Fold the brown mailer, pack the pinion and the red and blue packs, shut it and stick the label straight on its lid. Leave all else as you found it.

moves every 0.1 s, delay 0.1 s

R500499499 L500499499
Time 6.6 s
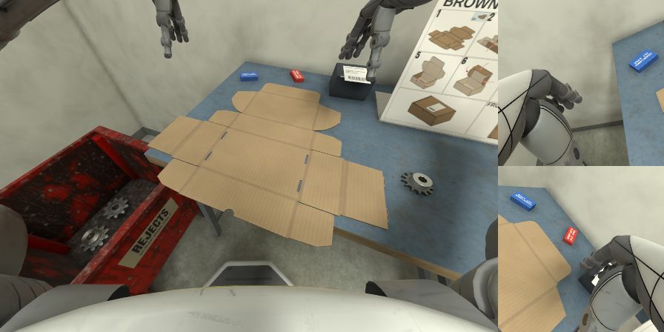C552 R557541355500600500498500600104t509490633i525612635m507613635r489613631e627531299 L448538378500600500502500400104t509510633i525388635m506387635r489387631e378525311

R500498499 L500498499
R500494499e499496501 L500494499e501496501
R499488499e499490501 L499488499e501490501
R499482498e499484502 L499482498e501484501
R499477498e499480502 L499477498e501480501
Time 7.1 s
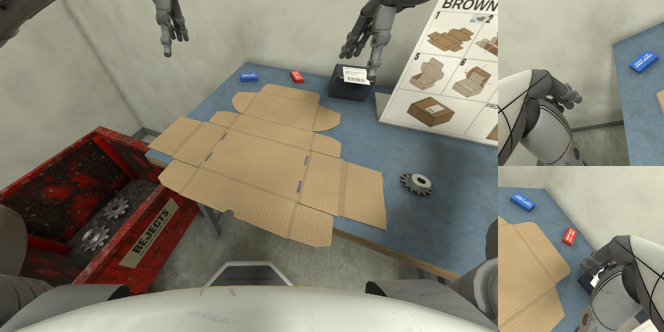C552 R557540355500600499498501600104t509490633i525612635m507613635r489613631e627529299 L448537378500600500501500400104t509510633i525388635m506387635r489387631e378523311

R500473499e498477502 L500473499e502477502
R500472499e498476502 L500472499e502477502
R500474499e498477502 L500474499e502477502
R499476499e499478502 L499477499e501478501
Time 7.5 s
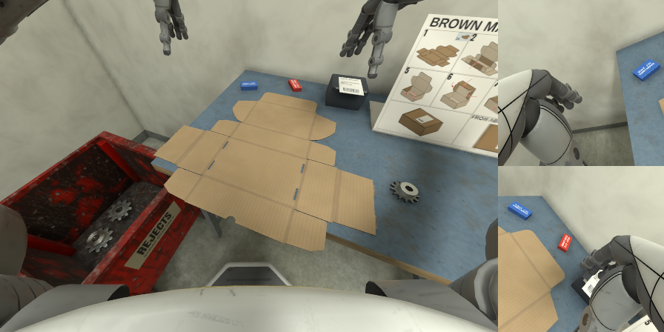C552 R557539355500600499498501600104t509490633i525612635m507613635r489613631e627530299 L448536378500600500501500400104t509510633i525388635m506387635r489387631e378524311

R499477499e499478501 L499477499e501479501
R499479499e499480501 L499479499e501480501
R500480499e499482501 L500480499e501481501
R500480499e499483502 L500480498e501482501
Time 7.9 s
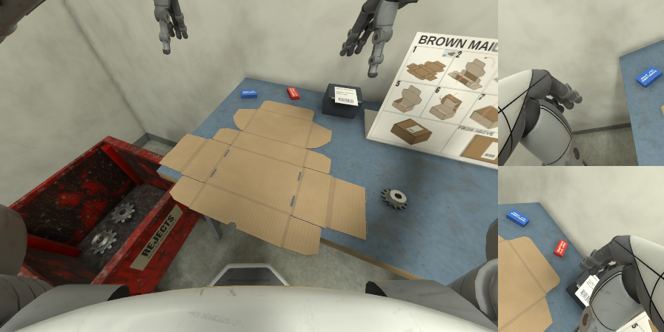C552 R557539355500600499498501600104t509490633i525612635m507613635r489613631e627529299 L448536378500600500501500400104t509510633i525388635m506387635r489387631e378523311

R500479499e499482502 L500479498e501482502
R500478498e499480501 L499478499e501480502
R499477498e499479501 L499478499e501479501
R499479499e499480501 L499479499e501481501
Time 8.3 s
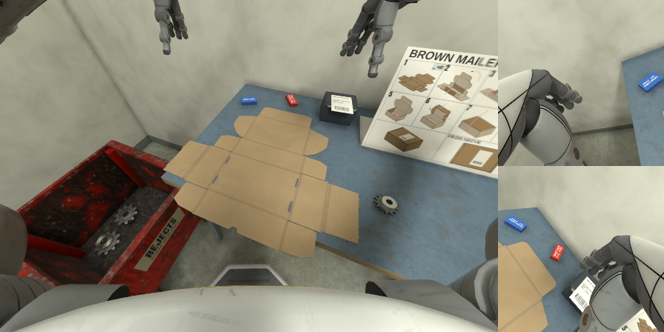C552 R557539355500600499498501600104t509490633i525612635m507613635r489613631e627530299 L448536378500600500501500400104t509510633i525388635m506387635r489387631e378524311

R499480499e499482501 L500480499e501482502
R500480499e500482501 L500480499e501482502
R500478499e499480501 L500478498e501480501
R500480498e499482501 L499480498e501482501
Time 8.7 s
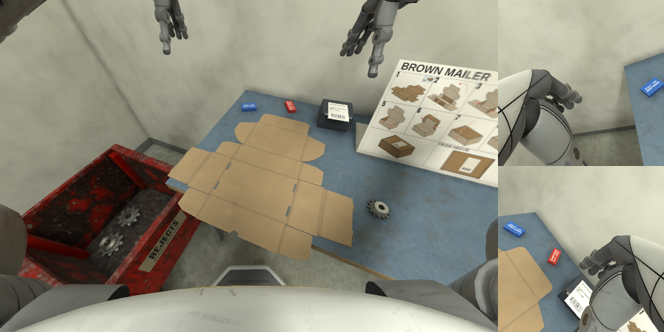C552 R557539355500600499498501600104t509490633i525612635m507613635r489613631e627529299 L448536378500600500501500400104t509510633i525388635m506387635r489387631e378523311

R499482498e499484502 L499482498e501484501
R499481499e499483502 L499481499e501483502
R499479499e499480502 L500479499e501481502
R500480499e500480501 L500481499e500480501
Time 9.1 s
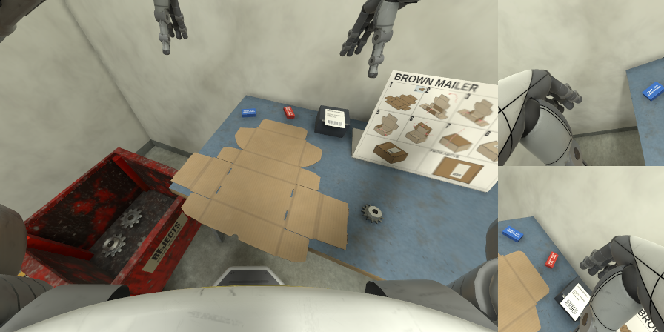C552 R557539355500600499498501600104t509490633i525612635m507613635r489613631e627529299 L448536378500600500501500400104t509510633i525388635m506387635r489387631e378523311

R500485498e501484500 L500485498e500484501
R500491498e500491501 L499491498e500491501
L500496499
hold
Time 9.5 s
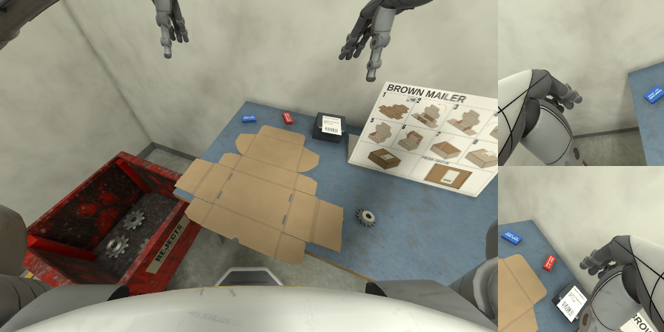C552 R557541355500600500498500600104t509490633i525612635m507613635r489613631e627531299 L448538378500600500501500400104t509510633i525388635m506387635r489387631e378525311

hold
hold
hold
R499497499 L499497498
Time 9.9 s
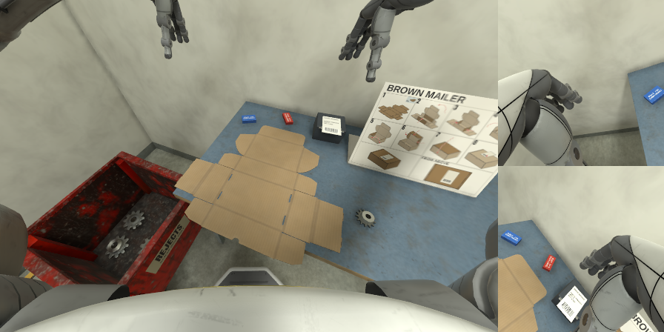C552 R557541355500600499498501600104t509490633i525612635m507613635r489613631e627531299 L448538378500600500501500400104t509510633i525388635m506387635r489387631e378525311

R499494499e499496502 L499495498e501497501
R499490499e499491501 L499490499e501492501
R500484498e499486501 L500484499e501486501
R500479498e499482502 L500479498e502482502
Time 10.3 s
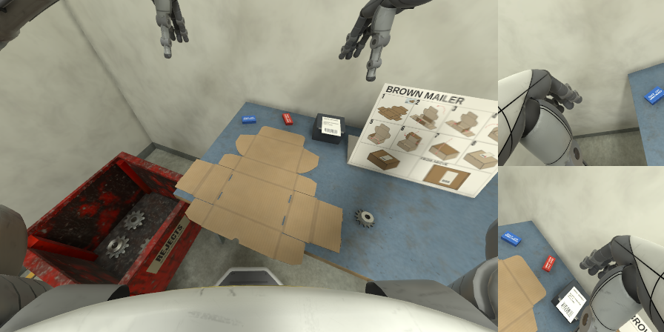C552 R557540355500600499498501600104t509490633i525612635m507613635r489613631e627530298 L448537378500600500501500400104t509510633i525388635m506387635r489387631e378525311

R500473498e498478502 L500474498e502478502
R499473499e498477503 L499473498e502477502
R499474499e498478502 L499474499e502477501
R499478499e499480502 L499478499e502480501
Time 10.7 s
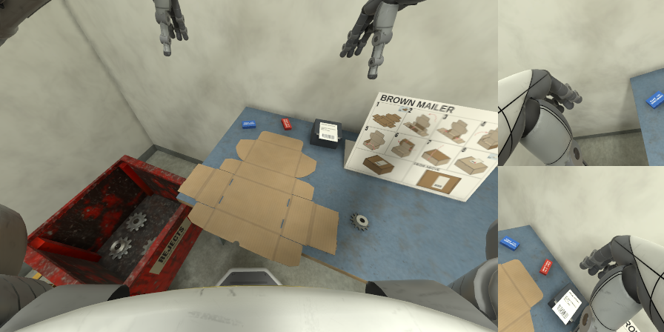C552 R557539355500600499498501600104t509490633i525612635m507613635r489613631e627530299 L448536378500600500501500400104t509510633i525388635m506387635r489387631e378524311

R500481499e499482501 L499481499e501482502
R500478499e499480502 L500478499e501481502
R500475498e499478502 L500475498e502478502
R499475498e499478502 L500475498e502478501
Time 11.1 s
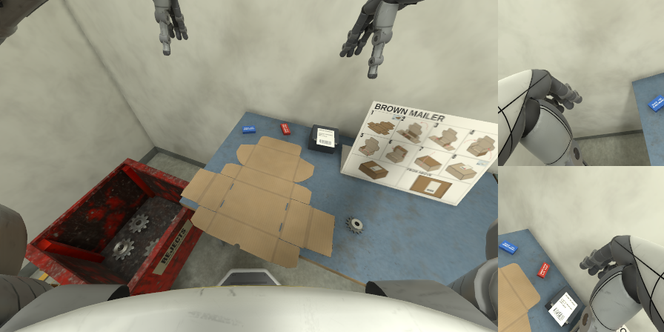C552 R557539355500600499498501600104t509490633i525612635m507613635r489613631e627530299 L448536378500600500501500400104t509510633i525388635m506387635r489387631e378524311

R499479498e499481502 L499479498e501481501
R499479499e499481502 L499479499e501481501
R499479499e499481502 L499480499e501481501
R500480499e499481501 L499480499e501481502
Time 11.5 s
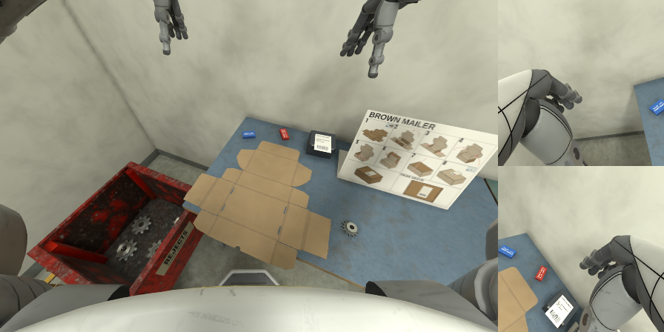C552 R557539355500600499498501600104t509490633i525612635m507613635r489613631e627529299 L448536378500600500501500400104t509510633i525388635m506387635r489387631e378523311

R500478498e499480502 L499478498e501480502
R500475498e499478502 L500475498e502478502
R499476498e499478502 L500476498e502478502
R499477498e499478501 L500477498e502478502
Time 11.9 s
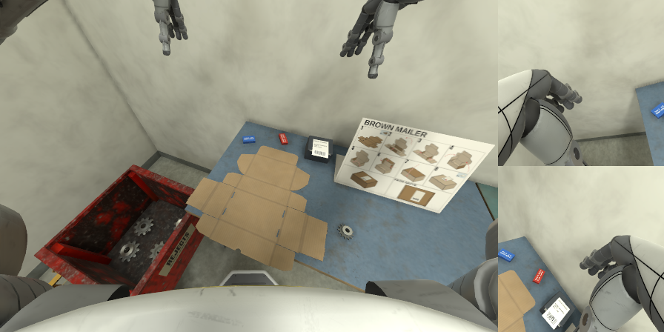C552 R557539355500600499498501600104t509490633i525612635m507613635r489613631e627530299 L448536378500600500501500400104t509510633i525388635m506387635r489387631e378524311

R499477499e499479502 L499477499e501479501
R500477499e499479502 L499477499e501479501
R500479499e500480501 L499479499e501480501
R499483498e500482501 L500483498e500483501
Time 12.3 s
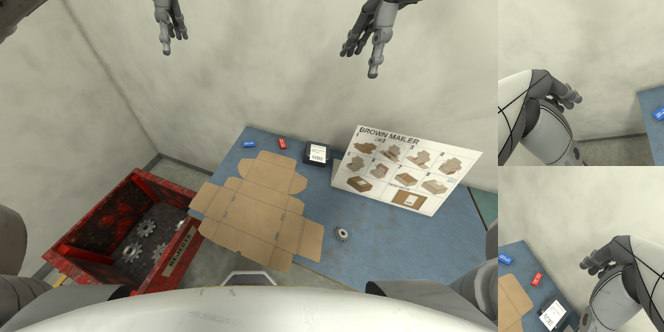C552 R557539355500600499498501600104t509490633i525612635m507613635r489613631e627530298 L448536378500600500501500400104t509510633i525388635m506387635r489387631e378524310

R499488498e500487501 L500488498e500488502
R499493498
hold
hold
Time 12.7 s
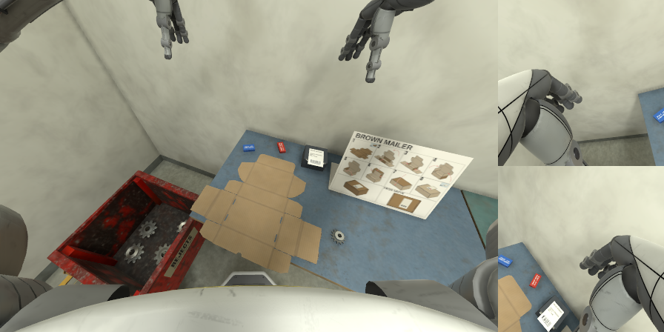C552 R557541355500600500498500600104t509490633i525612635m507613635r489613631e627531298 L448539378500600500501500400104t509510633i525388635m506387635r489387631e378525311

hold
hold
hold
B497505494
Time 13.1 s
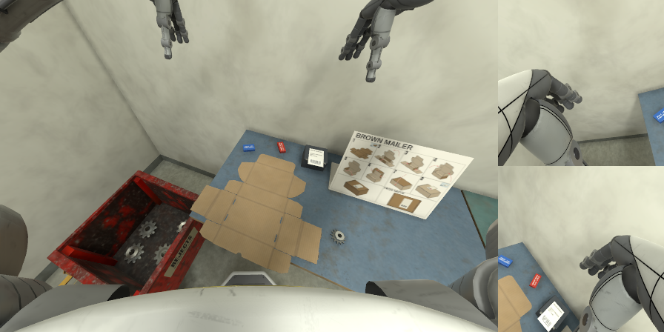C552 R557541355500600499498501600104t509490633i525612635m507613635r489613631e627531298 L448538378500600500501500400104t509510633i525388635m506387635r489387631e378525310

L499498498 B490515480
B482527463
B475538449
B470547438
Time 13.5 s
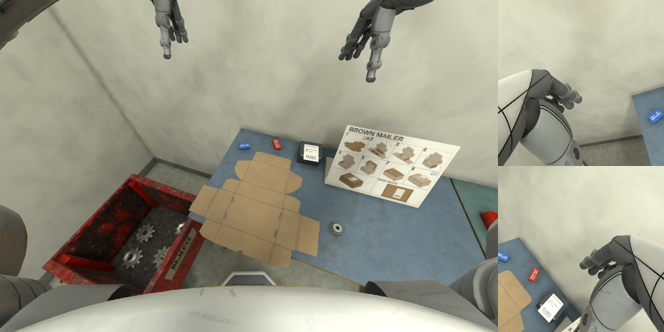C552 R556541354500600499498501600104t509490633i525612635m507613635r489613631e626530302 L447538377500600500501500400104t509510633i525388635m506387635r489387631e376525308

B466553431
B466554430
B468551433
B472544441
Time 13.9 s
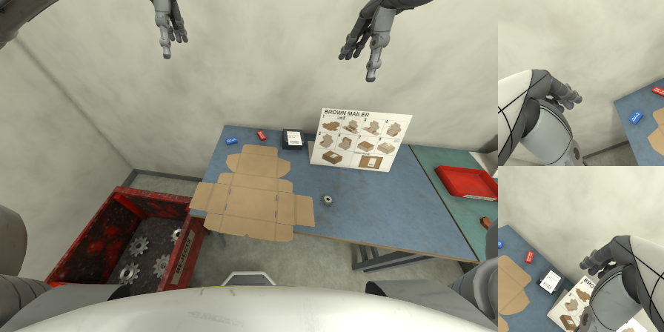C552 R557540355500600500498500600104t509490633i525612635m507613635r489613631e628531305 L448538378500600500501500400104t509510633i525388635m506387635r489387631e379525311

B478535452
B485524468
B493511485
R503500500
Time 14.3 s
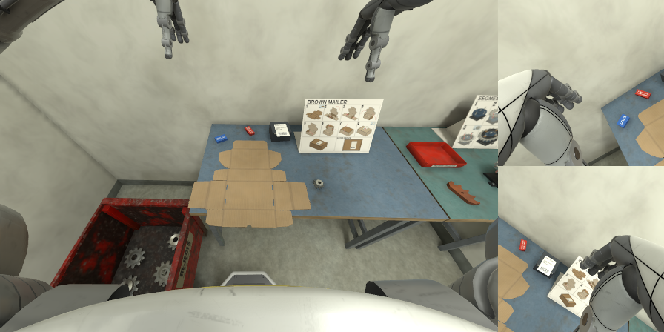C552 R557541356500600500498500600104t509490633i525612635m507613635r489613631e628531300 L448538379500600500501500400104t509510633i525388635m506387635r489387631e379525312

hold
hold
hold
hold
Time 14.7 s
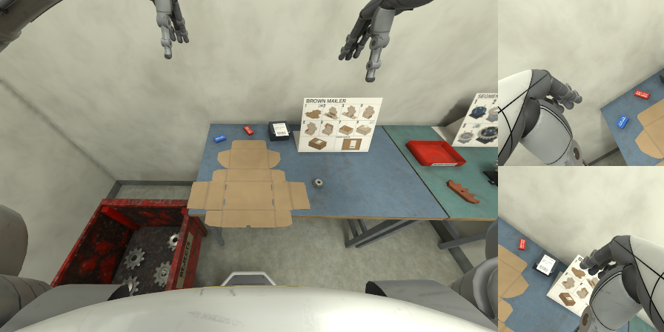C552 R557541355500600499498501600104t509490633i525612635m507613635r489613631e627531298 L448538378500600500501500400104t509510633i525388635m506387635r489387631e377525310

hold
hold
hold
hold
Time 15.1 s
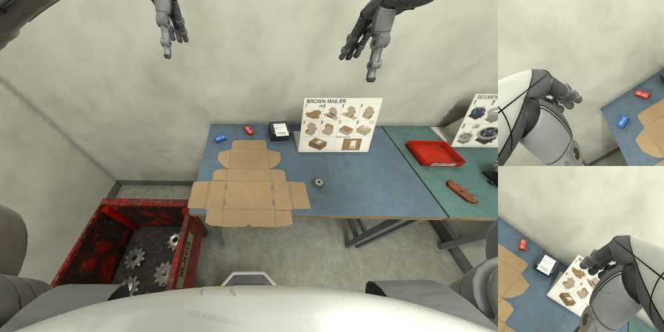C552 R557541355500600500498500600104t509490633i525612635m507613635r489613631e628531299 L448538378500600500501500400104t509510633i525388635m506387635r489387631e378525311

hold
Lm500501500
Li498500500m499513501r500507501
Li495500500m499546486r499535497
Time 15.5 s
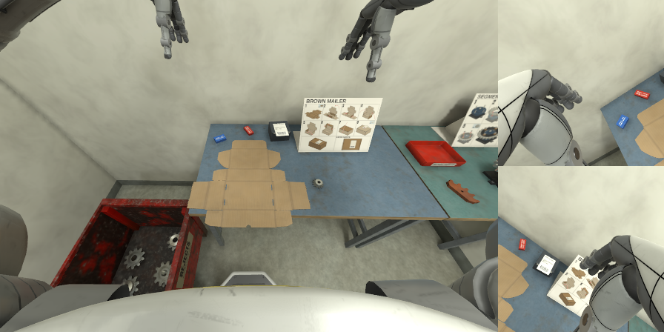C552 R557541355500600499498501600104t509490633i525612635m507613635r489613631e627531298 L448538378500600500501500400103t509510633i524387635m506395636r489391632e378525310

Li493500500m499558464r499565471
Li494500500m501548451r500559449
Li496500500m501522462r500532446
Lm501506483r500507467
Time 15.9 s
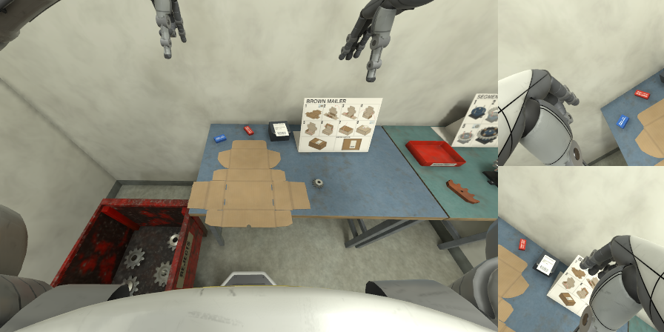C552 R557541355500600499498501600104t509490633i525612635m507613635r489613631e627531298 L448538378500600500501500400074t509510633i517388634m506452587r488456579e378525310

Lm501502492r501501488
Lm500500495r501501496
Rm500499500 Lr501500498
Ri498500500m499487501r500493501 Lm500500498
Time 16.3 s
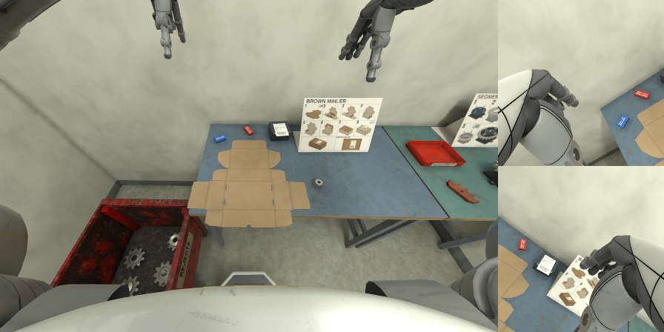C552 R557541355500600499498501600104t509490633i525612635m507613635r489613631e627531298 L448538378500600500501500400073t509510633i516390635m507453581r489457572e378525311

Ri495500500m498454486r499465497
Ri493500499m499442464r500435471
Ri494500499m501452451r500441448
Rm502478462r503468445
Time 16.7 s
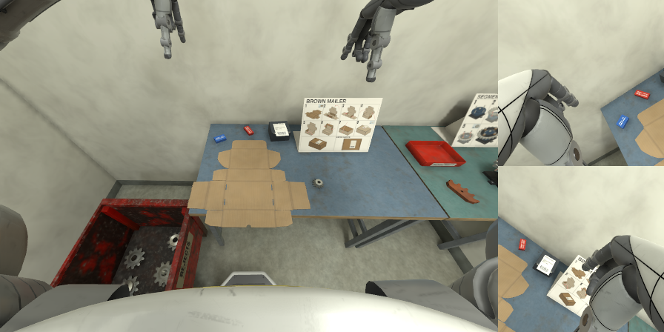C552 R557541355500600499498501600077t509490633i518612634m505554603r488550605e627531298 L448538378500600500501500400073t509510633i516390635m507453580r489456571e378525310

Rm501494482r501493467
Ri499500500m501498492r500501489
Rm500500495r500500497
hold
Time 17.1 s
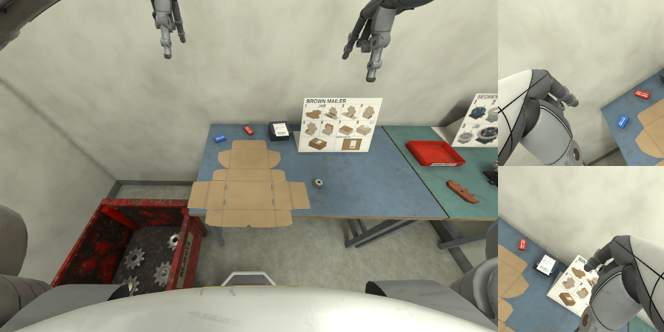C552 R557541355500600499498501600074t509490633i516612634m507547582r489544573e627531298 L448538378500600500501500400073t509510633i516390635m507453580r489456571e378525311

R498500498500500501500m500500498
R494501497499500503500
R488503495497499507500
R481505494495499513500e499508503
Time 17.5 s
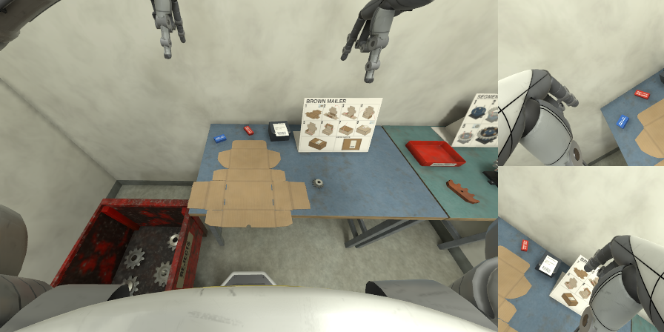C552 R553542354493600497497503600074t509490633i516612634m507547580r489544572e627532299 L448538378500600500501500400073t509510633i516390635m507453580r489456571e378525311

R474506491492500518500e500508502
R468504488490500523500e500510502
R463502485486501528500e501517503
R460497482482503533500e501521503
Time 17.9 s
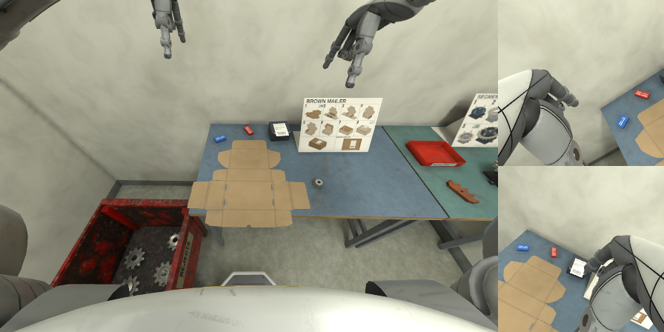C552 R541543349466593484496515599074t509490633i516612634m507547580r489544572e628536299 L448538378500600500501500400073t509510633i516390635m507453580r489456571e378525311

R458490481477505537500e501523503
R459480482472507541500e502523501
R463470486466510544500e502526501
R472460493460512546500e501529500
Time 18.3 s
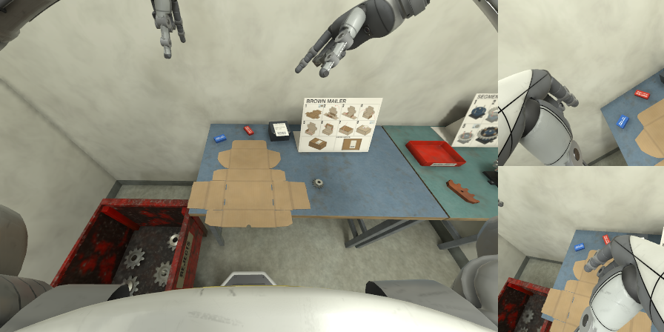C552 R521533341418541460486552584074t509490633i516612634m507547580r489544572e628544300 L448538378500600500501500400073t509510633i516390635m507453580r489456571e378525310

R483452503453514548500e502532498
R497448518446515550500e500534499
R513449535440515550500e501536496
R527459550436515550500e502535493
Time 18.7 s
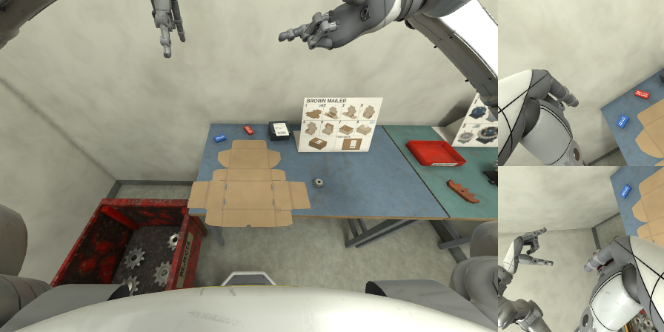C552 R521509352412455483452580535074t509490633i516612634m507547580r489544572e629556298 L448538378500600500501500400073t509510633i516390635m507453580r489456571e378525310

R533476558436514548500e501534493
R527497555442513543500e502530491
R514520546451514534500e502522492
R501542535457515523500e503517491
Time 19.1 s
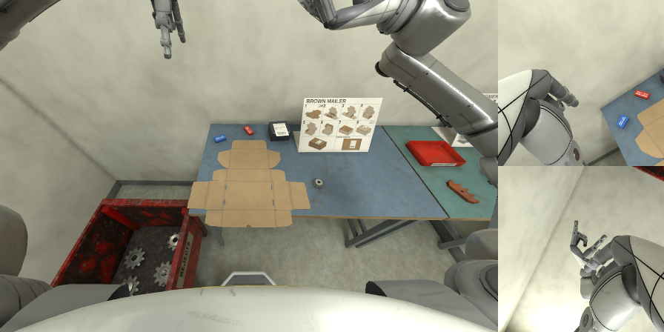C552 R532508376450427546416554494074t509490633i516612634m507547580r489544572e631565294 L448538378500600500501500400073t509510633i516390635m507453580r489456571e377525310

R493562525459516514500e503513492
R491579518457516506500e503511492
R493599512454515501500e501512494
R501611510450516500500e499514496
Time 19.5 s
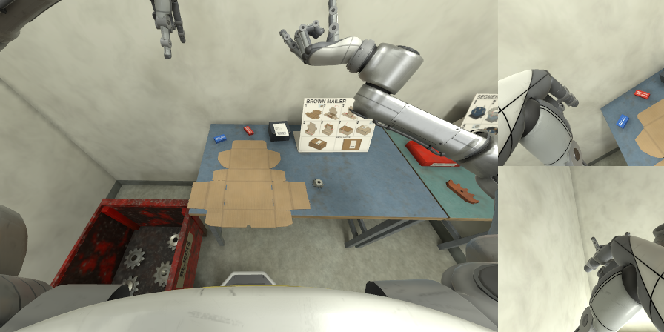C552 R530538386468458585410541485074t509490633i516612634m507547580r489544572e632571291 L448538378500600500501500400073t509510633i516390635m507453580r489456571e378525311

R511621512446518502500e494520500
R518628512442520504500e487530504
R520633506440521507500e482537505
R516629492439521509500e478540505
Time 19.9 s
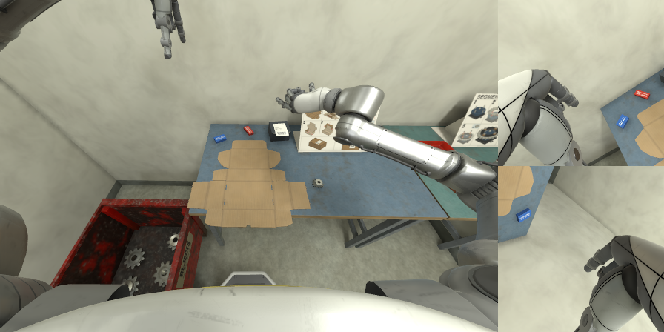C552 R539601391496542591403519487074t509490633i516612634m507547580r489544572e628584290 L448538378500600500501500400073t509510633i516390635m507453580r489456571e378525311

R510617478442521509500e476541504
R502599468447519509500e474539503
R496580465452517510500e474536502
R493562468458516511500e474532501
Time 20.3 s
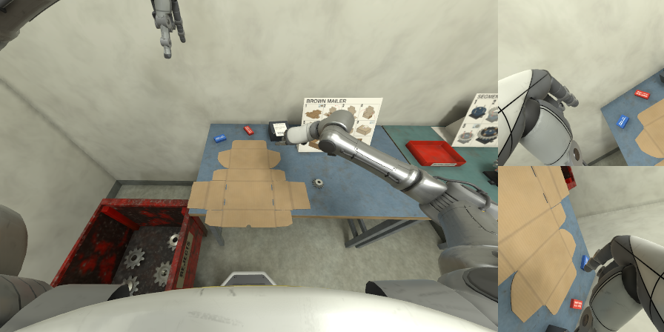C552 R540642376503592539400500505074t509490633i516612634m507547580r489544572e619600290 L448538378500600500501500400073t509510633i516390635m507453580r489456571e378525310

R492546475466514511500e477527501
R491531483474512509500e480520501
R492521487481509507500e484515502
R495512492488506504500e489509502
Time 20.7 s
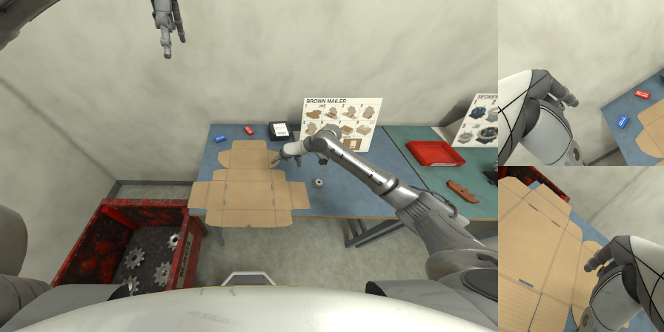C552 R536654369495600507402493521074t509490633i516612634m507547580r489544572e611609289 L448538378500600500501500400073t509510633i516390635m507453580r489456571e378525310

R498506495494503502500e493505502
hold
R500499499500501500500
R500499499
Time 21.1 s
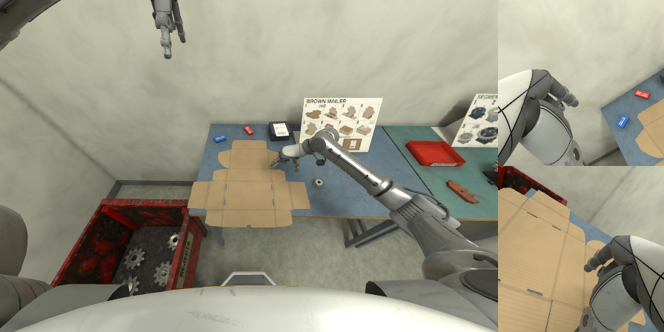C552 R536656368493600502403493524074t509490633i516612634m507547580r489544572e610611289 L448538378500600500501500400073t509510633i516390635m507453580r489456571e378525310

hold
Rt500503501i500497501 Lt500498501i499500500
R500502500i500498501 L500510497500503500500i499500500
R501505501500500501500i500496501 L501524496501508500500i500501500
R502508502500501502500t500503500i500497501 L501538495501513499500
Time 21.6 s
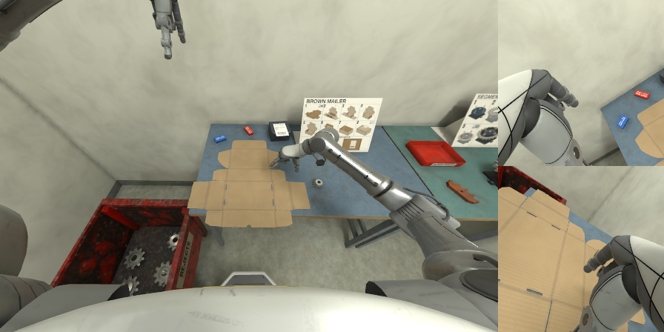C552 R536657368493600502403493524070t509492634i516610635m507547580r489544572e610611289 L448541377500600500499500400071t509508634i516390635m507453580r489456571e376528310

R502509503501501502500t500507501i500490502m500500499r500500499 L501545495501515499500t500489502i501512503m500500498r500500498
R501509502t500501500i500498500m500500501 L500549494500516499500t500498500i500503500m499500500r500501500
R501508502501501501500t500502500i500497500m500500501 L501549494500516499500t501497500i500503500m500500501r500500501
R501508502501501502500t500502499i500499499m500500501 L502550494501516499500t500500499i500499499m500500501r500500501
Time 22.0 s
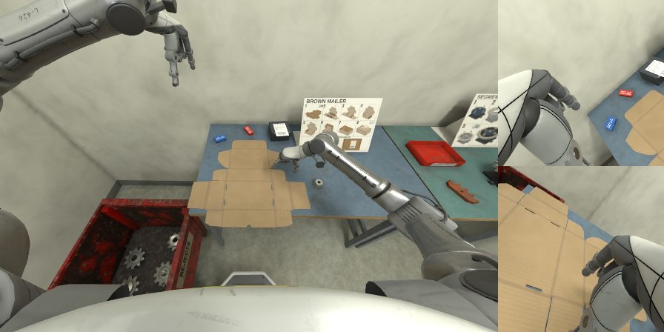C552 R537661369491600502404491525063t510496634i516603636m507547580r489544571e609613288 L449560376501600501477501403061t510503635i516397636m506453579r489457571e369541306

R502509502501501502500i500497499 L502549494501516499500i500502499
R502509502t501503500i500497500 L502549494501517499500t501497500i500504500e490528490
R502509502500501502500t501504500i500496500 L502549494501517499500t501497500i500504500e491525490
R502509502501501502500t501505500i500494500 L502550494501516499500t501497500i500505500e493526491
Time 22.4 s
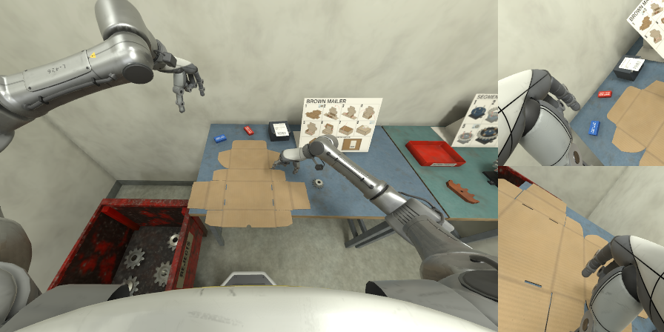C552 R537665371488599503404487527057t510500634i516600636m507547581r489544571e608614287 L450583374502600502452502412058t510500634i516400636m507453580r489457571e364552301

R502509502501501502500t501505500i500496500 L502550495501516499500t501496500e496530492
R502507502t501504500i500496498 L502548495501516499500i500504500e498528493
R502509502500501502500t501505499i500495497 L502550494501516499500t501496500i500504498e499526494
R501510502t501505498i500494495 L502550494500516499500t501497500i500505497
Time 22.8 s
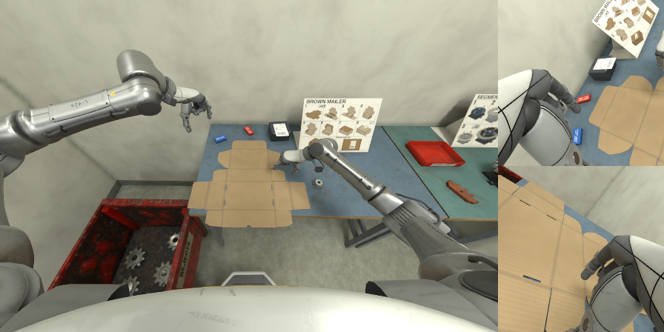C552 R538669372486599504405485527049t511505634i516594635m507547581r489544571e606616287 L451601372503600502436504424052t511497634i516404635m507453580r489457571e362563298

R502508503501501502500t501505496i500495495 L502549495500516499500t501496499i500505495
R502508502t501504495i500496495 L503548495501516499500t502494496i500505495
R503509502501501501500t501504495i500497496 L503549494501516499500t501496497i500504496
R502508502501501502500t501504495i500496495 L502549494501516499500t501495495i499504495
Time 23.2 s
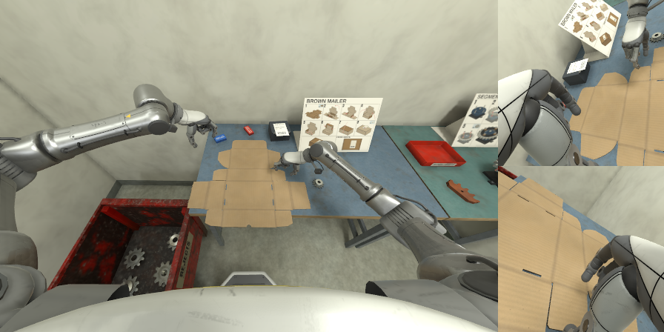C552 R539673374483598505406483529038t513513628i517586628m507547581r489544571e605617287 L452624371505600502418505443040t512489631i517412629m507453580r489457571e363572296

R501509502501501502500t501505495i500496496 L501550494501516500500t501496495i500503496
R501509502501501502500t501504496i500495497 L502550496502516499500t501496495i500504495
R502509502t501503497 L501552497501515499500t501496495i500503497
R502506501 L500553500502512497500t501496496i500503499
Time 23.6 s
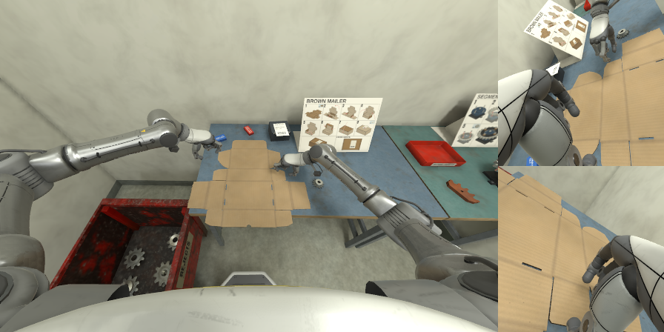C552 R539677375481598506407480530031t514517623i517582624m507547581r489544571e603619286 L452642369507600502408507460034t513485626i516417624m507453580r489457571e367580297

Rt500502499 L499554503502509496500t501497497i500502500
Rt501503499 L497553507503506495500t500497498i500502500
Rt500504501i501495499m500500498r500500499 L496551510503502494500t500497499
R500499499t500499501i500500501m500500499r500499500 L495545511503499494500t500499502i501503499e521529500
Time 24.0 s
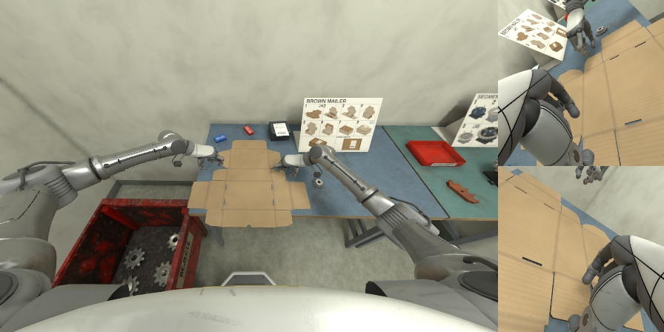C552 R539678375481598506407480530028t515520622i517580623m507547581r489544571e603619286 L452665372513599504405514472029t514481622i517419624m507453580r489457571e374593297

Rt500499500i500499500r500500501 L495536511502498494500t500494501i501508498m500500497r500500498e520524500
R500499499500500501500t500500499i499503500m500500501r500500501 L497521507502498496500t500499500i500499500m501500500r500500501
Ri500501500 L499509502i500501500m500500501r500499500
Li499495501r500500501
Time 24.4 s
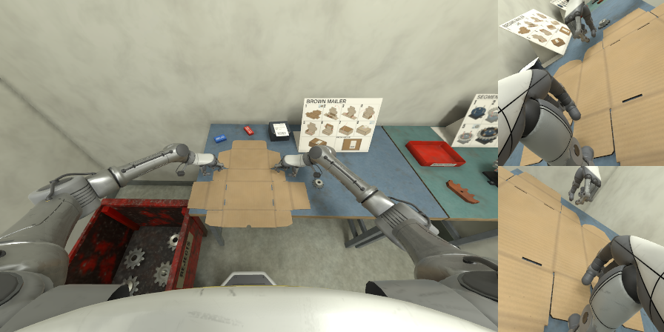C552 R539678375480598506407479530027t515520622i517580623m507547580r489543571e603619286 L450679376520598506407521470024t515478623i517422623m507453580r489456571e379600296

hold
hold
hold
hold
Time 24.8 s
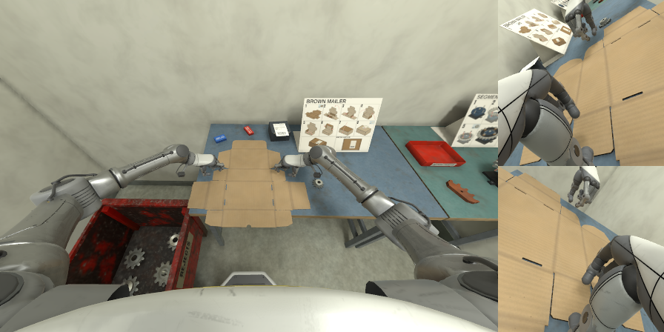C552 R539678375480598506407479530027t515521622i517580624m507547580r489543571e603619286 L450678376520598506407521470027t515479622i517420623m507453581r489457571e379600296

R500498499 L500498498
hold
R500498498 L500498498
hold
hold
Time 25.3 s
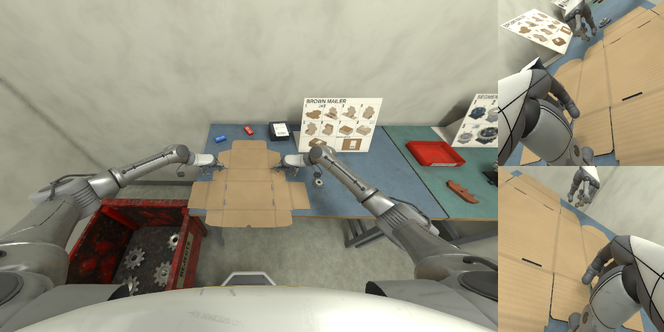C552 R539678375480598506407479530027t515521622i517580624m507547580r489543571e603619286 L450678376520598506407521470027t515479622i517420623m507453581r489457571e378600296

R498508499 L498508499
R495517500500501500500 L496516498
R495517499 L497517498
R498511499 L499511499
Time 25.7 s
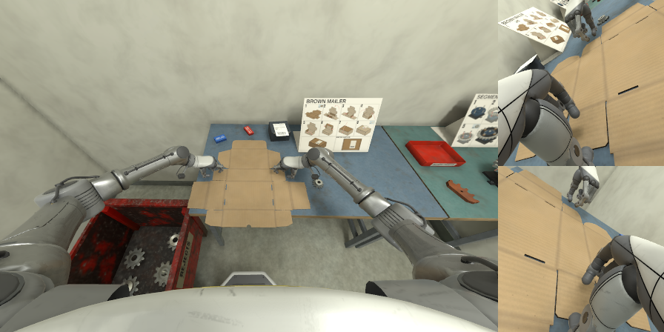C552 R538684375480598506407479531027t515521622i517580624m507547580r489543571e600621286 L449684375520598506407521470027t515479622i517420623m507453581r489457571e380603295

hold
R500501499
R500499499
L500499499
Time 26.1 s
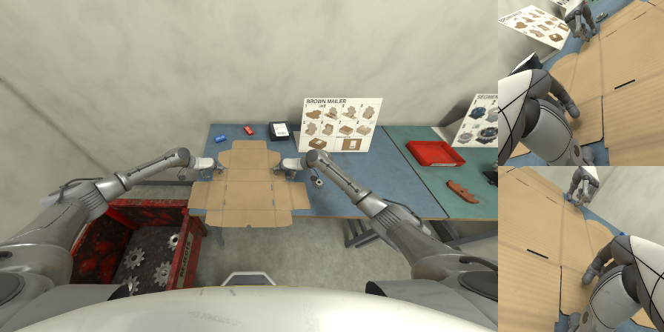C552 R538685375480598506407479531026t515521622i517580624m507547580r489543571e600621287 L449684376520598506407521470027t515479622i517420623m507453581r489457571e381604295

L500500499
R500501499 L500501499
R500502499 L500501499
Rt500500501 L500501499
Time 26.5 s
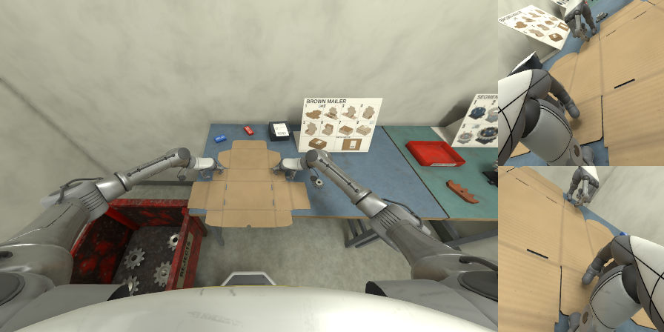C552 R538685376480598506407479531026t515521621i517580624m507547580r489543571e600621287 L449685376520598507407521470026t515479622i517420623m507453581r489457571e381604296

hold
hold
R498501499 L504500499
R497501499 L508500499
R496500499 L510500499
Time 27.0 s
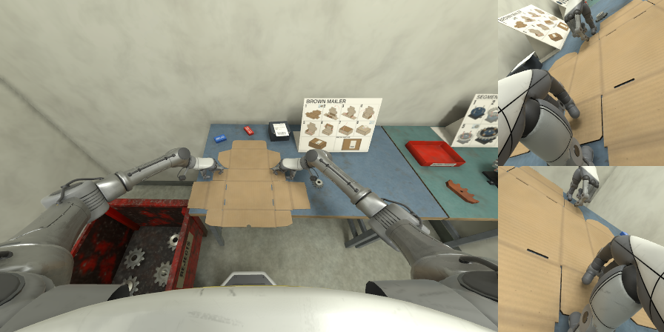C552 R537685376481598506407480531026t515521622i517580624m507547580r489543571e599621287 L450685376520598506407521470026t515479622i517420623m507453581r489457571e382604296

R496500499 L509499498
R496500499t500500501 L506498498
R497499498 L503498498
R498497498t501503501 L502496498500500500500t501496500
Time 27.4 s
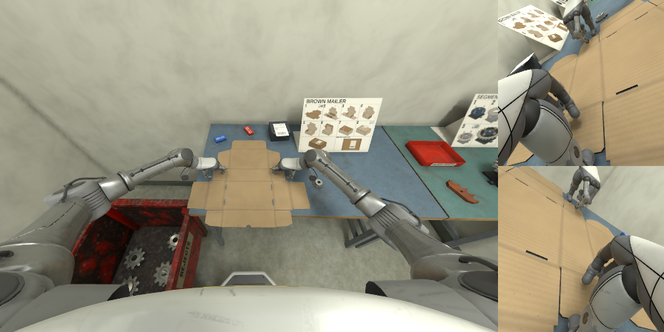C552 R536684376481598506407480531029t514518622i517580624m507547580r489543571e599621287 L453684376520598506407521470030t514482623i517420623m507453581r489457571e382604297

R499495498 L502494498
R498490498501498502500t501505500 L503489498501502498500t501495499
R496485498502496503500 L504485498501503496500t501494499
R493481497502495505500t501507499 L506482497501505495500t501493499
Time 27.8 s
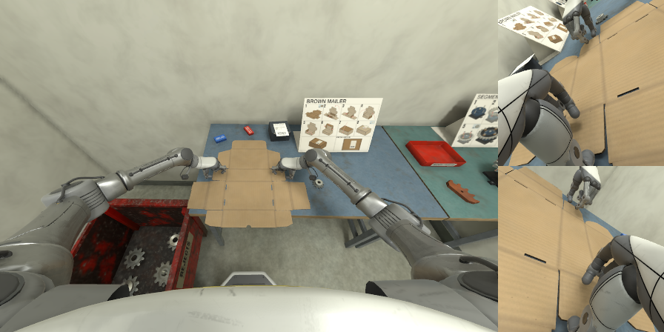C552 R536681375479597507407478528030t514517623i517580624m507547580r489543571e600620287 L453681375522597507407523472030t514483623i517420623m507453581r489457571e381603296

R491480497501493507500 L509480497502507494500t501492499
R488478497501491509500t502509499 L513478496502509492500t502491498e505500505
R484478497502490510500t502511498 L517478496501510490500t502490498e509502506
R479479496502489511500t502513498 L521480496501511489500t502488498e514505508
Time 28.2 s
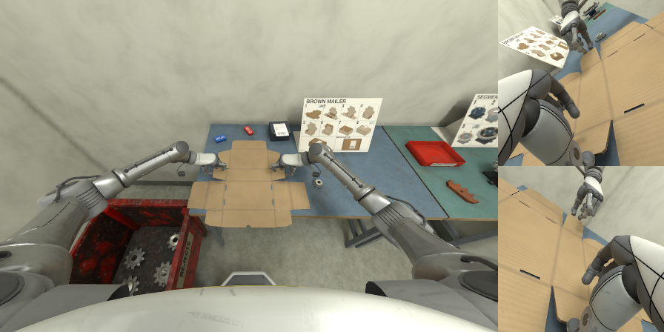C552 R532672375468595506407468517030t514517623i517580624m507547580r489543571e600619289 L457672375531595506407532483029t514482621i517420623m507453581r489457571e381602297

R477483496501489511500t502512498 L523483496501511489500t502490499
R474488497500489511500 L526488496501511488500t501491500
R473493497500490512500 L527492497500510488500t501496501
R474495498500493512500t500501501 L526495497500507489500t500499502
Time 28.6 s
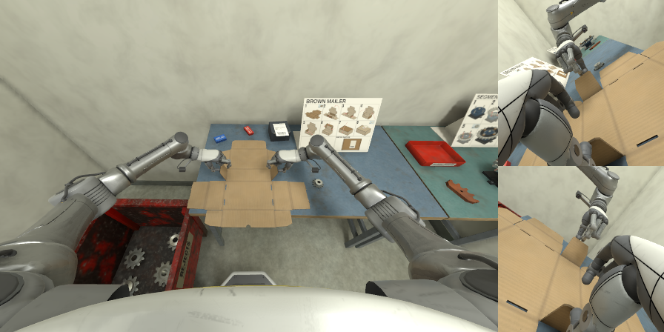C552 R522667373454589501411454503020t516528621i517580624m507547580r489543571e594619293 L467667373546589501411546498020t516472621i517420623m507453581r489457571e389606300

R475500498500497511500t500499501 L526499497500503490500t500501502
R478506497500499508500t500498501 L523506497500501491500t500502501
R481511497500500506500t500497501 L519512498500500494500t499503500
R483515499t500496501 L517515499t499504500
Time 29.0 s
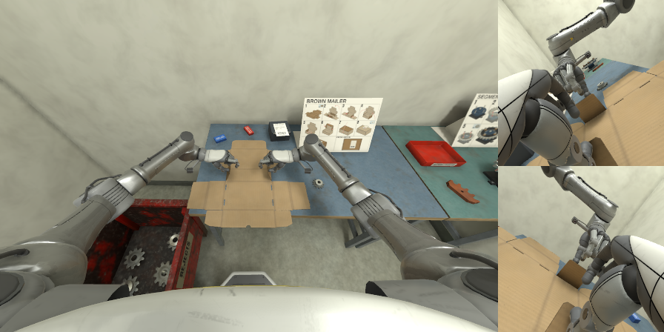C552 R513668373444583500417444500021t516527622i517580624m507547580r489543571e586622295 L476668373556583500417556500021t516474622i517420623m507453581r489457571e398611301

R484517500t499496501 L516517499t499504500
R486516499t500496500 L514516499t499504500
R488515499t500496500 L512515498
R490515499 L510514498t499503500e518502507
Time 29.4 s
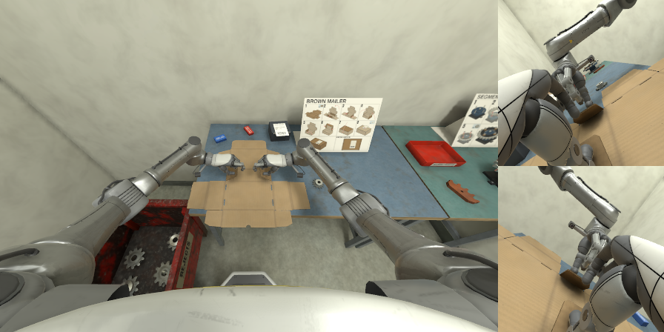C552 R507675373443582500418443500025t515523622i517580624m507547580r489543571e579623297 L482675373557582500418557500025t515478622i517420623m507453581r489457571e405614302

R491514498 L508514499t500502501e519500508
R495509498t500499500 L505509499
Rt500499500
hold
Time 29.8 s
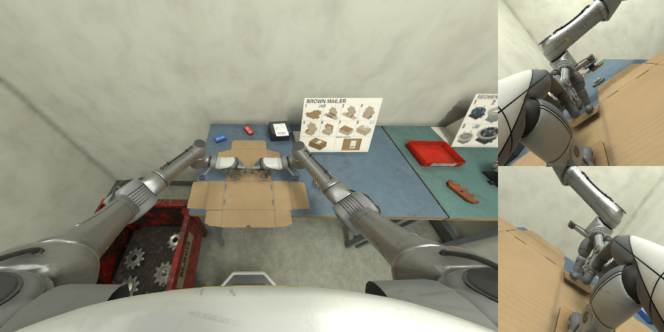C552 R504679373443582500418443500026t515521622i517580624m507547580r489543571e576623298 L485679373557582500418557500027t515479622i517420623m507453581r489457571e409615304

L501502499500500499500
Rt500499501
hold
R500500499 L500499499
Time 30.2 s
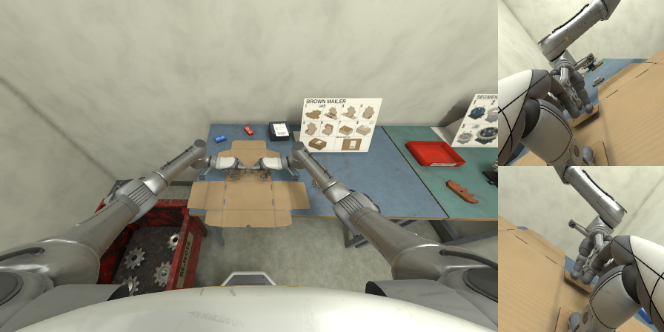C552 R504679374444583500417444500027t515521621i517580624m507547580r489543571e576623299 L485679374557582500418557500026t515479622i517420623m507453581r489457571e409615304

R507490499500500500500t500499502 L493489499500500501500
R515477499500500498500 L485476499500500503500
R523466498500500495500e531491496 L477465499500500506500
R528463496500500493500e535487498 L473463497500500510500
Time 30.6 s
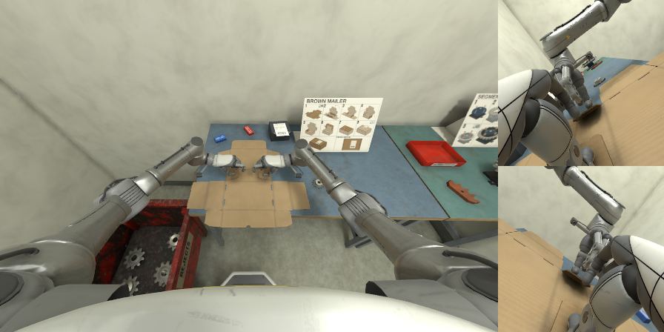C552 R509672373447585500415447500027t515520623i517580624m507547580r489543571e584622295 L480672373553585500415553500027t515480623i517420623m507453581r489457571e399611301

R536466494500501489500t500501499e539484495 L472470497500500517500t500499499
R540473490499504486500e542483490 L475480497500500521500t500502500i500497501
R533484477498512486500e544493472 L486488493500500519500
R521493461497519489500 L499493487500500515500t500502500i500498500
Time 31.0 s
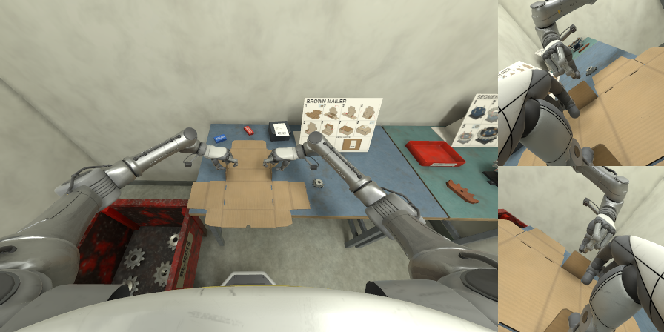C552 R526661367465594503407465512026t515521622i517580624m507547580r489543571e603617289 L469663371527596500404527500030t514481623i517417624m507453581r489457571e386598303

R510499451497523492500 L508496482500500511500t499503503i499497503e495484507
R503501448498524494500e521517441 L512497481501501509500t500502502i500498502
R500503449498524494500e506524439 L513499482500501507500t499505505i500495505
R499504450498524494500e493530437 L514499483500500507500t499502501i500499501
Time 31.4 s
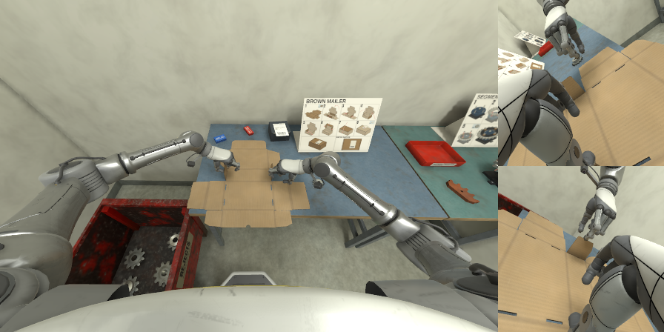C552 R528662350475596509412474539026t515521622i517580624m507547580r489543571e613623265 L472662366516599500401516500034t514484625i516414627m507453581r489457571e383593306

R499504453498525495500e479534435 L513500484500500507500t499505504i500496504
R497504455499526496500 L513500485500500507500t499503502i500500501
R492505460501526497500 L511502485500500506500t499503503i500496504
R487507464502526498500 L510504486500500505500i500499500
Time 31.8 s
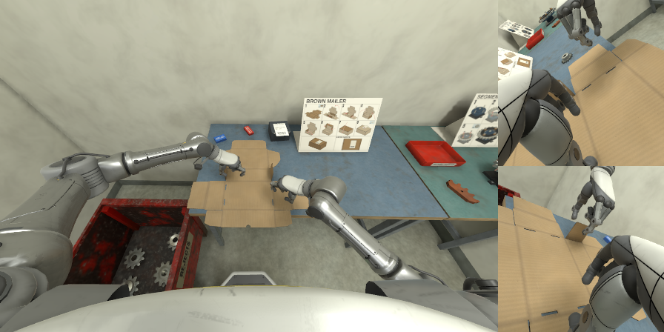C552 R527663332484598515430478568026t515521622i517580624m507547580r489543571e601637237 L477663360506600500400506500040t513488629i516411630m507453581r489457571e385591308

R481508470504525500500 L508507489500500504500t499503503i500496503
R477509474505525501500 L506508492500500503500t499501502i500500501
R474509478506525502500e421508440 L504511494500500503500t499503503i500496504
R473510479507525502500e428498446 L502514496t500501500i500499501
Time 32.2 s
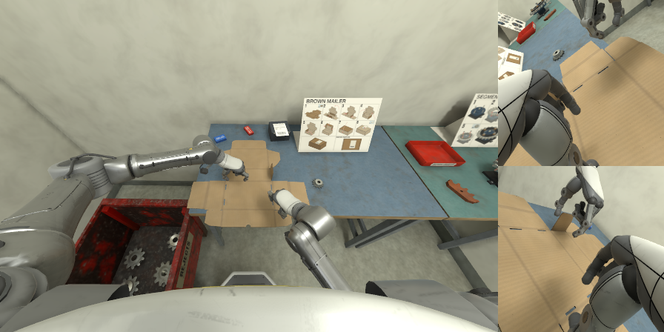C552 R519666321490596528463471588026t515521622i517580624m507547580r489543571e572644211 L480668356500600500400500500045t512491633i516407634m507453581r489457571e388593309

R472510479508525502500e432491450 L502516497t499504502i500496503
R474509480507523502500e437487457 L501516498t499506501i500494501
R481506486504514501500e474493482 L500510499t498509501i500491501
Re516503507
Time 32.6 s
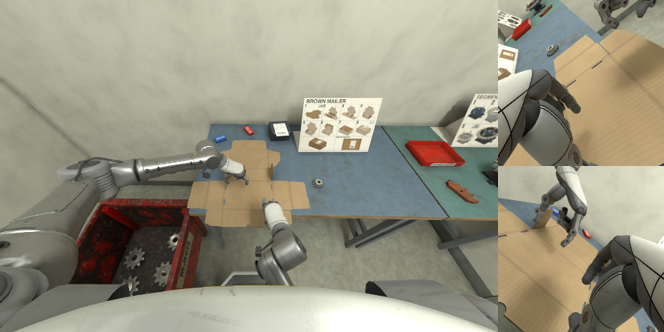C552 R511668315496593537487463592026t515521622i517580624m507547580r489543571e552640195 L481673357500600500400500500056t511499634i516399635m507453581r489457571e390596309

Re542508524
R502502501500500500500e547508530
R501501499501501500500e542505529 L502499499t500501500i500499500
R494507493506507501500e514501507 L500505498t499503500i500497500
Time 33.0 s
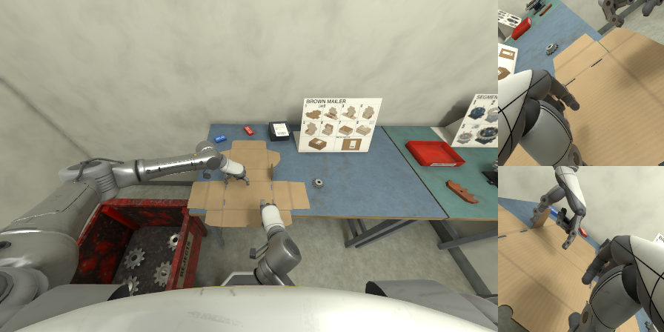C552 R510669315497592538489462592026t515521622i517580624m507547580r489543571e568643204 L480673356500600500400500500060t510501634i516396635m507453581r489457571e389596308

R487515487511512502500e493498491 L499511498
R486520487514510502500e492498489 L499510498
R492521491515505501500e504499498
R498515496510501501500e508500502
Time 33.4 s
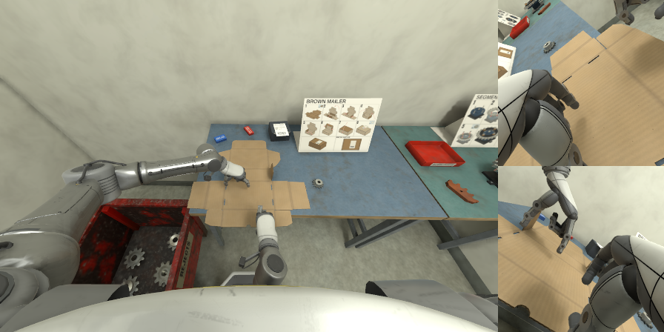C552 R507676312501585553500447585026t515521622i517580624m507547580r489543571e568642202 L481676356500600500400500500064t510504634i516394635m507453581r489457571e391598308

R501507499
hold
hold
hold
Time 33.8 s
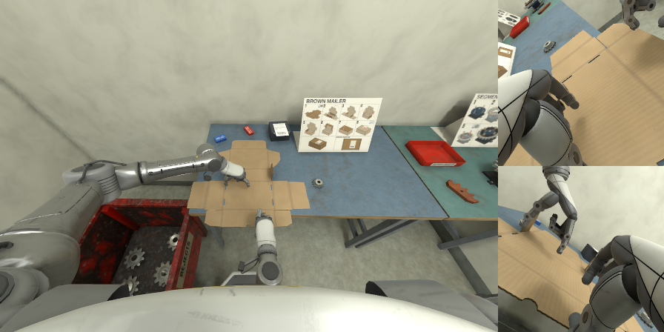C552 R506677312500583556500444583026t515521622i517580624m507547580r489543571e569642202 L480676356500600500400500500064t510504634i516394635m507453581r489457571e390598308

hold
R500508498502500500500 L500505498
R500518498503500500500 L500510498
R500523499504499500500 L500513498
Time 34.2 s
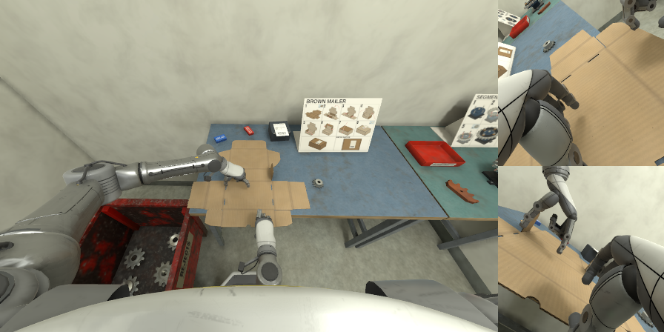C552 R506681312500582558500442582026t515521622i517580624m507547580r489543571e570642203 L480679356500600500400500500064t510504634i516394635m507453581r489457571e391599308

R501520500504499500500 L500513498
R501514504 L500513498
R500507508501500500500 L500512498501499500500
R500503511501500500500
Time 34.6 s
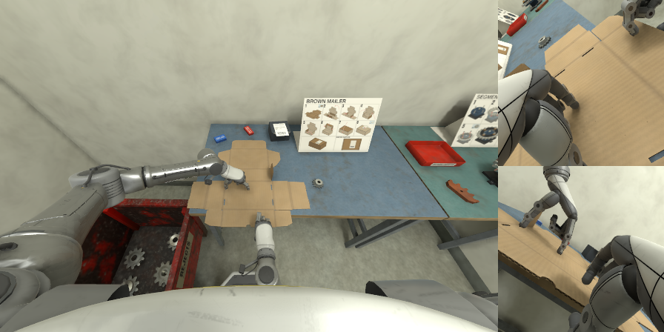C552 R506687314500579561499439579026t515521622i517580624m507547580r489543571e572644208 L480683356501600500400501500065t510505634i516395635m507453581r489457571e392601307

R500501511 L498508498500500501500i500499500
R501495508 L499508499
R501488504498500500500
R500485502497500500500
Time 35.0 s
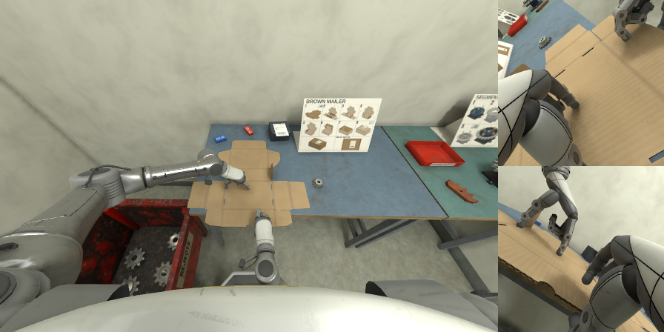C552 R506685318500579561499439579027t515521622i517580624m507547580r489543571e571644210 L480683357501600501400501500065t510505634i516394636m507453581r489457571e392601307

R500484503496500500500
R500483505496500500500e497501501 Lt500499500
R500482508495500500500e502502509 Li500499500
R501481510496500500500t501503499e500502510
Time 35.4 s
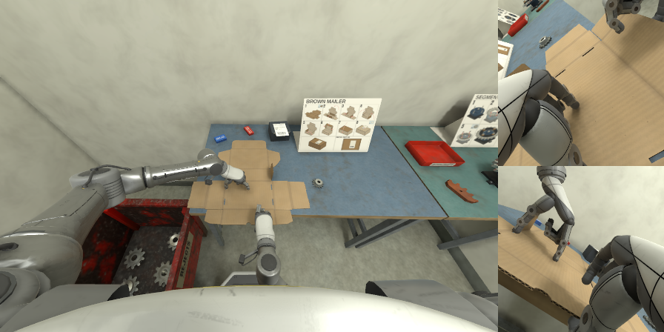C552 R506679320500583556499444583030t514517623i517580624m507547580r489543571e570645211 L480683357500600501400500500065t510504634i516394635m507453581r489457571e393601308

R500479511t501505499e496502508
R500477515t501507499e500504516
R499477519t502508499e505505526
R500481524501501500500t502509499e503505528
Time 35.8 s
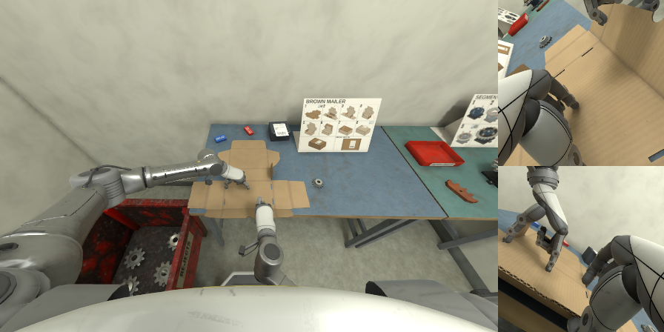C552 R506670326500584555499445584030t514518623i517580624m507547580r489543571e570646217 L480683357500600501400500499065t510504633i516394636m507453581r489457571e392602308

R500486528502500500500 Li501499500
R500492530502500500500t502508499
R500498531502500500500t501507499 Lt500499501
R500503528t501507499 Li502499500
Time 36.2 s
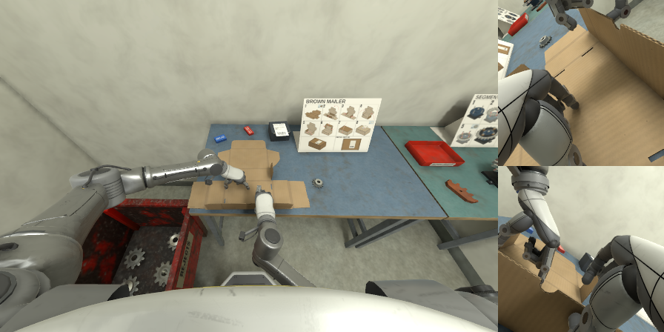C552 R506667337500583556499444583026t515521622i517580624m507547580r489543571e569647227 L480683357500600501400500499064t510504634i516394636m507453581r489457571e392602307

R500506524e498502521 Li502499499
R500507519e502501520 Li501500500
R501508515501501500500e505500519 Lt500495500i501505501m500500498r500500499
R501508513t501503500e504499516 Lt500489501i501511502m500500496r500500497
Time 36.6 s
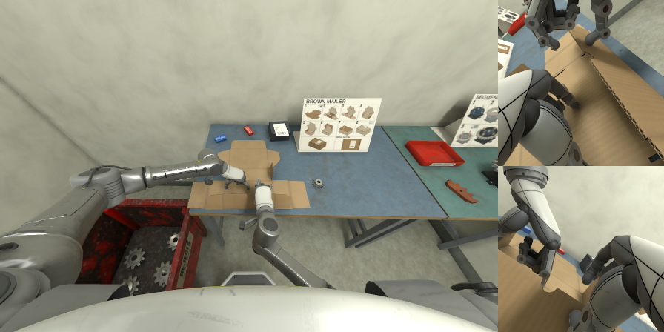C552 R506670344500582557499443582023t515524621i517580624m507547580r489543571e569648235 L480683357500600501400500499064t510504634i516394635m507453580r489457571e392601307

R501506510e502499511 Lt500488501i501512502
R501499497t500501500e502500498 Lt500489501i501511502m500500497r500500497
R501491482 Lt500491501i501509502m500500497r500500497
R501489472500500500500t500499501 Lt500493501i501507501m500500497r500500497
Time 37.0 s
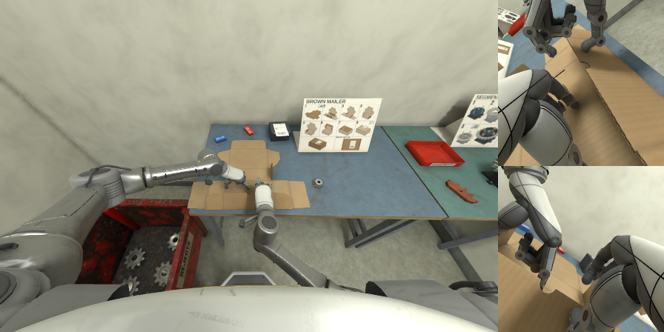C552 R506669343500582557500443582022t516526621i517580624m507547580r489543571e570648234 L480683356500600501400500499064t510504634i516394635m507453576r489456567e392601307

R500491467499500500500t500497501 Lt500495501i501505501m500500497r500500497
R501493467495500500500 Lt500496501i501504501m500500497r500499498
R502492469491500500500t500497501e500498478 Lt500497501i501503501m500500499r500499500
R509488473485500500500t500497501i500501500e500498485 Lm500500502r500499501
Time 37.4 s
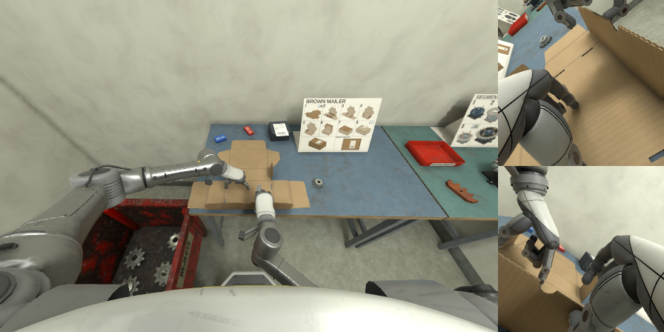C552 R506666330500586552500448586025t515523622i517580624m507547580r489543571e571647224 L480683357500600501400500499064t510504634i516394635m507453572r489456565e392601307

R519486476481500500500e501498491 Lm500500503r500500502
R531492477480500500500t499496500i499503500e511497492 Lt500494501i501506501m500500502
R541502477481500499500t500499500i500501500e523494490 Lt500492501i501508502m500500499r500500499
R547507477483500499500t499496502i499504502e530491490 Lt500491501i501509502m500500497r500499497
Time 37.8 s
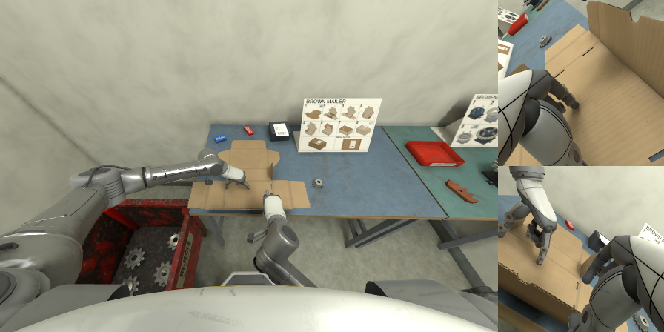C552 R520664318500597525499475597029t514519623i516582624m507547580r489543571e576645219 L480683357500600501400500499064t510504634i516394636m507453574r489456566e392602307

R548508477483501500500t500498501i500502501e533489490 Lt500492501i501508502m500500497
R546509478483501500500t499496503i500505504 Lt500491501i501509501m500500497r500499497
R543512480485500499500t499498501i500502501 Lt500490501i501510501m500500497r500499497
R531520486489500499500t500498502i500503503 Lt500490501
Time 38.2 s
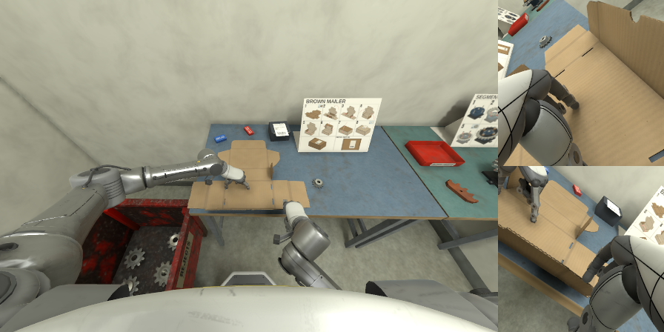C552 R538669309500600504499496600035t514516625i516587627m507547580r489543571e589640215 L480683357500600501400500499064t510504634i516394635m507453570r489454562e392601307

R516524492494500499500 Lt500491501i501508502m500499498
R506517497t500499501 Lt500493501i501506502
Rt500499501 Lt500497500i501505501m500500501r500501502
R500500500 Lt500498500i501504500m500500503r500501503
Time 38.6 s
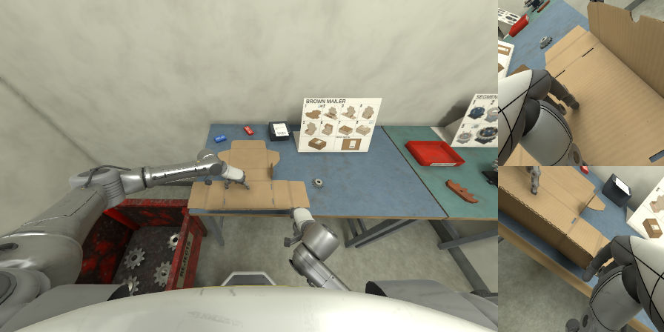C552 R541674307500600500499500600037t513515627i516588628m507547580r489543571e593638212 L480683357501600501400501500062t510501634i516394636m507452569r489454561e392602307

Lt500499500i501504500m500501505r500501504
R500502500t500499500 Lm500500505r500501504
R501512501 Lr500501504
R501523503 Lm500500503r500501503
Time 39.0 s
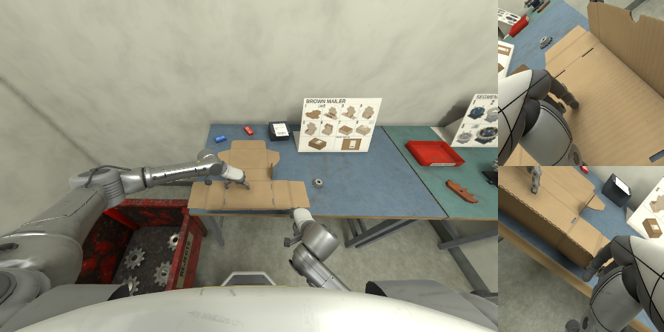C552 R541676307500600500499500600037t513514627i516588628m507547580r489543571e592638212 L480683357501600501400501500062t510502634i516394635m507453575r489456566e392602307

R501523512500500501500e502501509 Lt500501500i501501501m500500503r500501502
R501517521 Lr500500502
R501508529
R499502531 Lm500500501
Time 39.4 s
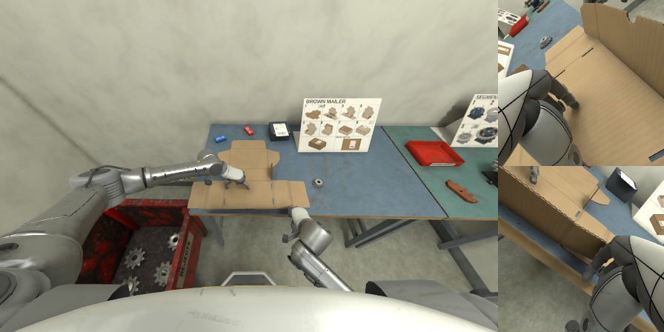C552 R541684315500600500499500600037t513514627i516587629m507547580r489543571e592640218 L480683357501600501400501500062t510502634i516394635m507453578r489456569e392602307

R496493530
R493488528
R487485524 Li500501500
R480485518 Lr500500501
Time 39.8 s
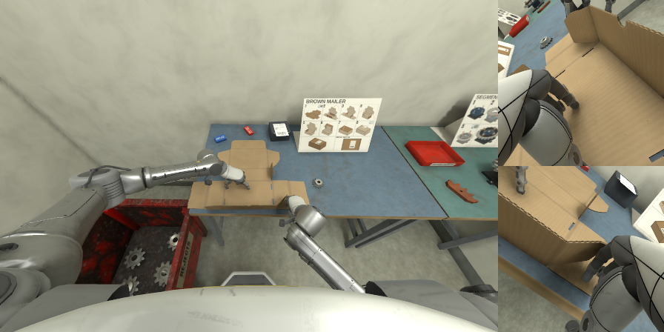C552 R538680326499600500499500600037t513514627i516587629m507547580r489543571e589642230 L480683357501600501400501500062t510502634i516394635m507453578r489456569e392602307

R475484509e484507522
R473484501t500501500 Lm500500501
R475485496i500500499
R478488494t500502498i500498498
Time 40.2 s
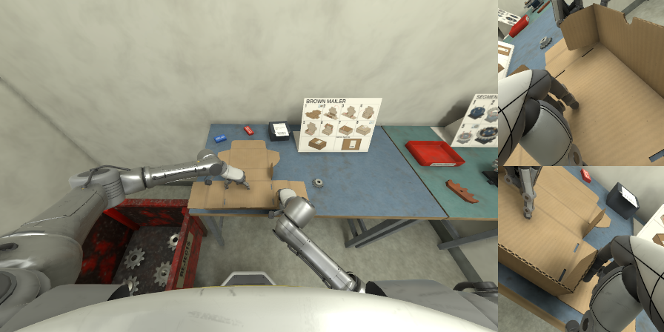C552 R528674328500600500499500600037t513514627i516588628m507547580r489543571e582645236 L480683356501600501400501500062t510502634i515394635m507453579r489456570e392602307

R482492495t500503499i500498500
R487495498t500509499i501491499m500500498r500500498
R491497500t501518497i503482496m500500496r500500497
R493499501t501520496i503479494r500500497
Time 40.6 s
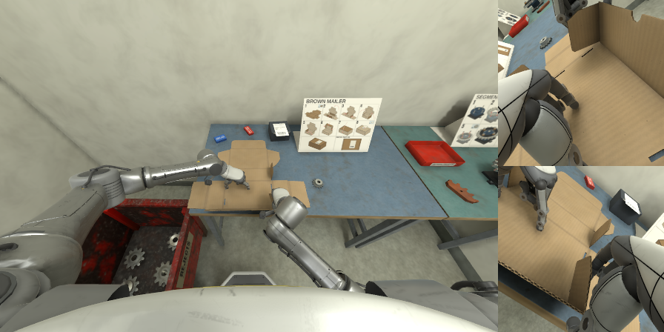C552 R522671327500600500499500600025t515522626i517579627m507547579r489544570e577646237 L480683356501600501400501500062t510502634i515394635m507453579r489456570e392602307

R493499501t501523493i503478492m500500497r500500497
R493500501t500514496i502489496m500500497r500500497
R494500501t499510496i502490494m500500497r500500497
R494500501t500506497i501495497
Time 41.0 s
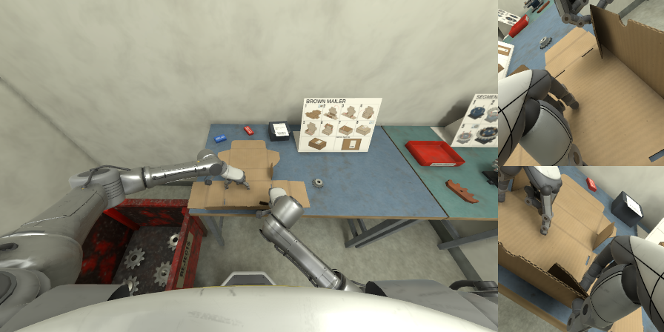C552 R519672327500600500499500600000t518539621i519562621m507547574r489544566e575647238 L480683356501600501400501500062t510502634i515394635m507453579r489456570e392602307

R494500501t499500500i499500500m500500501r500500501
R495501501t499497501i499503503m500500502r500500502
R495501500i499504502
R496501500i500502501
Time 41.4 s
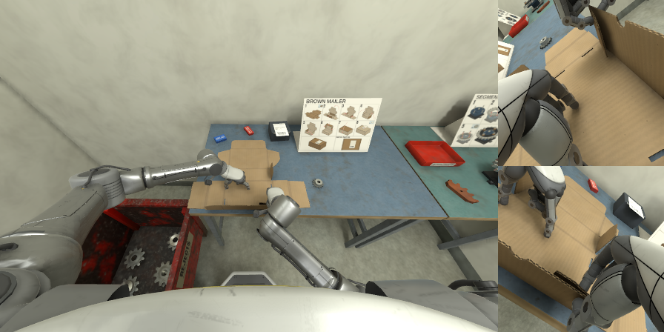C552 R517672328500600500499500600003t517536622i519563622m507547575r489544567e573647239 L480683356501600501400501500062t510502634i515394635m507453579r489456570e392602307

R496501499i500501500
R496502499i500501501m500500505r500500504
R496502499t500505499i500497500m500500503r500500502
R497501499t501507498i501495498m500500498r500501498
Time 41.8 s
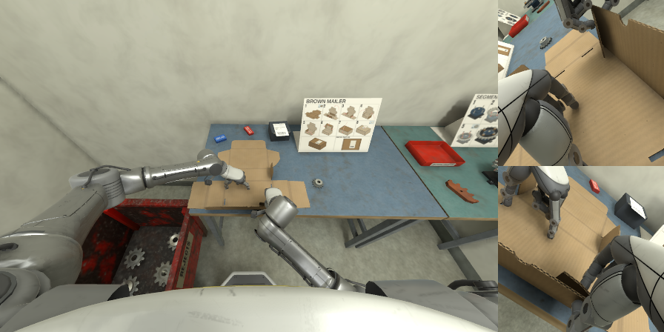C552 R515673328500600500499500600003t517537622i519564622m507547579r489544570e572647239 L480683356501600501400501500062t510502634i515394635m507453579r489456570e392602307

R498500500t501506498i501494498m500500496r500500497
R499500500t500505499r500500497
Rt500503500i500498500m500500497r500500497
Rt500503500m500500497
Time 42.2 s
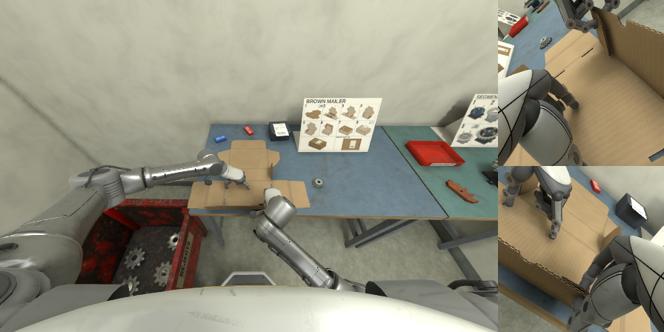C552 R515673328500600500499500600000t518539622i519562622m507547574r489544565e571647239 L480683356501600501400501500062t510502634i515394635m507453579r489456570e392602307

Rt500504499i500497499m500500497r500501497
R499501500t500508497i501493497m500501497r500501498
R498501499t500508497
R498499499t500502499i500498499m500500501r500500501
R499497500t500499500i500501500
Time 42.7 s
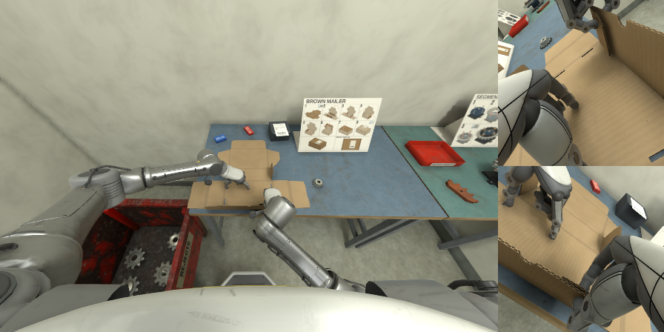C552 R515673328500600500499500600000t518539621i519561622m507548570r489545563e571647239 L480683356501600501400501500062t510502634i515394635m507453579r489456570e392602307

R500495500i500501500r500499501
R501492500e503499507
R502489500e503499508
R503485500t500499500i500502500e501499507
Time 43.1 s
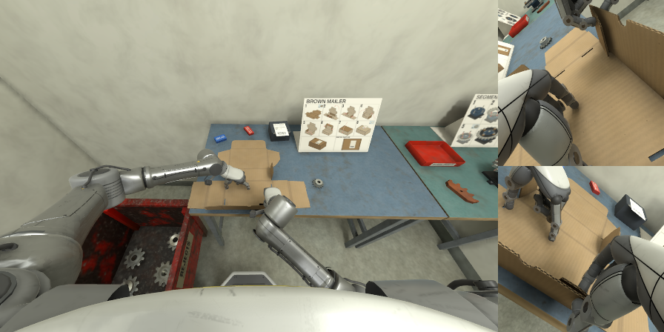C552 R515669327500600500499500600002t518537622i519563622m507547572r489544564e572647241 L480683356501600501400501500062t510502634i515394635m507453579r489456570e392602307

R504482500t499495500i499506500m500500501r500500501e498499506
R504481500t499497500i499504500m500500503r500500502
R503482499t499494500i499506500r500500503
R502483500499498500500t500497500i500503501m500500504r500499504 L499505498
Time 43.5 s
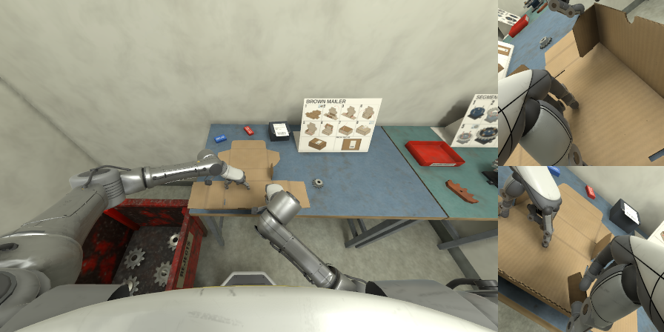C552 R516663327500600500499500600008t517533622i518568622m507547575r489544566e571647243 L480683356501600501400501500062t510502634i515394635m507453579r489456570e392602307

R501487504499493500500t499495500i499505501m500500504r500499504 L499495498
R500492508500486500500t500498500m500500504r500500504 L499482498t500497500i501505501
R499494511500480500500t499495500i499505500 L500468499t500492501i501509502m500500498r500500498
R498493513500475500500t500498500i500502500m500500502 L501460498t500499500i500501500m500500501r500501501
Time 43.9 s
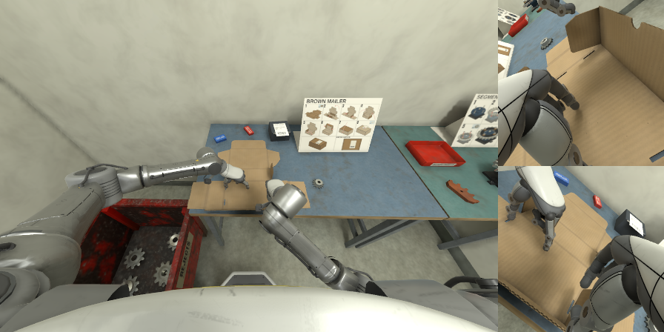C552 R516658331500600499477501597017t516528622i517575623m507547579r489544571e576646248 L480675355500600500400500500055t511497634i516400636m507453578r489456569e390598306

R497493514500473500500t499495500i499504500 L500457498t500501500i500499500e489477507
R497494515500473501500t500498500i500502500 L499459497500498500500t500495500i500504500m500500501r500500501e488477506
R497494515500474501500t499495500i499505500 L496464492500493500500t500501500i500499500m500500501r500500501e483484497
R497494515500474501500t500498500i500502500 L491473484499487500500t500498499i500502499
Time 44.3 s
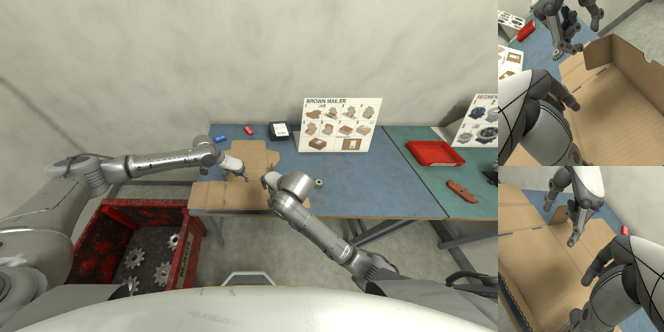C552 R514656336500600500447501585021t515525622i517577623m507547580r489544571e587639260 L479660354500600501400500495052t511496634i516401636m507453580r489456571e383590307

R497493515500474501500t499495500i499504500 L486486477499481500500t500499499i500501499
R497494515500474501500t500498500i500502500 L483498472500476500500i500502499
R497500515500474501500t499495501i499505501 L482504469500474500500t500498500i500501500
R496507516500474501500t500498500i500502500 L482505468500474499500t500491501i500509501m500500498r500500499
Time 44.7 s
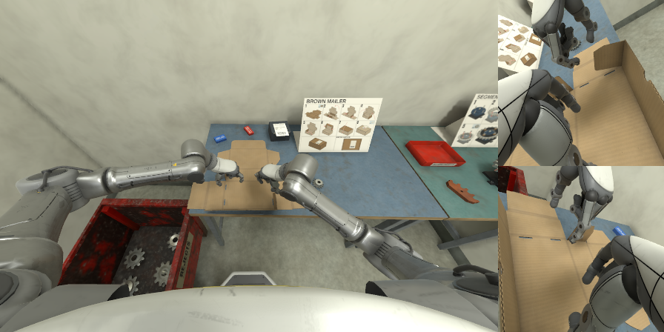C552 R513655343500600500420500560027t515521622i516582624m507547580r489544571e597630274 L473657344499600500406499465051t511495634i516402635m507453580r489457571e373596294

R495514516500476501500t499496503i500504503 L482505469500474500500t500497500i500502500m500501500r500499500
R495519517500477501500t500498501i500501501 L482505470500473500500t500496500i500503500m500501500r500499500
R495521517500477501500t499495504i500504504 L483505470500473500500t501489498i501509500m500500499r500500498
R495521517500477501500t500498502i500502502 L482505469500473500500t500499497i500502497m500499500r500501500
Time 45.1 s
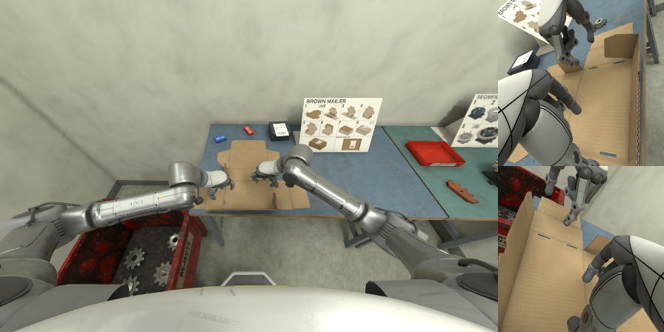C552 R511662350500600500404500529033t514517624i516585626m507547580r489544571e599623285 L465659332500600500425500433042t512488634i516408636m507453580r489456571e368609275

R494521516500478500500t499495504i500505505 L482505469501473501500t499498500i500503500
R495523514500479500500i500501501 L482505469501473501500t499494499i500507499m500500498r500500499
R497527510500485500500t499496504i500504504 L482505470500474501500t500502497i500499497m500500501r500500501
R498531505500492501500t500499502i500500501 L483505469500474500500t499498499i500503499m500501500r500499500
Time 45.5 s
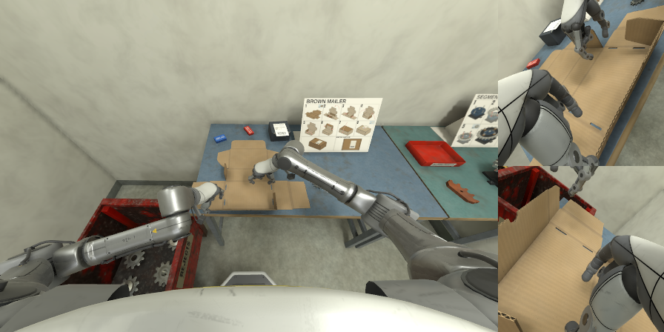C552 R509672356500600500400500501040t513512629i516589630m507547580r489544571e594618295 L458660320500600501455501411032t513482632i517416634m507453578r489457570e370620254

R499528501t499497503i500504504 L483505469500473501500t500489498i501511499m500500498r500499498
R501523499t499495504i500506504 L483506469500473501500t500503498i500498498m500500501r500500501
R501518498t498492504i500509504 L484514471500476501500t500502498i500496500m500500501r500500501
R500515499t498492502i500508502 L486524475499480501500t499497499i500502499m500500501r500501500e514512461
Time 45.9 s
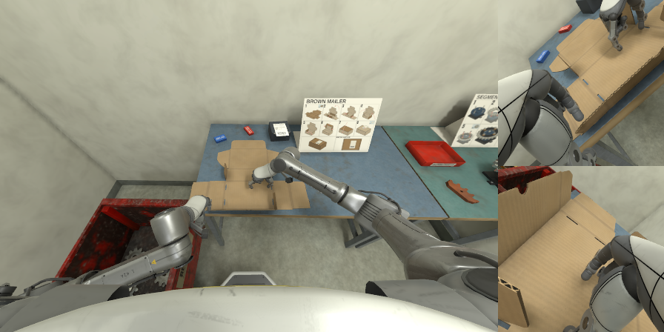C552 R508682357499600500400499499050t511506634i516598635m507547580r489544571e590621295 L450664308501600501494501400035t513484629i517413633m507453580r489456571e375628235

R500509499t499494500 L491531484499487501500t500504498i500497497m500500501r500500501e510508474
Rt499493500i500505500 L497532495t499498500i500503499m500499500r500500499e506505486
Rt499492499 L500522501t500488497i501511498m500500497r500499498e503503495
Rt499491499i501507499 Lt500503498i500497498m500500501r500500501e501501498
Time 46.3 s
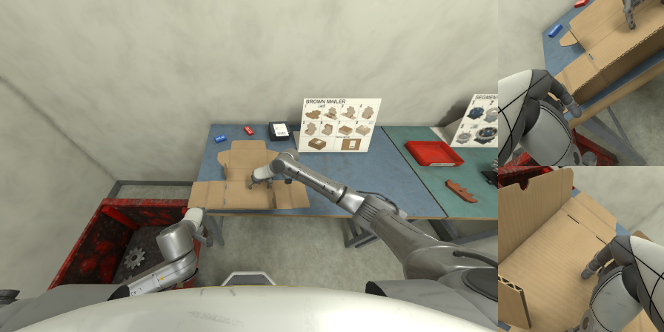C552 R508682358499600500400499499056t511501634i516601636m507547580r489544571e590621296 L449675306500600500502500400023t515476629i517422631m507453578r489456569e378630229

Rt499491499i501504499 Lt499497499i500502498m500501500r500500501
Rt500497500 Lt500493498i501507497m500500498r500500498
L501501499t499504500i499497500m500500501r500500501
Rt500499500 L501512501t499508500i499492500r500500501
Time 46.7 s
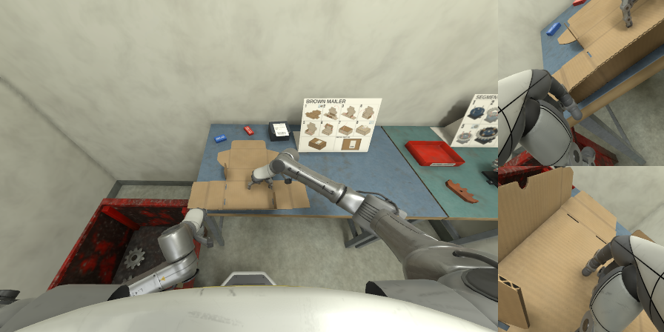C552 R508683358499600500400499499060t510499634i517603635m507547580r489544571e590621296 L449675306500600500502500400020t515474627i518424628m507453578r489456569e378630228

Ri499502500 L501523504
L500523513
Rt500499500 L500515522e503503518
Rt500499500i499501500 L500506529e503502525
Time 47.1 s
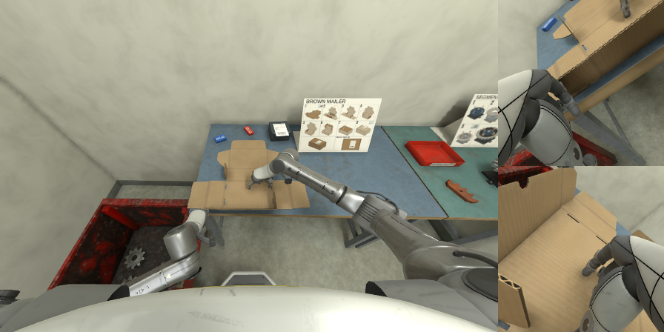C552 R508682358499600500400499499060t510499634i516603635m507547580r489544571e590621296 L449684312500600500501500400036t513486628i516413629m507453580r489456571e380631231

Rt500499500 L501500531i500499499e504502527
Rt500501500 L504493530e506503527
L507487528e507503528
Ri499501500 L514485524i500498500e512505527
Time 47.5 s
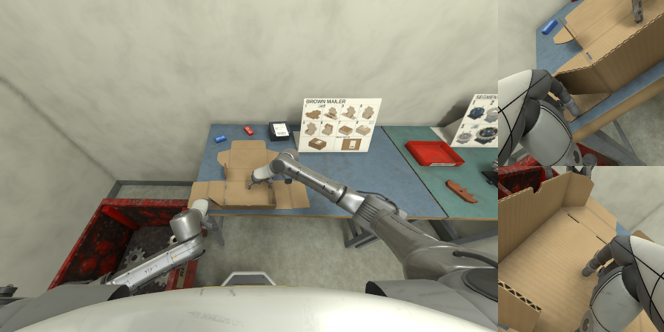C552 R508683358499600500400499499060t510499634i516603635m507547580r489544571e590621296 L450681323500600500502500400036t513486628i516413628m507453581r489456571e382632241

L521485519e517507526
Ri499500500 L525484510
L527484501t500500499i500500499
L526486495
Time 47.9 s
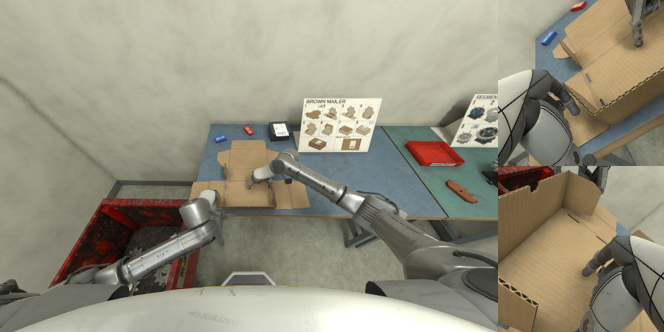C552 R508683358499600500400499499060t510499633i516603636m507547580r489544571e590621296 L459675328500600500502500400037t513486627i516412628m507453581r489456571e389636249

Rt500502501 L523488494t500499498i500502498
Ri499499500 L517492496t500497499i500503500
L513495499t500491499i501510499m500500498r500500498
Ri500499500 L509498501t501482497i503518496m500500496r500500497
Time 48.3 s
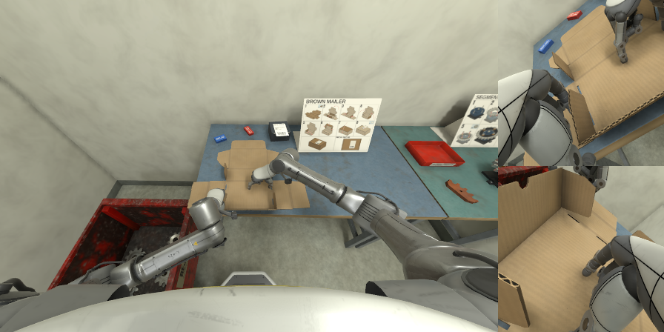C552 R508683358499600500400499499059t510499634i516603635m507547580r489544571e590621296 L466672326500600500502500400032t514483626i516416627m507453580r489456571e396639251

Rt500508501i500493501m500500499r500500499 L508498501t501480497i503520495r500500497
Rt501515501i501486502m500500496r500500497 L507499501t501477494i503521493m500500497r500500497
Rt501520500i501481501 L507500502t500484495i502513495m500500497r500500497
Rt501520500m500500496r500500497 L507500502t500489494i503512492m500500497r500500497e504501507
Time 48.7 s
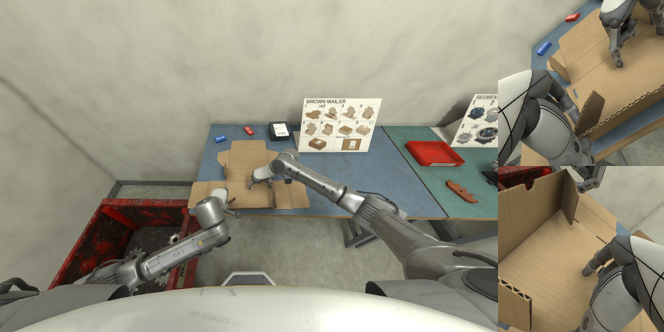C552 R508683358499600500400499499058t510500634i516602636m507547577r489544569e590621296 L469672327500600500502500400001t518462622i519437621m507453575r489456567e398639253

Rt501521500i501479501m500500497r500500497 L507500502t500490495i501508496
Rt500515500i501485500m500500497r500500497 L506500501t499500500i500500501m500500501r500500501
Rt499508500i500490500m500500497r500500497 L506501500t499505502i498493504m500500502r500500502
R503510498t499503500i500495500m500500497r500501497 L506501500t499506502
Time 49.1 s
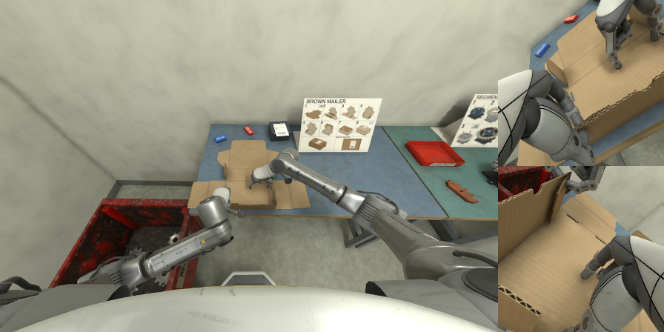C552 R508682358499600500400499499048t511507634i516596636m507547573r489544565e590621296 L472672327500600500501500400002t517463621i519436621m507453575r489456567e400640254

Rt499501500i500499500m500500497r500501497 L505502500t499503501i499497501
Rt499499500i500500501m500501498r500501498 L505501500t500501501i500499500
Rt499498500i500501500m500501500r500501500 L505501500t500497500i500500501m500500505r500500504
Rt499497500i500502500m500500502r500500502 L504501500t501491497i501505498m500500502r500500501
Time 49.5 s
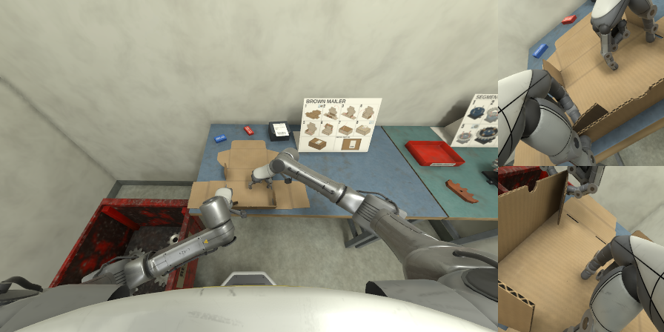C552 R508682358499600500400499499049t511507634i516596636m507548571r489545563e590621296 L474672327500600500501500400006t517465623i519433623m507454578r489456569e402640255

Rt499496500i500503500m500500504r500499504 L504501500t501489496i501508497m500500497r500499497
Rt499495500i500503500m500499504r500499504 Lt501492497i501507497m500500496r500500497
Ri500504500m500500504r500499503 L501500500t500495499i501505499m500500497r500500497
Rr500500502 Lt499496499m500500497r500499497
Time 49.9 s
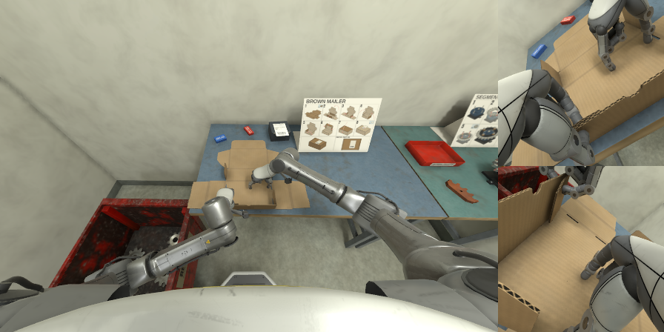C552 R508682358499600500400499499048t511507634i516596636m507547576r489544567e590621296 L474673327500600500501500400000t518460621i519438621m507453574r489456566e402641255

Rm500500502r500500502 Lt500496499m500500497r500499497
Rt499494500m500500502 L501500500t500497500i500502500m500500497r500499497
Rr500500502 L502501500t500495499i501504499m500500497r500499497
L503501500t500496499i500504499r500499498
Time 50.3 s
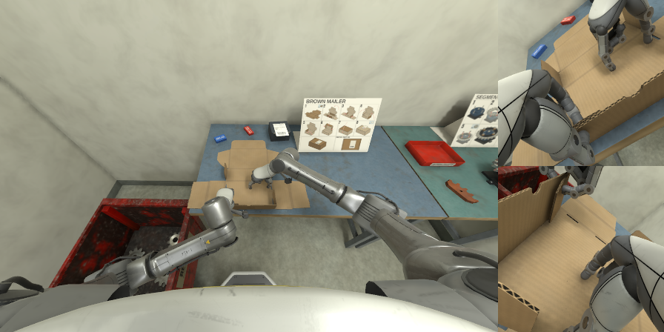C552 R508682358499600500400499499048t511507635i516596636m507547578r489544569e590621296 L475673327500600500502500400000t518460622i520438622m507453570r489454562e403641255

L502500500t500499499i500501499m500500501r500500501
R503510498t499494499m500500501 L501497500r500501502
L500495500t500500499i501500500
L500492501
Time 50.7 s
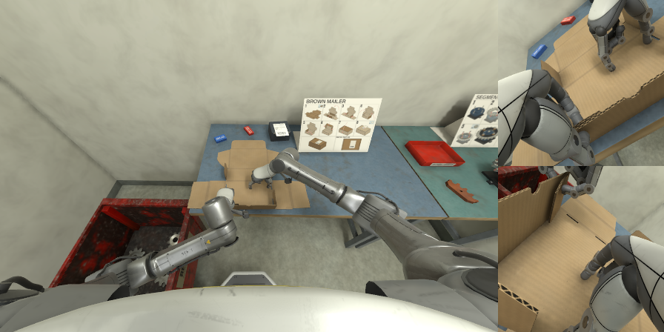C552 R508682358499600500400499499049t511507634i516596636m507547579r489544570e590621296 L475672327500600500502500400000t518461621i519438622m507453571r489455563e403641255

L498489501i500499500
L498485500t500501500i499498500
L497483499t499504500i499495500e498497507
L498481499i499497500m500500502r500500502
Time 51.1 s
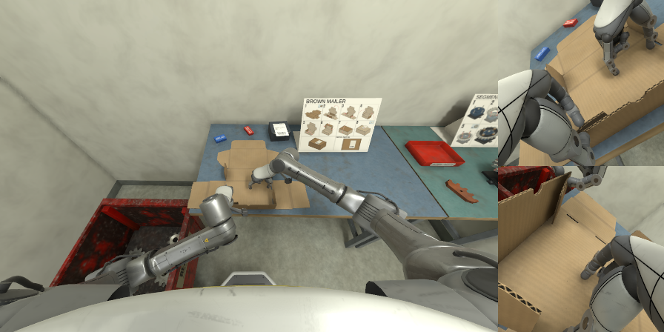C552 R508682358499600500400499499048t511507634i516596636m507547579r489544570e590621296 L473665327500600500502500400004t517464621i519434622m507453572r489455563e402640256

L497482500t499506500i499495500m500500503r500501503
R503508498 L497483500500501500500t499503501i499497501m500500505r500501505
R503498498 L494487503501507500500t499506501i499494501m500500505r500501505
R502486498 L490492507502514500500t499503500i499496501m500500505r500501504
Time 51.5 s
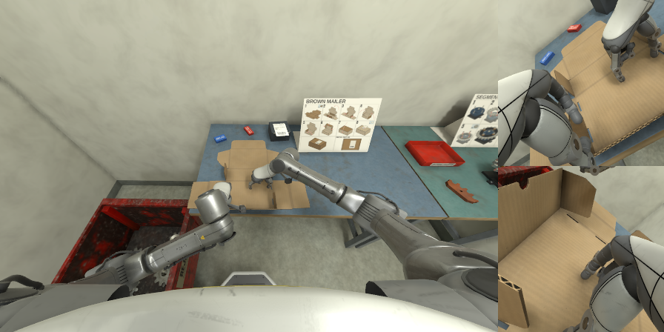C552 R508682357499600500400499499053t511503634i516599636m507547579r489544570e590621295 L472660327500600501498501400011t517468622i518430623m507454576r489456568e400639258

R500472499r500499501 L485494510504520499500t499506500i499494500r500500503
R499464499t500502500m500500501r500499502 L482494510505524498500t500502500i500498500e450470505
R499463497t501504500i500497499 L481494510505526497500t499504500i499496500e447464506
R500464498t501505500 L480495512505526497500i500498500e450461507
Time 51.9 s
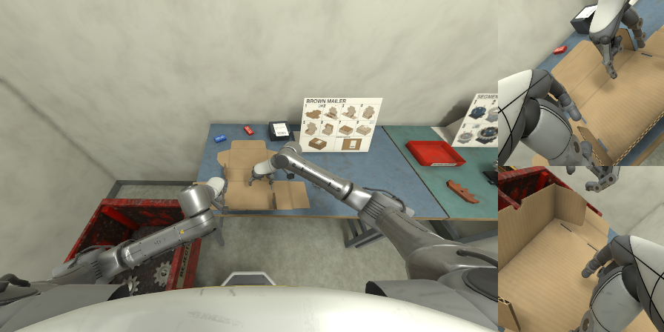C552 R509668356500600500400500499053t511504634i516598635m507547580r489543571e594617297 L465657332503600507462508408019t516474622i517424623m507454580r489456571e382628260

R503468499t501505500i500497500 L480496513505526497500t499505500i499495500e453458507
R507472499t501505498i500495498 L479498513504526498500t500502500i500499500
R512479496500500502500t501505497i500494497 L476501512503527498500t500504500i500497500m500499501
R517486494500500503500t500508500i500490500m500500499r500500499 L473503511502527497500
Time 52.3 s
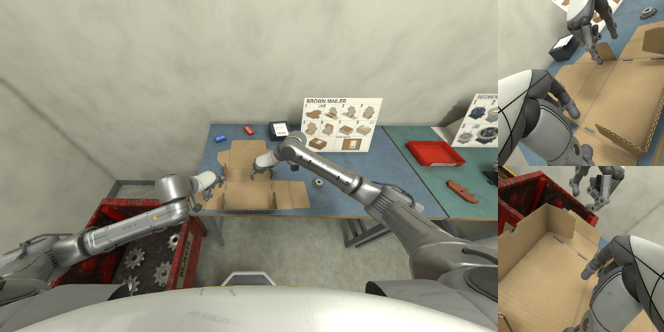C552 R511658356499600500400499499044t512510632i516592634m507547580r489543572e599613297 L458657337508599510435513425023t515477622i517421623m507453580r489456571e364610264

R522494493499500503500t500500499i500499499m500500501r500501500 L470505511501527497500
R524498493499500504500t501502496i500498496 L469507511501525497500
R523501493 L473506510501521497500
R520501494500500503500t501503495i500497495 L478505508500517498500
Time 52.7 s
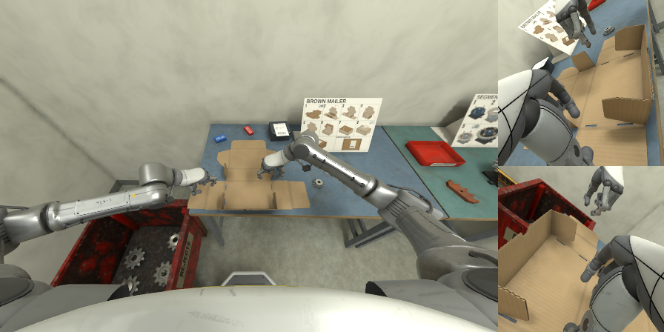C552 R520656353494600500400494499038t513514628i516588629m507547581r489544572e607612292 L445660342515599508412517455027t515479622i517419623m507453581r489456571e354585273

R517501494500500503500t501505497i500497499r500499500 L480504507500515499500
R517502495500500503500t501511498i501488498m500500497r500500498 L479505508500514500500e507455535
R519502495t500500498i500498497m499500500r500499500 L480505508500514500500
R520503495500500502500t500500497i499499495 L484504506500514499500
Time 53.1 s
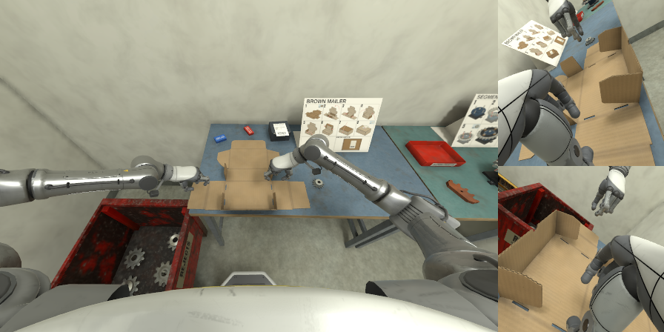C552 R527658352490600500400490499026t514521626i517580627m507547579r489544570e612611287 L438662345517598506406518471027t515479622i517419623m507453581r489456571e354568284

R521502495500500503500t500498497i499502497m500500501r500500501 L485504504499515499500
R531505494500500504500i500498498 L480516505499516499500
R544508494500500505500t500503499 L476530507500517499500
R553512495499500505500t500504501i501496499r500500499 L480538505500513499500
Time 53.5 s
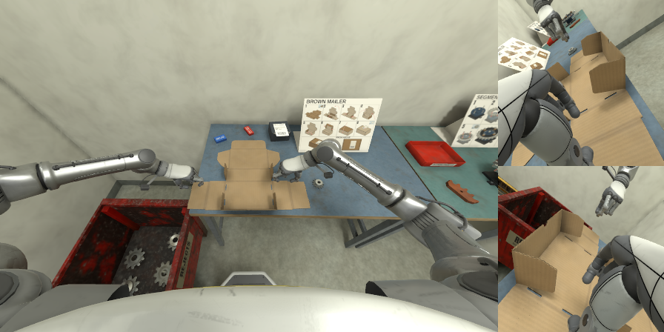C552 R539660350485599500401485499029t514519623i517581624m507547580r489544571e619610280 L430669347520598502402520493027t515479622i517419623m507453581r489456571e357578285

R554515498499500505500t500510498i501490497m500500497r500500497 L488535502
R548524499500500504500t500500499i500501500m500500501r500499500 L494523499500502500500e510516506
R540534499t500498499m500500501r500500501 L498509499e505505504
R527537498500499501500t499496500
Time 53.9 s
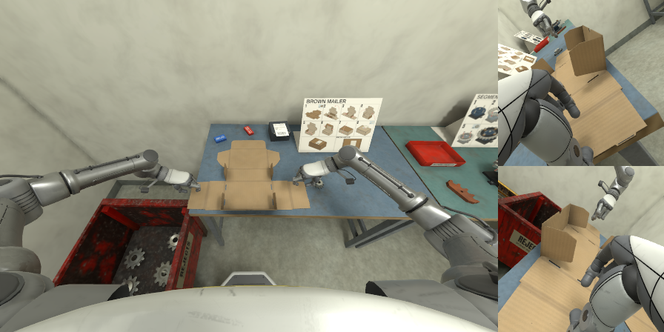C552 R560672350479598500402479500026t515522622i517580623m507547580r489543571e623609273 L426679348521598501402521499027t515479622i517419623m507453581r489456571e360585286

R515533499
R505522499
hold
hold
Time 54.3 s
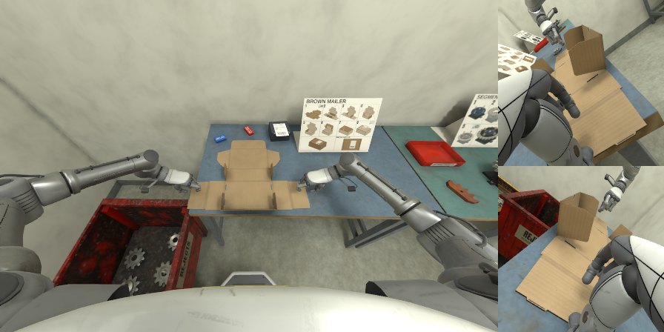C552 R562679350479598500402479499027t515521622i517581623m507547580r489543571e621612273 L426679348521598501402521499027t515479622i517419623m507453581r489456571e361585286

L500499498
hold
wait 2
L500500499
hold
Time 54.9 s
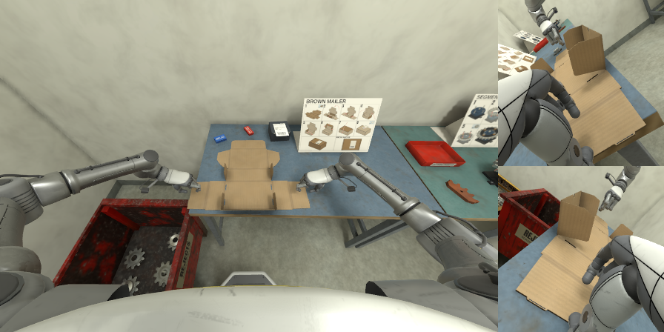C552 R562679350479598500402479499027t515521622i517581623m507547580r489543571e621612273 L426679348521598501402521499027t515479622i517419623m507453581r489456571e361585286

hold
hold
R500508498 L500508499
R500516497 L500516499
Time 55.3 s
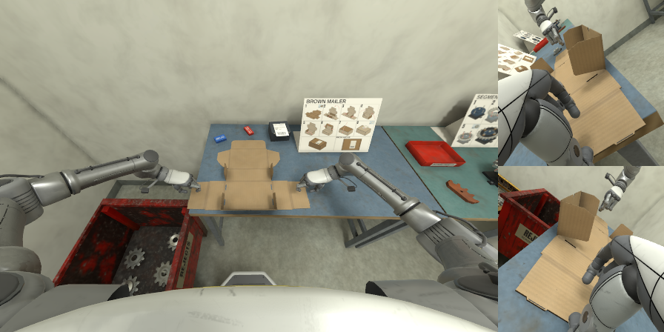C552 R562681350479598500402479499027t515521622i517581623m507547580r489543571e620612273 L426681348521598501402521499027t515479622i517419623m507453581r489456571e361586286

R498516498 L501517499
R497510499 L503510499
R494504499 L506504499
R492500498 L508500499
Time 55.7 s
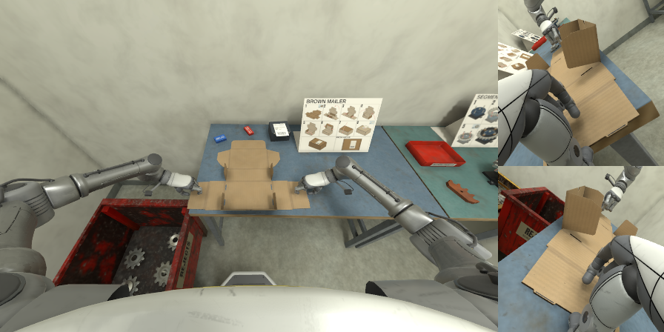C552 R561685349479598500402479499027t515521622i517581623m507547580r489543571e618615273 L428685348521598500402521499027t515479622i517419623m507453581r489456571e363590286

Rt500500501 L507498499
R497498499 L504496500t500499500
R498496499500501501500 L502495500500500499500
R498494500500501503500t501503500 L501493499500500498500t501496500
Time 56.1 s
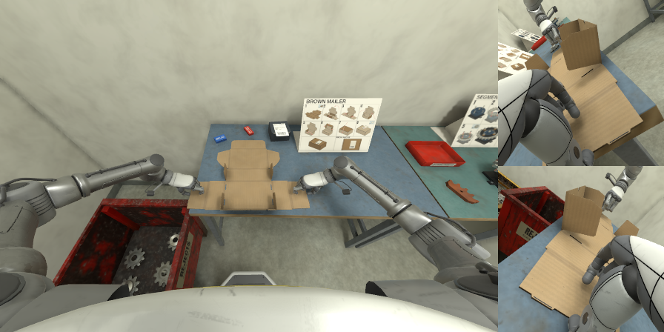C552 R560684349479598500402479499030t514518623i517581623m507547580r489543571e618615273 L429684348521598500402521499030t514482622i517419623m507453581r489456571e363590287

R498489499500500505500t501504500 L502490498500500496500t501495500
R497485499500500507500t501505499 L503486499500500494500t501494499
R495482499500500507500t501507499 L505483499500500493500t501493499
R493481499500500506500 L507481499500500494500t502492499e498497500
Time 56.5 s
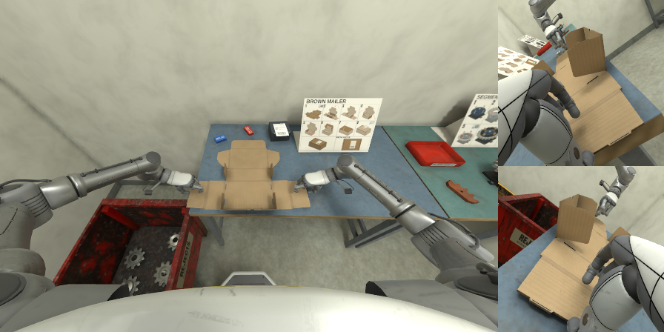C552 R559679349472596500404472500033t514515623i517581623m507547580r489543571e619614272 L429679348527596501404527498032t514484623i517419623m507453581r489456571e362590285

R488480499500499501500t502510499 L512480498500501498500t502490499e498489505
R483480499500499496500t502512499 L517480499500501503500t502489498
R479482500500500492500t502514498 L522482499500500508500t502487498
R476486499500500489500t503516498 L525485499499500511500t503486498
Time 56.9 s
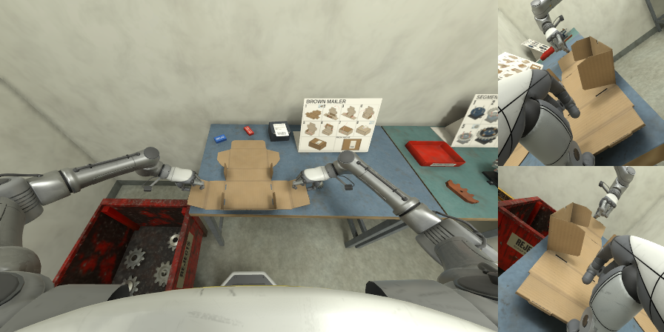C552 R554672350477597500403477500034t514514623i517581623m507547580r489543571e621612274 L434672348523597501403523498033t514485622i517419623m507453581r489456571e360582288

R475490499500500489500t503517498 L526489499499501512500t503485499
R478494499500499491500t503517499 L522495499499501510500t503484499
R493502499500499499500t503516499 L506502498500500502500t502486500
R509507498500500506500t502512500 L489507497500500494500t502490501
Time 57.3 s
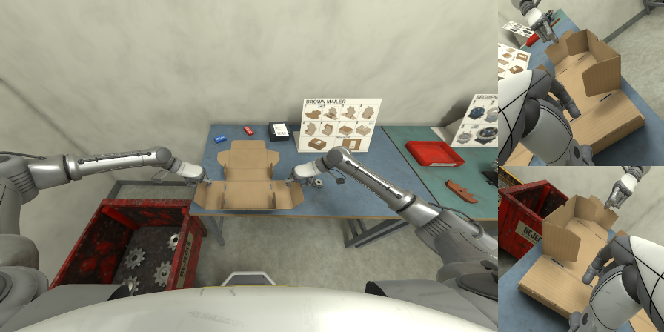C552 R548668350489599500401489499022t516526620i517581623m507547580r489543571e620609278 L440668349510599501401510499020t516473619i517419623m507453581r489456571e362575294

R517504497499500507500t501507501 L480503496t501495502e493508488
R514495496499500503500t500502503 L485495496t500499503
R499483498500500498500t500499503 L501482498500500502500t500502503
R485474499500500495500t499492502 L516474499500500505500t499508501
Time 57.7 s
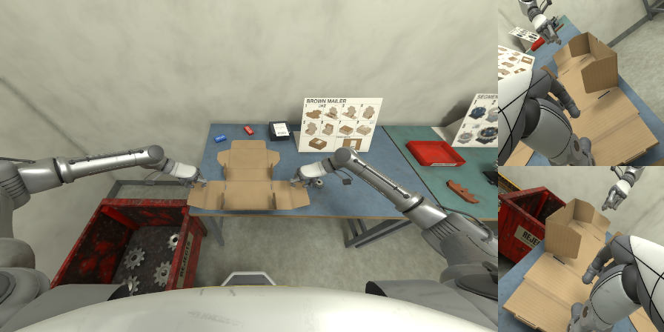C552 R552664349487599500401487499017t516530622i517581623m507547580r489543571e623608275 L436664348513599500401513499018t516470622i517419623m507453581r489456571e359574290

R478473499500500494500t499491500 L523473499500500506500t499509500
R480477499500500495500t499492500 L521478499500500505500
R488486499501500497500 L512486499500500503500
hold
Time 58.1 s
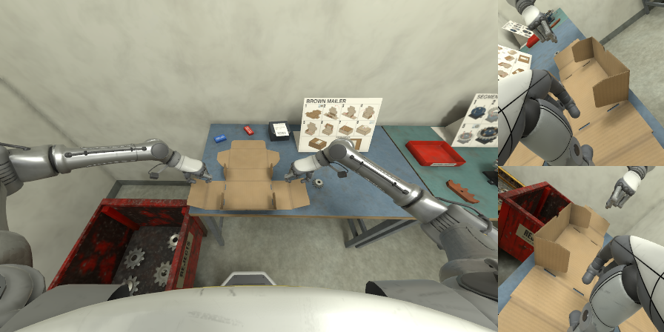C552 R546657349493600500400493499026t515522622i517581623m507547580r489543571e622605280 L443657348507600500400507499026t515478622i517419623m507453581r489456571e361566295

R500499499500500500500 Lt500501500
R500499499
hold
Rt499497502i500504504m500500504
Rt497489509i502514511m499505524
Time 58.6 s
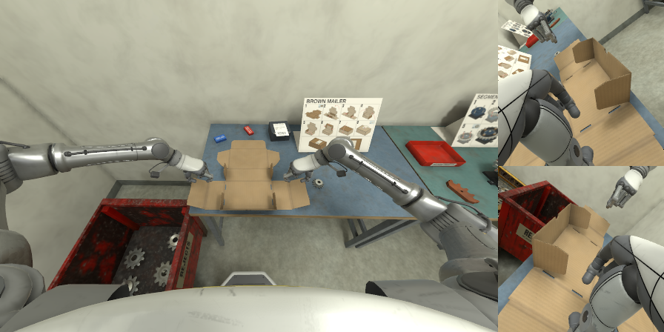C552 R546657349493600500400493499027t515521623i517582624m507547581r489543571e622605280 L443657348507600500400507499026t515479622i517419623m507453581r489456571e361566295

Rt495478512i504524512m498529547
Rt495474508i508523507m498556548
Rt496479502i506516501m499554531
Ri505508499m503536508
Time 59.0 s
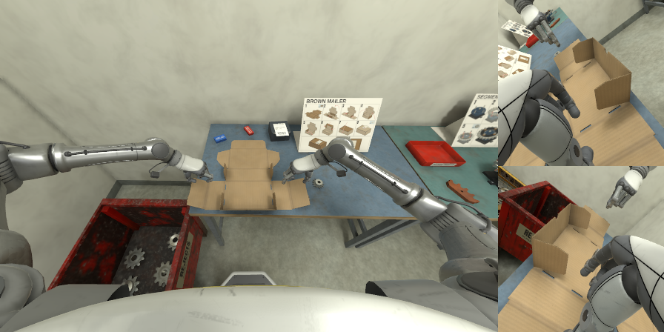C552 R546657349493600500400493499082t510497634i522607636m504585632r489543571e622605280 L443657348507600500400507499027t515479622i517419623m507453581r489456571e361566295

Rm502518500
hold
hold
Lt499502503i500496505m500500504
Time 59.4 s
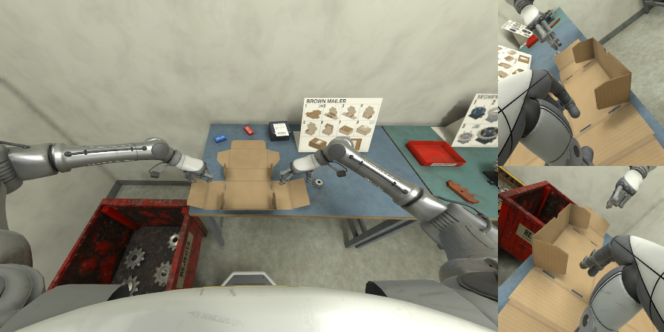C552 R546657349493600500400493499104t509490633i525613635m506612635r489543571e622605280 L443657348507600500400507499027t515479622i517419623m507453581r489456571e361566295

Lt497510510i502486511m499495524
Lt495522512i503475512m498478544
Lt495526508i505474506m497444548
Lt496521502i506487502m500442531
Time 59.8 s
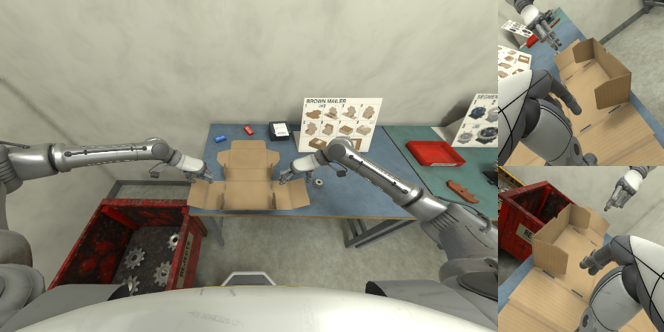C552 R546657349493600500400493499104t509490633i525613635m506613635r489543571e622605280 L443657348507600500400507499070t510499635i520394636m504432625r489456571e361566295

Li506494499m503457511
Lm503481500
Lt500501500
R498499499t500502500i500498500m500498500 L501499500t500499500i500502500m500501499
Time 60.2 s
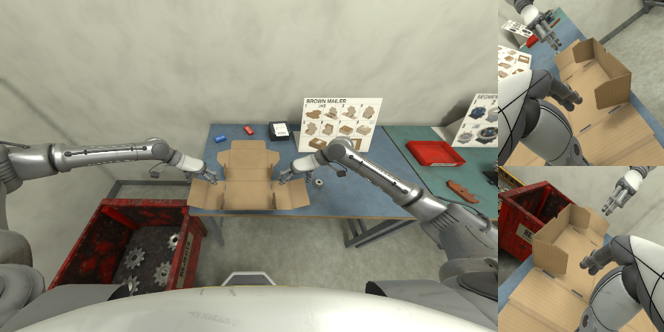C552 R546657349493600500400493499104t509490633i525613635m506613635r489543571e622605280 L443657348507600500400507499104t509509633i526388635m507388635r489456571e361566295

R487498498500500499500t500502501i500497501 L505498506499500501500t500497501m500503500e508499510
R475497497t501503500i500499500 L509498512t500490502i500505501m500507500r500500499
R466497496500500498500t500503500i500497500m500496500 L512497517498500501500t501497500i500502500m500502500r500500501
R464498496500500498500t500507502i500496501m500497501 L511498517498500501500t500496501i500503501m500503501r500501500
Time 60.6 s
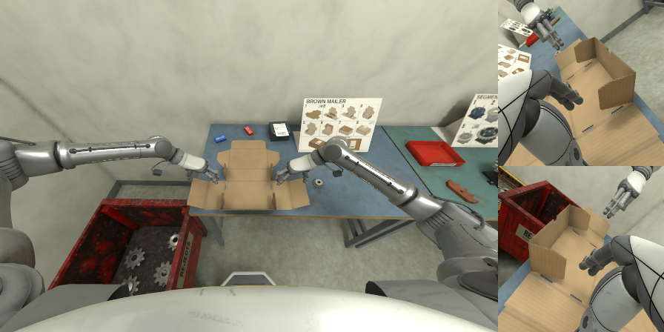C552 R539657349494600500400494499101t509493633i525610635m506611635r489543571e618607283 L445657351506600499400506499095t510504635i525392636m507393635r489456571e364567299

R462496496500500498500t500502500i500499500m500498500 L512496517498500501500t500485501i500509501m500508500r500500498
R463496496500500498500t501504500i500497500m500497500 L512496516499500501500t500500499i500502500m500504500r500500501
R463496495501500498500t500501499i500497500m500496500 L511497516499500502500t500501498i500501499m500504499r500500501
R463497495501500498500t500502500i500496500m500495500 L511498516499500502500t499506498i500500499m500502500
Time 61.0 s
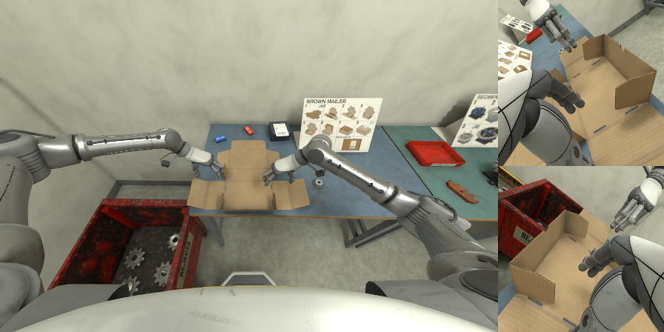C552 R522655347498600499400498499091t510498634i525605636m506606635r489543571e610611289 L450656359504600495400504499085t510499634i525397636m507398635r489457571e371569305

R464502495t501504500i500496500m500495500 L512497517498500501500t500498499m500504500
R465509496500500499500m500495500 L512496517t501495500i500504500m500505500
R470524497500500499500i500497500m500495500 L512497516499500501500t501495500i500504500m500505500e520502516
R476536498t501504500i500497500m500495500 L512497516499501502500t501494500i500505500m500505500e521501516
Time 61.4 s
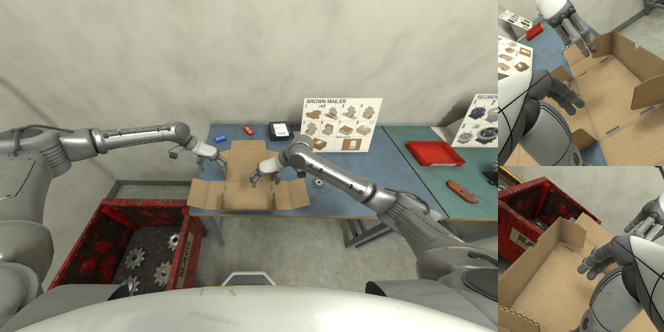C552 R509658346500600499400500499083t511502634i525601636m506601635r489543571e600616293 L454655366504600493400504499080t511497634i525400636m507403635r489457572e378570311

R484538498i500497500 L512497516498500501500t501495500i500504500m500505500e522502516
R489531498i500497500 L512497516498500501500t501495500i500504500m500505500
R495517498t500506500m500497500r500500499 L512497516499500501500t501495500i500504500m500505500
Rt500513500i500495500m500493499r500500497 L511498515499500501500t501495500i500505500m500505500
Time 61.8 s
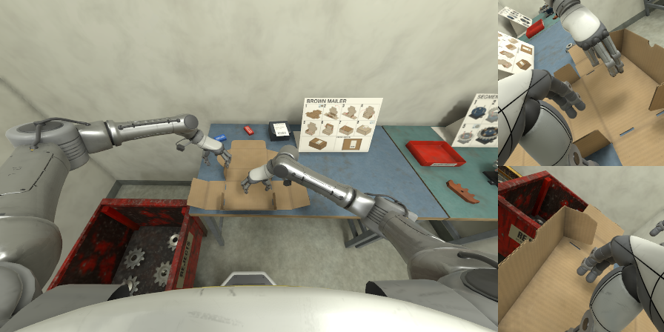C552 R502672345500600499400500499076t511505634i525598636m506597635r489543571e594621292 L459654373502599490400502499068t512491634i525405636m507409635r489457572e386570316

R501500499t500499500i500499500m501500500r500500501 L510500513499500501500t501495500i500504500m500504500
Rt499496500r500500501 L509503511499500501500t501495500i500505500m500505500
L507508508499500501500t501496500i500505500m500505500
Rm500502500 L505512505t501496500i500506500m500505500
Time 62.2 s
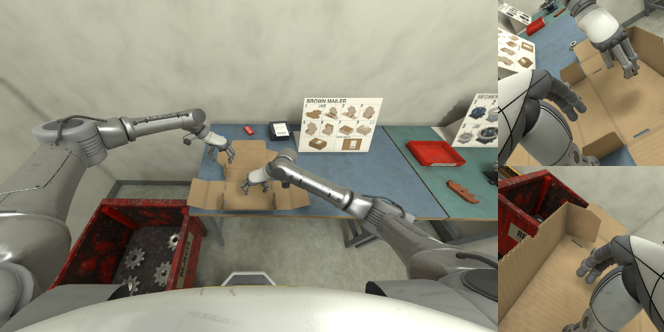C552 R502672345500600499400500499073t511507634i525596636m507595635r489543571e594621291 L462655378501599488400501499056t513485634i525411636m507414635r489457572e393573320

L503516501t501496500m500504500
L502517499i500505500m500503500
L501511498t501497500i500505500
L501504498t500493499i500504499m500504499r500500499
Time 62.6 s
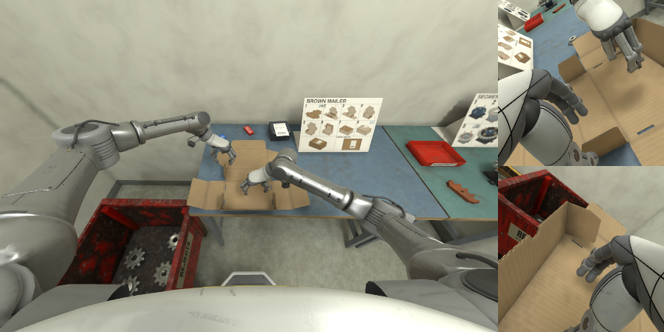C552 R502672345500600500400500499074t511506634i525597636m507596635r489543571e594621291 L464662379500599488400500499047t513481634i525417636m507419635r489457572e396577320

Lt501483498i500508499m500509498r500500497
Lt500500501i500501500m500499500r500499500
R500501499 L500500499t499504501m500499501r500500501
R500511499 L500506498t499505501i500499500m500498501
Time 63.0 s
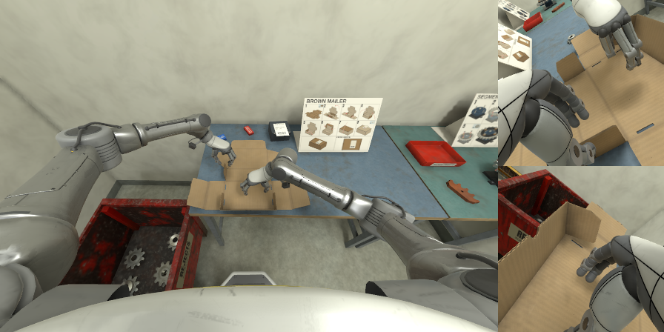C552 R502672345500600500400500499074t511506634i525597636m507597635r489543571e594621291 L464662379500599488400500499034t515473633i525422635m507423634r489456570e396577320

R500521499 L500513497t500499500i500501500
R501522499 L499517496t501496500i500504500m500504500e510510502
R501517499501500500500 L500518496500500501500t501495500m500504500
R500513499 L500518496i500504500m500504500
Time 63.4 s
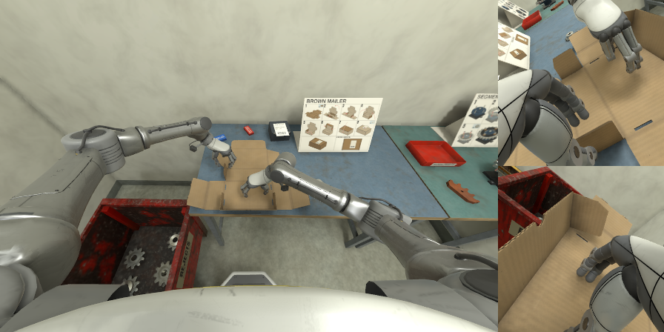C552 R503681346500600500400500499074t511506634i525597636m507597635r489543571e592623290 L464669379500599488400500499033t515473634i525424635m507425635r489457571e399580320

R500511498 L500517496t500497500i500504500m500503500
R501508499 L499510497t500493498i500504499m500504499r500500499
Lt500501500i501500500m500501500r499500500
L500501500t500499500i500501500r499500500
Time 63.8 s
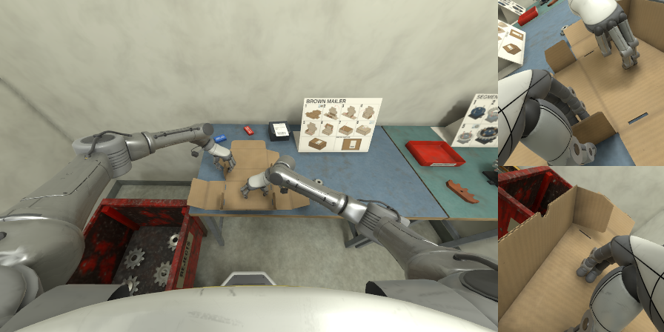C552 R502682346499600501400499499074t511506634i525596636m507595635r489543571e591624290 L463674378500599488400499499024t516468633i525428635m507429635r489457571e400584320

Ri501501500 Lt500491498i500505499m500504499r500500498
Rm499502501 Lt500501501i500500501m500500501r501500500
Lt500500501i500502501m500503501
Rm499503501 Lt500501502i500502501m500503501
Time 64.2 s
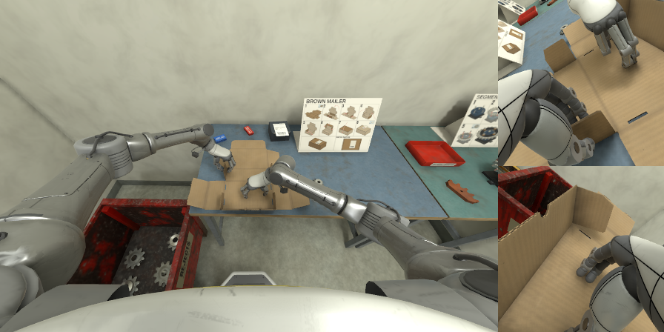C552 R502682347499600500400499499074t511506634i525596636m507595635r489543571e591624290 L464674379500599488400499499022t516468634i526429636m507430635r489457571e401584321

Lt500497501i500506500m500505500
Rt500500499 Lt501495500i500506500m500506500
Rm499503502 Lt501494500i500506500m500505500
Lt501494500i500506500m500505500
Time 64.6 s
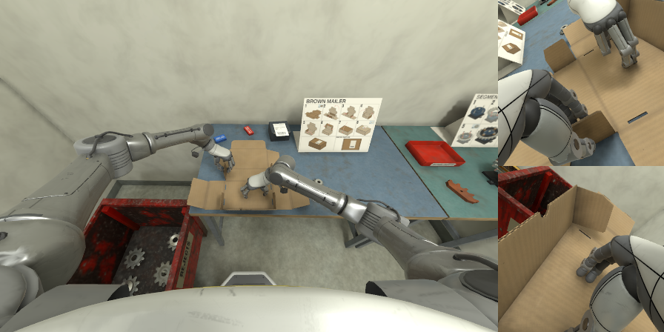C552 R502682347499600500400499499074t511505634i526596636m507595635r489543571e591624290 L463674379499599488400499499013t516464635i526435636m507436636r490457571e401584321

Ri501502499m499504502 Lt501495500i500506500m500506500
Rt500500501 Lt501495500i500506500m500505500
Rm498504502 L500499499501500500500t501495500i500506500m500506500
Ri499499501 L500497496506500500500t500496499i499503499m500503499
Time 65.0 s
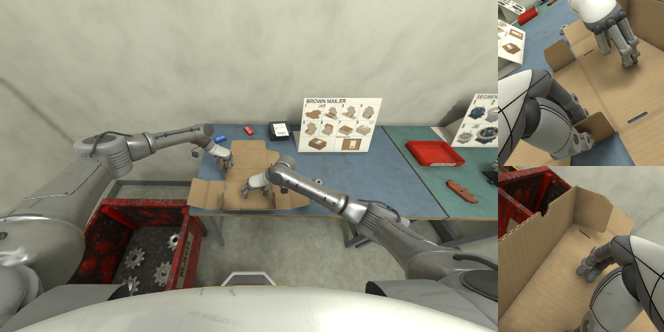C552 R502682347498600501400498499075t511505633i526598635m507595635r489543571e591624290 L463674379500599488400499499001t517459635i526442636m507442636r490457571e400584321

Ri499499501m498505502 L499496492512500500500t502481492i498509495m499509494r500500498
L499495489517501500500t504467483i496516491m499515490r500500497
Rm499506502 L500495487519500500500t505461478i496518490m498517489r500500497
Rt500501500 L500495486520500500500t505463480r500500497e472486488
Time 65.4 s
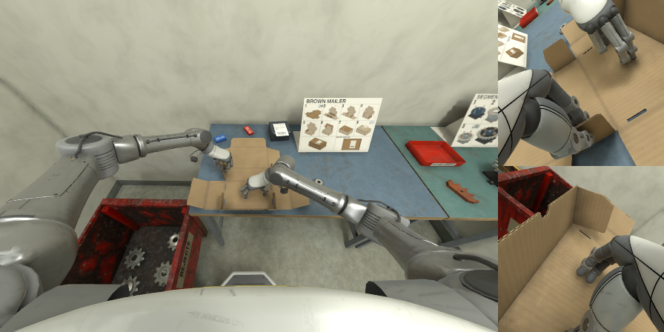C552 R502682346499600501400499499075t511505634i526597636m507595635r489543571e591624290 L463673377499600506400499499000t517457634i526444635m505443635r490457569e389580316

Rm499507502 L500495485521500500500t504464480r500500497
L502496484521501499500t504464481i499520491m498518490r500500497
Rm498506502 L503496482520501499500t504464481r500500497
L502497483520500500500t504464481r500499497
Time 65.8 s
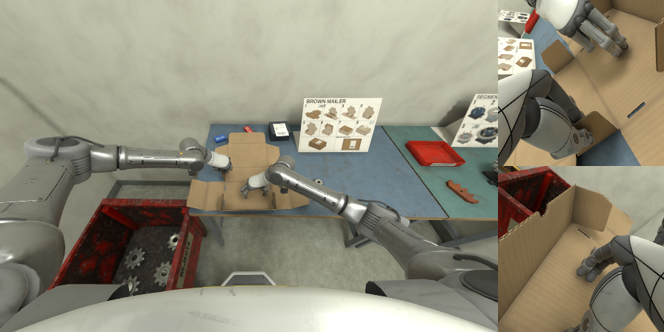C552 R502682346498600501400498498075t511506634i526597636m507598635r489543571e591624290 L463671372499593537400499500000t517456634i524443635m506443635r490457565e378584307

L502499484521499501500t504464481i497519491r500499497
Rt500499500 L502501483520498502500t504464481
Rm497504502 L502503481519497503500t503464481r499499498
Rm497503502 L502506479516497504500t503464481
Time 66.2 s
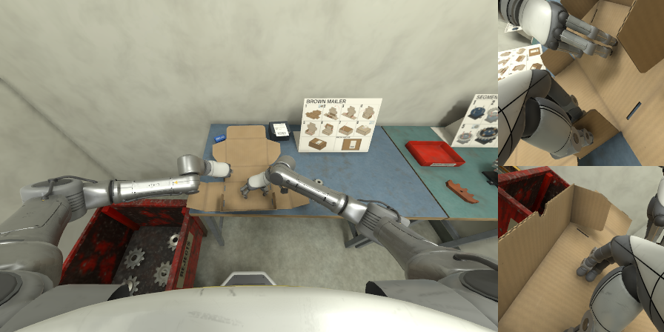C552 R502682346498600501400498498075t511506634i526597636m507598635r489543571e592624290 L464671368496582558400497497000t517456634i523443635m505443635r490456562e374605288

L501510478514497504500t503464481r500499499
Rm498502501 L501513479511497503500t503464481r500498499
Rm498501501 L499515481508497502500t502464481
Rt500498500 L499516485507498501500t505464480
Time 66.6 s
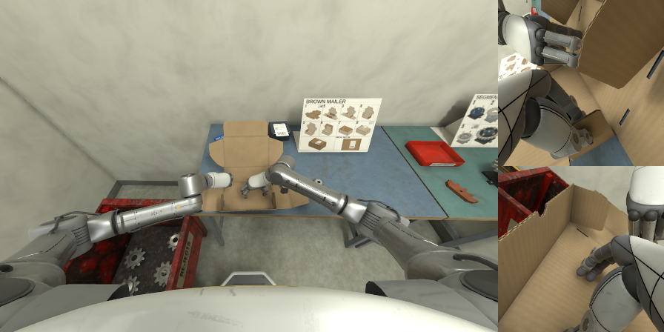C552 R502682347498600501400498498075t511506634i526597636m507599636r489543571e591624291 L464672361490569572400493493000t517456634i522443635m505444634r489454560e377619273

Rm498500501 L498517488506499501500t505463480
Rm498499501 L498514492t505463480m500516491
Lt505463480
Lt505463480
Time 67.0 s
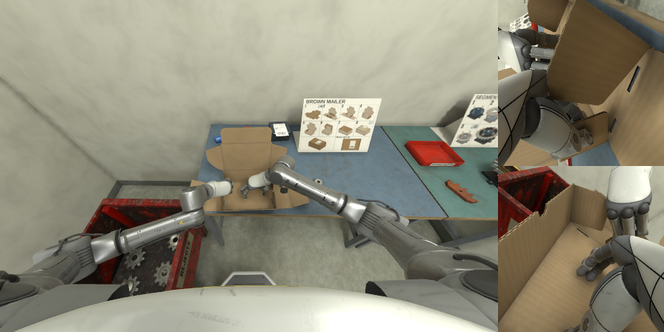C552 R502682348498600501400498498076t511506634i526597636m506599635r489543571e591624292 L464675358489563577401493492000t517457634i522443635m506445633r489453560e379624266

Rt500498500m499498501 L498507501t505463480
R503506500 Lt505463480
R503497500 Lt505463480
R502486500t500501501i500499500 Lt505463480
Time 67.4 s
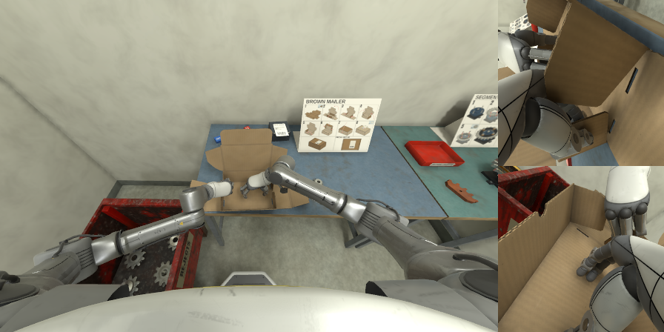C552 R502682347499600501400499498077t511505634i526597636m506599636r489543571e591624291 L464675357489563577401493492000t517457634i522443635m506445633r489453560e379624266

R501477500t500503500i500497500m501495500 Lt505463480
R500473499500501499500t500505500i500498500m501499499 Lt505463480
R500474499t501517499i500493500m501493498r500500498 Lt505463480
R499475500t500499500i500498500m500498500r501500500 Lt505463480
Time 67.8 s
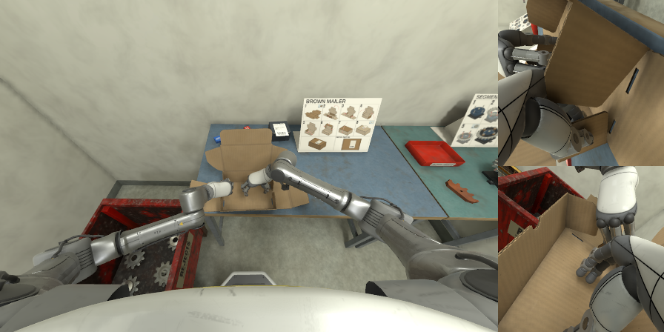C552 R502672347500600501400500500067t512511634i525594636m507594635r489544571e594621293 L464675357489563577401493492000t517457634i522443635m506445633r489453560e379624265

R500477500t500499500i500496500m500495500r500500501 Lt505463480
R501478499t500498500i500496500m500495501r500500501 Lt505463480
R504480497501500500500t501504500m500495500 Lt505463480
R506482495502500500500i500495500m500495500 Lt505463480
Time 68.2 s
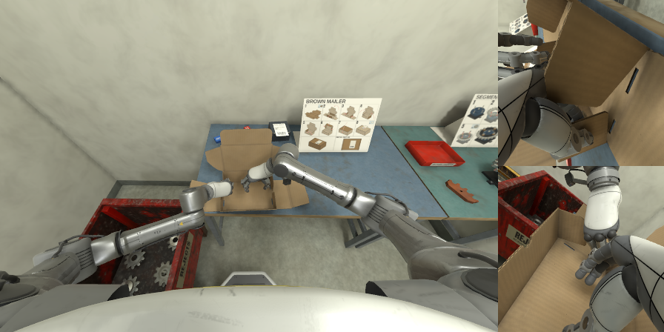C552 R503664346500600501400500500061t512512634i525589636m506589636r489543571e596618294 L464675357489563577401493492000t517457634i522443635m506445633r489453560e379624265

R511486491503500500500t501504500i500495500m500495500 Lt505463480
R516490488505500500500t501504500i500495500m500495500 Lt505463480
R521494484507500500500t501504500i500495500m500495500 Lt505463480
R523496482508500500500t501504500i500495500m500495500 Lt505463480
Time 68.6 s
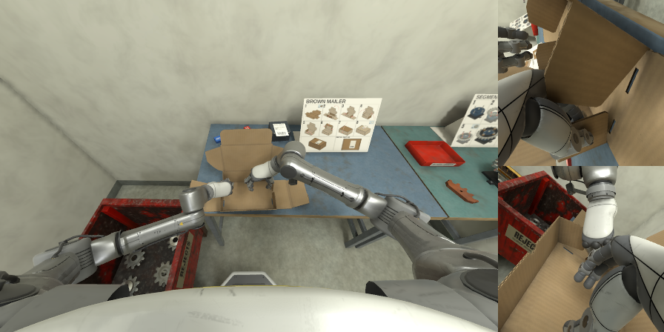C552 R509658342500600509400500500049t513517634i525582636m506582635r489544571e604617289 L464675357489563577401493492000t517457634i522443635m506445633r489453560e379624265

R525497481508500500500t501504500i500495500m500495500e524502470 Lt505463480
R525498482508499500500t501504500i500495500m500495500 Lt505463480
R524498482508499500500t501504500i500496500m500496500 Lt505463480
R520498484507500500500t501504500 Lt505463480
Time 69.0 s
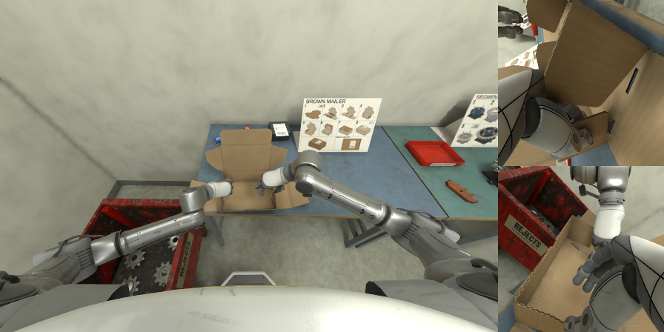C552 R520657335499598521400500499038t514522634i525576636m506576635r489544571e614617276 L464675357489563577401493492000t517457634i522443635m506445633r489453560e378624265

R512499490t501504500 Lt505463480
R504500497501500499500t500506499i500496499m500497499r500500499 Lt505463480
Rt501511498i500493499m500494498r500500497 Lt505463480
Rt500501500i500501500m501500500r500500501 Lt505463480
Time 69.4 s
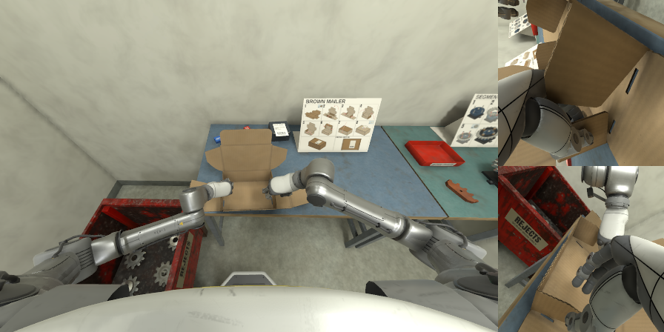C552 R523657333500597524400500499030t515527634i525573635m506574635r489544571e617617272 L464675357489563577401492492000t517457634i522443635m506445633r489453560e378624265

R499500500500500500500i500503501m500502501r500500501 Lt505463480
Rm500504501 Lt505463480
R500503501i500499500m500500501 Lt505463480
R499509503499499500500t500505499i500496499m500497499r500500499 Lt505463480
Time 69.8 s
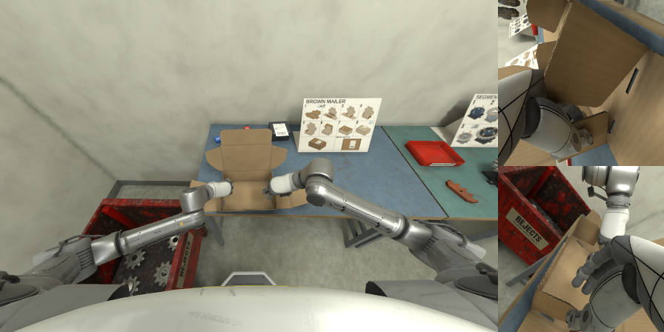C552 R523658333500597524400500499031t515527634i525575636m507575635r489543571e617617272 L464675357489563577401492492000t517457634i522443635m506445633r489453560e378624265

R499514505499498500500t500501501i500497500m500499500r500500501 Lt505463480
R499515505499498500500t501504501i500497500m500496500r500500501 Lt505463480
R499515505499498500500i500496500m500496500r500500501 Lt505463480
R499515505499498500500t501505500i500496500m500495500 Lt505463480
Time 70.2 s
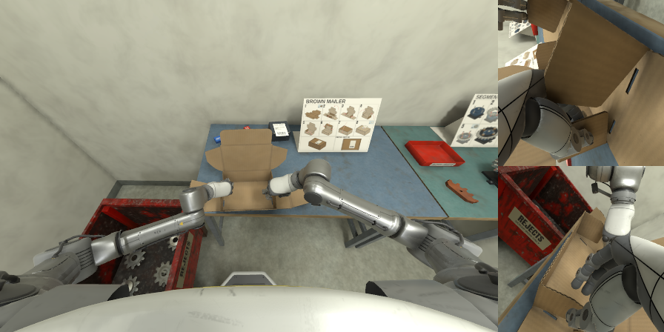C552 R523664335499597522400500497023t515531635i525570635m507570635r489543572e616617273 L464675357489563577401493492000t517457634i522443635m506445633r489453560e379624265

R499512504t501509498i500495499m500496499r500500499 Lt505463480
R499506502500499500500t500502500i500499500m500499500 Lt505463480
Lt505463480
Lt505463480
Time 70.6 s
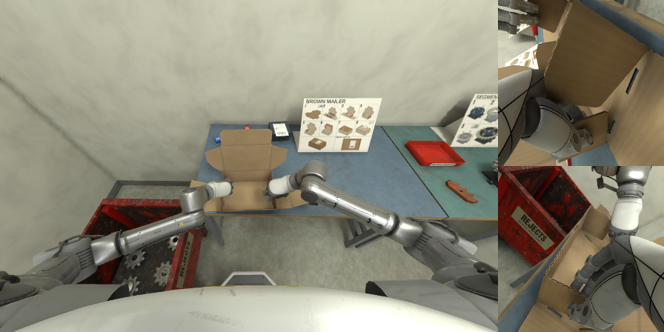C552 R523667336499598522400500495017t516535634i525567635m507568635r489543571e615618274 L464675357489563577401493492000t517457634i522443635m506445633r489453560e379624265

Rt500502500i500497500m500497500 Lt505463480
Rt501505500i500495500m500496500 Lt505463480
Rt501506500m500495500 Lt505463480
Rt501505500i500495500m500495500 Lt505463480
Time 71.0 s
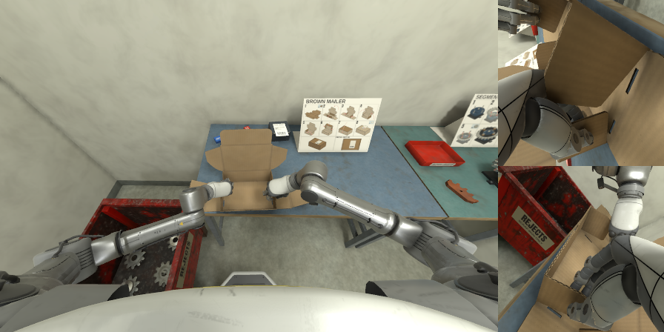C552 R523667336499598522400500495009t516538635i525563635m507564635r489543571e615618274 L464675357489563577401493492000t517457634i522443635m506445633r489453560e379624265

Rt501505500i500495500m500495500 Lt505463480
Rt501505500i500495500m500495500 Lt505463480
Rt501505500i500495500m500495500 Lt505463480
Rt500502500i500499500m500499500 Lt505463480
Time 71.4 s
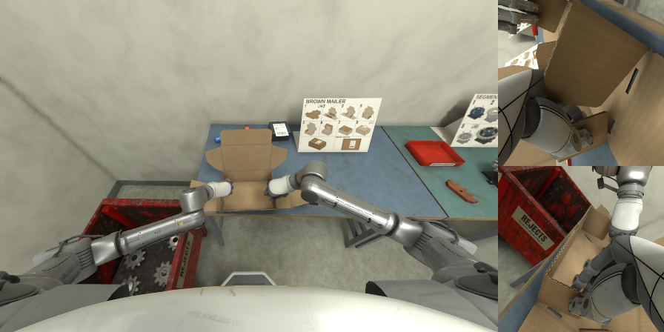C552 R523667336499598522400500495000t517542635i526558636m507559636r489543571e615618274 L464675357489563577401493492000t517457634i522443635m506445633r489453560e379624265

Rt502516494i498493497m499494496r500500499 Lt505463480
Rt504530485i497487493m499488492r500500497 Lt505463480
Rt505538478i496482491m499483489 Lt505463480
Rt505536480r500500497 Lt505463480
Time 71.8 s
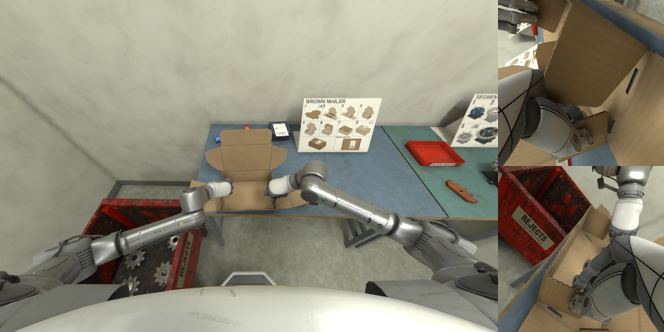C552 R523667336499598522400500495000t518545634i528557635m506558634r489544569e615618274 L464675357489563577401493492000t517457634i522443635m506445633r489453560e378624265

R499501503498500500500t504536480m499482490r500500497 L497507499500499500500t505463480
R500503507495500500500t505537480m501483491r500500497 L496507497501498500500t505463480
R500504510492500500500t505537480r500500497 L496507494503497500500t505463480
R500505511491500499500t505537480i491483492r500501497 L496507493504496500500t505463480
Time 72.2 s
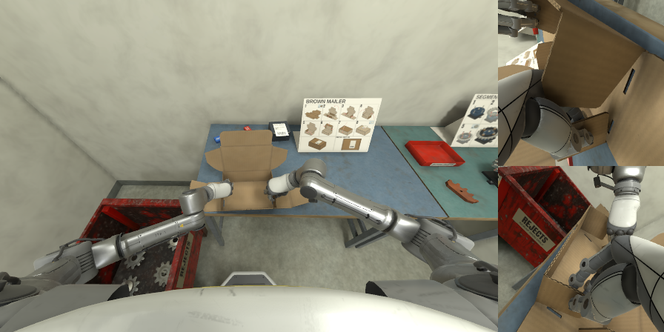C552 R522668339499599514400500495000t518544634i530556634m507558635r489544565e614616278 L464676355487559579401493490000t517457634i522443635m506445633r489453560e380627261

R501506511492500499500t505537480r500501497 L497506493t505463480
R501506509492500500500t505537480r500501497 L497504495t505463480
R500506508493500500500t505536480r500501498 Lt505463480
R500506508494500499500t505537480m499484491r500501498 L498503498499499499500t505463480
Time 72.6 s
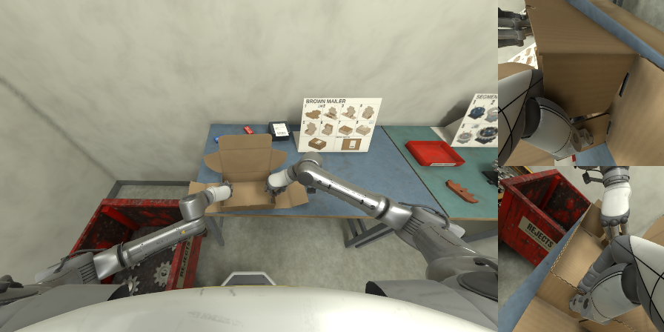C552 R523670342500600503400500495000t518544634i518557635m506557634r489545561e611614284 L463676354486558580401493488000t517457634i522443635m506445633r489453560e381629256

R500505506495500500500t504536480r500501499 L498503498502499499500t505463480
Rt504536480i503481491r500501499 L499504497506499500500t505463480
Rt503536480m500484490 L499506497510499500500t505463480
Rt503536481 L499506497511499500500t505463480
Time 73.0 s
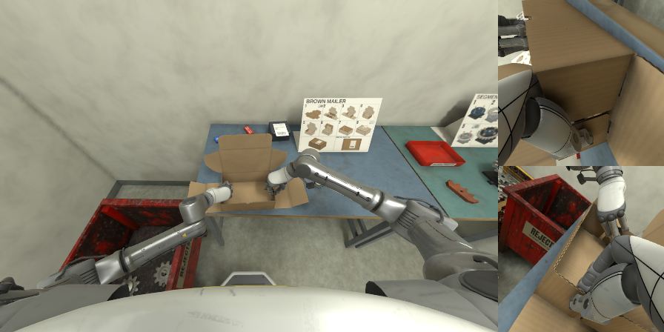C552 R523671343499600499400499495000t518545634i521558635m505557635r489546560e610613287 L463676354486551585401494487000t517457634i522444635m506444634r489453560e386634249

R500501499t503536481 L498506497508500500500t505463480
Rt502535481i499481491 L498505498504500501500t505463480
Rt502535481 Lt505463480
Rt502535481 Lt505463480
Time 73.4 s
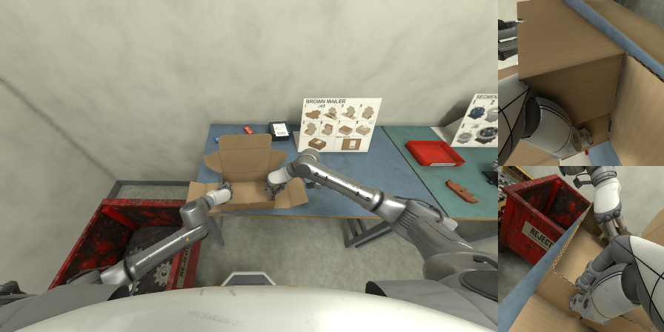C552 R523671344499600499400499495000t518545634i521558635m507557635r489546560e609614287 L463676354485547587401494486000t517457634i523443635m506444634r489453560e388636246

Rt502535481 L498505498t505463480
Rt501535481 Lt505463480
R499502500t501535481 L498505498506500500500t505463480
R499502501t500519492i500489495m499491495 Lt505463480
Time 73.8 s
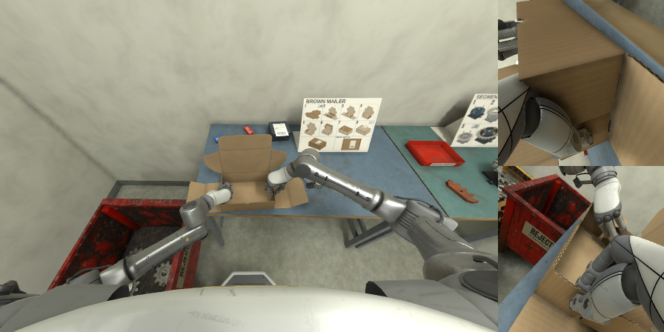C552 R523671344499600499400499495000t518545634i521558635m507557635r489546560e609614287 L463676354485547587401494486000t517457634i523443635m506444634r489453560e388636246

Rt500501500i500499500m500499500 Lt505463480
R500501500t500499500i500501500m500501500 Lt505463480
R500500499 Lt505463480
R500499499 Lt505463480
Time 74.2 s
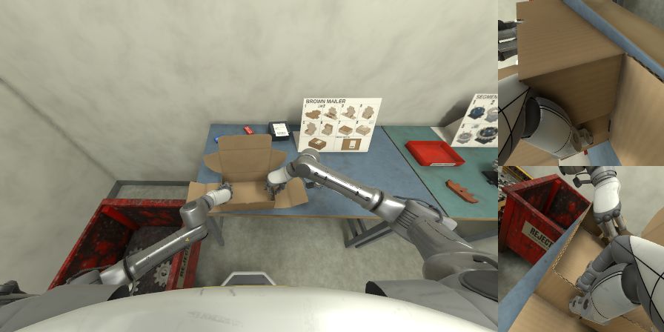C552 R523671344499600499400499495001t517542634i521559635m507559635r489546560e609614287 L463676354485547587401494486000t517457634i523443635m506444634r489453560e388635246

R500498499 Lt505463480
R499495499t500498500i499503500m500503500 Lt505463480
R499490499t499492500i500508500m500508500r500499504 Lt505463480
R499484499t499496500i501505500m500504500 Lt505463480
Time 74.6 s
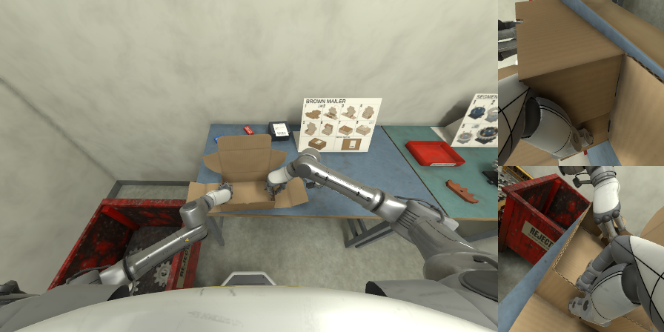C552 R523669344499600500400499495006t517540634i521562635m507562635r489546561e610613287 L463676354485548587401494486000t517457634i523443635m506444634r489453560e388635246

R499478499t499494500i501506500m500505500r500499505 Lt505463480
R502473500t500498500i502502500m500501500r500499505 Lt505463480
R508469502500500502500t499495500i503505500m500505500r500499505 Lt505463480
R522473506499500507500t500497500i503503500m500503500r500499505 Lt505463480
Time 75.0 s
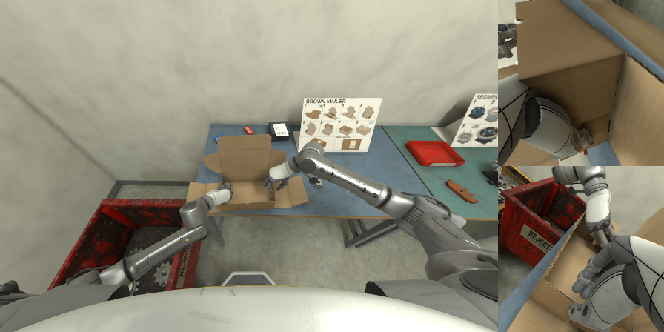C552 R525659344498600500400498495016t516535634i523568635m507567635r489544568e614609288 L463676354485548587401494486000t517457634i523443635m506444634r489453560e388635246

R539482510499499514500t499494500i502506500m500505500 Lt505463480
R551492513499499518500t500497500i501503500m500502500e524491477 Lt505463480
R557496515499499520500t499497500i501503500m500503500e518496478 Lt505463480
R556503514498499520500t500498500m500502500r500500501 L499505499t505463480
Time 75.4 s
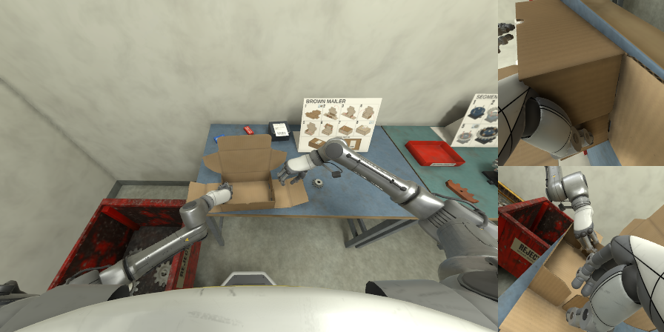C552 R542654349476597499403476494026t515530634i525573635m507571635r489544571e623604280 L463676354485548587401494486000t517457634i523443635m506444634r489453560e387635246

R554512513498499520500m500502500 Lt505463480
R549524509498500520500t500498500m500502500 Lt505463480
R544534505499500519500m500501500 Lt505463480
R536537502499500516500m500501500 Lt505463480
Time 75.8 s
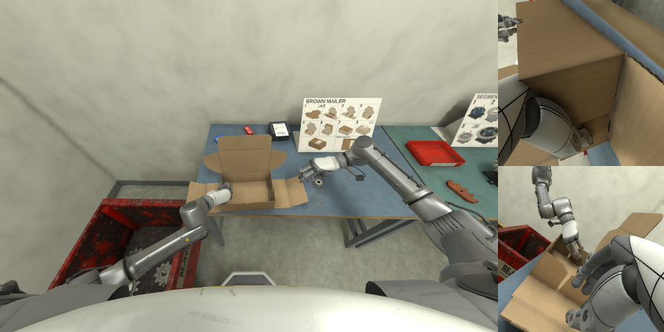C552 R563662353449586497414449494029t515528634i526573635m507573635r489544571e621609277 L463676354485548587401494486000t517457634i523443635m506444634r489453560e387635246

R527532501499500512500 Lt505463480
R517522500499499508500 Lt505463480
R507511499499499503500 Lt505463480
Lt505463480
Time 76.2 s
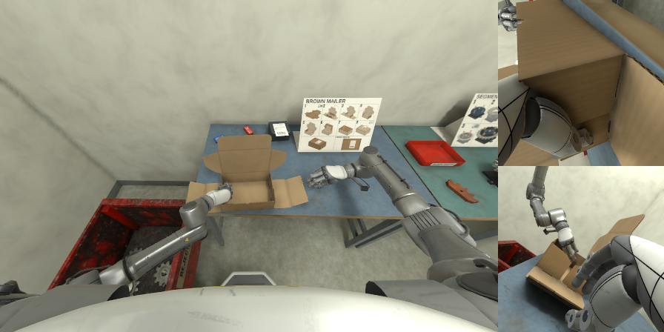C552 R571671354437578497422437494030t515528634i526573635m507574635r489544571e614613283 L463676354485548587401494486000t517457634i523443635m506444634r489453560e387635246

Lt505463480
Lt505463480
Lt505463480
Lt505463480
R497500499 Lt505463480
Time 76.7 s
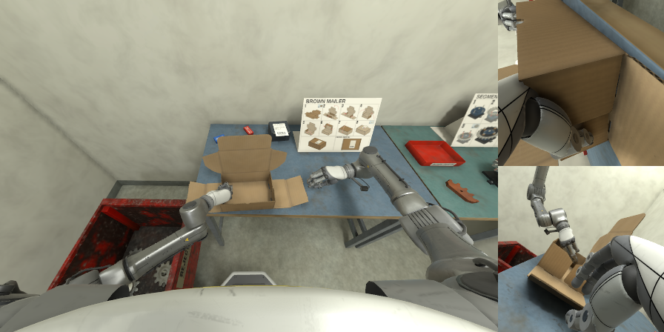C552 R571671354438579496422438495030t515528634i526573635m507574635r489544571e614613283 L463676354485548587401494486000t517457634i523443635m506444634r489453560e387635246

Lt505463480
Lt505463480
Lt505463480
Lt505463480
R497500499t500501500i500499500m500499500 Lt505463480
R491503499t500503500 Lt505463480
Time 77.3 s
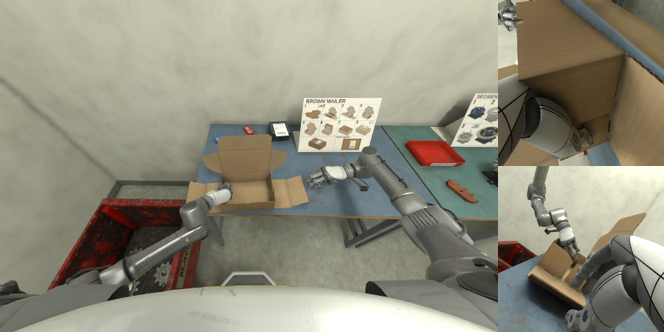C552 R570671354438579496422438495030t515528634i526573635m507574635r489544571e613613283 L463676354485548587401494486000t517457634i523443635m506444634r489453560e387635246

R484507499t501510498i499496499m500496499r500500498 Lt505463480
R480509499t500502500i500498500m500498500r500499500 Lt505463480
R480509499t500504499i499498500m500497499 Lt505463480
R480509499t501513496i499493499m500493498r500500498 Lt505463480
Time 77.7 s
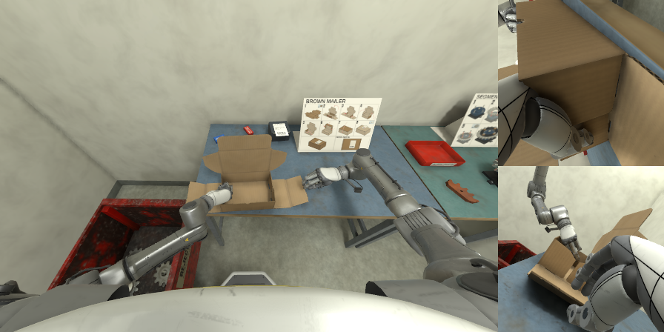C552 R563675354438579496422438495022t516533633i525571635m507571635r489543571e610616283 L463676354485548587401494486000t517457634i523443635m506444634r489453560e387635246

R482508499t500499501i500499501m500498501r500501500 Lt505463480
R488504499t499501500i500499500m500499500 Lt505463480
R494501499t500510497i500494498m500495498r500500499 Lt505463480
Rt499496501i501500500m500501500r500500501 Lt505463480
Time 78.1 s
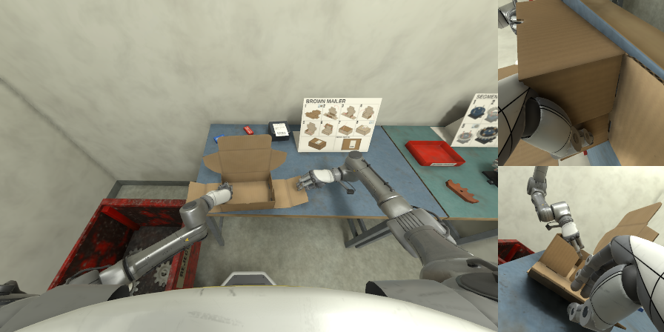C552 R559678353438579496422438495012t517538633i525567635m507567634r489544571e608618283 L463676354485548587401494486000t517457634i523443635m506444634r489453560e387635246

Rt499495502i501501501m500501502 Lt505463480
Rt499494503i501500502m500500502 Lt505463480
Rt500501501i500496501m500497501 Lt505463480
Rt501505500i500494500m500495500 Lt505463480
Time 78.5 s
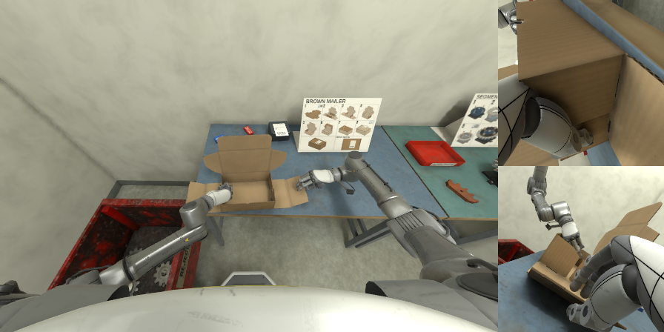C552 R559678353438579496422438495012t516537634i526564636m507565635r489544571e608618283 L463676354485548587401494486000t517457634i523443635m506444634r489453560e387635246

Rt501505500i500493499m500495500 Lt505463480
Rt501505500i500493500m500495500 Lt505463480
Rt501504500i500494500m500495500 Lt505463480
Rt500499500i499500500m500495500 Lt505463480
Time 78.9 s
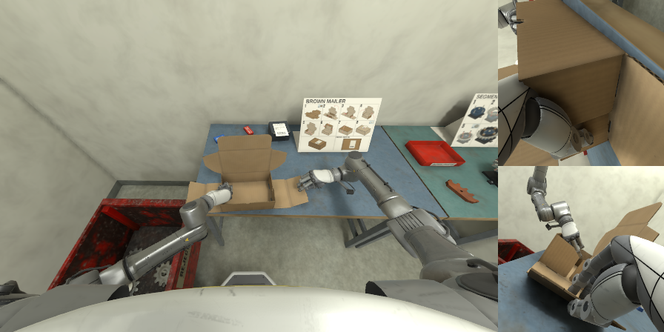C552 R559678353438579496422438495003t517540635i527559636m507560636r489544571e608618283 L463676354485548587401494486000t517457634i523443635m506444634r489453560e387635246

Rt501507498i498495498m500497499 Lt505463480
Rt503523491i497488495m499492495r500500497 Lt505463480
Rt505536483i496481492m499486491 Lt505463480
Rt505538480i495479491m498483490r500500497 Lt505463480
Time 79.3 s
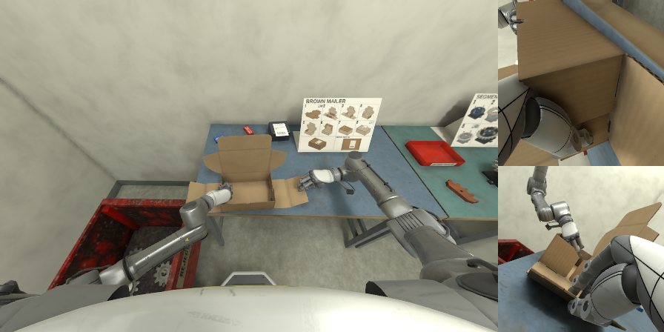C552 R559677354438578496422438495000t517542634i530556636m509558635r489544569e608618283 L463676354485548587401494486000t517457634i523443635m506444634r489453560e387635246

R499499499t505537481m498483490r500500497 Lt505463480
R498494498t505537480i491481491r500500497 Lt505463480
R495487499t505536481i494480490r500500497e508495498 Lt505463480
R493483500t505536481i495479490r500500497 Lt505463480
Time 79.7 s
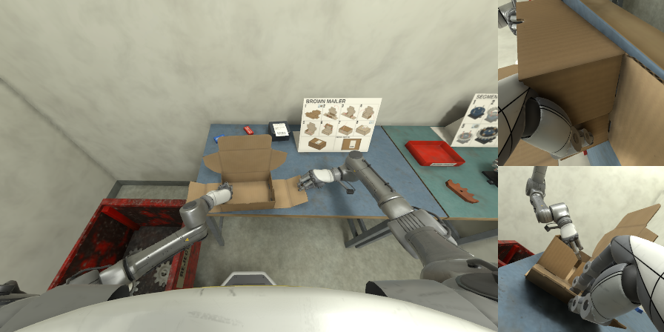C552 R557674353438578496422438495000t517543634i526557636m505557634r489544565e610617282 L463676354485548587401494486000t517457634i523443635m506444634r489453560e387635246

R492481500500500499500t504536481r500501497 Lt505463480
R491481499500500498500t504536481r500501497 Lt505463480
R490482499500500495500t504536481r500501497 Lt505463480
R489483498501500490500t504535481 Lt505463480
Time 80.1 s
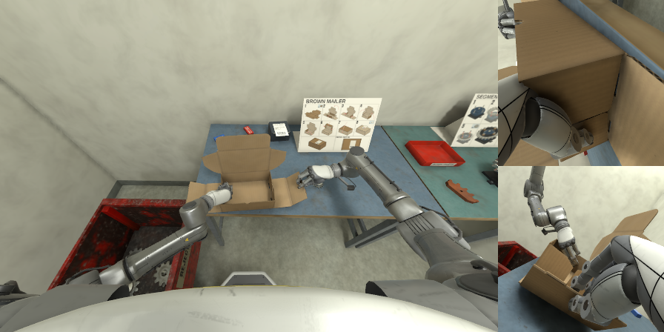C552 R554667353442582496419442495000t517544634i527556636m504557634r489545562e614615279 L463676354485547587401494486000t517457634i522443635m506445634r489453560e387635246

R487483498501500485500t504535481r500501498 Lt505463480
R485483498501500482500t504535481 Lt505463480
R485484499501500481500t503535481r500501499 Lt505463480
R485484499502500482500t503535482 Lt505463480
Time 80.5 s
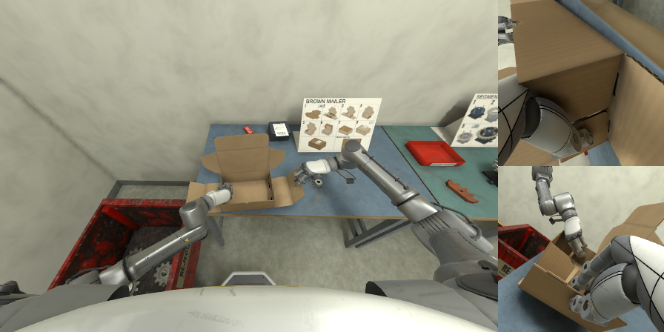C552 R550662353462592497408462494000t517544634i527557636m504557634r489546560e620609279 L463676354485547587401494486000t517457634i522443635m506445634r489453560e387635246

R484484499502500482500t503535481 Lt505463480
R479482499502500482500t503535481i493479489e504481517 Lt505463480
R472481498501500483500t503535481 Lt505463480
R468480498501500484500t503534481 Lt505463480
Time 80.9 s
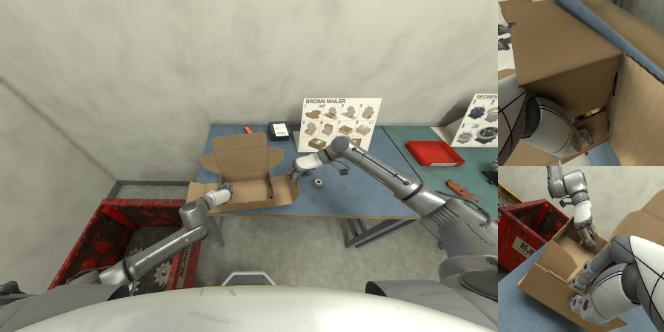C552 R542655352489599499401489493000t518544633i526557636m504557634r489546560e622602285 L463676354485547587401494487000t517457634i522443635m506445634r489453560e387636246

R466482498501500484500t502534482 Lt505463480
R464485497502500484500t502534482 Lt505463480
R463488497502500485500t502533482 Lt505463480
R462492497501500486500t502533482 Lt505463480
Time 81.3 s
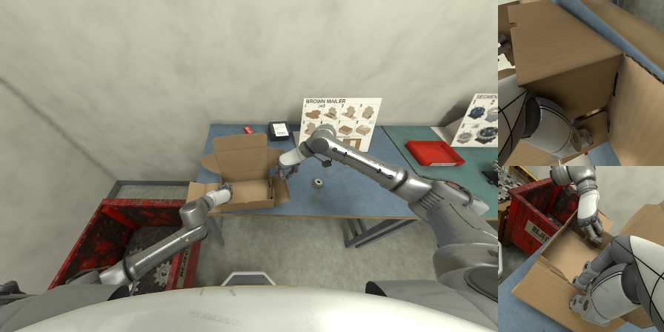C552 R529649351511599501401511492000t518545633i526557636m504557635r489546560e614599297 L463676354485547587401494486000t517457634i522443635m506445634r489453560e388636246

R462496497501501488500t501533483i494478489 Lt505463480
R466499497501501491500t501533483 Lt505463480
R471502497500500494500t501533483m501483490 Lt505463480
R475505498500500495500t501532483 Lt505463480
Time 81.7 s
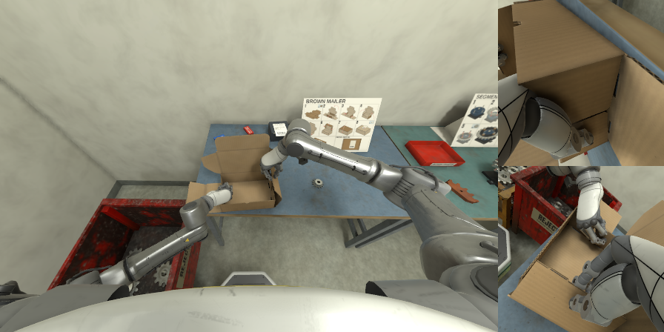C552 R516649350524597501403524493000t518545633i526557636m505558635r489546560e603600306 L463676354484547587401493486000t517457634i522443635m506445634r489453560e388636246

R481505498t501532483 Lt505463480
R502501499500500502500t500532483 Lt505463480
R523497501500500507500t500532483 Lt505463480
R537496502500500510500t500532484 Lt505463480
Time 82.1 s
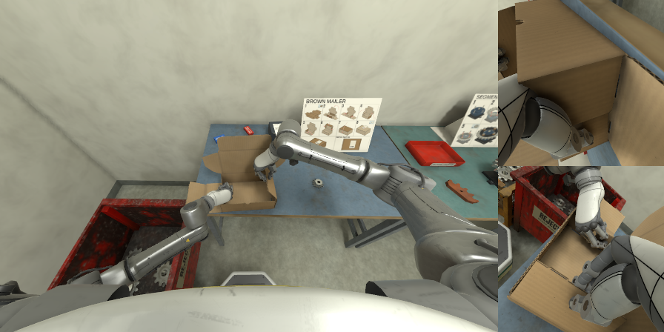C552 R519649351520598502402520493000t518545633i526557636m506558635r489546560e603600306 L463676354484547587401493485000t517457634i522443635m506445634r489453560e389636246

R539497502499500510500t499525489i495483492m500487493 Lt505463480
R532500501499500509500t500509497i498494498m500495498 Lt505463480
R524503501499500508500t500500499i501500500m500501500 Lt505463480
R520505501499500508500t500500499i501501500 Lt505463480
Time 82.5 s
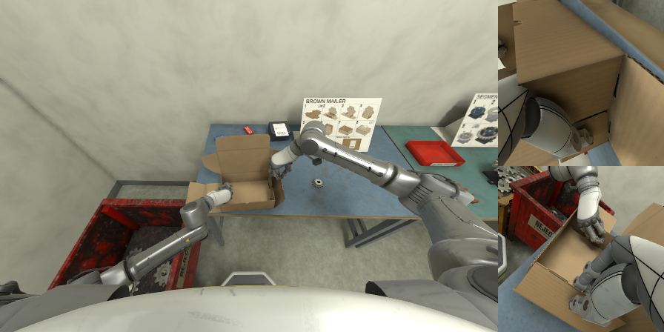C552 R531650351507600501401507493000t517542633i526558636m506559635r489546560e614598297 L463676354484547587401493486000t517457634i522443635m506445634r489453560e388636246

R520503501499500508500i501500500 Lt505463480
R518496500499500508500t500502500 Lt505463480
R515487500499500508500t500499500i500502500m500503500 Lt505463480
R513482501500500508500t499495500i501511500m500507500r500499503 Lt505463480
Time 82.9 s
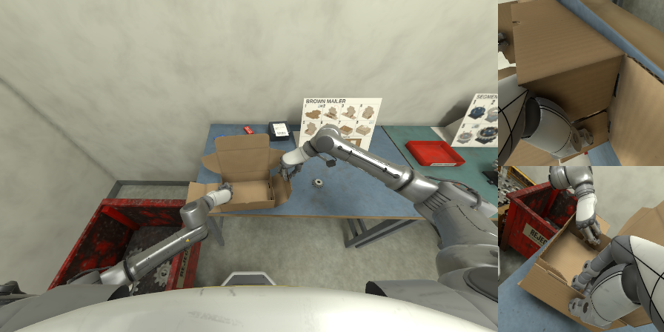C552 R538647352495600500400495493003t517541633i527560636m506560635r489546560e620597291 L463676354485547587401494486000t517457634i522443635m506445634r489453560e388636245

R512481501500500508500t498489500i499511498m500512500r500498506 Lt505463480
R508488500t498489501i499511499m501509500r500498508 Lt505463480
Rt499493501i499505499r500498507 Lt505463480
Ri500501500r500499505 Lt505463480
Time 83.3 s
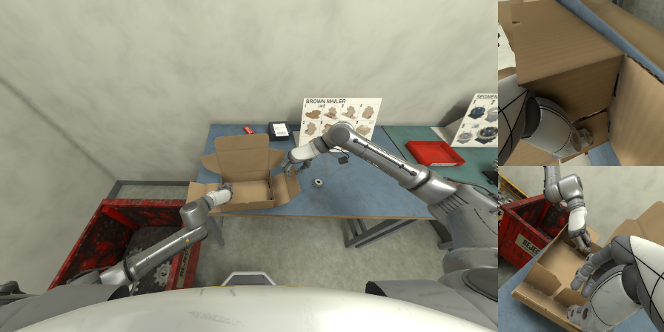C552 R541643352490599500401490493025t515530634i526572635m507571635r489543569e623595289 L463676354485547587401494486000t517457634i522443635m506445634r489453560e388636246

Ri500499500r500500503 Lt505463480
R501500499500500501500t500499500i500501500m500501500r500500502 Lt505463480
R514503500499500504500 Lt505463480
R528508501499500506500m500502500 Lt505463480
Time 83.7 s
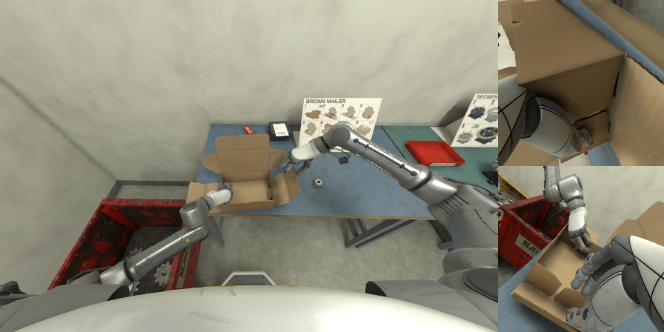C552 R545644352486599499401486493026t515530634i526572635m507571635r489543571e625595287 L463676354485547587401494486000t517457634i522443635m506445634r489453560e388636246

R538511502499501508500t500498500i500502500m500503500 Lt505463480
R539513501499500510500m500502500 Lt505463480
R528520501499500513500t499495500i500504500m500504500 Lt505463480
R513529500499500516500t500498500i500501500m500501500 Lt505463480
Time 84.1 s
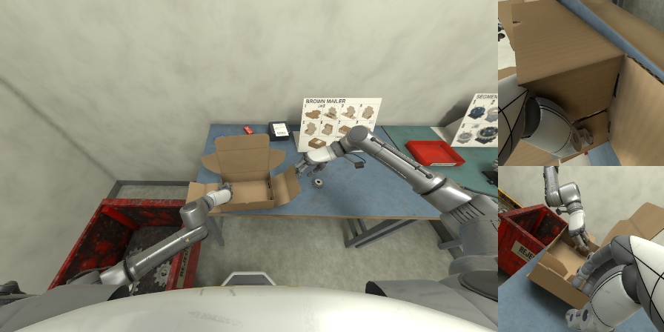C552 R557651353470595498405470493032t515526634i526575635m507575635r489543571e627598280 L463676354485547587401494486000t517457634i522443635m506445634r489453560e388636246

R498534499498500517500t499496500i500504500m500504500 Lt505463480
R488533499498500518500t500499500i500501500m500501500 Lt505463480
R480526498499500517500t499496500i500505500m500505500 Lt505463480
R474518497499500516500t500499500i500501500m500501500 Lt505463480
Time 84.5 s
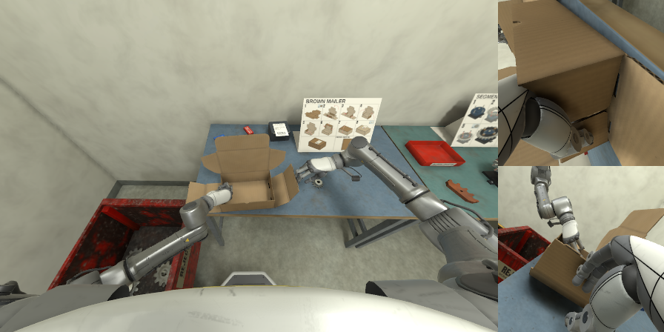C552 R552663353447585496416447494039t514524634i526578635m507578635r489543571e619610279 L463676354485547587401494486000t517457634i522443635m506445634r489453560e388636246

R471512497499500514500t499496500i500504500m500504500 Lt505463480
R470510497499500514500t500499500i500501500m500501500 Lt505463480
R470508498500501511500t499495500i500504500m500505500 Lt505463480
R470506498500501507500t500499500i500501500m500502500 Lt505463480
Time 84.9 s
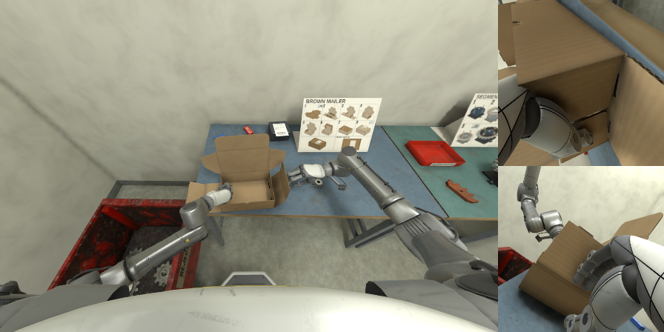C552 R541666352433574495426433495043t514521634i526581635m507580635r489543571e609619279 L463676354485547587401494486000t517457634i522443635m506445634r489453560e388636246

R469499498500500504500t499496500i500504500m500506500 Lt505463480
R469493497t500499500i500501500m500503500e493504503 Lt505463480
R467491497500500498500t499496499i500505500m500505500 Lt505463480
R468492497500500495500t500499500i500503501m500502501 Lt505463480
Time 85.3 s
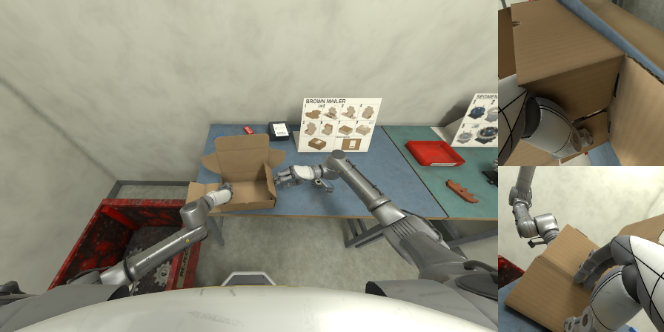C552 R528664351432573495427432495047t513518634i525579634m507582634r489543571e606621280 L462676354485547587401493486000t517457634i522443636m506445634r489453560e388636246

R469495497501500492500t499496500i500509501m500507501 Lt505463480
R470499497501500489500t500499500m500507502 Lt505463480i498520490
R476505498501500486500t499497500i501520502m500514502 Lt505463480
R482511498501500486500t500502500i502522503m501512504 Lt505463480
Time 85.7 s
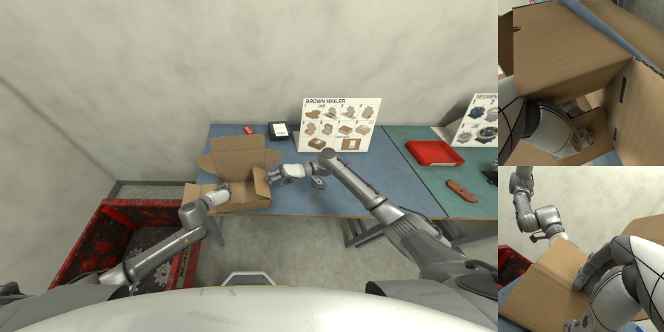C552 R519664351442581495419442495054t513516634i525585635m506587635r489543571e606620282 L462676354485545588401494487000t517457634i526442636m506446634r489453560e388636244

R495514500501500488500t500501500m500502501 Lt505463480
R501513500501500492500t501504500i500499500m500501500 Lt505463480
R503512500500500495500i500493500e501497504 Lt505463480
R503510499500500496500t501504500i500490500m500499500 Lt505463480
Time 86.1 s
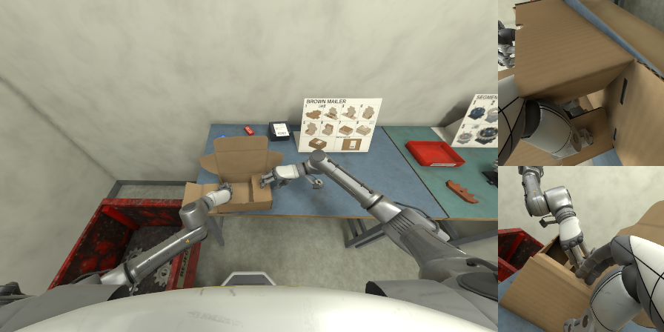C552 R519670351453588496412453494056t513519634i526591636m507592635r489543571e607619284 L462676354485545588401495486000t517457634i526443636m506446634r489453560e389636244

R503508499i499499500m500498500 Lt505463480
R502505500501500498500t500506500i499499500m500496500r500500498 Lt505463480
R502504500t500506499i499498500m500495499 Lt505463480
R503502500t500505499r500500497 Lt505463480
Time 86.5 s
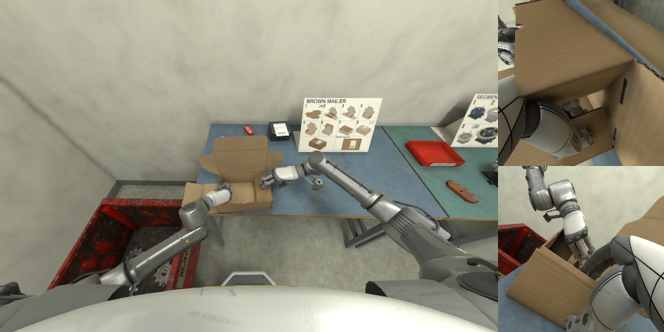C552 R520672351455589497411455494049t514525634i525589636m507589635r489543569e607618284 L463676354485545588401495486000t517457634i527443636m506446634r489453560e389636244

Rt500505499i500495500m500494500r500501498 Lt505463480
R503501500t500505499i500495499r500501498 Lt505463480
R503501500t500506499i500495499m500494499r500501498 Lt505463480
R503500500t500507499i500494500m500494499 Lt505463480
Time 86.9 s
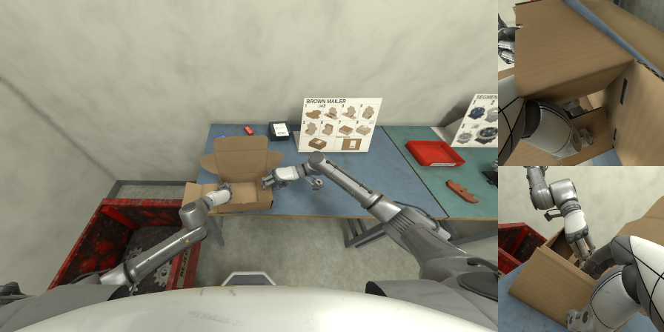C552 R520672351455589497411455494041t515529633i525586635m507586635r489544567e607618284 L463676354485545588401495486000t517457634i527443636m506446634r489453560e389636244

Rt500506499i500493500m500493499 Lt505463480
Rt500506499i500493500m500492499r500500499 Lt505463480
Rt500506499i499492499m500491499 Lt505463480
Rt500507499i499491499m499491499 Lt505463480
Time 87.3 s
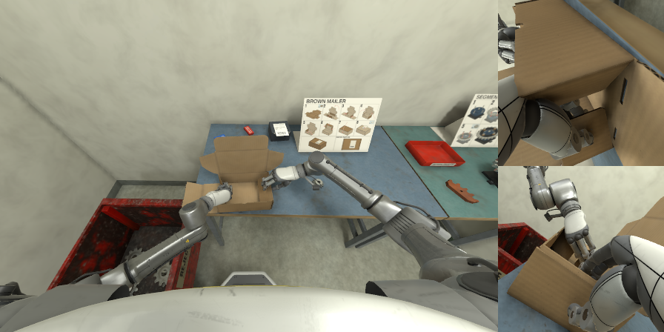C552 R520672351455589497411455494030t516537632i526583635m507583635r489544566e607618284 L463676354485545588401495486000t517457634i527443636m506445634r489453560e390637244

Rt500507498i499491498m499490498r500500499 Lt505463480
Rt500507498i499490499m499490498 Lt505463480
Rt499507498i499490499m500490498 Lt505463480
Rt499506498m500490497 Lt505463480
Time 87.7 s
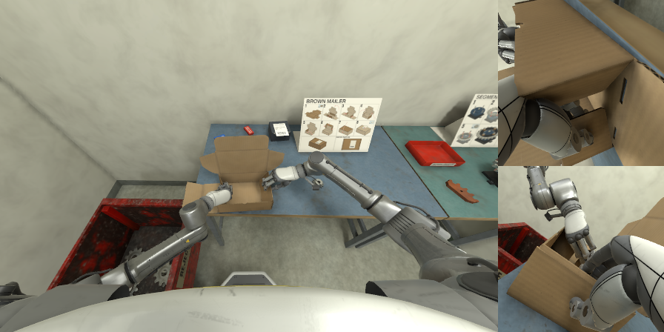C552 R520672350455589497411455494016t518545630i525576635m507576635r489544565e607618284 L463676354485545588401495486000t517457634i527443636m506445634r489453560e390637244

Rt499507498i499491498m500490497 Lt505463480
R503499501500500498500t499509497i499490498m500490497r500501499 Lt505463480
R503501501500500493500t500510497i499489498m499489497 Lt505463480
R502502500501500488500t500511496i499489497m499488496 Lt505463480
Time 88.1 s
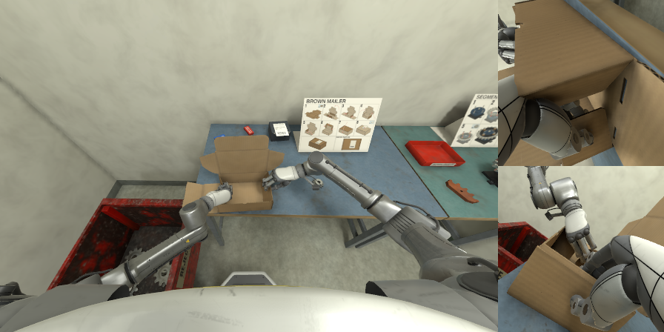C552 R521672351459591496409459494013t518547630i525575635m507575635r489545564e608617285 L463676354485545588401495486000t517457634i527443636m506445634r489453560e390637244

R502503500501501486500t500511496i499487497m499487496r500500499 Lt505463480
R502505500501501486500t500512495i499487497m500487496 Lt505463480
R502507501501500486500t500513494i499487497m500487496 Lt505463480
R503508501501500489500t500514494i499487497m499487496r500500499 Lt505463480
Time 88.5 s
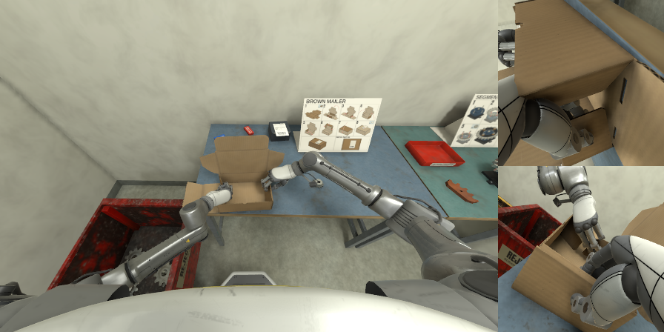C552 R521673351476597499403476493007t519548630i525572634m507572634r489545563e609614289 L463676355485545588401495486000t517457634i527443636m506445634r489453560e390637245

Rt500515494i499487497m499487496 Lt505463480
Rt501515493m499488496 Lt505463480
Rt501517492i498487496m499487495r500500499 Lt505463480
R503508500t501518491i498486496m499486495 Lt505463480
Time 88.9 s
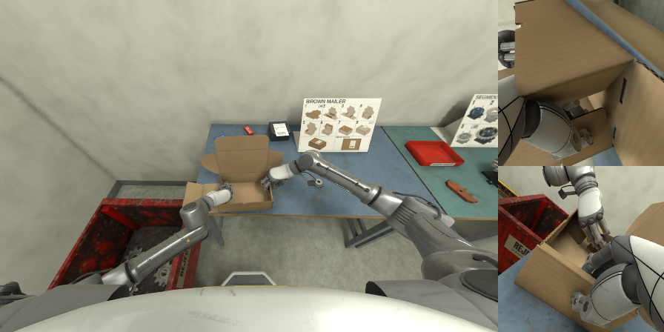C552 R521673351480598500402480492004t519550629i526570634m507570634r489546563e609613290 L463676355485545588401495486000t517457634i527443636m506445634r489453560e390637245

Rt501519491r500500498 Lt505463480
Rt501520490i498485496m500485495 Lt505463480
Rt502521489i498485495m500485494 Lt505463480
Rt502522488i497484495m499484494r500500498 Lt505463480
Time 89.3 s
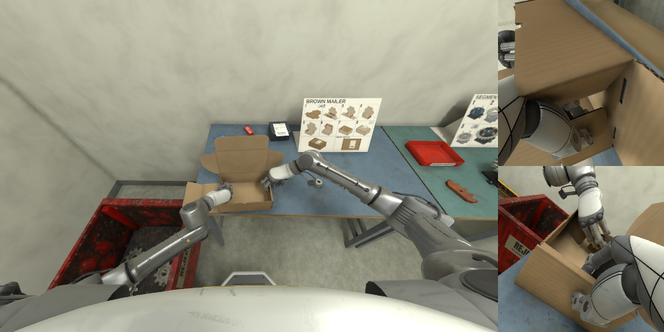C552 R521673351480598500402480492003t519550630i526569634m508569634r489546563e609613290 L463676355485545588401495486000t517457634i527443636m506445634r489453560e390637245

R503508500499501495500t502523488 Lt505463480
R502508500499501490500t502523488 Lt505463480
R502508500499501487500t502523488 Lt505463480
R502509500500501486500t502523487 Lt505463480
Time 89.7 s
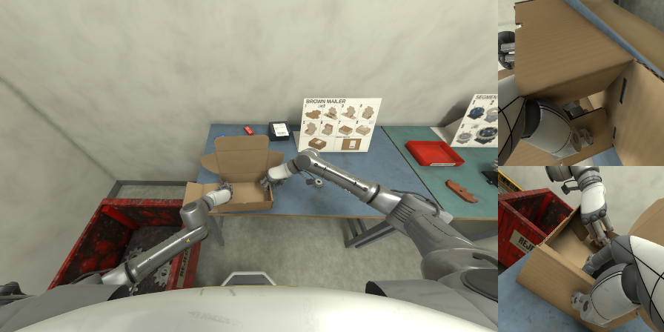C552 R521673351490600500401490492003t519550630i525569634m506569634r489546561e608611293 L463676355485545588401495486000t517457634i527443636m506445634r489453560e390637245

R503510500500502485500t502523487 Lt505463480
R503511500500501484500t502523488 Lt505463480
R504511500500501484500t502523488 Lt505463480
R505512500500501485500t502523487 Lt505463480
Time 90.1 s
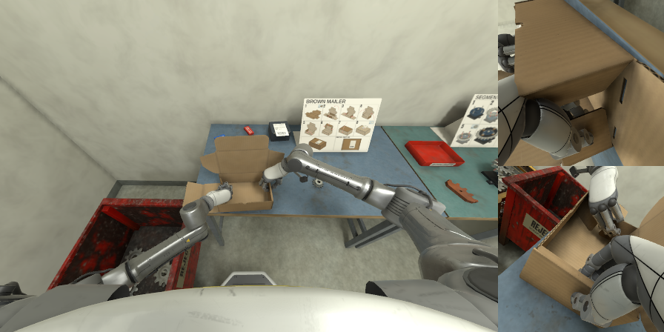C552 R521673351511599501401511493003t519549630i525569634m506569633r489546561e605609298 L463676355485545588401495486000t517457634i527443636m506445634r489453560e390637245

R506511500500501492500t502524487 Lt505463480
R507510500499501500500t502523488 Lt505463480
R508508500499501506500t502523488i499486495m500486495 Lt505463480
R508506500499501507500t502521490i499487496m500487496 Lt505463480i494519491
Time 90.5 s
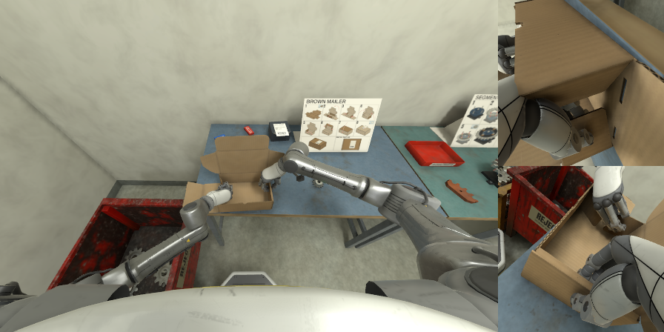C552 R521672351508600501401508493003t519549630i525569634m507568633r489546561e605609298 L463676355485545588401495486000t517457634i527443636m506445634r489453560e390637245

R508505500499500508500t501515493i499490497m500490497r500500499 Lt505463480
R507503500499500510500t500510496i499492498m499492498 Lt505463480
R507503500499500513500t499506497i499493498m499493498 Lt505463480
R506503500498501515500t499504498i499494498m499494498 Lt505463480
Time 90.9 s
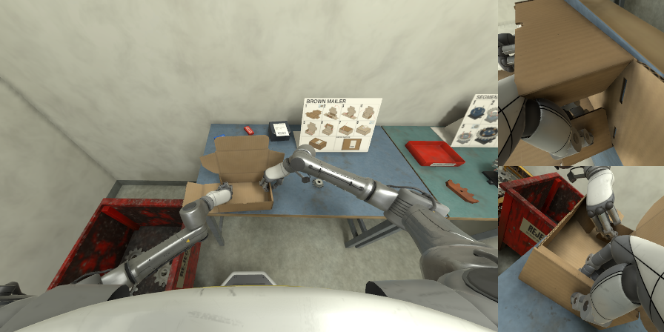C552 R521672351491600500401491493004t519549630i525570635m507570634r489546560e608610293 L463676354485545588401495486000t517457634i527443636m506445634r489453560e390637244

R505502499498501517500t499502499m500494498 Lt505463480
R505502500498501518500t499503499 Lt505463480
R505502500499501518500t500507498m500493498 Lt505463480
R504501500499500517500t500507497i500494498 Lt505463480
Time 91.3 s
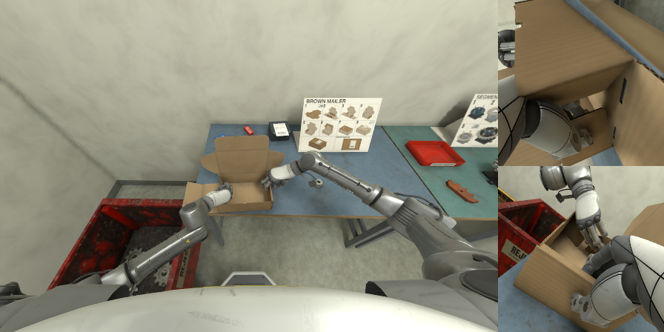C552 R521673350471596498405471494005t519549630i525570635m507570635r489546560e609614287 L463676354485545588401495486000t517457634i527443636m506445634r489453560e390637244

R503500500499500512500t500507498i499493499m499492497 Lt505463480
Rt499505498i499492498 Lt505463480
Rt499505498i499493498 Lt505463480
Rt499506498i499492498m500491496r500500501 Lt505463480
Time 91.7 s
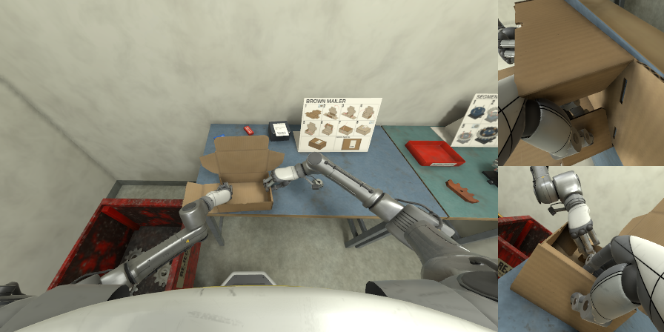C552 R521673350461592497408461494004t519549630i525569635m506569635r489546560e609616285 L463676354485545588401495486000t517457634i527443636m506445634r489453560e390637244

Rt501517492i499487495m500486493 Lt505463480
Rt502524487i498483494m500482491 Lt505463480
R500500500500500495500t502524487 Lt505463480
R500501500501500489500t502524487i498482494m499482491 Lt505463480
R500503500501500486500t502523488e502488512 Lt505463480
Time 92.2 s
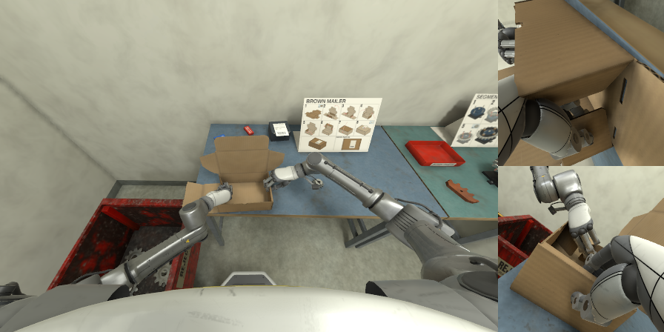C552 R521673350465594497406465494002t519550630i525569635m508569635r489546561e609615287 L463676354485545588401495486000t517457634i527443636m506445634r489453560e390637244

R500505500501501486500t502523488m498481491 Lt505463480
R500506500500501490500t502522488 Lt505463480
R501507500500500495500t502522488 Lt505463480
Rt502522488m497481491 Lt505463480
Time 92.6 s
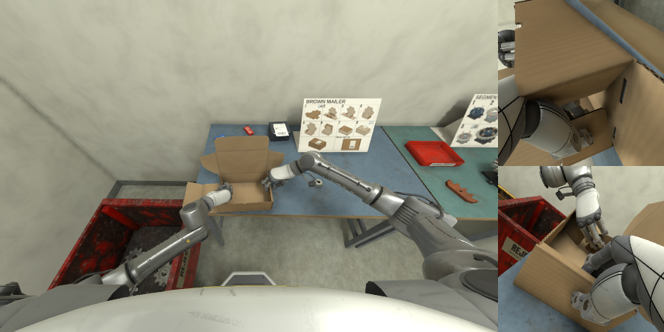C552 R521673351479598499402479494002t519551630i527569635m509569635r489546559e610612290 L463676355485545588401495486000t517457634i527443636m506445634r489453560e390637245

Rt502522488 Lt505463480
Rt502521489i496483494m498482492 Lt505463480
R501508500t501516492i497486495m499485493r499501501 Lt505463480
R500509500499500500500t500513493i498488496m499488495 Lt505463480
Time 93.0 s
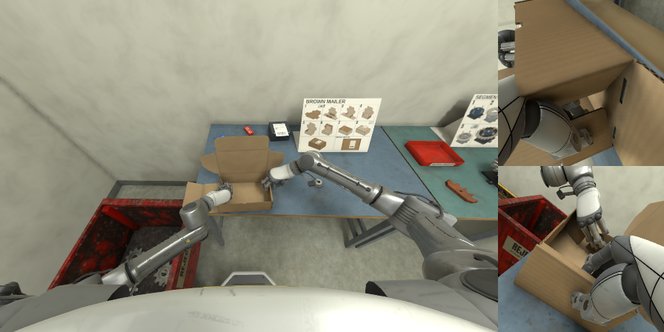C552 R521673351479598499402479494003t519550630i525569635m507569635r489546559e609612290 L463676355485545588401495486000t517457634i527443636m506445634r489453560e390637245

R499510500499500501500t500511495i499490497m499489496 Lt505463480
R499511499499500501500t500509496i499491497m499490496 Lt505463480
R498512499499500501500t500509497i498492498m499491497 Lt505463480
R498513499t500508497m499492497 Lt505463480
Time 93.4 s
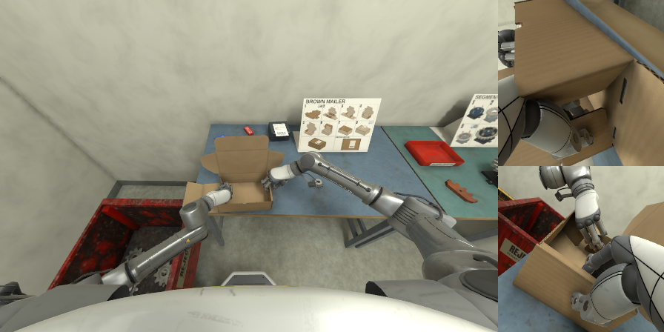C552 R521673351475597499403475494003t519549630i526569635m507569634r489546559e609613290 L463676355485545588401495486000t517457634i527443636m506445634r489453560e390637245

R498514499t500507497i499493498 Lt505463480
R498515499t500507497i499493498 Lt505463480
R499515499t500507498 Lt505463480
Rt500506498 Lt505463480
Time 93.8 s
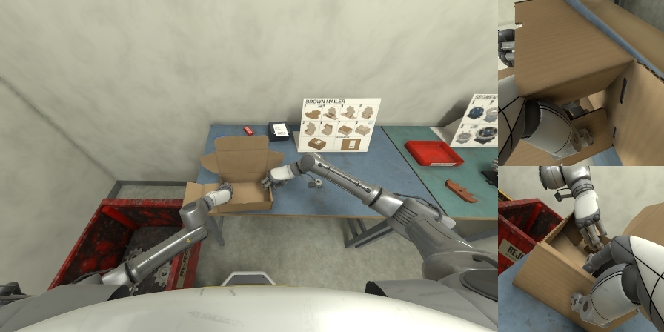C552 R520674352475597500403475494004t519549630i525569635m507569635r489546560e609613290 L463676355485545588401495486000t517457634i527443636m506445634r489453560e390637245

Rt500506498 Lt505463480
R499514499t500507498m500493498 Lt505463480
Rt500506498i499495499m500494498 Lt505463480
Rt500502499i500498499m500497499 Lt505463480
Rt500500499i500501500m499500500 Lt505463480
Rt500499500m500501500 Lt505463480
Lt505463480
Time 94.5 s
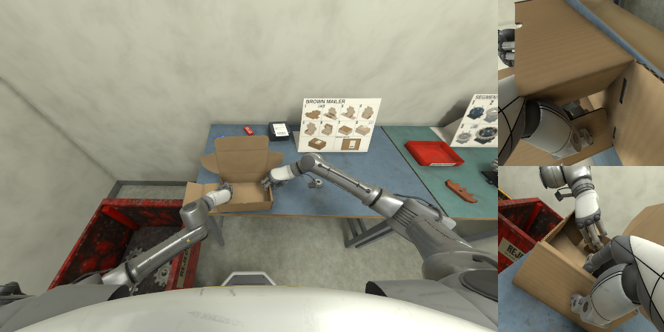C552 R520674352475597502403475494008t518546631i525570635m507570635r488546559e609614289 L463676355485545588401495486000t517457634i527443636m506445634r489453560e390637245

Rt500501500 Lt505463480
Lt505463480
R499513499t500501500i500501500m500501500 Lt505463480
R499507499496500497500t500499500i500502500m500502500 Lt505463480
R498498499496500495500t500500499i500501500m499500500 Lt505463480
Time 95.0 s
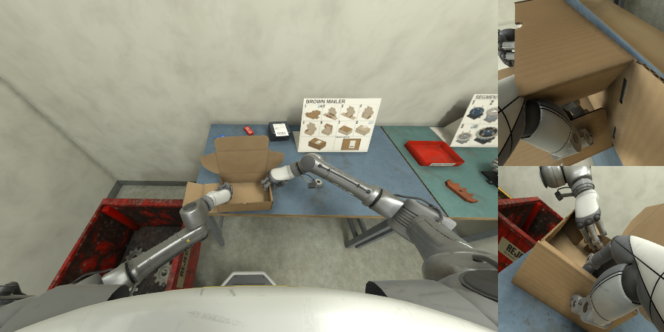C552 R520674352475597502403475494009t518546631i525571635m507571635r488546559e609613289 L463676355485545588401495486000t517457634i527443636m506445634r489453560e390637245

R496485498497500491500t499496500i500503500m500503500 Lt505463480
R493470497498500487500t500499500i500499500m500499500 Lt505463480
R491462495499500485500t499495501i500503500m500503500r500499501 Lt505463480
R488464493500500486500t498491501i500501500m500501500r501498504 Lt505463480
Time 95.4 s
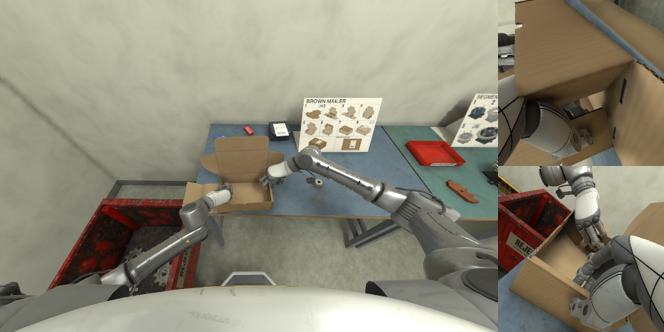C552 R519664350491600499401491495014t517542632i525572635m507572635r488547560e610607294 L463676354485545588401495486000t517457634i527443636m506445634r489453560e389637244

R483475491500499490500t497485501i500505500m500505500r501498506 Lt505463480
R480487489t497485502i500507501m500506501r501498507 Lt505463480
R485496491i500505501r500499506 Lt505463480
R494499496500500500500t499495501i500502500m500502500r500499505 Lt505463480
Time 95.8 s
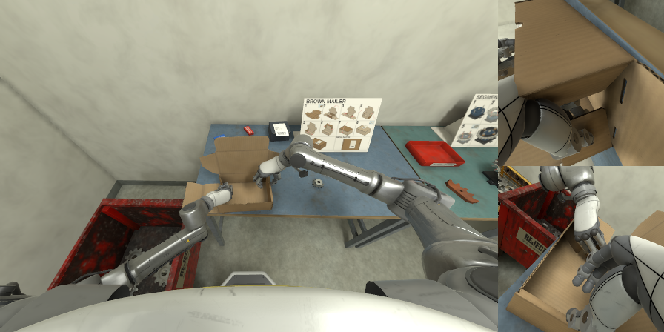C552 R513657346500600500400500494036t515526634i525579636m507578636r490544568e608605298 L463676354485545588401495486000t517457634i527443636m506445634r489453560e390637244

Ri500499500 Lt505463480
R500500499r500500502 Lt505463480
R499500499t500498500 Lt504468484i494516492m499513492
R490502499t499497500i500502500m500502500 Lt501486495i497507497m500506497
R479506498t500498500i500501500m500501500 L500504500t500501500i501500500m501500500
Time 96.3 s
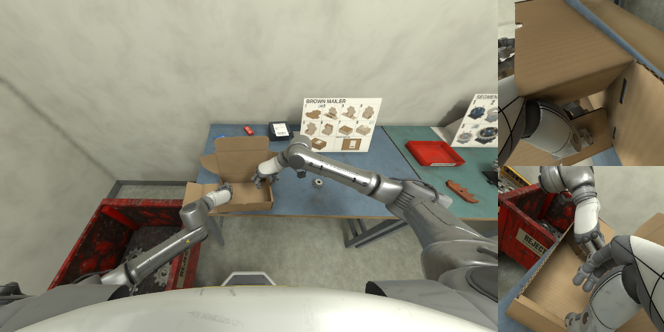C552 R512657346500600500400500494038t514524634i525578636m507578635r489543571e606606299 L463676354485546588401495486000t517456634i524442636m506445634r489453560e389637244

R475515497t499496500i500504500m500504500 L500503500i503500500m501500500
R479523498t500499500i500501500m500501500 L499502500
R488530498t499496500i500504500m500504500 Lt500499500
R496534498t500499500i500501500m500501500 L500501500t500500499i500499500m499499500
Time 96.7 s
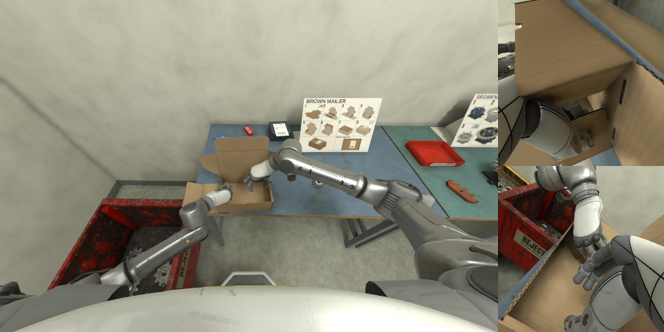C552 R503666345500600499400500494045t514520634i525581636m507581635r489544571e599611299 L463676354485546588401494486001t517459634i527441636m507444635r489453560e389636244

R500534499t499496500i500504500m500504500 L501497499t500503499i501495499m499495499
R500532499 L501493498t500500499i500497499m499496499r500502504
R500525499 L500487497501500499500t499503500i500496500m500495500
R500518498 L499482495496500499500t499504500i499497500m501496501r500502506
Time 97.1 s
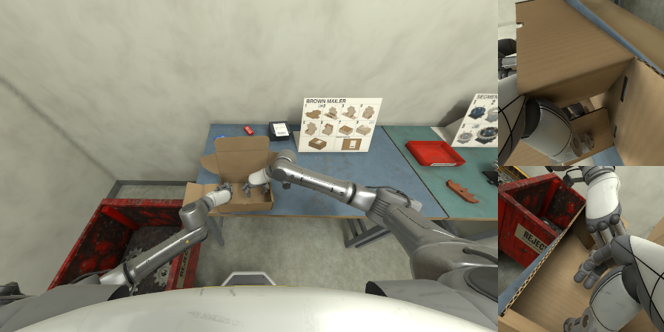C552 R503678345500600499400500494052t513517634i525585636m507585635r489544571e596616296 L463675353485544588401495486006t517461634i527438635m506440634r489454562e388636243

R500513498 L498475494489500498500t499507500i499495500m501493501r500501506
R500512499 L496470492482500498500t500502501i499499500m500497501r500501506
R501508500 L495468491477501498500t499503500i499496500m500495500
L494469490474501498500t499504500i500495500m500494500r500501502
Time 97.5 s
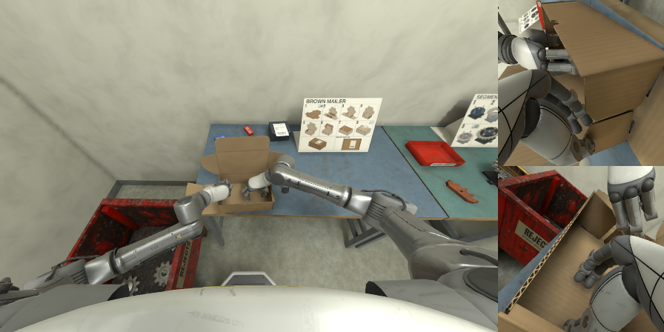C552 R502682345499600500400499494052t513516634i526584635m507584635r489544571e595617296 L462665351487560579401495487016t516466634i526434635m507434635r489456569e373621261

R502508500i500502500m500502501 L495474493474501497500r500500501
L496480495473501497500r500500501
R502508499 L497486497473501497500i500499500
L497490499473501497500
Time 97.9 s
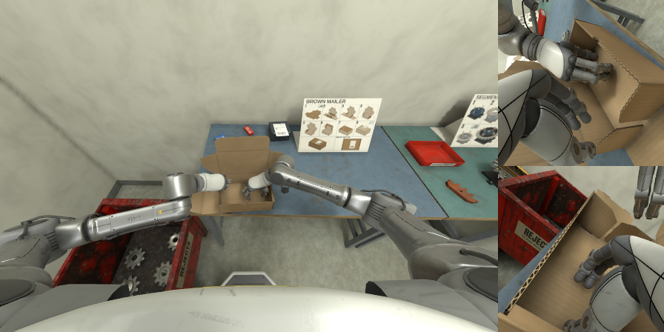C552 R502682345500600500400499494052t513516634i526584635m507584635r489544571e595617297 L460656347491586550401495491025t515470634i526429635m507428635r489456571e365601279

Ri500503501m500503502 L497491499474501496500
L497491500474500496500
L492492499474501495500
Ri500504501m500504502 L484492500475501492500i500499500
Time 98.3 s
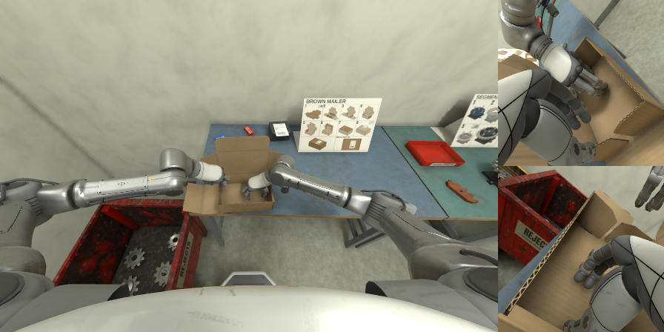C552 R502682345499600500400499494052t513516634i526584635m507584635r489544571e595617296 L459654345496598521400498493026t515470634i526429635m507428635r489456571e363583292

L469494500483501488500
Ri500504500m500504501 L453497500491500483500t500501500m500499500
Rt500500501i500505500m500504501 L442500499497500481500
Rm500504501 L440502499500500480500i500499500
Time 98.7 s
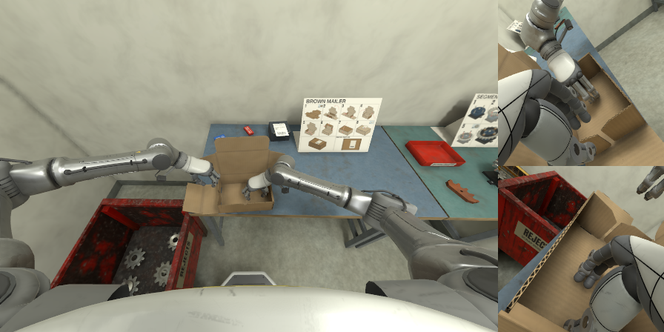C552 R502682345499600500400499494052t513517634i526585635m507585635r489544571e595617296 L446652343515599501401515494027t515471634i526428635m507428635r489456571e355574284

L443509499501500480500
Rm500505501 L446517500500500480500t500501500m500499500
L450527500500500480500
L455535499501500481500i500499500
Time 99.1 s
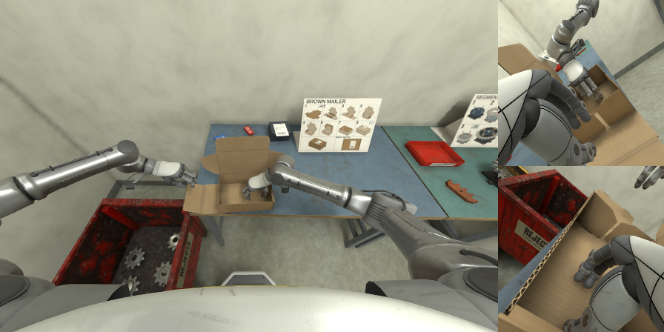C552 R503682345500600500400500494052t513517634i526585635m507585635r489544571e595617297 L424656343542591502409542495028t515472634i526427635m507427635r489456571e353585272

Rt500499500m500505502 L464535498501500484500
L473529498500500487500e521538501
L484517499500499492500e516526501
Rt500499500i500505501 L494508499
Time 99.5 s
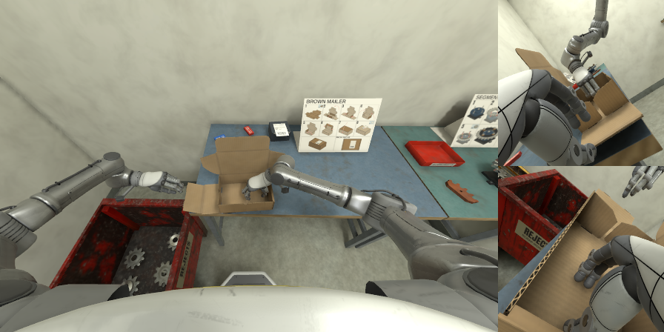C552 R503682345500600500400500494052t513516634i526585635m507585635r489544571e596617296 L411668342561579503421561496029t515472634i526426635m507426635r489456571e360600270

hold
Rm500506502
L500500500
hold
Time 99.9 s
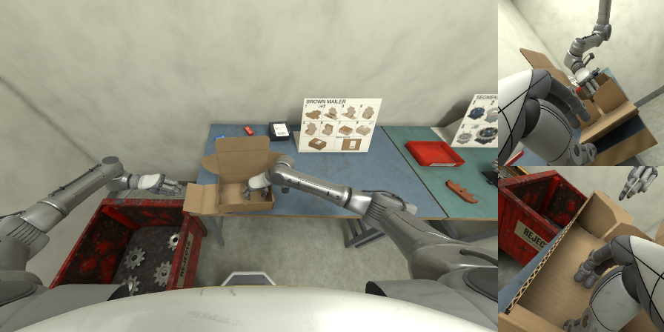C552 R503682345499600500400499494052t513516634i526585636m507585635r489544571e595617296 L410669342561579504421561495029t515472634i526426635m507426635r489456571e360601270

Ri500506500m499507502
L501500500
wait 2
Rm500507502
Ri500503500
Rm500508502 L503502500t500499500i500502500m500502500
L510506500t500496500i499502500
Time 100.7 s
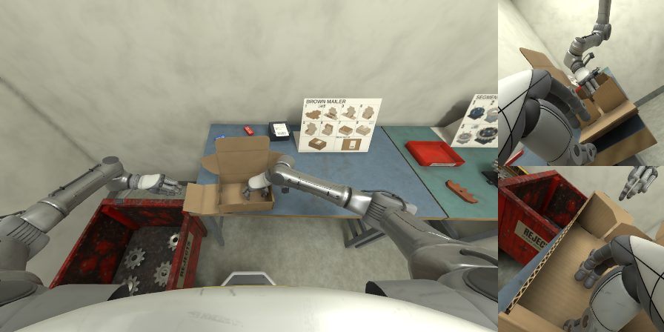C552 R503682345499600500400499494054t513516634i525587635m507585635r489544571e595617296 L411670343561579504421561495029t515472634i526426635m507427635r489456571e360601270

Ri500502500 L518510500t500501500i499500500m500500501
Rt500499500 L521512499t500498500i500502500m500502500
Ri500501500 L521513499t500493498i500504499m500504498r500500499
Rm500509502 L520513499500499500500t500501500i501500500m500501499r501500500
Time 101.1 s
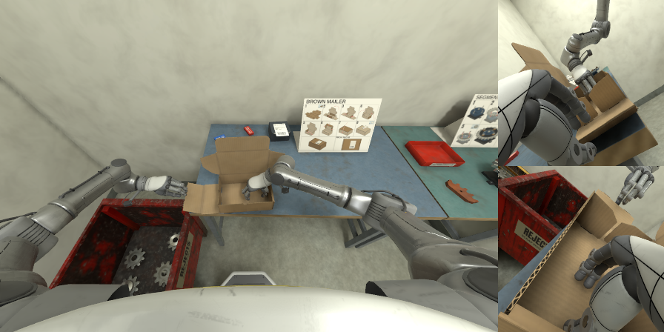C552 R503682345499600500400499494054t513516634i525587635m507585635r489544571e595617296 L418675342561579504421561495024t515469634i526429635m507429635r489456571e363605271

L518510499t500499500i500502500m500502500
Ri500500501 L510505499t500496500i500502500m500502500
Lt502480494i498510497m499509497r499500497
Ri500499500 Lt500501501i500500501m500501501r499500500
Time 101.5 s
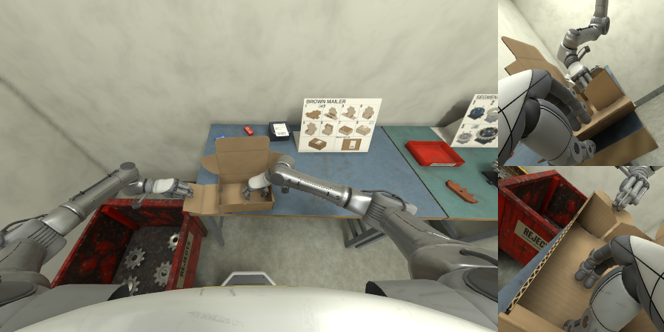C552 R503682345499600500400499494054t513516634i526587636m507586635r489544571e595617296 L423677342561579504421562494013t517462633i525433634m507433634r490456571e365607270

Rt500499500 Lt499503502i500501501m500501502
R502508499500500499500 Lt499506503i501499502m501501502
Ri500499500 Lt500499501i500505500m500504500
R502508499 Lt501496500i500505500m500506500
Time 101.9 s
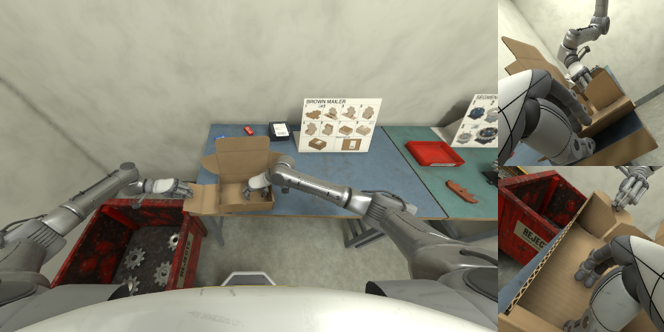C552 R503682345499600500400499494054t513516634i526587635m507586635r489544571e596617296 L423677342561579504421562494012t516464634i525435636m507436635r489456571e365607270

Lt501496500i500506500m500505500
Ri500498500 Lt501496500i500505500m500505500
Lt501496500i500506500m500506500
Lt500498500i500506500m500501500
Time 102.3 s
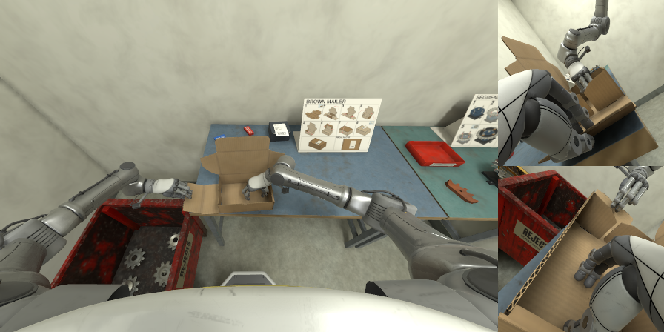C552 R503682345499600500400499494054t513516634i526587635m507586635r489544571e595617296 L423677342561579504421562494003t517460634i526441636m507441636r489456571e365607270

Lt501486495i499507497m499507496r500500499
Rt500500501i500497500 Lt503471487i497512494m499512492r500500497
Lt505462479i495517490m498517489
Lt504465481r500500497
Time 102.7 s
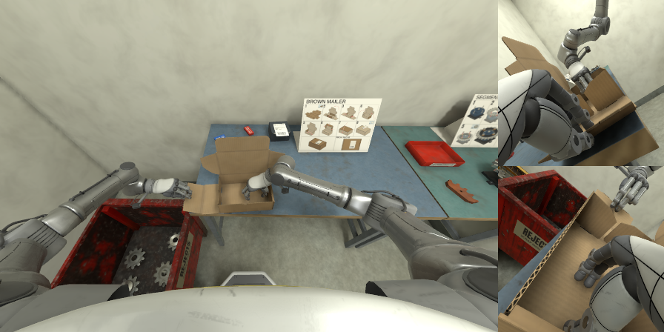C552 R503682345499600500400499494054t513516634i526586635m507586635r489544571e595617296 L423677342562579505422562495000t517457633i521443635m508442635r489456568e365607270

L501498499t504465482i497519491m497519489r500500497
L503492500t504465482r500500497
Ri499497500 L505486500t504465482r500499497e492491500
Rm500507502 L507483500t503466482i498517492m497518490r500499497
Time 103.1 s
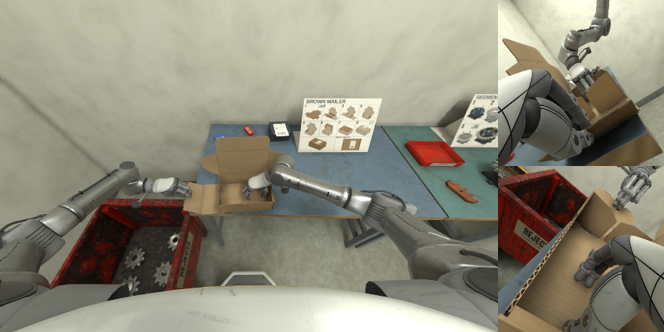C552 R503682345500600500400500494054t513516634i526586635m507586635r489544571e595617296 L424673342562579504421562494000t517457633i525443635m508443634r489456565e364606270

L507482500500500501500t503466482r500499497
L508482500500500503500t503466482r500499497
L510482500499500507500t504465481i492514493
L512483500499501513500t504465481r500499498
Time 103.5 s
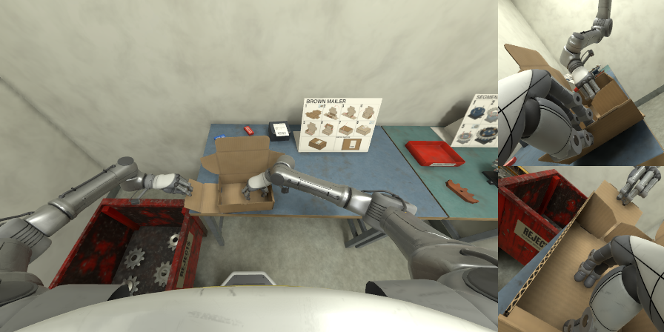C552 R503682345500600500400500494053t513516634i526585635m507586635r489544571e595617296 L427667343558582504419558494000t517457633i529444635m508444635r489455561e360601269

Rt500500499 L513483500499501517500t504465482i493515493r500499499
L514483501499500519500t504466482i496517492e487463514
Ri499498500 L515482501499500519500t504466482e490461518
L515482500499500519500t504466482e494463520
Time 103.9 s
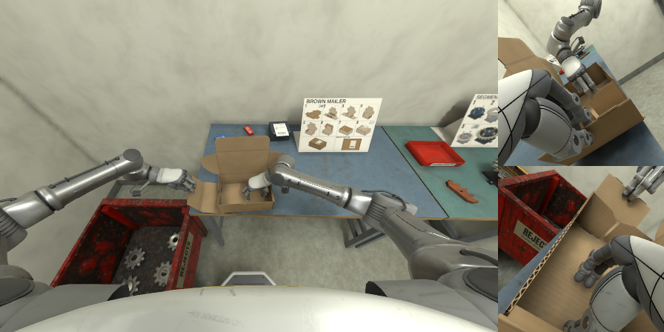C552 R502682345499600500400499494054t513515633i525585635m507586635r489544571e595617296 L432661343533595502406533493000t517457633i530444635m508444635r489454560e355587274

L517482500499500518500t504466482i492515493e498466522
Rt500501501i500499500 L522480501499500518500t504465482
L528479501500500517500t504465482
Rm500507503 L532479502500500516500t504466482i493517492
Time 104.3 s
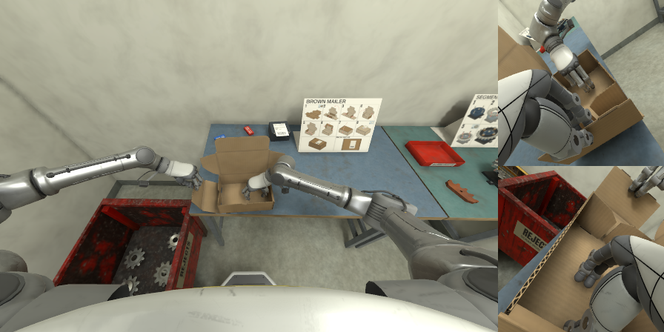C552 R503682345499600500400499494054t513516634i525585635m507586635r489544571e595617296 L439655343511599501401511493000t517457633i528444635m508443635r489454560e355575284

L535481502499500516500t504466482
L536485502499500516500t504466482
L537489502499500515500t504466482
L537493502500500513500t504466482
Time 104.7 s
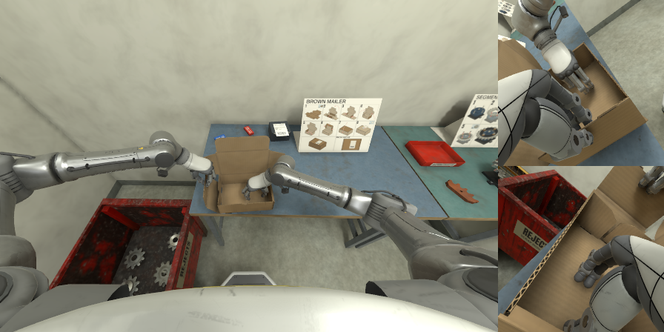C552 R502682345499600501400499494053t513516634i525584635m507586635r489544571e595617296 L454649344487599499401487493000t517457633i528444635m508444635r489454560e364574297

Ri500501500 L536496502500500511500t504466482
L532500501500500508500t505466482i493517491
Rm500506502 L527503501499500506500t505466482
L523505501499500504500t504467483i495519491m497518489
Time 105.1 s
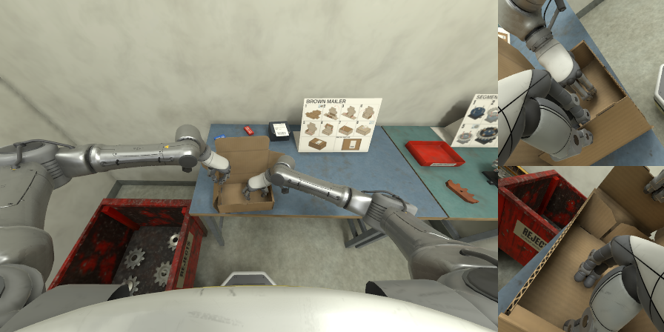C552 R502682345499600501400499494053t513516634i525585635m507586636r489544571e595617296 L466649345476597498403476493000t518456633i519443635m507443635r489454560e375577308

L513504501t504467483
L491500499501500497500t504467483
L470497497501500492500t504468483i501519491m498519488
Rm499505502 L460496497501500490500t503468483
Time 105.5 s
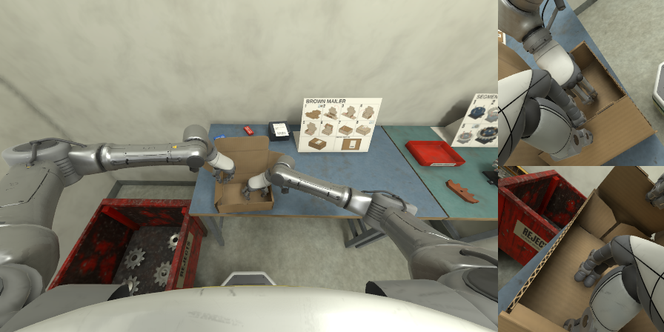C552 R502682345499600501400499494053t513517634i525585635m507587635r489544571e595617296 L461649345481598499402481493000t518456633i522443635m506443636r489454560e373577306

L461498497501500490500t502480491i501512495m499512493
Rm499505502 L469501498501500491500t500496499i499502499m501502499
Rm499505502 L477504498500500492500t500501500i498499500m501499500
L480505498500500493500i497499500
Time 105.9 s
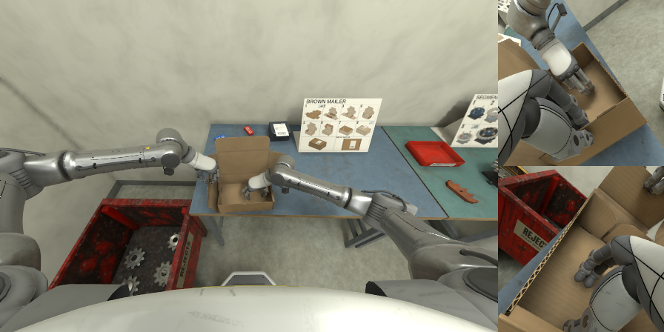C552 R503682345499600501400499494053t513516634i525585635m507586635r489544571e595617296 L449650344494600500400494493000t517458634i522442635m507442636r489454560e362574295

L481501499500500493500t500498499i499500500
L482493499501500492500t500498499i499500500
L484485499501500491500t500501500i499497500m500497500
L485482499500500491500t499507500i500493500m500492500r500501503
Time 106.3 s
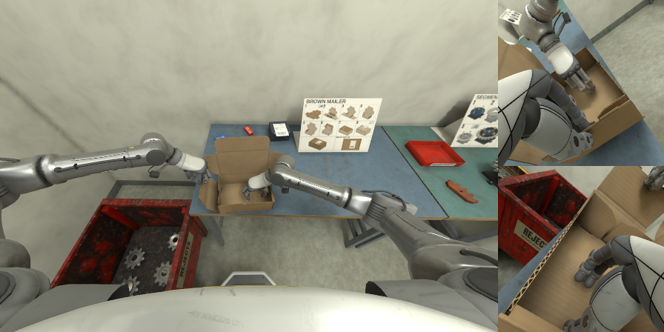C552 R503682345499600501400499494053t513516634i525585635m507586635r489544571e595617296 L443648344504600501400504493002t517459633i520441636m507441636r489454560e356571287

L488483499500500493500t498512500i501488500m500489499r500501506
Lt498510501i503491500e496492496
Rm500504502 L500497500500500499500t499505501r500501506
Ri501501500 Li502498500r500501505
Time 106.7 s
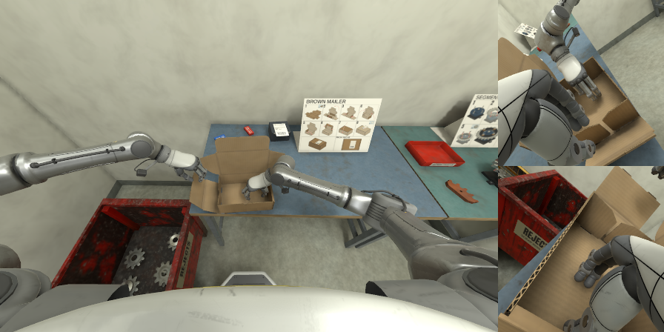C552 R503682345499600501400499494053t513516634i525585635m507586635r489544571e595617296 L440643344510599501401510493023t515469634i523430635m507430635r489455567e354567284

Li503499500r500502504
Rt500500499
L499500499t500501500m500499500r500501501
Ri499500500 L489505499500500498500i500499500
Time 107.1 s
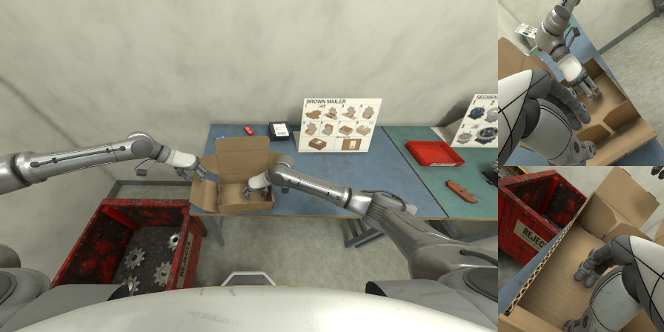C552 R502682345499600501400499494054t513515634i526586635m507586635r489544571e595617296 L440643343510599501401510493023t515469634i526429635m507429635r489457571e354567284

Rt500501500 L476510497500499495500
L466514496500499493500t500502500i500498500m499498500
Rt500501501 L461517496500499492500t500501500i500499500m499499500
L464520497500500490500t499504500i500496500m500496500
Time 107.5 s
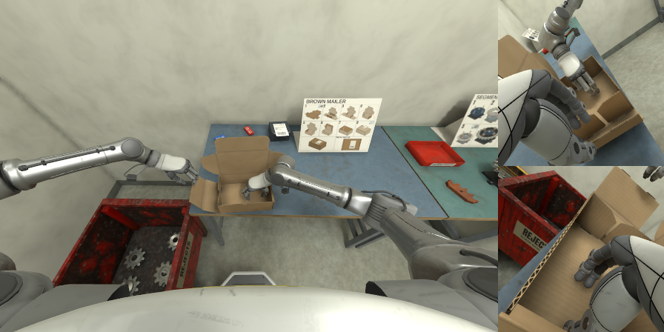C552 R503682345499600501400499494054t513515634i525586635m507586635r489544571e596617296 L426650342521598502403521492027t515471634i525428635m506428635r489457571e350570276

Rt500502501 L471524497500500488500t500501500i500499500m500499500
L486530498501500486500t499504500i500496500m500496500
L502535500501500484500t500501500i501500500m500499500
Ri500499500 L515533501501500483500t499504500i500496500m500496500e518546501
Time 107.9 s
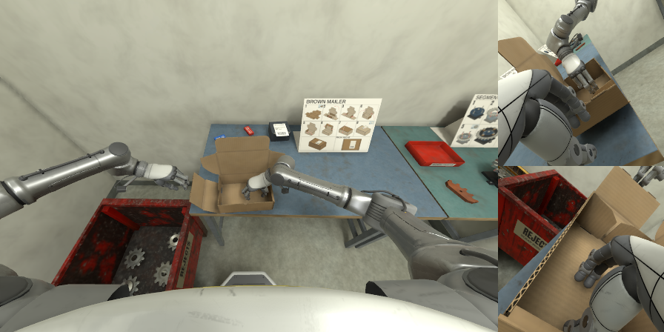C552 R503682345499600501400499494054t513516634i525586635m507586635r489544571e596617296 L422660342539592503408539492033t514474634i526424635m507424635r489457571e352583271

L521526501501500484500t500501500i500499500m500500501
L525517501501500485500t499504500i500496500m500496500
L528511502501500486500t500500499i500499500m500499500
L530507502501500487500t499503500i500497500m500496500
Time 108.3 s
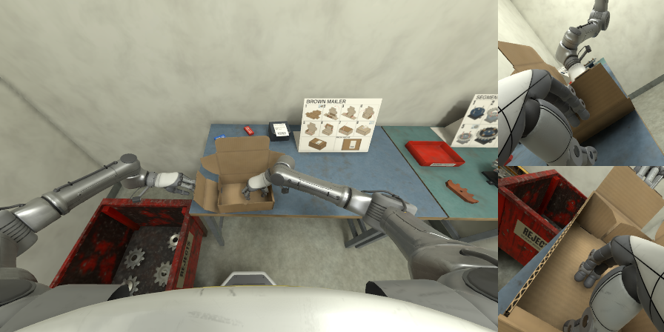C552 R503682345499600501400499494054t513516634i525585635m507586635r489544571e596617296 L432668342558581504419558493039t514477634i526422635m507422635r489457571e360599271

Rt500502500 L530506502501500488500t500501500i499500500m500499500e522533499
L530504502501499491500t499504500i500497500m500496500e520528498
L530501502501499494500t500501500i500499500m500498500
Rm499505501 L530494502t499504500i500496500m500494500
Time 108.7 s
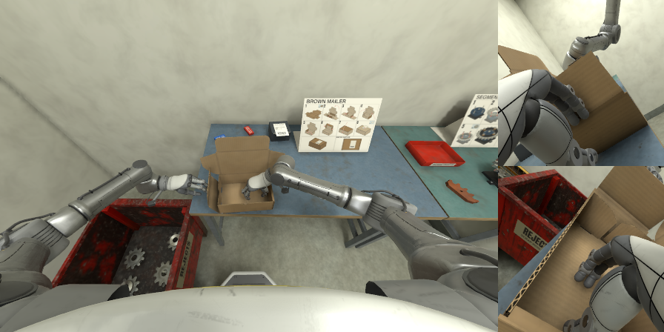C552 R503682345499600501400499494054t513516634i525585635m507586635r489544571e595617296 L444669343569572505428569494044t514479634i525420635m507419635r489457571e367610271

L530489502t500501500i500499500m500497500
L530487502500500503500t499504500i500495500m500494500
L530489502499500505500t500501500i501496500m500499500e500492513
Rm500503502 L529495502499500509500t499504500i501489501m500495501e499487518
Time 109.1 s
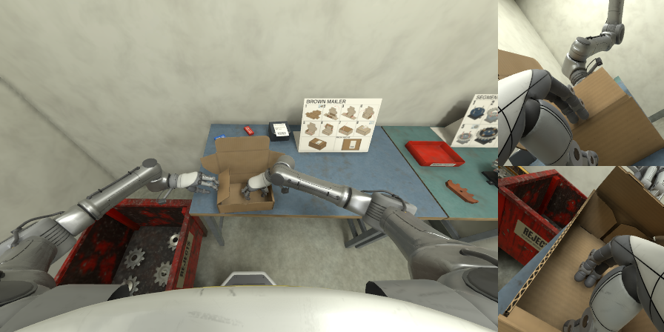C552 R503682345500600500400500494054t513516634i525585635m506587635r489544571e596617296 L458665345566575505425566493050t513482634i526417635m507415635r489457571e368609274

L526501502499500512500t500501500i501492501m500501501e499484521
Ri501500501 L517505501499500514500t499504500i500495500m500497501
Rt500503500 L509508500500500514500t500500499i500502500m500500501
Rt500503499 L502510500500500511500t500499500
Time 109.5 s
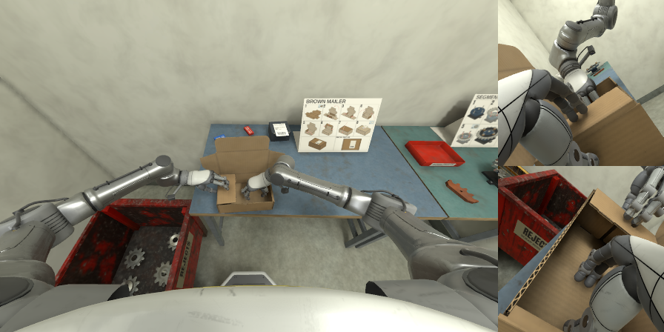C552 R502682345499600500400499494054t513516634i526585636m507587635r489544571e595617296 L462667345553585504416553493056t513485634i526412636m507413636r489457571e367602281

Rm500502501 L500511500500500507500i500501500m500500499
L498510500499500504500t500497501i500503500m500501500
Rm500501501 L499509500500500504500t500495499m500504499
Ri500500499 L499507499500500503500t500493499i499505499r500499498
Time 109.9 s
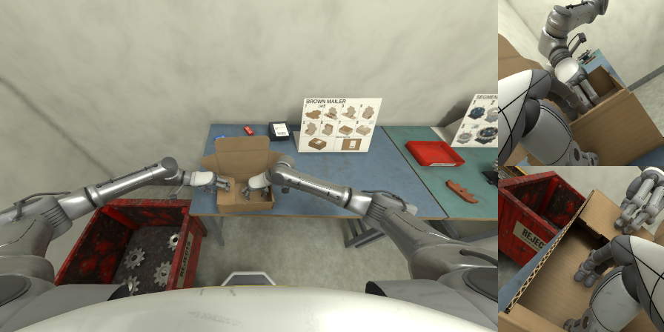C552 R502682345498600500400498494053t513517633i526585636m507587635r489544571e595617296 L462671345546589503411546493049t514480634i526415636m507415635r489457571e367600283

Rt500501500 L499505499500500502500t500494499i499505499m500505499
L498503499t500495500i499504500m500504500r500499497
Rt500501501 L499502500t500497500i500504500m500504500
Rm500501502 L499501500t500497500i500504500m500504500
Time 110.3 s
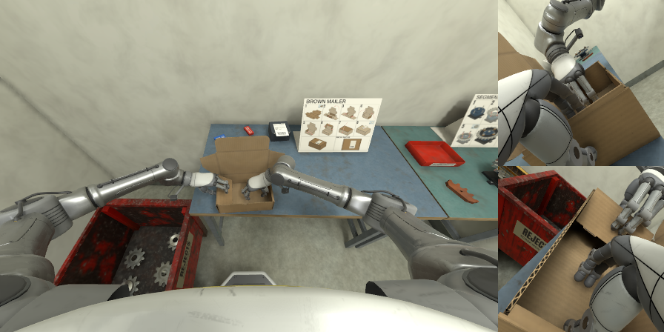C552 R502682345499600501400499494053t513517633i526585635m507587635r489544571e595617296 L461672345545589503411545493040t514475634i525418635m507418635r489456568e367600283

Rm500500502 L499501500t500497500i500504500m500504500
Lt500497500i500504500m500504500
L499501500t500497500i500504500
Lt500498499
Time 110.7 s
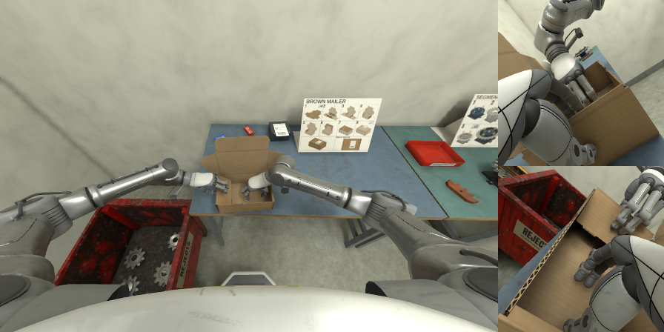C552 R502682345499600501400499494053t513517634i526585635m507587635r489544571e595617296 L461672345545589503411545493036t515472634i526420635m507420635r489456568e367600283

Lt500498499m500504499
Lt499498499i499504499
Rt500500501m500499501 L499501500500500504500t499499500
L499503500499500509500t499499500e498482515
L500504500499500513500t499499500
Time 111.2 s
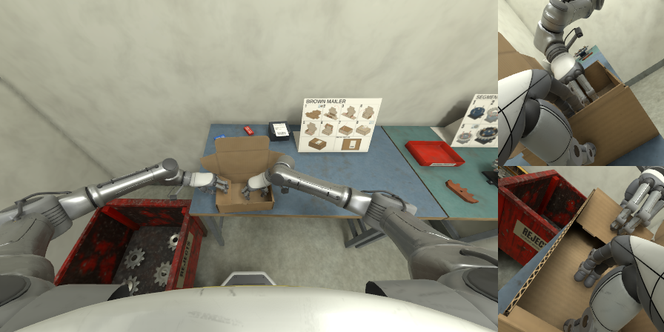C552 R502682345499600501400499494053t513517634i526585635m507586636r489544571e595617296 L461672345540591503409540493035t515471633i525420635m507420635r489456567e367597286

L500505500498500514500t499499500i500504500
Rt500499500 L500507500498500514500t499498500i500504500m500504500
L500508499498500513500t500498500i500504500m500504500
L499508499499500509500t500498500i500504500m500504500
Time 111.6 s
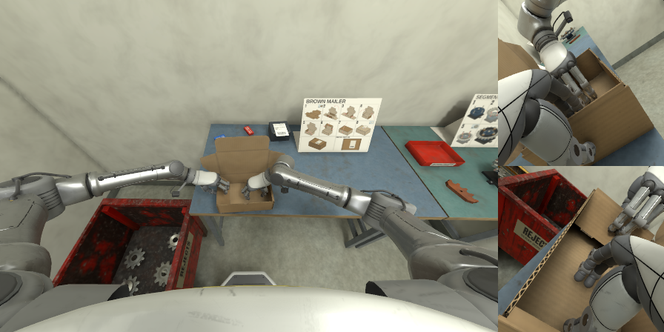C552 R502682346499600501400499494053t513517635i526585635m507586635r489544571e595617297 L460673345523597502403523492030t515469633i526423635m507423635r489455565e367587295

Rm500498501 Lt500498500i500504500m500504500
Rt500499500 Lt500498499i500504499m500504499
Lt500497499i499504499
Rm501498501 Lt500496499i499505499m499505499
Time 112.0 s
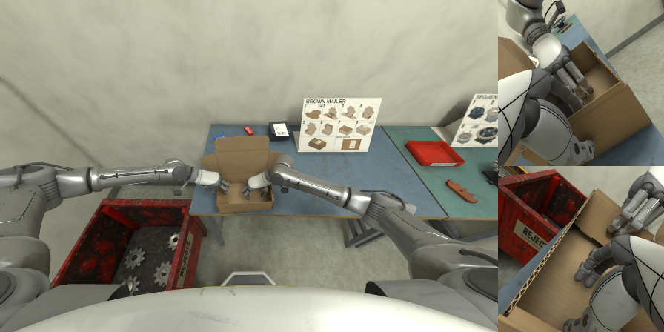C552 R502682346499600501400499494053t513517634i526585635m507586635r489544571e595617297 L460673345519598503402520493026t516467633i526425635m507425635r489455565e368585297

R500500500500500500500t500499500 L500500500500500500500t500496499
Rt500499499 Lt500496499i500505499m499505499r500501502
Rm500498500 Lt500496499i500506499m500506498r500500501
Lt500494499
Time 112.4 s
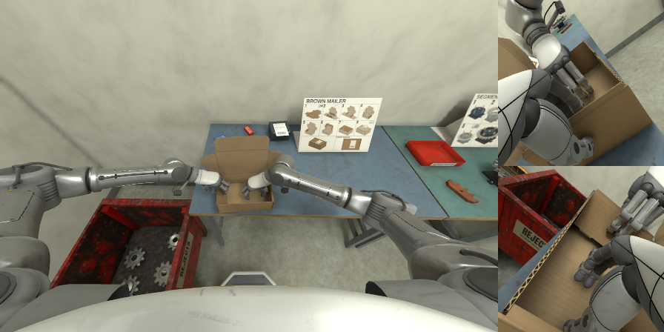C552 R502682345499600501400499494053t513516634i526585635m508585636r489544571e595617295 L460673345519598504402520493021t516464632i526427635m506427635r489456566e367585295

Rt500500501 Lt500493498i499506499m500506498r500500499
Rt500500501 Lt500492498i499507499
R503503499 L500503498498500500500t500490497i499508498m500507498
R505507498499500498500 L499506497497500500500t500489497m500507498
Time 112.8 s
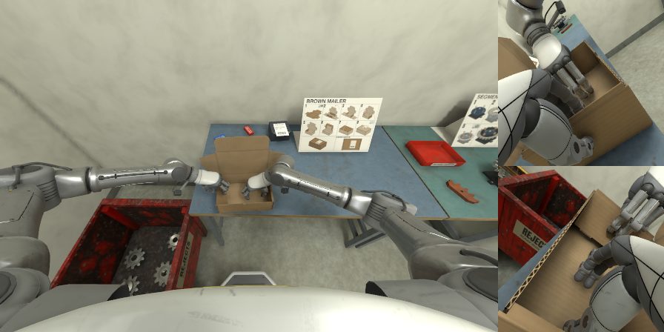C552 R502682345499600501400499494053t513516634i526585635m507585636r489544571e595617295 L460673345520598503402520493019t516464632i526428635m507428635r489455565e368585295

R505509498 L499507497t501487496i499508498m500508498
R505509498m500498500 L499508497t501486496i499508498
R504509498t500499500 Lt501485495i499509498m499508497r500500499
Rm500497500 Lt501484495i499510497m499509496
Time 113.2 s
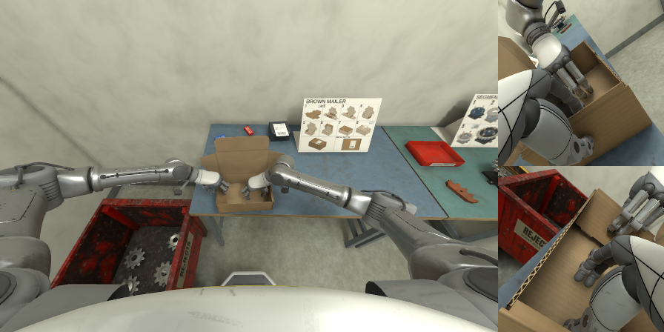C552 R502682346499600501400500493053t513517634i526585635m507587635r489544571e595617296 L460673345519598503402519493018t516463632i525429635m507429635r489454565e368585296

Rm500496500 L499507497t501483494i499511497m499510496
Rt500498500 L499507497498499500500t501482494m500510496
Ri499501501 L499507497498499504500t501481494i498511497
Rm500495500 L499507497497499509500t501480493i498511497m500511496r500501499
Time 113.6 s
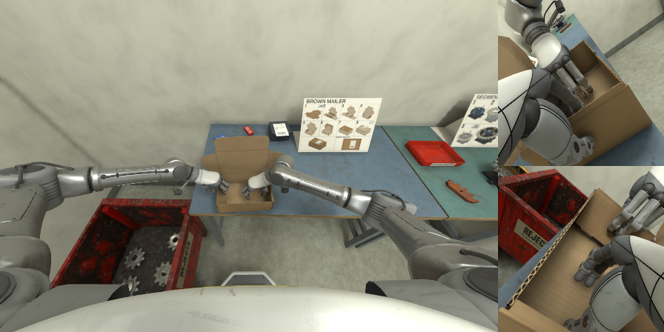C552 R502682346499600501400499493053t513517634i526585635m507587635r489544571e595617297 L460673345515599502401515493016t517462632i525430635m507430634r489454564e368584297

Rt500498500 L500507497497499512500t501480493i498512497
Ri500501501m500497501 L500507497497500513500t502479492i498513496m499513495
L500508497497500513500t502478491i499513496
Rt499497501m500500501 L500508497498499514500t502477491i499513496m499512496
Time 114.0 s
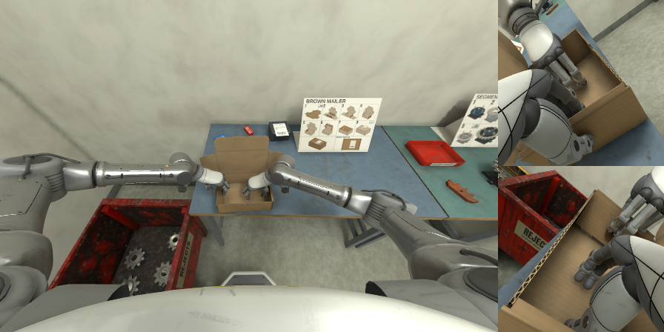C552 R502682345499600500400499493051t513517634i525585636m507582635r489544571e595617296 L460674345497600500400497493010t517460632i525433634m507433633r489454562e372582302

Rm500501501 L500508497498499514500t502477491i499513496m499512496r501500500
L500508497498500513500t502477490i498513496m499512495
R503509498m500502500 L500506497498500507500t502475489i498513496m499513495
Rm500503500 L499503497499500498500t502474488i498513495
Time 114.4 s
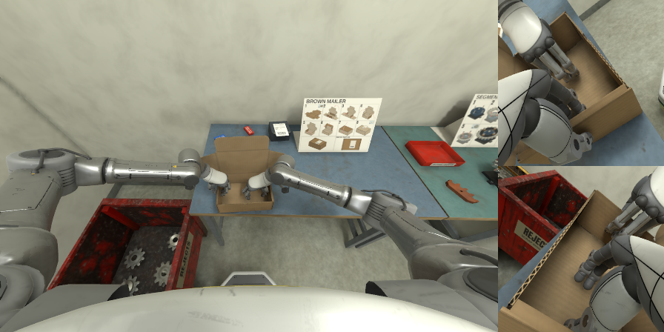C552 R502682345499600500400499494051t513517634i525585636m507583635r489544571e595617296 L459674345484599499402484493006t517458632i525436634m506436633r490454562e375582306

L498501497500500492500t502473487m500512495r499500499e493498495
Rt499496500i501501500m500503501 L498500497500500491500t502473488i498513496m500512495r499499499
L498499497500499490500t501479492i498510497m500509497
Rm500503501 L499498497500499489500t500486495i498507498m500507498r500500499
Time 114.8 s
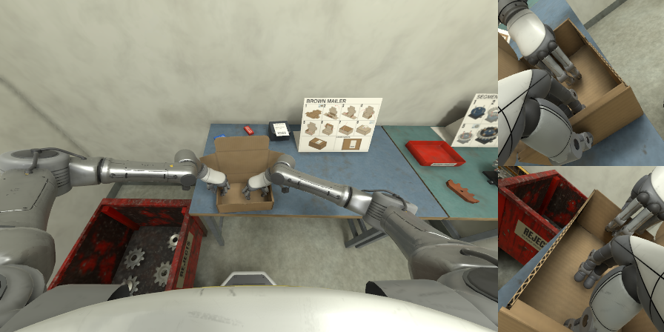C552 R503682345499600500400499494052t513517634i526585635m507584635r489544571e595617296 L459674344497600499400497492006t517458632i525435635m507435635r489453561e372580303

Rt499495500 L499498497500500486500t499492497i499505498m500505498
L499499498501500483500t498496499i500503499m500503499
L499499498501499481500t498498500i500501500m500501499
Ri500501500m499504501 L499500498501499481500t498499500i500499500m500500499
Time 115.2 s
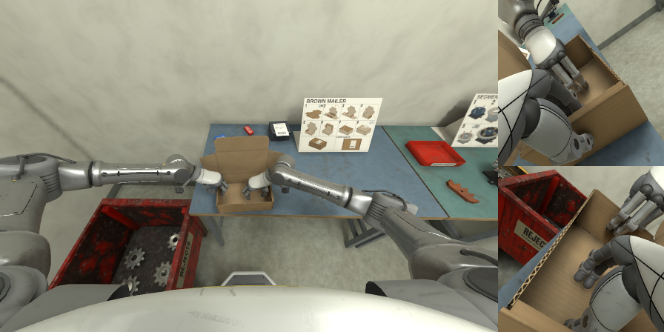C552 R503682345499600500400499494052t513517634i526585635m507584635r489544571e596617296 L460673344517599501402517493010t517461633i525435635m507435635r489453560e368582298

L500500499501499482500t498500500i500499500m500499500r500501501
L500501499501500483500t498500500i500499500r500501503
Rt499495500 L501501499500500488500t498500500r500502504
Rm500504501 Lt499497499i500501500
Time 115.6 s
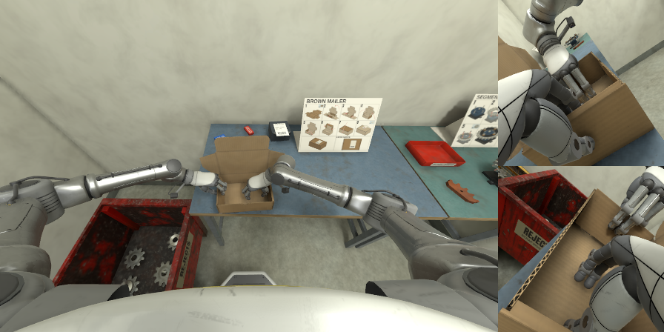C552 R503682345499600500400499494052t513516634i525585635m506585635r489544571e596617296 L460673344539592503408539493016t516464634i526432635m507432635r489455563e367594288

Rt499495500 Lt499496499
Lt499493498i500502499m500502499
Rt499495501m500505502 Lt500482494i499507498m499507497
Lt502470487i498513495m499513494
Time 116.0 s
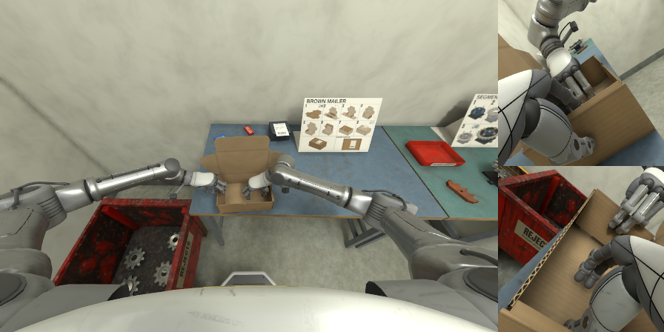C552 R503682345499600500400499494052t513516634i526585635m506585635r489544571e596617296 L460673344539592503408539493014t516464634i526433635m507433635r489455564e367594288

Ri500502501 Lt504463482i497517494m499517492r500499499
Lt503464482i498514495m499514493r500499497
L503501500499500504500t503464482i498513495m499514493
Rm500506502 L504502500498500510500t503464482r500499497e504478521
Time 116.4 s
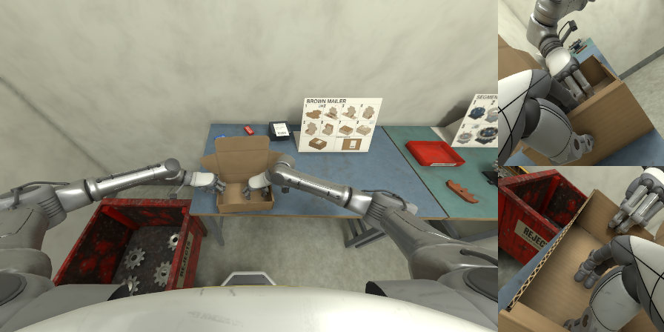C552 R503682345500600500400500494052t513516634i525585635m506585635r489544571e596617296 L460673345536593503407537493007t517461633i525437634m506437634r488453563e367593289

L504504500498500514500t503465482
L504506499498500514500t503466482r500500498
Rt499495500 L504506499498499509500t503466482m500511494
Rm501506501 L503506499498499504500t502467483
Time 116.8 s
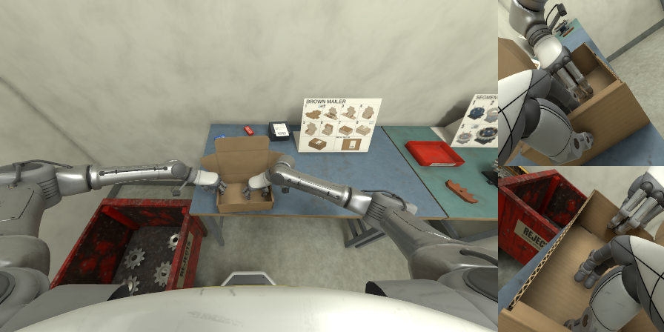C552 R503682346499600501400499494053t513516634i525585636m506585635r489544571e595617297 L459674345519598502402519492003t517459632i525439633m507439633r489453560e368582299

Ri501502500 Lt504468484i498513495m499512494
Lt504468484
Rm501506501 Lt503470485i498512495
L501508499498500498500t503475489i498509497m499509496
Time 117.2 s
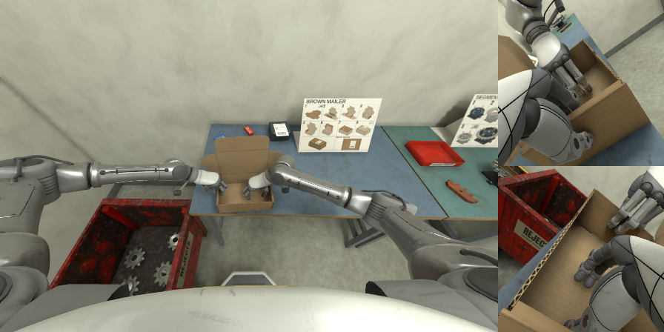C552 R503682346500600501400500494053t513516634i526586635m507586635r489544571e595617297 L460674345519598502402519492003t517459633i526439634m506439633r489453560e369581299

Rt499495500 L500510499499500496500t502479491i498507497m500507496
L500511499499500496500t501481493i498505498m500505498
L500513499t501483494m500504498
L500515499t501485494i499504498
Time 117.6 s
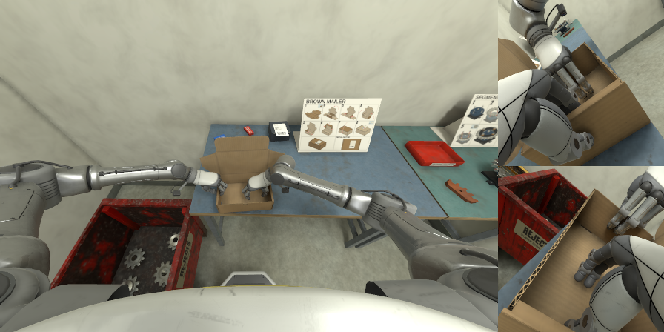C552 R503682346499600501400500494054t513516634i526586635m507586635r489544571e595617297 L459674346523597503403523493004t517459633i525439634m507439633r488452560e368585297

L501517499497500499500t501485495i499504499m499504498
Lt501486495
Rt499495500m500504502 L501515499497499499500t501487496i499504499m500504498
Lt501488496
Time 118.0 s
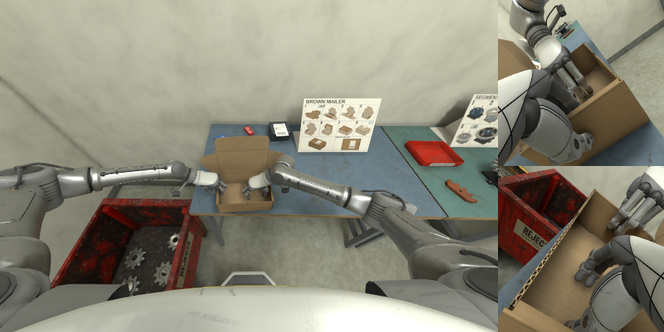C552 R503682346499600501400499494055t513515634i526586635m507587635r489544571e595617297 L459674346524597504403524494005t517459632i524438634m507438634r488452561e368586297

Lt501488496m500503498
Rm500504502 Lt501488496
Rt500501499i500499500m500500501 Lt500492498i500502499m500502499
Rt500507500i499496500m500497500r500500498 Lt500498500i500501500m500501500r500501500
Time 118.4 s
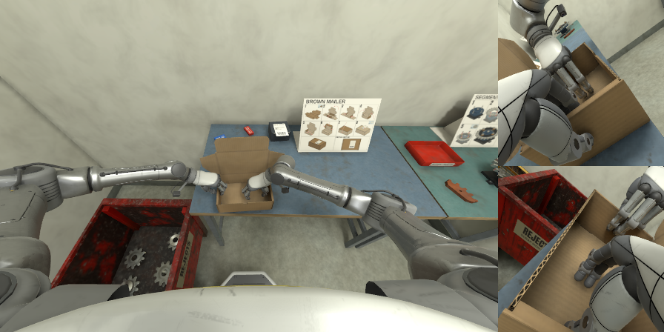C552 R503682346499600501400499494055t513515634i526586635m507586635r489544571e595617297 L459674346524597504403524494005t517459632i524438634m507438633r488452561e368585297

Rt501512499i499494500m500495499r500500497 Lt500501500i500499500m501500500r500500501
Rt501512499r500500497 Lm500499500r500500501
Rt501510499r500500497 L500514498t500500499i500498500
Rt500504500i500495500r500500497 Lm500498500
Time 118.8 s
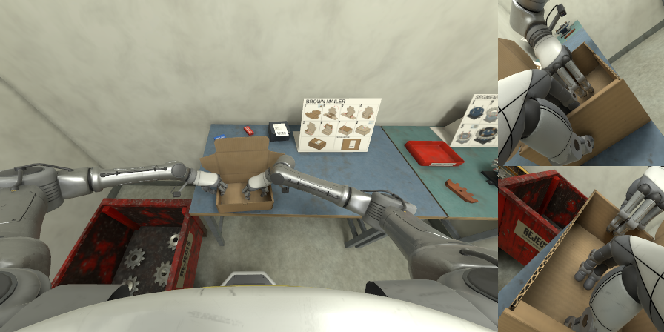C552 R503682346499600500400499494045t514523633i525586635m507581634r489544568e595617297 L459675346524597505403525494009t517462633i525437634m507437633r488452561e368586297

Rt499499501i500497500m500501501r500500497
Rt499498501m500502501r500501497 Lm500499500
Rt499496501i500498500
Rm500502500r500501501
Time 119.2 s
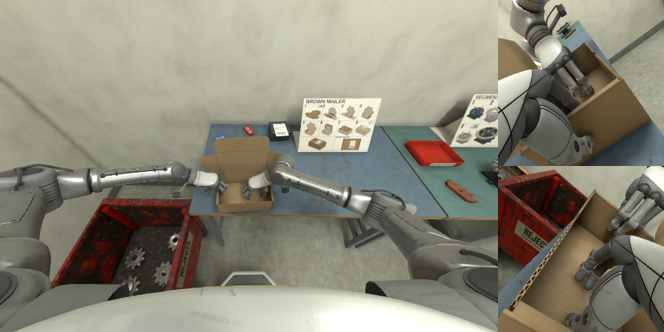C552 R503682346499600500400499494045t514523634i525586635m507582635r489545564e595617297 L459675346525597505403525494010t517462632i525436634m507436633r488452561e367586296

Rt499495500
R503506500m500503500r500499503 L500510498495500501500t500501500i500498500m500498500e506502506
R503497500t499494500i500499500r500499503 L500501498495500504500e504489511
R503485500 L501488499495500508500t500501500i500498500m500498500
R501470500r500500504 L502472499496500512500t500502500i500498500m500498500
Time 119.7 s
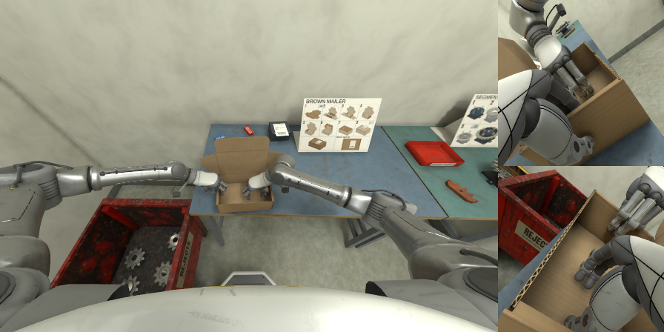C552 R503681345500600500400500494050t513519634i525585635m507585635r489544568e596616296 L459674344521598503403521493013t516463632i525434634m507434633r488452561e368580299

R500460498t500498500 L501457497498499514500t499503501i500497501m500497501r500501502
R501454497 L496453491498498513500t499506501i500495501m500494501r501502504
R506453498 L487456486498496510500t499506501m500495501r501501505
R519459501500502500500 L474462480499494506500t499507501i501494500m500494501r500501505
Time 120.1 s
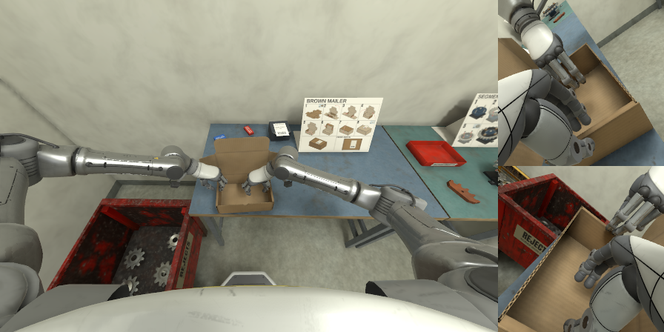C552 R503665344500600500400500494052t513517634i525585635m507585635r489544571e601609299 L457658342503600500400503491021t516467633i525430635m507429634r489454564e365563300

R533470504499503500500 L466467475499492502500t499504501i501497500m500498501r500502504
R546484505499504500500 L462469471499491500500t499505500i501495500m500496500r500502504
R553495506499504500500 L463469471499491500500t500502500i500498500m500498500r500502503
R556500506500504500500t500501500 L463469471500491500500t499505500i500495500m500495500r500501502
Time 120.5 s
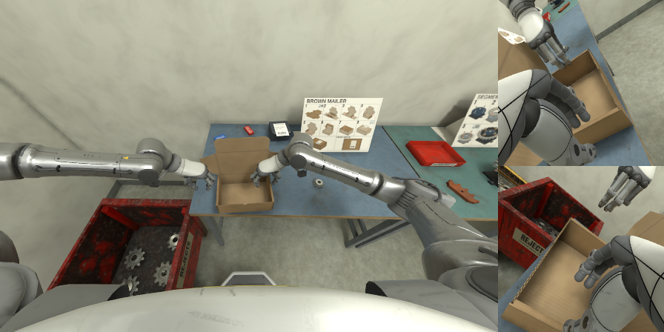C552 R518654346500600500400500498053t513516634i525585635m507585635r489544571e614602294 L443644333500600500402500480032t515473634i526425635m507425635r489456570e352551284

R557501506500505500500 L465471473499492500500t500502500i500498500m500498500
R556501506500505500500t500505500i500498500m500498500 L470476477499493500500t499504500i500496500m500496500
R555500507500505500500t500501500m500499500 L478482484499495500500
R555500507499504499500t500504500m500499500 L489491491
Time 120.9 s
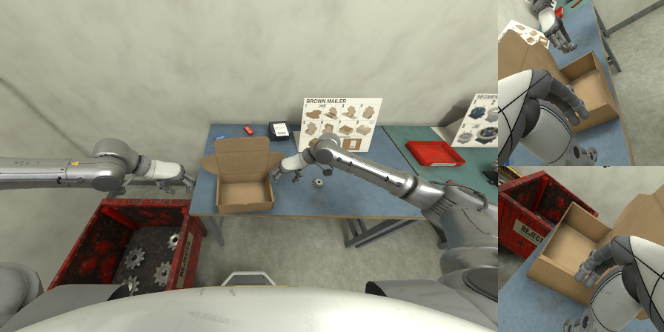C552 R541654350500600500400500505049t513519634i525584635m507584635r489544571e626595286 L430633323500600500405500469040t514477634i526421635m507421635r489456571e345540267

R556500507499504499500t500499500 L497497497
R555500509500504499500
R553497512500505500500
R547495514500505500500
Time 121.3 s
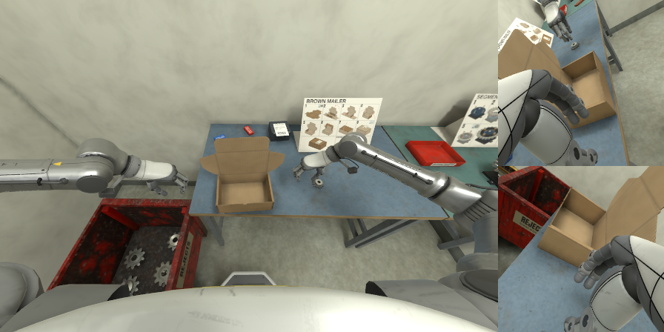C552 R563654353500600500401500511049t513519634i525583635m507584635r489544571e633588279 L428631322500600499405500468042t514478634i526420635m507420635r489456571e345539266

R540493516500504500500
R531494516500503499500
R523500517500502499500t500501500i500499500m500499500
R520515520500502499500t500504500i500498500
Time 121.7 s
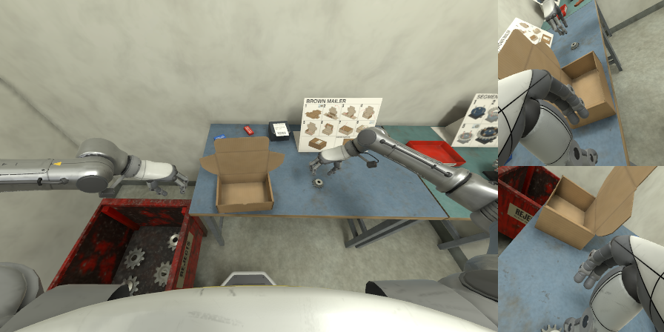C552 R580652361500600500401500517049t513518634i525583635m507584635r489544571e634585280 L428631322500600499405500468042t514478634i526420635m507420635r489456571e345539266

R518528520500502500500t500499500i501500500m500501500
R512534515t500499500m500500501
R506530509t500499500
R501518503
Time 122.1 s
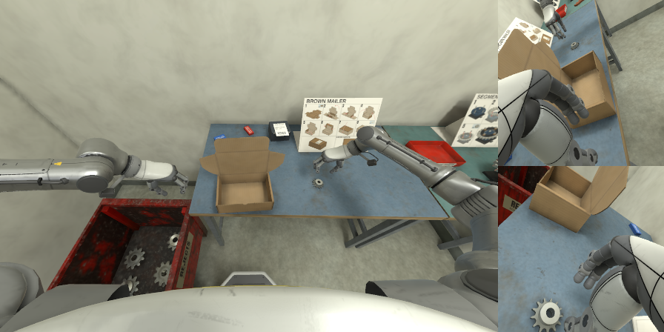C552 R585665368499600499402500518048t513519634i526583635m507584636r489544571e628592284 L428631322500600499405500468042t514478634i526420635m507420635r489456571e345539266

Rm500499500
Ri500499500
hold
hold
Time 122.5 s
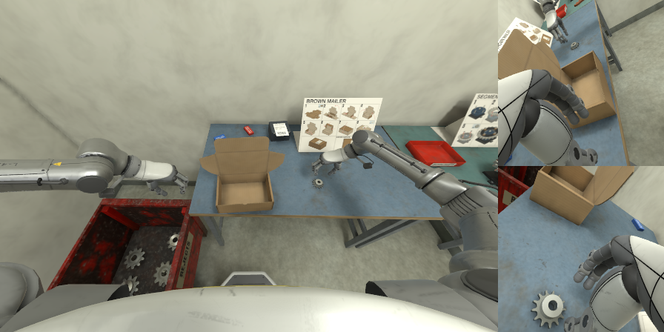C552 R585666368500600500402500518048t513519634i526583635m507583636r489544571e628593285 L428631322500600499405500468042t514478634i526420635m507420635r489456571e345539266

hold
R501499499
R502499499
hold
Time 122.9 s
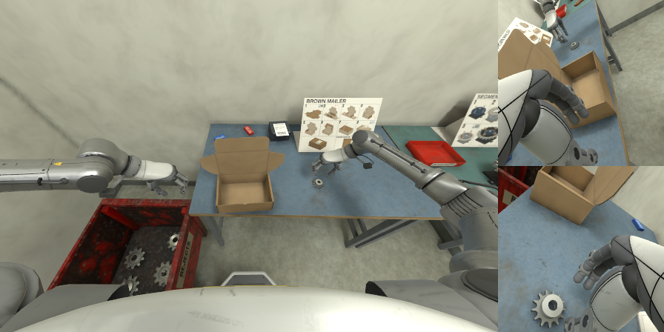C552 R586666368500600500402500518047t513519634i526582635m506583636r489544571e628593284 L428631322500600499405500468042t514478634i526420635m507420635r489456571e345539266

hold
hold
R497512494
R495524489
R495528489
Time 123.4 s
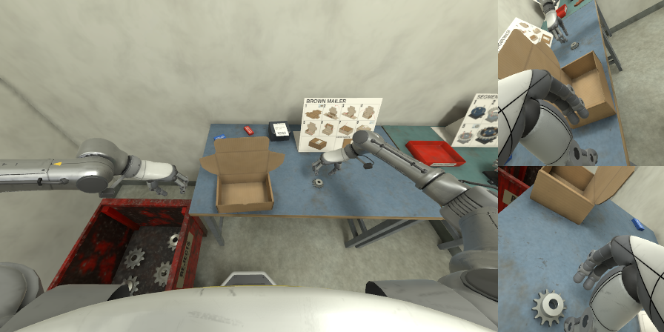C552 R585669367500600499402500518047t513519634i526582635m506583636r489544571e627595283 L428631322500600499405500468042t514478634i526420635m507420635r489456571e345539266

R498522493501501500500
R499519496
R499516498
R500510499
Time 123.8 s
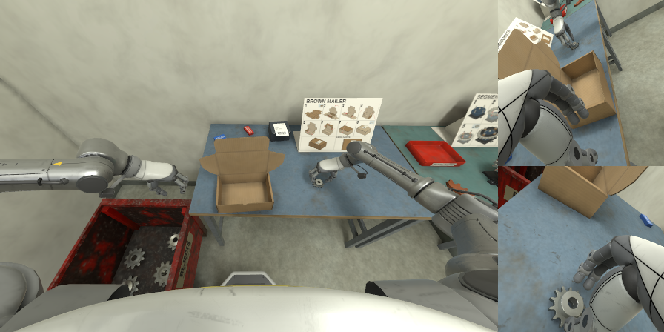C552 R584680365500600500402500519047t513519634i526582635m506583636r489544571e625600283 L428631322500600499405500468042t514478634i526420635m507420635r489456571e345539266

hold
hold
Rt500501500i500499500m500498499
Rt501504500i500495500m500494499
Rt501508500i500492500m500491500
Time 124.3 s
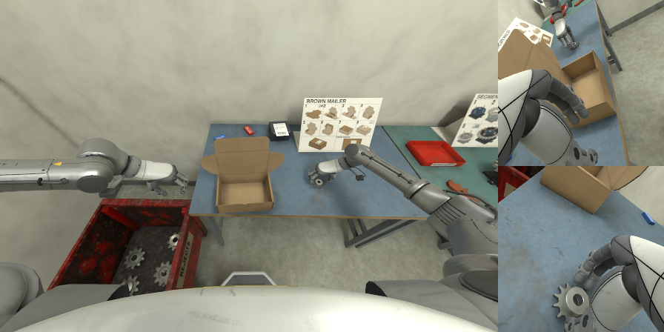C552 R584681365500600500402500519046t514520634i526582635m506582635r489544571e625600283 L428631322500600499405500468042t514478634i526420635m507420635r489456571e345539266

Rt502510500i500489500m500489500
Rt502510500i500490500m500490500
Rt500501500i500495500m500496500
Rt500504499i499498499m500498499
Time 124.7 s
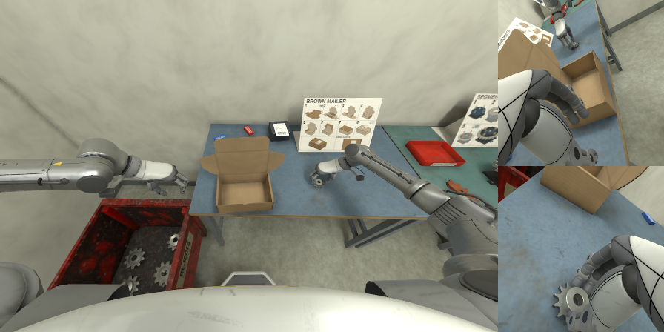C552 R584681365500600500402500519030t514526634i526571636m507572636r489544571e625600283 L428631322500600499405500468042t514478634i526420635m507420635r489456571e345539266

Rt501516496i498494498m500493497r500500498
Rt503528491i498488496m500488494r500500497
Rt503530490i498486496m500486494r500500497
R499498499t503530490i498484496m499484494r500500497
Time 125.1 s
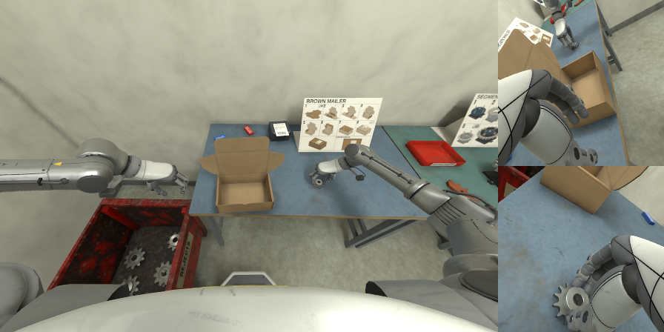C552 R584681365500600500402500519027t515528634i526571635m507572635r489544568e624600283 L428631322500600499405500468042t514478634i526420635m507420635r489456571e345539266

R499493499t503529490r500500497
R500487499t503529490r500500497
R500480499t503530490i497485495m500485494r500500497
R500475499t503530490r500501497e508486502
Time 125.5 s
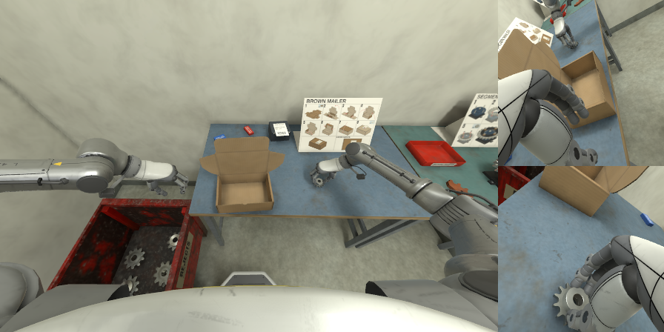C552 R584677365500600500402500519027t515528634i526571636m506571635r489544565e626598282 L428631322500600499405500468042t514478634i526420635m507420635r489456571e345539266

R500468499t503530490r500501497
R500463499t503530490r500501497
R500464499t503530490r500501498
R500472499t502530490
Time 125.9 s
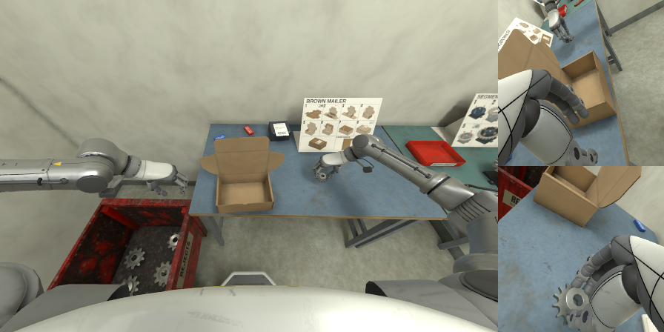C552 R584662365500600500402500519027t515528634i525571636m506571635r489545561e631591281 L428631322500600499405500468042t514478634i526420635m507420635r489456571e345539266

R500483499t502530490r499501499
Rt502530490
Rt502530490
Rt502530490
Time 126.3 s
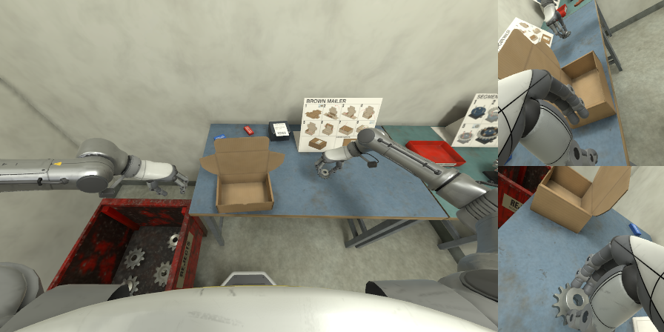C552 R584659365500600500402500519027t515528634i525571636m506571635r488546560e632589281 L428631322500600499405500468042t514478634i526420635m507420635r489456571e345539266

R498497498t502530490
R492486496500499500500t502530490
R482475493t502530490
R467478488500497500500t502530490
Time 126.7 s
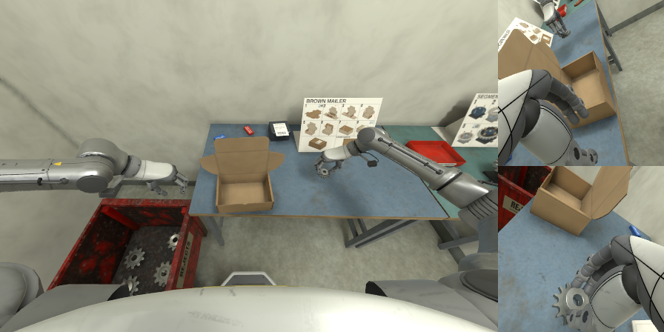C552 R581655364500600500402500518027t515528634i525571636m506571635r488546560e633587280 L428631322500600499405500468042t514478634i526420635m507420635r489456571e345539266

R453489483500496500500t502530490
R445497481500495500500t502530490
R444499481500496500500t502530490
R444501480500496500500t502530490e487512512
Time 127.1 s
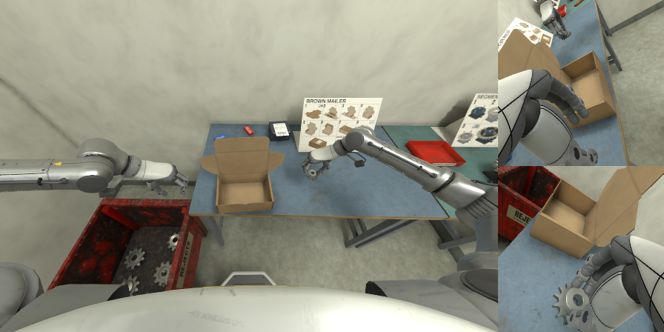C552 R560652357501600500401501512027t515528634i525571636m506571635r488546560e630590283 L428631322500600499405500468042t514478634i526420635m507420635r489456571e345539266

R445502480500496501500t502530490
R445501480500495501500t501530490
R446501480500495500500t501530490
R445501480500495500500t501530490
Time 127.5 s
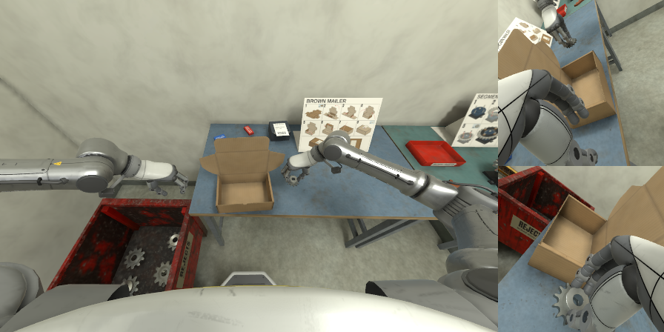C552 R535653348501600500400501505027t515528634i525571636m506571635r488546560e623596288 L428631322500600499405500468042t514478634i526420635m507420635r489456571e345538266

R445501480500496501500t501530490m500486494
R445501481500496501500t501530490
R445500482500496501500t501530490
R446499484501495500500t501530490
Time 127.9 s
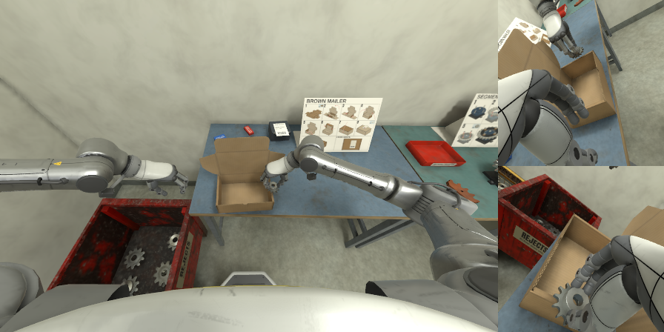C552 R512654341501600499400501499027t515528634i525571636m506571635r488546560e612604295 L428631322500600499405500468042t514478634i526420635m507420635r489456571e345538266

R449497487501496500500t501530490
R457494492500497501500t501530490
R467495496500497501500t501530490
R475505500t501530490
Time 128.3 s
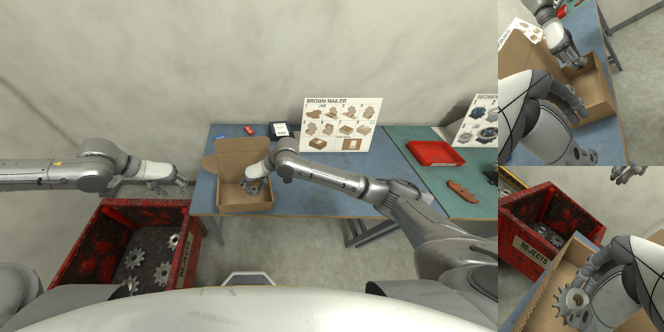C552 R497653338501600500400501495027t515528634i525571636m506571635r488546560e599609302 L428631322500600499405500468042t514478634i526420635m507420635r489456571e346538266

R479520501500498501500t501530490
R487532500t501530489
R496538499t501530489
R502540498501500500500t501530490
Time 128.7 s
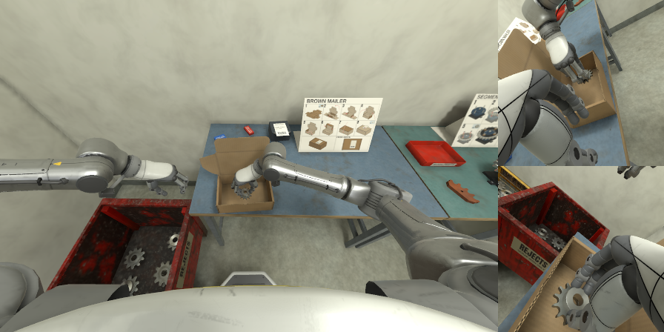C552 R490667338500600499400500493027t515528634i526571636m506571635r488546560e592614301 L428631322500600499405500468042t514478634i526420635m507420635r489456571e346538266

R502537498t500530490i498485495
R502528499t500530490
R501518499t500529490
R501511499t500529490i498486495
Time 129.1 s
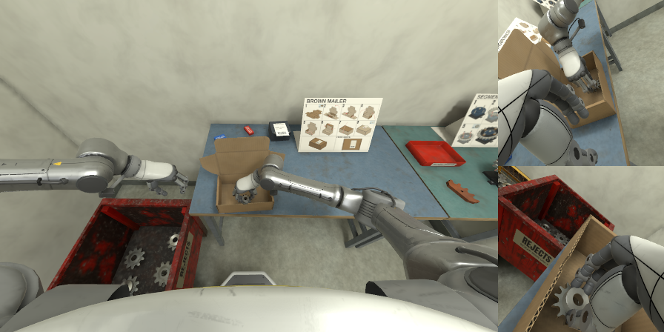C552 R491677339501600500400501493027t515528634i526571636m506571635r488546560e590618298 L428631322500600499405500468042t514478634i526420635m507420635r489456571e345538266

R501509499t500522493i498489496m500489496
R501506499t500508498i499496499m500496499
Rt500499500i500500501m500501500
Ri500501500
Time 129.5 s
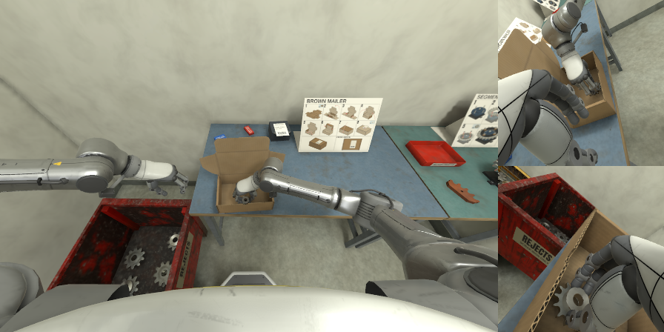C552 R490680339500600500400500493029t515526634i526571636m506572635r488546560e589619298 L428631322500600499405500468042t514478634i526420635m507420635r489456571e345539266

Ri500501500m500501500
R502501499t500500499i500502500m500501500
Rt500498500i500504500m500503500
Rt499495500i500509500m500507500r500499503
Rt499494501i500511500m500509500r501498506
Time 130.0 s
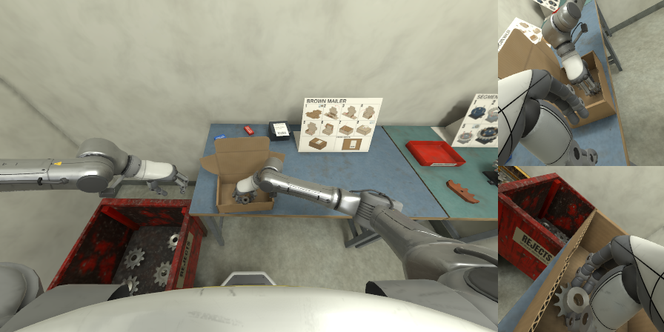C552 R490680339500600500400500493035t514524634i526574635m506575635r488546561e589619297 L428631322500600499405500468042t514478634i526420635m507420635r489456571e345539266

Rt499497500i499510500m500509500r501497507
Ri499507500r501498507
Rt500501500i500501500m501504500r500499505
Ri500497500
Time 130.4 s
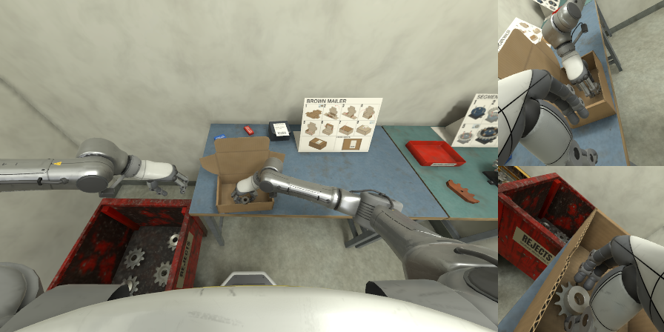C552 R490680339500600500400500493046t514521634i525584635m507582635r490543569e589619297 L428631322500600499405500468042t514478634i526420635m507420635r489456571e345539266

Rr500501502
Ri500497500m500501501
Rr500500501
Rm500500501
R501498499m500500501 L500499501
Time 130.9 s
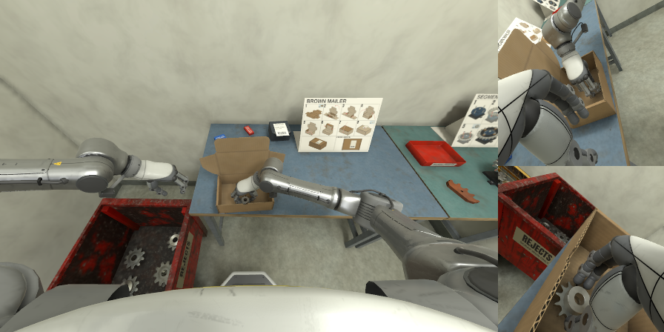C552 R490680339500600500400500493044t514521634i525580635m507583635r489543571e589619297 L428631322500600499405500468042t514478634i526420635m507420635r489456571e345539266

R501489499m500499501 L496496514
R501479499 L492491528e505494514
R501469500m500498500 L489487542e507493520
R501462500 L487485549e510496525
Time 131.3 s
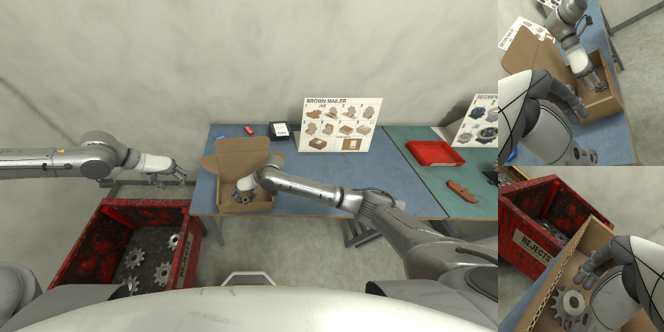C552 R491671339500600500400500493044t514521634i525580635m507581636r489543571e591617299 L424628335501600499405500468042t514478634i526420635m507420635r489456571e347537270

R501454500 L486483552
R503450499 L486482552t500501500i500499500m500499500
R510448501500501500500 L490480551501500501500
R520451503i500501500 L494479549502500501500t500502500
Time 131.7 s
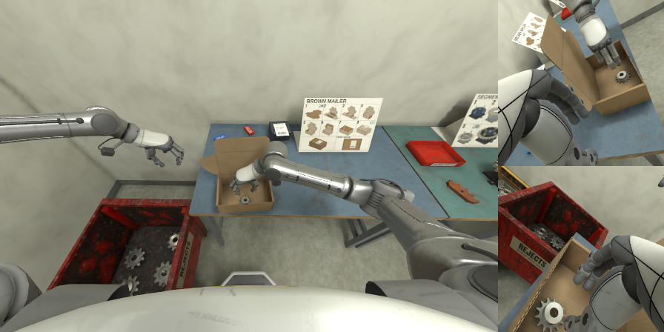C552 R493651339500600501400500494043t514521634i525580635m507581636r489543571e595609303 L418621356500600499405500468044t514479634i526419635m507419635r489456571e352538280

R531455506499502500500 L501479541503500501500i500499500m500499500
R539459507499503500500t500499500e529475499 L506479532503500501500t500502500i500498500m500498500e513498522
R543461508499503500500 L512481526504500502500t500503500i500497500m500497500
R544462507500503500500m500501500 L517483525505500502500t500502500i500498500m500499500
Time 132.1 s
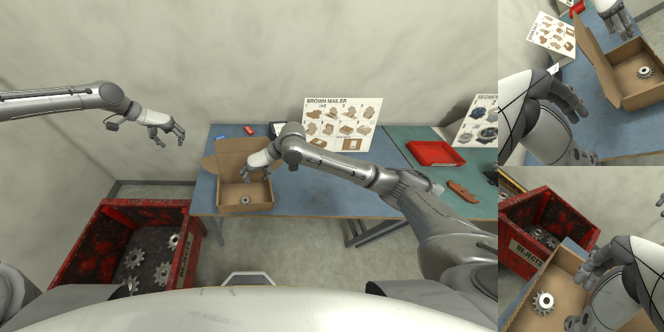C552 R508634342500600500400500497045t514520634i525581635m507581636r489543571e607599303 L421613370499600503405500469049t513481634i526417635m507416635r489456571e356537289

R543462508500503500500 L522488524506500502500t499504500i500496500m500496500
R542463508499503500500t500499500i500501500 L526491523507501502500t500502500i500499500m500499500
R543463509499504500500 L528496521508501502500t499504500i500496500m500495500
R543463509499505500500t500499500i500502500m500501500 L529498519508501502500t500501500i500499500m499499500
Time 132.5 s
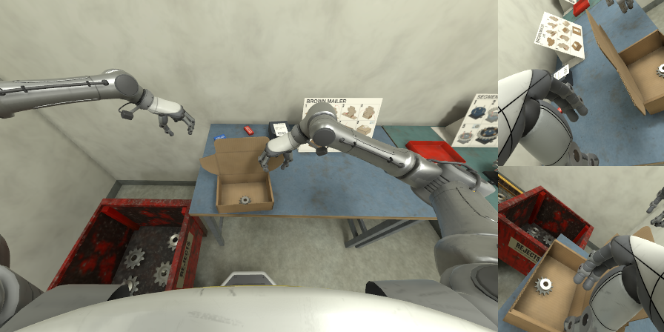C552 R523621345500600500400500502046t513520634i525582635m507582636r489543571e620586299 L429610380497599511405500469053t513484634i526415635m507414635r489456571e361538297

R543467510500507499500t500498500i500502500m500502500 L529501516507501502500t499504500i500496500m499496500e517501520
R541473510500510499500t500499500i500501500 L528501515507501502500t500501500i500499500m500499500
R534483509500512500500t499497500i500503500m500503500 L528501515508501502500t499504500i500495500m500496500
R526492508500513500500t500499500i500501500m500501500 L528502515508501502500t500501500i500499500m500499500
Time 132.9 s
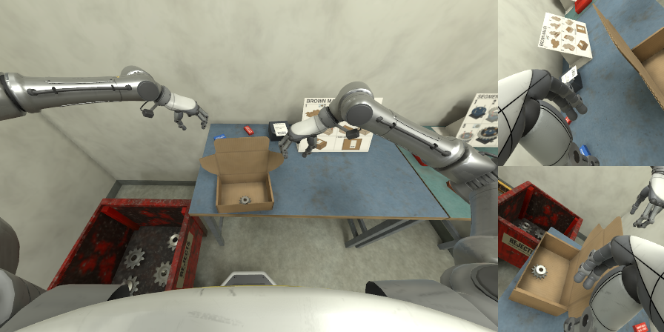C552 R539610350500600500401500515049t513518634i525583635m507584636r489543571e629576292 L441611387494598521404500471059t512487634i526411635m507411635r489456571e368538304

R524498509500515500500t499496500i500504500m500504500 L528502515507501502500t499504500i500496500m500496500
R525499510500517499500t500499500i500501500m500501500 L527502516507501502500t500501500i500499500m500499500
R524499509500517500500t499496500i500504500m500504500 L526502515507501502500t499505500i500496500m500496500
R521499508500515500500t500499500i500501500m500500499 L523502512506500501500t499507500i500493500m500494500
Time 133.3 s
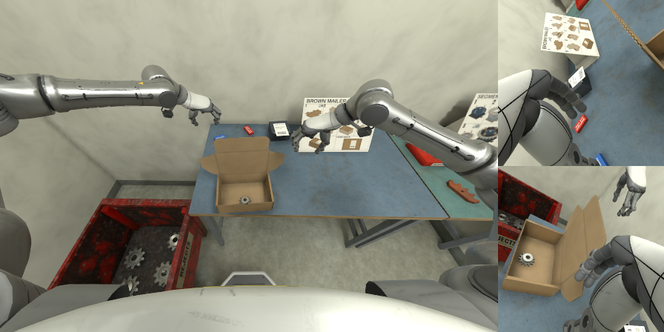C552 R549609354500600500407500537055t513516634i525586635m507587636r489543571e635574286 L452612395491595530404500472065t512490634i526408635m507408635r489456571e375541311

R521499508501516500500t499496500i500504500m500504500 L515501506504500501500t498510500i500490500m500490500
R522498510501518499500t500499500i500501500m500501500 L505500501i500493500
R523496511500519499500t499496500i500504500m500504500 Lm500496500
R523495513500520500500t500499500i500501500m500501500
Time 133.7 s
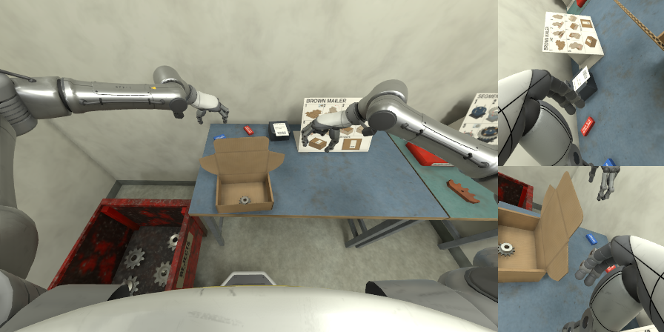C552 R558609359500600500419500558061t512513634i525589635m507590636r489543571e638572281 L456612397490594533404500472084t510499634i526399635m507399635r489456571e377542313

R524495514501521500500t499496500i500504500m500504500
R524496514501521499500t500498500i500501500m500501500
R524495514501521499500t499495500i500504500m500504500 L500499499
R523495514500520500500t500498500i500501500m500501500
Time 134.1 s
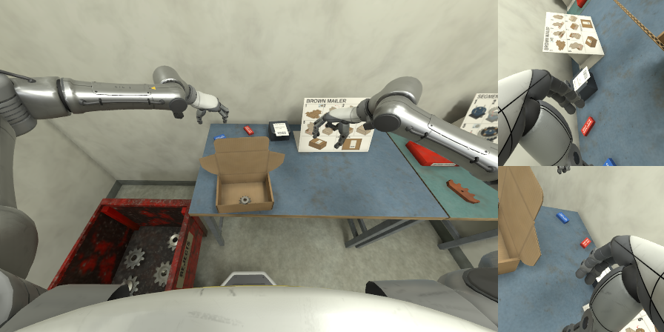C552 R570607366500600500442500582069t512508634i526593635m507593636r489543571e639571277 L456612397490594533404500472085t510500634i526399635m507399635r489456571e377542313

R523495514500520500500t499496500i500505500m500505500
R523494514501520499500t500498500i500502500m500502500
R521495512501519499500t499495500i500505500m500505500
R516495510501515499500t499493500i500507500m500507500
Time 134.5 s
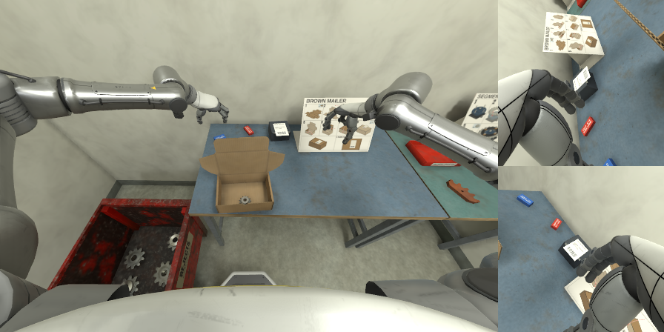C552 R579605372500600500467500594077t511505634i526597635m507597636r489543571e640571277 L456612397490594533404500472085t510500634i526399635m507399635r489456571e377542313

R509497505500509499500t498490499i500510500m500510500
R503498501
hold
hold
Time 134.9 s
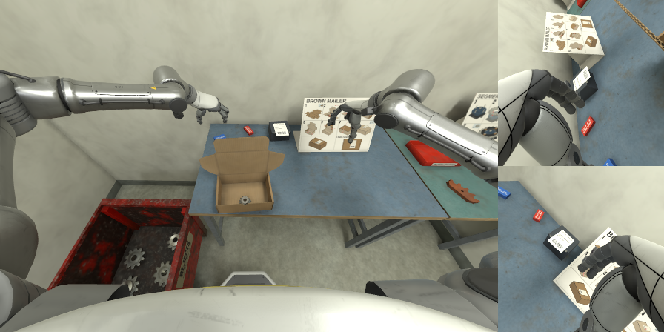C552 R581605373501600500471500596094t510496633i526606635m507606636r489543571e639571278 L456612397490594533404500472085t510500634i526399635m507399635r489456571e377542313

hold
hold
R498499498 L499499498
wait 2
L499499498
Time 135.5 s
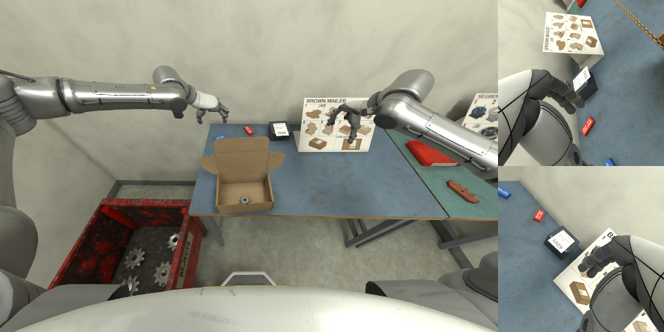C552 R580605373501600500471500596094t510496633i526606635m507606636r489543571e639571278 L455612397490594533404500472085t510500634i526399635m507399635r489456571e377542313

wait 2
B502500502
B510498508
B520497517
R499500502 B531495526
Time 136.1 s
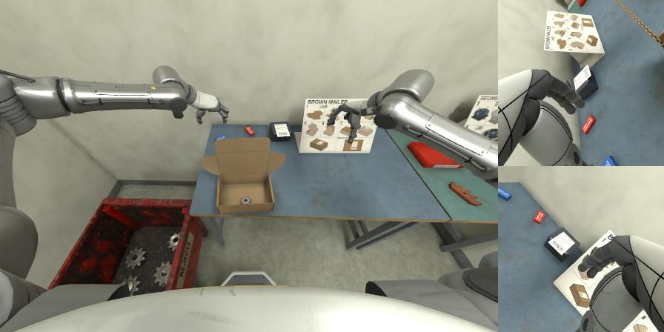C552 R580605374501600500471500596094t510496633i526606635m507606636r489543571e639572277 L455611398490594533404500472085t510500634i526399635m507399635r489456571e378542315

B539494532
B544494537
B546494539
L498497496 B545494538
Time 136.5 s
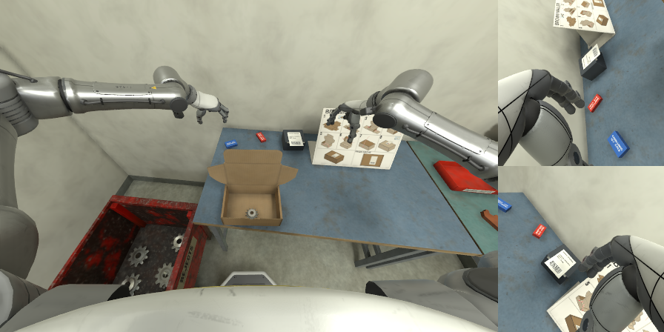C552 R580605373500600499471501596094t510496633i526606635m507606636r489543571e639571273 L455613397490594532404500472085t510500634i526399635m507399635r489456571e378542312

B541494534
B534495529
B526496522
B515498513
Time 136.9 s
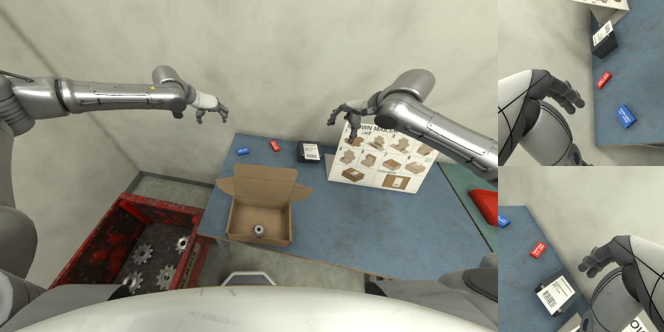C552 R580605372501600499471501596094t510496633i526606635m507606636r489543571e640571276 L455612396490594533404500472085t510500634i526399635m507399635r489456571e377542312

hold
hold
hold
hold
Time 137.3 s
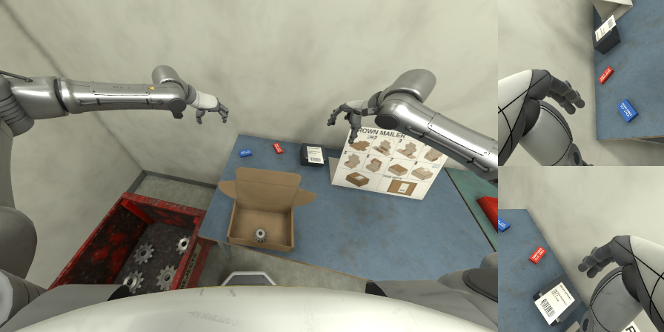C552 R581604372501600500471500596094t510496633i526606635m507606636r489543571e640571278 L455611397490594533404500472085t510500634i526399635m507399635r489456571e376542314

hold
hold
hold
hold
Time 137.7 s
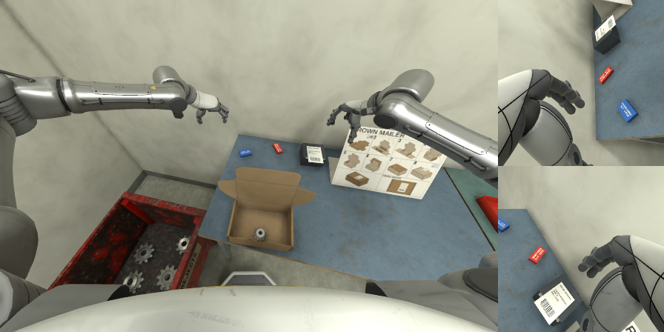C552 R580605373501600500471501596094t510496633i526606635m507606636r489543571e639571277 L455612397490594533404500472085t510500634i526399635m507399635r489456571e377542312

hold
hold
hold
R499502500 L500503500
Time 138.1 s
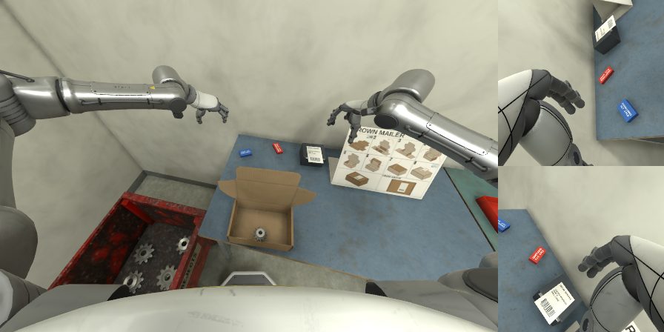C552 R581605373501600500471500596094t510496633i526606635m507606636r489543571e639571278 L455612397490594533404500472085t510500634i526399635m507399635r489456571e377542313

R499508500e498510503 L499508499e503510502
R499514499e498517503 L499514498e502517502
R499520498e498522502 L499520498e502522502
R499521498e498522502 L500522499e503522503
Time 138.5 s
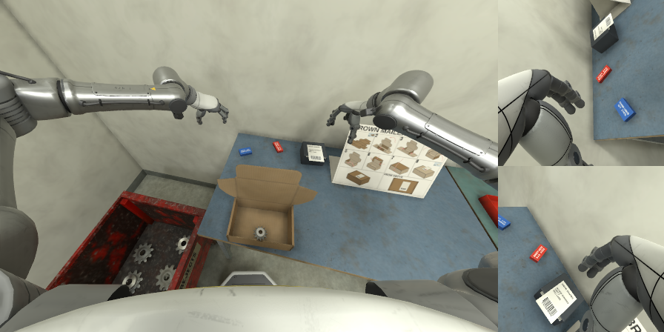C552 R580606373501600500471500596094t510496633i526606635m507606636r489543571e639571278 L455614397490594533404500472085t510500634i526399635m507399635r489456571e377542313

R499521498e498522502 L499521499e503521502
R499518499e499520503 L499518499e502520502
R499519499e499521503 L499519498e502521502
R500521498e498524503 L500521498e502523502
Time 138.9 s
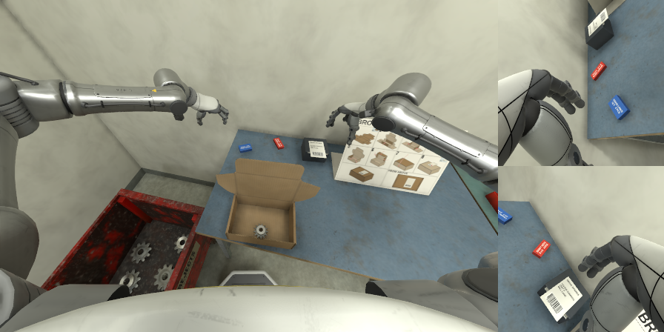C552 R580607373501600500471500596094t510496633i526606635m507606636r489543571e639571277 L455614397490594533404500472085t510500634i526399635m507399635r489456571e377542313

R499520498e498523503 L500520499e502522502
R499517499e498521503 L500518499e502521502
R499517499e498520503 L499517498e502520502
R500516499e499519503 L499516498e502518502
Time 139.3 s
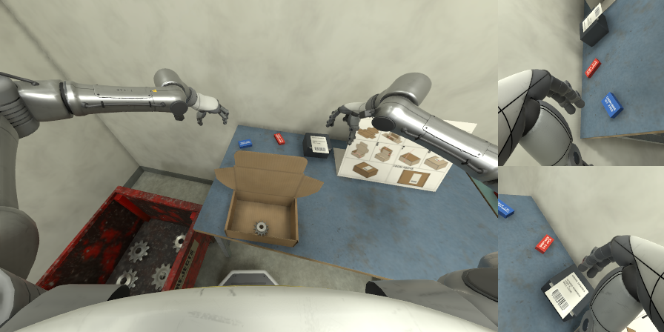C552 R580607373501600500471500596094t510496633i526606635m507606636r489543571e639573277 L455614397490594533404500472085t510500634i526399635m507399635r489456571e377543313

R500518499e499521503 L499519499e502521502
R499521499e498524503 L500521499e503523502
R499521499e498524503 L500521499e502523502
R499520499e499522503 L499519499e502522502
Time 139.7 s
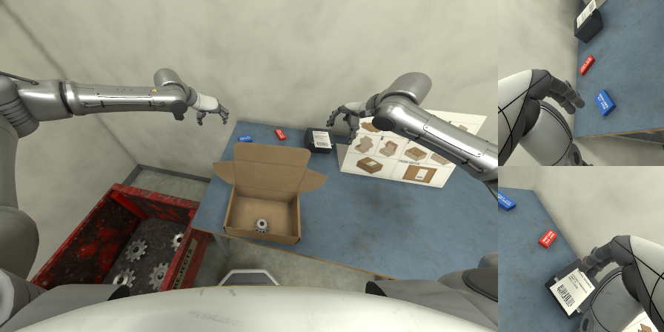C552 R580607373501600500471500596094t510496633i526606635m507606636r489543571e639573278 L455614397490594533404500472085t510500634i526399635m507399635r489456571e377543313

R500520498e499523502 L499521498e502523501
R499521498e499524503 L499521498e502523502
R499517498e498522504 L500517498e502521501
R499510499e498516504 L500510499e502515501
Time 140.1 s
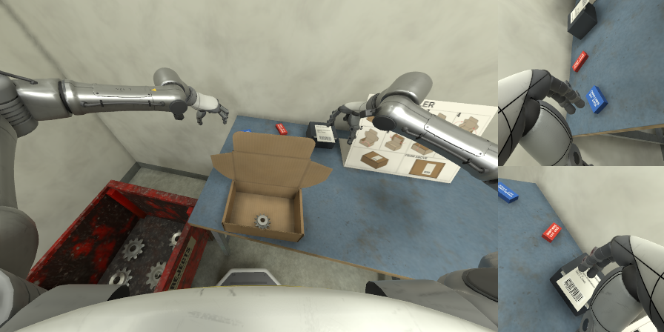C552 R580605373501600500471501596094t510496633i526606635m507606636r489543571e639571278 L455612397490594533404500472085t510500634i526399635m507399635r489456571e377541313

hold
L499500498
hold
hold
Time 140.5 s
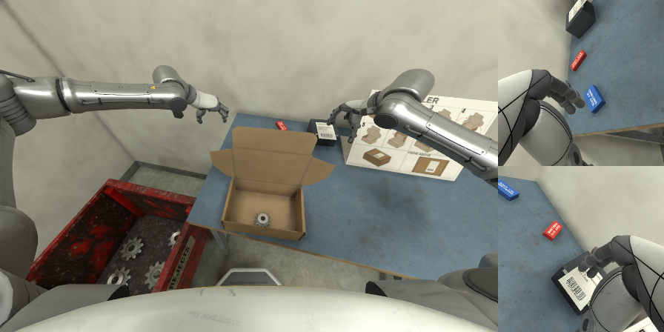C552 R580605373501600500471500596094t510496633i526606635m507606636r489543571e639572278 L455612397490594533404500472085t510500634i526399635m507399635r489456571e377542313

hold
R491501510 L512499507498500499500
R481502522 L526498515496500499500
R473503534 L539497523495500499500
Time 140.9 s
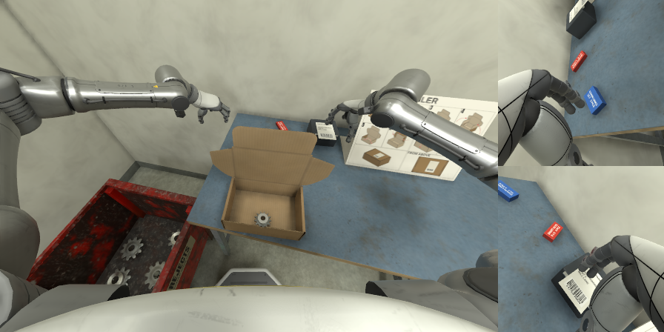C552 R576606379501600499471501596094t510496633i526606635m507606636r489543571e636574283 L462612401491595529404500472085t510500634i526399635m507399635r489456571e382543318

R469504539 L545498527494499498500
R466503540 L547498529494499498500
R465502540 L545502528494499498500
R465502540 L539513526495500498500
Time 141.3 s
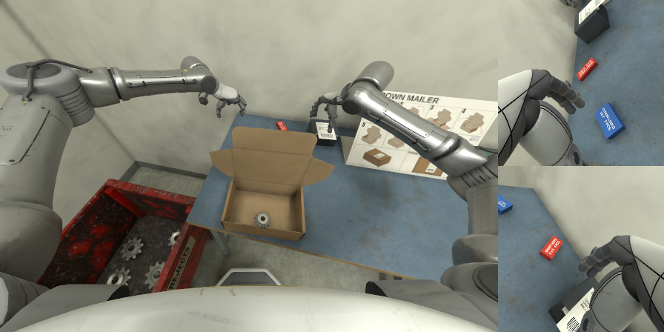C552 R564607393501600499471501596094t510496633i526606635m507606636r489543571e622578300 L479612411493598521404499471085t510500634i526399635m507399635r489456571e403546328

R465503540 L530526524496500498500
R465503541 L517534518e547527510
R465503541 L505533511
R466506540 L499520504501499500500
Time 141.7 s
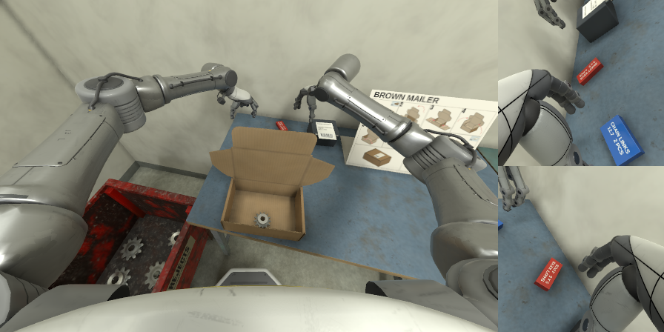C552 R548609412501600498471502596094t510496633i526606635m507606636r489543571e605579314 L488626419495599516404500471085t510500634i526399635m507399635r489456571e421556332

R468511538
R476522534502500501500 L498499498
R485534527
R496538517
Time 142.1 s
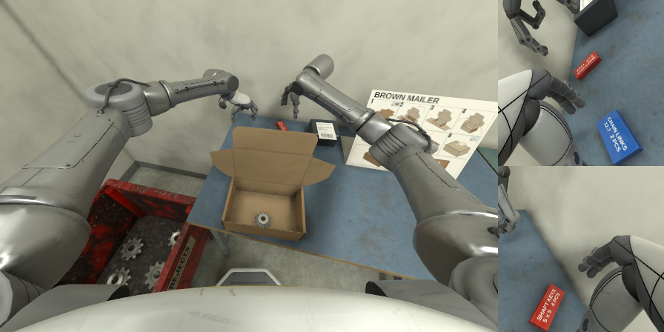C552 R540618425500600499471501596094t510496633i526606635m507606636r489543571e589580323 L488626420495598517404500471085t510500634i526399635m507399635r489456571e422557332

R502533508
R504520501
hold
hold
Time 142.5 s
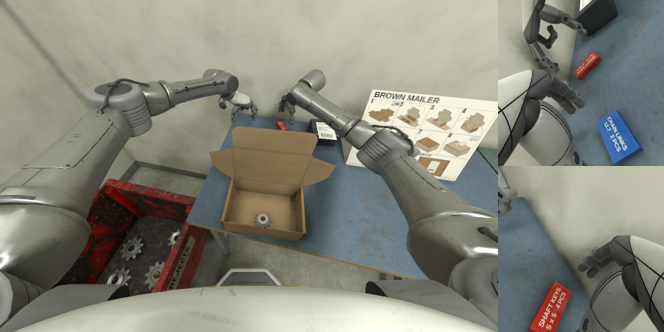C552 R540627427500600500471500596094t510496633i526606635m507606636r489543571e586584323 L488626420495598517404500471085t510500634i526399635m507399635r489456571e421557332

R500499499
hold
R499501499 L500501497
R496508497 L501508494500501500500
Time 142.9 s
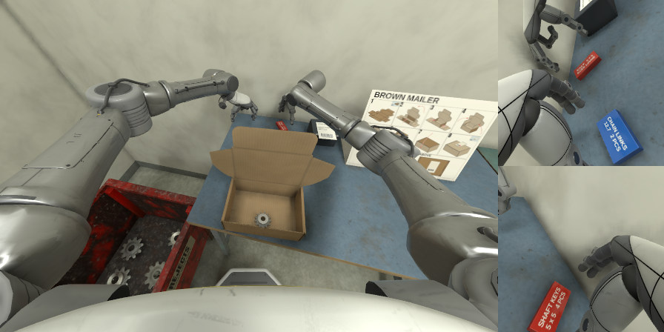C552 R540627427500600500471500596094t510496633i526606635m507606636r489543571e586584323 L488627419495598517404500471085t510500634i526399635m507399635r489456571e422557332

R493517496 L502517490
R492521496 L503521489500501500500
R494519496500499499500 L502519491
R496515497 L501516493
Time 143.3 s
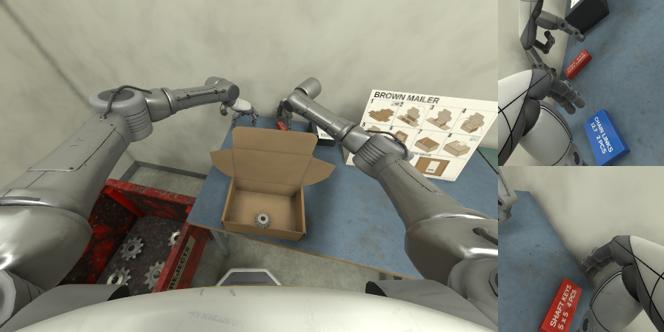C552 R538635426500600500471500596094t510496633i526606635m507606636r489543571e584588322 L489634416495599516404500472085t510500634i526399635m507399635r489456571e421562331

R498513498e494502502 L500514495
R499512498 L500512497
R500511498 L500512498
R500507498 L500507498
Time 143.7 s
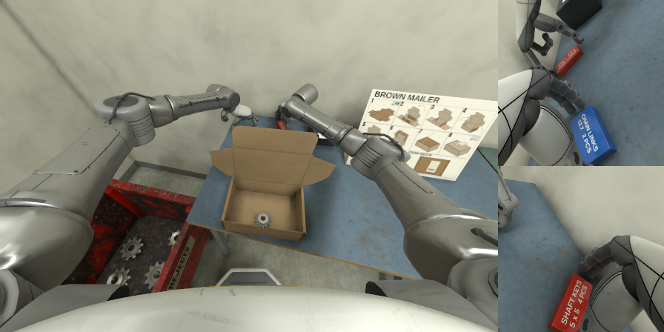C552 R537640426501600500470500595094t510496633i526606635m507606636r489543571e583589322 L489640416495599516404500472085t510500634i526399635m507399635r489456571e422565331

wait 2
Rt500503500i500498500m499499500 Li500502500m500502500
Rt501506500i500495500m500495500 Lt501496500i500506500m500505500
Rt501509500i500491500m500491500 Lt501493500i500509500m500509500
Rt502510500i500490500m500489500 Lt502490500i500511500m500511500
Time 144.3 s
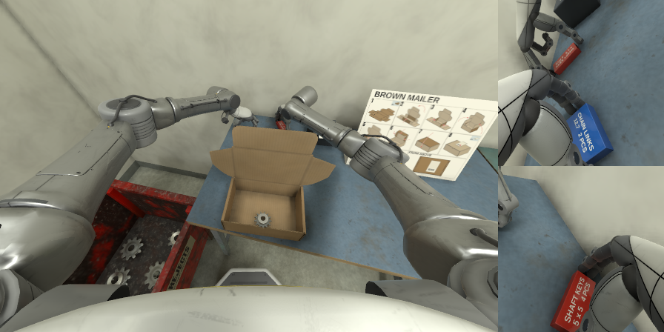C552 R538641426501600500470500595087t510500634i526603635m507604635r489543571e583589321 L489641416495599517404500472079t511498634i526403635m507402635r489456571e422566331

Rt501506500i500495500m500490500 Lt502490500i500505500m500506500
Rt500501500i500500501m500499500 Lt501491500i500505500m500505500
Rt500507501i500498501m500499500r500500499 Lt500498500i500502500m500501500
Rt501514500i500495500m500497499r500500497 Lt500493500i499505500m500504499r500500498
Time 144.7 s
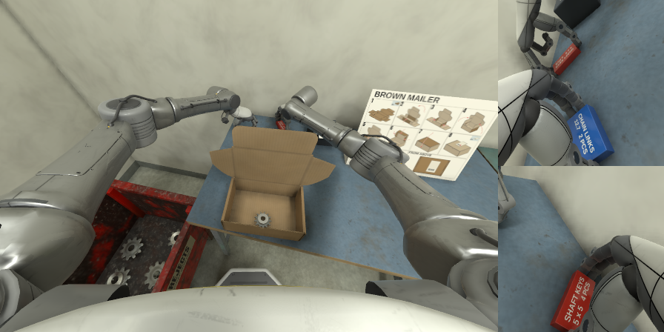C552 R537641426501600500470500595078t511504633i526598636m507597636r489543571e583589321 L489641416495599517404500472066t512491634i526409635m507409635r489456571e422566331

Rt501518500i499492500m500493499 Lt500488500i499508500m500507499r500500497
Rt501516500r500500497 Lt500486500
Rt500515500i499491500m500492500r500500497 L499498498t501485499i500508499m500508499r500500497
R499493499t500515500r500500497 L499493498t500485499r500500497
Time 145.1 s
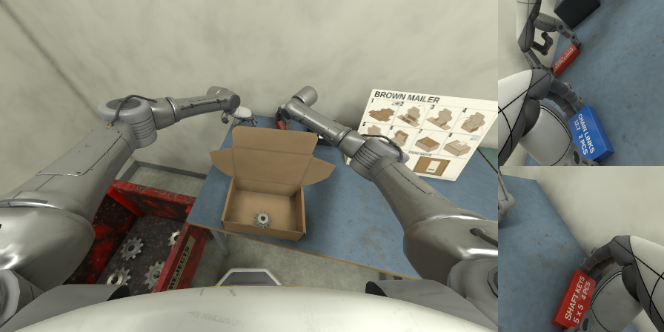C552 R538641426501600500470500595075t511507634i525597636m507598635r489543568e583589321 L489641416495599517404500472065t512491634i526410636m507410635r489456568e422566331

R499487499t500515500r500500497 L499487498t500485499r500500497e504493503
R500480499t500516499r500501497 L500480498t500485499r500499497
R500475498t500516499r500501497 L500475498t500485499r500499497
R499468498t500516499r500501497 L500468498t500485499r500499497
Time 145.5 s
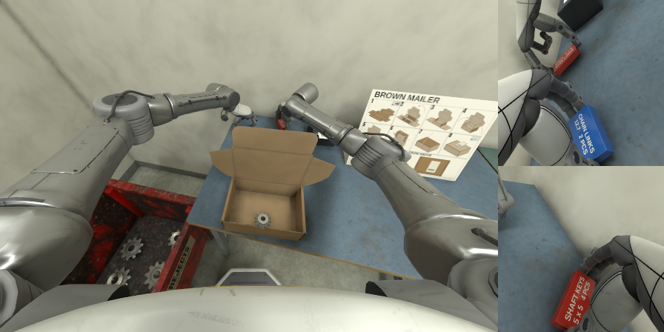C552 R538634426500600500470500595074t511506634i526597635m507597635r489544564e584587322 L489634416495598517404500472064t512491634i526411635m507410635r489456564e420561331

R499463498t500516499 L499463498t500485499r500499497
R499465499t500516499r500501498 L499465498t500485499
R500472499t500516499 L499471498t500485499r500499498e502486502
R499483499t500516500r500501499 L500483498t500485499r500499499e505491502
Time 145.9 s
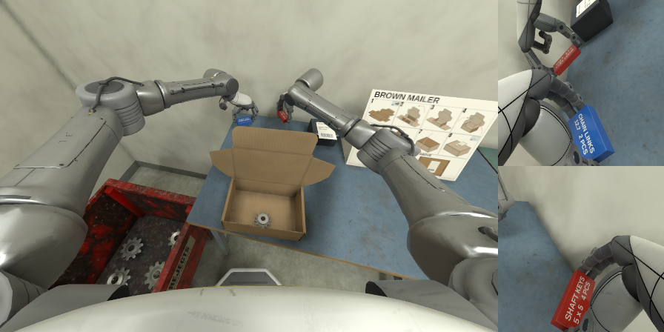C552 R537623426501600500470500595074t511506634i526597635m507597635r489545561e586581324 L489622416495598517404500472064t512491634i526411635m507410635r489455561e417553332

Rt500516500r500502499 Lt500485499
Rt500515500i500492500 Lt500485499
Rt500516499 Lt500485499
R500498498t500516499 Lt500485499
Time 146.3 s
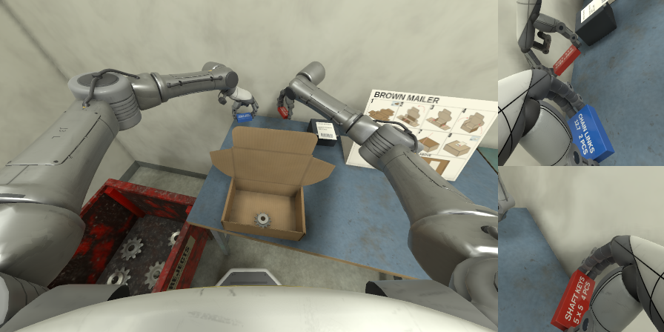C552 R537620426500600500470500595074t511506634i526597635m507597635r489547560e586580324 L489620416495599516404500472064t512491634i526411635m507410635r489454560e417552332

R500495498t500516499m499493499 L499495498t500485499
R500490498t500515499e496490502 L499490498t500485499e506495501
R499483499t500515499e495482502 L499483498t500485499e506488501
R499476499t500516500e495476502 L500477498t500485499e506482501
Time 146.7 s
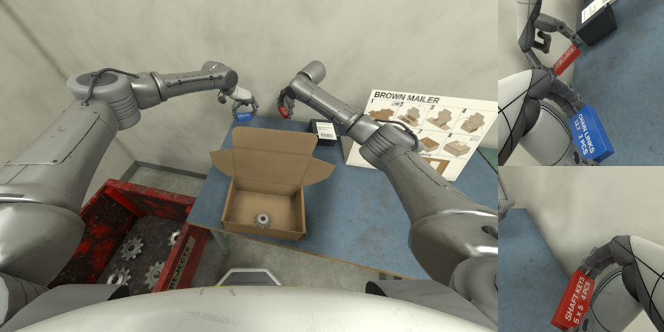C552 R537620426500600500470500595074t511506634i526597635m507597635r489547560e587579324 L489619416495599516404500472064t512491634i526411635m507410635r489454560e417551331

R499473498t500516500e495475503 L500473497t500485499e505480501
R500471498t500516500e496475503 L499471498t500485499e505479501
R500474498t500516500e495477502 L499473498t500485499e505481501
R500476498t500516500e495477502 L499476498t500485499e506481501
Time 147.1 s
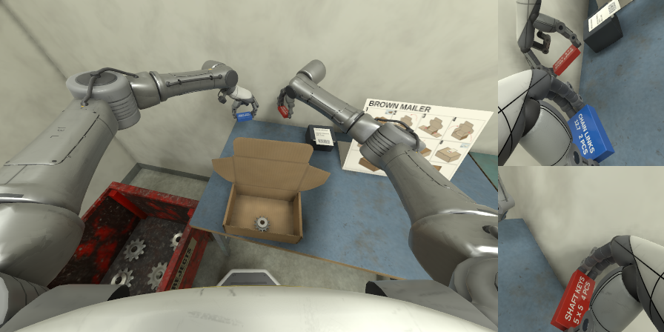C552 R538618426501600500470500595074t511506634i526597635m507597635r489547560e587578324 L489618416495598517404500472064t512491634i526411635m507410635r489454560e417550332

R499476499t500516500e495476502 L500476498t500485499e506480501
R499477499t500516499e495477502 L500477498t500485499e507481501
R499477498t500516499e495478502 L500477498t500485499e506482501
R500477498t500516499e495478502 L499477498t500485499e506482501
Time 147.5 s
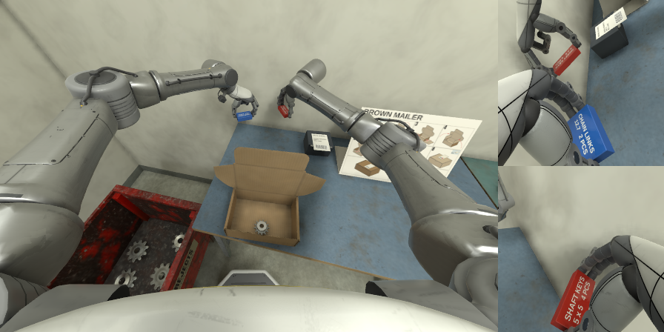C552 R537618426501600500470500595074t511506634i526597635m507597635r489547560e587579324 L489618416495599517404500472064t512491634i526411635m507410635r489454560e417551332

R500477498t499516500e495477502 L499477498t500485499e506482501
R500477498t499516500e495476502 L499477498t500485499e506481501
R499476498t499516500e495476502 L499476498t500485499e506481501
R499475499t499516499e494476503 L500476498t500485499e506481501
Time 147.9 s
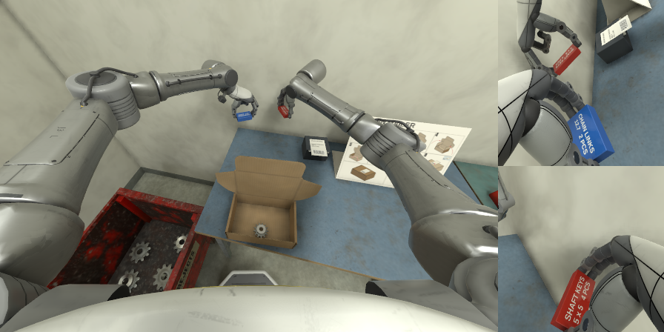C552 R538619426501600500470500595074t511506634i526597635m507597635r489547560e587580324 L489618416495599517404500472064t512491634i526411635m507410635r489454560e417551331

R499476499t499516499e494477503 L500476498t500485499e506482501
R499479498t499516499e494479502 L500479498t500485499e507483501
R500484498t499516499e494481501 L499484498t500485499e507485501
R500491498t499516500 L499491498t500485499
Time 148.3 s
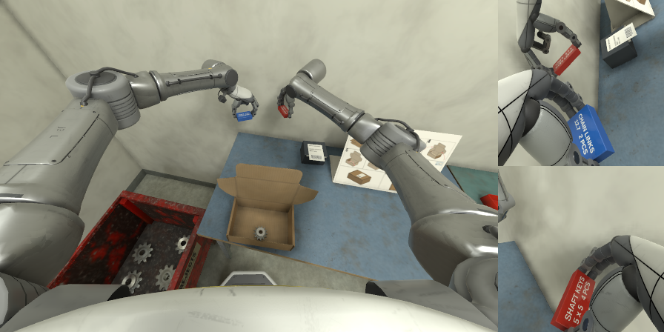C552 R537619426500600500470500595074t511506634i526597635m507597635r489547560e587580324 L489619416495599517404500472064t512491634i526411635m507410635r489454560e417552331

Rt499516500m500493500 Lt500485499
Rt499516500 Lt500485499
Rt499516499 Lt500485499
Rt499516499 Lt500485499
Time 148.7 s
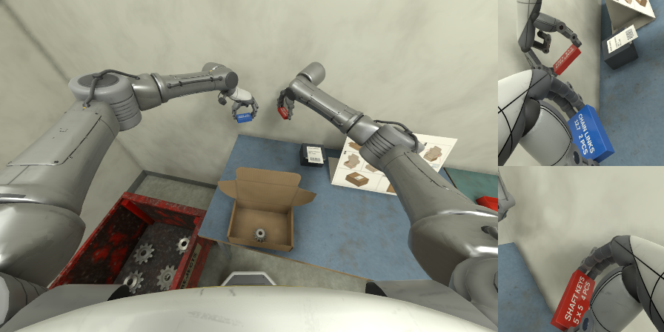C552 R538620426500600500470500595074t511506634i526597635m507597635r489547560e587580323 L489620416495599516404500472064t512491634i526411635m507410635r489454560e417552331

Rt499516499 Lt500485499
Rt499515499 Lt500485499 B495500499
R499498498t499515499 Lt501485499 B483501498
Rt499515499 Lt501485499 B467502496
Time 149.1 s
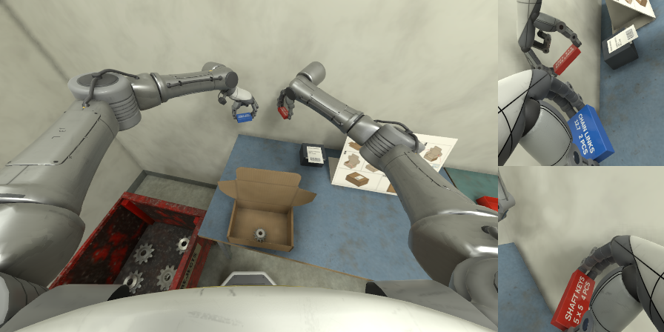C552 R537621425501600499470501595074t511506634i526597635m507597635r489547560e587580321 L489620415495599516404500472064t512491634i526411635m507410635r489454560e417552329

Rt499515499 Lt501485499 B454503494
Rt499515499 Lt501485499i499508500 B445503493
Rt499516499 Lt501485499 B443503493
Rt499516499 Lt501485499 B448503494
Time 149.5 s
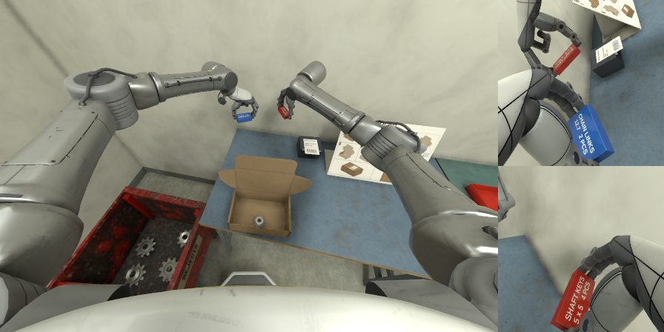C552 R538619425501600500470500595074t511506633i526597635m507597635r489547560e588580319 L489619415495598517404500472064t512491634i526411635m507410635r489454560e417551328

Rt499515500 L500502502t501485499 B460503495
Rt499515500 Lt501485499 B475502497
Rt499515499m500493499 Lt500485499
Rt499516499 Lt500485499
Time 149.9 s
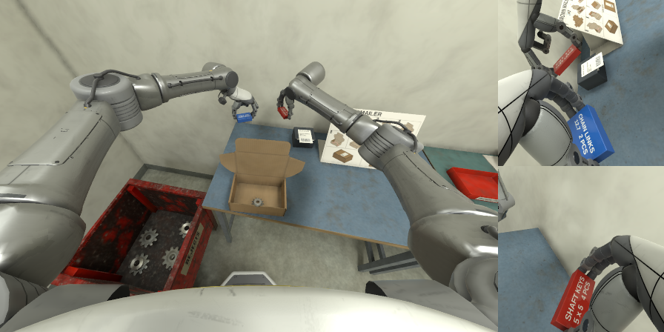C552 R538620428500600500470500595075t511506634i526596635m507597635r489547560e586580326 L489619417495598517404500472064t512491634i526411635m507410635r489454560e418553334

Rt499516499 Lt500485499
Rt499516500 Lt500485499
Rt499516500 Lt500485499
Rt499516500 Lt500485499
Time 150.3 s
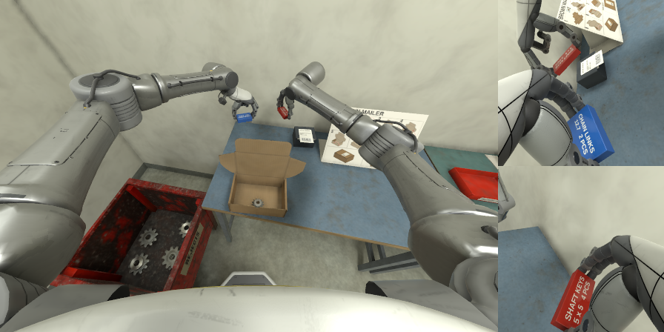C552 R537620426500600500470500595074t511506634i526596635m508597635r489547560e587580323 L489620415495599516404500472064t512491634i526411635m507410635r489454560e417552330

Rt499516500 Lt500485499
Rt499516499 Lt500485499
Rt499516499 Lt500485499
Rt499516499 Lt500485499
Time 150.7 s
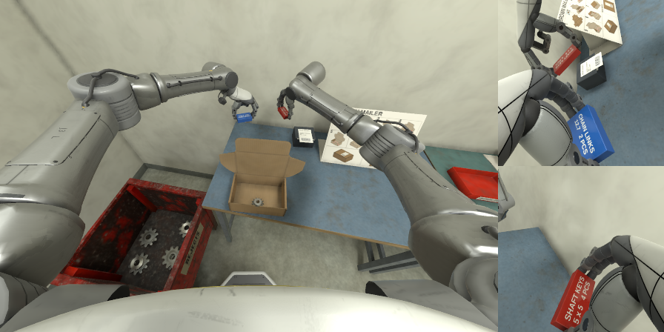C552 R537620426500600500470500595074t511506634i526597635m508597635r489547560e587580324 L489620416495599516404500472064t512491634i526411635m507410635r489454560e417552331

R500497497t499515500 L499498496t500485499
R502490486500497500500t499515500 L498488488500501500500t500485499
R505481474500494500500t499515500 L496476478500502500500t500485499
R508472463500491500500t499516499 L494465470501503500500t500485499
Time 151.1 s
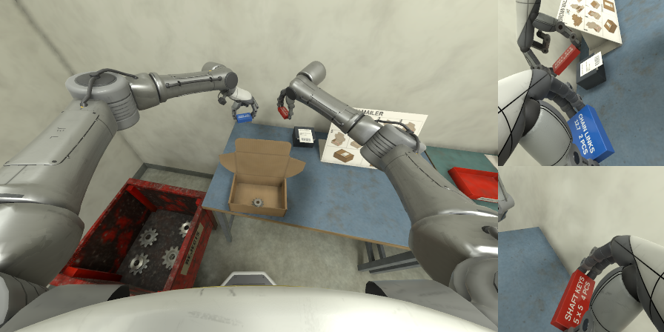C552 R538618423501600500468500595075t511506634i526596635m508597635r489547560e592580321 L489617413495599516404500473064t512491634i526411635m507410635r489454560e413549330

R510467456500489500500t499516499 L493459463500503500500t500485499
R510465452499488501500t499516499 L492458459500504500500t500485499e470472488
R510465452499488501500t499516500 L492459457500504500500t500485499e472472487
R510467451499488500500t499516500 L493468453499505500500t500485499e473475485
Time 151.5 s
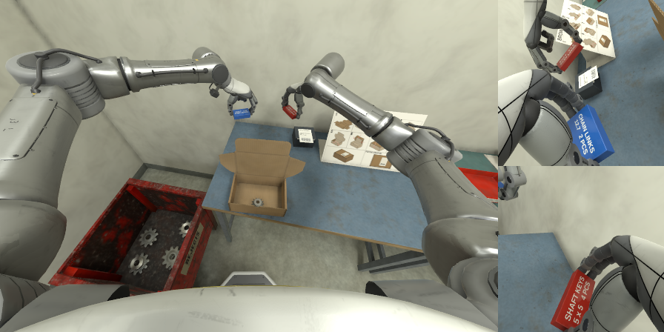C552 R542605406500600501454499589074t511506634i526596635m508597635r489547560e607577314 L486602399496598518403500478064t512491634i526411635m507410635r489454560e399537325

R510470449499487500500t499516500i499492501 L494477448499505500500t500485499
R509479445498486500500t499516499 L494487444499506500500t500485499
R507486442498485501500t499515499 L494493441499506500500t500485499
R506494440498485500500t499515499 L495498441499506500500t500485499e476495484
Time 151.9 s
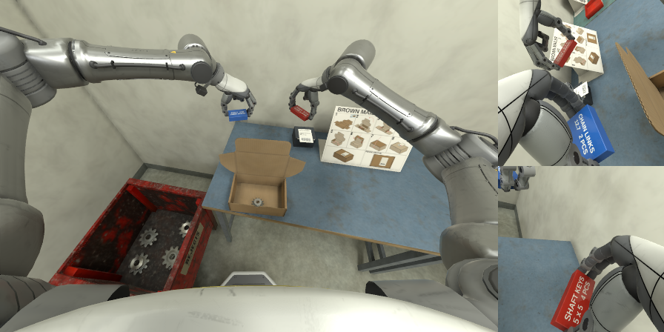C552 R546595386500600501439499579074t511506634i526597636m508597635r489547560e621573303 L484593378497598519401500485064t512491634i526411635m507410635r489454560e386530318

R505500440499485500500t499515500 L496500441499506500500t500485499e480493485
R505503440499485500500t499516500i499492500 L497504442498506500500t500485499
R505504440498485500500t499516500 L498510443498507500500t500485499
R504505441498485500500t499516499 L502525455499507500500t500485499
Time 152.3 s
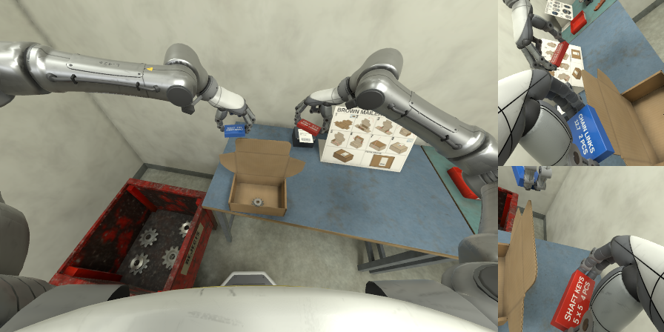C552 R549595362501600502424499564074t511506634i526596636m507597635r489547560e633571289 L483594355499598518400500493064t512491634i526411635m507410635r489454560e378529312

R504508442498484501500t499516499 L506540469499508500500t500485499
R504519451498484501500t499516499 L511551485499508500500t500485499
R504531462498484500500t499515499 L513554495499507500500t500485499e513536515
R502543473499485500500t499515500 L512556501500505500500t500485499e515538514
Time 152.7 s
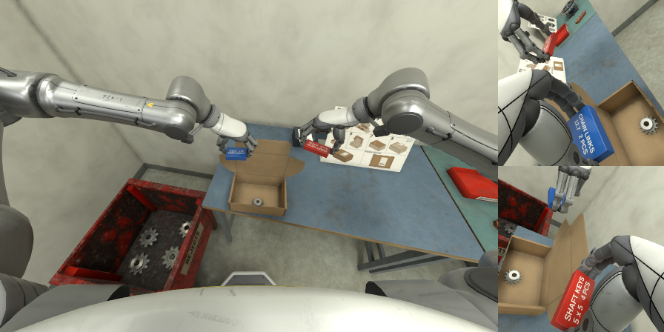C552 R551601341500600501411500546074t511506634i526596636m507597635r489547560e641571276 L486611345500598518400500504064t512491634i526411635m507410635r489454560e380542316

R499548481499487500500t499515500 L511555503500505500500t500485499
R498552487499489500500t499516500 L509554504500504499500t500485499
R498552493499490500500t499516499 L507552505500503499500t500485499
R498552496499490500500t499516499 L505551506t500485499
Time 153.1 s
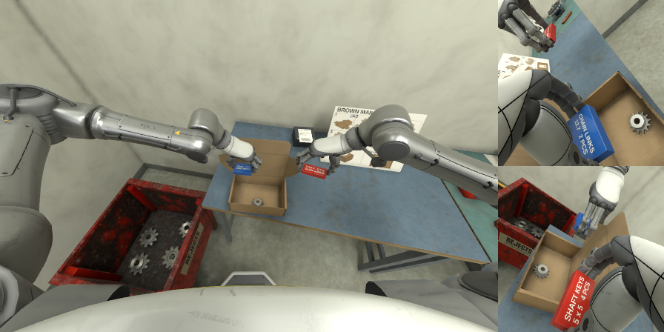C552 R551621334500600500405500530074t511506634i526596636m507597635r489547560e640580270 L490634347502599516401500510064t512491634i526411635m507410635r489454560e386557319

R498551497500490500500t499516499 L504550508t500485499
R498546497501491500500t499515499 L503548507501500500500t500485499
R499538497501493500500t499515500 L501546504t500485499
R499522497t499516500 L500543502t500485499
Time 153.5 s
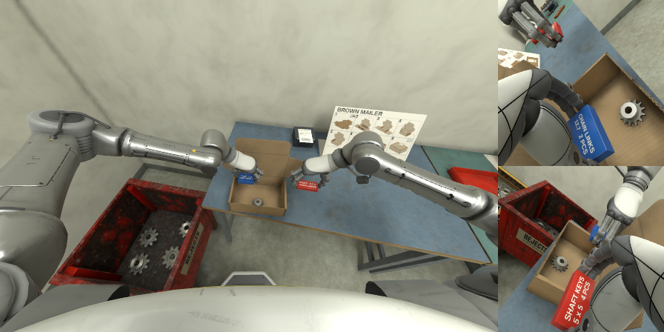C552 R550642333500600500401500517074t511506634i526596636m507597635r489547560e637590269 L493654350502599516401500511064t512491634i526411635m507410635r489454560e391571320

R499508497500499500500t499516500 L499542500t500485499
Rt499516499 L499540499t500485499e511525497
Rt499516499 L499537498t500485499e511523497
Rt499516499 L499528499t500485499e508517497
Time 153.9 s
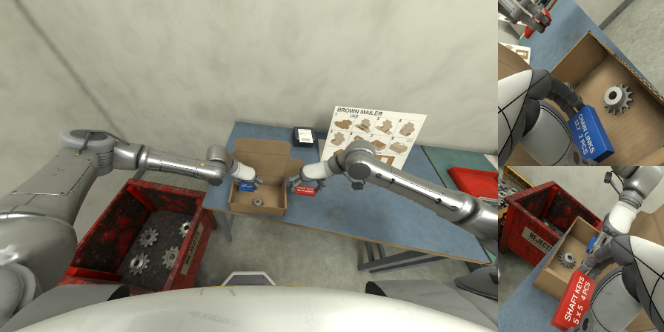C552 R551646333500600500401500515074t511506634i526596636m507597635r489547560e636591269 L493674350502599517401500511064t512491634i526411635m507410635r489454560e395582319

Rt499515499 L499519499t500485499e506512498
Rt499515499 L499512499t500485499e505507499
Rt499515500 L499510498t500487500i500506500m499506500e505506500
Rt499516500 L499506499t500495500i500503500m500503500e503503500
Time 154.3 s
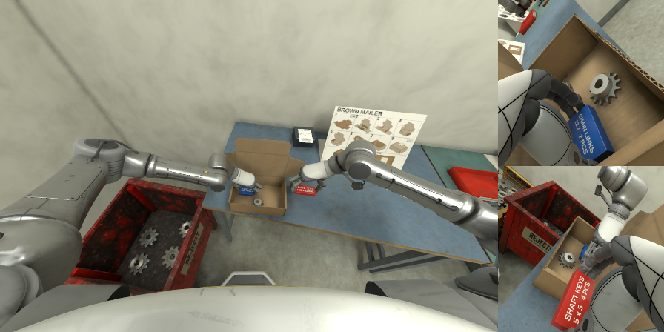C552 R551646333500600500401500515074t511506634i526596636m507597635r489547560e636591269 L493680350502599517401500511064t512491634i526411635m507410635r489454560e397587317

Rt499516500 Lt500501500i499500500m501500500e503501501
Rt499516499 L499499499i500499500m500499500
Rt499516499 Li500499500
Rt499515499 Lt500501500i500499500m500499500
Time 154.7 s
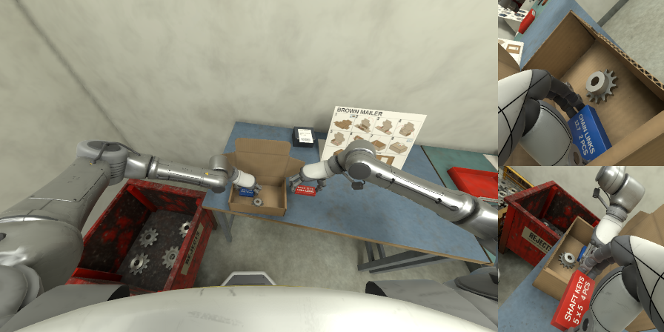C552 R550646333500600500401500515074t511506634i526596636m507597635r489547560e636591269 L493682350502599517401500511068t511494634i526409635m507409635r489454560e397587317

Rt499515499 Lt500502500i500498500m500497500
Rt499515500 Lt499505500i500493500m500492500r500501502
Rt499516500 Lt499505500i500493500r500501505
Rt499516500 Lt499503500r500503507
Rt499516499m499493500 Lm500499500r500502507
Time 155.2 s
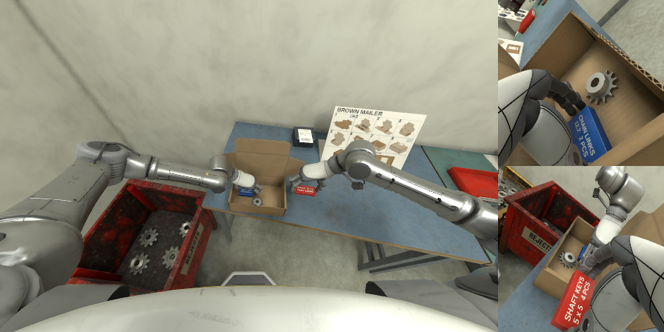C552 R550646333500600500401500515074t511506634i526596636m507597635r489547560e636591269 L492682350502599517401500511081t511498634i526402635m507401635r489456566e397587317

Rt499516499 Lr500501506
Rt499516499 Lt500499500
Rt499515499
Rt499515499 Lt500499500
Rt499515499
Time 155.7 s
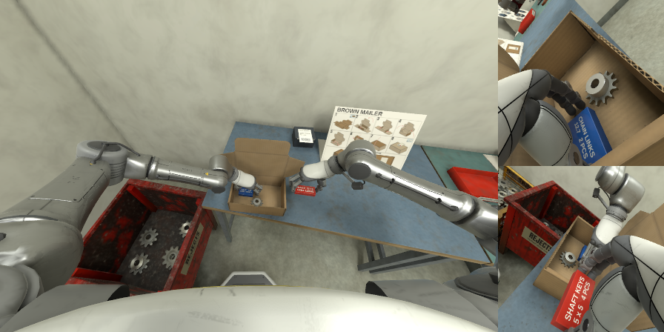C552 R551646333500600500401500515074t511506633i526596636m507597635r489547560e636591269 L492681350502599517401500511080t511498634i526402635m507401635r489456571e397587317

Rt499515499
Rt499516499
Rt499516500
Rt499515500 L499498499
Rt498515500 L499491499
Rt498516499 L499481499
Rt498516499 L499470499
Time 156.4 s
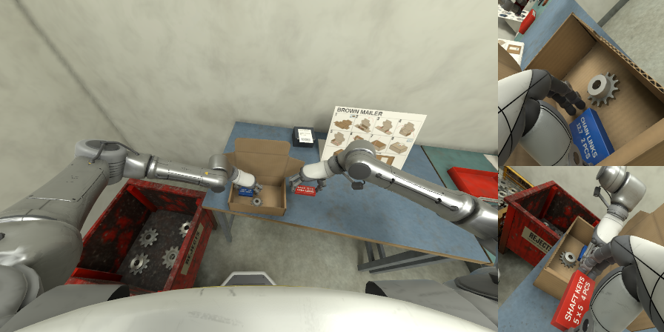C552 R550646333500600500401500515075t511506634i526596636m507597635r489547560e636591269 L492678351502599517401500511080t511497634i526402635m507401635r489456571e396585318

Rt498516499 L500464498
Rt498515499 L499457498
Rt498515499 L498451498i500501500m500501500
Rt498515499 L491451499499504500500i499500500m499500500
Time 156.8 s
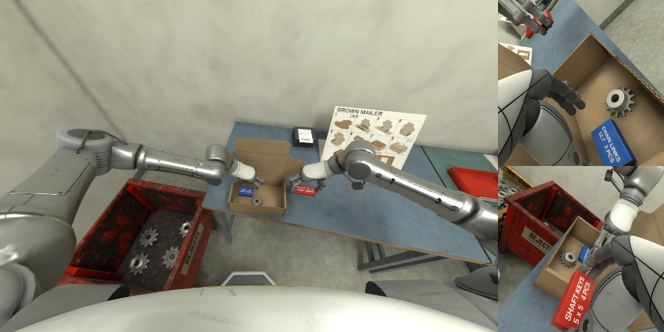C552 R551646333500600500401500515075t511506633i526596636m507597635r489547560e636591269 L492661350502598517401500511080t511497634i526402635m507401635r489456571e391575319

Rt498516499 L483455499498508501500t500496500i500502500m500502500
Rt498516499 L475464499497511502500t500501500i500501500m500501500
R498499500t498516499 L471473499496512502500t500497500i500504500m500504500
R489501504500499499500t498515499 L469478499496513502500t501496500i500505500m500505500
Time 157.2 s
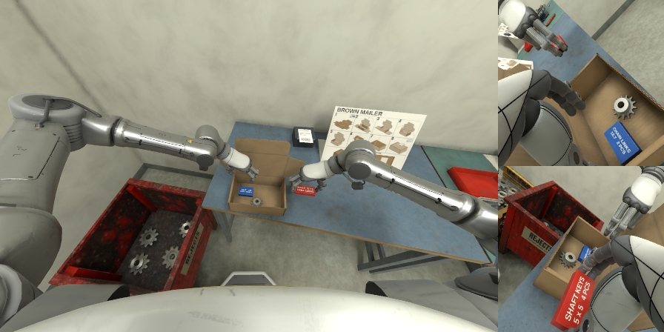C552 R550646333500600500401500515074t511506633i526596636m507597635r489547560e636591269 L483646350502599514403499524077t511496634i526404635m507403635r489456571e388554321

R476503509t498515499 L469480499496513502500i500505500m500505500
R465505514t498515499i500492500 L469481499495513502500t501496500i500505500m500505500
R458506517501499500500t498516500 L469481499495513502500t501496500i500505500m500505500
R456507519501498500500t498516500 L470480499496514501500t501496500i500505500m500505500e490495494
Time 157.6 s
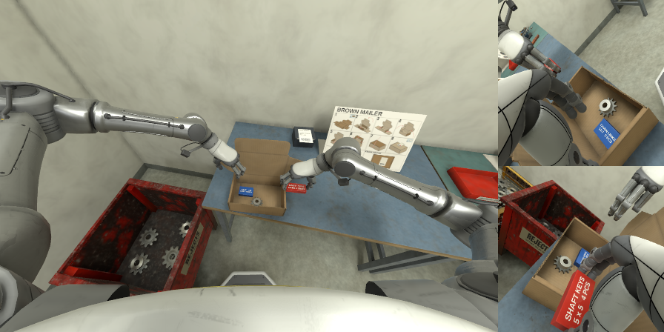C552 R538648339500600499401500513074t511506633i526596636m507597635r489547560e628599279 L472638350502600509409498542065t512491634i525410635m507410635r489456571e382550317

R455508518501498500500t498516499m500493499 L470480499496515502500t501495500i500505500m500505500e493495496
R458511517t498516499 L471480501496516502500t501496500i500505500m500505500e497496499
R462515515501499500500t498516499 L472480503496519501500t501495500i500505500m500505500e501497500
R473524511t498516499e481511513 L477481506497522500500t501496500i500505500m500505500e507498505
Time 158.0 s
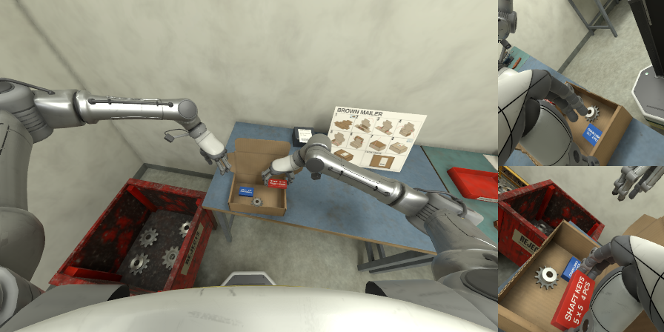C552 R521654346501600500401501511074t511506633i526596636m507597635r489547560e613607290 L460630350502600504421500561053t513486634i525416635m507416636r489456571e379547315

R485532505t498516500e481517504 L483482509498524499500t501496500m500504500e513501509
R495537502t498516500e485519494 L493485512500526498500t501496500e520503514
R500539498t498516500 L501490514501526496500t501496500e525506517
R502536498t498516499 L506492516502526496500t500496500i500502500m500502500
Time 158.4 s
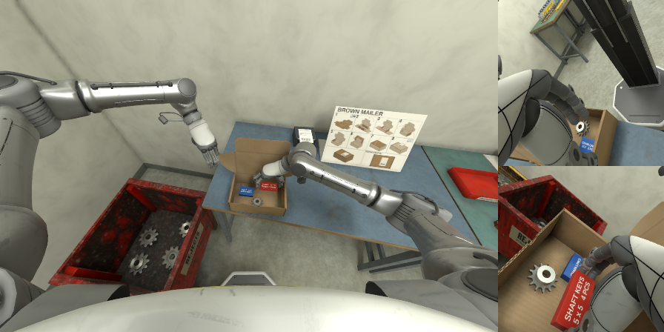C552 R517670348501600500401501511074t511506634i526596636m507597635r489547560e607613290 L456623356508600502451502587044t514480634i525420635m507420635r489456571e385547319

R501533498t498516499 L508493517502525495500t500501500i501500500m500500499
R501524499t498516499 L508492517502525495500t500499500i500499500m500499500
R500516499t498516499 L508494517502525495500i500499500m500499500
R500510499t498516499 L508494516503526495500e533502515
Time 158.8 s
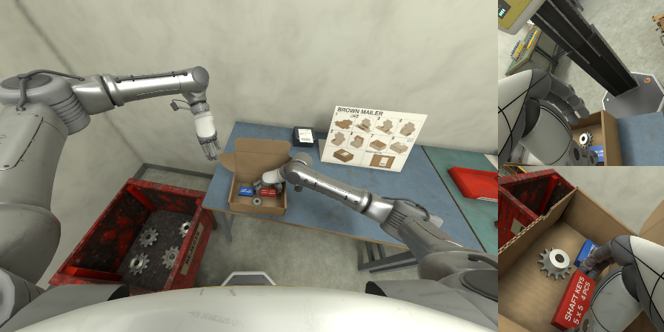C552 R517679348501600500401501511074t511506634i526596636m507597635r489547560e605617287 L459621362516599500481503598044t514480634i526419635m507419635r489456571e396550325

R500509499t498513500i499493501m500494500 L508495516503525496500
R500505499t499506500i500497500m500498500 L508505511502518497500
R500501499500499500500t500499500i500501500m500501500 L508517506501511498500
L505517501
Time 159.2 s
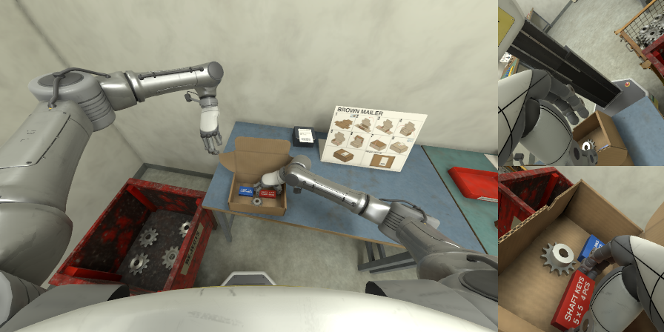C552 R517681348500600500401500510076t511505633i526597636m507597635r489547560e604617287 L463623367521598498508501600043t514479634i526419635m507419635r489456571e405552329

Ri500501500m500501500 L501508500
Rt500499500i500501500m500501500
Rt500498500i500502500m500502500 L499499498
Rt499494500i500506500m500506500r500499502
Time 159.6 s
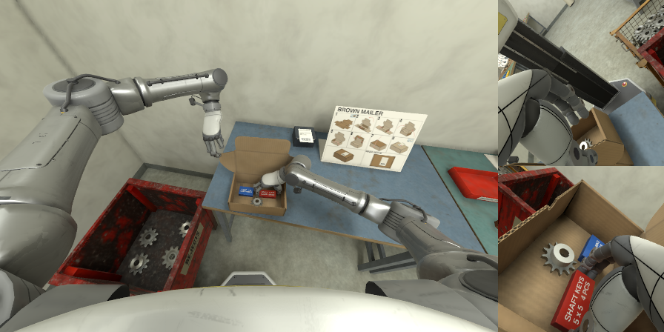C552 R517681348501600500401501510081t511503633i526599636m507599635r489547560e604617287 L463625368521598498509500600043t514479634i526419635m507419635r489456571e407553329

Rt499494500i500506500r500497506
Rt499496500r500497507
Ri499501500r500498507
Rr500499505
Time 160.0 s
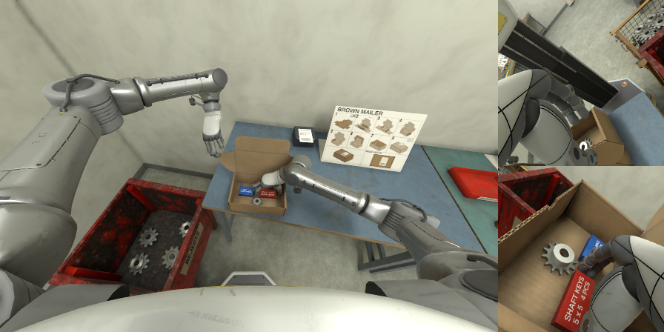C552 R517681348501600500401501510091t510497633i526605636m507604635r489544567e604617287 L463625368521598498509500600043t514479634i526419635m507419635r489456571e406553329

R500490499t500501500r500500504
R500479499
R500468499
R499462499i500499500m499499500
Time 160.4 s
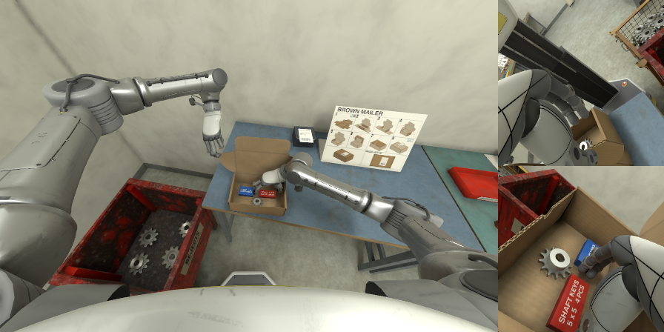C552 R517674348501600500401501510090t510498633i525604636m507604635r489544571e606615288 L463625368521598498509500600043t514479634i526419635m507419635r489456571e406553329

R500455499
R501450498t500502500i501500500
R508452497500496500500t500503500i500497500m500497500
R516458495500492500500t500506501i500499500
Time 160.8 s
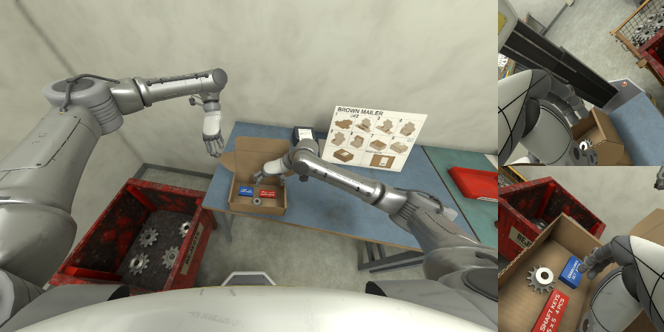C552 R518655347501600501400501508087t510500634i526603636m506603635r489544571e611607292 L463625368521598498509500600043t514479634i526419635m507419635r489456571e407553329

R521468494499490500500t500502500i500501500m500499500
R523477493499490500500t501504500i500499500m500497500
R524482493499489500500t501503500i500496500m500495500
R524484493499489500500t501505500
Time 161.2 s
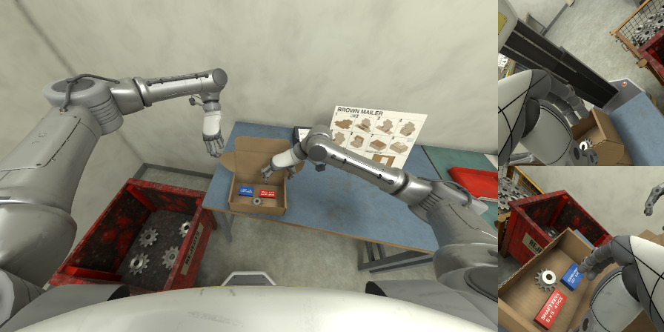C552 R529643345500600501400500492078t511505634i526600636m507598635r489544571e619597292 L463625368521598498509500600043t514479634i526419635m507419635r489456571e406553329

R523484493499489500500t501505500i500494500m500495500
R523484493499489500500m500495500
R523483494499489500500t501504500i500493500m500495500
R524484494499489500500t501504500i500496500m500495500
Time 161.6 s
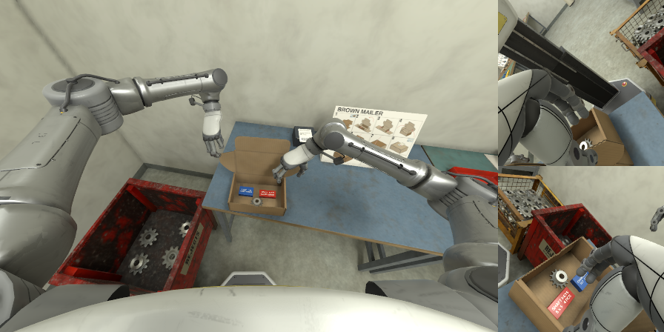C552 R537638343500600501402500479068t512509634i525595636m507593635r489544571e625590291 L463625368521598498509500600043t514479634i526419635m507419635r489456571e406553329

R524484494500489500500t501504500i500496500m500495500
R523484494500489500500t501504500i500495500m500495500
R523483495500487500500t501504500i500496500m500495500
R523483497500485500500t501504500i500495500m500495500
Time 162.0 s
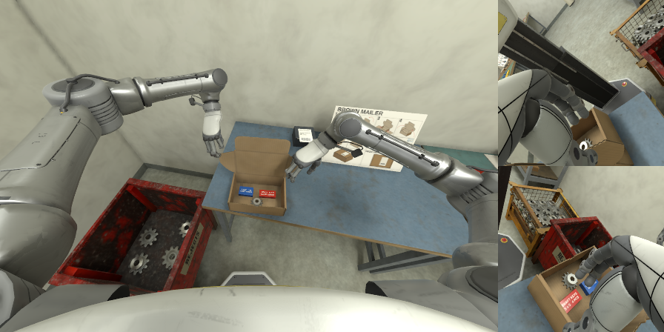C552 R548631341499600501408500460056t513515634i525588636m506586635r489544571e629583289 L463625368521598498509500600043t514479634i526419635m507419635r489456571e406553329

R520482500500481501500t501504500i500495500m500495500
R517482504501477502500t501504500i500495500m500495500
R511485509502475503500i500495500
R504488514502474503500t501503501i500496500
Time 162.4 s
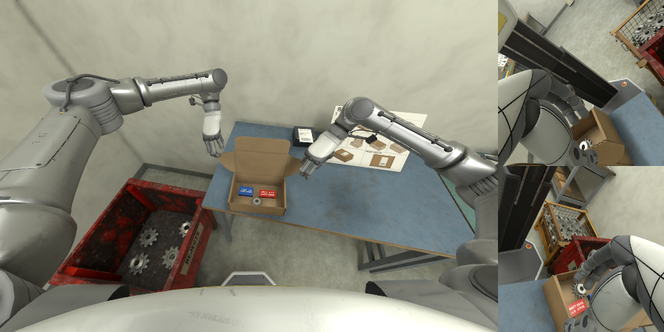C552 R554625342496600503423498437047t513519634i525583636m506581635r489544571e628579293 L463625368521598498509500600043t514479634i526419635m507419635r489456571e406553329

R498490517502473504500t500507499i500495499m500496499r500500499
R495492519503473504500t500499500i500499500m500499500r500500501
R495493519503474504500t500501500e476491529
R495492518503474504500t500498500i500501500m500502500r500500501e478480529
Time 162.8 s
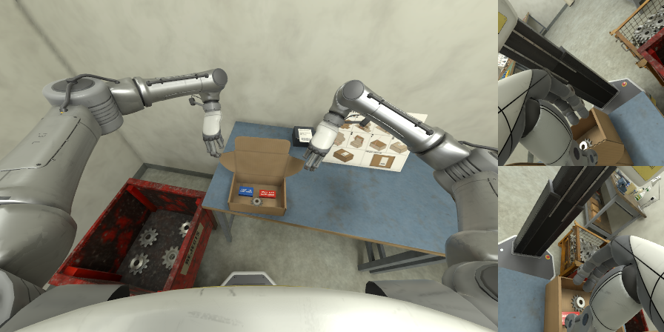C552 R554622350488599504452497412043t514521634i525580636m506579635r489544571e620577303 L463625368521598498509500600043t514479634i526419635m507419635r489456571e406553329

R495492518503474504500e479472529
R495494518504475505500m500501500e479474527
R494504514503481504500e481482521
R493516508502488502500e484492515
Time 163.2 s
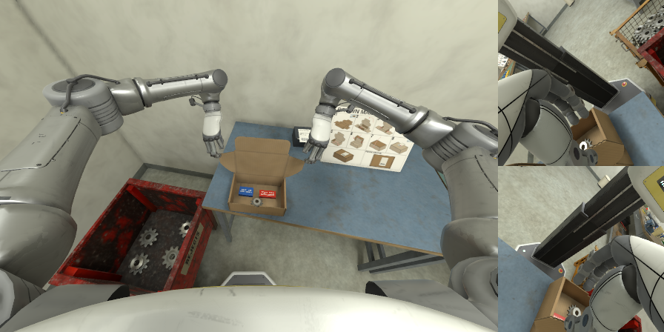C552 R552621357480598502484499401043t514521634i525580635m507581635r489544572e613568312 L463625367521598498509500600043t514479634i526419635m507419635r489456571e406554329

R495516502e489499509
R498507500
R500500499501500500500
R500499498
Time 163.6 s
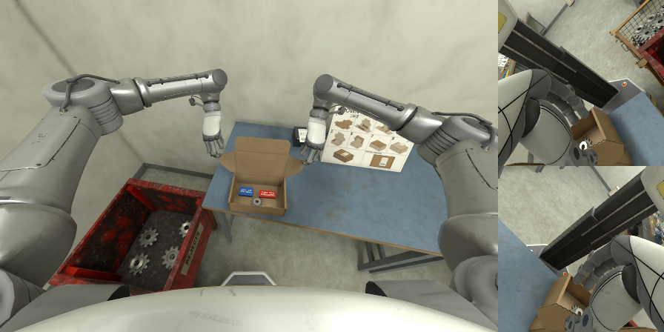C552 R550625358479598502488500401043t514521634i525580635m507581635r489544572e611567314 L463625367521598498509500600043t514479634i526419635m507419635r489456571e406554329

R499499498m500499500 Lt500499500i500501500m500501500
R498505499 L501506499t500498500
R497514501499500500500t500509499i500496499m500496499r500500498 L503514500499500500500t501491499i499505499m500504499r500500499
R497519501498501500500t500501500i500498500m500498500r500499500 L504520501t500498500i500502500m500502500r500500501
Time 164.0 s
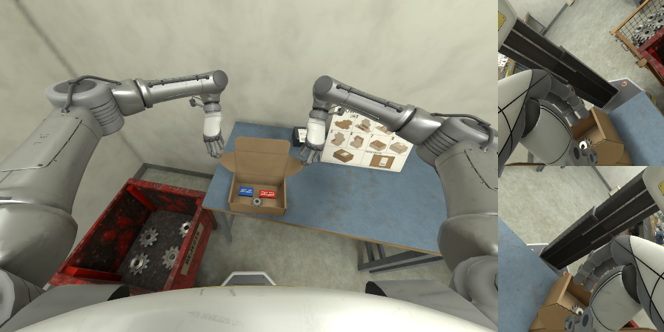C552 R550629359479598502488499401038t514525633i525578635m506578635r489544571e610569315 L464629368521598497509501600036t515474634i525422635m507422635r489456571e408556329

R496520501498501500500t500503500i500496500m500496500 L505520501498500500500t500498500
R497520501t500501501i500497501m500496501r500500501 L505520500t500489498i500506499m500506499r500500499
R496519501499500500500i500496501 L505518500499499501500t500499500i500502500m500502500r501500500
R497512500499501500500t500503500i500496500m500495500 L502513499t500498500i500504500m500504500e513508502
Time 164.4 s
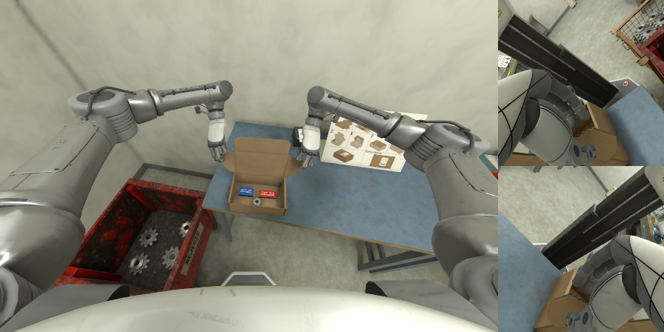C552 R548637360479598499487497401032t515526634i525575636m506574636r489543572e607574315 L466637368520598495508504600027t515469633i525426635m507426635r489456571e413562330

R498505499t501504500i500494500m500495500 L500505498500500500500t500500501i500502501m500503501r500500501e509503502
R499500498i500494500m500495500 L499499499t500498501i500504501
Rt501503500i500495500m500495500 Li500505500m500505500
Rt501503501i500494500m500495500 Lt501497500i500506500m500505500
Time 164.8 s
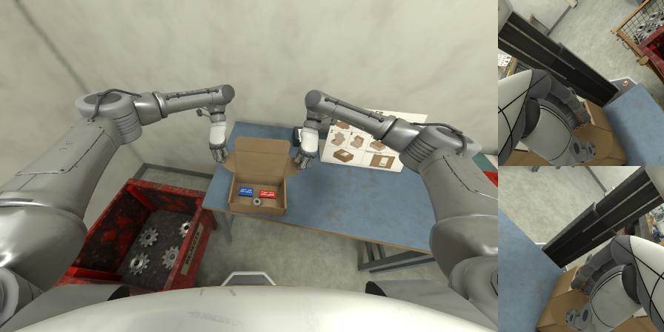C552 R548638360479598499487496401022t515530634i525568636m506568635r489544572e606575315 L466638369520598495508504600022t515469634i525430636m507430635r489456571e414562330

Rt501503501i500494500m500495500 Lt501496500i500507500m500505500
Rt501504500i500494500m500495500 Lt501495500i500506500m500505500
Rt501506500i500494500m500495500 Li500506500m500505500
Rt501506500i500494500m500495500 Lt501496500i500506500m500505500
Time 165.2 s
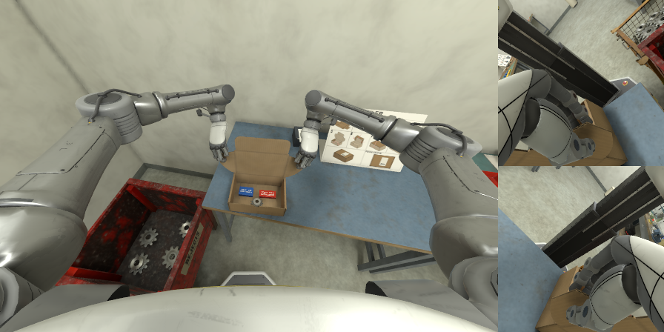C552 R548638360479598499487496401012t516534634i526562636m506562636r489544572e606575315 L466638369520598495508504600012t516464634i525437636m507436635r489456571e414562330

Rt501505500i500494500m500495500 Lt501496500i500506500m500505500
Rt501505500i500495500m500495500 L499499498t501496500i500507499m500505500
Rt501505500m500495500 Lt501496500m500505500
Rt501505500i500498499 Lt501496500m500505500
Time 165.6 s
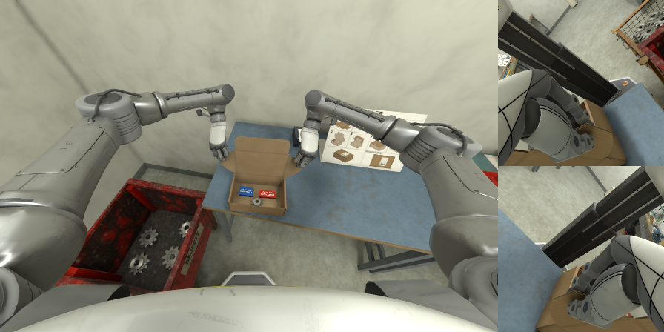C552 R548638360479598499487496401001t517540635i526556636m507557636r489544572e606575315 L466638369520598495508503600001t517460635i526444636m507442636r489456571e414562330

Rt501511496i498492497m500495497r500500499 Lt501493498i499504499m500503498
Rt503525489i496486494m499488493r500500497 Lt502479491i497511495m499509494r500500497
Rt505537480i494480491m498482488 Lt504466483i495517492m499515490
Rt505537480i494480490r500500497 Lt504464481i495519491m499516490r500500497
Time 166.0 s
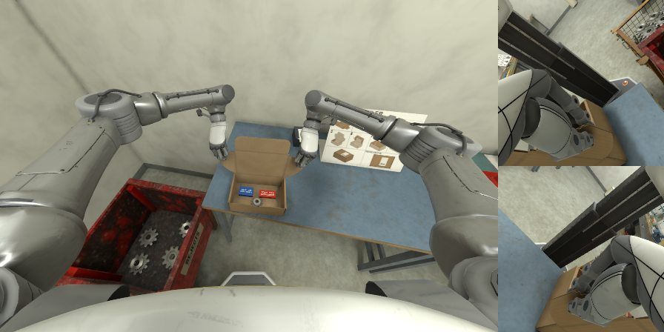C552 R548638360479598499487496401000t517542634i526555636m507556635r489544569e606575315 L466638369520598495508504600000t517458634i526445635m505444634r489456569e414562330

Rt505537481i494479491m498482489r500500497 L499498498500499500500t504465482m500516491r500500497
R498498496501505500500t504536480r500500497 L499498495500494500500t504465481i496520490r500500497
R497498492501511500500t504536480r500500497 L500498492501488500500t504465482i497520490r500500497
R496499487502519499500t505537480r500500497e518498487 L500498487502482500500t503466482r500499497
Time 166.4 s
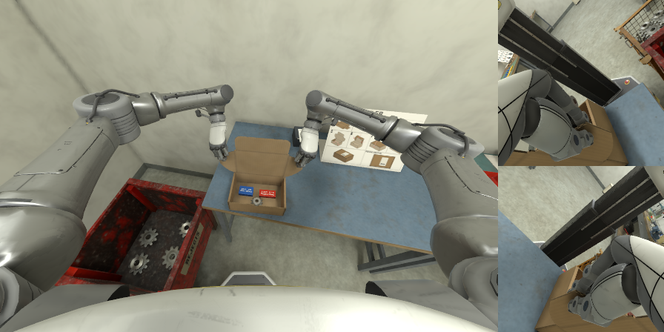C552 R548638358479598501480497402000t517541634i525554636m507555635r489544566e608575313 L466638367520598497500503600000t517457633i524444635m506444634r489456566e410562329

R495498485502524499500t505537481r500501497 L501498484503477500500t503466482r500499497
R494499483503526500500t505538480i495481491r500501497 L502499482503473499500t503465482r500499497e467496489
R492499484503527500500t505538480r500501497 L503499482502472498500t503465482r500499497
R491500485503528501500t505538480i495482491r500501498 L505499483503472498500t503465482
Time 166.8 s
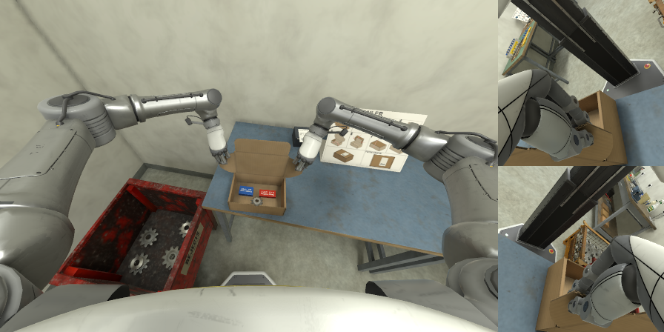C552 R546638353483598512447501415000t517541634i524553635m507555635r489545562e619574305 L467639362519598508465499594000t517457634i524445635m506444634r489455562e396560324

R490501485504528501500t505538480 L506500484503473498500t503465482r500499498
R490501486504527501500t505538480i495481491r500502499 L506501484503473498500t503465481r500499499e474495486
R489501486505527501500t504538480 L507501484504473498500t503465481
R488502487506527502500t504538480i494482491 L508502485505473497500t503465481
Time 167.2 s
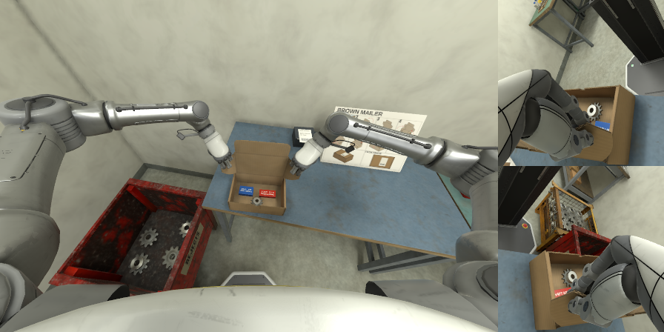C552 R543639349489597522418504442000t517541634i526553635m507555635r489547560e628574295 L470639356515597519432496573000t517457634i524445635m506444634r489454560e383557317

R487503487507526502500t504538480 L508503485507473496500t502465482
R487504488508525503500t505538481i494483492 L508504486507474496500t502465482
R487505489508525503500t505538480 L509504487507475496500t502465482i496519491m499515491
R487505491508525503500t505538480 L510505489507476495500t502465482
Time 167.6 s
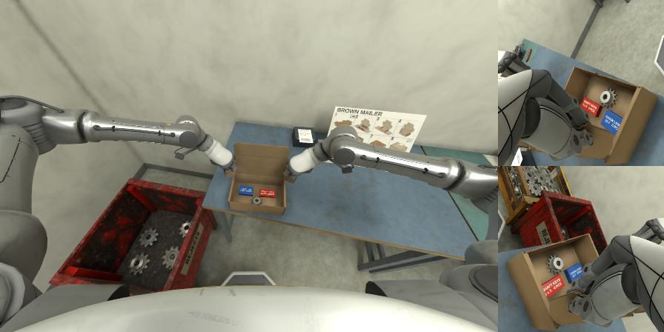C552 R538640345496594534403505476000t517541634i525554636m507555635r489547560e633579286 L473640352509594533410494543000t517457634i524445635m506444634r489454560e376555313

R487505495508525504500t505537480i495481491 L512505491507476493500t502465482
R486506498509526504500t504537480 L513506493507475492500t502465482
R486506499509526505500t504537480 L513506496507473493500t502465482
R488509500512523505500t504538480 L510509498510476493500t502465482
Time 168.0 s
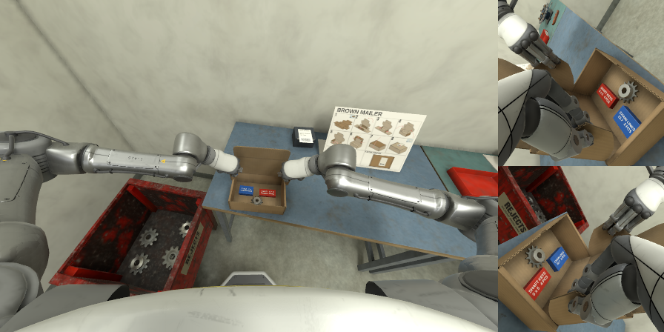C552 R533642344504590543401499511000t517541634i526554636m507555635r489547560e630598276 L478642350505590542400501510000t517457634i525445635m506444634r489454560e371577303

R492514501517519504500t504538480 L508515500516481492500t502465482m500514492
R496521501523513501500t504537480i494482491 L505521501523488493500t501465482
R498526502527507498500t504537480 L501526502527493495500t501465482
R500529502527502496500t504537480 L499529504527497497500t501465482
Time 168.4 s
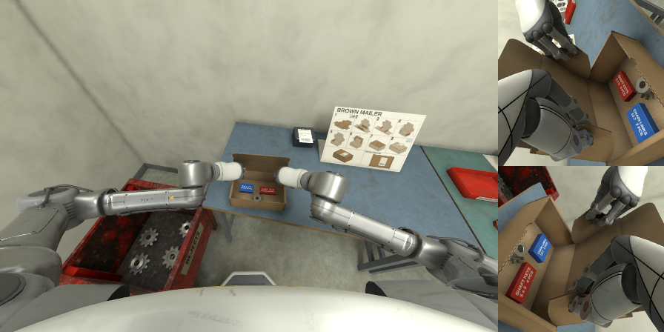C552 R530649346511572568405488528000t517541634i527553635m507555635r489547560e619621257 L481649351504572569401512493000t517457634i525445635m503445634r489454560e374608285

R502529503526500495500t504538480i493484492 L498530504526499499500t501465481
R503528503523498494500t504538480 L497528504524501500500t501465481
R503526501520497494500t505538480i493484493 L496526503522502502500t500465481
R503523500518497494500t505538480 L496524502519502503500t500465481
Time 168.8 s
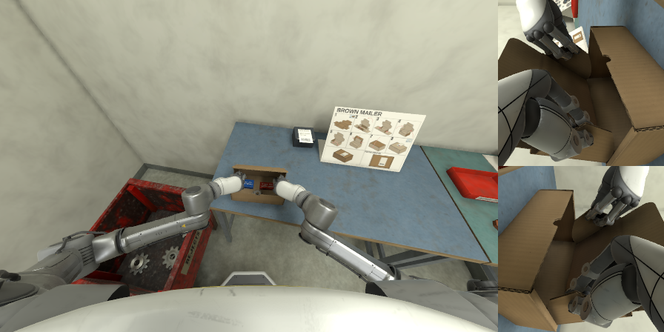C552 R531656347512550586403486522000t517541634i527553635m508555635r489547560e607634236 L481656353507551586401514499000t517458633i525445636m503445634r489454560e382628262

R503521500516498494500t505538480i493483492 L496522501517502502500t500465482m502514492
R502516499511499495500t505538480i495482492 L496516501512501502500t500465482i495520490
Rt505538480 L496509500t499466482m501514492
Rt505538480 L498503501t499465482i495519490m496512493
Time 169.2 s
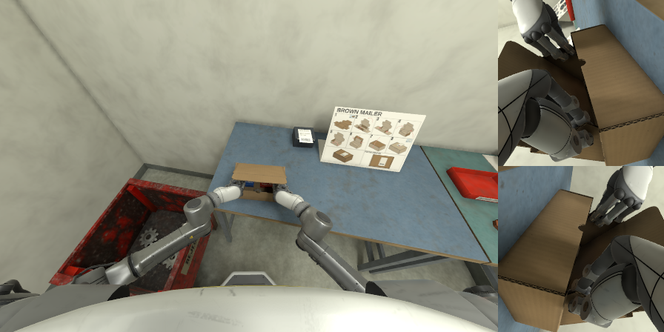C552 R532662348512536593402488518000t517541634i525554636m507555635r489547560e595639225 L480662353508536593401512504000t517458634i526445635m509445634r489454560e392637248

R501501501t505538480 Lt500465481
Rt505538480 Lt500465482i495518491m499514492
Rt505538480 Lt499465482m503515491
Rt504538480 Lt499465482
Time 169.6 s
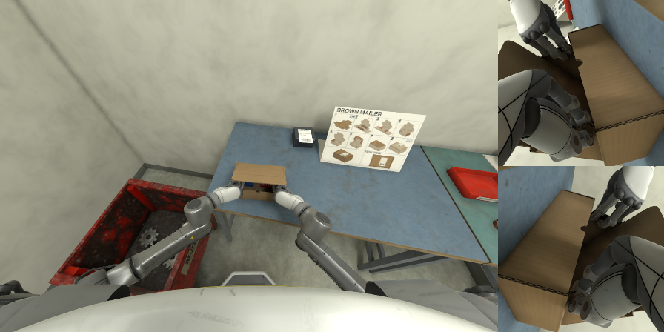C552 R532662348513536592402489518000t517541634i524554635m507555635r489547560e595639224 L480662353507536593401512503000t517458634i525445635m508444634r489454560e392637247

R501500499t504538480 Lt499465482i495519491m497512494
Rt504538480 L500500499t499465482
Rt504538480 Lt499465482m497513493
Rt504538480 Lt499465482i494518491m499514492
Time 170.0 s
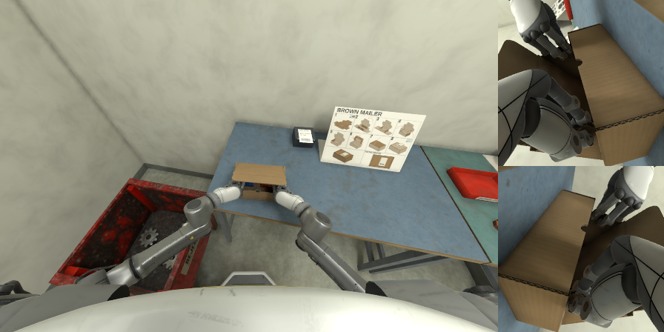C552 R532662348513536593402489518000t517541634i524553635m507555635r489547560e595639224 L480662353507536593401512503000t517458634i527446635m505444635r489454560e392638247

Rt504538480 Lt499465481i494517491
Rt503528488i498487495m498487493 Lt499465481m503515491
R501499499500500500500t501508497i500496499m499496498 Lt499465481i495519490
Rt500499500i499501500m500501500 Lt498465482m501515491
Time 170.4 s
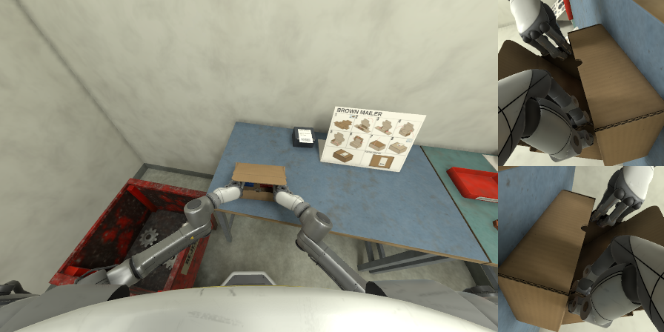C552 R532662348513536592402489518000t517540634i526553635m507555635r489547560e595639224 L480662353507536593401512503000t517458633i524445635m504444635r489454560e392638247

R500500499500499499500i499502501 Lt498465482
Ri499501500 Lt498465482
R500499499 Lt498465482i495518491m501514492
R500497497t500499499i499503500m500503500 Lt498465482
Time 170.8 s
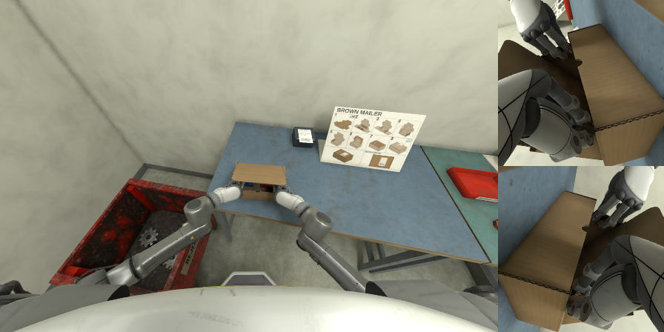C552 R532662348512536593402490517002t516538635i524555636m508557635r489547560e596639225 L480662353507536593401511503000t517458633i525445635m505444635r489454560e392637247

R499493485500499499500t499496499i499508500m500508499r500499503 Lt498465482
R498487473499499498500t500499499i500506500m500505499r500498504 Lt497465482i496519490m498512493
R500483465496499498500t500497500i501507500m500505500r500498505 Lt497465482m497511494
R503480466492498499500t500497501i501505500m500503501r500499505 Lt497465482
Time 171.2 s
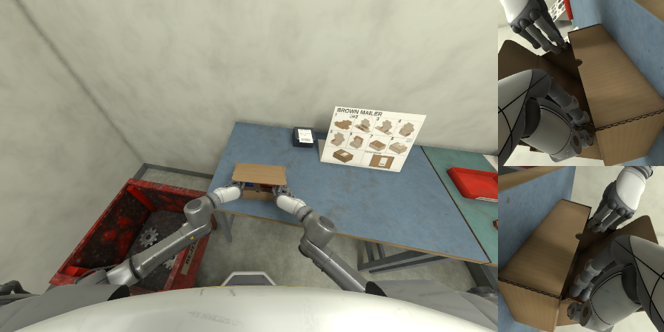C552 R532657337512539591402493516011t516535634i524562635m508563635r489545565e603635221 L480662353507536593401512503000t517458633i525445635m507444635r489454560e392638247

R511480475484497500500t499495501i501507500m499506501r500499506 Lt497465482m497512494
R519480485478497501500t500498500i501504500m499503500r500499505 Lt497466482m499513493
R524482492474497501500t500499500i501503500m500503500 Lt497466482m500514492
R524483493473498501500t500501500i501500500m501500500r500499502 Lt497465482i496519491
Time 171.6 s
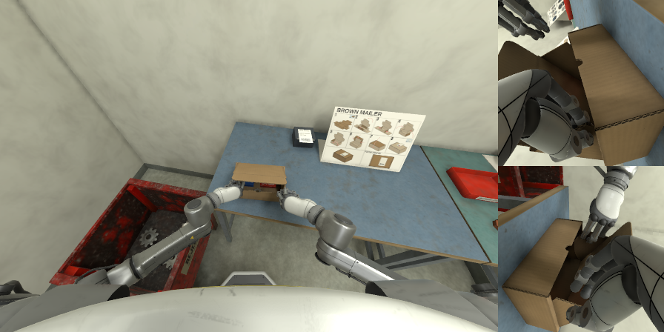C552 R538652331508561579401495513019t516532634i525567635m507567635r489544570e627616236 L480662353507536593401511503000t517458633i525445635m506444635r489454560e392638247

R523482493473498500500t500502500m500500501 Lt497465482
R520482492473497500500m500499500r500500501 Lt497465482m501514492
R513482492473498501500 Lt496465482m502515491
R503484492473499502500 Lt496466482i496520490m501514492
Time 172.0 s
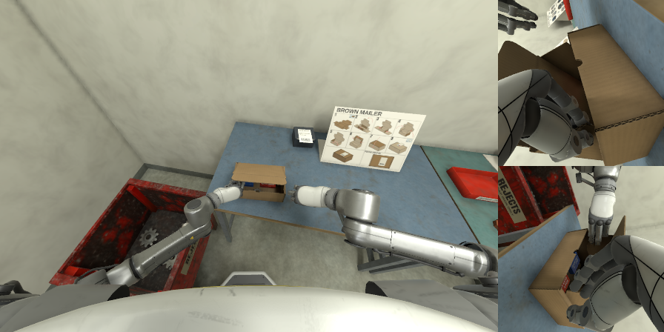C552 R546645326505588547401500511017t516534634i526567635m507567635r489543571e642588255 L480662353507536593401511503000t517458633i524445635m509444634r489454560e391637247

R488486491475499502500e502455550 Lt496465482m497511494
R477487490477499502500e494456558 Lt496465482i496519490m498512493
R467487491477500502500e485464563 Lt496465482i495517491m500514492
R458487493476501503500e475481562 Lt496465482m498512493
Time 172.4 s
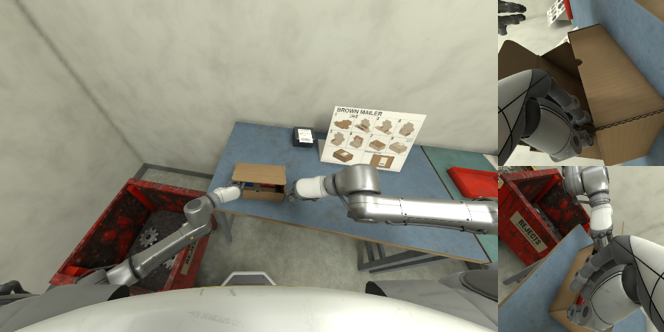C552 R539642321503598521401501510017t516534634i526567635m507567635r489543572e640571276 L480662353507536593401512503000t517458633i525445635m507444635r489454560e391637247

R449489499480500502500 Lt496465482i495518491m499513493
R445491507487500502500 Lt496465482m498512494
R450494512494500501500 Lt496466482m499513493
R459496512 Lt496465482m496511494
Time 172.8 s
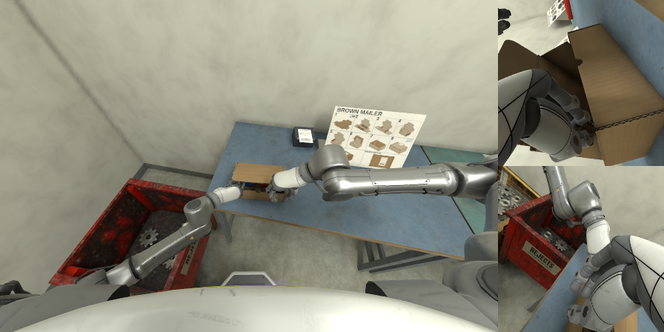C552 R518639322501600500401501510017t516534634i526567635m507567635r489543572e627575297 L480662353507536593401512503000t517458633i526445635m508444635r489454560e392637246

R474497508 Lt496465482m498512493
R489498503 Lt496465482m502515492
Lt496466482m500514492
Lt496466482m498513493
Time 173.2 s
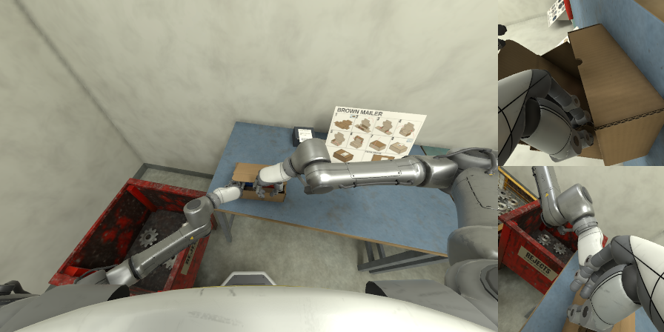C552 R512638324501600500401501510017t516534634i526567635m507567635r489543572e621578303 L480662353507536593401512503000t517458633i526445635m506444635r489454560e392637246

Lt496465482m500514492
Lt496465482m498512493
R499501502 Lt495465482m501515492
R499503506 Lt495465482
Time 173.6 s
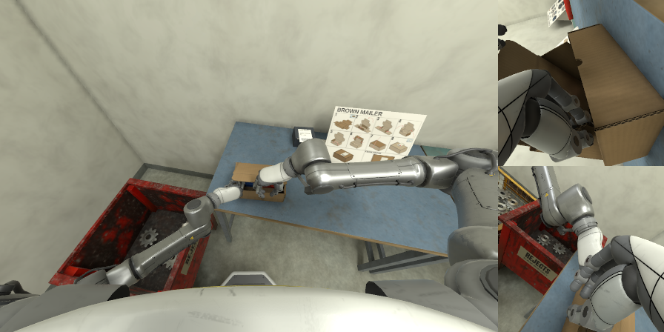C552 R511638324500600501401500510017t516534634i526567635m507567635r489543572e621578303 L480662353507536593401512503000t517458633i526445635m508444635r489454560e392637246

R499505508499501501500 Lt495466482m498512493
R499505507 Lt495465482
R499506505 Lt495465482
R499506502 Lt498472487i495514493m497509495
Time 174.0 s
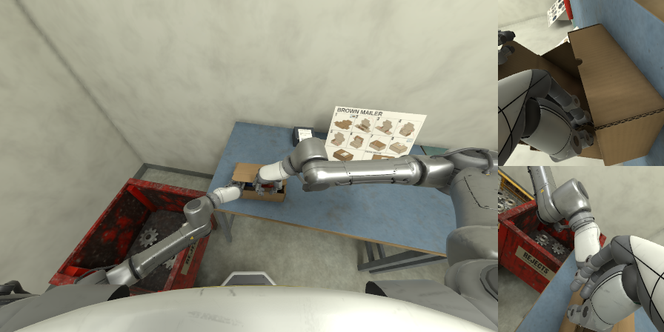C552 R511641328500600499401500511017t516534634i526567635m507567635r489543572e620579303 L480662353507536593401512503000t517458633i526445635m510444635r489454560e392637246

R500505500 Lt498489496i498505498m498503499
L500500500t500501500i501500500m500500501
Rm499500500 L499499501501501501500i502500500m501500500
hold
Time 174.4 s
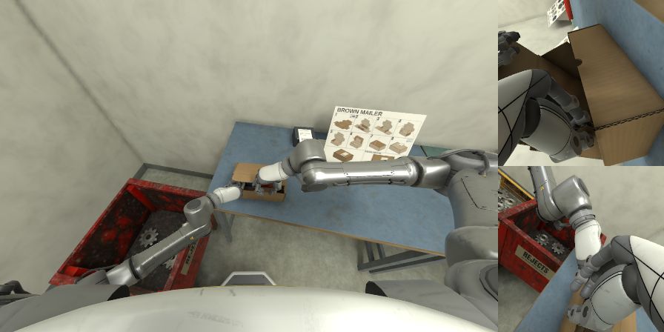C552 R511642328499600500401499511017t516534634i526567635m507567635r489543572e620579303 L480662353507536593401511504001t517461634i526445635m509443636r489454560e392637247

L499499501500501501500t500499499i500499500m500500499
L499499499t500500499i500498500m500498499
L497495489500501501500t500503499i501494500m500493499r500501501
L495489476499501502500t500501500i500495500m499494500r500502504
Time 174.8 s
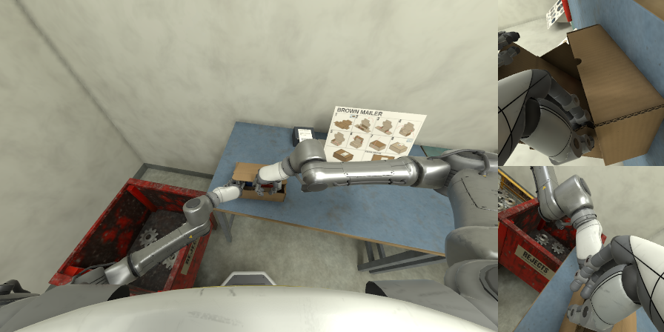C552 R511642328499600500401499511017t516534634i526567635m506567635r489543572e620579303 L479661352508536593401510505005t516463633i526443635m510441634r489454560e389636247

L491482469497502503500t499504500i500493500m499493501r500501505
L485479471493503503500i500495500m498496501r500501506
L472478487486504504500t499506501i500493501m498494501r500501506
L461478506479504506500t499503500i500496500m499498500r500501505
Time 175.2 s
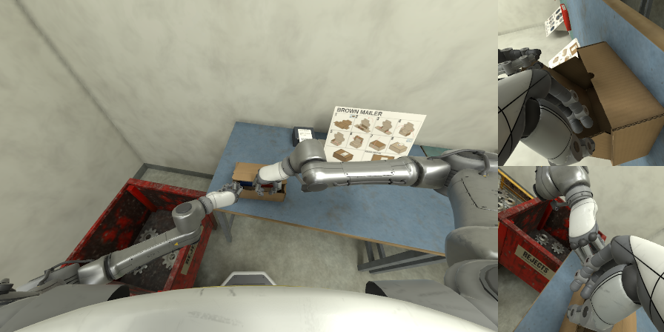C552 R511642328499600500401500511017t516534634i526567635m506567635r489544572e620579304 L473654342510545589401506508016t516467634i526435635m508434635r489456567e371621255

L459480524475504507500t499505501i499494500m499496500r500501504
L465482534474503507500t500502500i499498500m500499500
R500503496 L480485545476502506500t499505500i500495500m500495500
R500508493m501500500 L495489554479501504500t500502500i500498500m500498500
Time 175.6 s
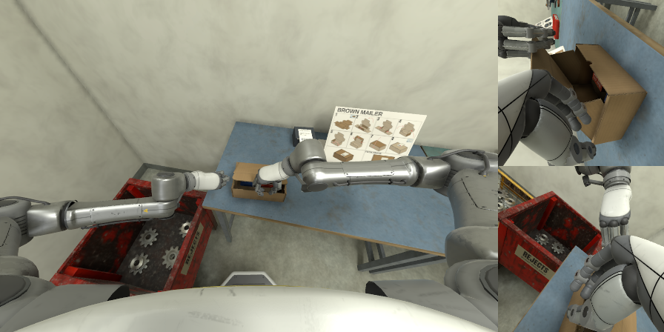C552 R511643327500600500401500511017t516534634i526567635m506567635r489544572e620580303 L460649356508575565401500512026t515472634i525429635m507429635r489457571e359583284

R500511491 L507493558481500503500t499505500i500495500m500495500
R500512491r499500499 L512495558482500503500t500502500i500498500m500498500
R500512492 L518498555482500503500t499505500i500495500m500495500
R500511492 L524501553482500502500t500502500i500499500m500498500
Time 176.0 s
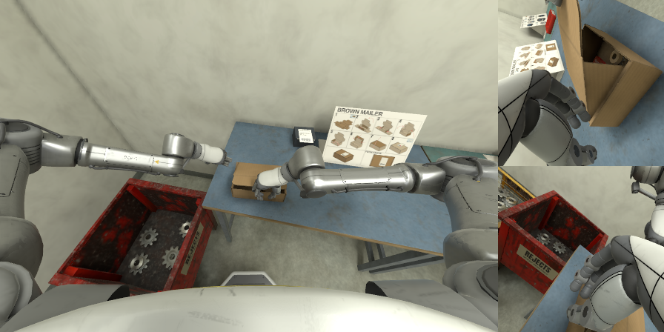C552 R511647325500600500401500511017t516534634i526567635m507567635r489544571e620584300 L464649375506588547401501512033t514475634i526426635m507426635r489457571e378554314

R500511492m499500500 L533505545483499503500t499505500i500496500m500495500e618440560
R501512492 L540509536485499504500t499504500i500495500m500495500e617473542
R500513492 L547516522485500503500t500503500e598508525
R499512493r501499500 L549520513486500502500t500501500e577532514
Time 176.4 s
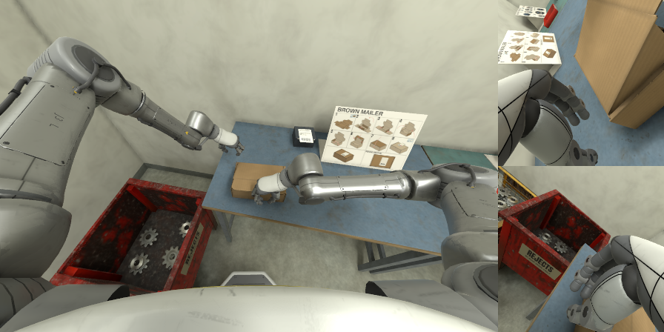C552 R510653321499600500401499511017t516534634i526567635m507567635r489544571e619588298 L481654391503597522401501512044t514480634i526420635m507420635r489457571e421540332

R498507495 L543523505489500502500t500499500e554543506
Rr501500501 L535525500492499502500e536545500
L527527496496499501500e520545497
L522529494e511545495
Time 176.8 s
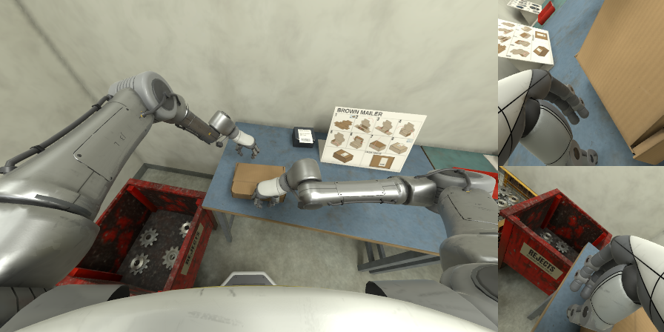C552 R510655321499600500401499511017t516534634i526567635m506567635r490543571e619590297 L495664391501599512401499512043t514479634i526419635m507419635r489457571e438556334

L517528493e507544495
L515527492500500499500e507542492
L510519491e504532494
Rr499500500 L505510490e499517496
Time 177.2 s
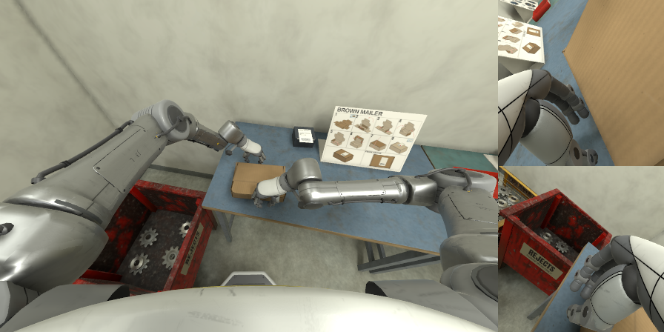C552 R510654321499600500401499511017t516534634i526567635m506567635r490543572e619590297 L502675389501599512401500512043t514479634i526419635m507419635r489457571e440570331

L500502493
hold
hold
Li500501500
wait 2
R498500499
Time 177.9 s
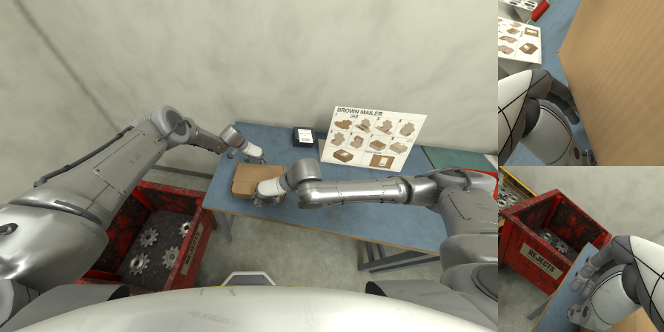C552 R510654321499600500401499511017t516534634i526567635m506567635r489543572e619590297 L502676388501599512401500512043t514479634i525420635m507419635r489457571e439571331

Rr501500499 L498499498
hold
Li501500500
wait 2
R498510496
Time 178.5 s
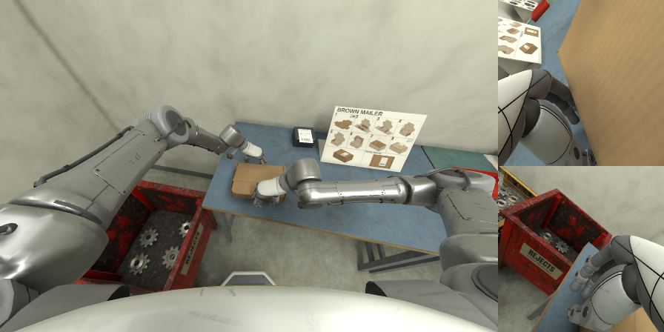C552 R510655321499600500401499511017t516534634i526567635m506567635r490543571e619590297 L502676388501599512401500512043t514479634i526420635m507419635r489457571e439571331

R498520493r500500501
R498527491
R498526492m501501500r499501501
R498525494
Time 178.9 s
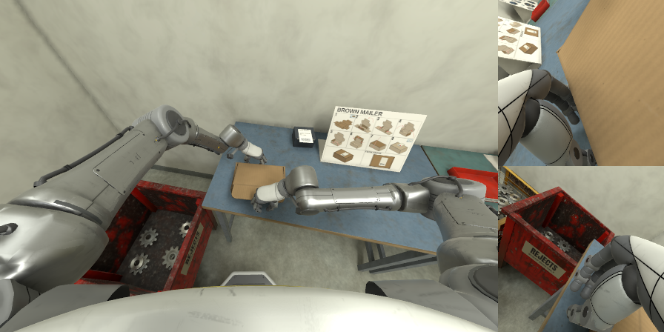C552 R509665318499600500401499511017t516534634i526567635m507567635r489544571e617597294 L502676388501599512401500512043t514479634i526420635m507419635r489457571e439571331

R498523496 Li500501500
R499523498
R499521499m499499500
R499519501 Li499500500
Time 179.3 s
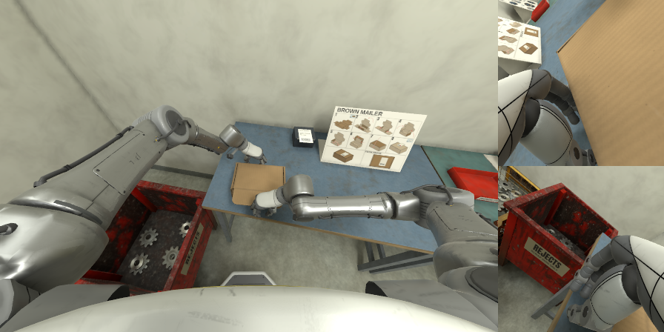C552 R509673318499600500401499511017t516534634i526567635m507567635r489544571e616602291 L502676388501599512401500512043t514479634i526420635m507419635r489457571e439571331

R500516503
R501514507r501499500
R501512510
R501503514
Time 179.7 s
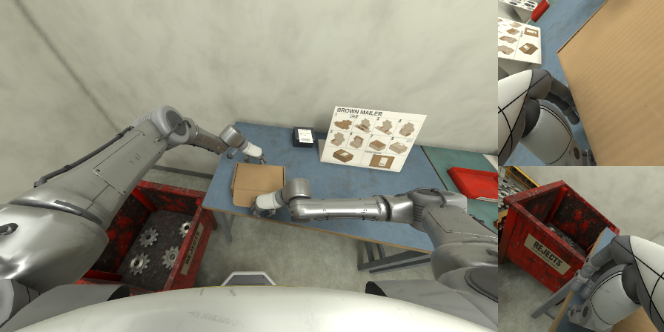C552 R510679321499600500401499511017t516534634i526567635m506567635r489543571e614604292 L502676388501599512401500512043t514479634i525420635m507419635r489457571e439571332

R501491516 Li501499500
R502482516
R502475516 Li502499500
R502472516m499500500
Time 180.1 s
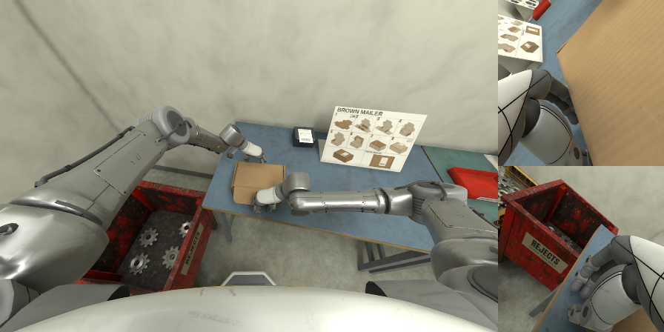C552 R510674325500600500401500510017t516534634i526567635m507567635r490543571e614599296 L502676388501599511401500510043t514479634i524420635m507419635r489457571e439571331

R501472516r500501501 Li503499500
R501473516
R502475516
R502476517 Li502500500
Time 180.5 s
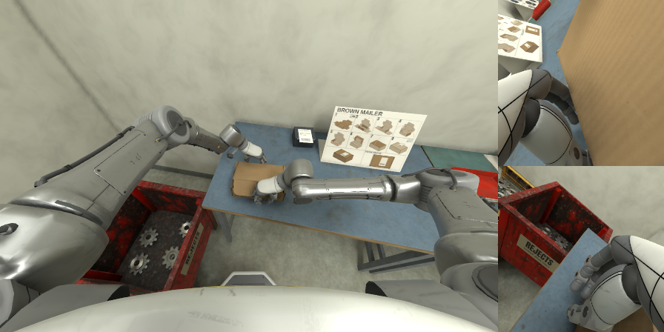C552 R511663332499600500401499510017t516534634i526567635m506567636r489544572e615591300 L502676388501599511401500510043t514479634i525419635m507419635r489457571e439571331

R501479516
R500487510 Li502500500
R500494504
R500498501
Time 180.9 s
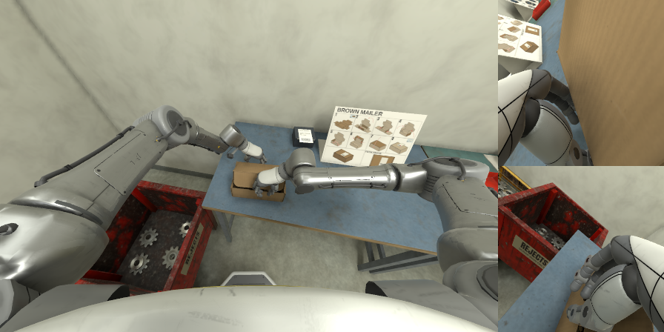C552 R511659336499600500401499511017t516534634i526567635m506567636r489544572e616586303 L502676388501599511401500510043t514479634i526420635m507419635r489457571e439571331

Rr500500499
R500500501
R500503505
R501508508
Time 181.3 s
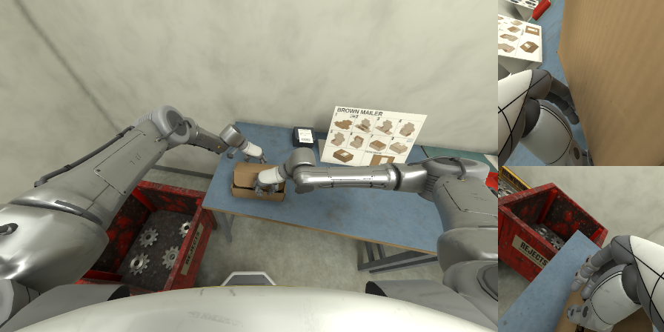C552 R511659336499600501401499511017t516534634i526567635m506567636r489543571e615586303 L502676388501599512401500511043t514479634i526420635m507419635r489457571e439571331

R501512505
R500515499
R500516495
R500516494
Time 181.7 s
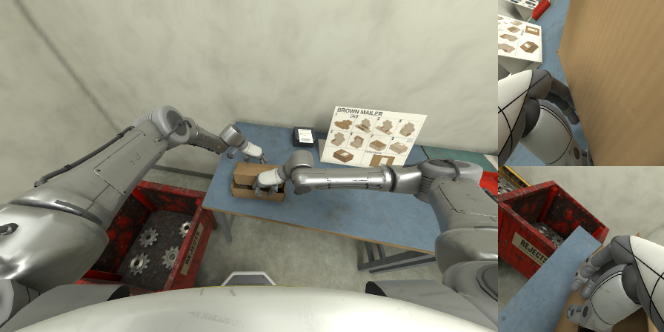C552 R511665337499600501401499510017t516534634i526567635m506567636r489543571e614589302 L502676388501599512401500511043t514479634i526420635m507419635r489457571e439571331

R500516494r501500501
R499515494
R499514494
R499511494
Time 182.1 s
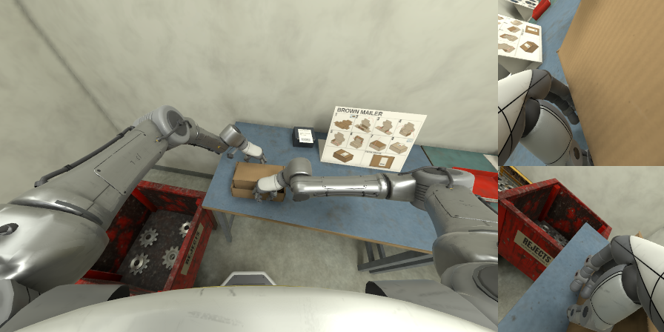C552 R511671334499600501401499510017t516534634i526567635m506567636r490543572e614594300 L502676388501599512401500510043t514479634i526420635m507419635r489457571e439571331

R500507496
Li501500500
hold
hold
R500493488
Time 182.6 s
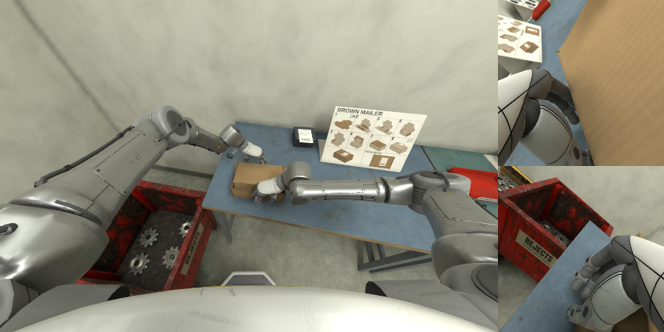C552 R511673333499600501401499511017t516534634i526567635m506567636r490543572e613595299 L502676388501599512401500511043t514479634i526420635m507419635r489457571e439571331

R502487478500502500500t500499500i500501500m500501500r500500499 L499496497i500501501
R513482476502506500500 L499483500e495493501
R527479482504511500500t500498500i500502500m500502500 L500466502e491484505
R540477488505515501500 L500452504i499500499e488474506
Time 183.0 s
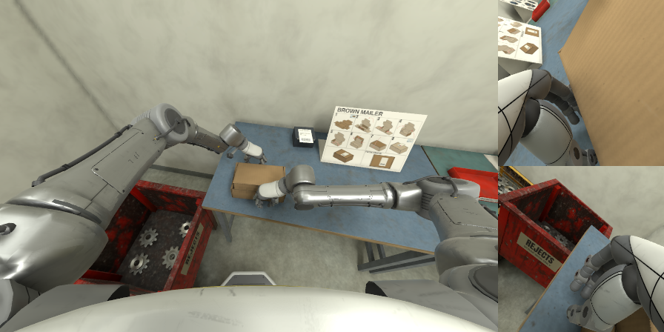C552 R515667326500600502401499516019t516533634i526568635m506568636r490543571e622596289 L502672388501599512401500512043t514479634i526420636m507419635r489457571e436567332

R547476493506517501500 L500447501t500499500m500501500e488464505
R550476497507517500500t500498500i500502500m500502500 L498457483498500500500i500500499
R549477501508514499500 L497471462495500500500i500501500m500502500
R545479510509506495500t500497500i500503500m500503500 L494484447494500500500t500497500
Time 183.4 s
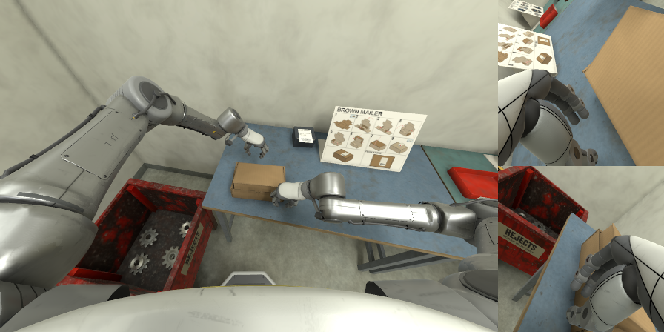C552 R534658324500599511408496538022t515531634i526570635m506570636r490543571e636590270 L502654385501599511401500512041t514478634i526420635m507420635r489457571e428550334

R540482520509497492500t500499500i500501500m500501500 L493490443494500501500t501492499i500504500m499503499r500499498
R529488529507488489500t500498500i500502500m500502500 L493496444494500501500t500499500i500501500m500501500r500500501
R519493533505482487500 L494501449494500500500r500500501
R512496534504479486500 L496508459495500500500
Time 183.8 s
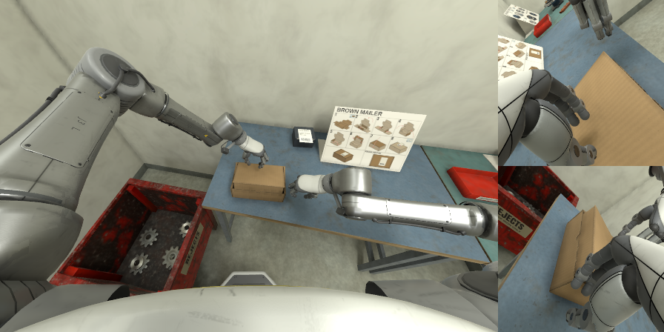C552 R550652336511596524404504527027t515529634i526572635m506573636r490543571e639575275 L500650360500600503401500511036t514475634i526423635m507422635r489457571e419542333

R510496533504479487500 L496516470
R509497531504478487500e486472537 L497521480
R510497531504478487500t500499500e484473536 L498522487
R510496532504478487500 L499518493
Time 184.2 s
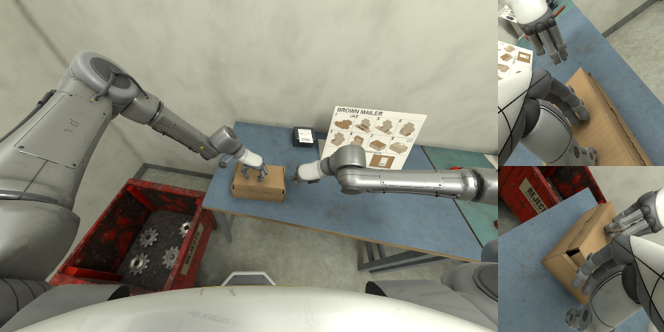C552 R554651348519592533402519501028t515529634i526573635m506573636r490543571e635563289 L499657352500600501401500511038t514476634i525423635m507422635r489457572e417548332

R510496532504478487500 L499514496
R510497531504478487500 L499511498
R511498531504479486500i500501500m500501500 L499510498
R511498532504479486500 L498510499
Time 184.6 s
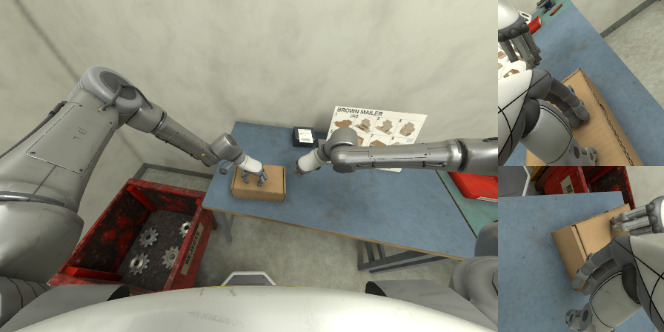C552 R559650362523586545411537473029t515528634i526573635m506573636r490543571e628556300 L500662351500600501401500511038t514477634i525423635m507422635r489457572e417551332

R511498533504478487500
R511498534504478487500 Li501498501
R511498533504478487500t500499500 Lt500499500
R511497533505478486500 Lt500497500i500499501m499501500r500500499
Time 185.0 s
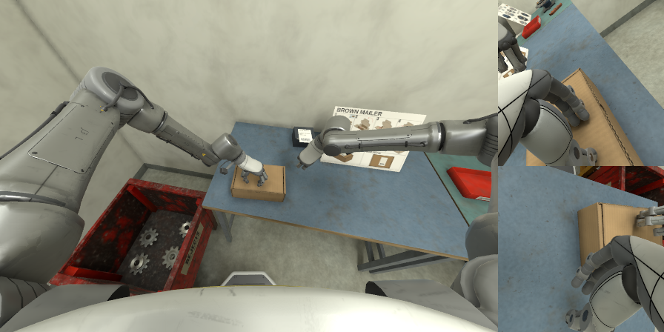C552 R565649379521578559435556449030t515528634i526574635m506574636r490543571e621554308 L500662351500600500401500511038t514477634i525424635m507422635r489457572e417551333

R511497533505478486500 Lt500492499i500502500m499503499r500500497
R511497533504479487500 Lt501490499i500503500m500505499
R512498533504479487500i500501500m500501500 Lt501490499m500504499r500500497
R512500534504478487500e480500516 Lt501491499m500502500r500500497
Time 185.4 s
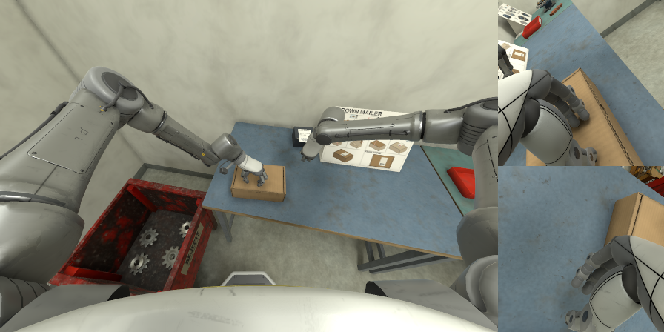C552 R569648391516571568460568438031t515527634i526574635m506574636r490543571e614553315 L500662351500600500401500511036t514476634i526423635m507426634r489457569e417551333

R512505536505479487500e477504518 Lt500493499i500503500m500499500r500500497
R510517536504483489500e475514516 Lt500495499i500502500r500500497
R508530534503488492500 Lt500496500i500501500m500498501r500499498
R505534526502493496500 Lt500497500m500498501
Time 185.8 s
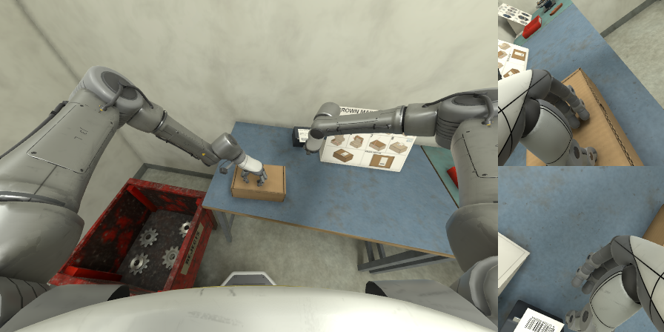C552 R573653406508566575489575435031t515527634i526575635m507575636r490543571e605558321 L500662351500600500401500511036t514476634i526423635m507426634r489457565e417551333

R502529517 Lr500499501
R500517508 Lt500498500r500500502
Lm500499500r500500503
Li500500501
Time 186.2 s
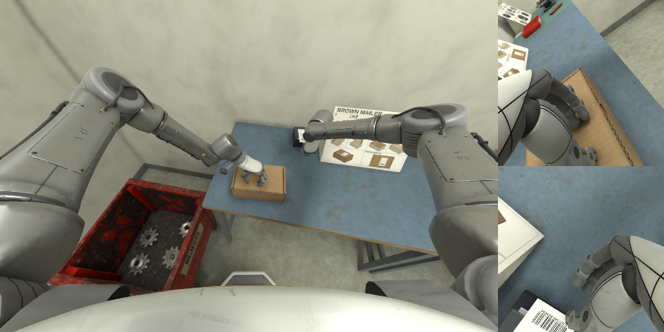C552 R574663413506564576494576436031t515527634i526575635m507575636r490543571e599565323 L500662351500600500401500511036t514476634i526423635m507424635r489456566e418551333

Lt500498500r500500502
R499501501 L498508498t500497500i500501501
R501505508500500499500 L498499499
R503509517 L497489500t500495500i500502500m500502500
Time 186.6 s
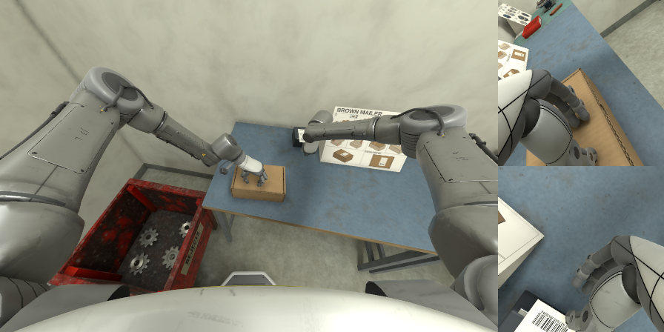C552 R574663413506564576494577436031t515527634i526575635m507575636r490543571e598566323 L500662351500600500401500511037t514477634i525423635m507424635r489456568e417551333

R504507520 L492481506t501491499i500504499m500504499r500500498
R502503518t500501500i499499500m500499500 L487479513t500500501i500501500m500501500r500501503
R501500516 L482484519t500502500i500499500
R501499515i500498500m500498500 L479491523t499503501i500500501m500499501
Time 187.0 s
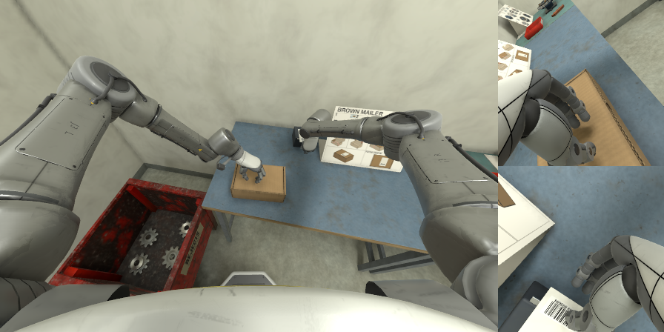C552 R576666421506564576494577436031t515527634i526574635m507574636r490543571e589572325 L496655354500600501401500511029t515471634i525426635m507426635r489456569e415545331

R500499509t500502500 L477494526t500501500
R499498503t500506499i500497499m500497499r500500499 L477495527t500499500i500501500m500501500
Rt500502500i500497500m500497500r500500501 L478494526i500501500m500502500
Rt501504500i500495500m500495500 L478494525t500498500i500502500
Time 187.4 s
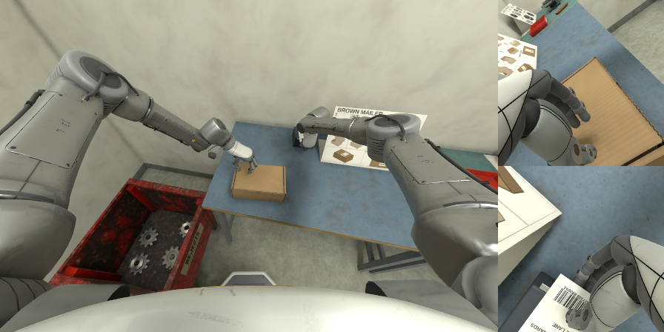C552 R576666425507564576494577436025t515531634i526572635m506572635r490543570e585574326 L487653365500600500401500511031t515473634i525426636m507426635r489457571e412544330

R500497497m500496500 L479494523t500496499i500503499
Rt500503500i500496500m500496500 L481495520t501492498i500505499m500503499r500500498
Rt500501500i500499500m500499500r500500499 L489497512t500499500i501500500m500501500r500499500
Rt500505499i499497499m500497499r500500498 L496499504t500502501i500499501r500500501
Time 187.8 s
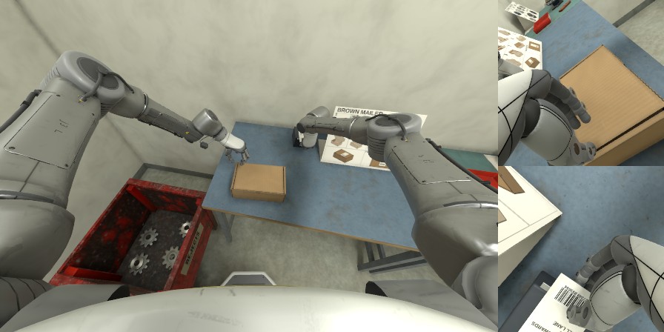C552 R576666425507564576494577436017t516534634i526567635m506567635r490543572e585573326 L479651374500600500401500511022t516467633i525430635m507428635r489457570e411544330

Rt500501500i500499500m500499500r499500500 Lr500500501
R500498497t500502500i500498500m500498500r499500500 Li500499500
Rt500498501i500501501m500500501r500500501
Rt500502500i500497500m500496500 L499499499
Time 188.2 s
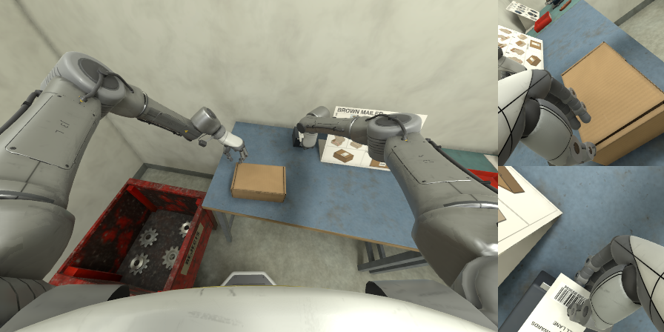C552 R576666425507564576494577436014t516535634i526565635m506565635r489543571e585573326 L479651375500600501401500511026t515471634i526428636m507428635r489457571e411544330

Rt501504500i500495500m500495500 L499499499
Rm500494500
Rt501504500i500495500m500495500
Rt500503501i500495500m500495500
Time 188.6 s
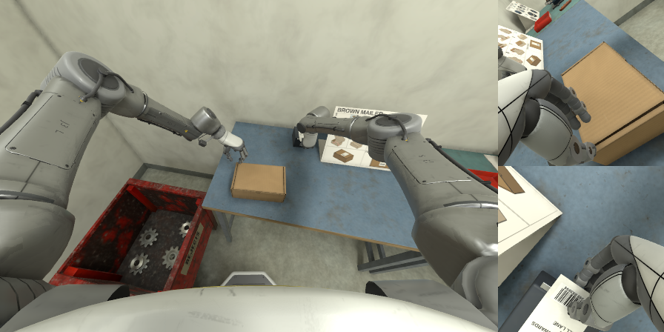C552 R576666425507564576494577436004t517539634i526560635m506559636r489543571e585573326 L479651375500600501401500511026t515471634i526428635m507428635r489457571e412544330

Rt500503501i500495500m500495500
Rt501504500i500496500
Rt500503499i500499499m500499499
Rt501508497i499497498m500497498r500500499
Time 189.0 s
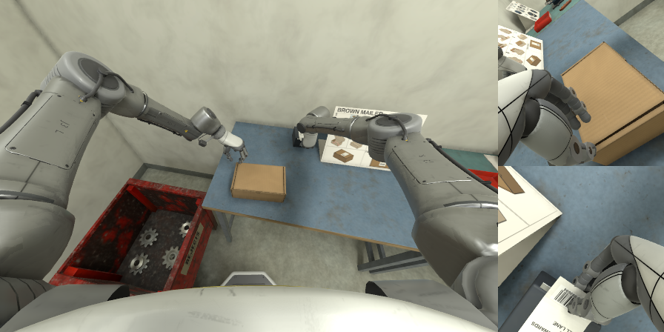C552 R576666425507564576494577436000t517541635i526556636m507556636r489543571e586573326 L479651375500600501401500511026t515471634i526428635m507428635r489457571e412544330

Rt501512496i498495498m500495497r500500497
Rt501513495m500494497
Rt501513496i499494498r500500497
Rt501513496m499494497r500500497
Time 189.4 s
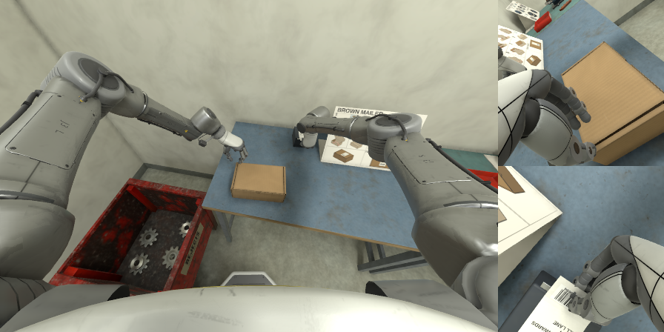C552 R576666425507564576494577436000t517542634i525556635m507556635r489543569e586573326 L479651375500600501401500511026t515471634i526428635m507428635r489457571e412544330

Rt501513496r500500497
R499498497t501513495r500500497
R500493499t501513495r500500497
R500488501t501513495r500501497
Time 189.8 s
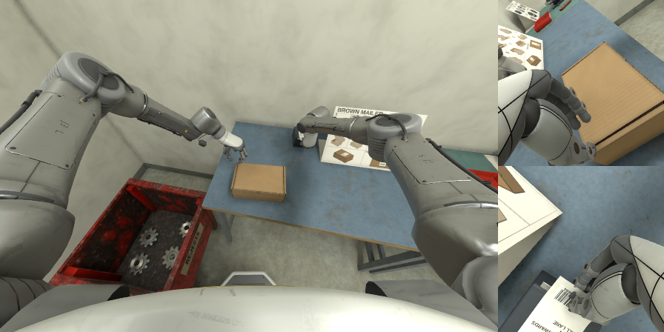C552 R576665425507564576494577436000t517542634i526555635m507555635r489543565e586573326 L479651375500600501401500511026t515471634i526428635m507428635r489457571e412544330

R500484503t501512496r500501497
R500483503t501512496
R500483504t501512496r500501498
R500483504t501512495
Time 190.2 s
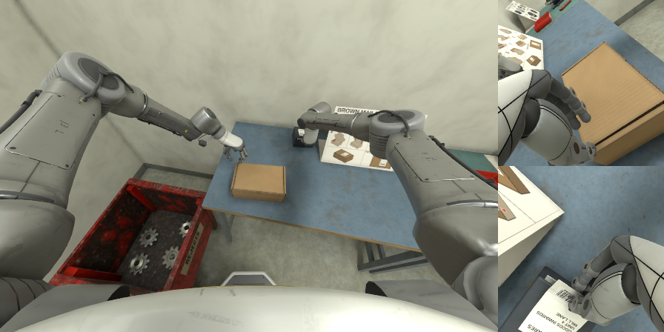C552 R577659428507564576494577436000t517543634i526555635m506555635r489545562e586570327 L479651375500600501401500511026t515471634i526428635m507428635r489457571e412544330

R499480504t501513495r499501499
R500477504t501513495r499502499e492489505
R500476503t501513496
R499475503t500512496
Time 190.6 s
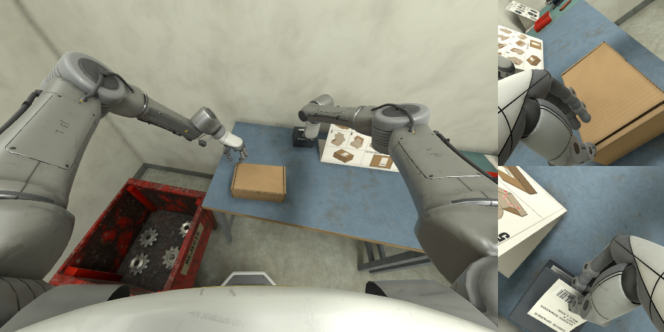C552 R577651430507564577494577436000t517543634i526555635m506555635r489547560e586564328 L479651375500600500401500511026t515471634i526428635m507428635r489457571e411544330

R499474502t500512496
R500472501t500513496
R500473499t500513496
R499475498t500513496
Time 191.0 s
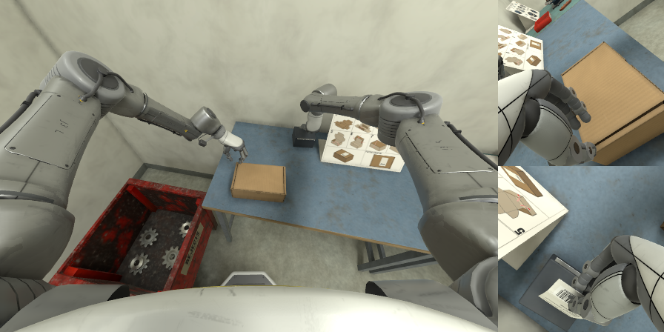C552 R577642431507564576494577436000t517543634i526555635m506555635r488547560e588559328 L479651375500600501401500511026t515471634i526428635m507428635r489457571e411544330

R500484498t500512495
R499493498t500512495
Rt500512495
Rt500512496
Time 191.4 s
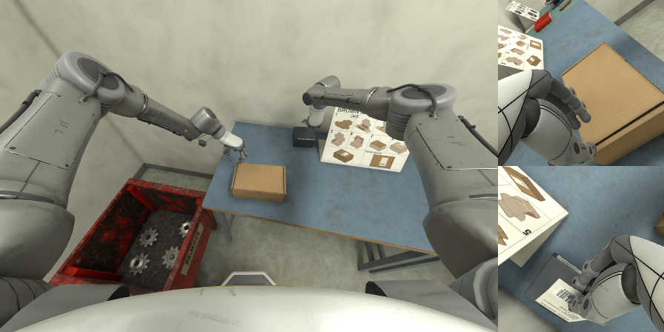C552 R577637431507564576494577436000t517543634i526555635m506555635r488547560e589556328 L479651375500600501401500511026t515471634i526428635m507428635r489457571e411544330

Rt500512496
Rt500513496
R500498497t500513496 L500499498
R500497496t500513496 L501499499
Rt500512495
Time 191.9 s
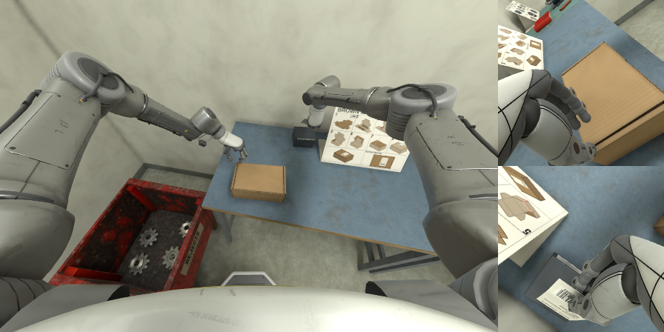C552 R577637431507564576494577436000t517543634i526555635m506555635r488547560e589556328 L479651375500600501401500511026t515471634i526428635m507428635r489457571e412544330

Rt500512495
Rt500512495
Rt500513496
R494498492t500513496
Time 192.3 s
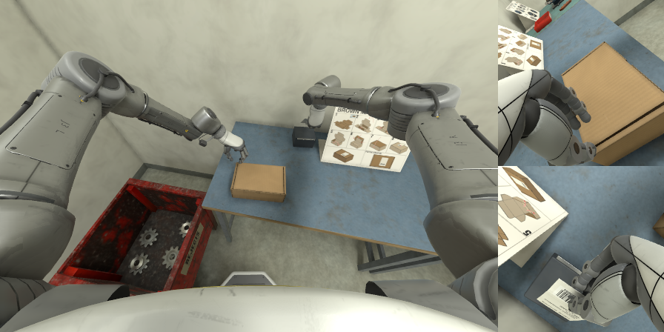C552 R577636431507564576494577436000t517543634i526555635m506555635r488547560e589556328 L479651375500600501401500511026t515471634i526428635m507428635r489457571e412544330

R484498482t500513496
R475497471t500512496e512487496 L499499498
R469497464t500512496
R466497461t500512495
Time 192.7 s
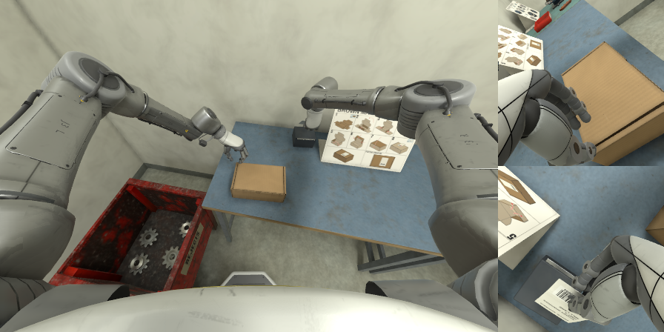C552 R570636423507564577494577436000t517543634i526555635m506555635r488547560e596550325 L479651375500600500401500511026t515471634i526428635m507428635r489457571e412544330

R464497461t500513495
R464498461t500513495m500496498
R464498462t500512496
R464498462t499512496e496494502
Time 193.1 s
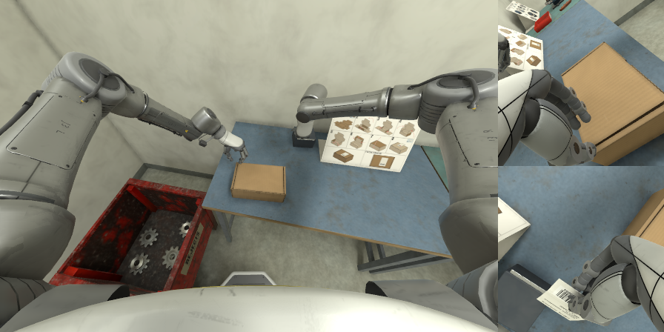C552 R554635406507564577494577436000t517543634i526555635m507555635r488547560e600547323 L479651375500600500401500511026t515471634i526428635m507428635r489457571e412544330

R464497461t499512496
R464497461t499513496
R465498461t499513496
R465498462t499513496
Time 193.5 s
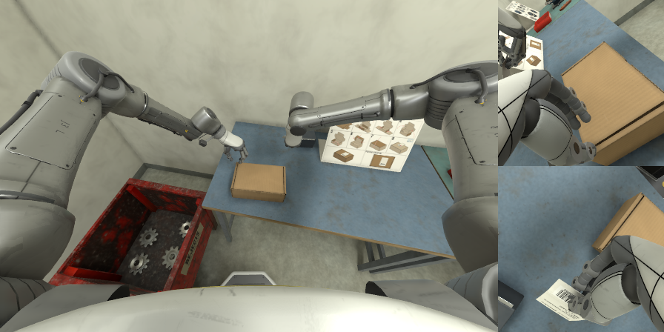C552 R540634390507564576494577436000t517543634i526555635m507555635r488547560e599544324 L479651375500600501401500511026t515471634i526428635m507428635r489457571e412544330

R465498462500499500500t499512495
R464497462t499512495
R465498462t499512495
R464498462t499512496m499495498
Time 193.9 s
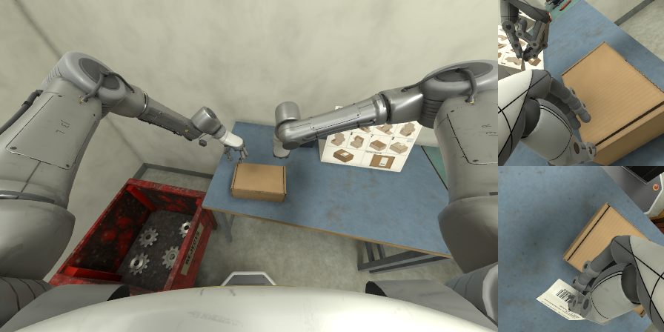C552 R527634377506564577495577436000t517543634i526555635m507555635r488547560e594545326 L479651375500600500401500511026t515471634i526428635m507428635r489457571e412544330

R465498462t499512496
R470503467t499512496
R478513476t499512496
R487516485t499513496
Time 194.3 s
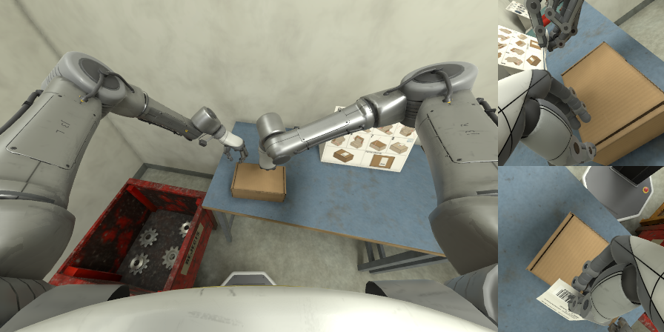C552 R514635363506564576495577436000t517543634i526555635m506555635r488547560e586549330 L479651375500600501401500511026t515471634i526428635m507428635r489457571e412544331

Rt499513495
Rt499512495
R501499499t499512495
Rt499512495
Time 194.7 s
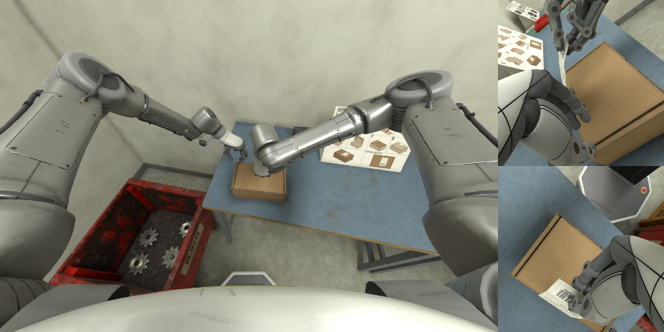C552 R512638360506564576495577436000t517543634i526555635m506555635r488547560e585551330 L479651375500600501401500511026t515471634i526428635m507428635r489457571e412544330

Rt499513496
Rt499513496
R501500501t499513496
Rt499513495
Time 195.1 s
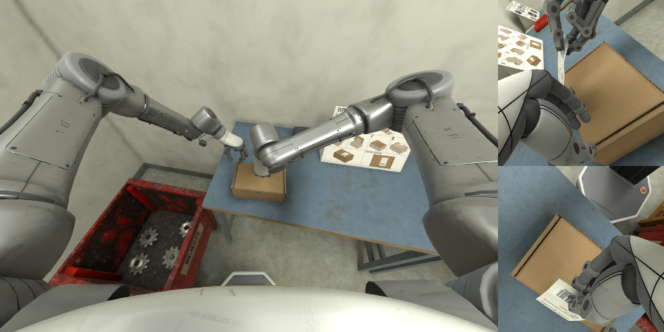C552 R512638360506564576495577436000t517543634i526555635m506555635r488547560e585551330 L479651375500600501401500511026t515471634i526428635m507428635r489457571e412544330

Rt499512495
Rt499512495
Rt499512496
R500501498t499513496
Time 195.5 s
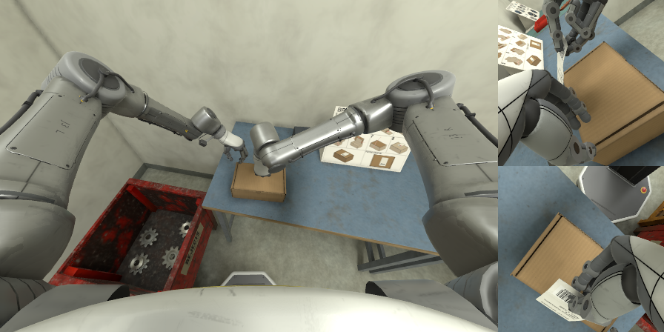C552 R512638361506564576495577436000t517543634i526555635m506555635r488547560e585551330 L479651375500600501401500511026t515471634i526428635m507428635r489457571e412544330

R500508497t499513496
R500515495t499513496
R499518493t499512495
R499516491t498512495
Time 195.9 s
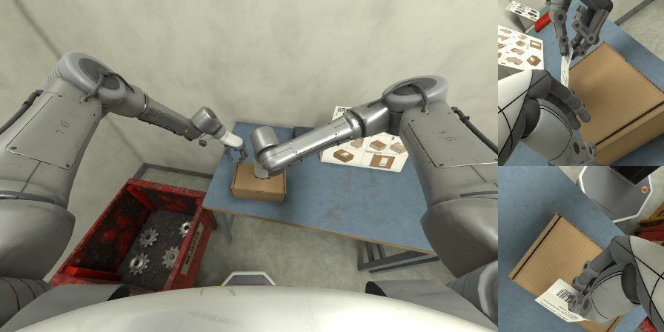C552 R512645359506564576495576436000t517543634i526555635m506555635r488547560e584555330 L479651375500600501401500511026t515471634i526428635m507428635r489457571e412544330

R499514490t498512495
R500513489t498512496
R500514489t498513496
R500514490t498513496
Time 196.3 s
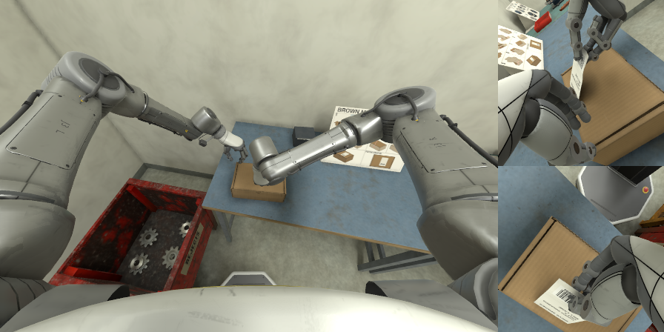C552 R512650356506564576495577436000t517543634i526555635m506555635r488547560e584561330 L479651375500600501401500511026t515471634i526428635m507428635r489457571e412544330

R499514491t498513496
R499514491t498512495e496509500
R499513492t498512495
R500510493t498512495
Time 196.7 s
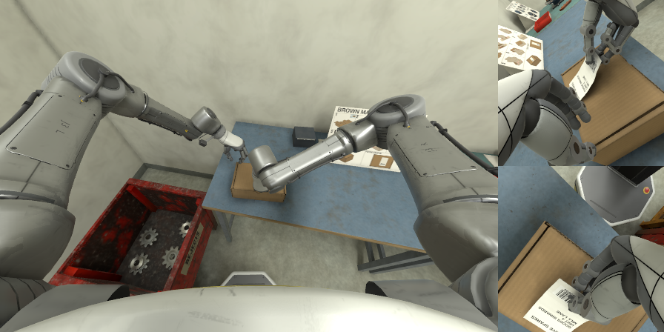C552 R511656353506564576495577436000t517543634i526555635m506555635r488547560e583565329 L479651375500600501401500511026t515471634i526428635m507428635r489457571e412544330

R500506495t498512496
Rt498512496
Rt498512496
Rt498513496
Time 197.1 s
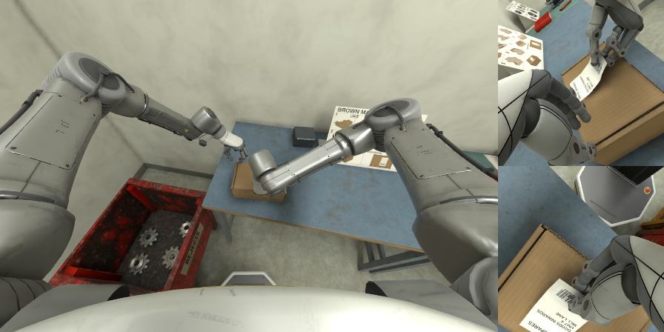C552 R511657352506564576495577436000t517543634i526555635m506555635r488547560e583566329 L479651375500600501401500511026t515471634i526428635m507428635r489457571e412544330

Rt498516494i498494498m500494497r500499501 L503500498
Rt500528487i496488495m499488493 L515501496
Rt502536481i495483492m499484490 L531503494
Rt502536480m499484490 L545505493
Rt502536481i496482491 L553507492500500500500
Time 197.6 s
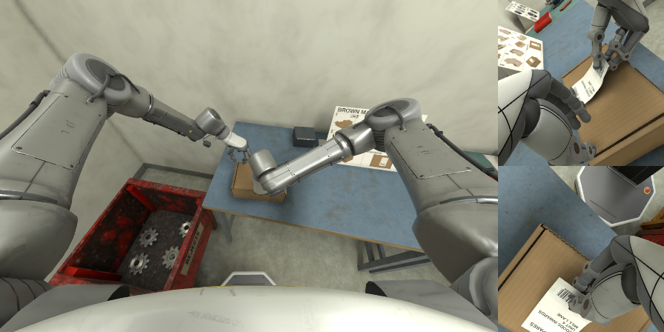C552 R511657352506564576495577436000t518544634i526555635m505554634r488546561e583566329 L490652374500600500401500511026t515471634i526428635m507428635r489457571e419546332

Rt502536481 L555507492
Rt502535481r500501499 L551507492
Rt501535481i496481490 L537510493
Rt501535481i497480490 L523513494
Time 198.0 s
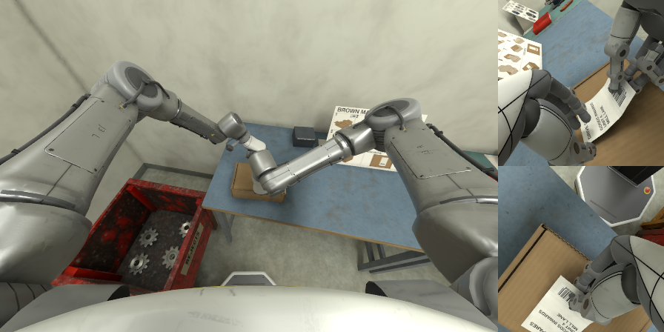C552 R511657352506564576495576436000t518545634i523556635m506553634r488547560e582566329 L509655371500600500401500511027t515471634i526428635m507428635r489457571e434551334

Rt501535481 L510513496
Rt501535481i495482491m499485491 L502511498
Rt501535481 L499508499
Rt501535481 L499506499
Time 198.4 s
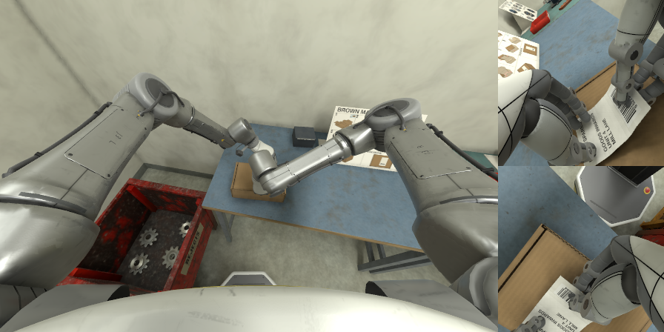C552 R511657352506564576495576436000t518544634i526555635m506554634r488547560e582566329 L513661371500600500401500511027t515471634i526428635m507428635r489457571e437556333

Rt501535481 L499504498
Rt501535481i494483492 L499505498
Rt501535481 L499506498499500500500
Rt500527487i495487494m499488493 L499508498
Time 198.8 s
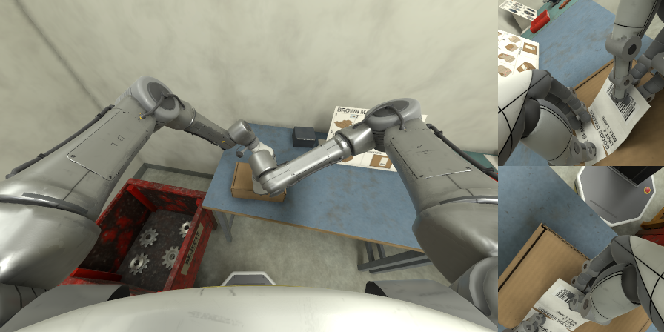C552 R511658352506564576495577436000t518544634i526555635m507554635r488547560e582566330 L513662371500600500401500511026t515471634i526428635m507428635r489457571e437556334

Rt500510497i499496498m500496498 L499508498500500500500
Rt500499500i502500500m499500500
Ri502501500m498501500
Li499500500
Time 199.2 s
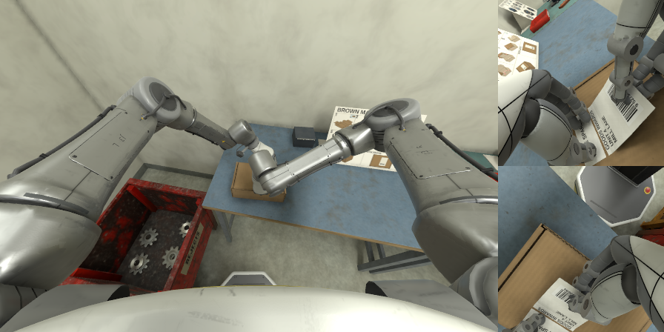C552 R511658352506564576495577436000t517542634i526556635m507555635r488547560e582566330 L513662371500600500401500511027t515471634i526428635m507428635r489457571e438556334

Rt500500499i500501499m500501499
Rt500498499i501503499m500503499
Rt499493500i501508500m500510500r500498503
Rt498490501i500513500m500514500r500499505
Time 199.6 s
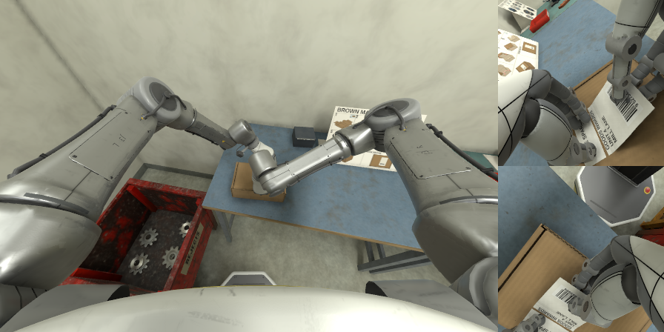C552 R511658353506564576495577436001t517541633i527559635m507558635r488547560e582566330 L513662371499600500401499511027t515471634i525428635m507428635r489457571e438556334

Ri500514500m499515500r500499506 Li500500501
R500499498i497511499m499512498r501499506
Ri498503500m499509499r501499505
R499500496i499497501m500508500r500498504
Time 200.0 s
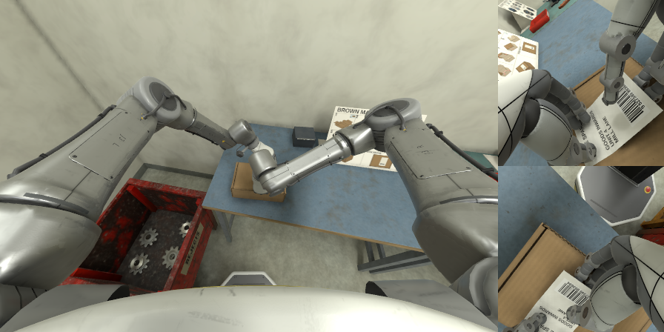C552 R511657353507564577495577436024t515532634i525574634m506569633r489545568e582566330 L513662371500600500401500511027t515471634i525429635m507428635r489457571e437556334

R499498493498500500500r500499503 Li500498501
R498496491497500501500m500508502 Li500498500
R498495490496500501500i500498500
R498494488496500501500m501504502 Li501498500
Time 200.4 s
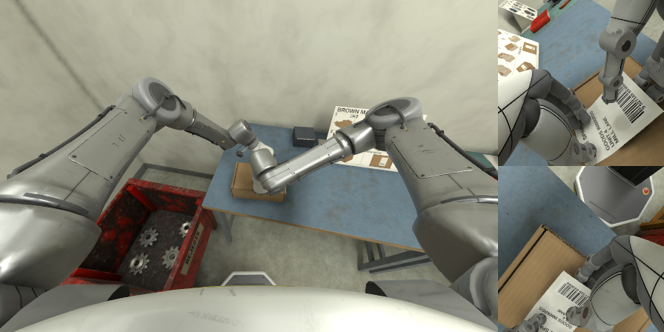C552 R511657352506566575494575434024t515531635i526570636m506573634r489544571e583565330 L513662371500600499401500511026t515471634i525429635m507428635r489457571e437556334

R499493487497500500500
R500492488497500500500m501496501 Lt500501500
R500493492m500494500 Lt500502500i500498501
R499494492498500500500m500494499
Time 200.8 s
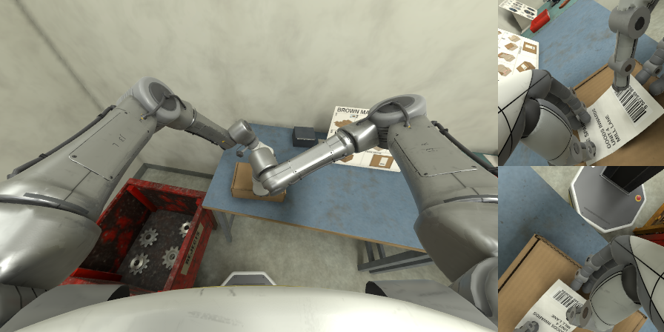C552 R511654348506569572494572431024t515531635i526569635m507575636r489544571e584563330 L513662372500600500401500511025t515469634i526429635m507428635r489457571e437557334

R499495492498500500500 Lt500502500i500497501
R499495493 Lm500499500
R499496495 Lt500502501i500496501
hold
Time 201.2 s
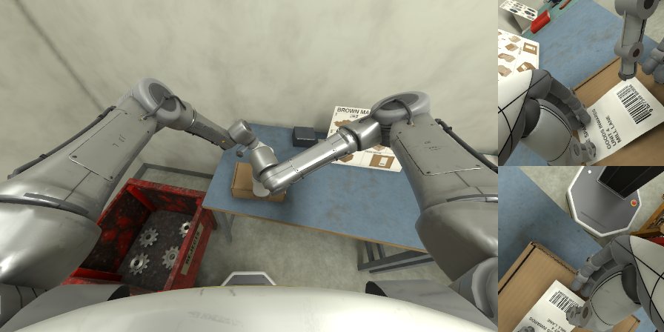C552 R510652344505570571494571430022t515531635i526569635m507570635r489544571e584562330 L513662371500600500401500511025t515470633i526429635m507428635r489457571e437557334

hold
Lt499503501i500496501
hold
Lt499504501
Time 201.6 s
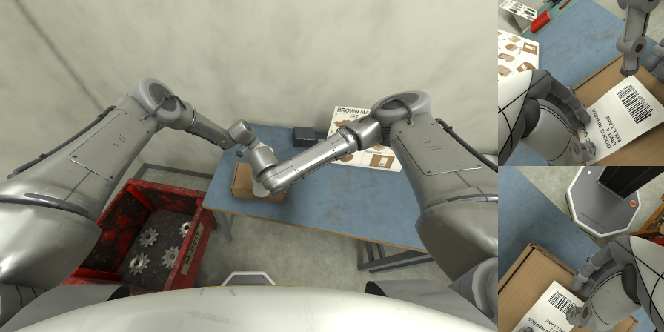C552 R510652344505570571494571430022t515531635i526569635m507570635r489544571e584562330 L513662372500600500401500511025t515470634i525429635m507427635r489457571e437557334

Li500495501
R500501500
hold
Lt499505501i501495502
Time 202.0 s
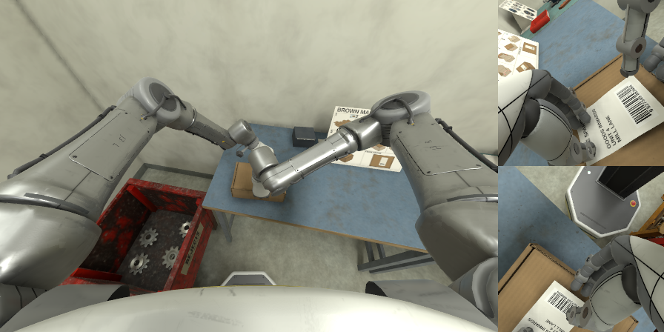C552 R510652344506570571494571430022t515531635i526569635m507570635r489544571e584562330 L513662372500600500401500511025t515470634i525429635m507427635r489457571e437557334

hold
hold
R500502509496501500500t501503500i500498500m500497500 Lt499505501i501494501
R501504519493501500500t501506498i500497499m500498499 Li501493501
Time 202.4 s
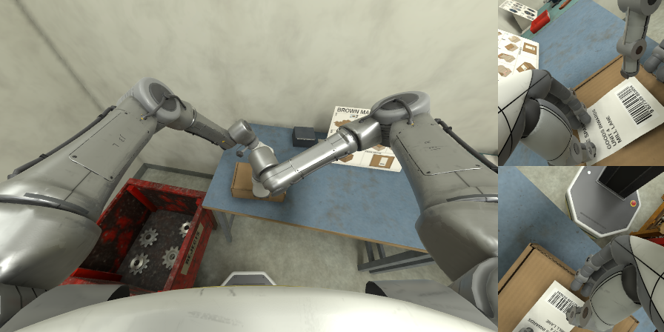C552 R510652345506571570494571430022t515531635i526569635m507570635r489544571e583562330 L513662372500600500401500511025t515470634i525430635m507427635r489457571e437557334

R501506525491500500500t502518495i499491498m499493498r500500498
R502506524491500500500t500502500i500498500m500498500r500500501 Lt499506501
R501507521493501500500t500499502i500497501m500497501r500500501 Li501493501
R501508518495501500500t499495502m500498501 Li501493502
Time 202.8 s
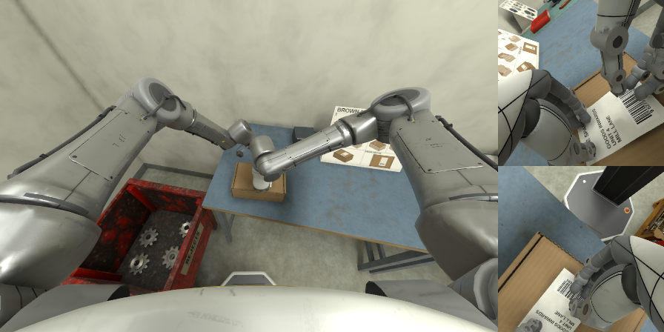C552 R511656355506579560493561421009t517539633i526564635m507565635r489544571e581560331 L513662371500600500401500511025t515470634i526429635m507427635r489457571e437557334

R501510513t500505498i499497499m500497499r500500499 Lt499507502
R501511510499500500500t502517494i499492497m499492497r500500497 Li501493502
R501511505t500499500i500499500m500501500r500499500 Li501492502
R501509502t499502500i500498500m500499500r500500499 Lt499508501
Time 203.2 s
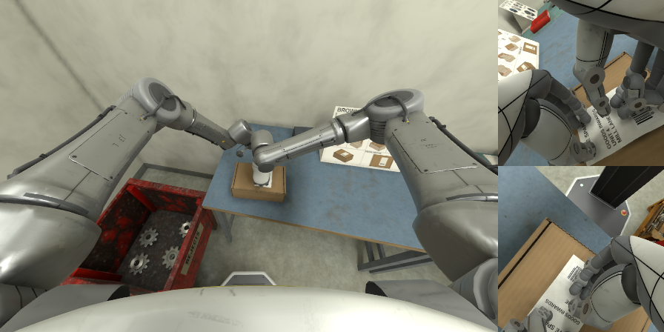C552 R511660359507581558493559419000t518547631i525559634m506559633r489544570e580562332 L513662372500600500401500511025t515469634i526429636m507427635r489457571e437557334

R500508498t499499501r500500497
R500508496t500508497i499496498m500501501r500500497 Li501492501
R500506493t499494502i501504501m501508505r500500502 Lt499508501
R499505489i501506502m501512506 Li501491501
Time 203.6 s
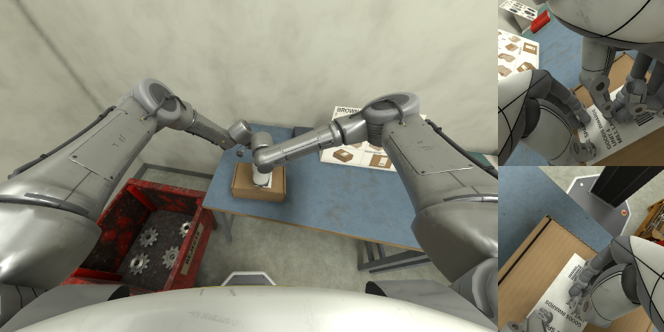C552 R511661359506581558493559419000t518545632i525557633m506553630r489543567e580564332 L513662372500600500401500511026t515470634i525429635m507427635r489457571e437557334

R499504486m501515507
R499504484500500500500i501508503m501517508
R499505484i502509503m501519508
R499505485i502510503m501521508 Lt499508501
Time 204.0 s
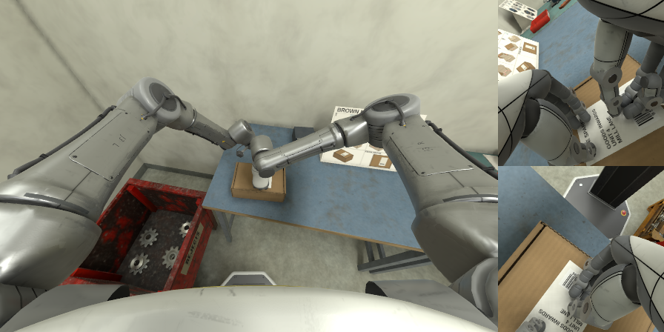C552 R511661354506581559492559420000t517539634i524557634m506553632r489543571e581564331 L513662372500600500401500511027t515470634i526427635m507427635r489457571e438557334

R500505489i502510503m501522507 Lt498509501
Ri502511503m502524507
Ri502512503m502525507
Ri502512503m502525507
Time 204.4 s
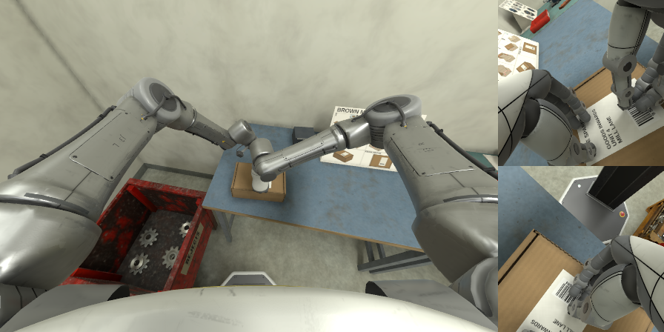C552 R510661352506581559492559420003t517539634i525559634m506557634r489543571e581564331 L513662372500600500401500511027t515471634i526427635m507427635r489457571e438557334

R501505497i502512503m502525506 L498506498
R501496493i503512503m502526506 L498497498
R501486489t500499500i503513503m502527506 L498487498t499508501i501494501
R505478486500502501500i502510502m501523505 L496478498500499500500t500501500i500499500
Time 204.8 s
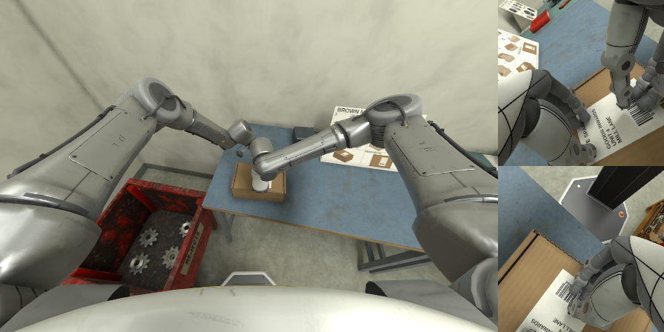C552 R510658349506581558492558419017t517538634i527570637m508572638r489543571e582562330 L513660371500600500401500511038t514478635i526421636m507427635r489457571e437554333

R511474484500506503500t500497500i499501500m500514502 L492473495501498499500t501496499i499504499m500499500
R519477483499510506500t499497500i498496499m499494498 L479476490502494499500t501495499i499504499
R526482483497514508500t499496500i498495498m499485496 L467480487503490499500t500498499i500501499m500497500
R530487484497515509500t499495500i499498498m499486496 L455484484504487498500
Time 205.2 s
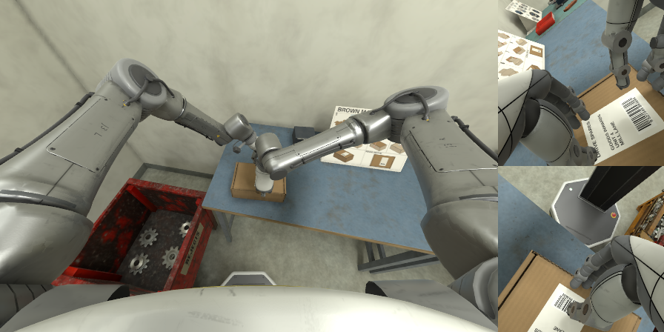C552 R518649343507583556477556420022t516535634i526569636m507578638r489543571e594557326 L505650368501600502400501503032t515474634i525425635m507426635r489457571e424544333

R530488485497516509500 L450485482505485497500t500501500m500497500
R529489485497516509500t499495500i500504500m500500499e544491473 L446487481505485498500t500502500i500498500m500497500
R529488484497516510500t500498500i500502501m500501500 L446487480504485498500t500502500
R530488484497515510500t499495500i500505500m500504500 L447487480504485498500t499503500i500497500m500497500
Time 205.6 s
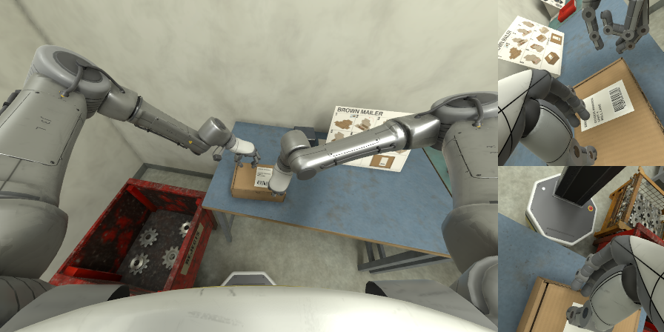C552 R529645338508586551456549425024t515531634i526570635m507571635r489543571e614554314 L487645362502600509401504484036t514475634i526423635m507423635r489457571e397541325

R531488485497515509500t500498500i500502500m500501500 L448487480504484498500i500498500
R531489485497515509500t499496500i500505500m500504500 L449487481505485498500t499504500i500496500m500496500
R530489485497516509500t500499500i500501500m500501500 L450488482504485498500t500502500i500499500m500499500
R528490486497514509500t499496500i500504500m500504500 L457490485504487498500t499503500i500497500m500497500
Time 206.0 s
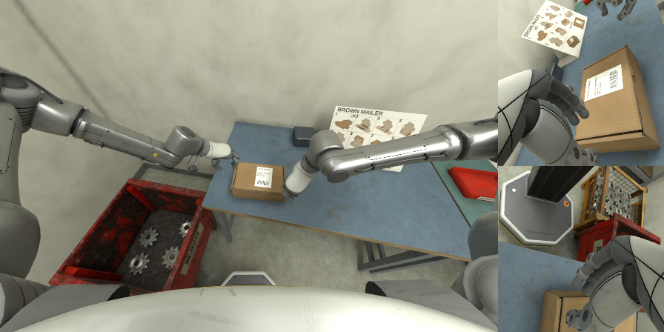C552 R541640332506589546434538435031t515527634i526575636m507574636r489543571e630550298 L466639355503599517407509463043t514479634i526419635m507419635r489457571e372542309

R523491488497512507500t499494500i500505500m500506500 L467493488503490499500
R515495493498507504500t499495500m500505500 L481497493
hold
L500501500500500500500
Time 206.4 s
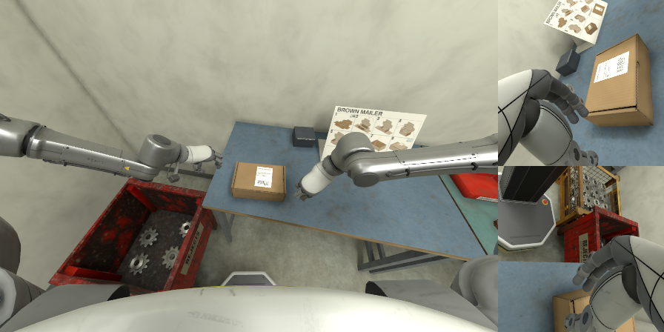C552 R549637329504591542423530444042t514522634i526580636m507580636r489543571e636546290 L454637352502598521412512453047t513481634i526417635m507417635r489457571e364543301

R499500500500500500500
hold
hold
hold
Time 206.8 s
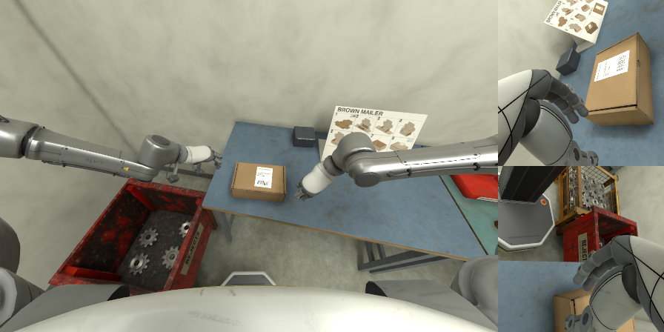C552 R549637328504591542423530444042t514522634i526580636m507580636r489543571e636546289 L455637351502598521412512453047t513481634i526417635m507417635r489457571e364543300

L500499499
hold
hold
hold
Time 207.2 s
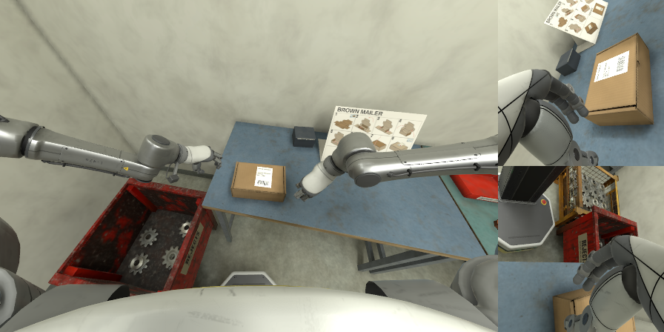C552 R549637328504591542423530444042t514522634i526580636m507580636r489543571e636546289 L455637352502598521412512453047t513481634i526417635m507417635r489457571e364543301

hold
hold
hold
hold
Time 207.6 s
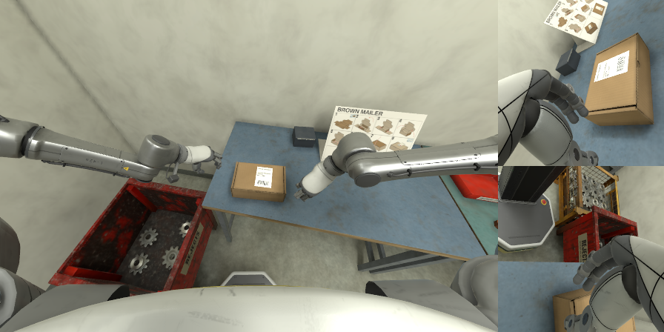C552 R549637328504591542423530444042t514522634i526580636m507580636r489543571e636546289 L455637352502598521412512453047t513481634i526417635m507417635r489457571e364543301

hold
hold
hold
hold
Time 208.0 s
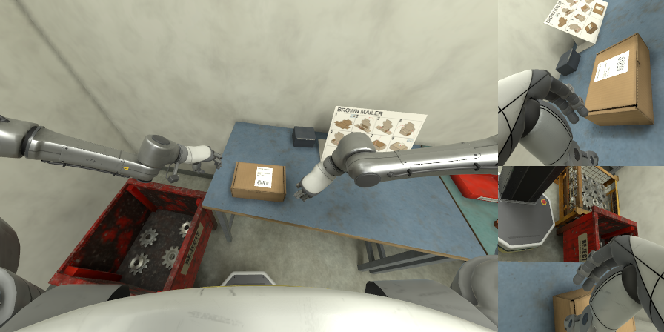C552 R549637328504591542423530444042t514522634i526580636m507580636r489543571e636546289 L455637352502598521412512453047t513481634i526417635m507417635r489457571e364543301

done
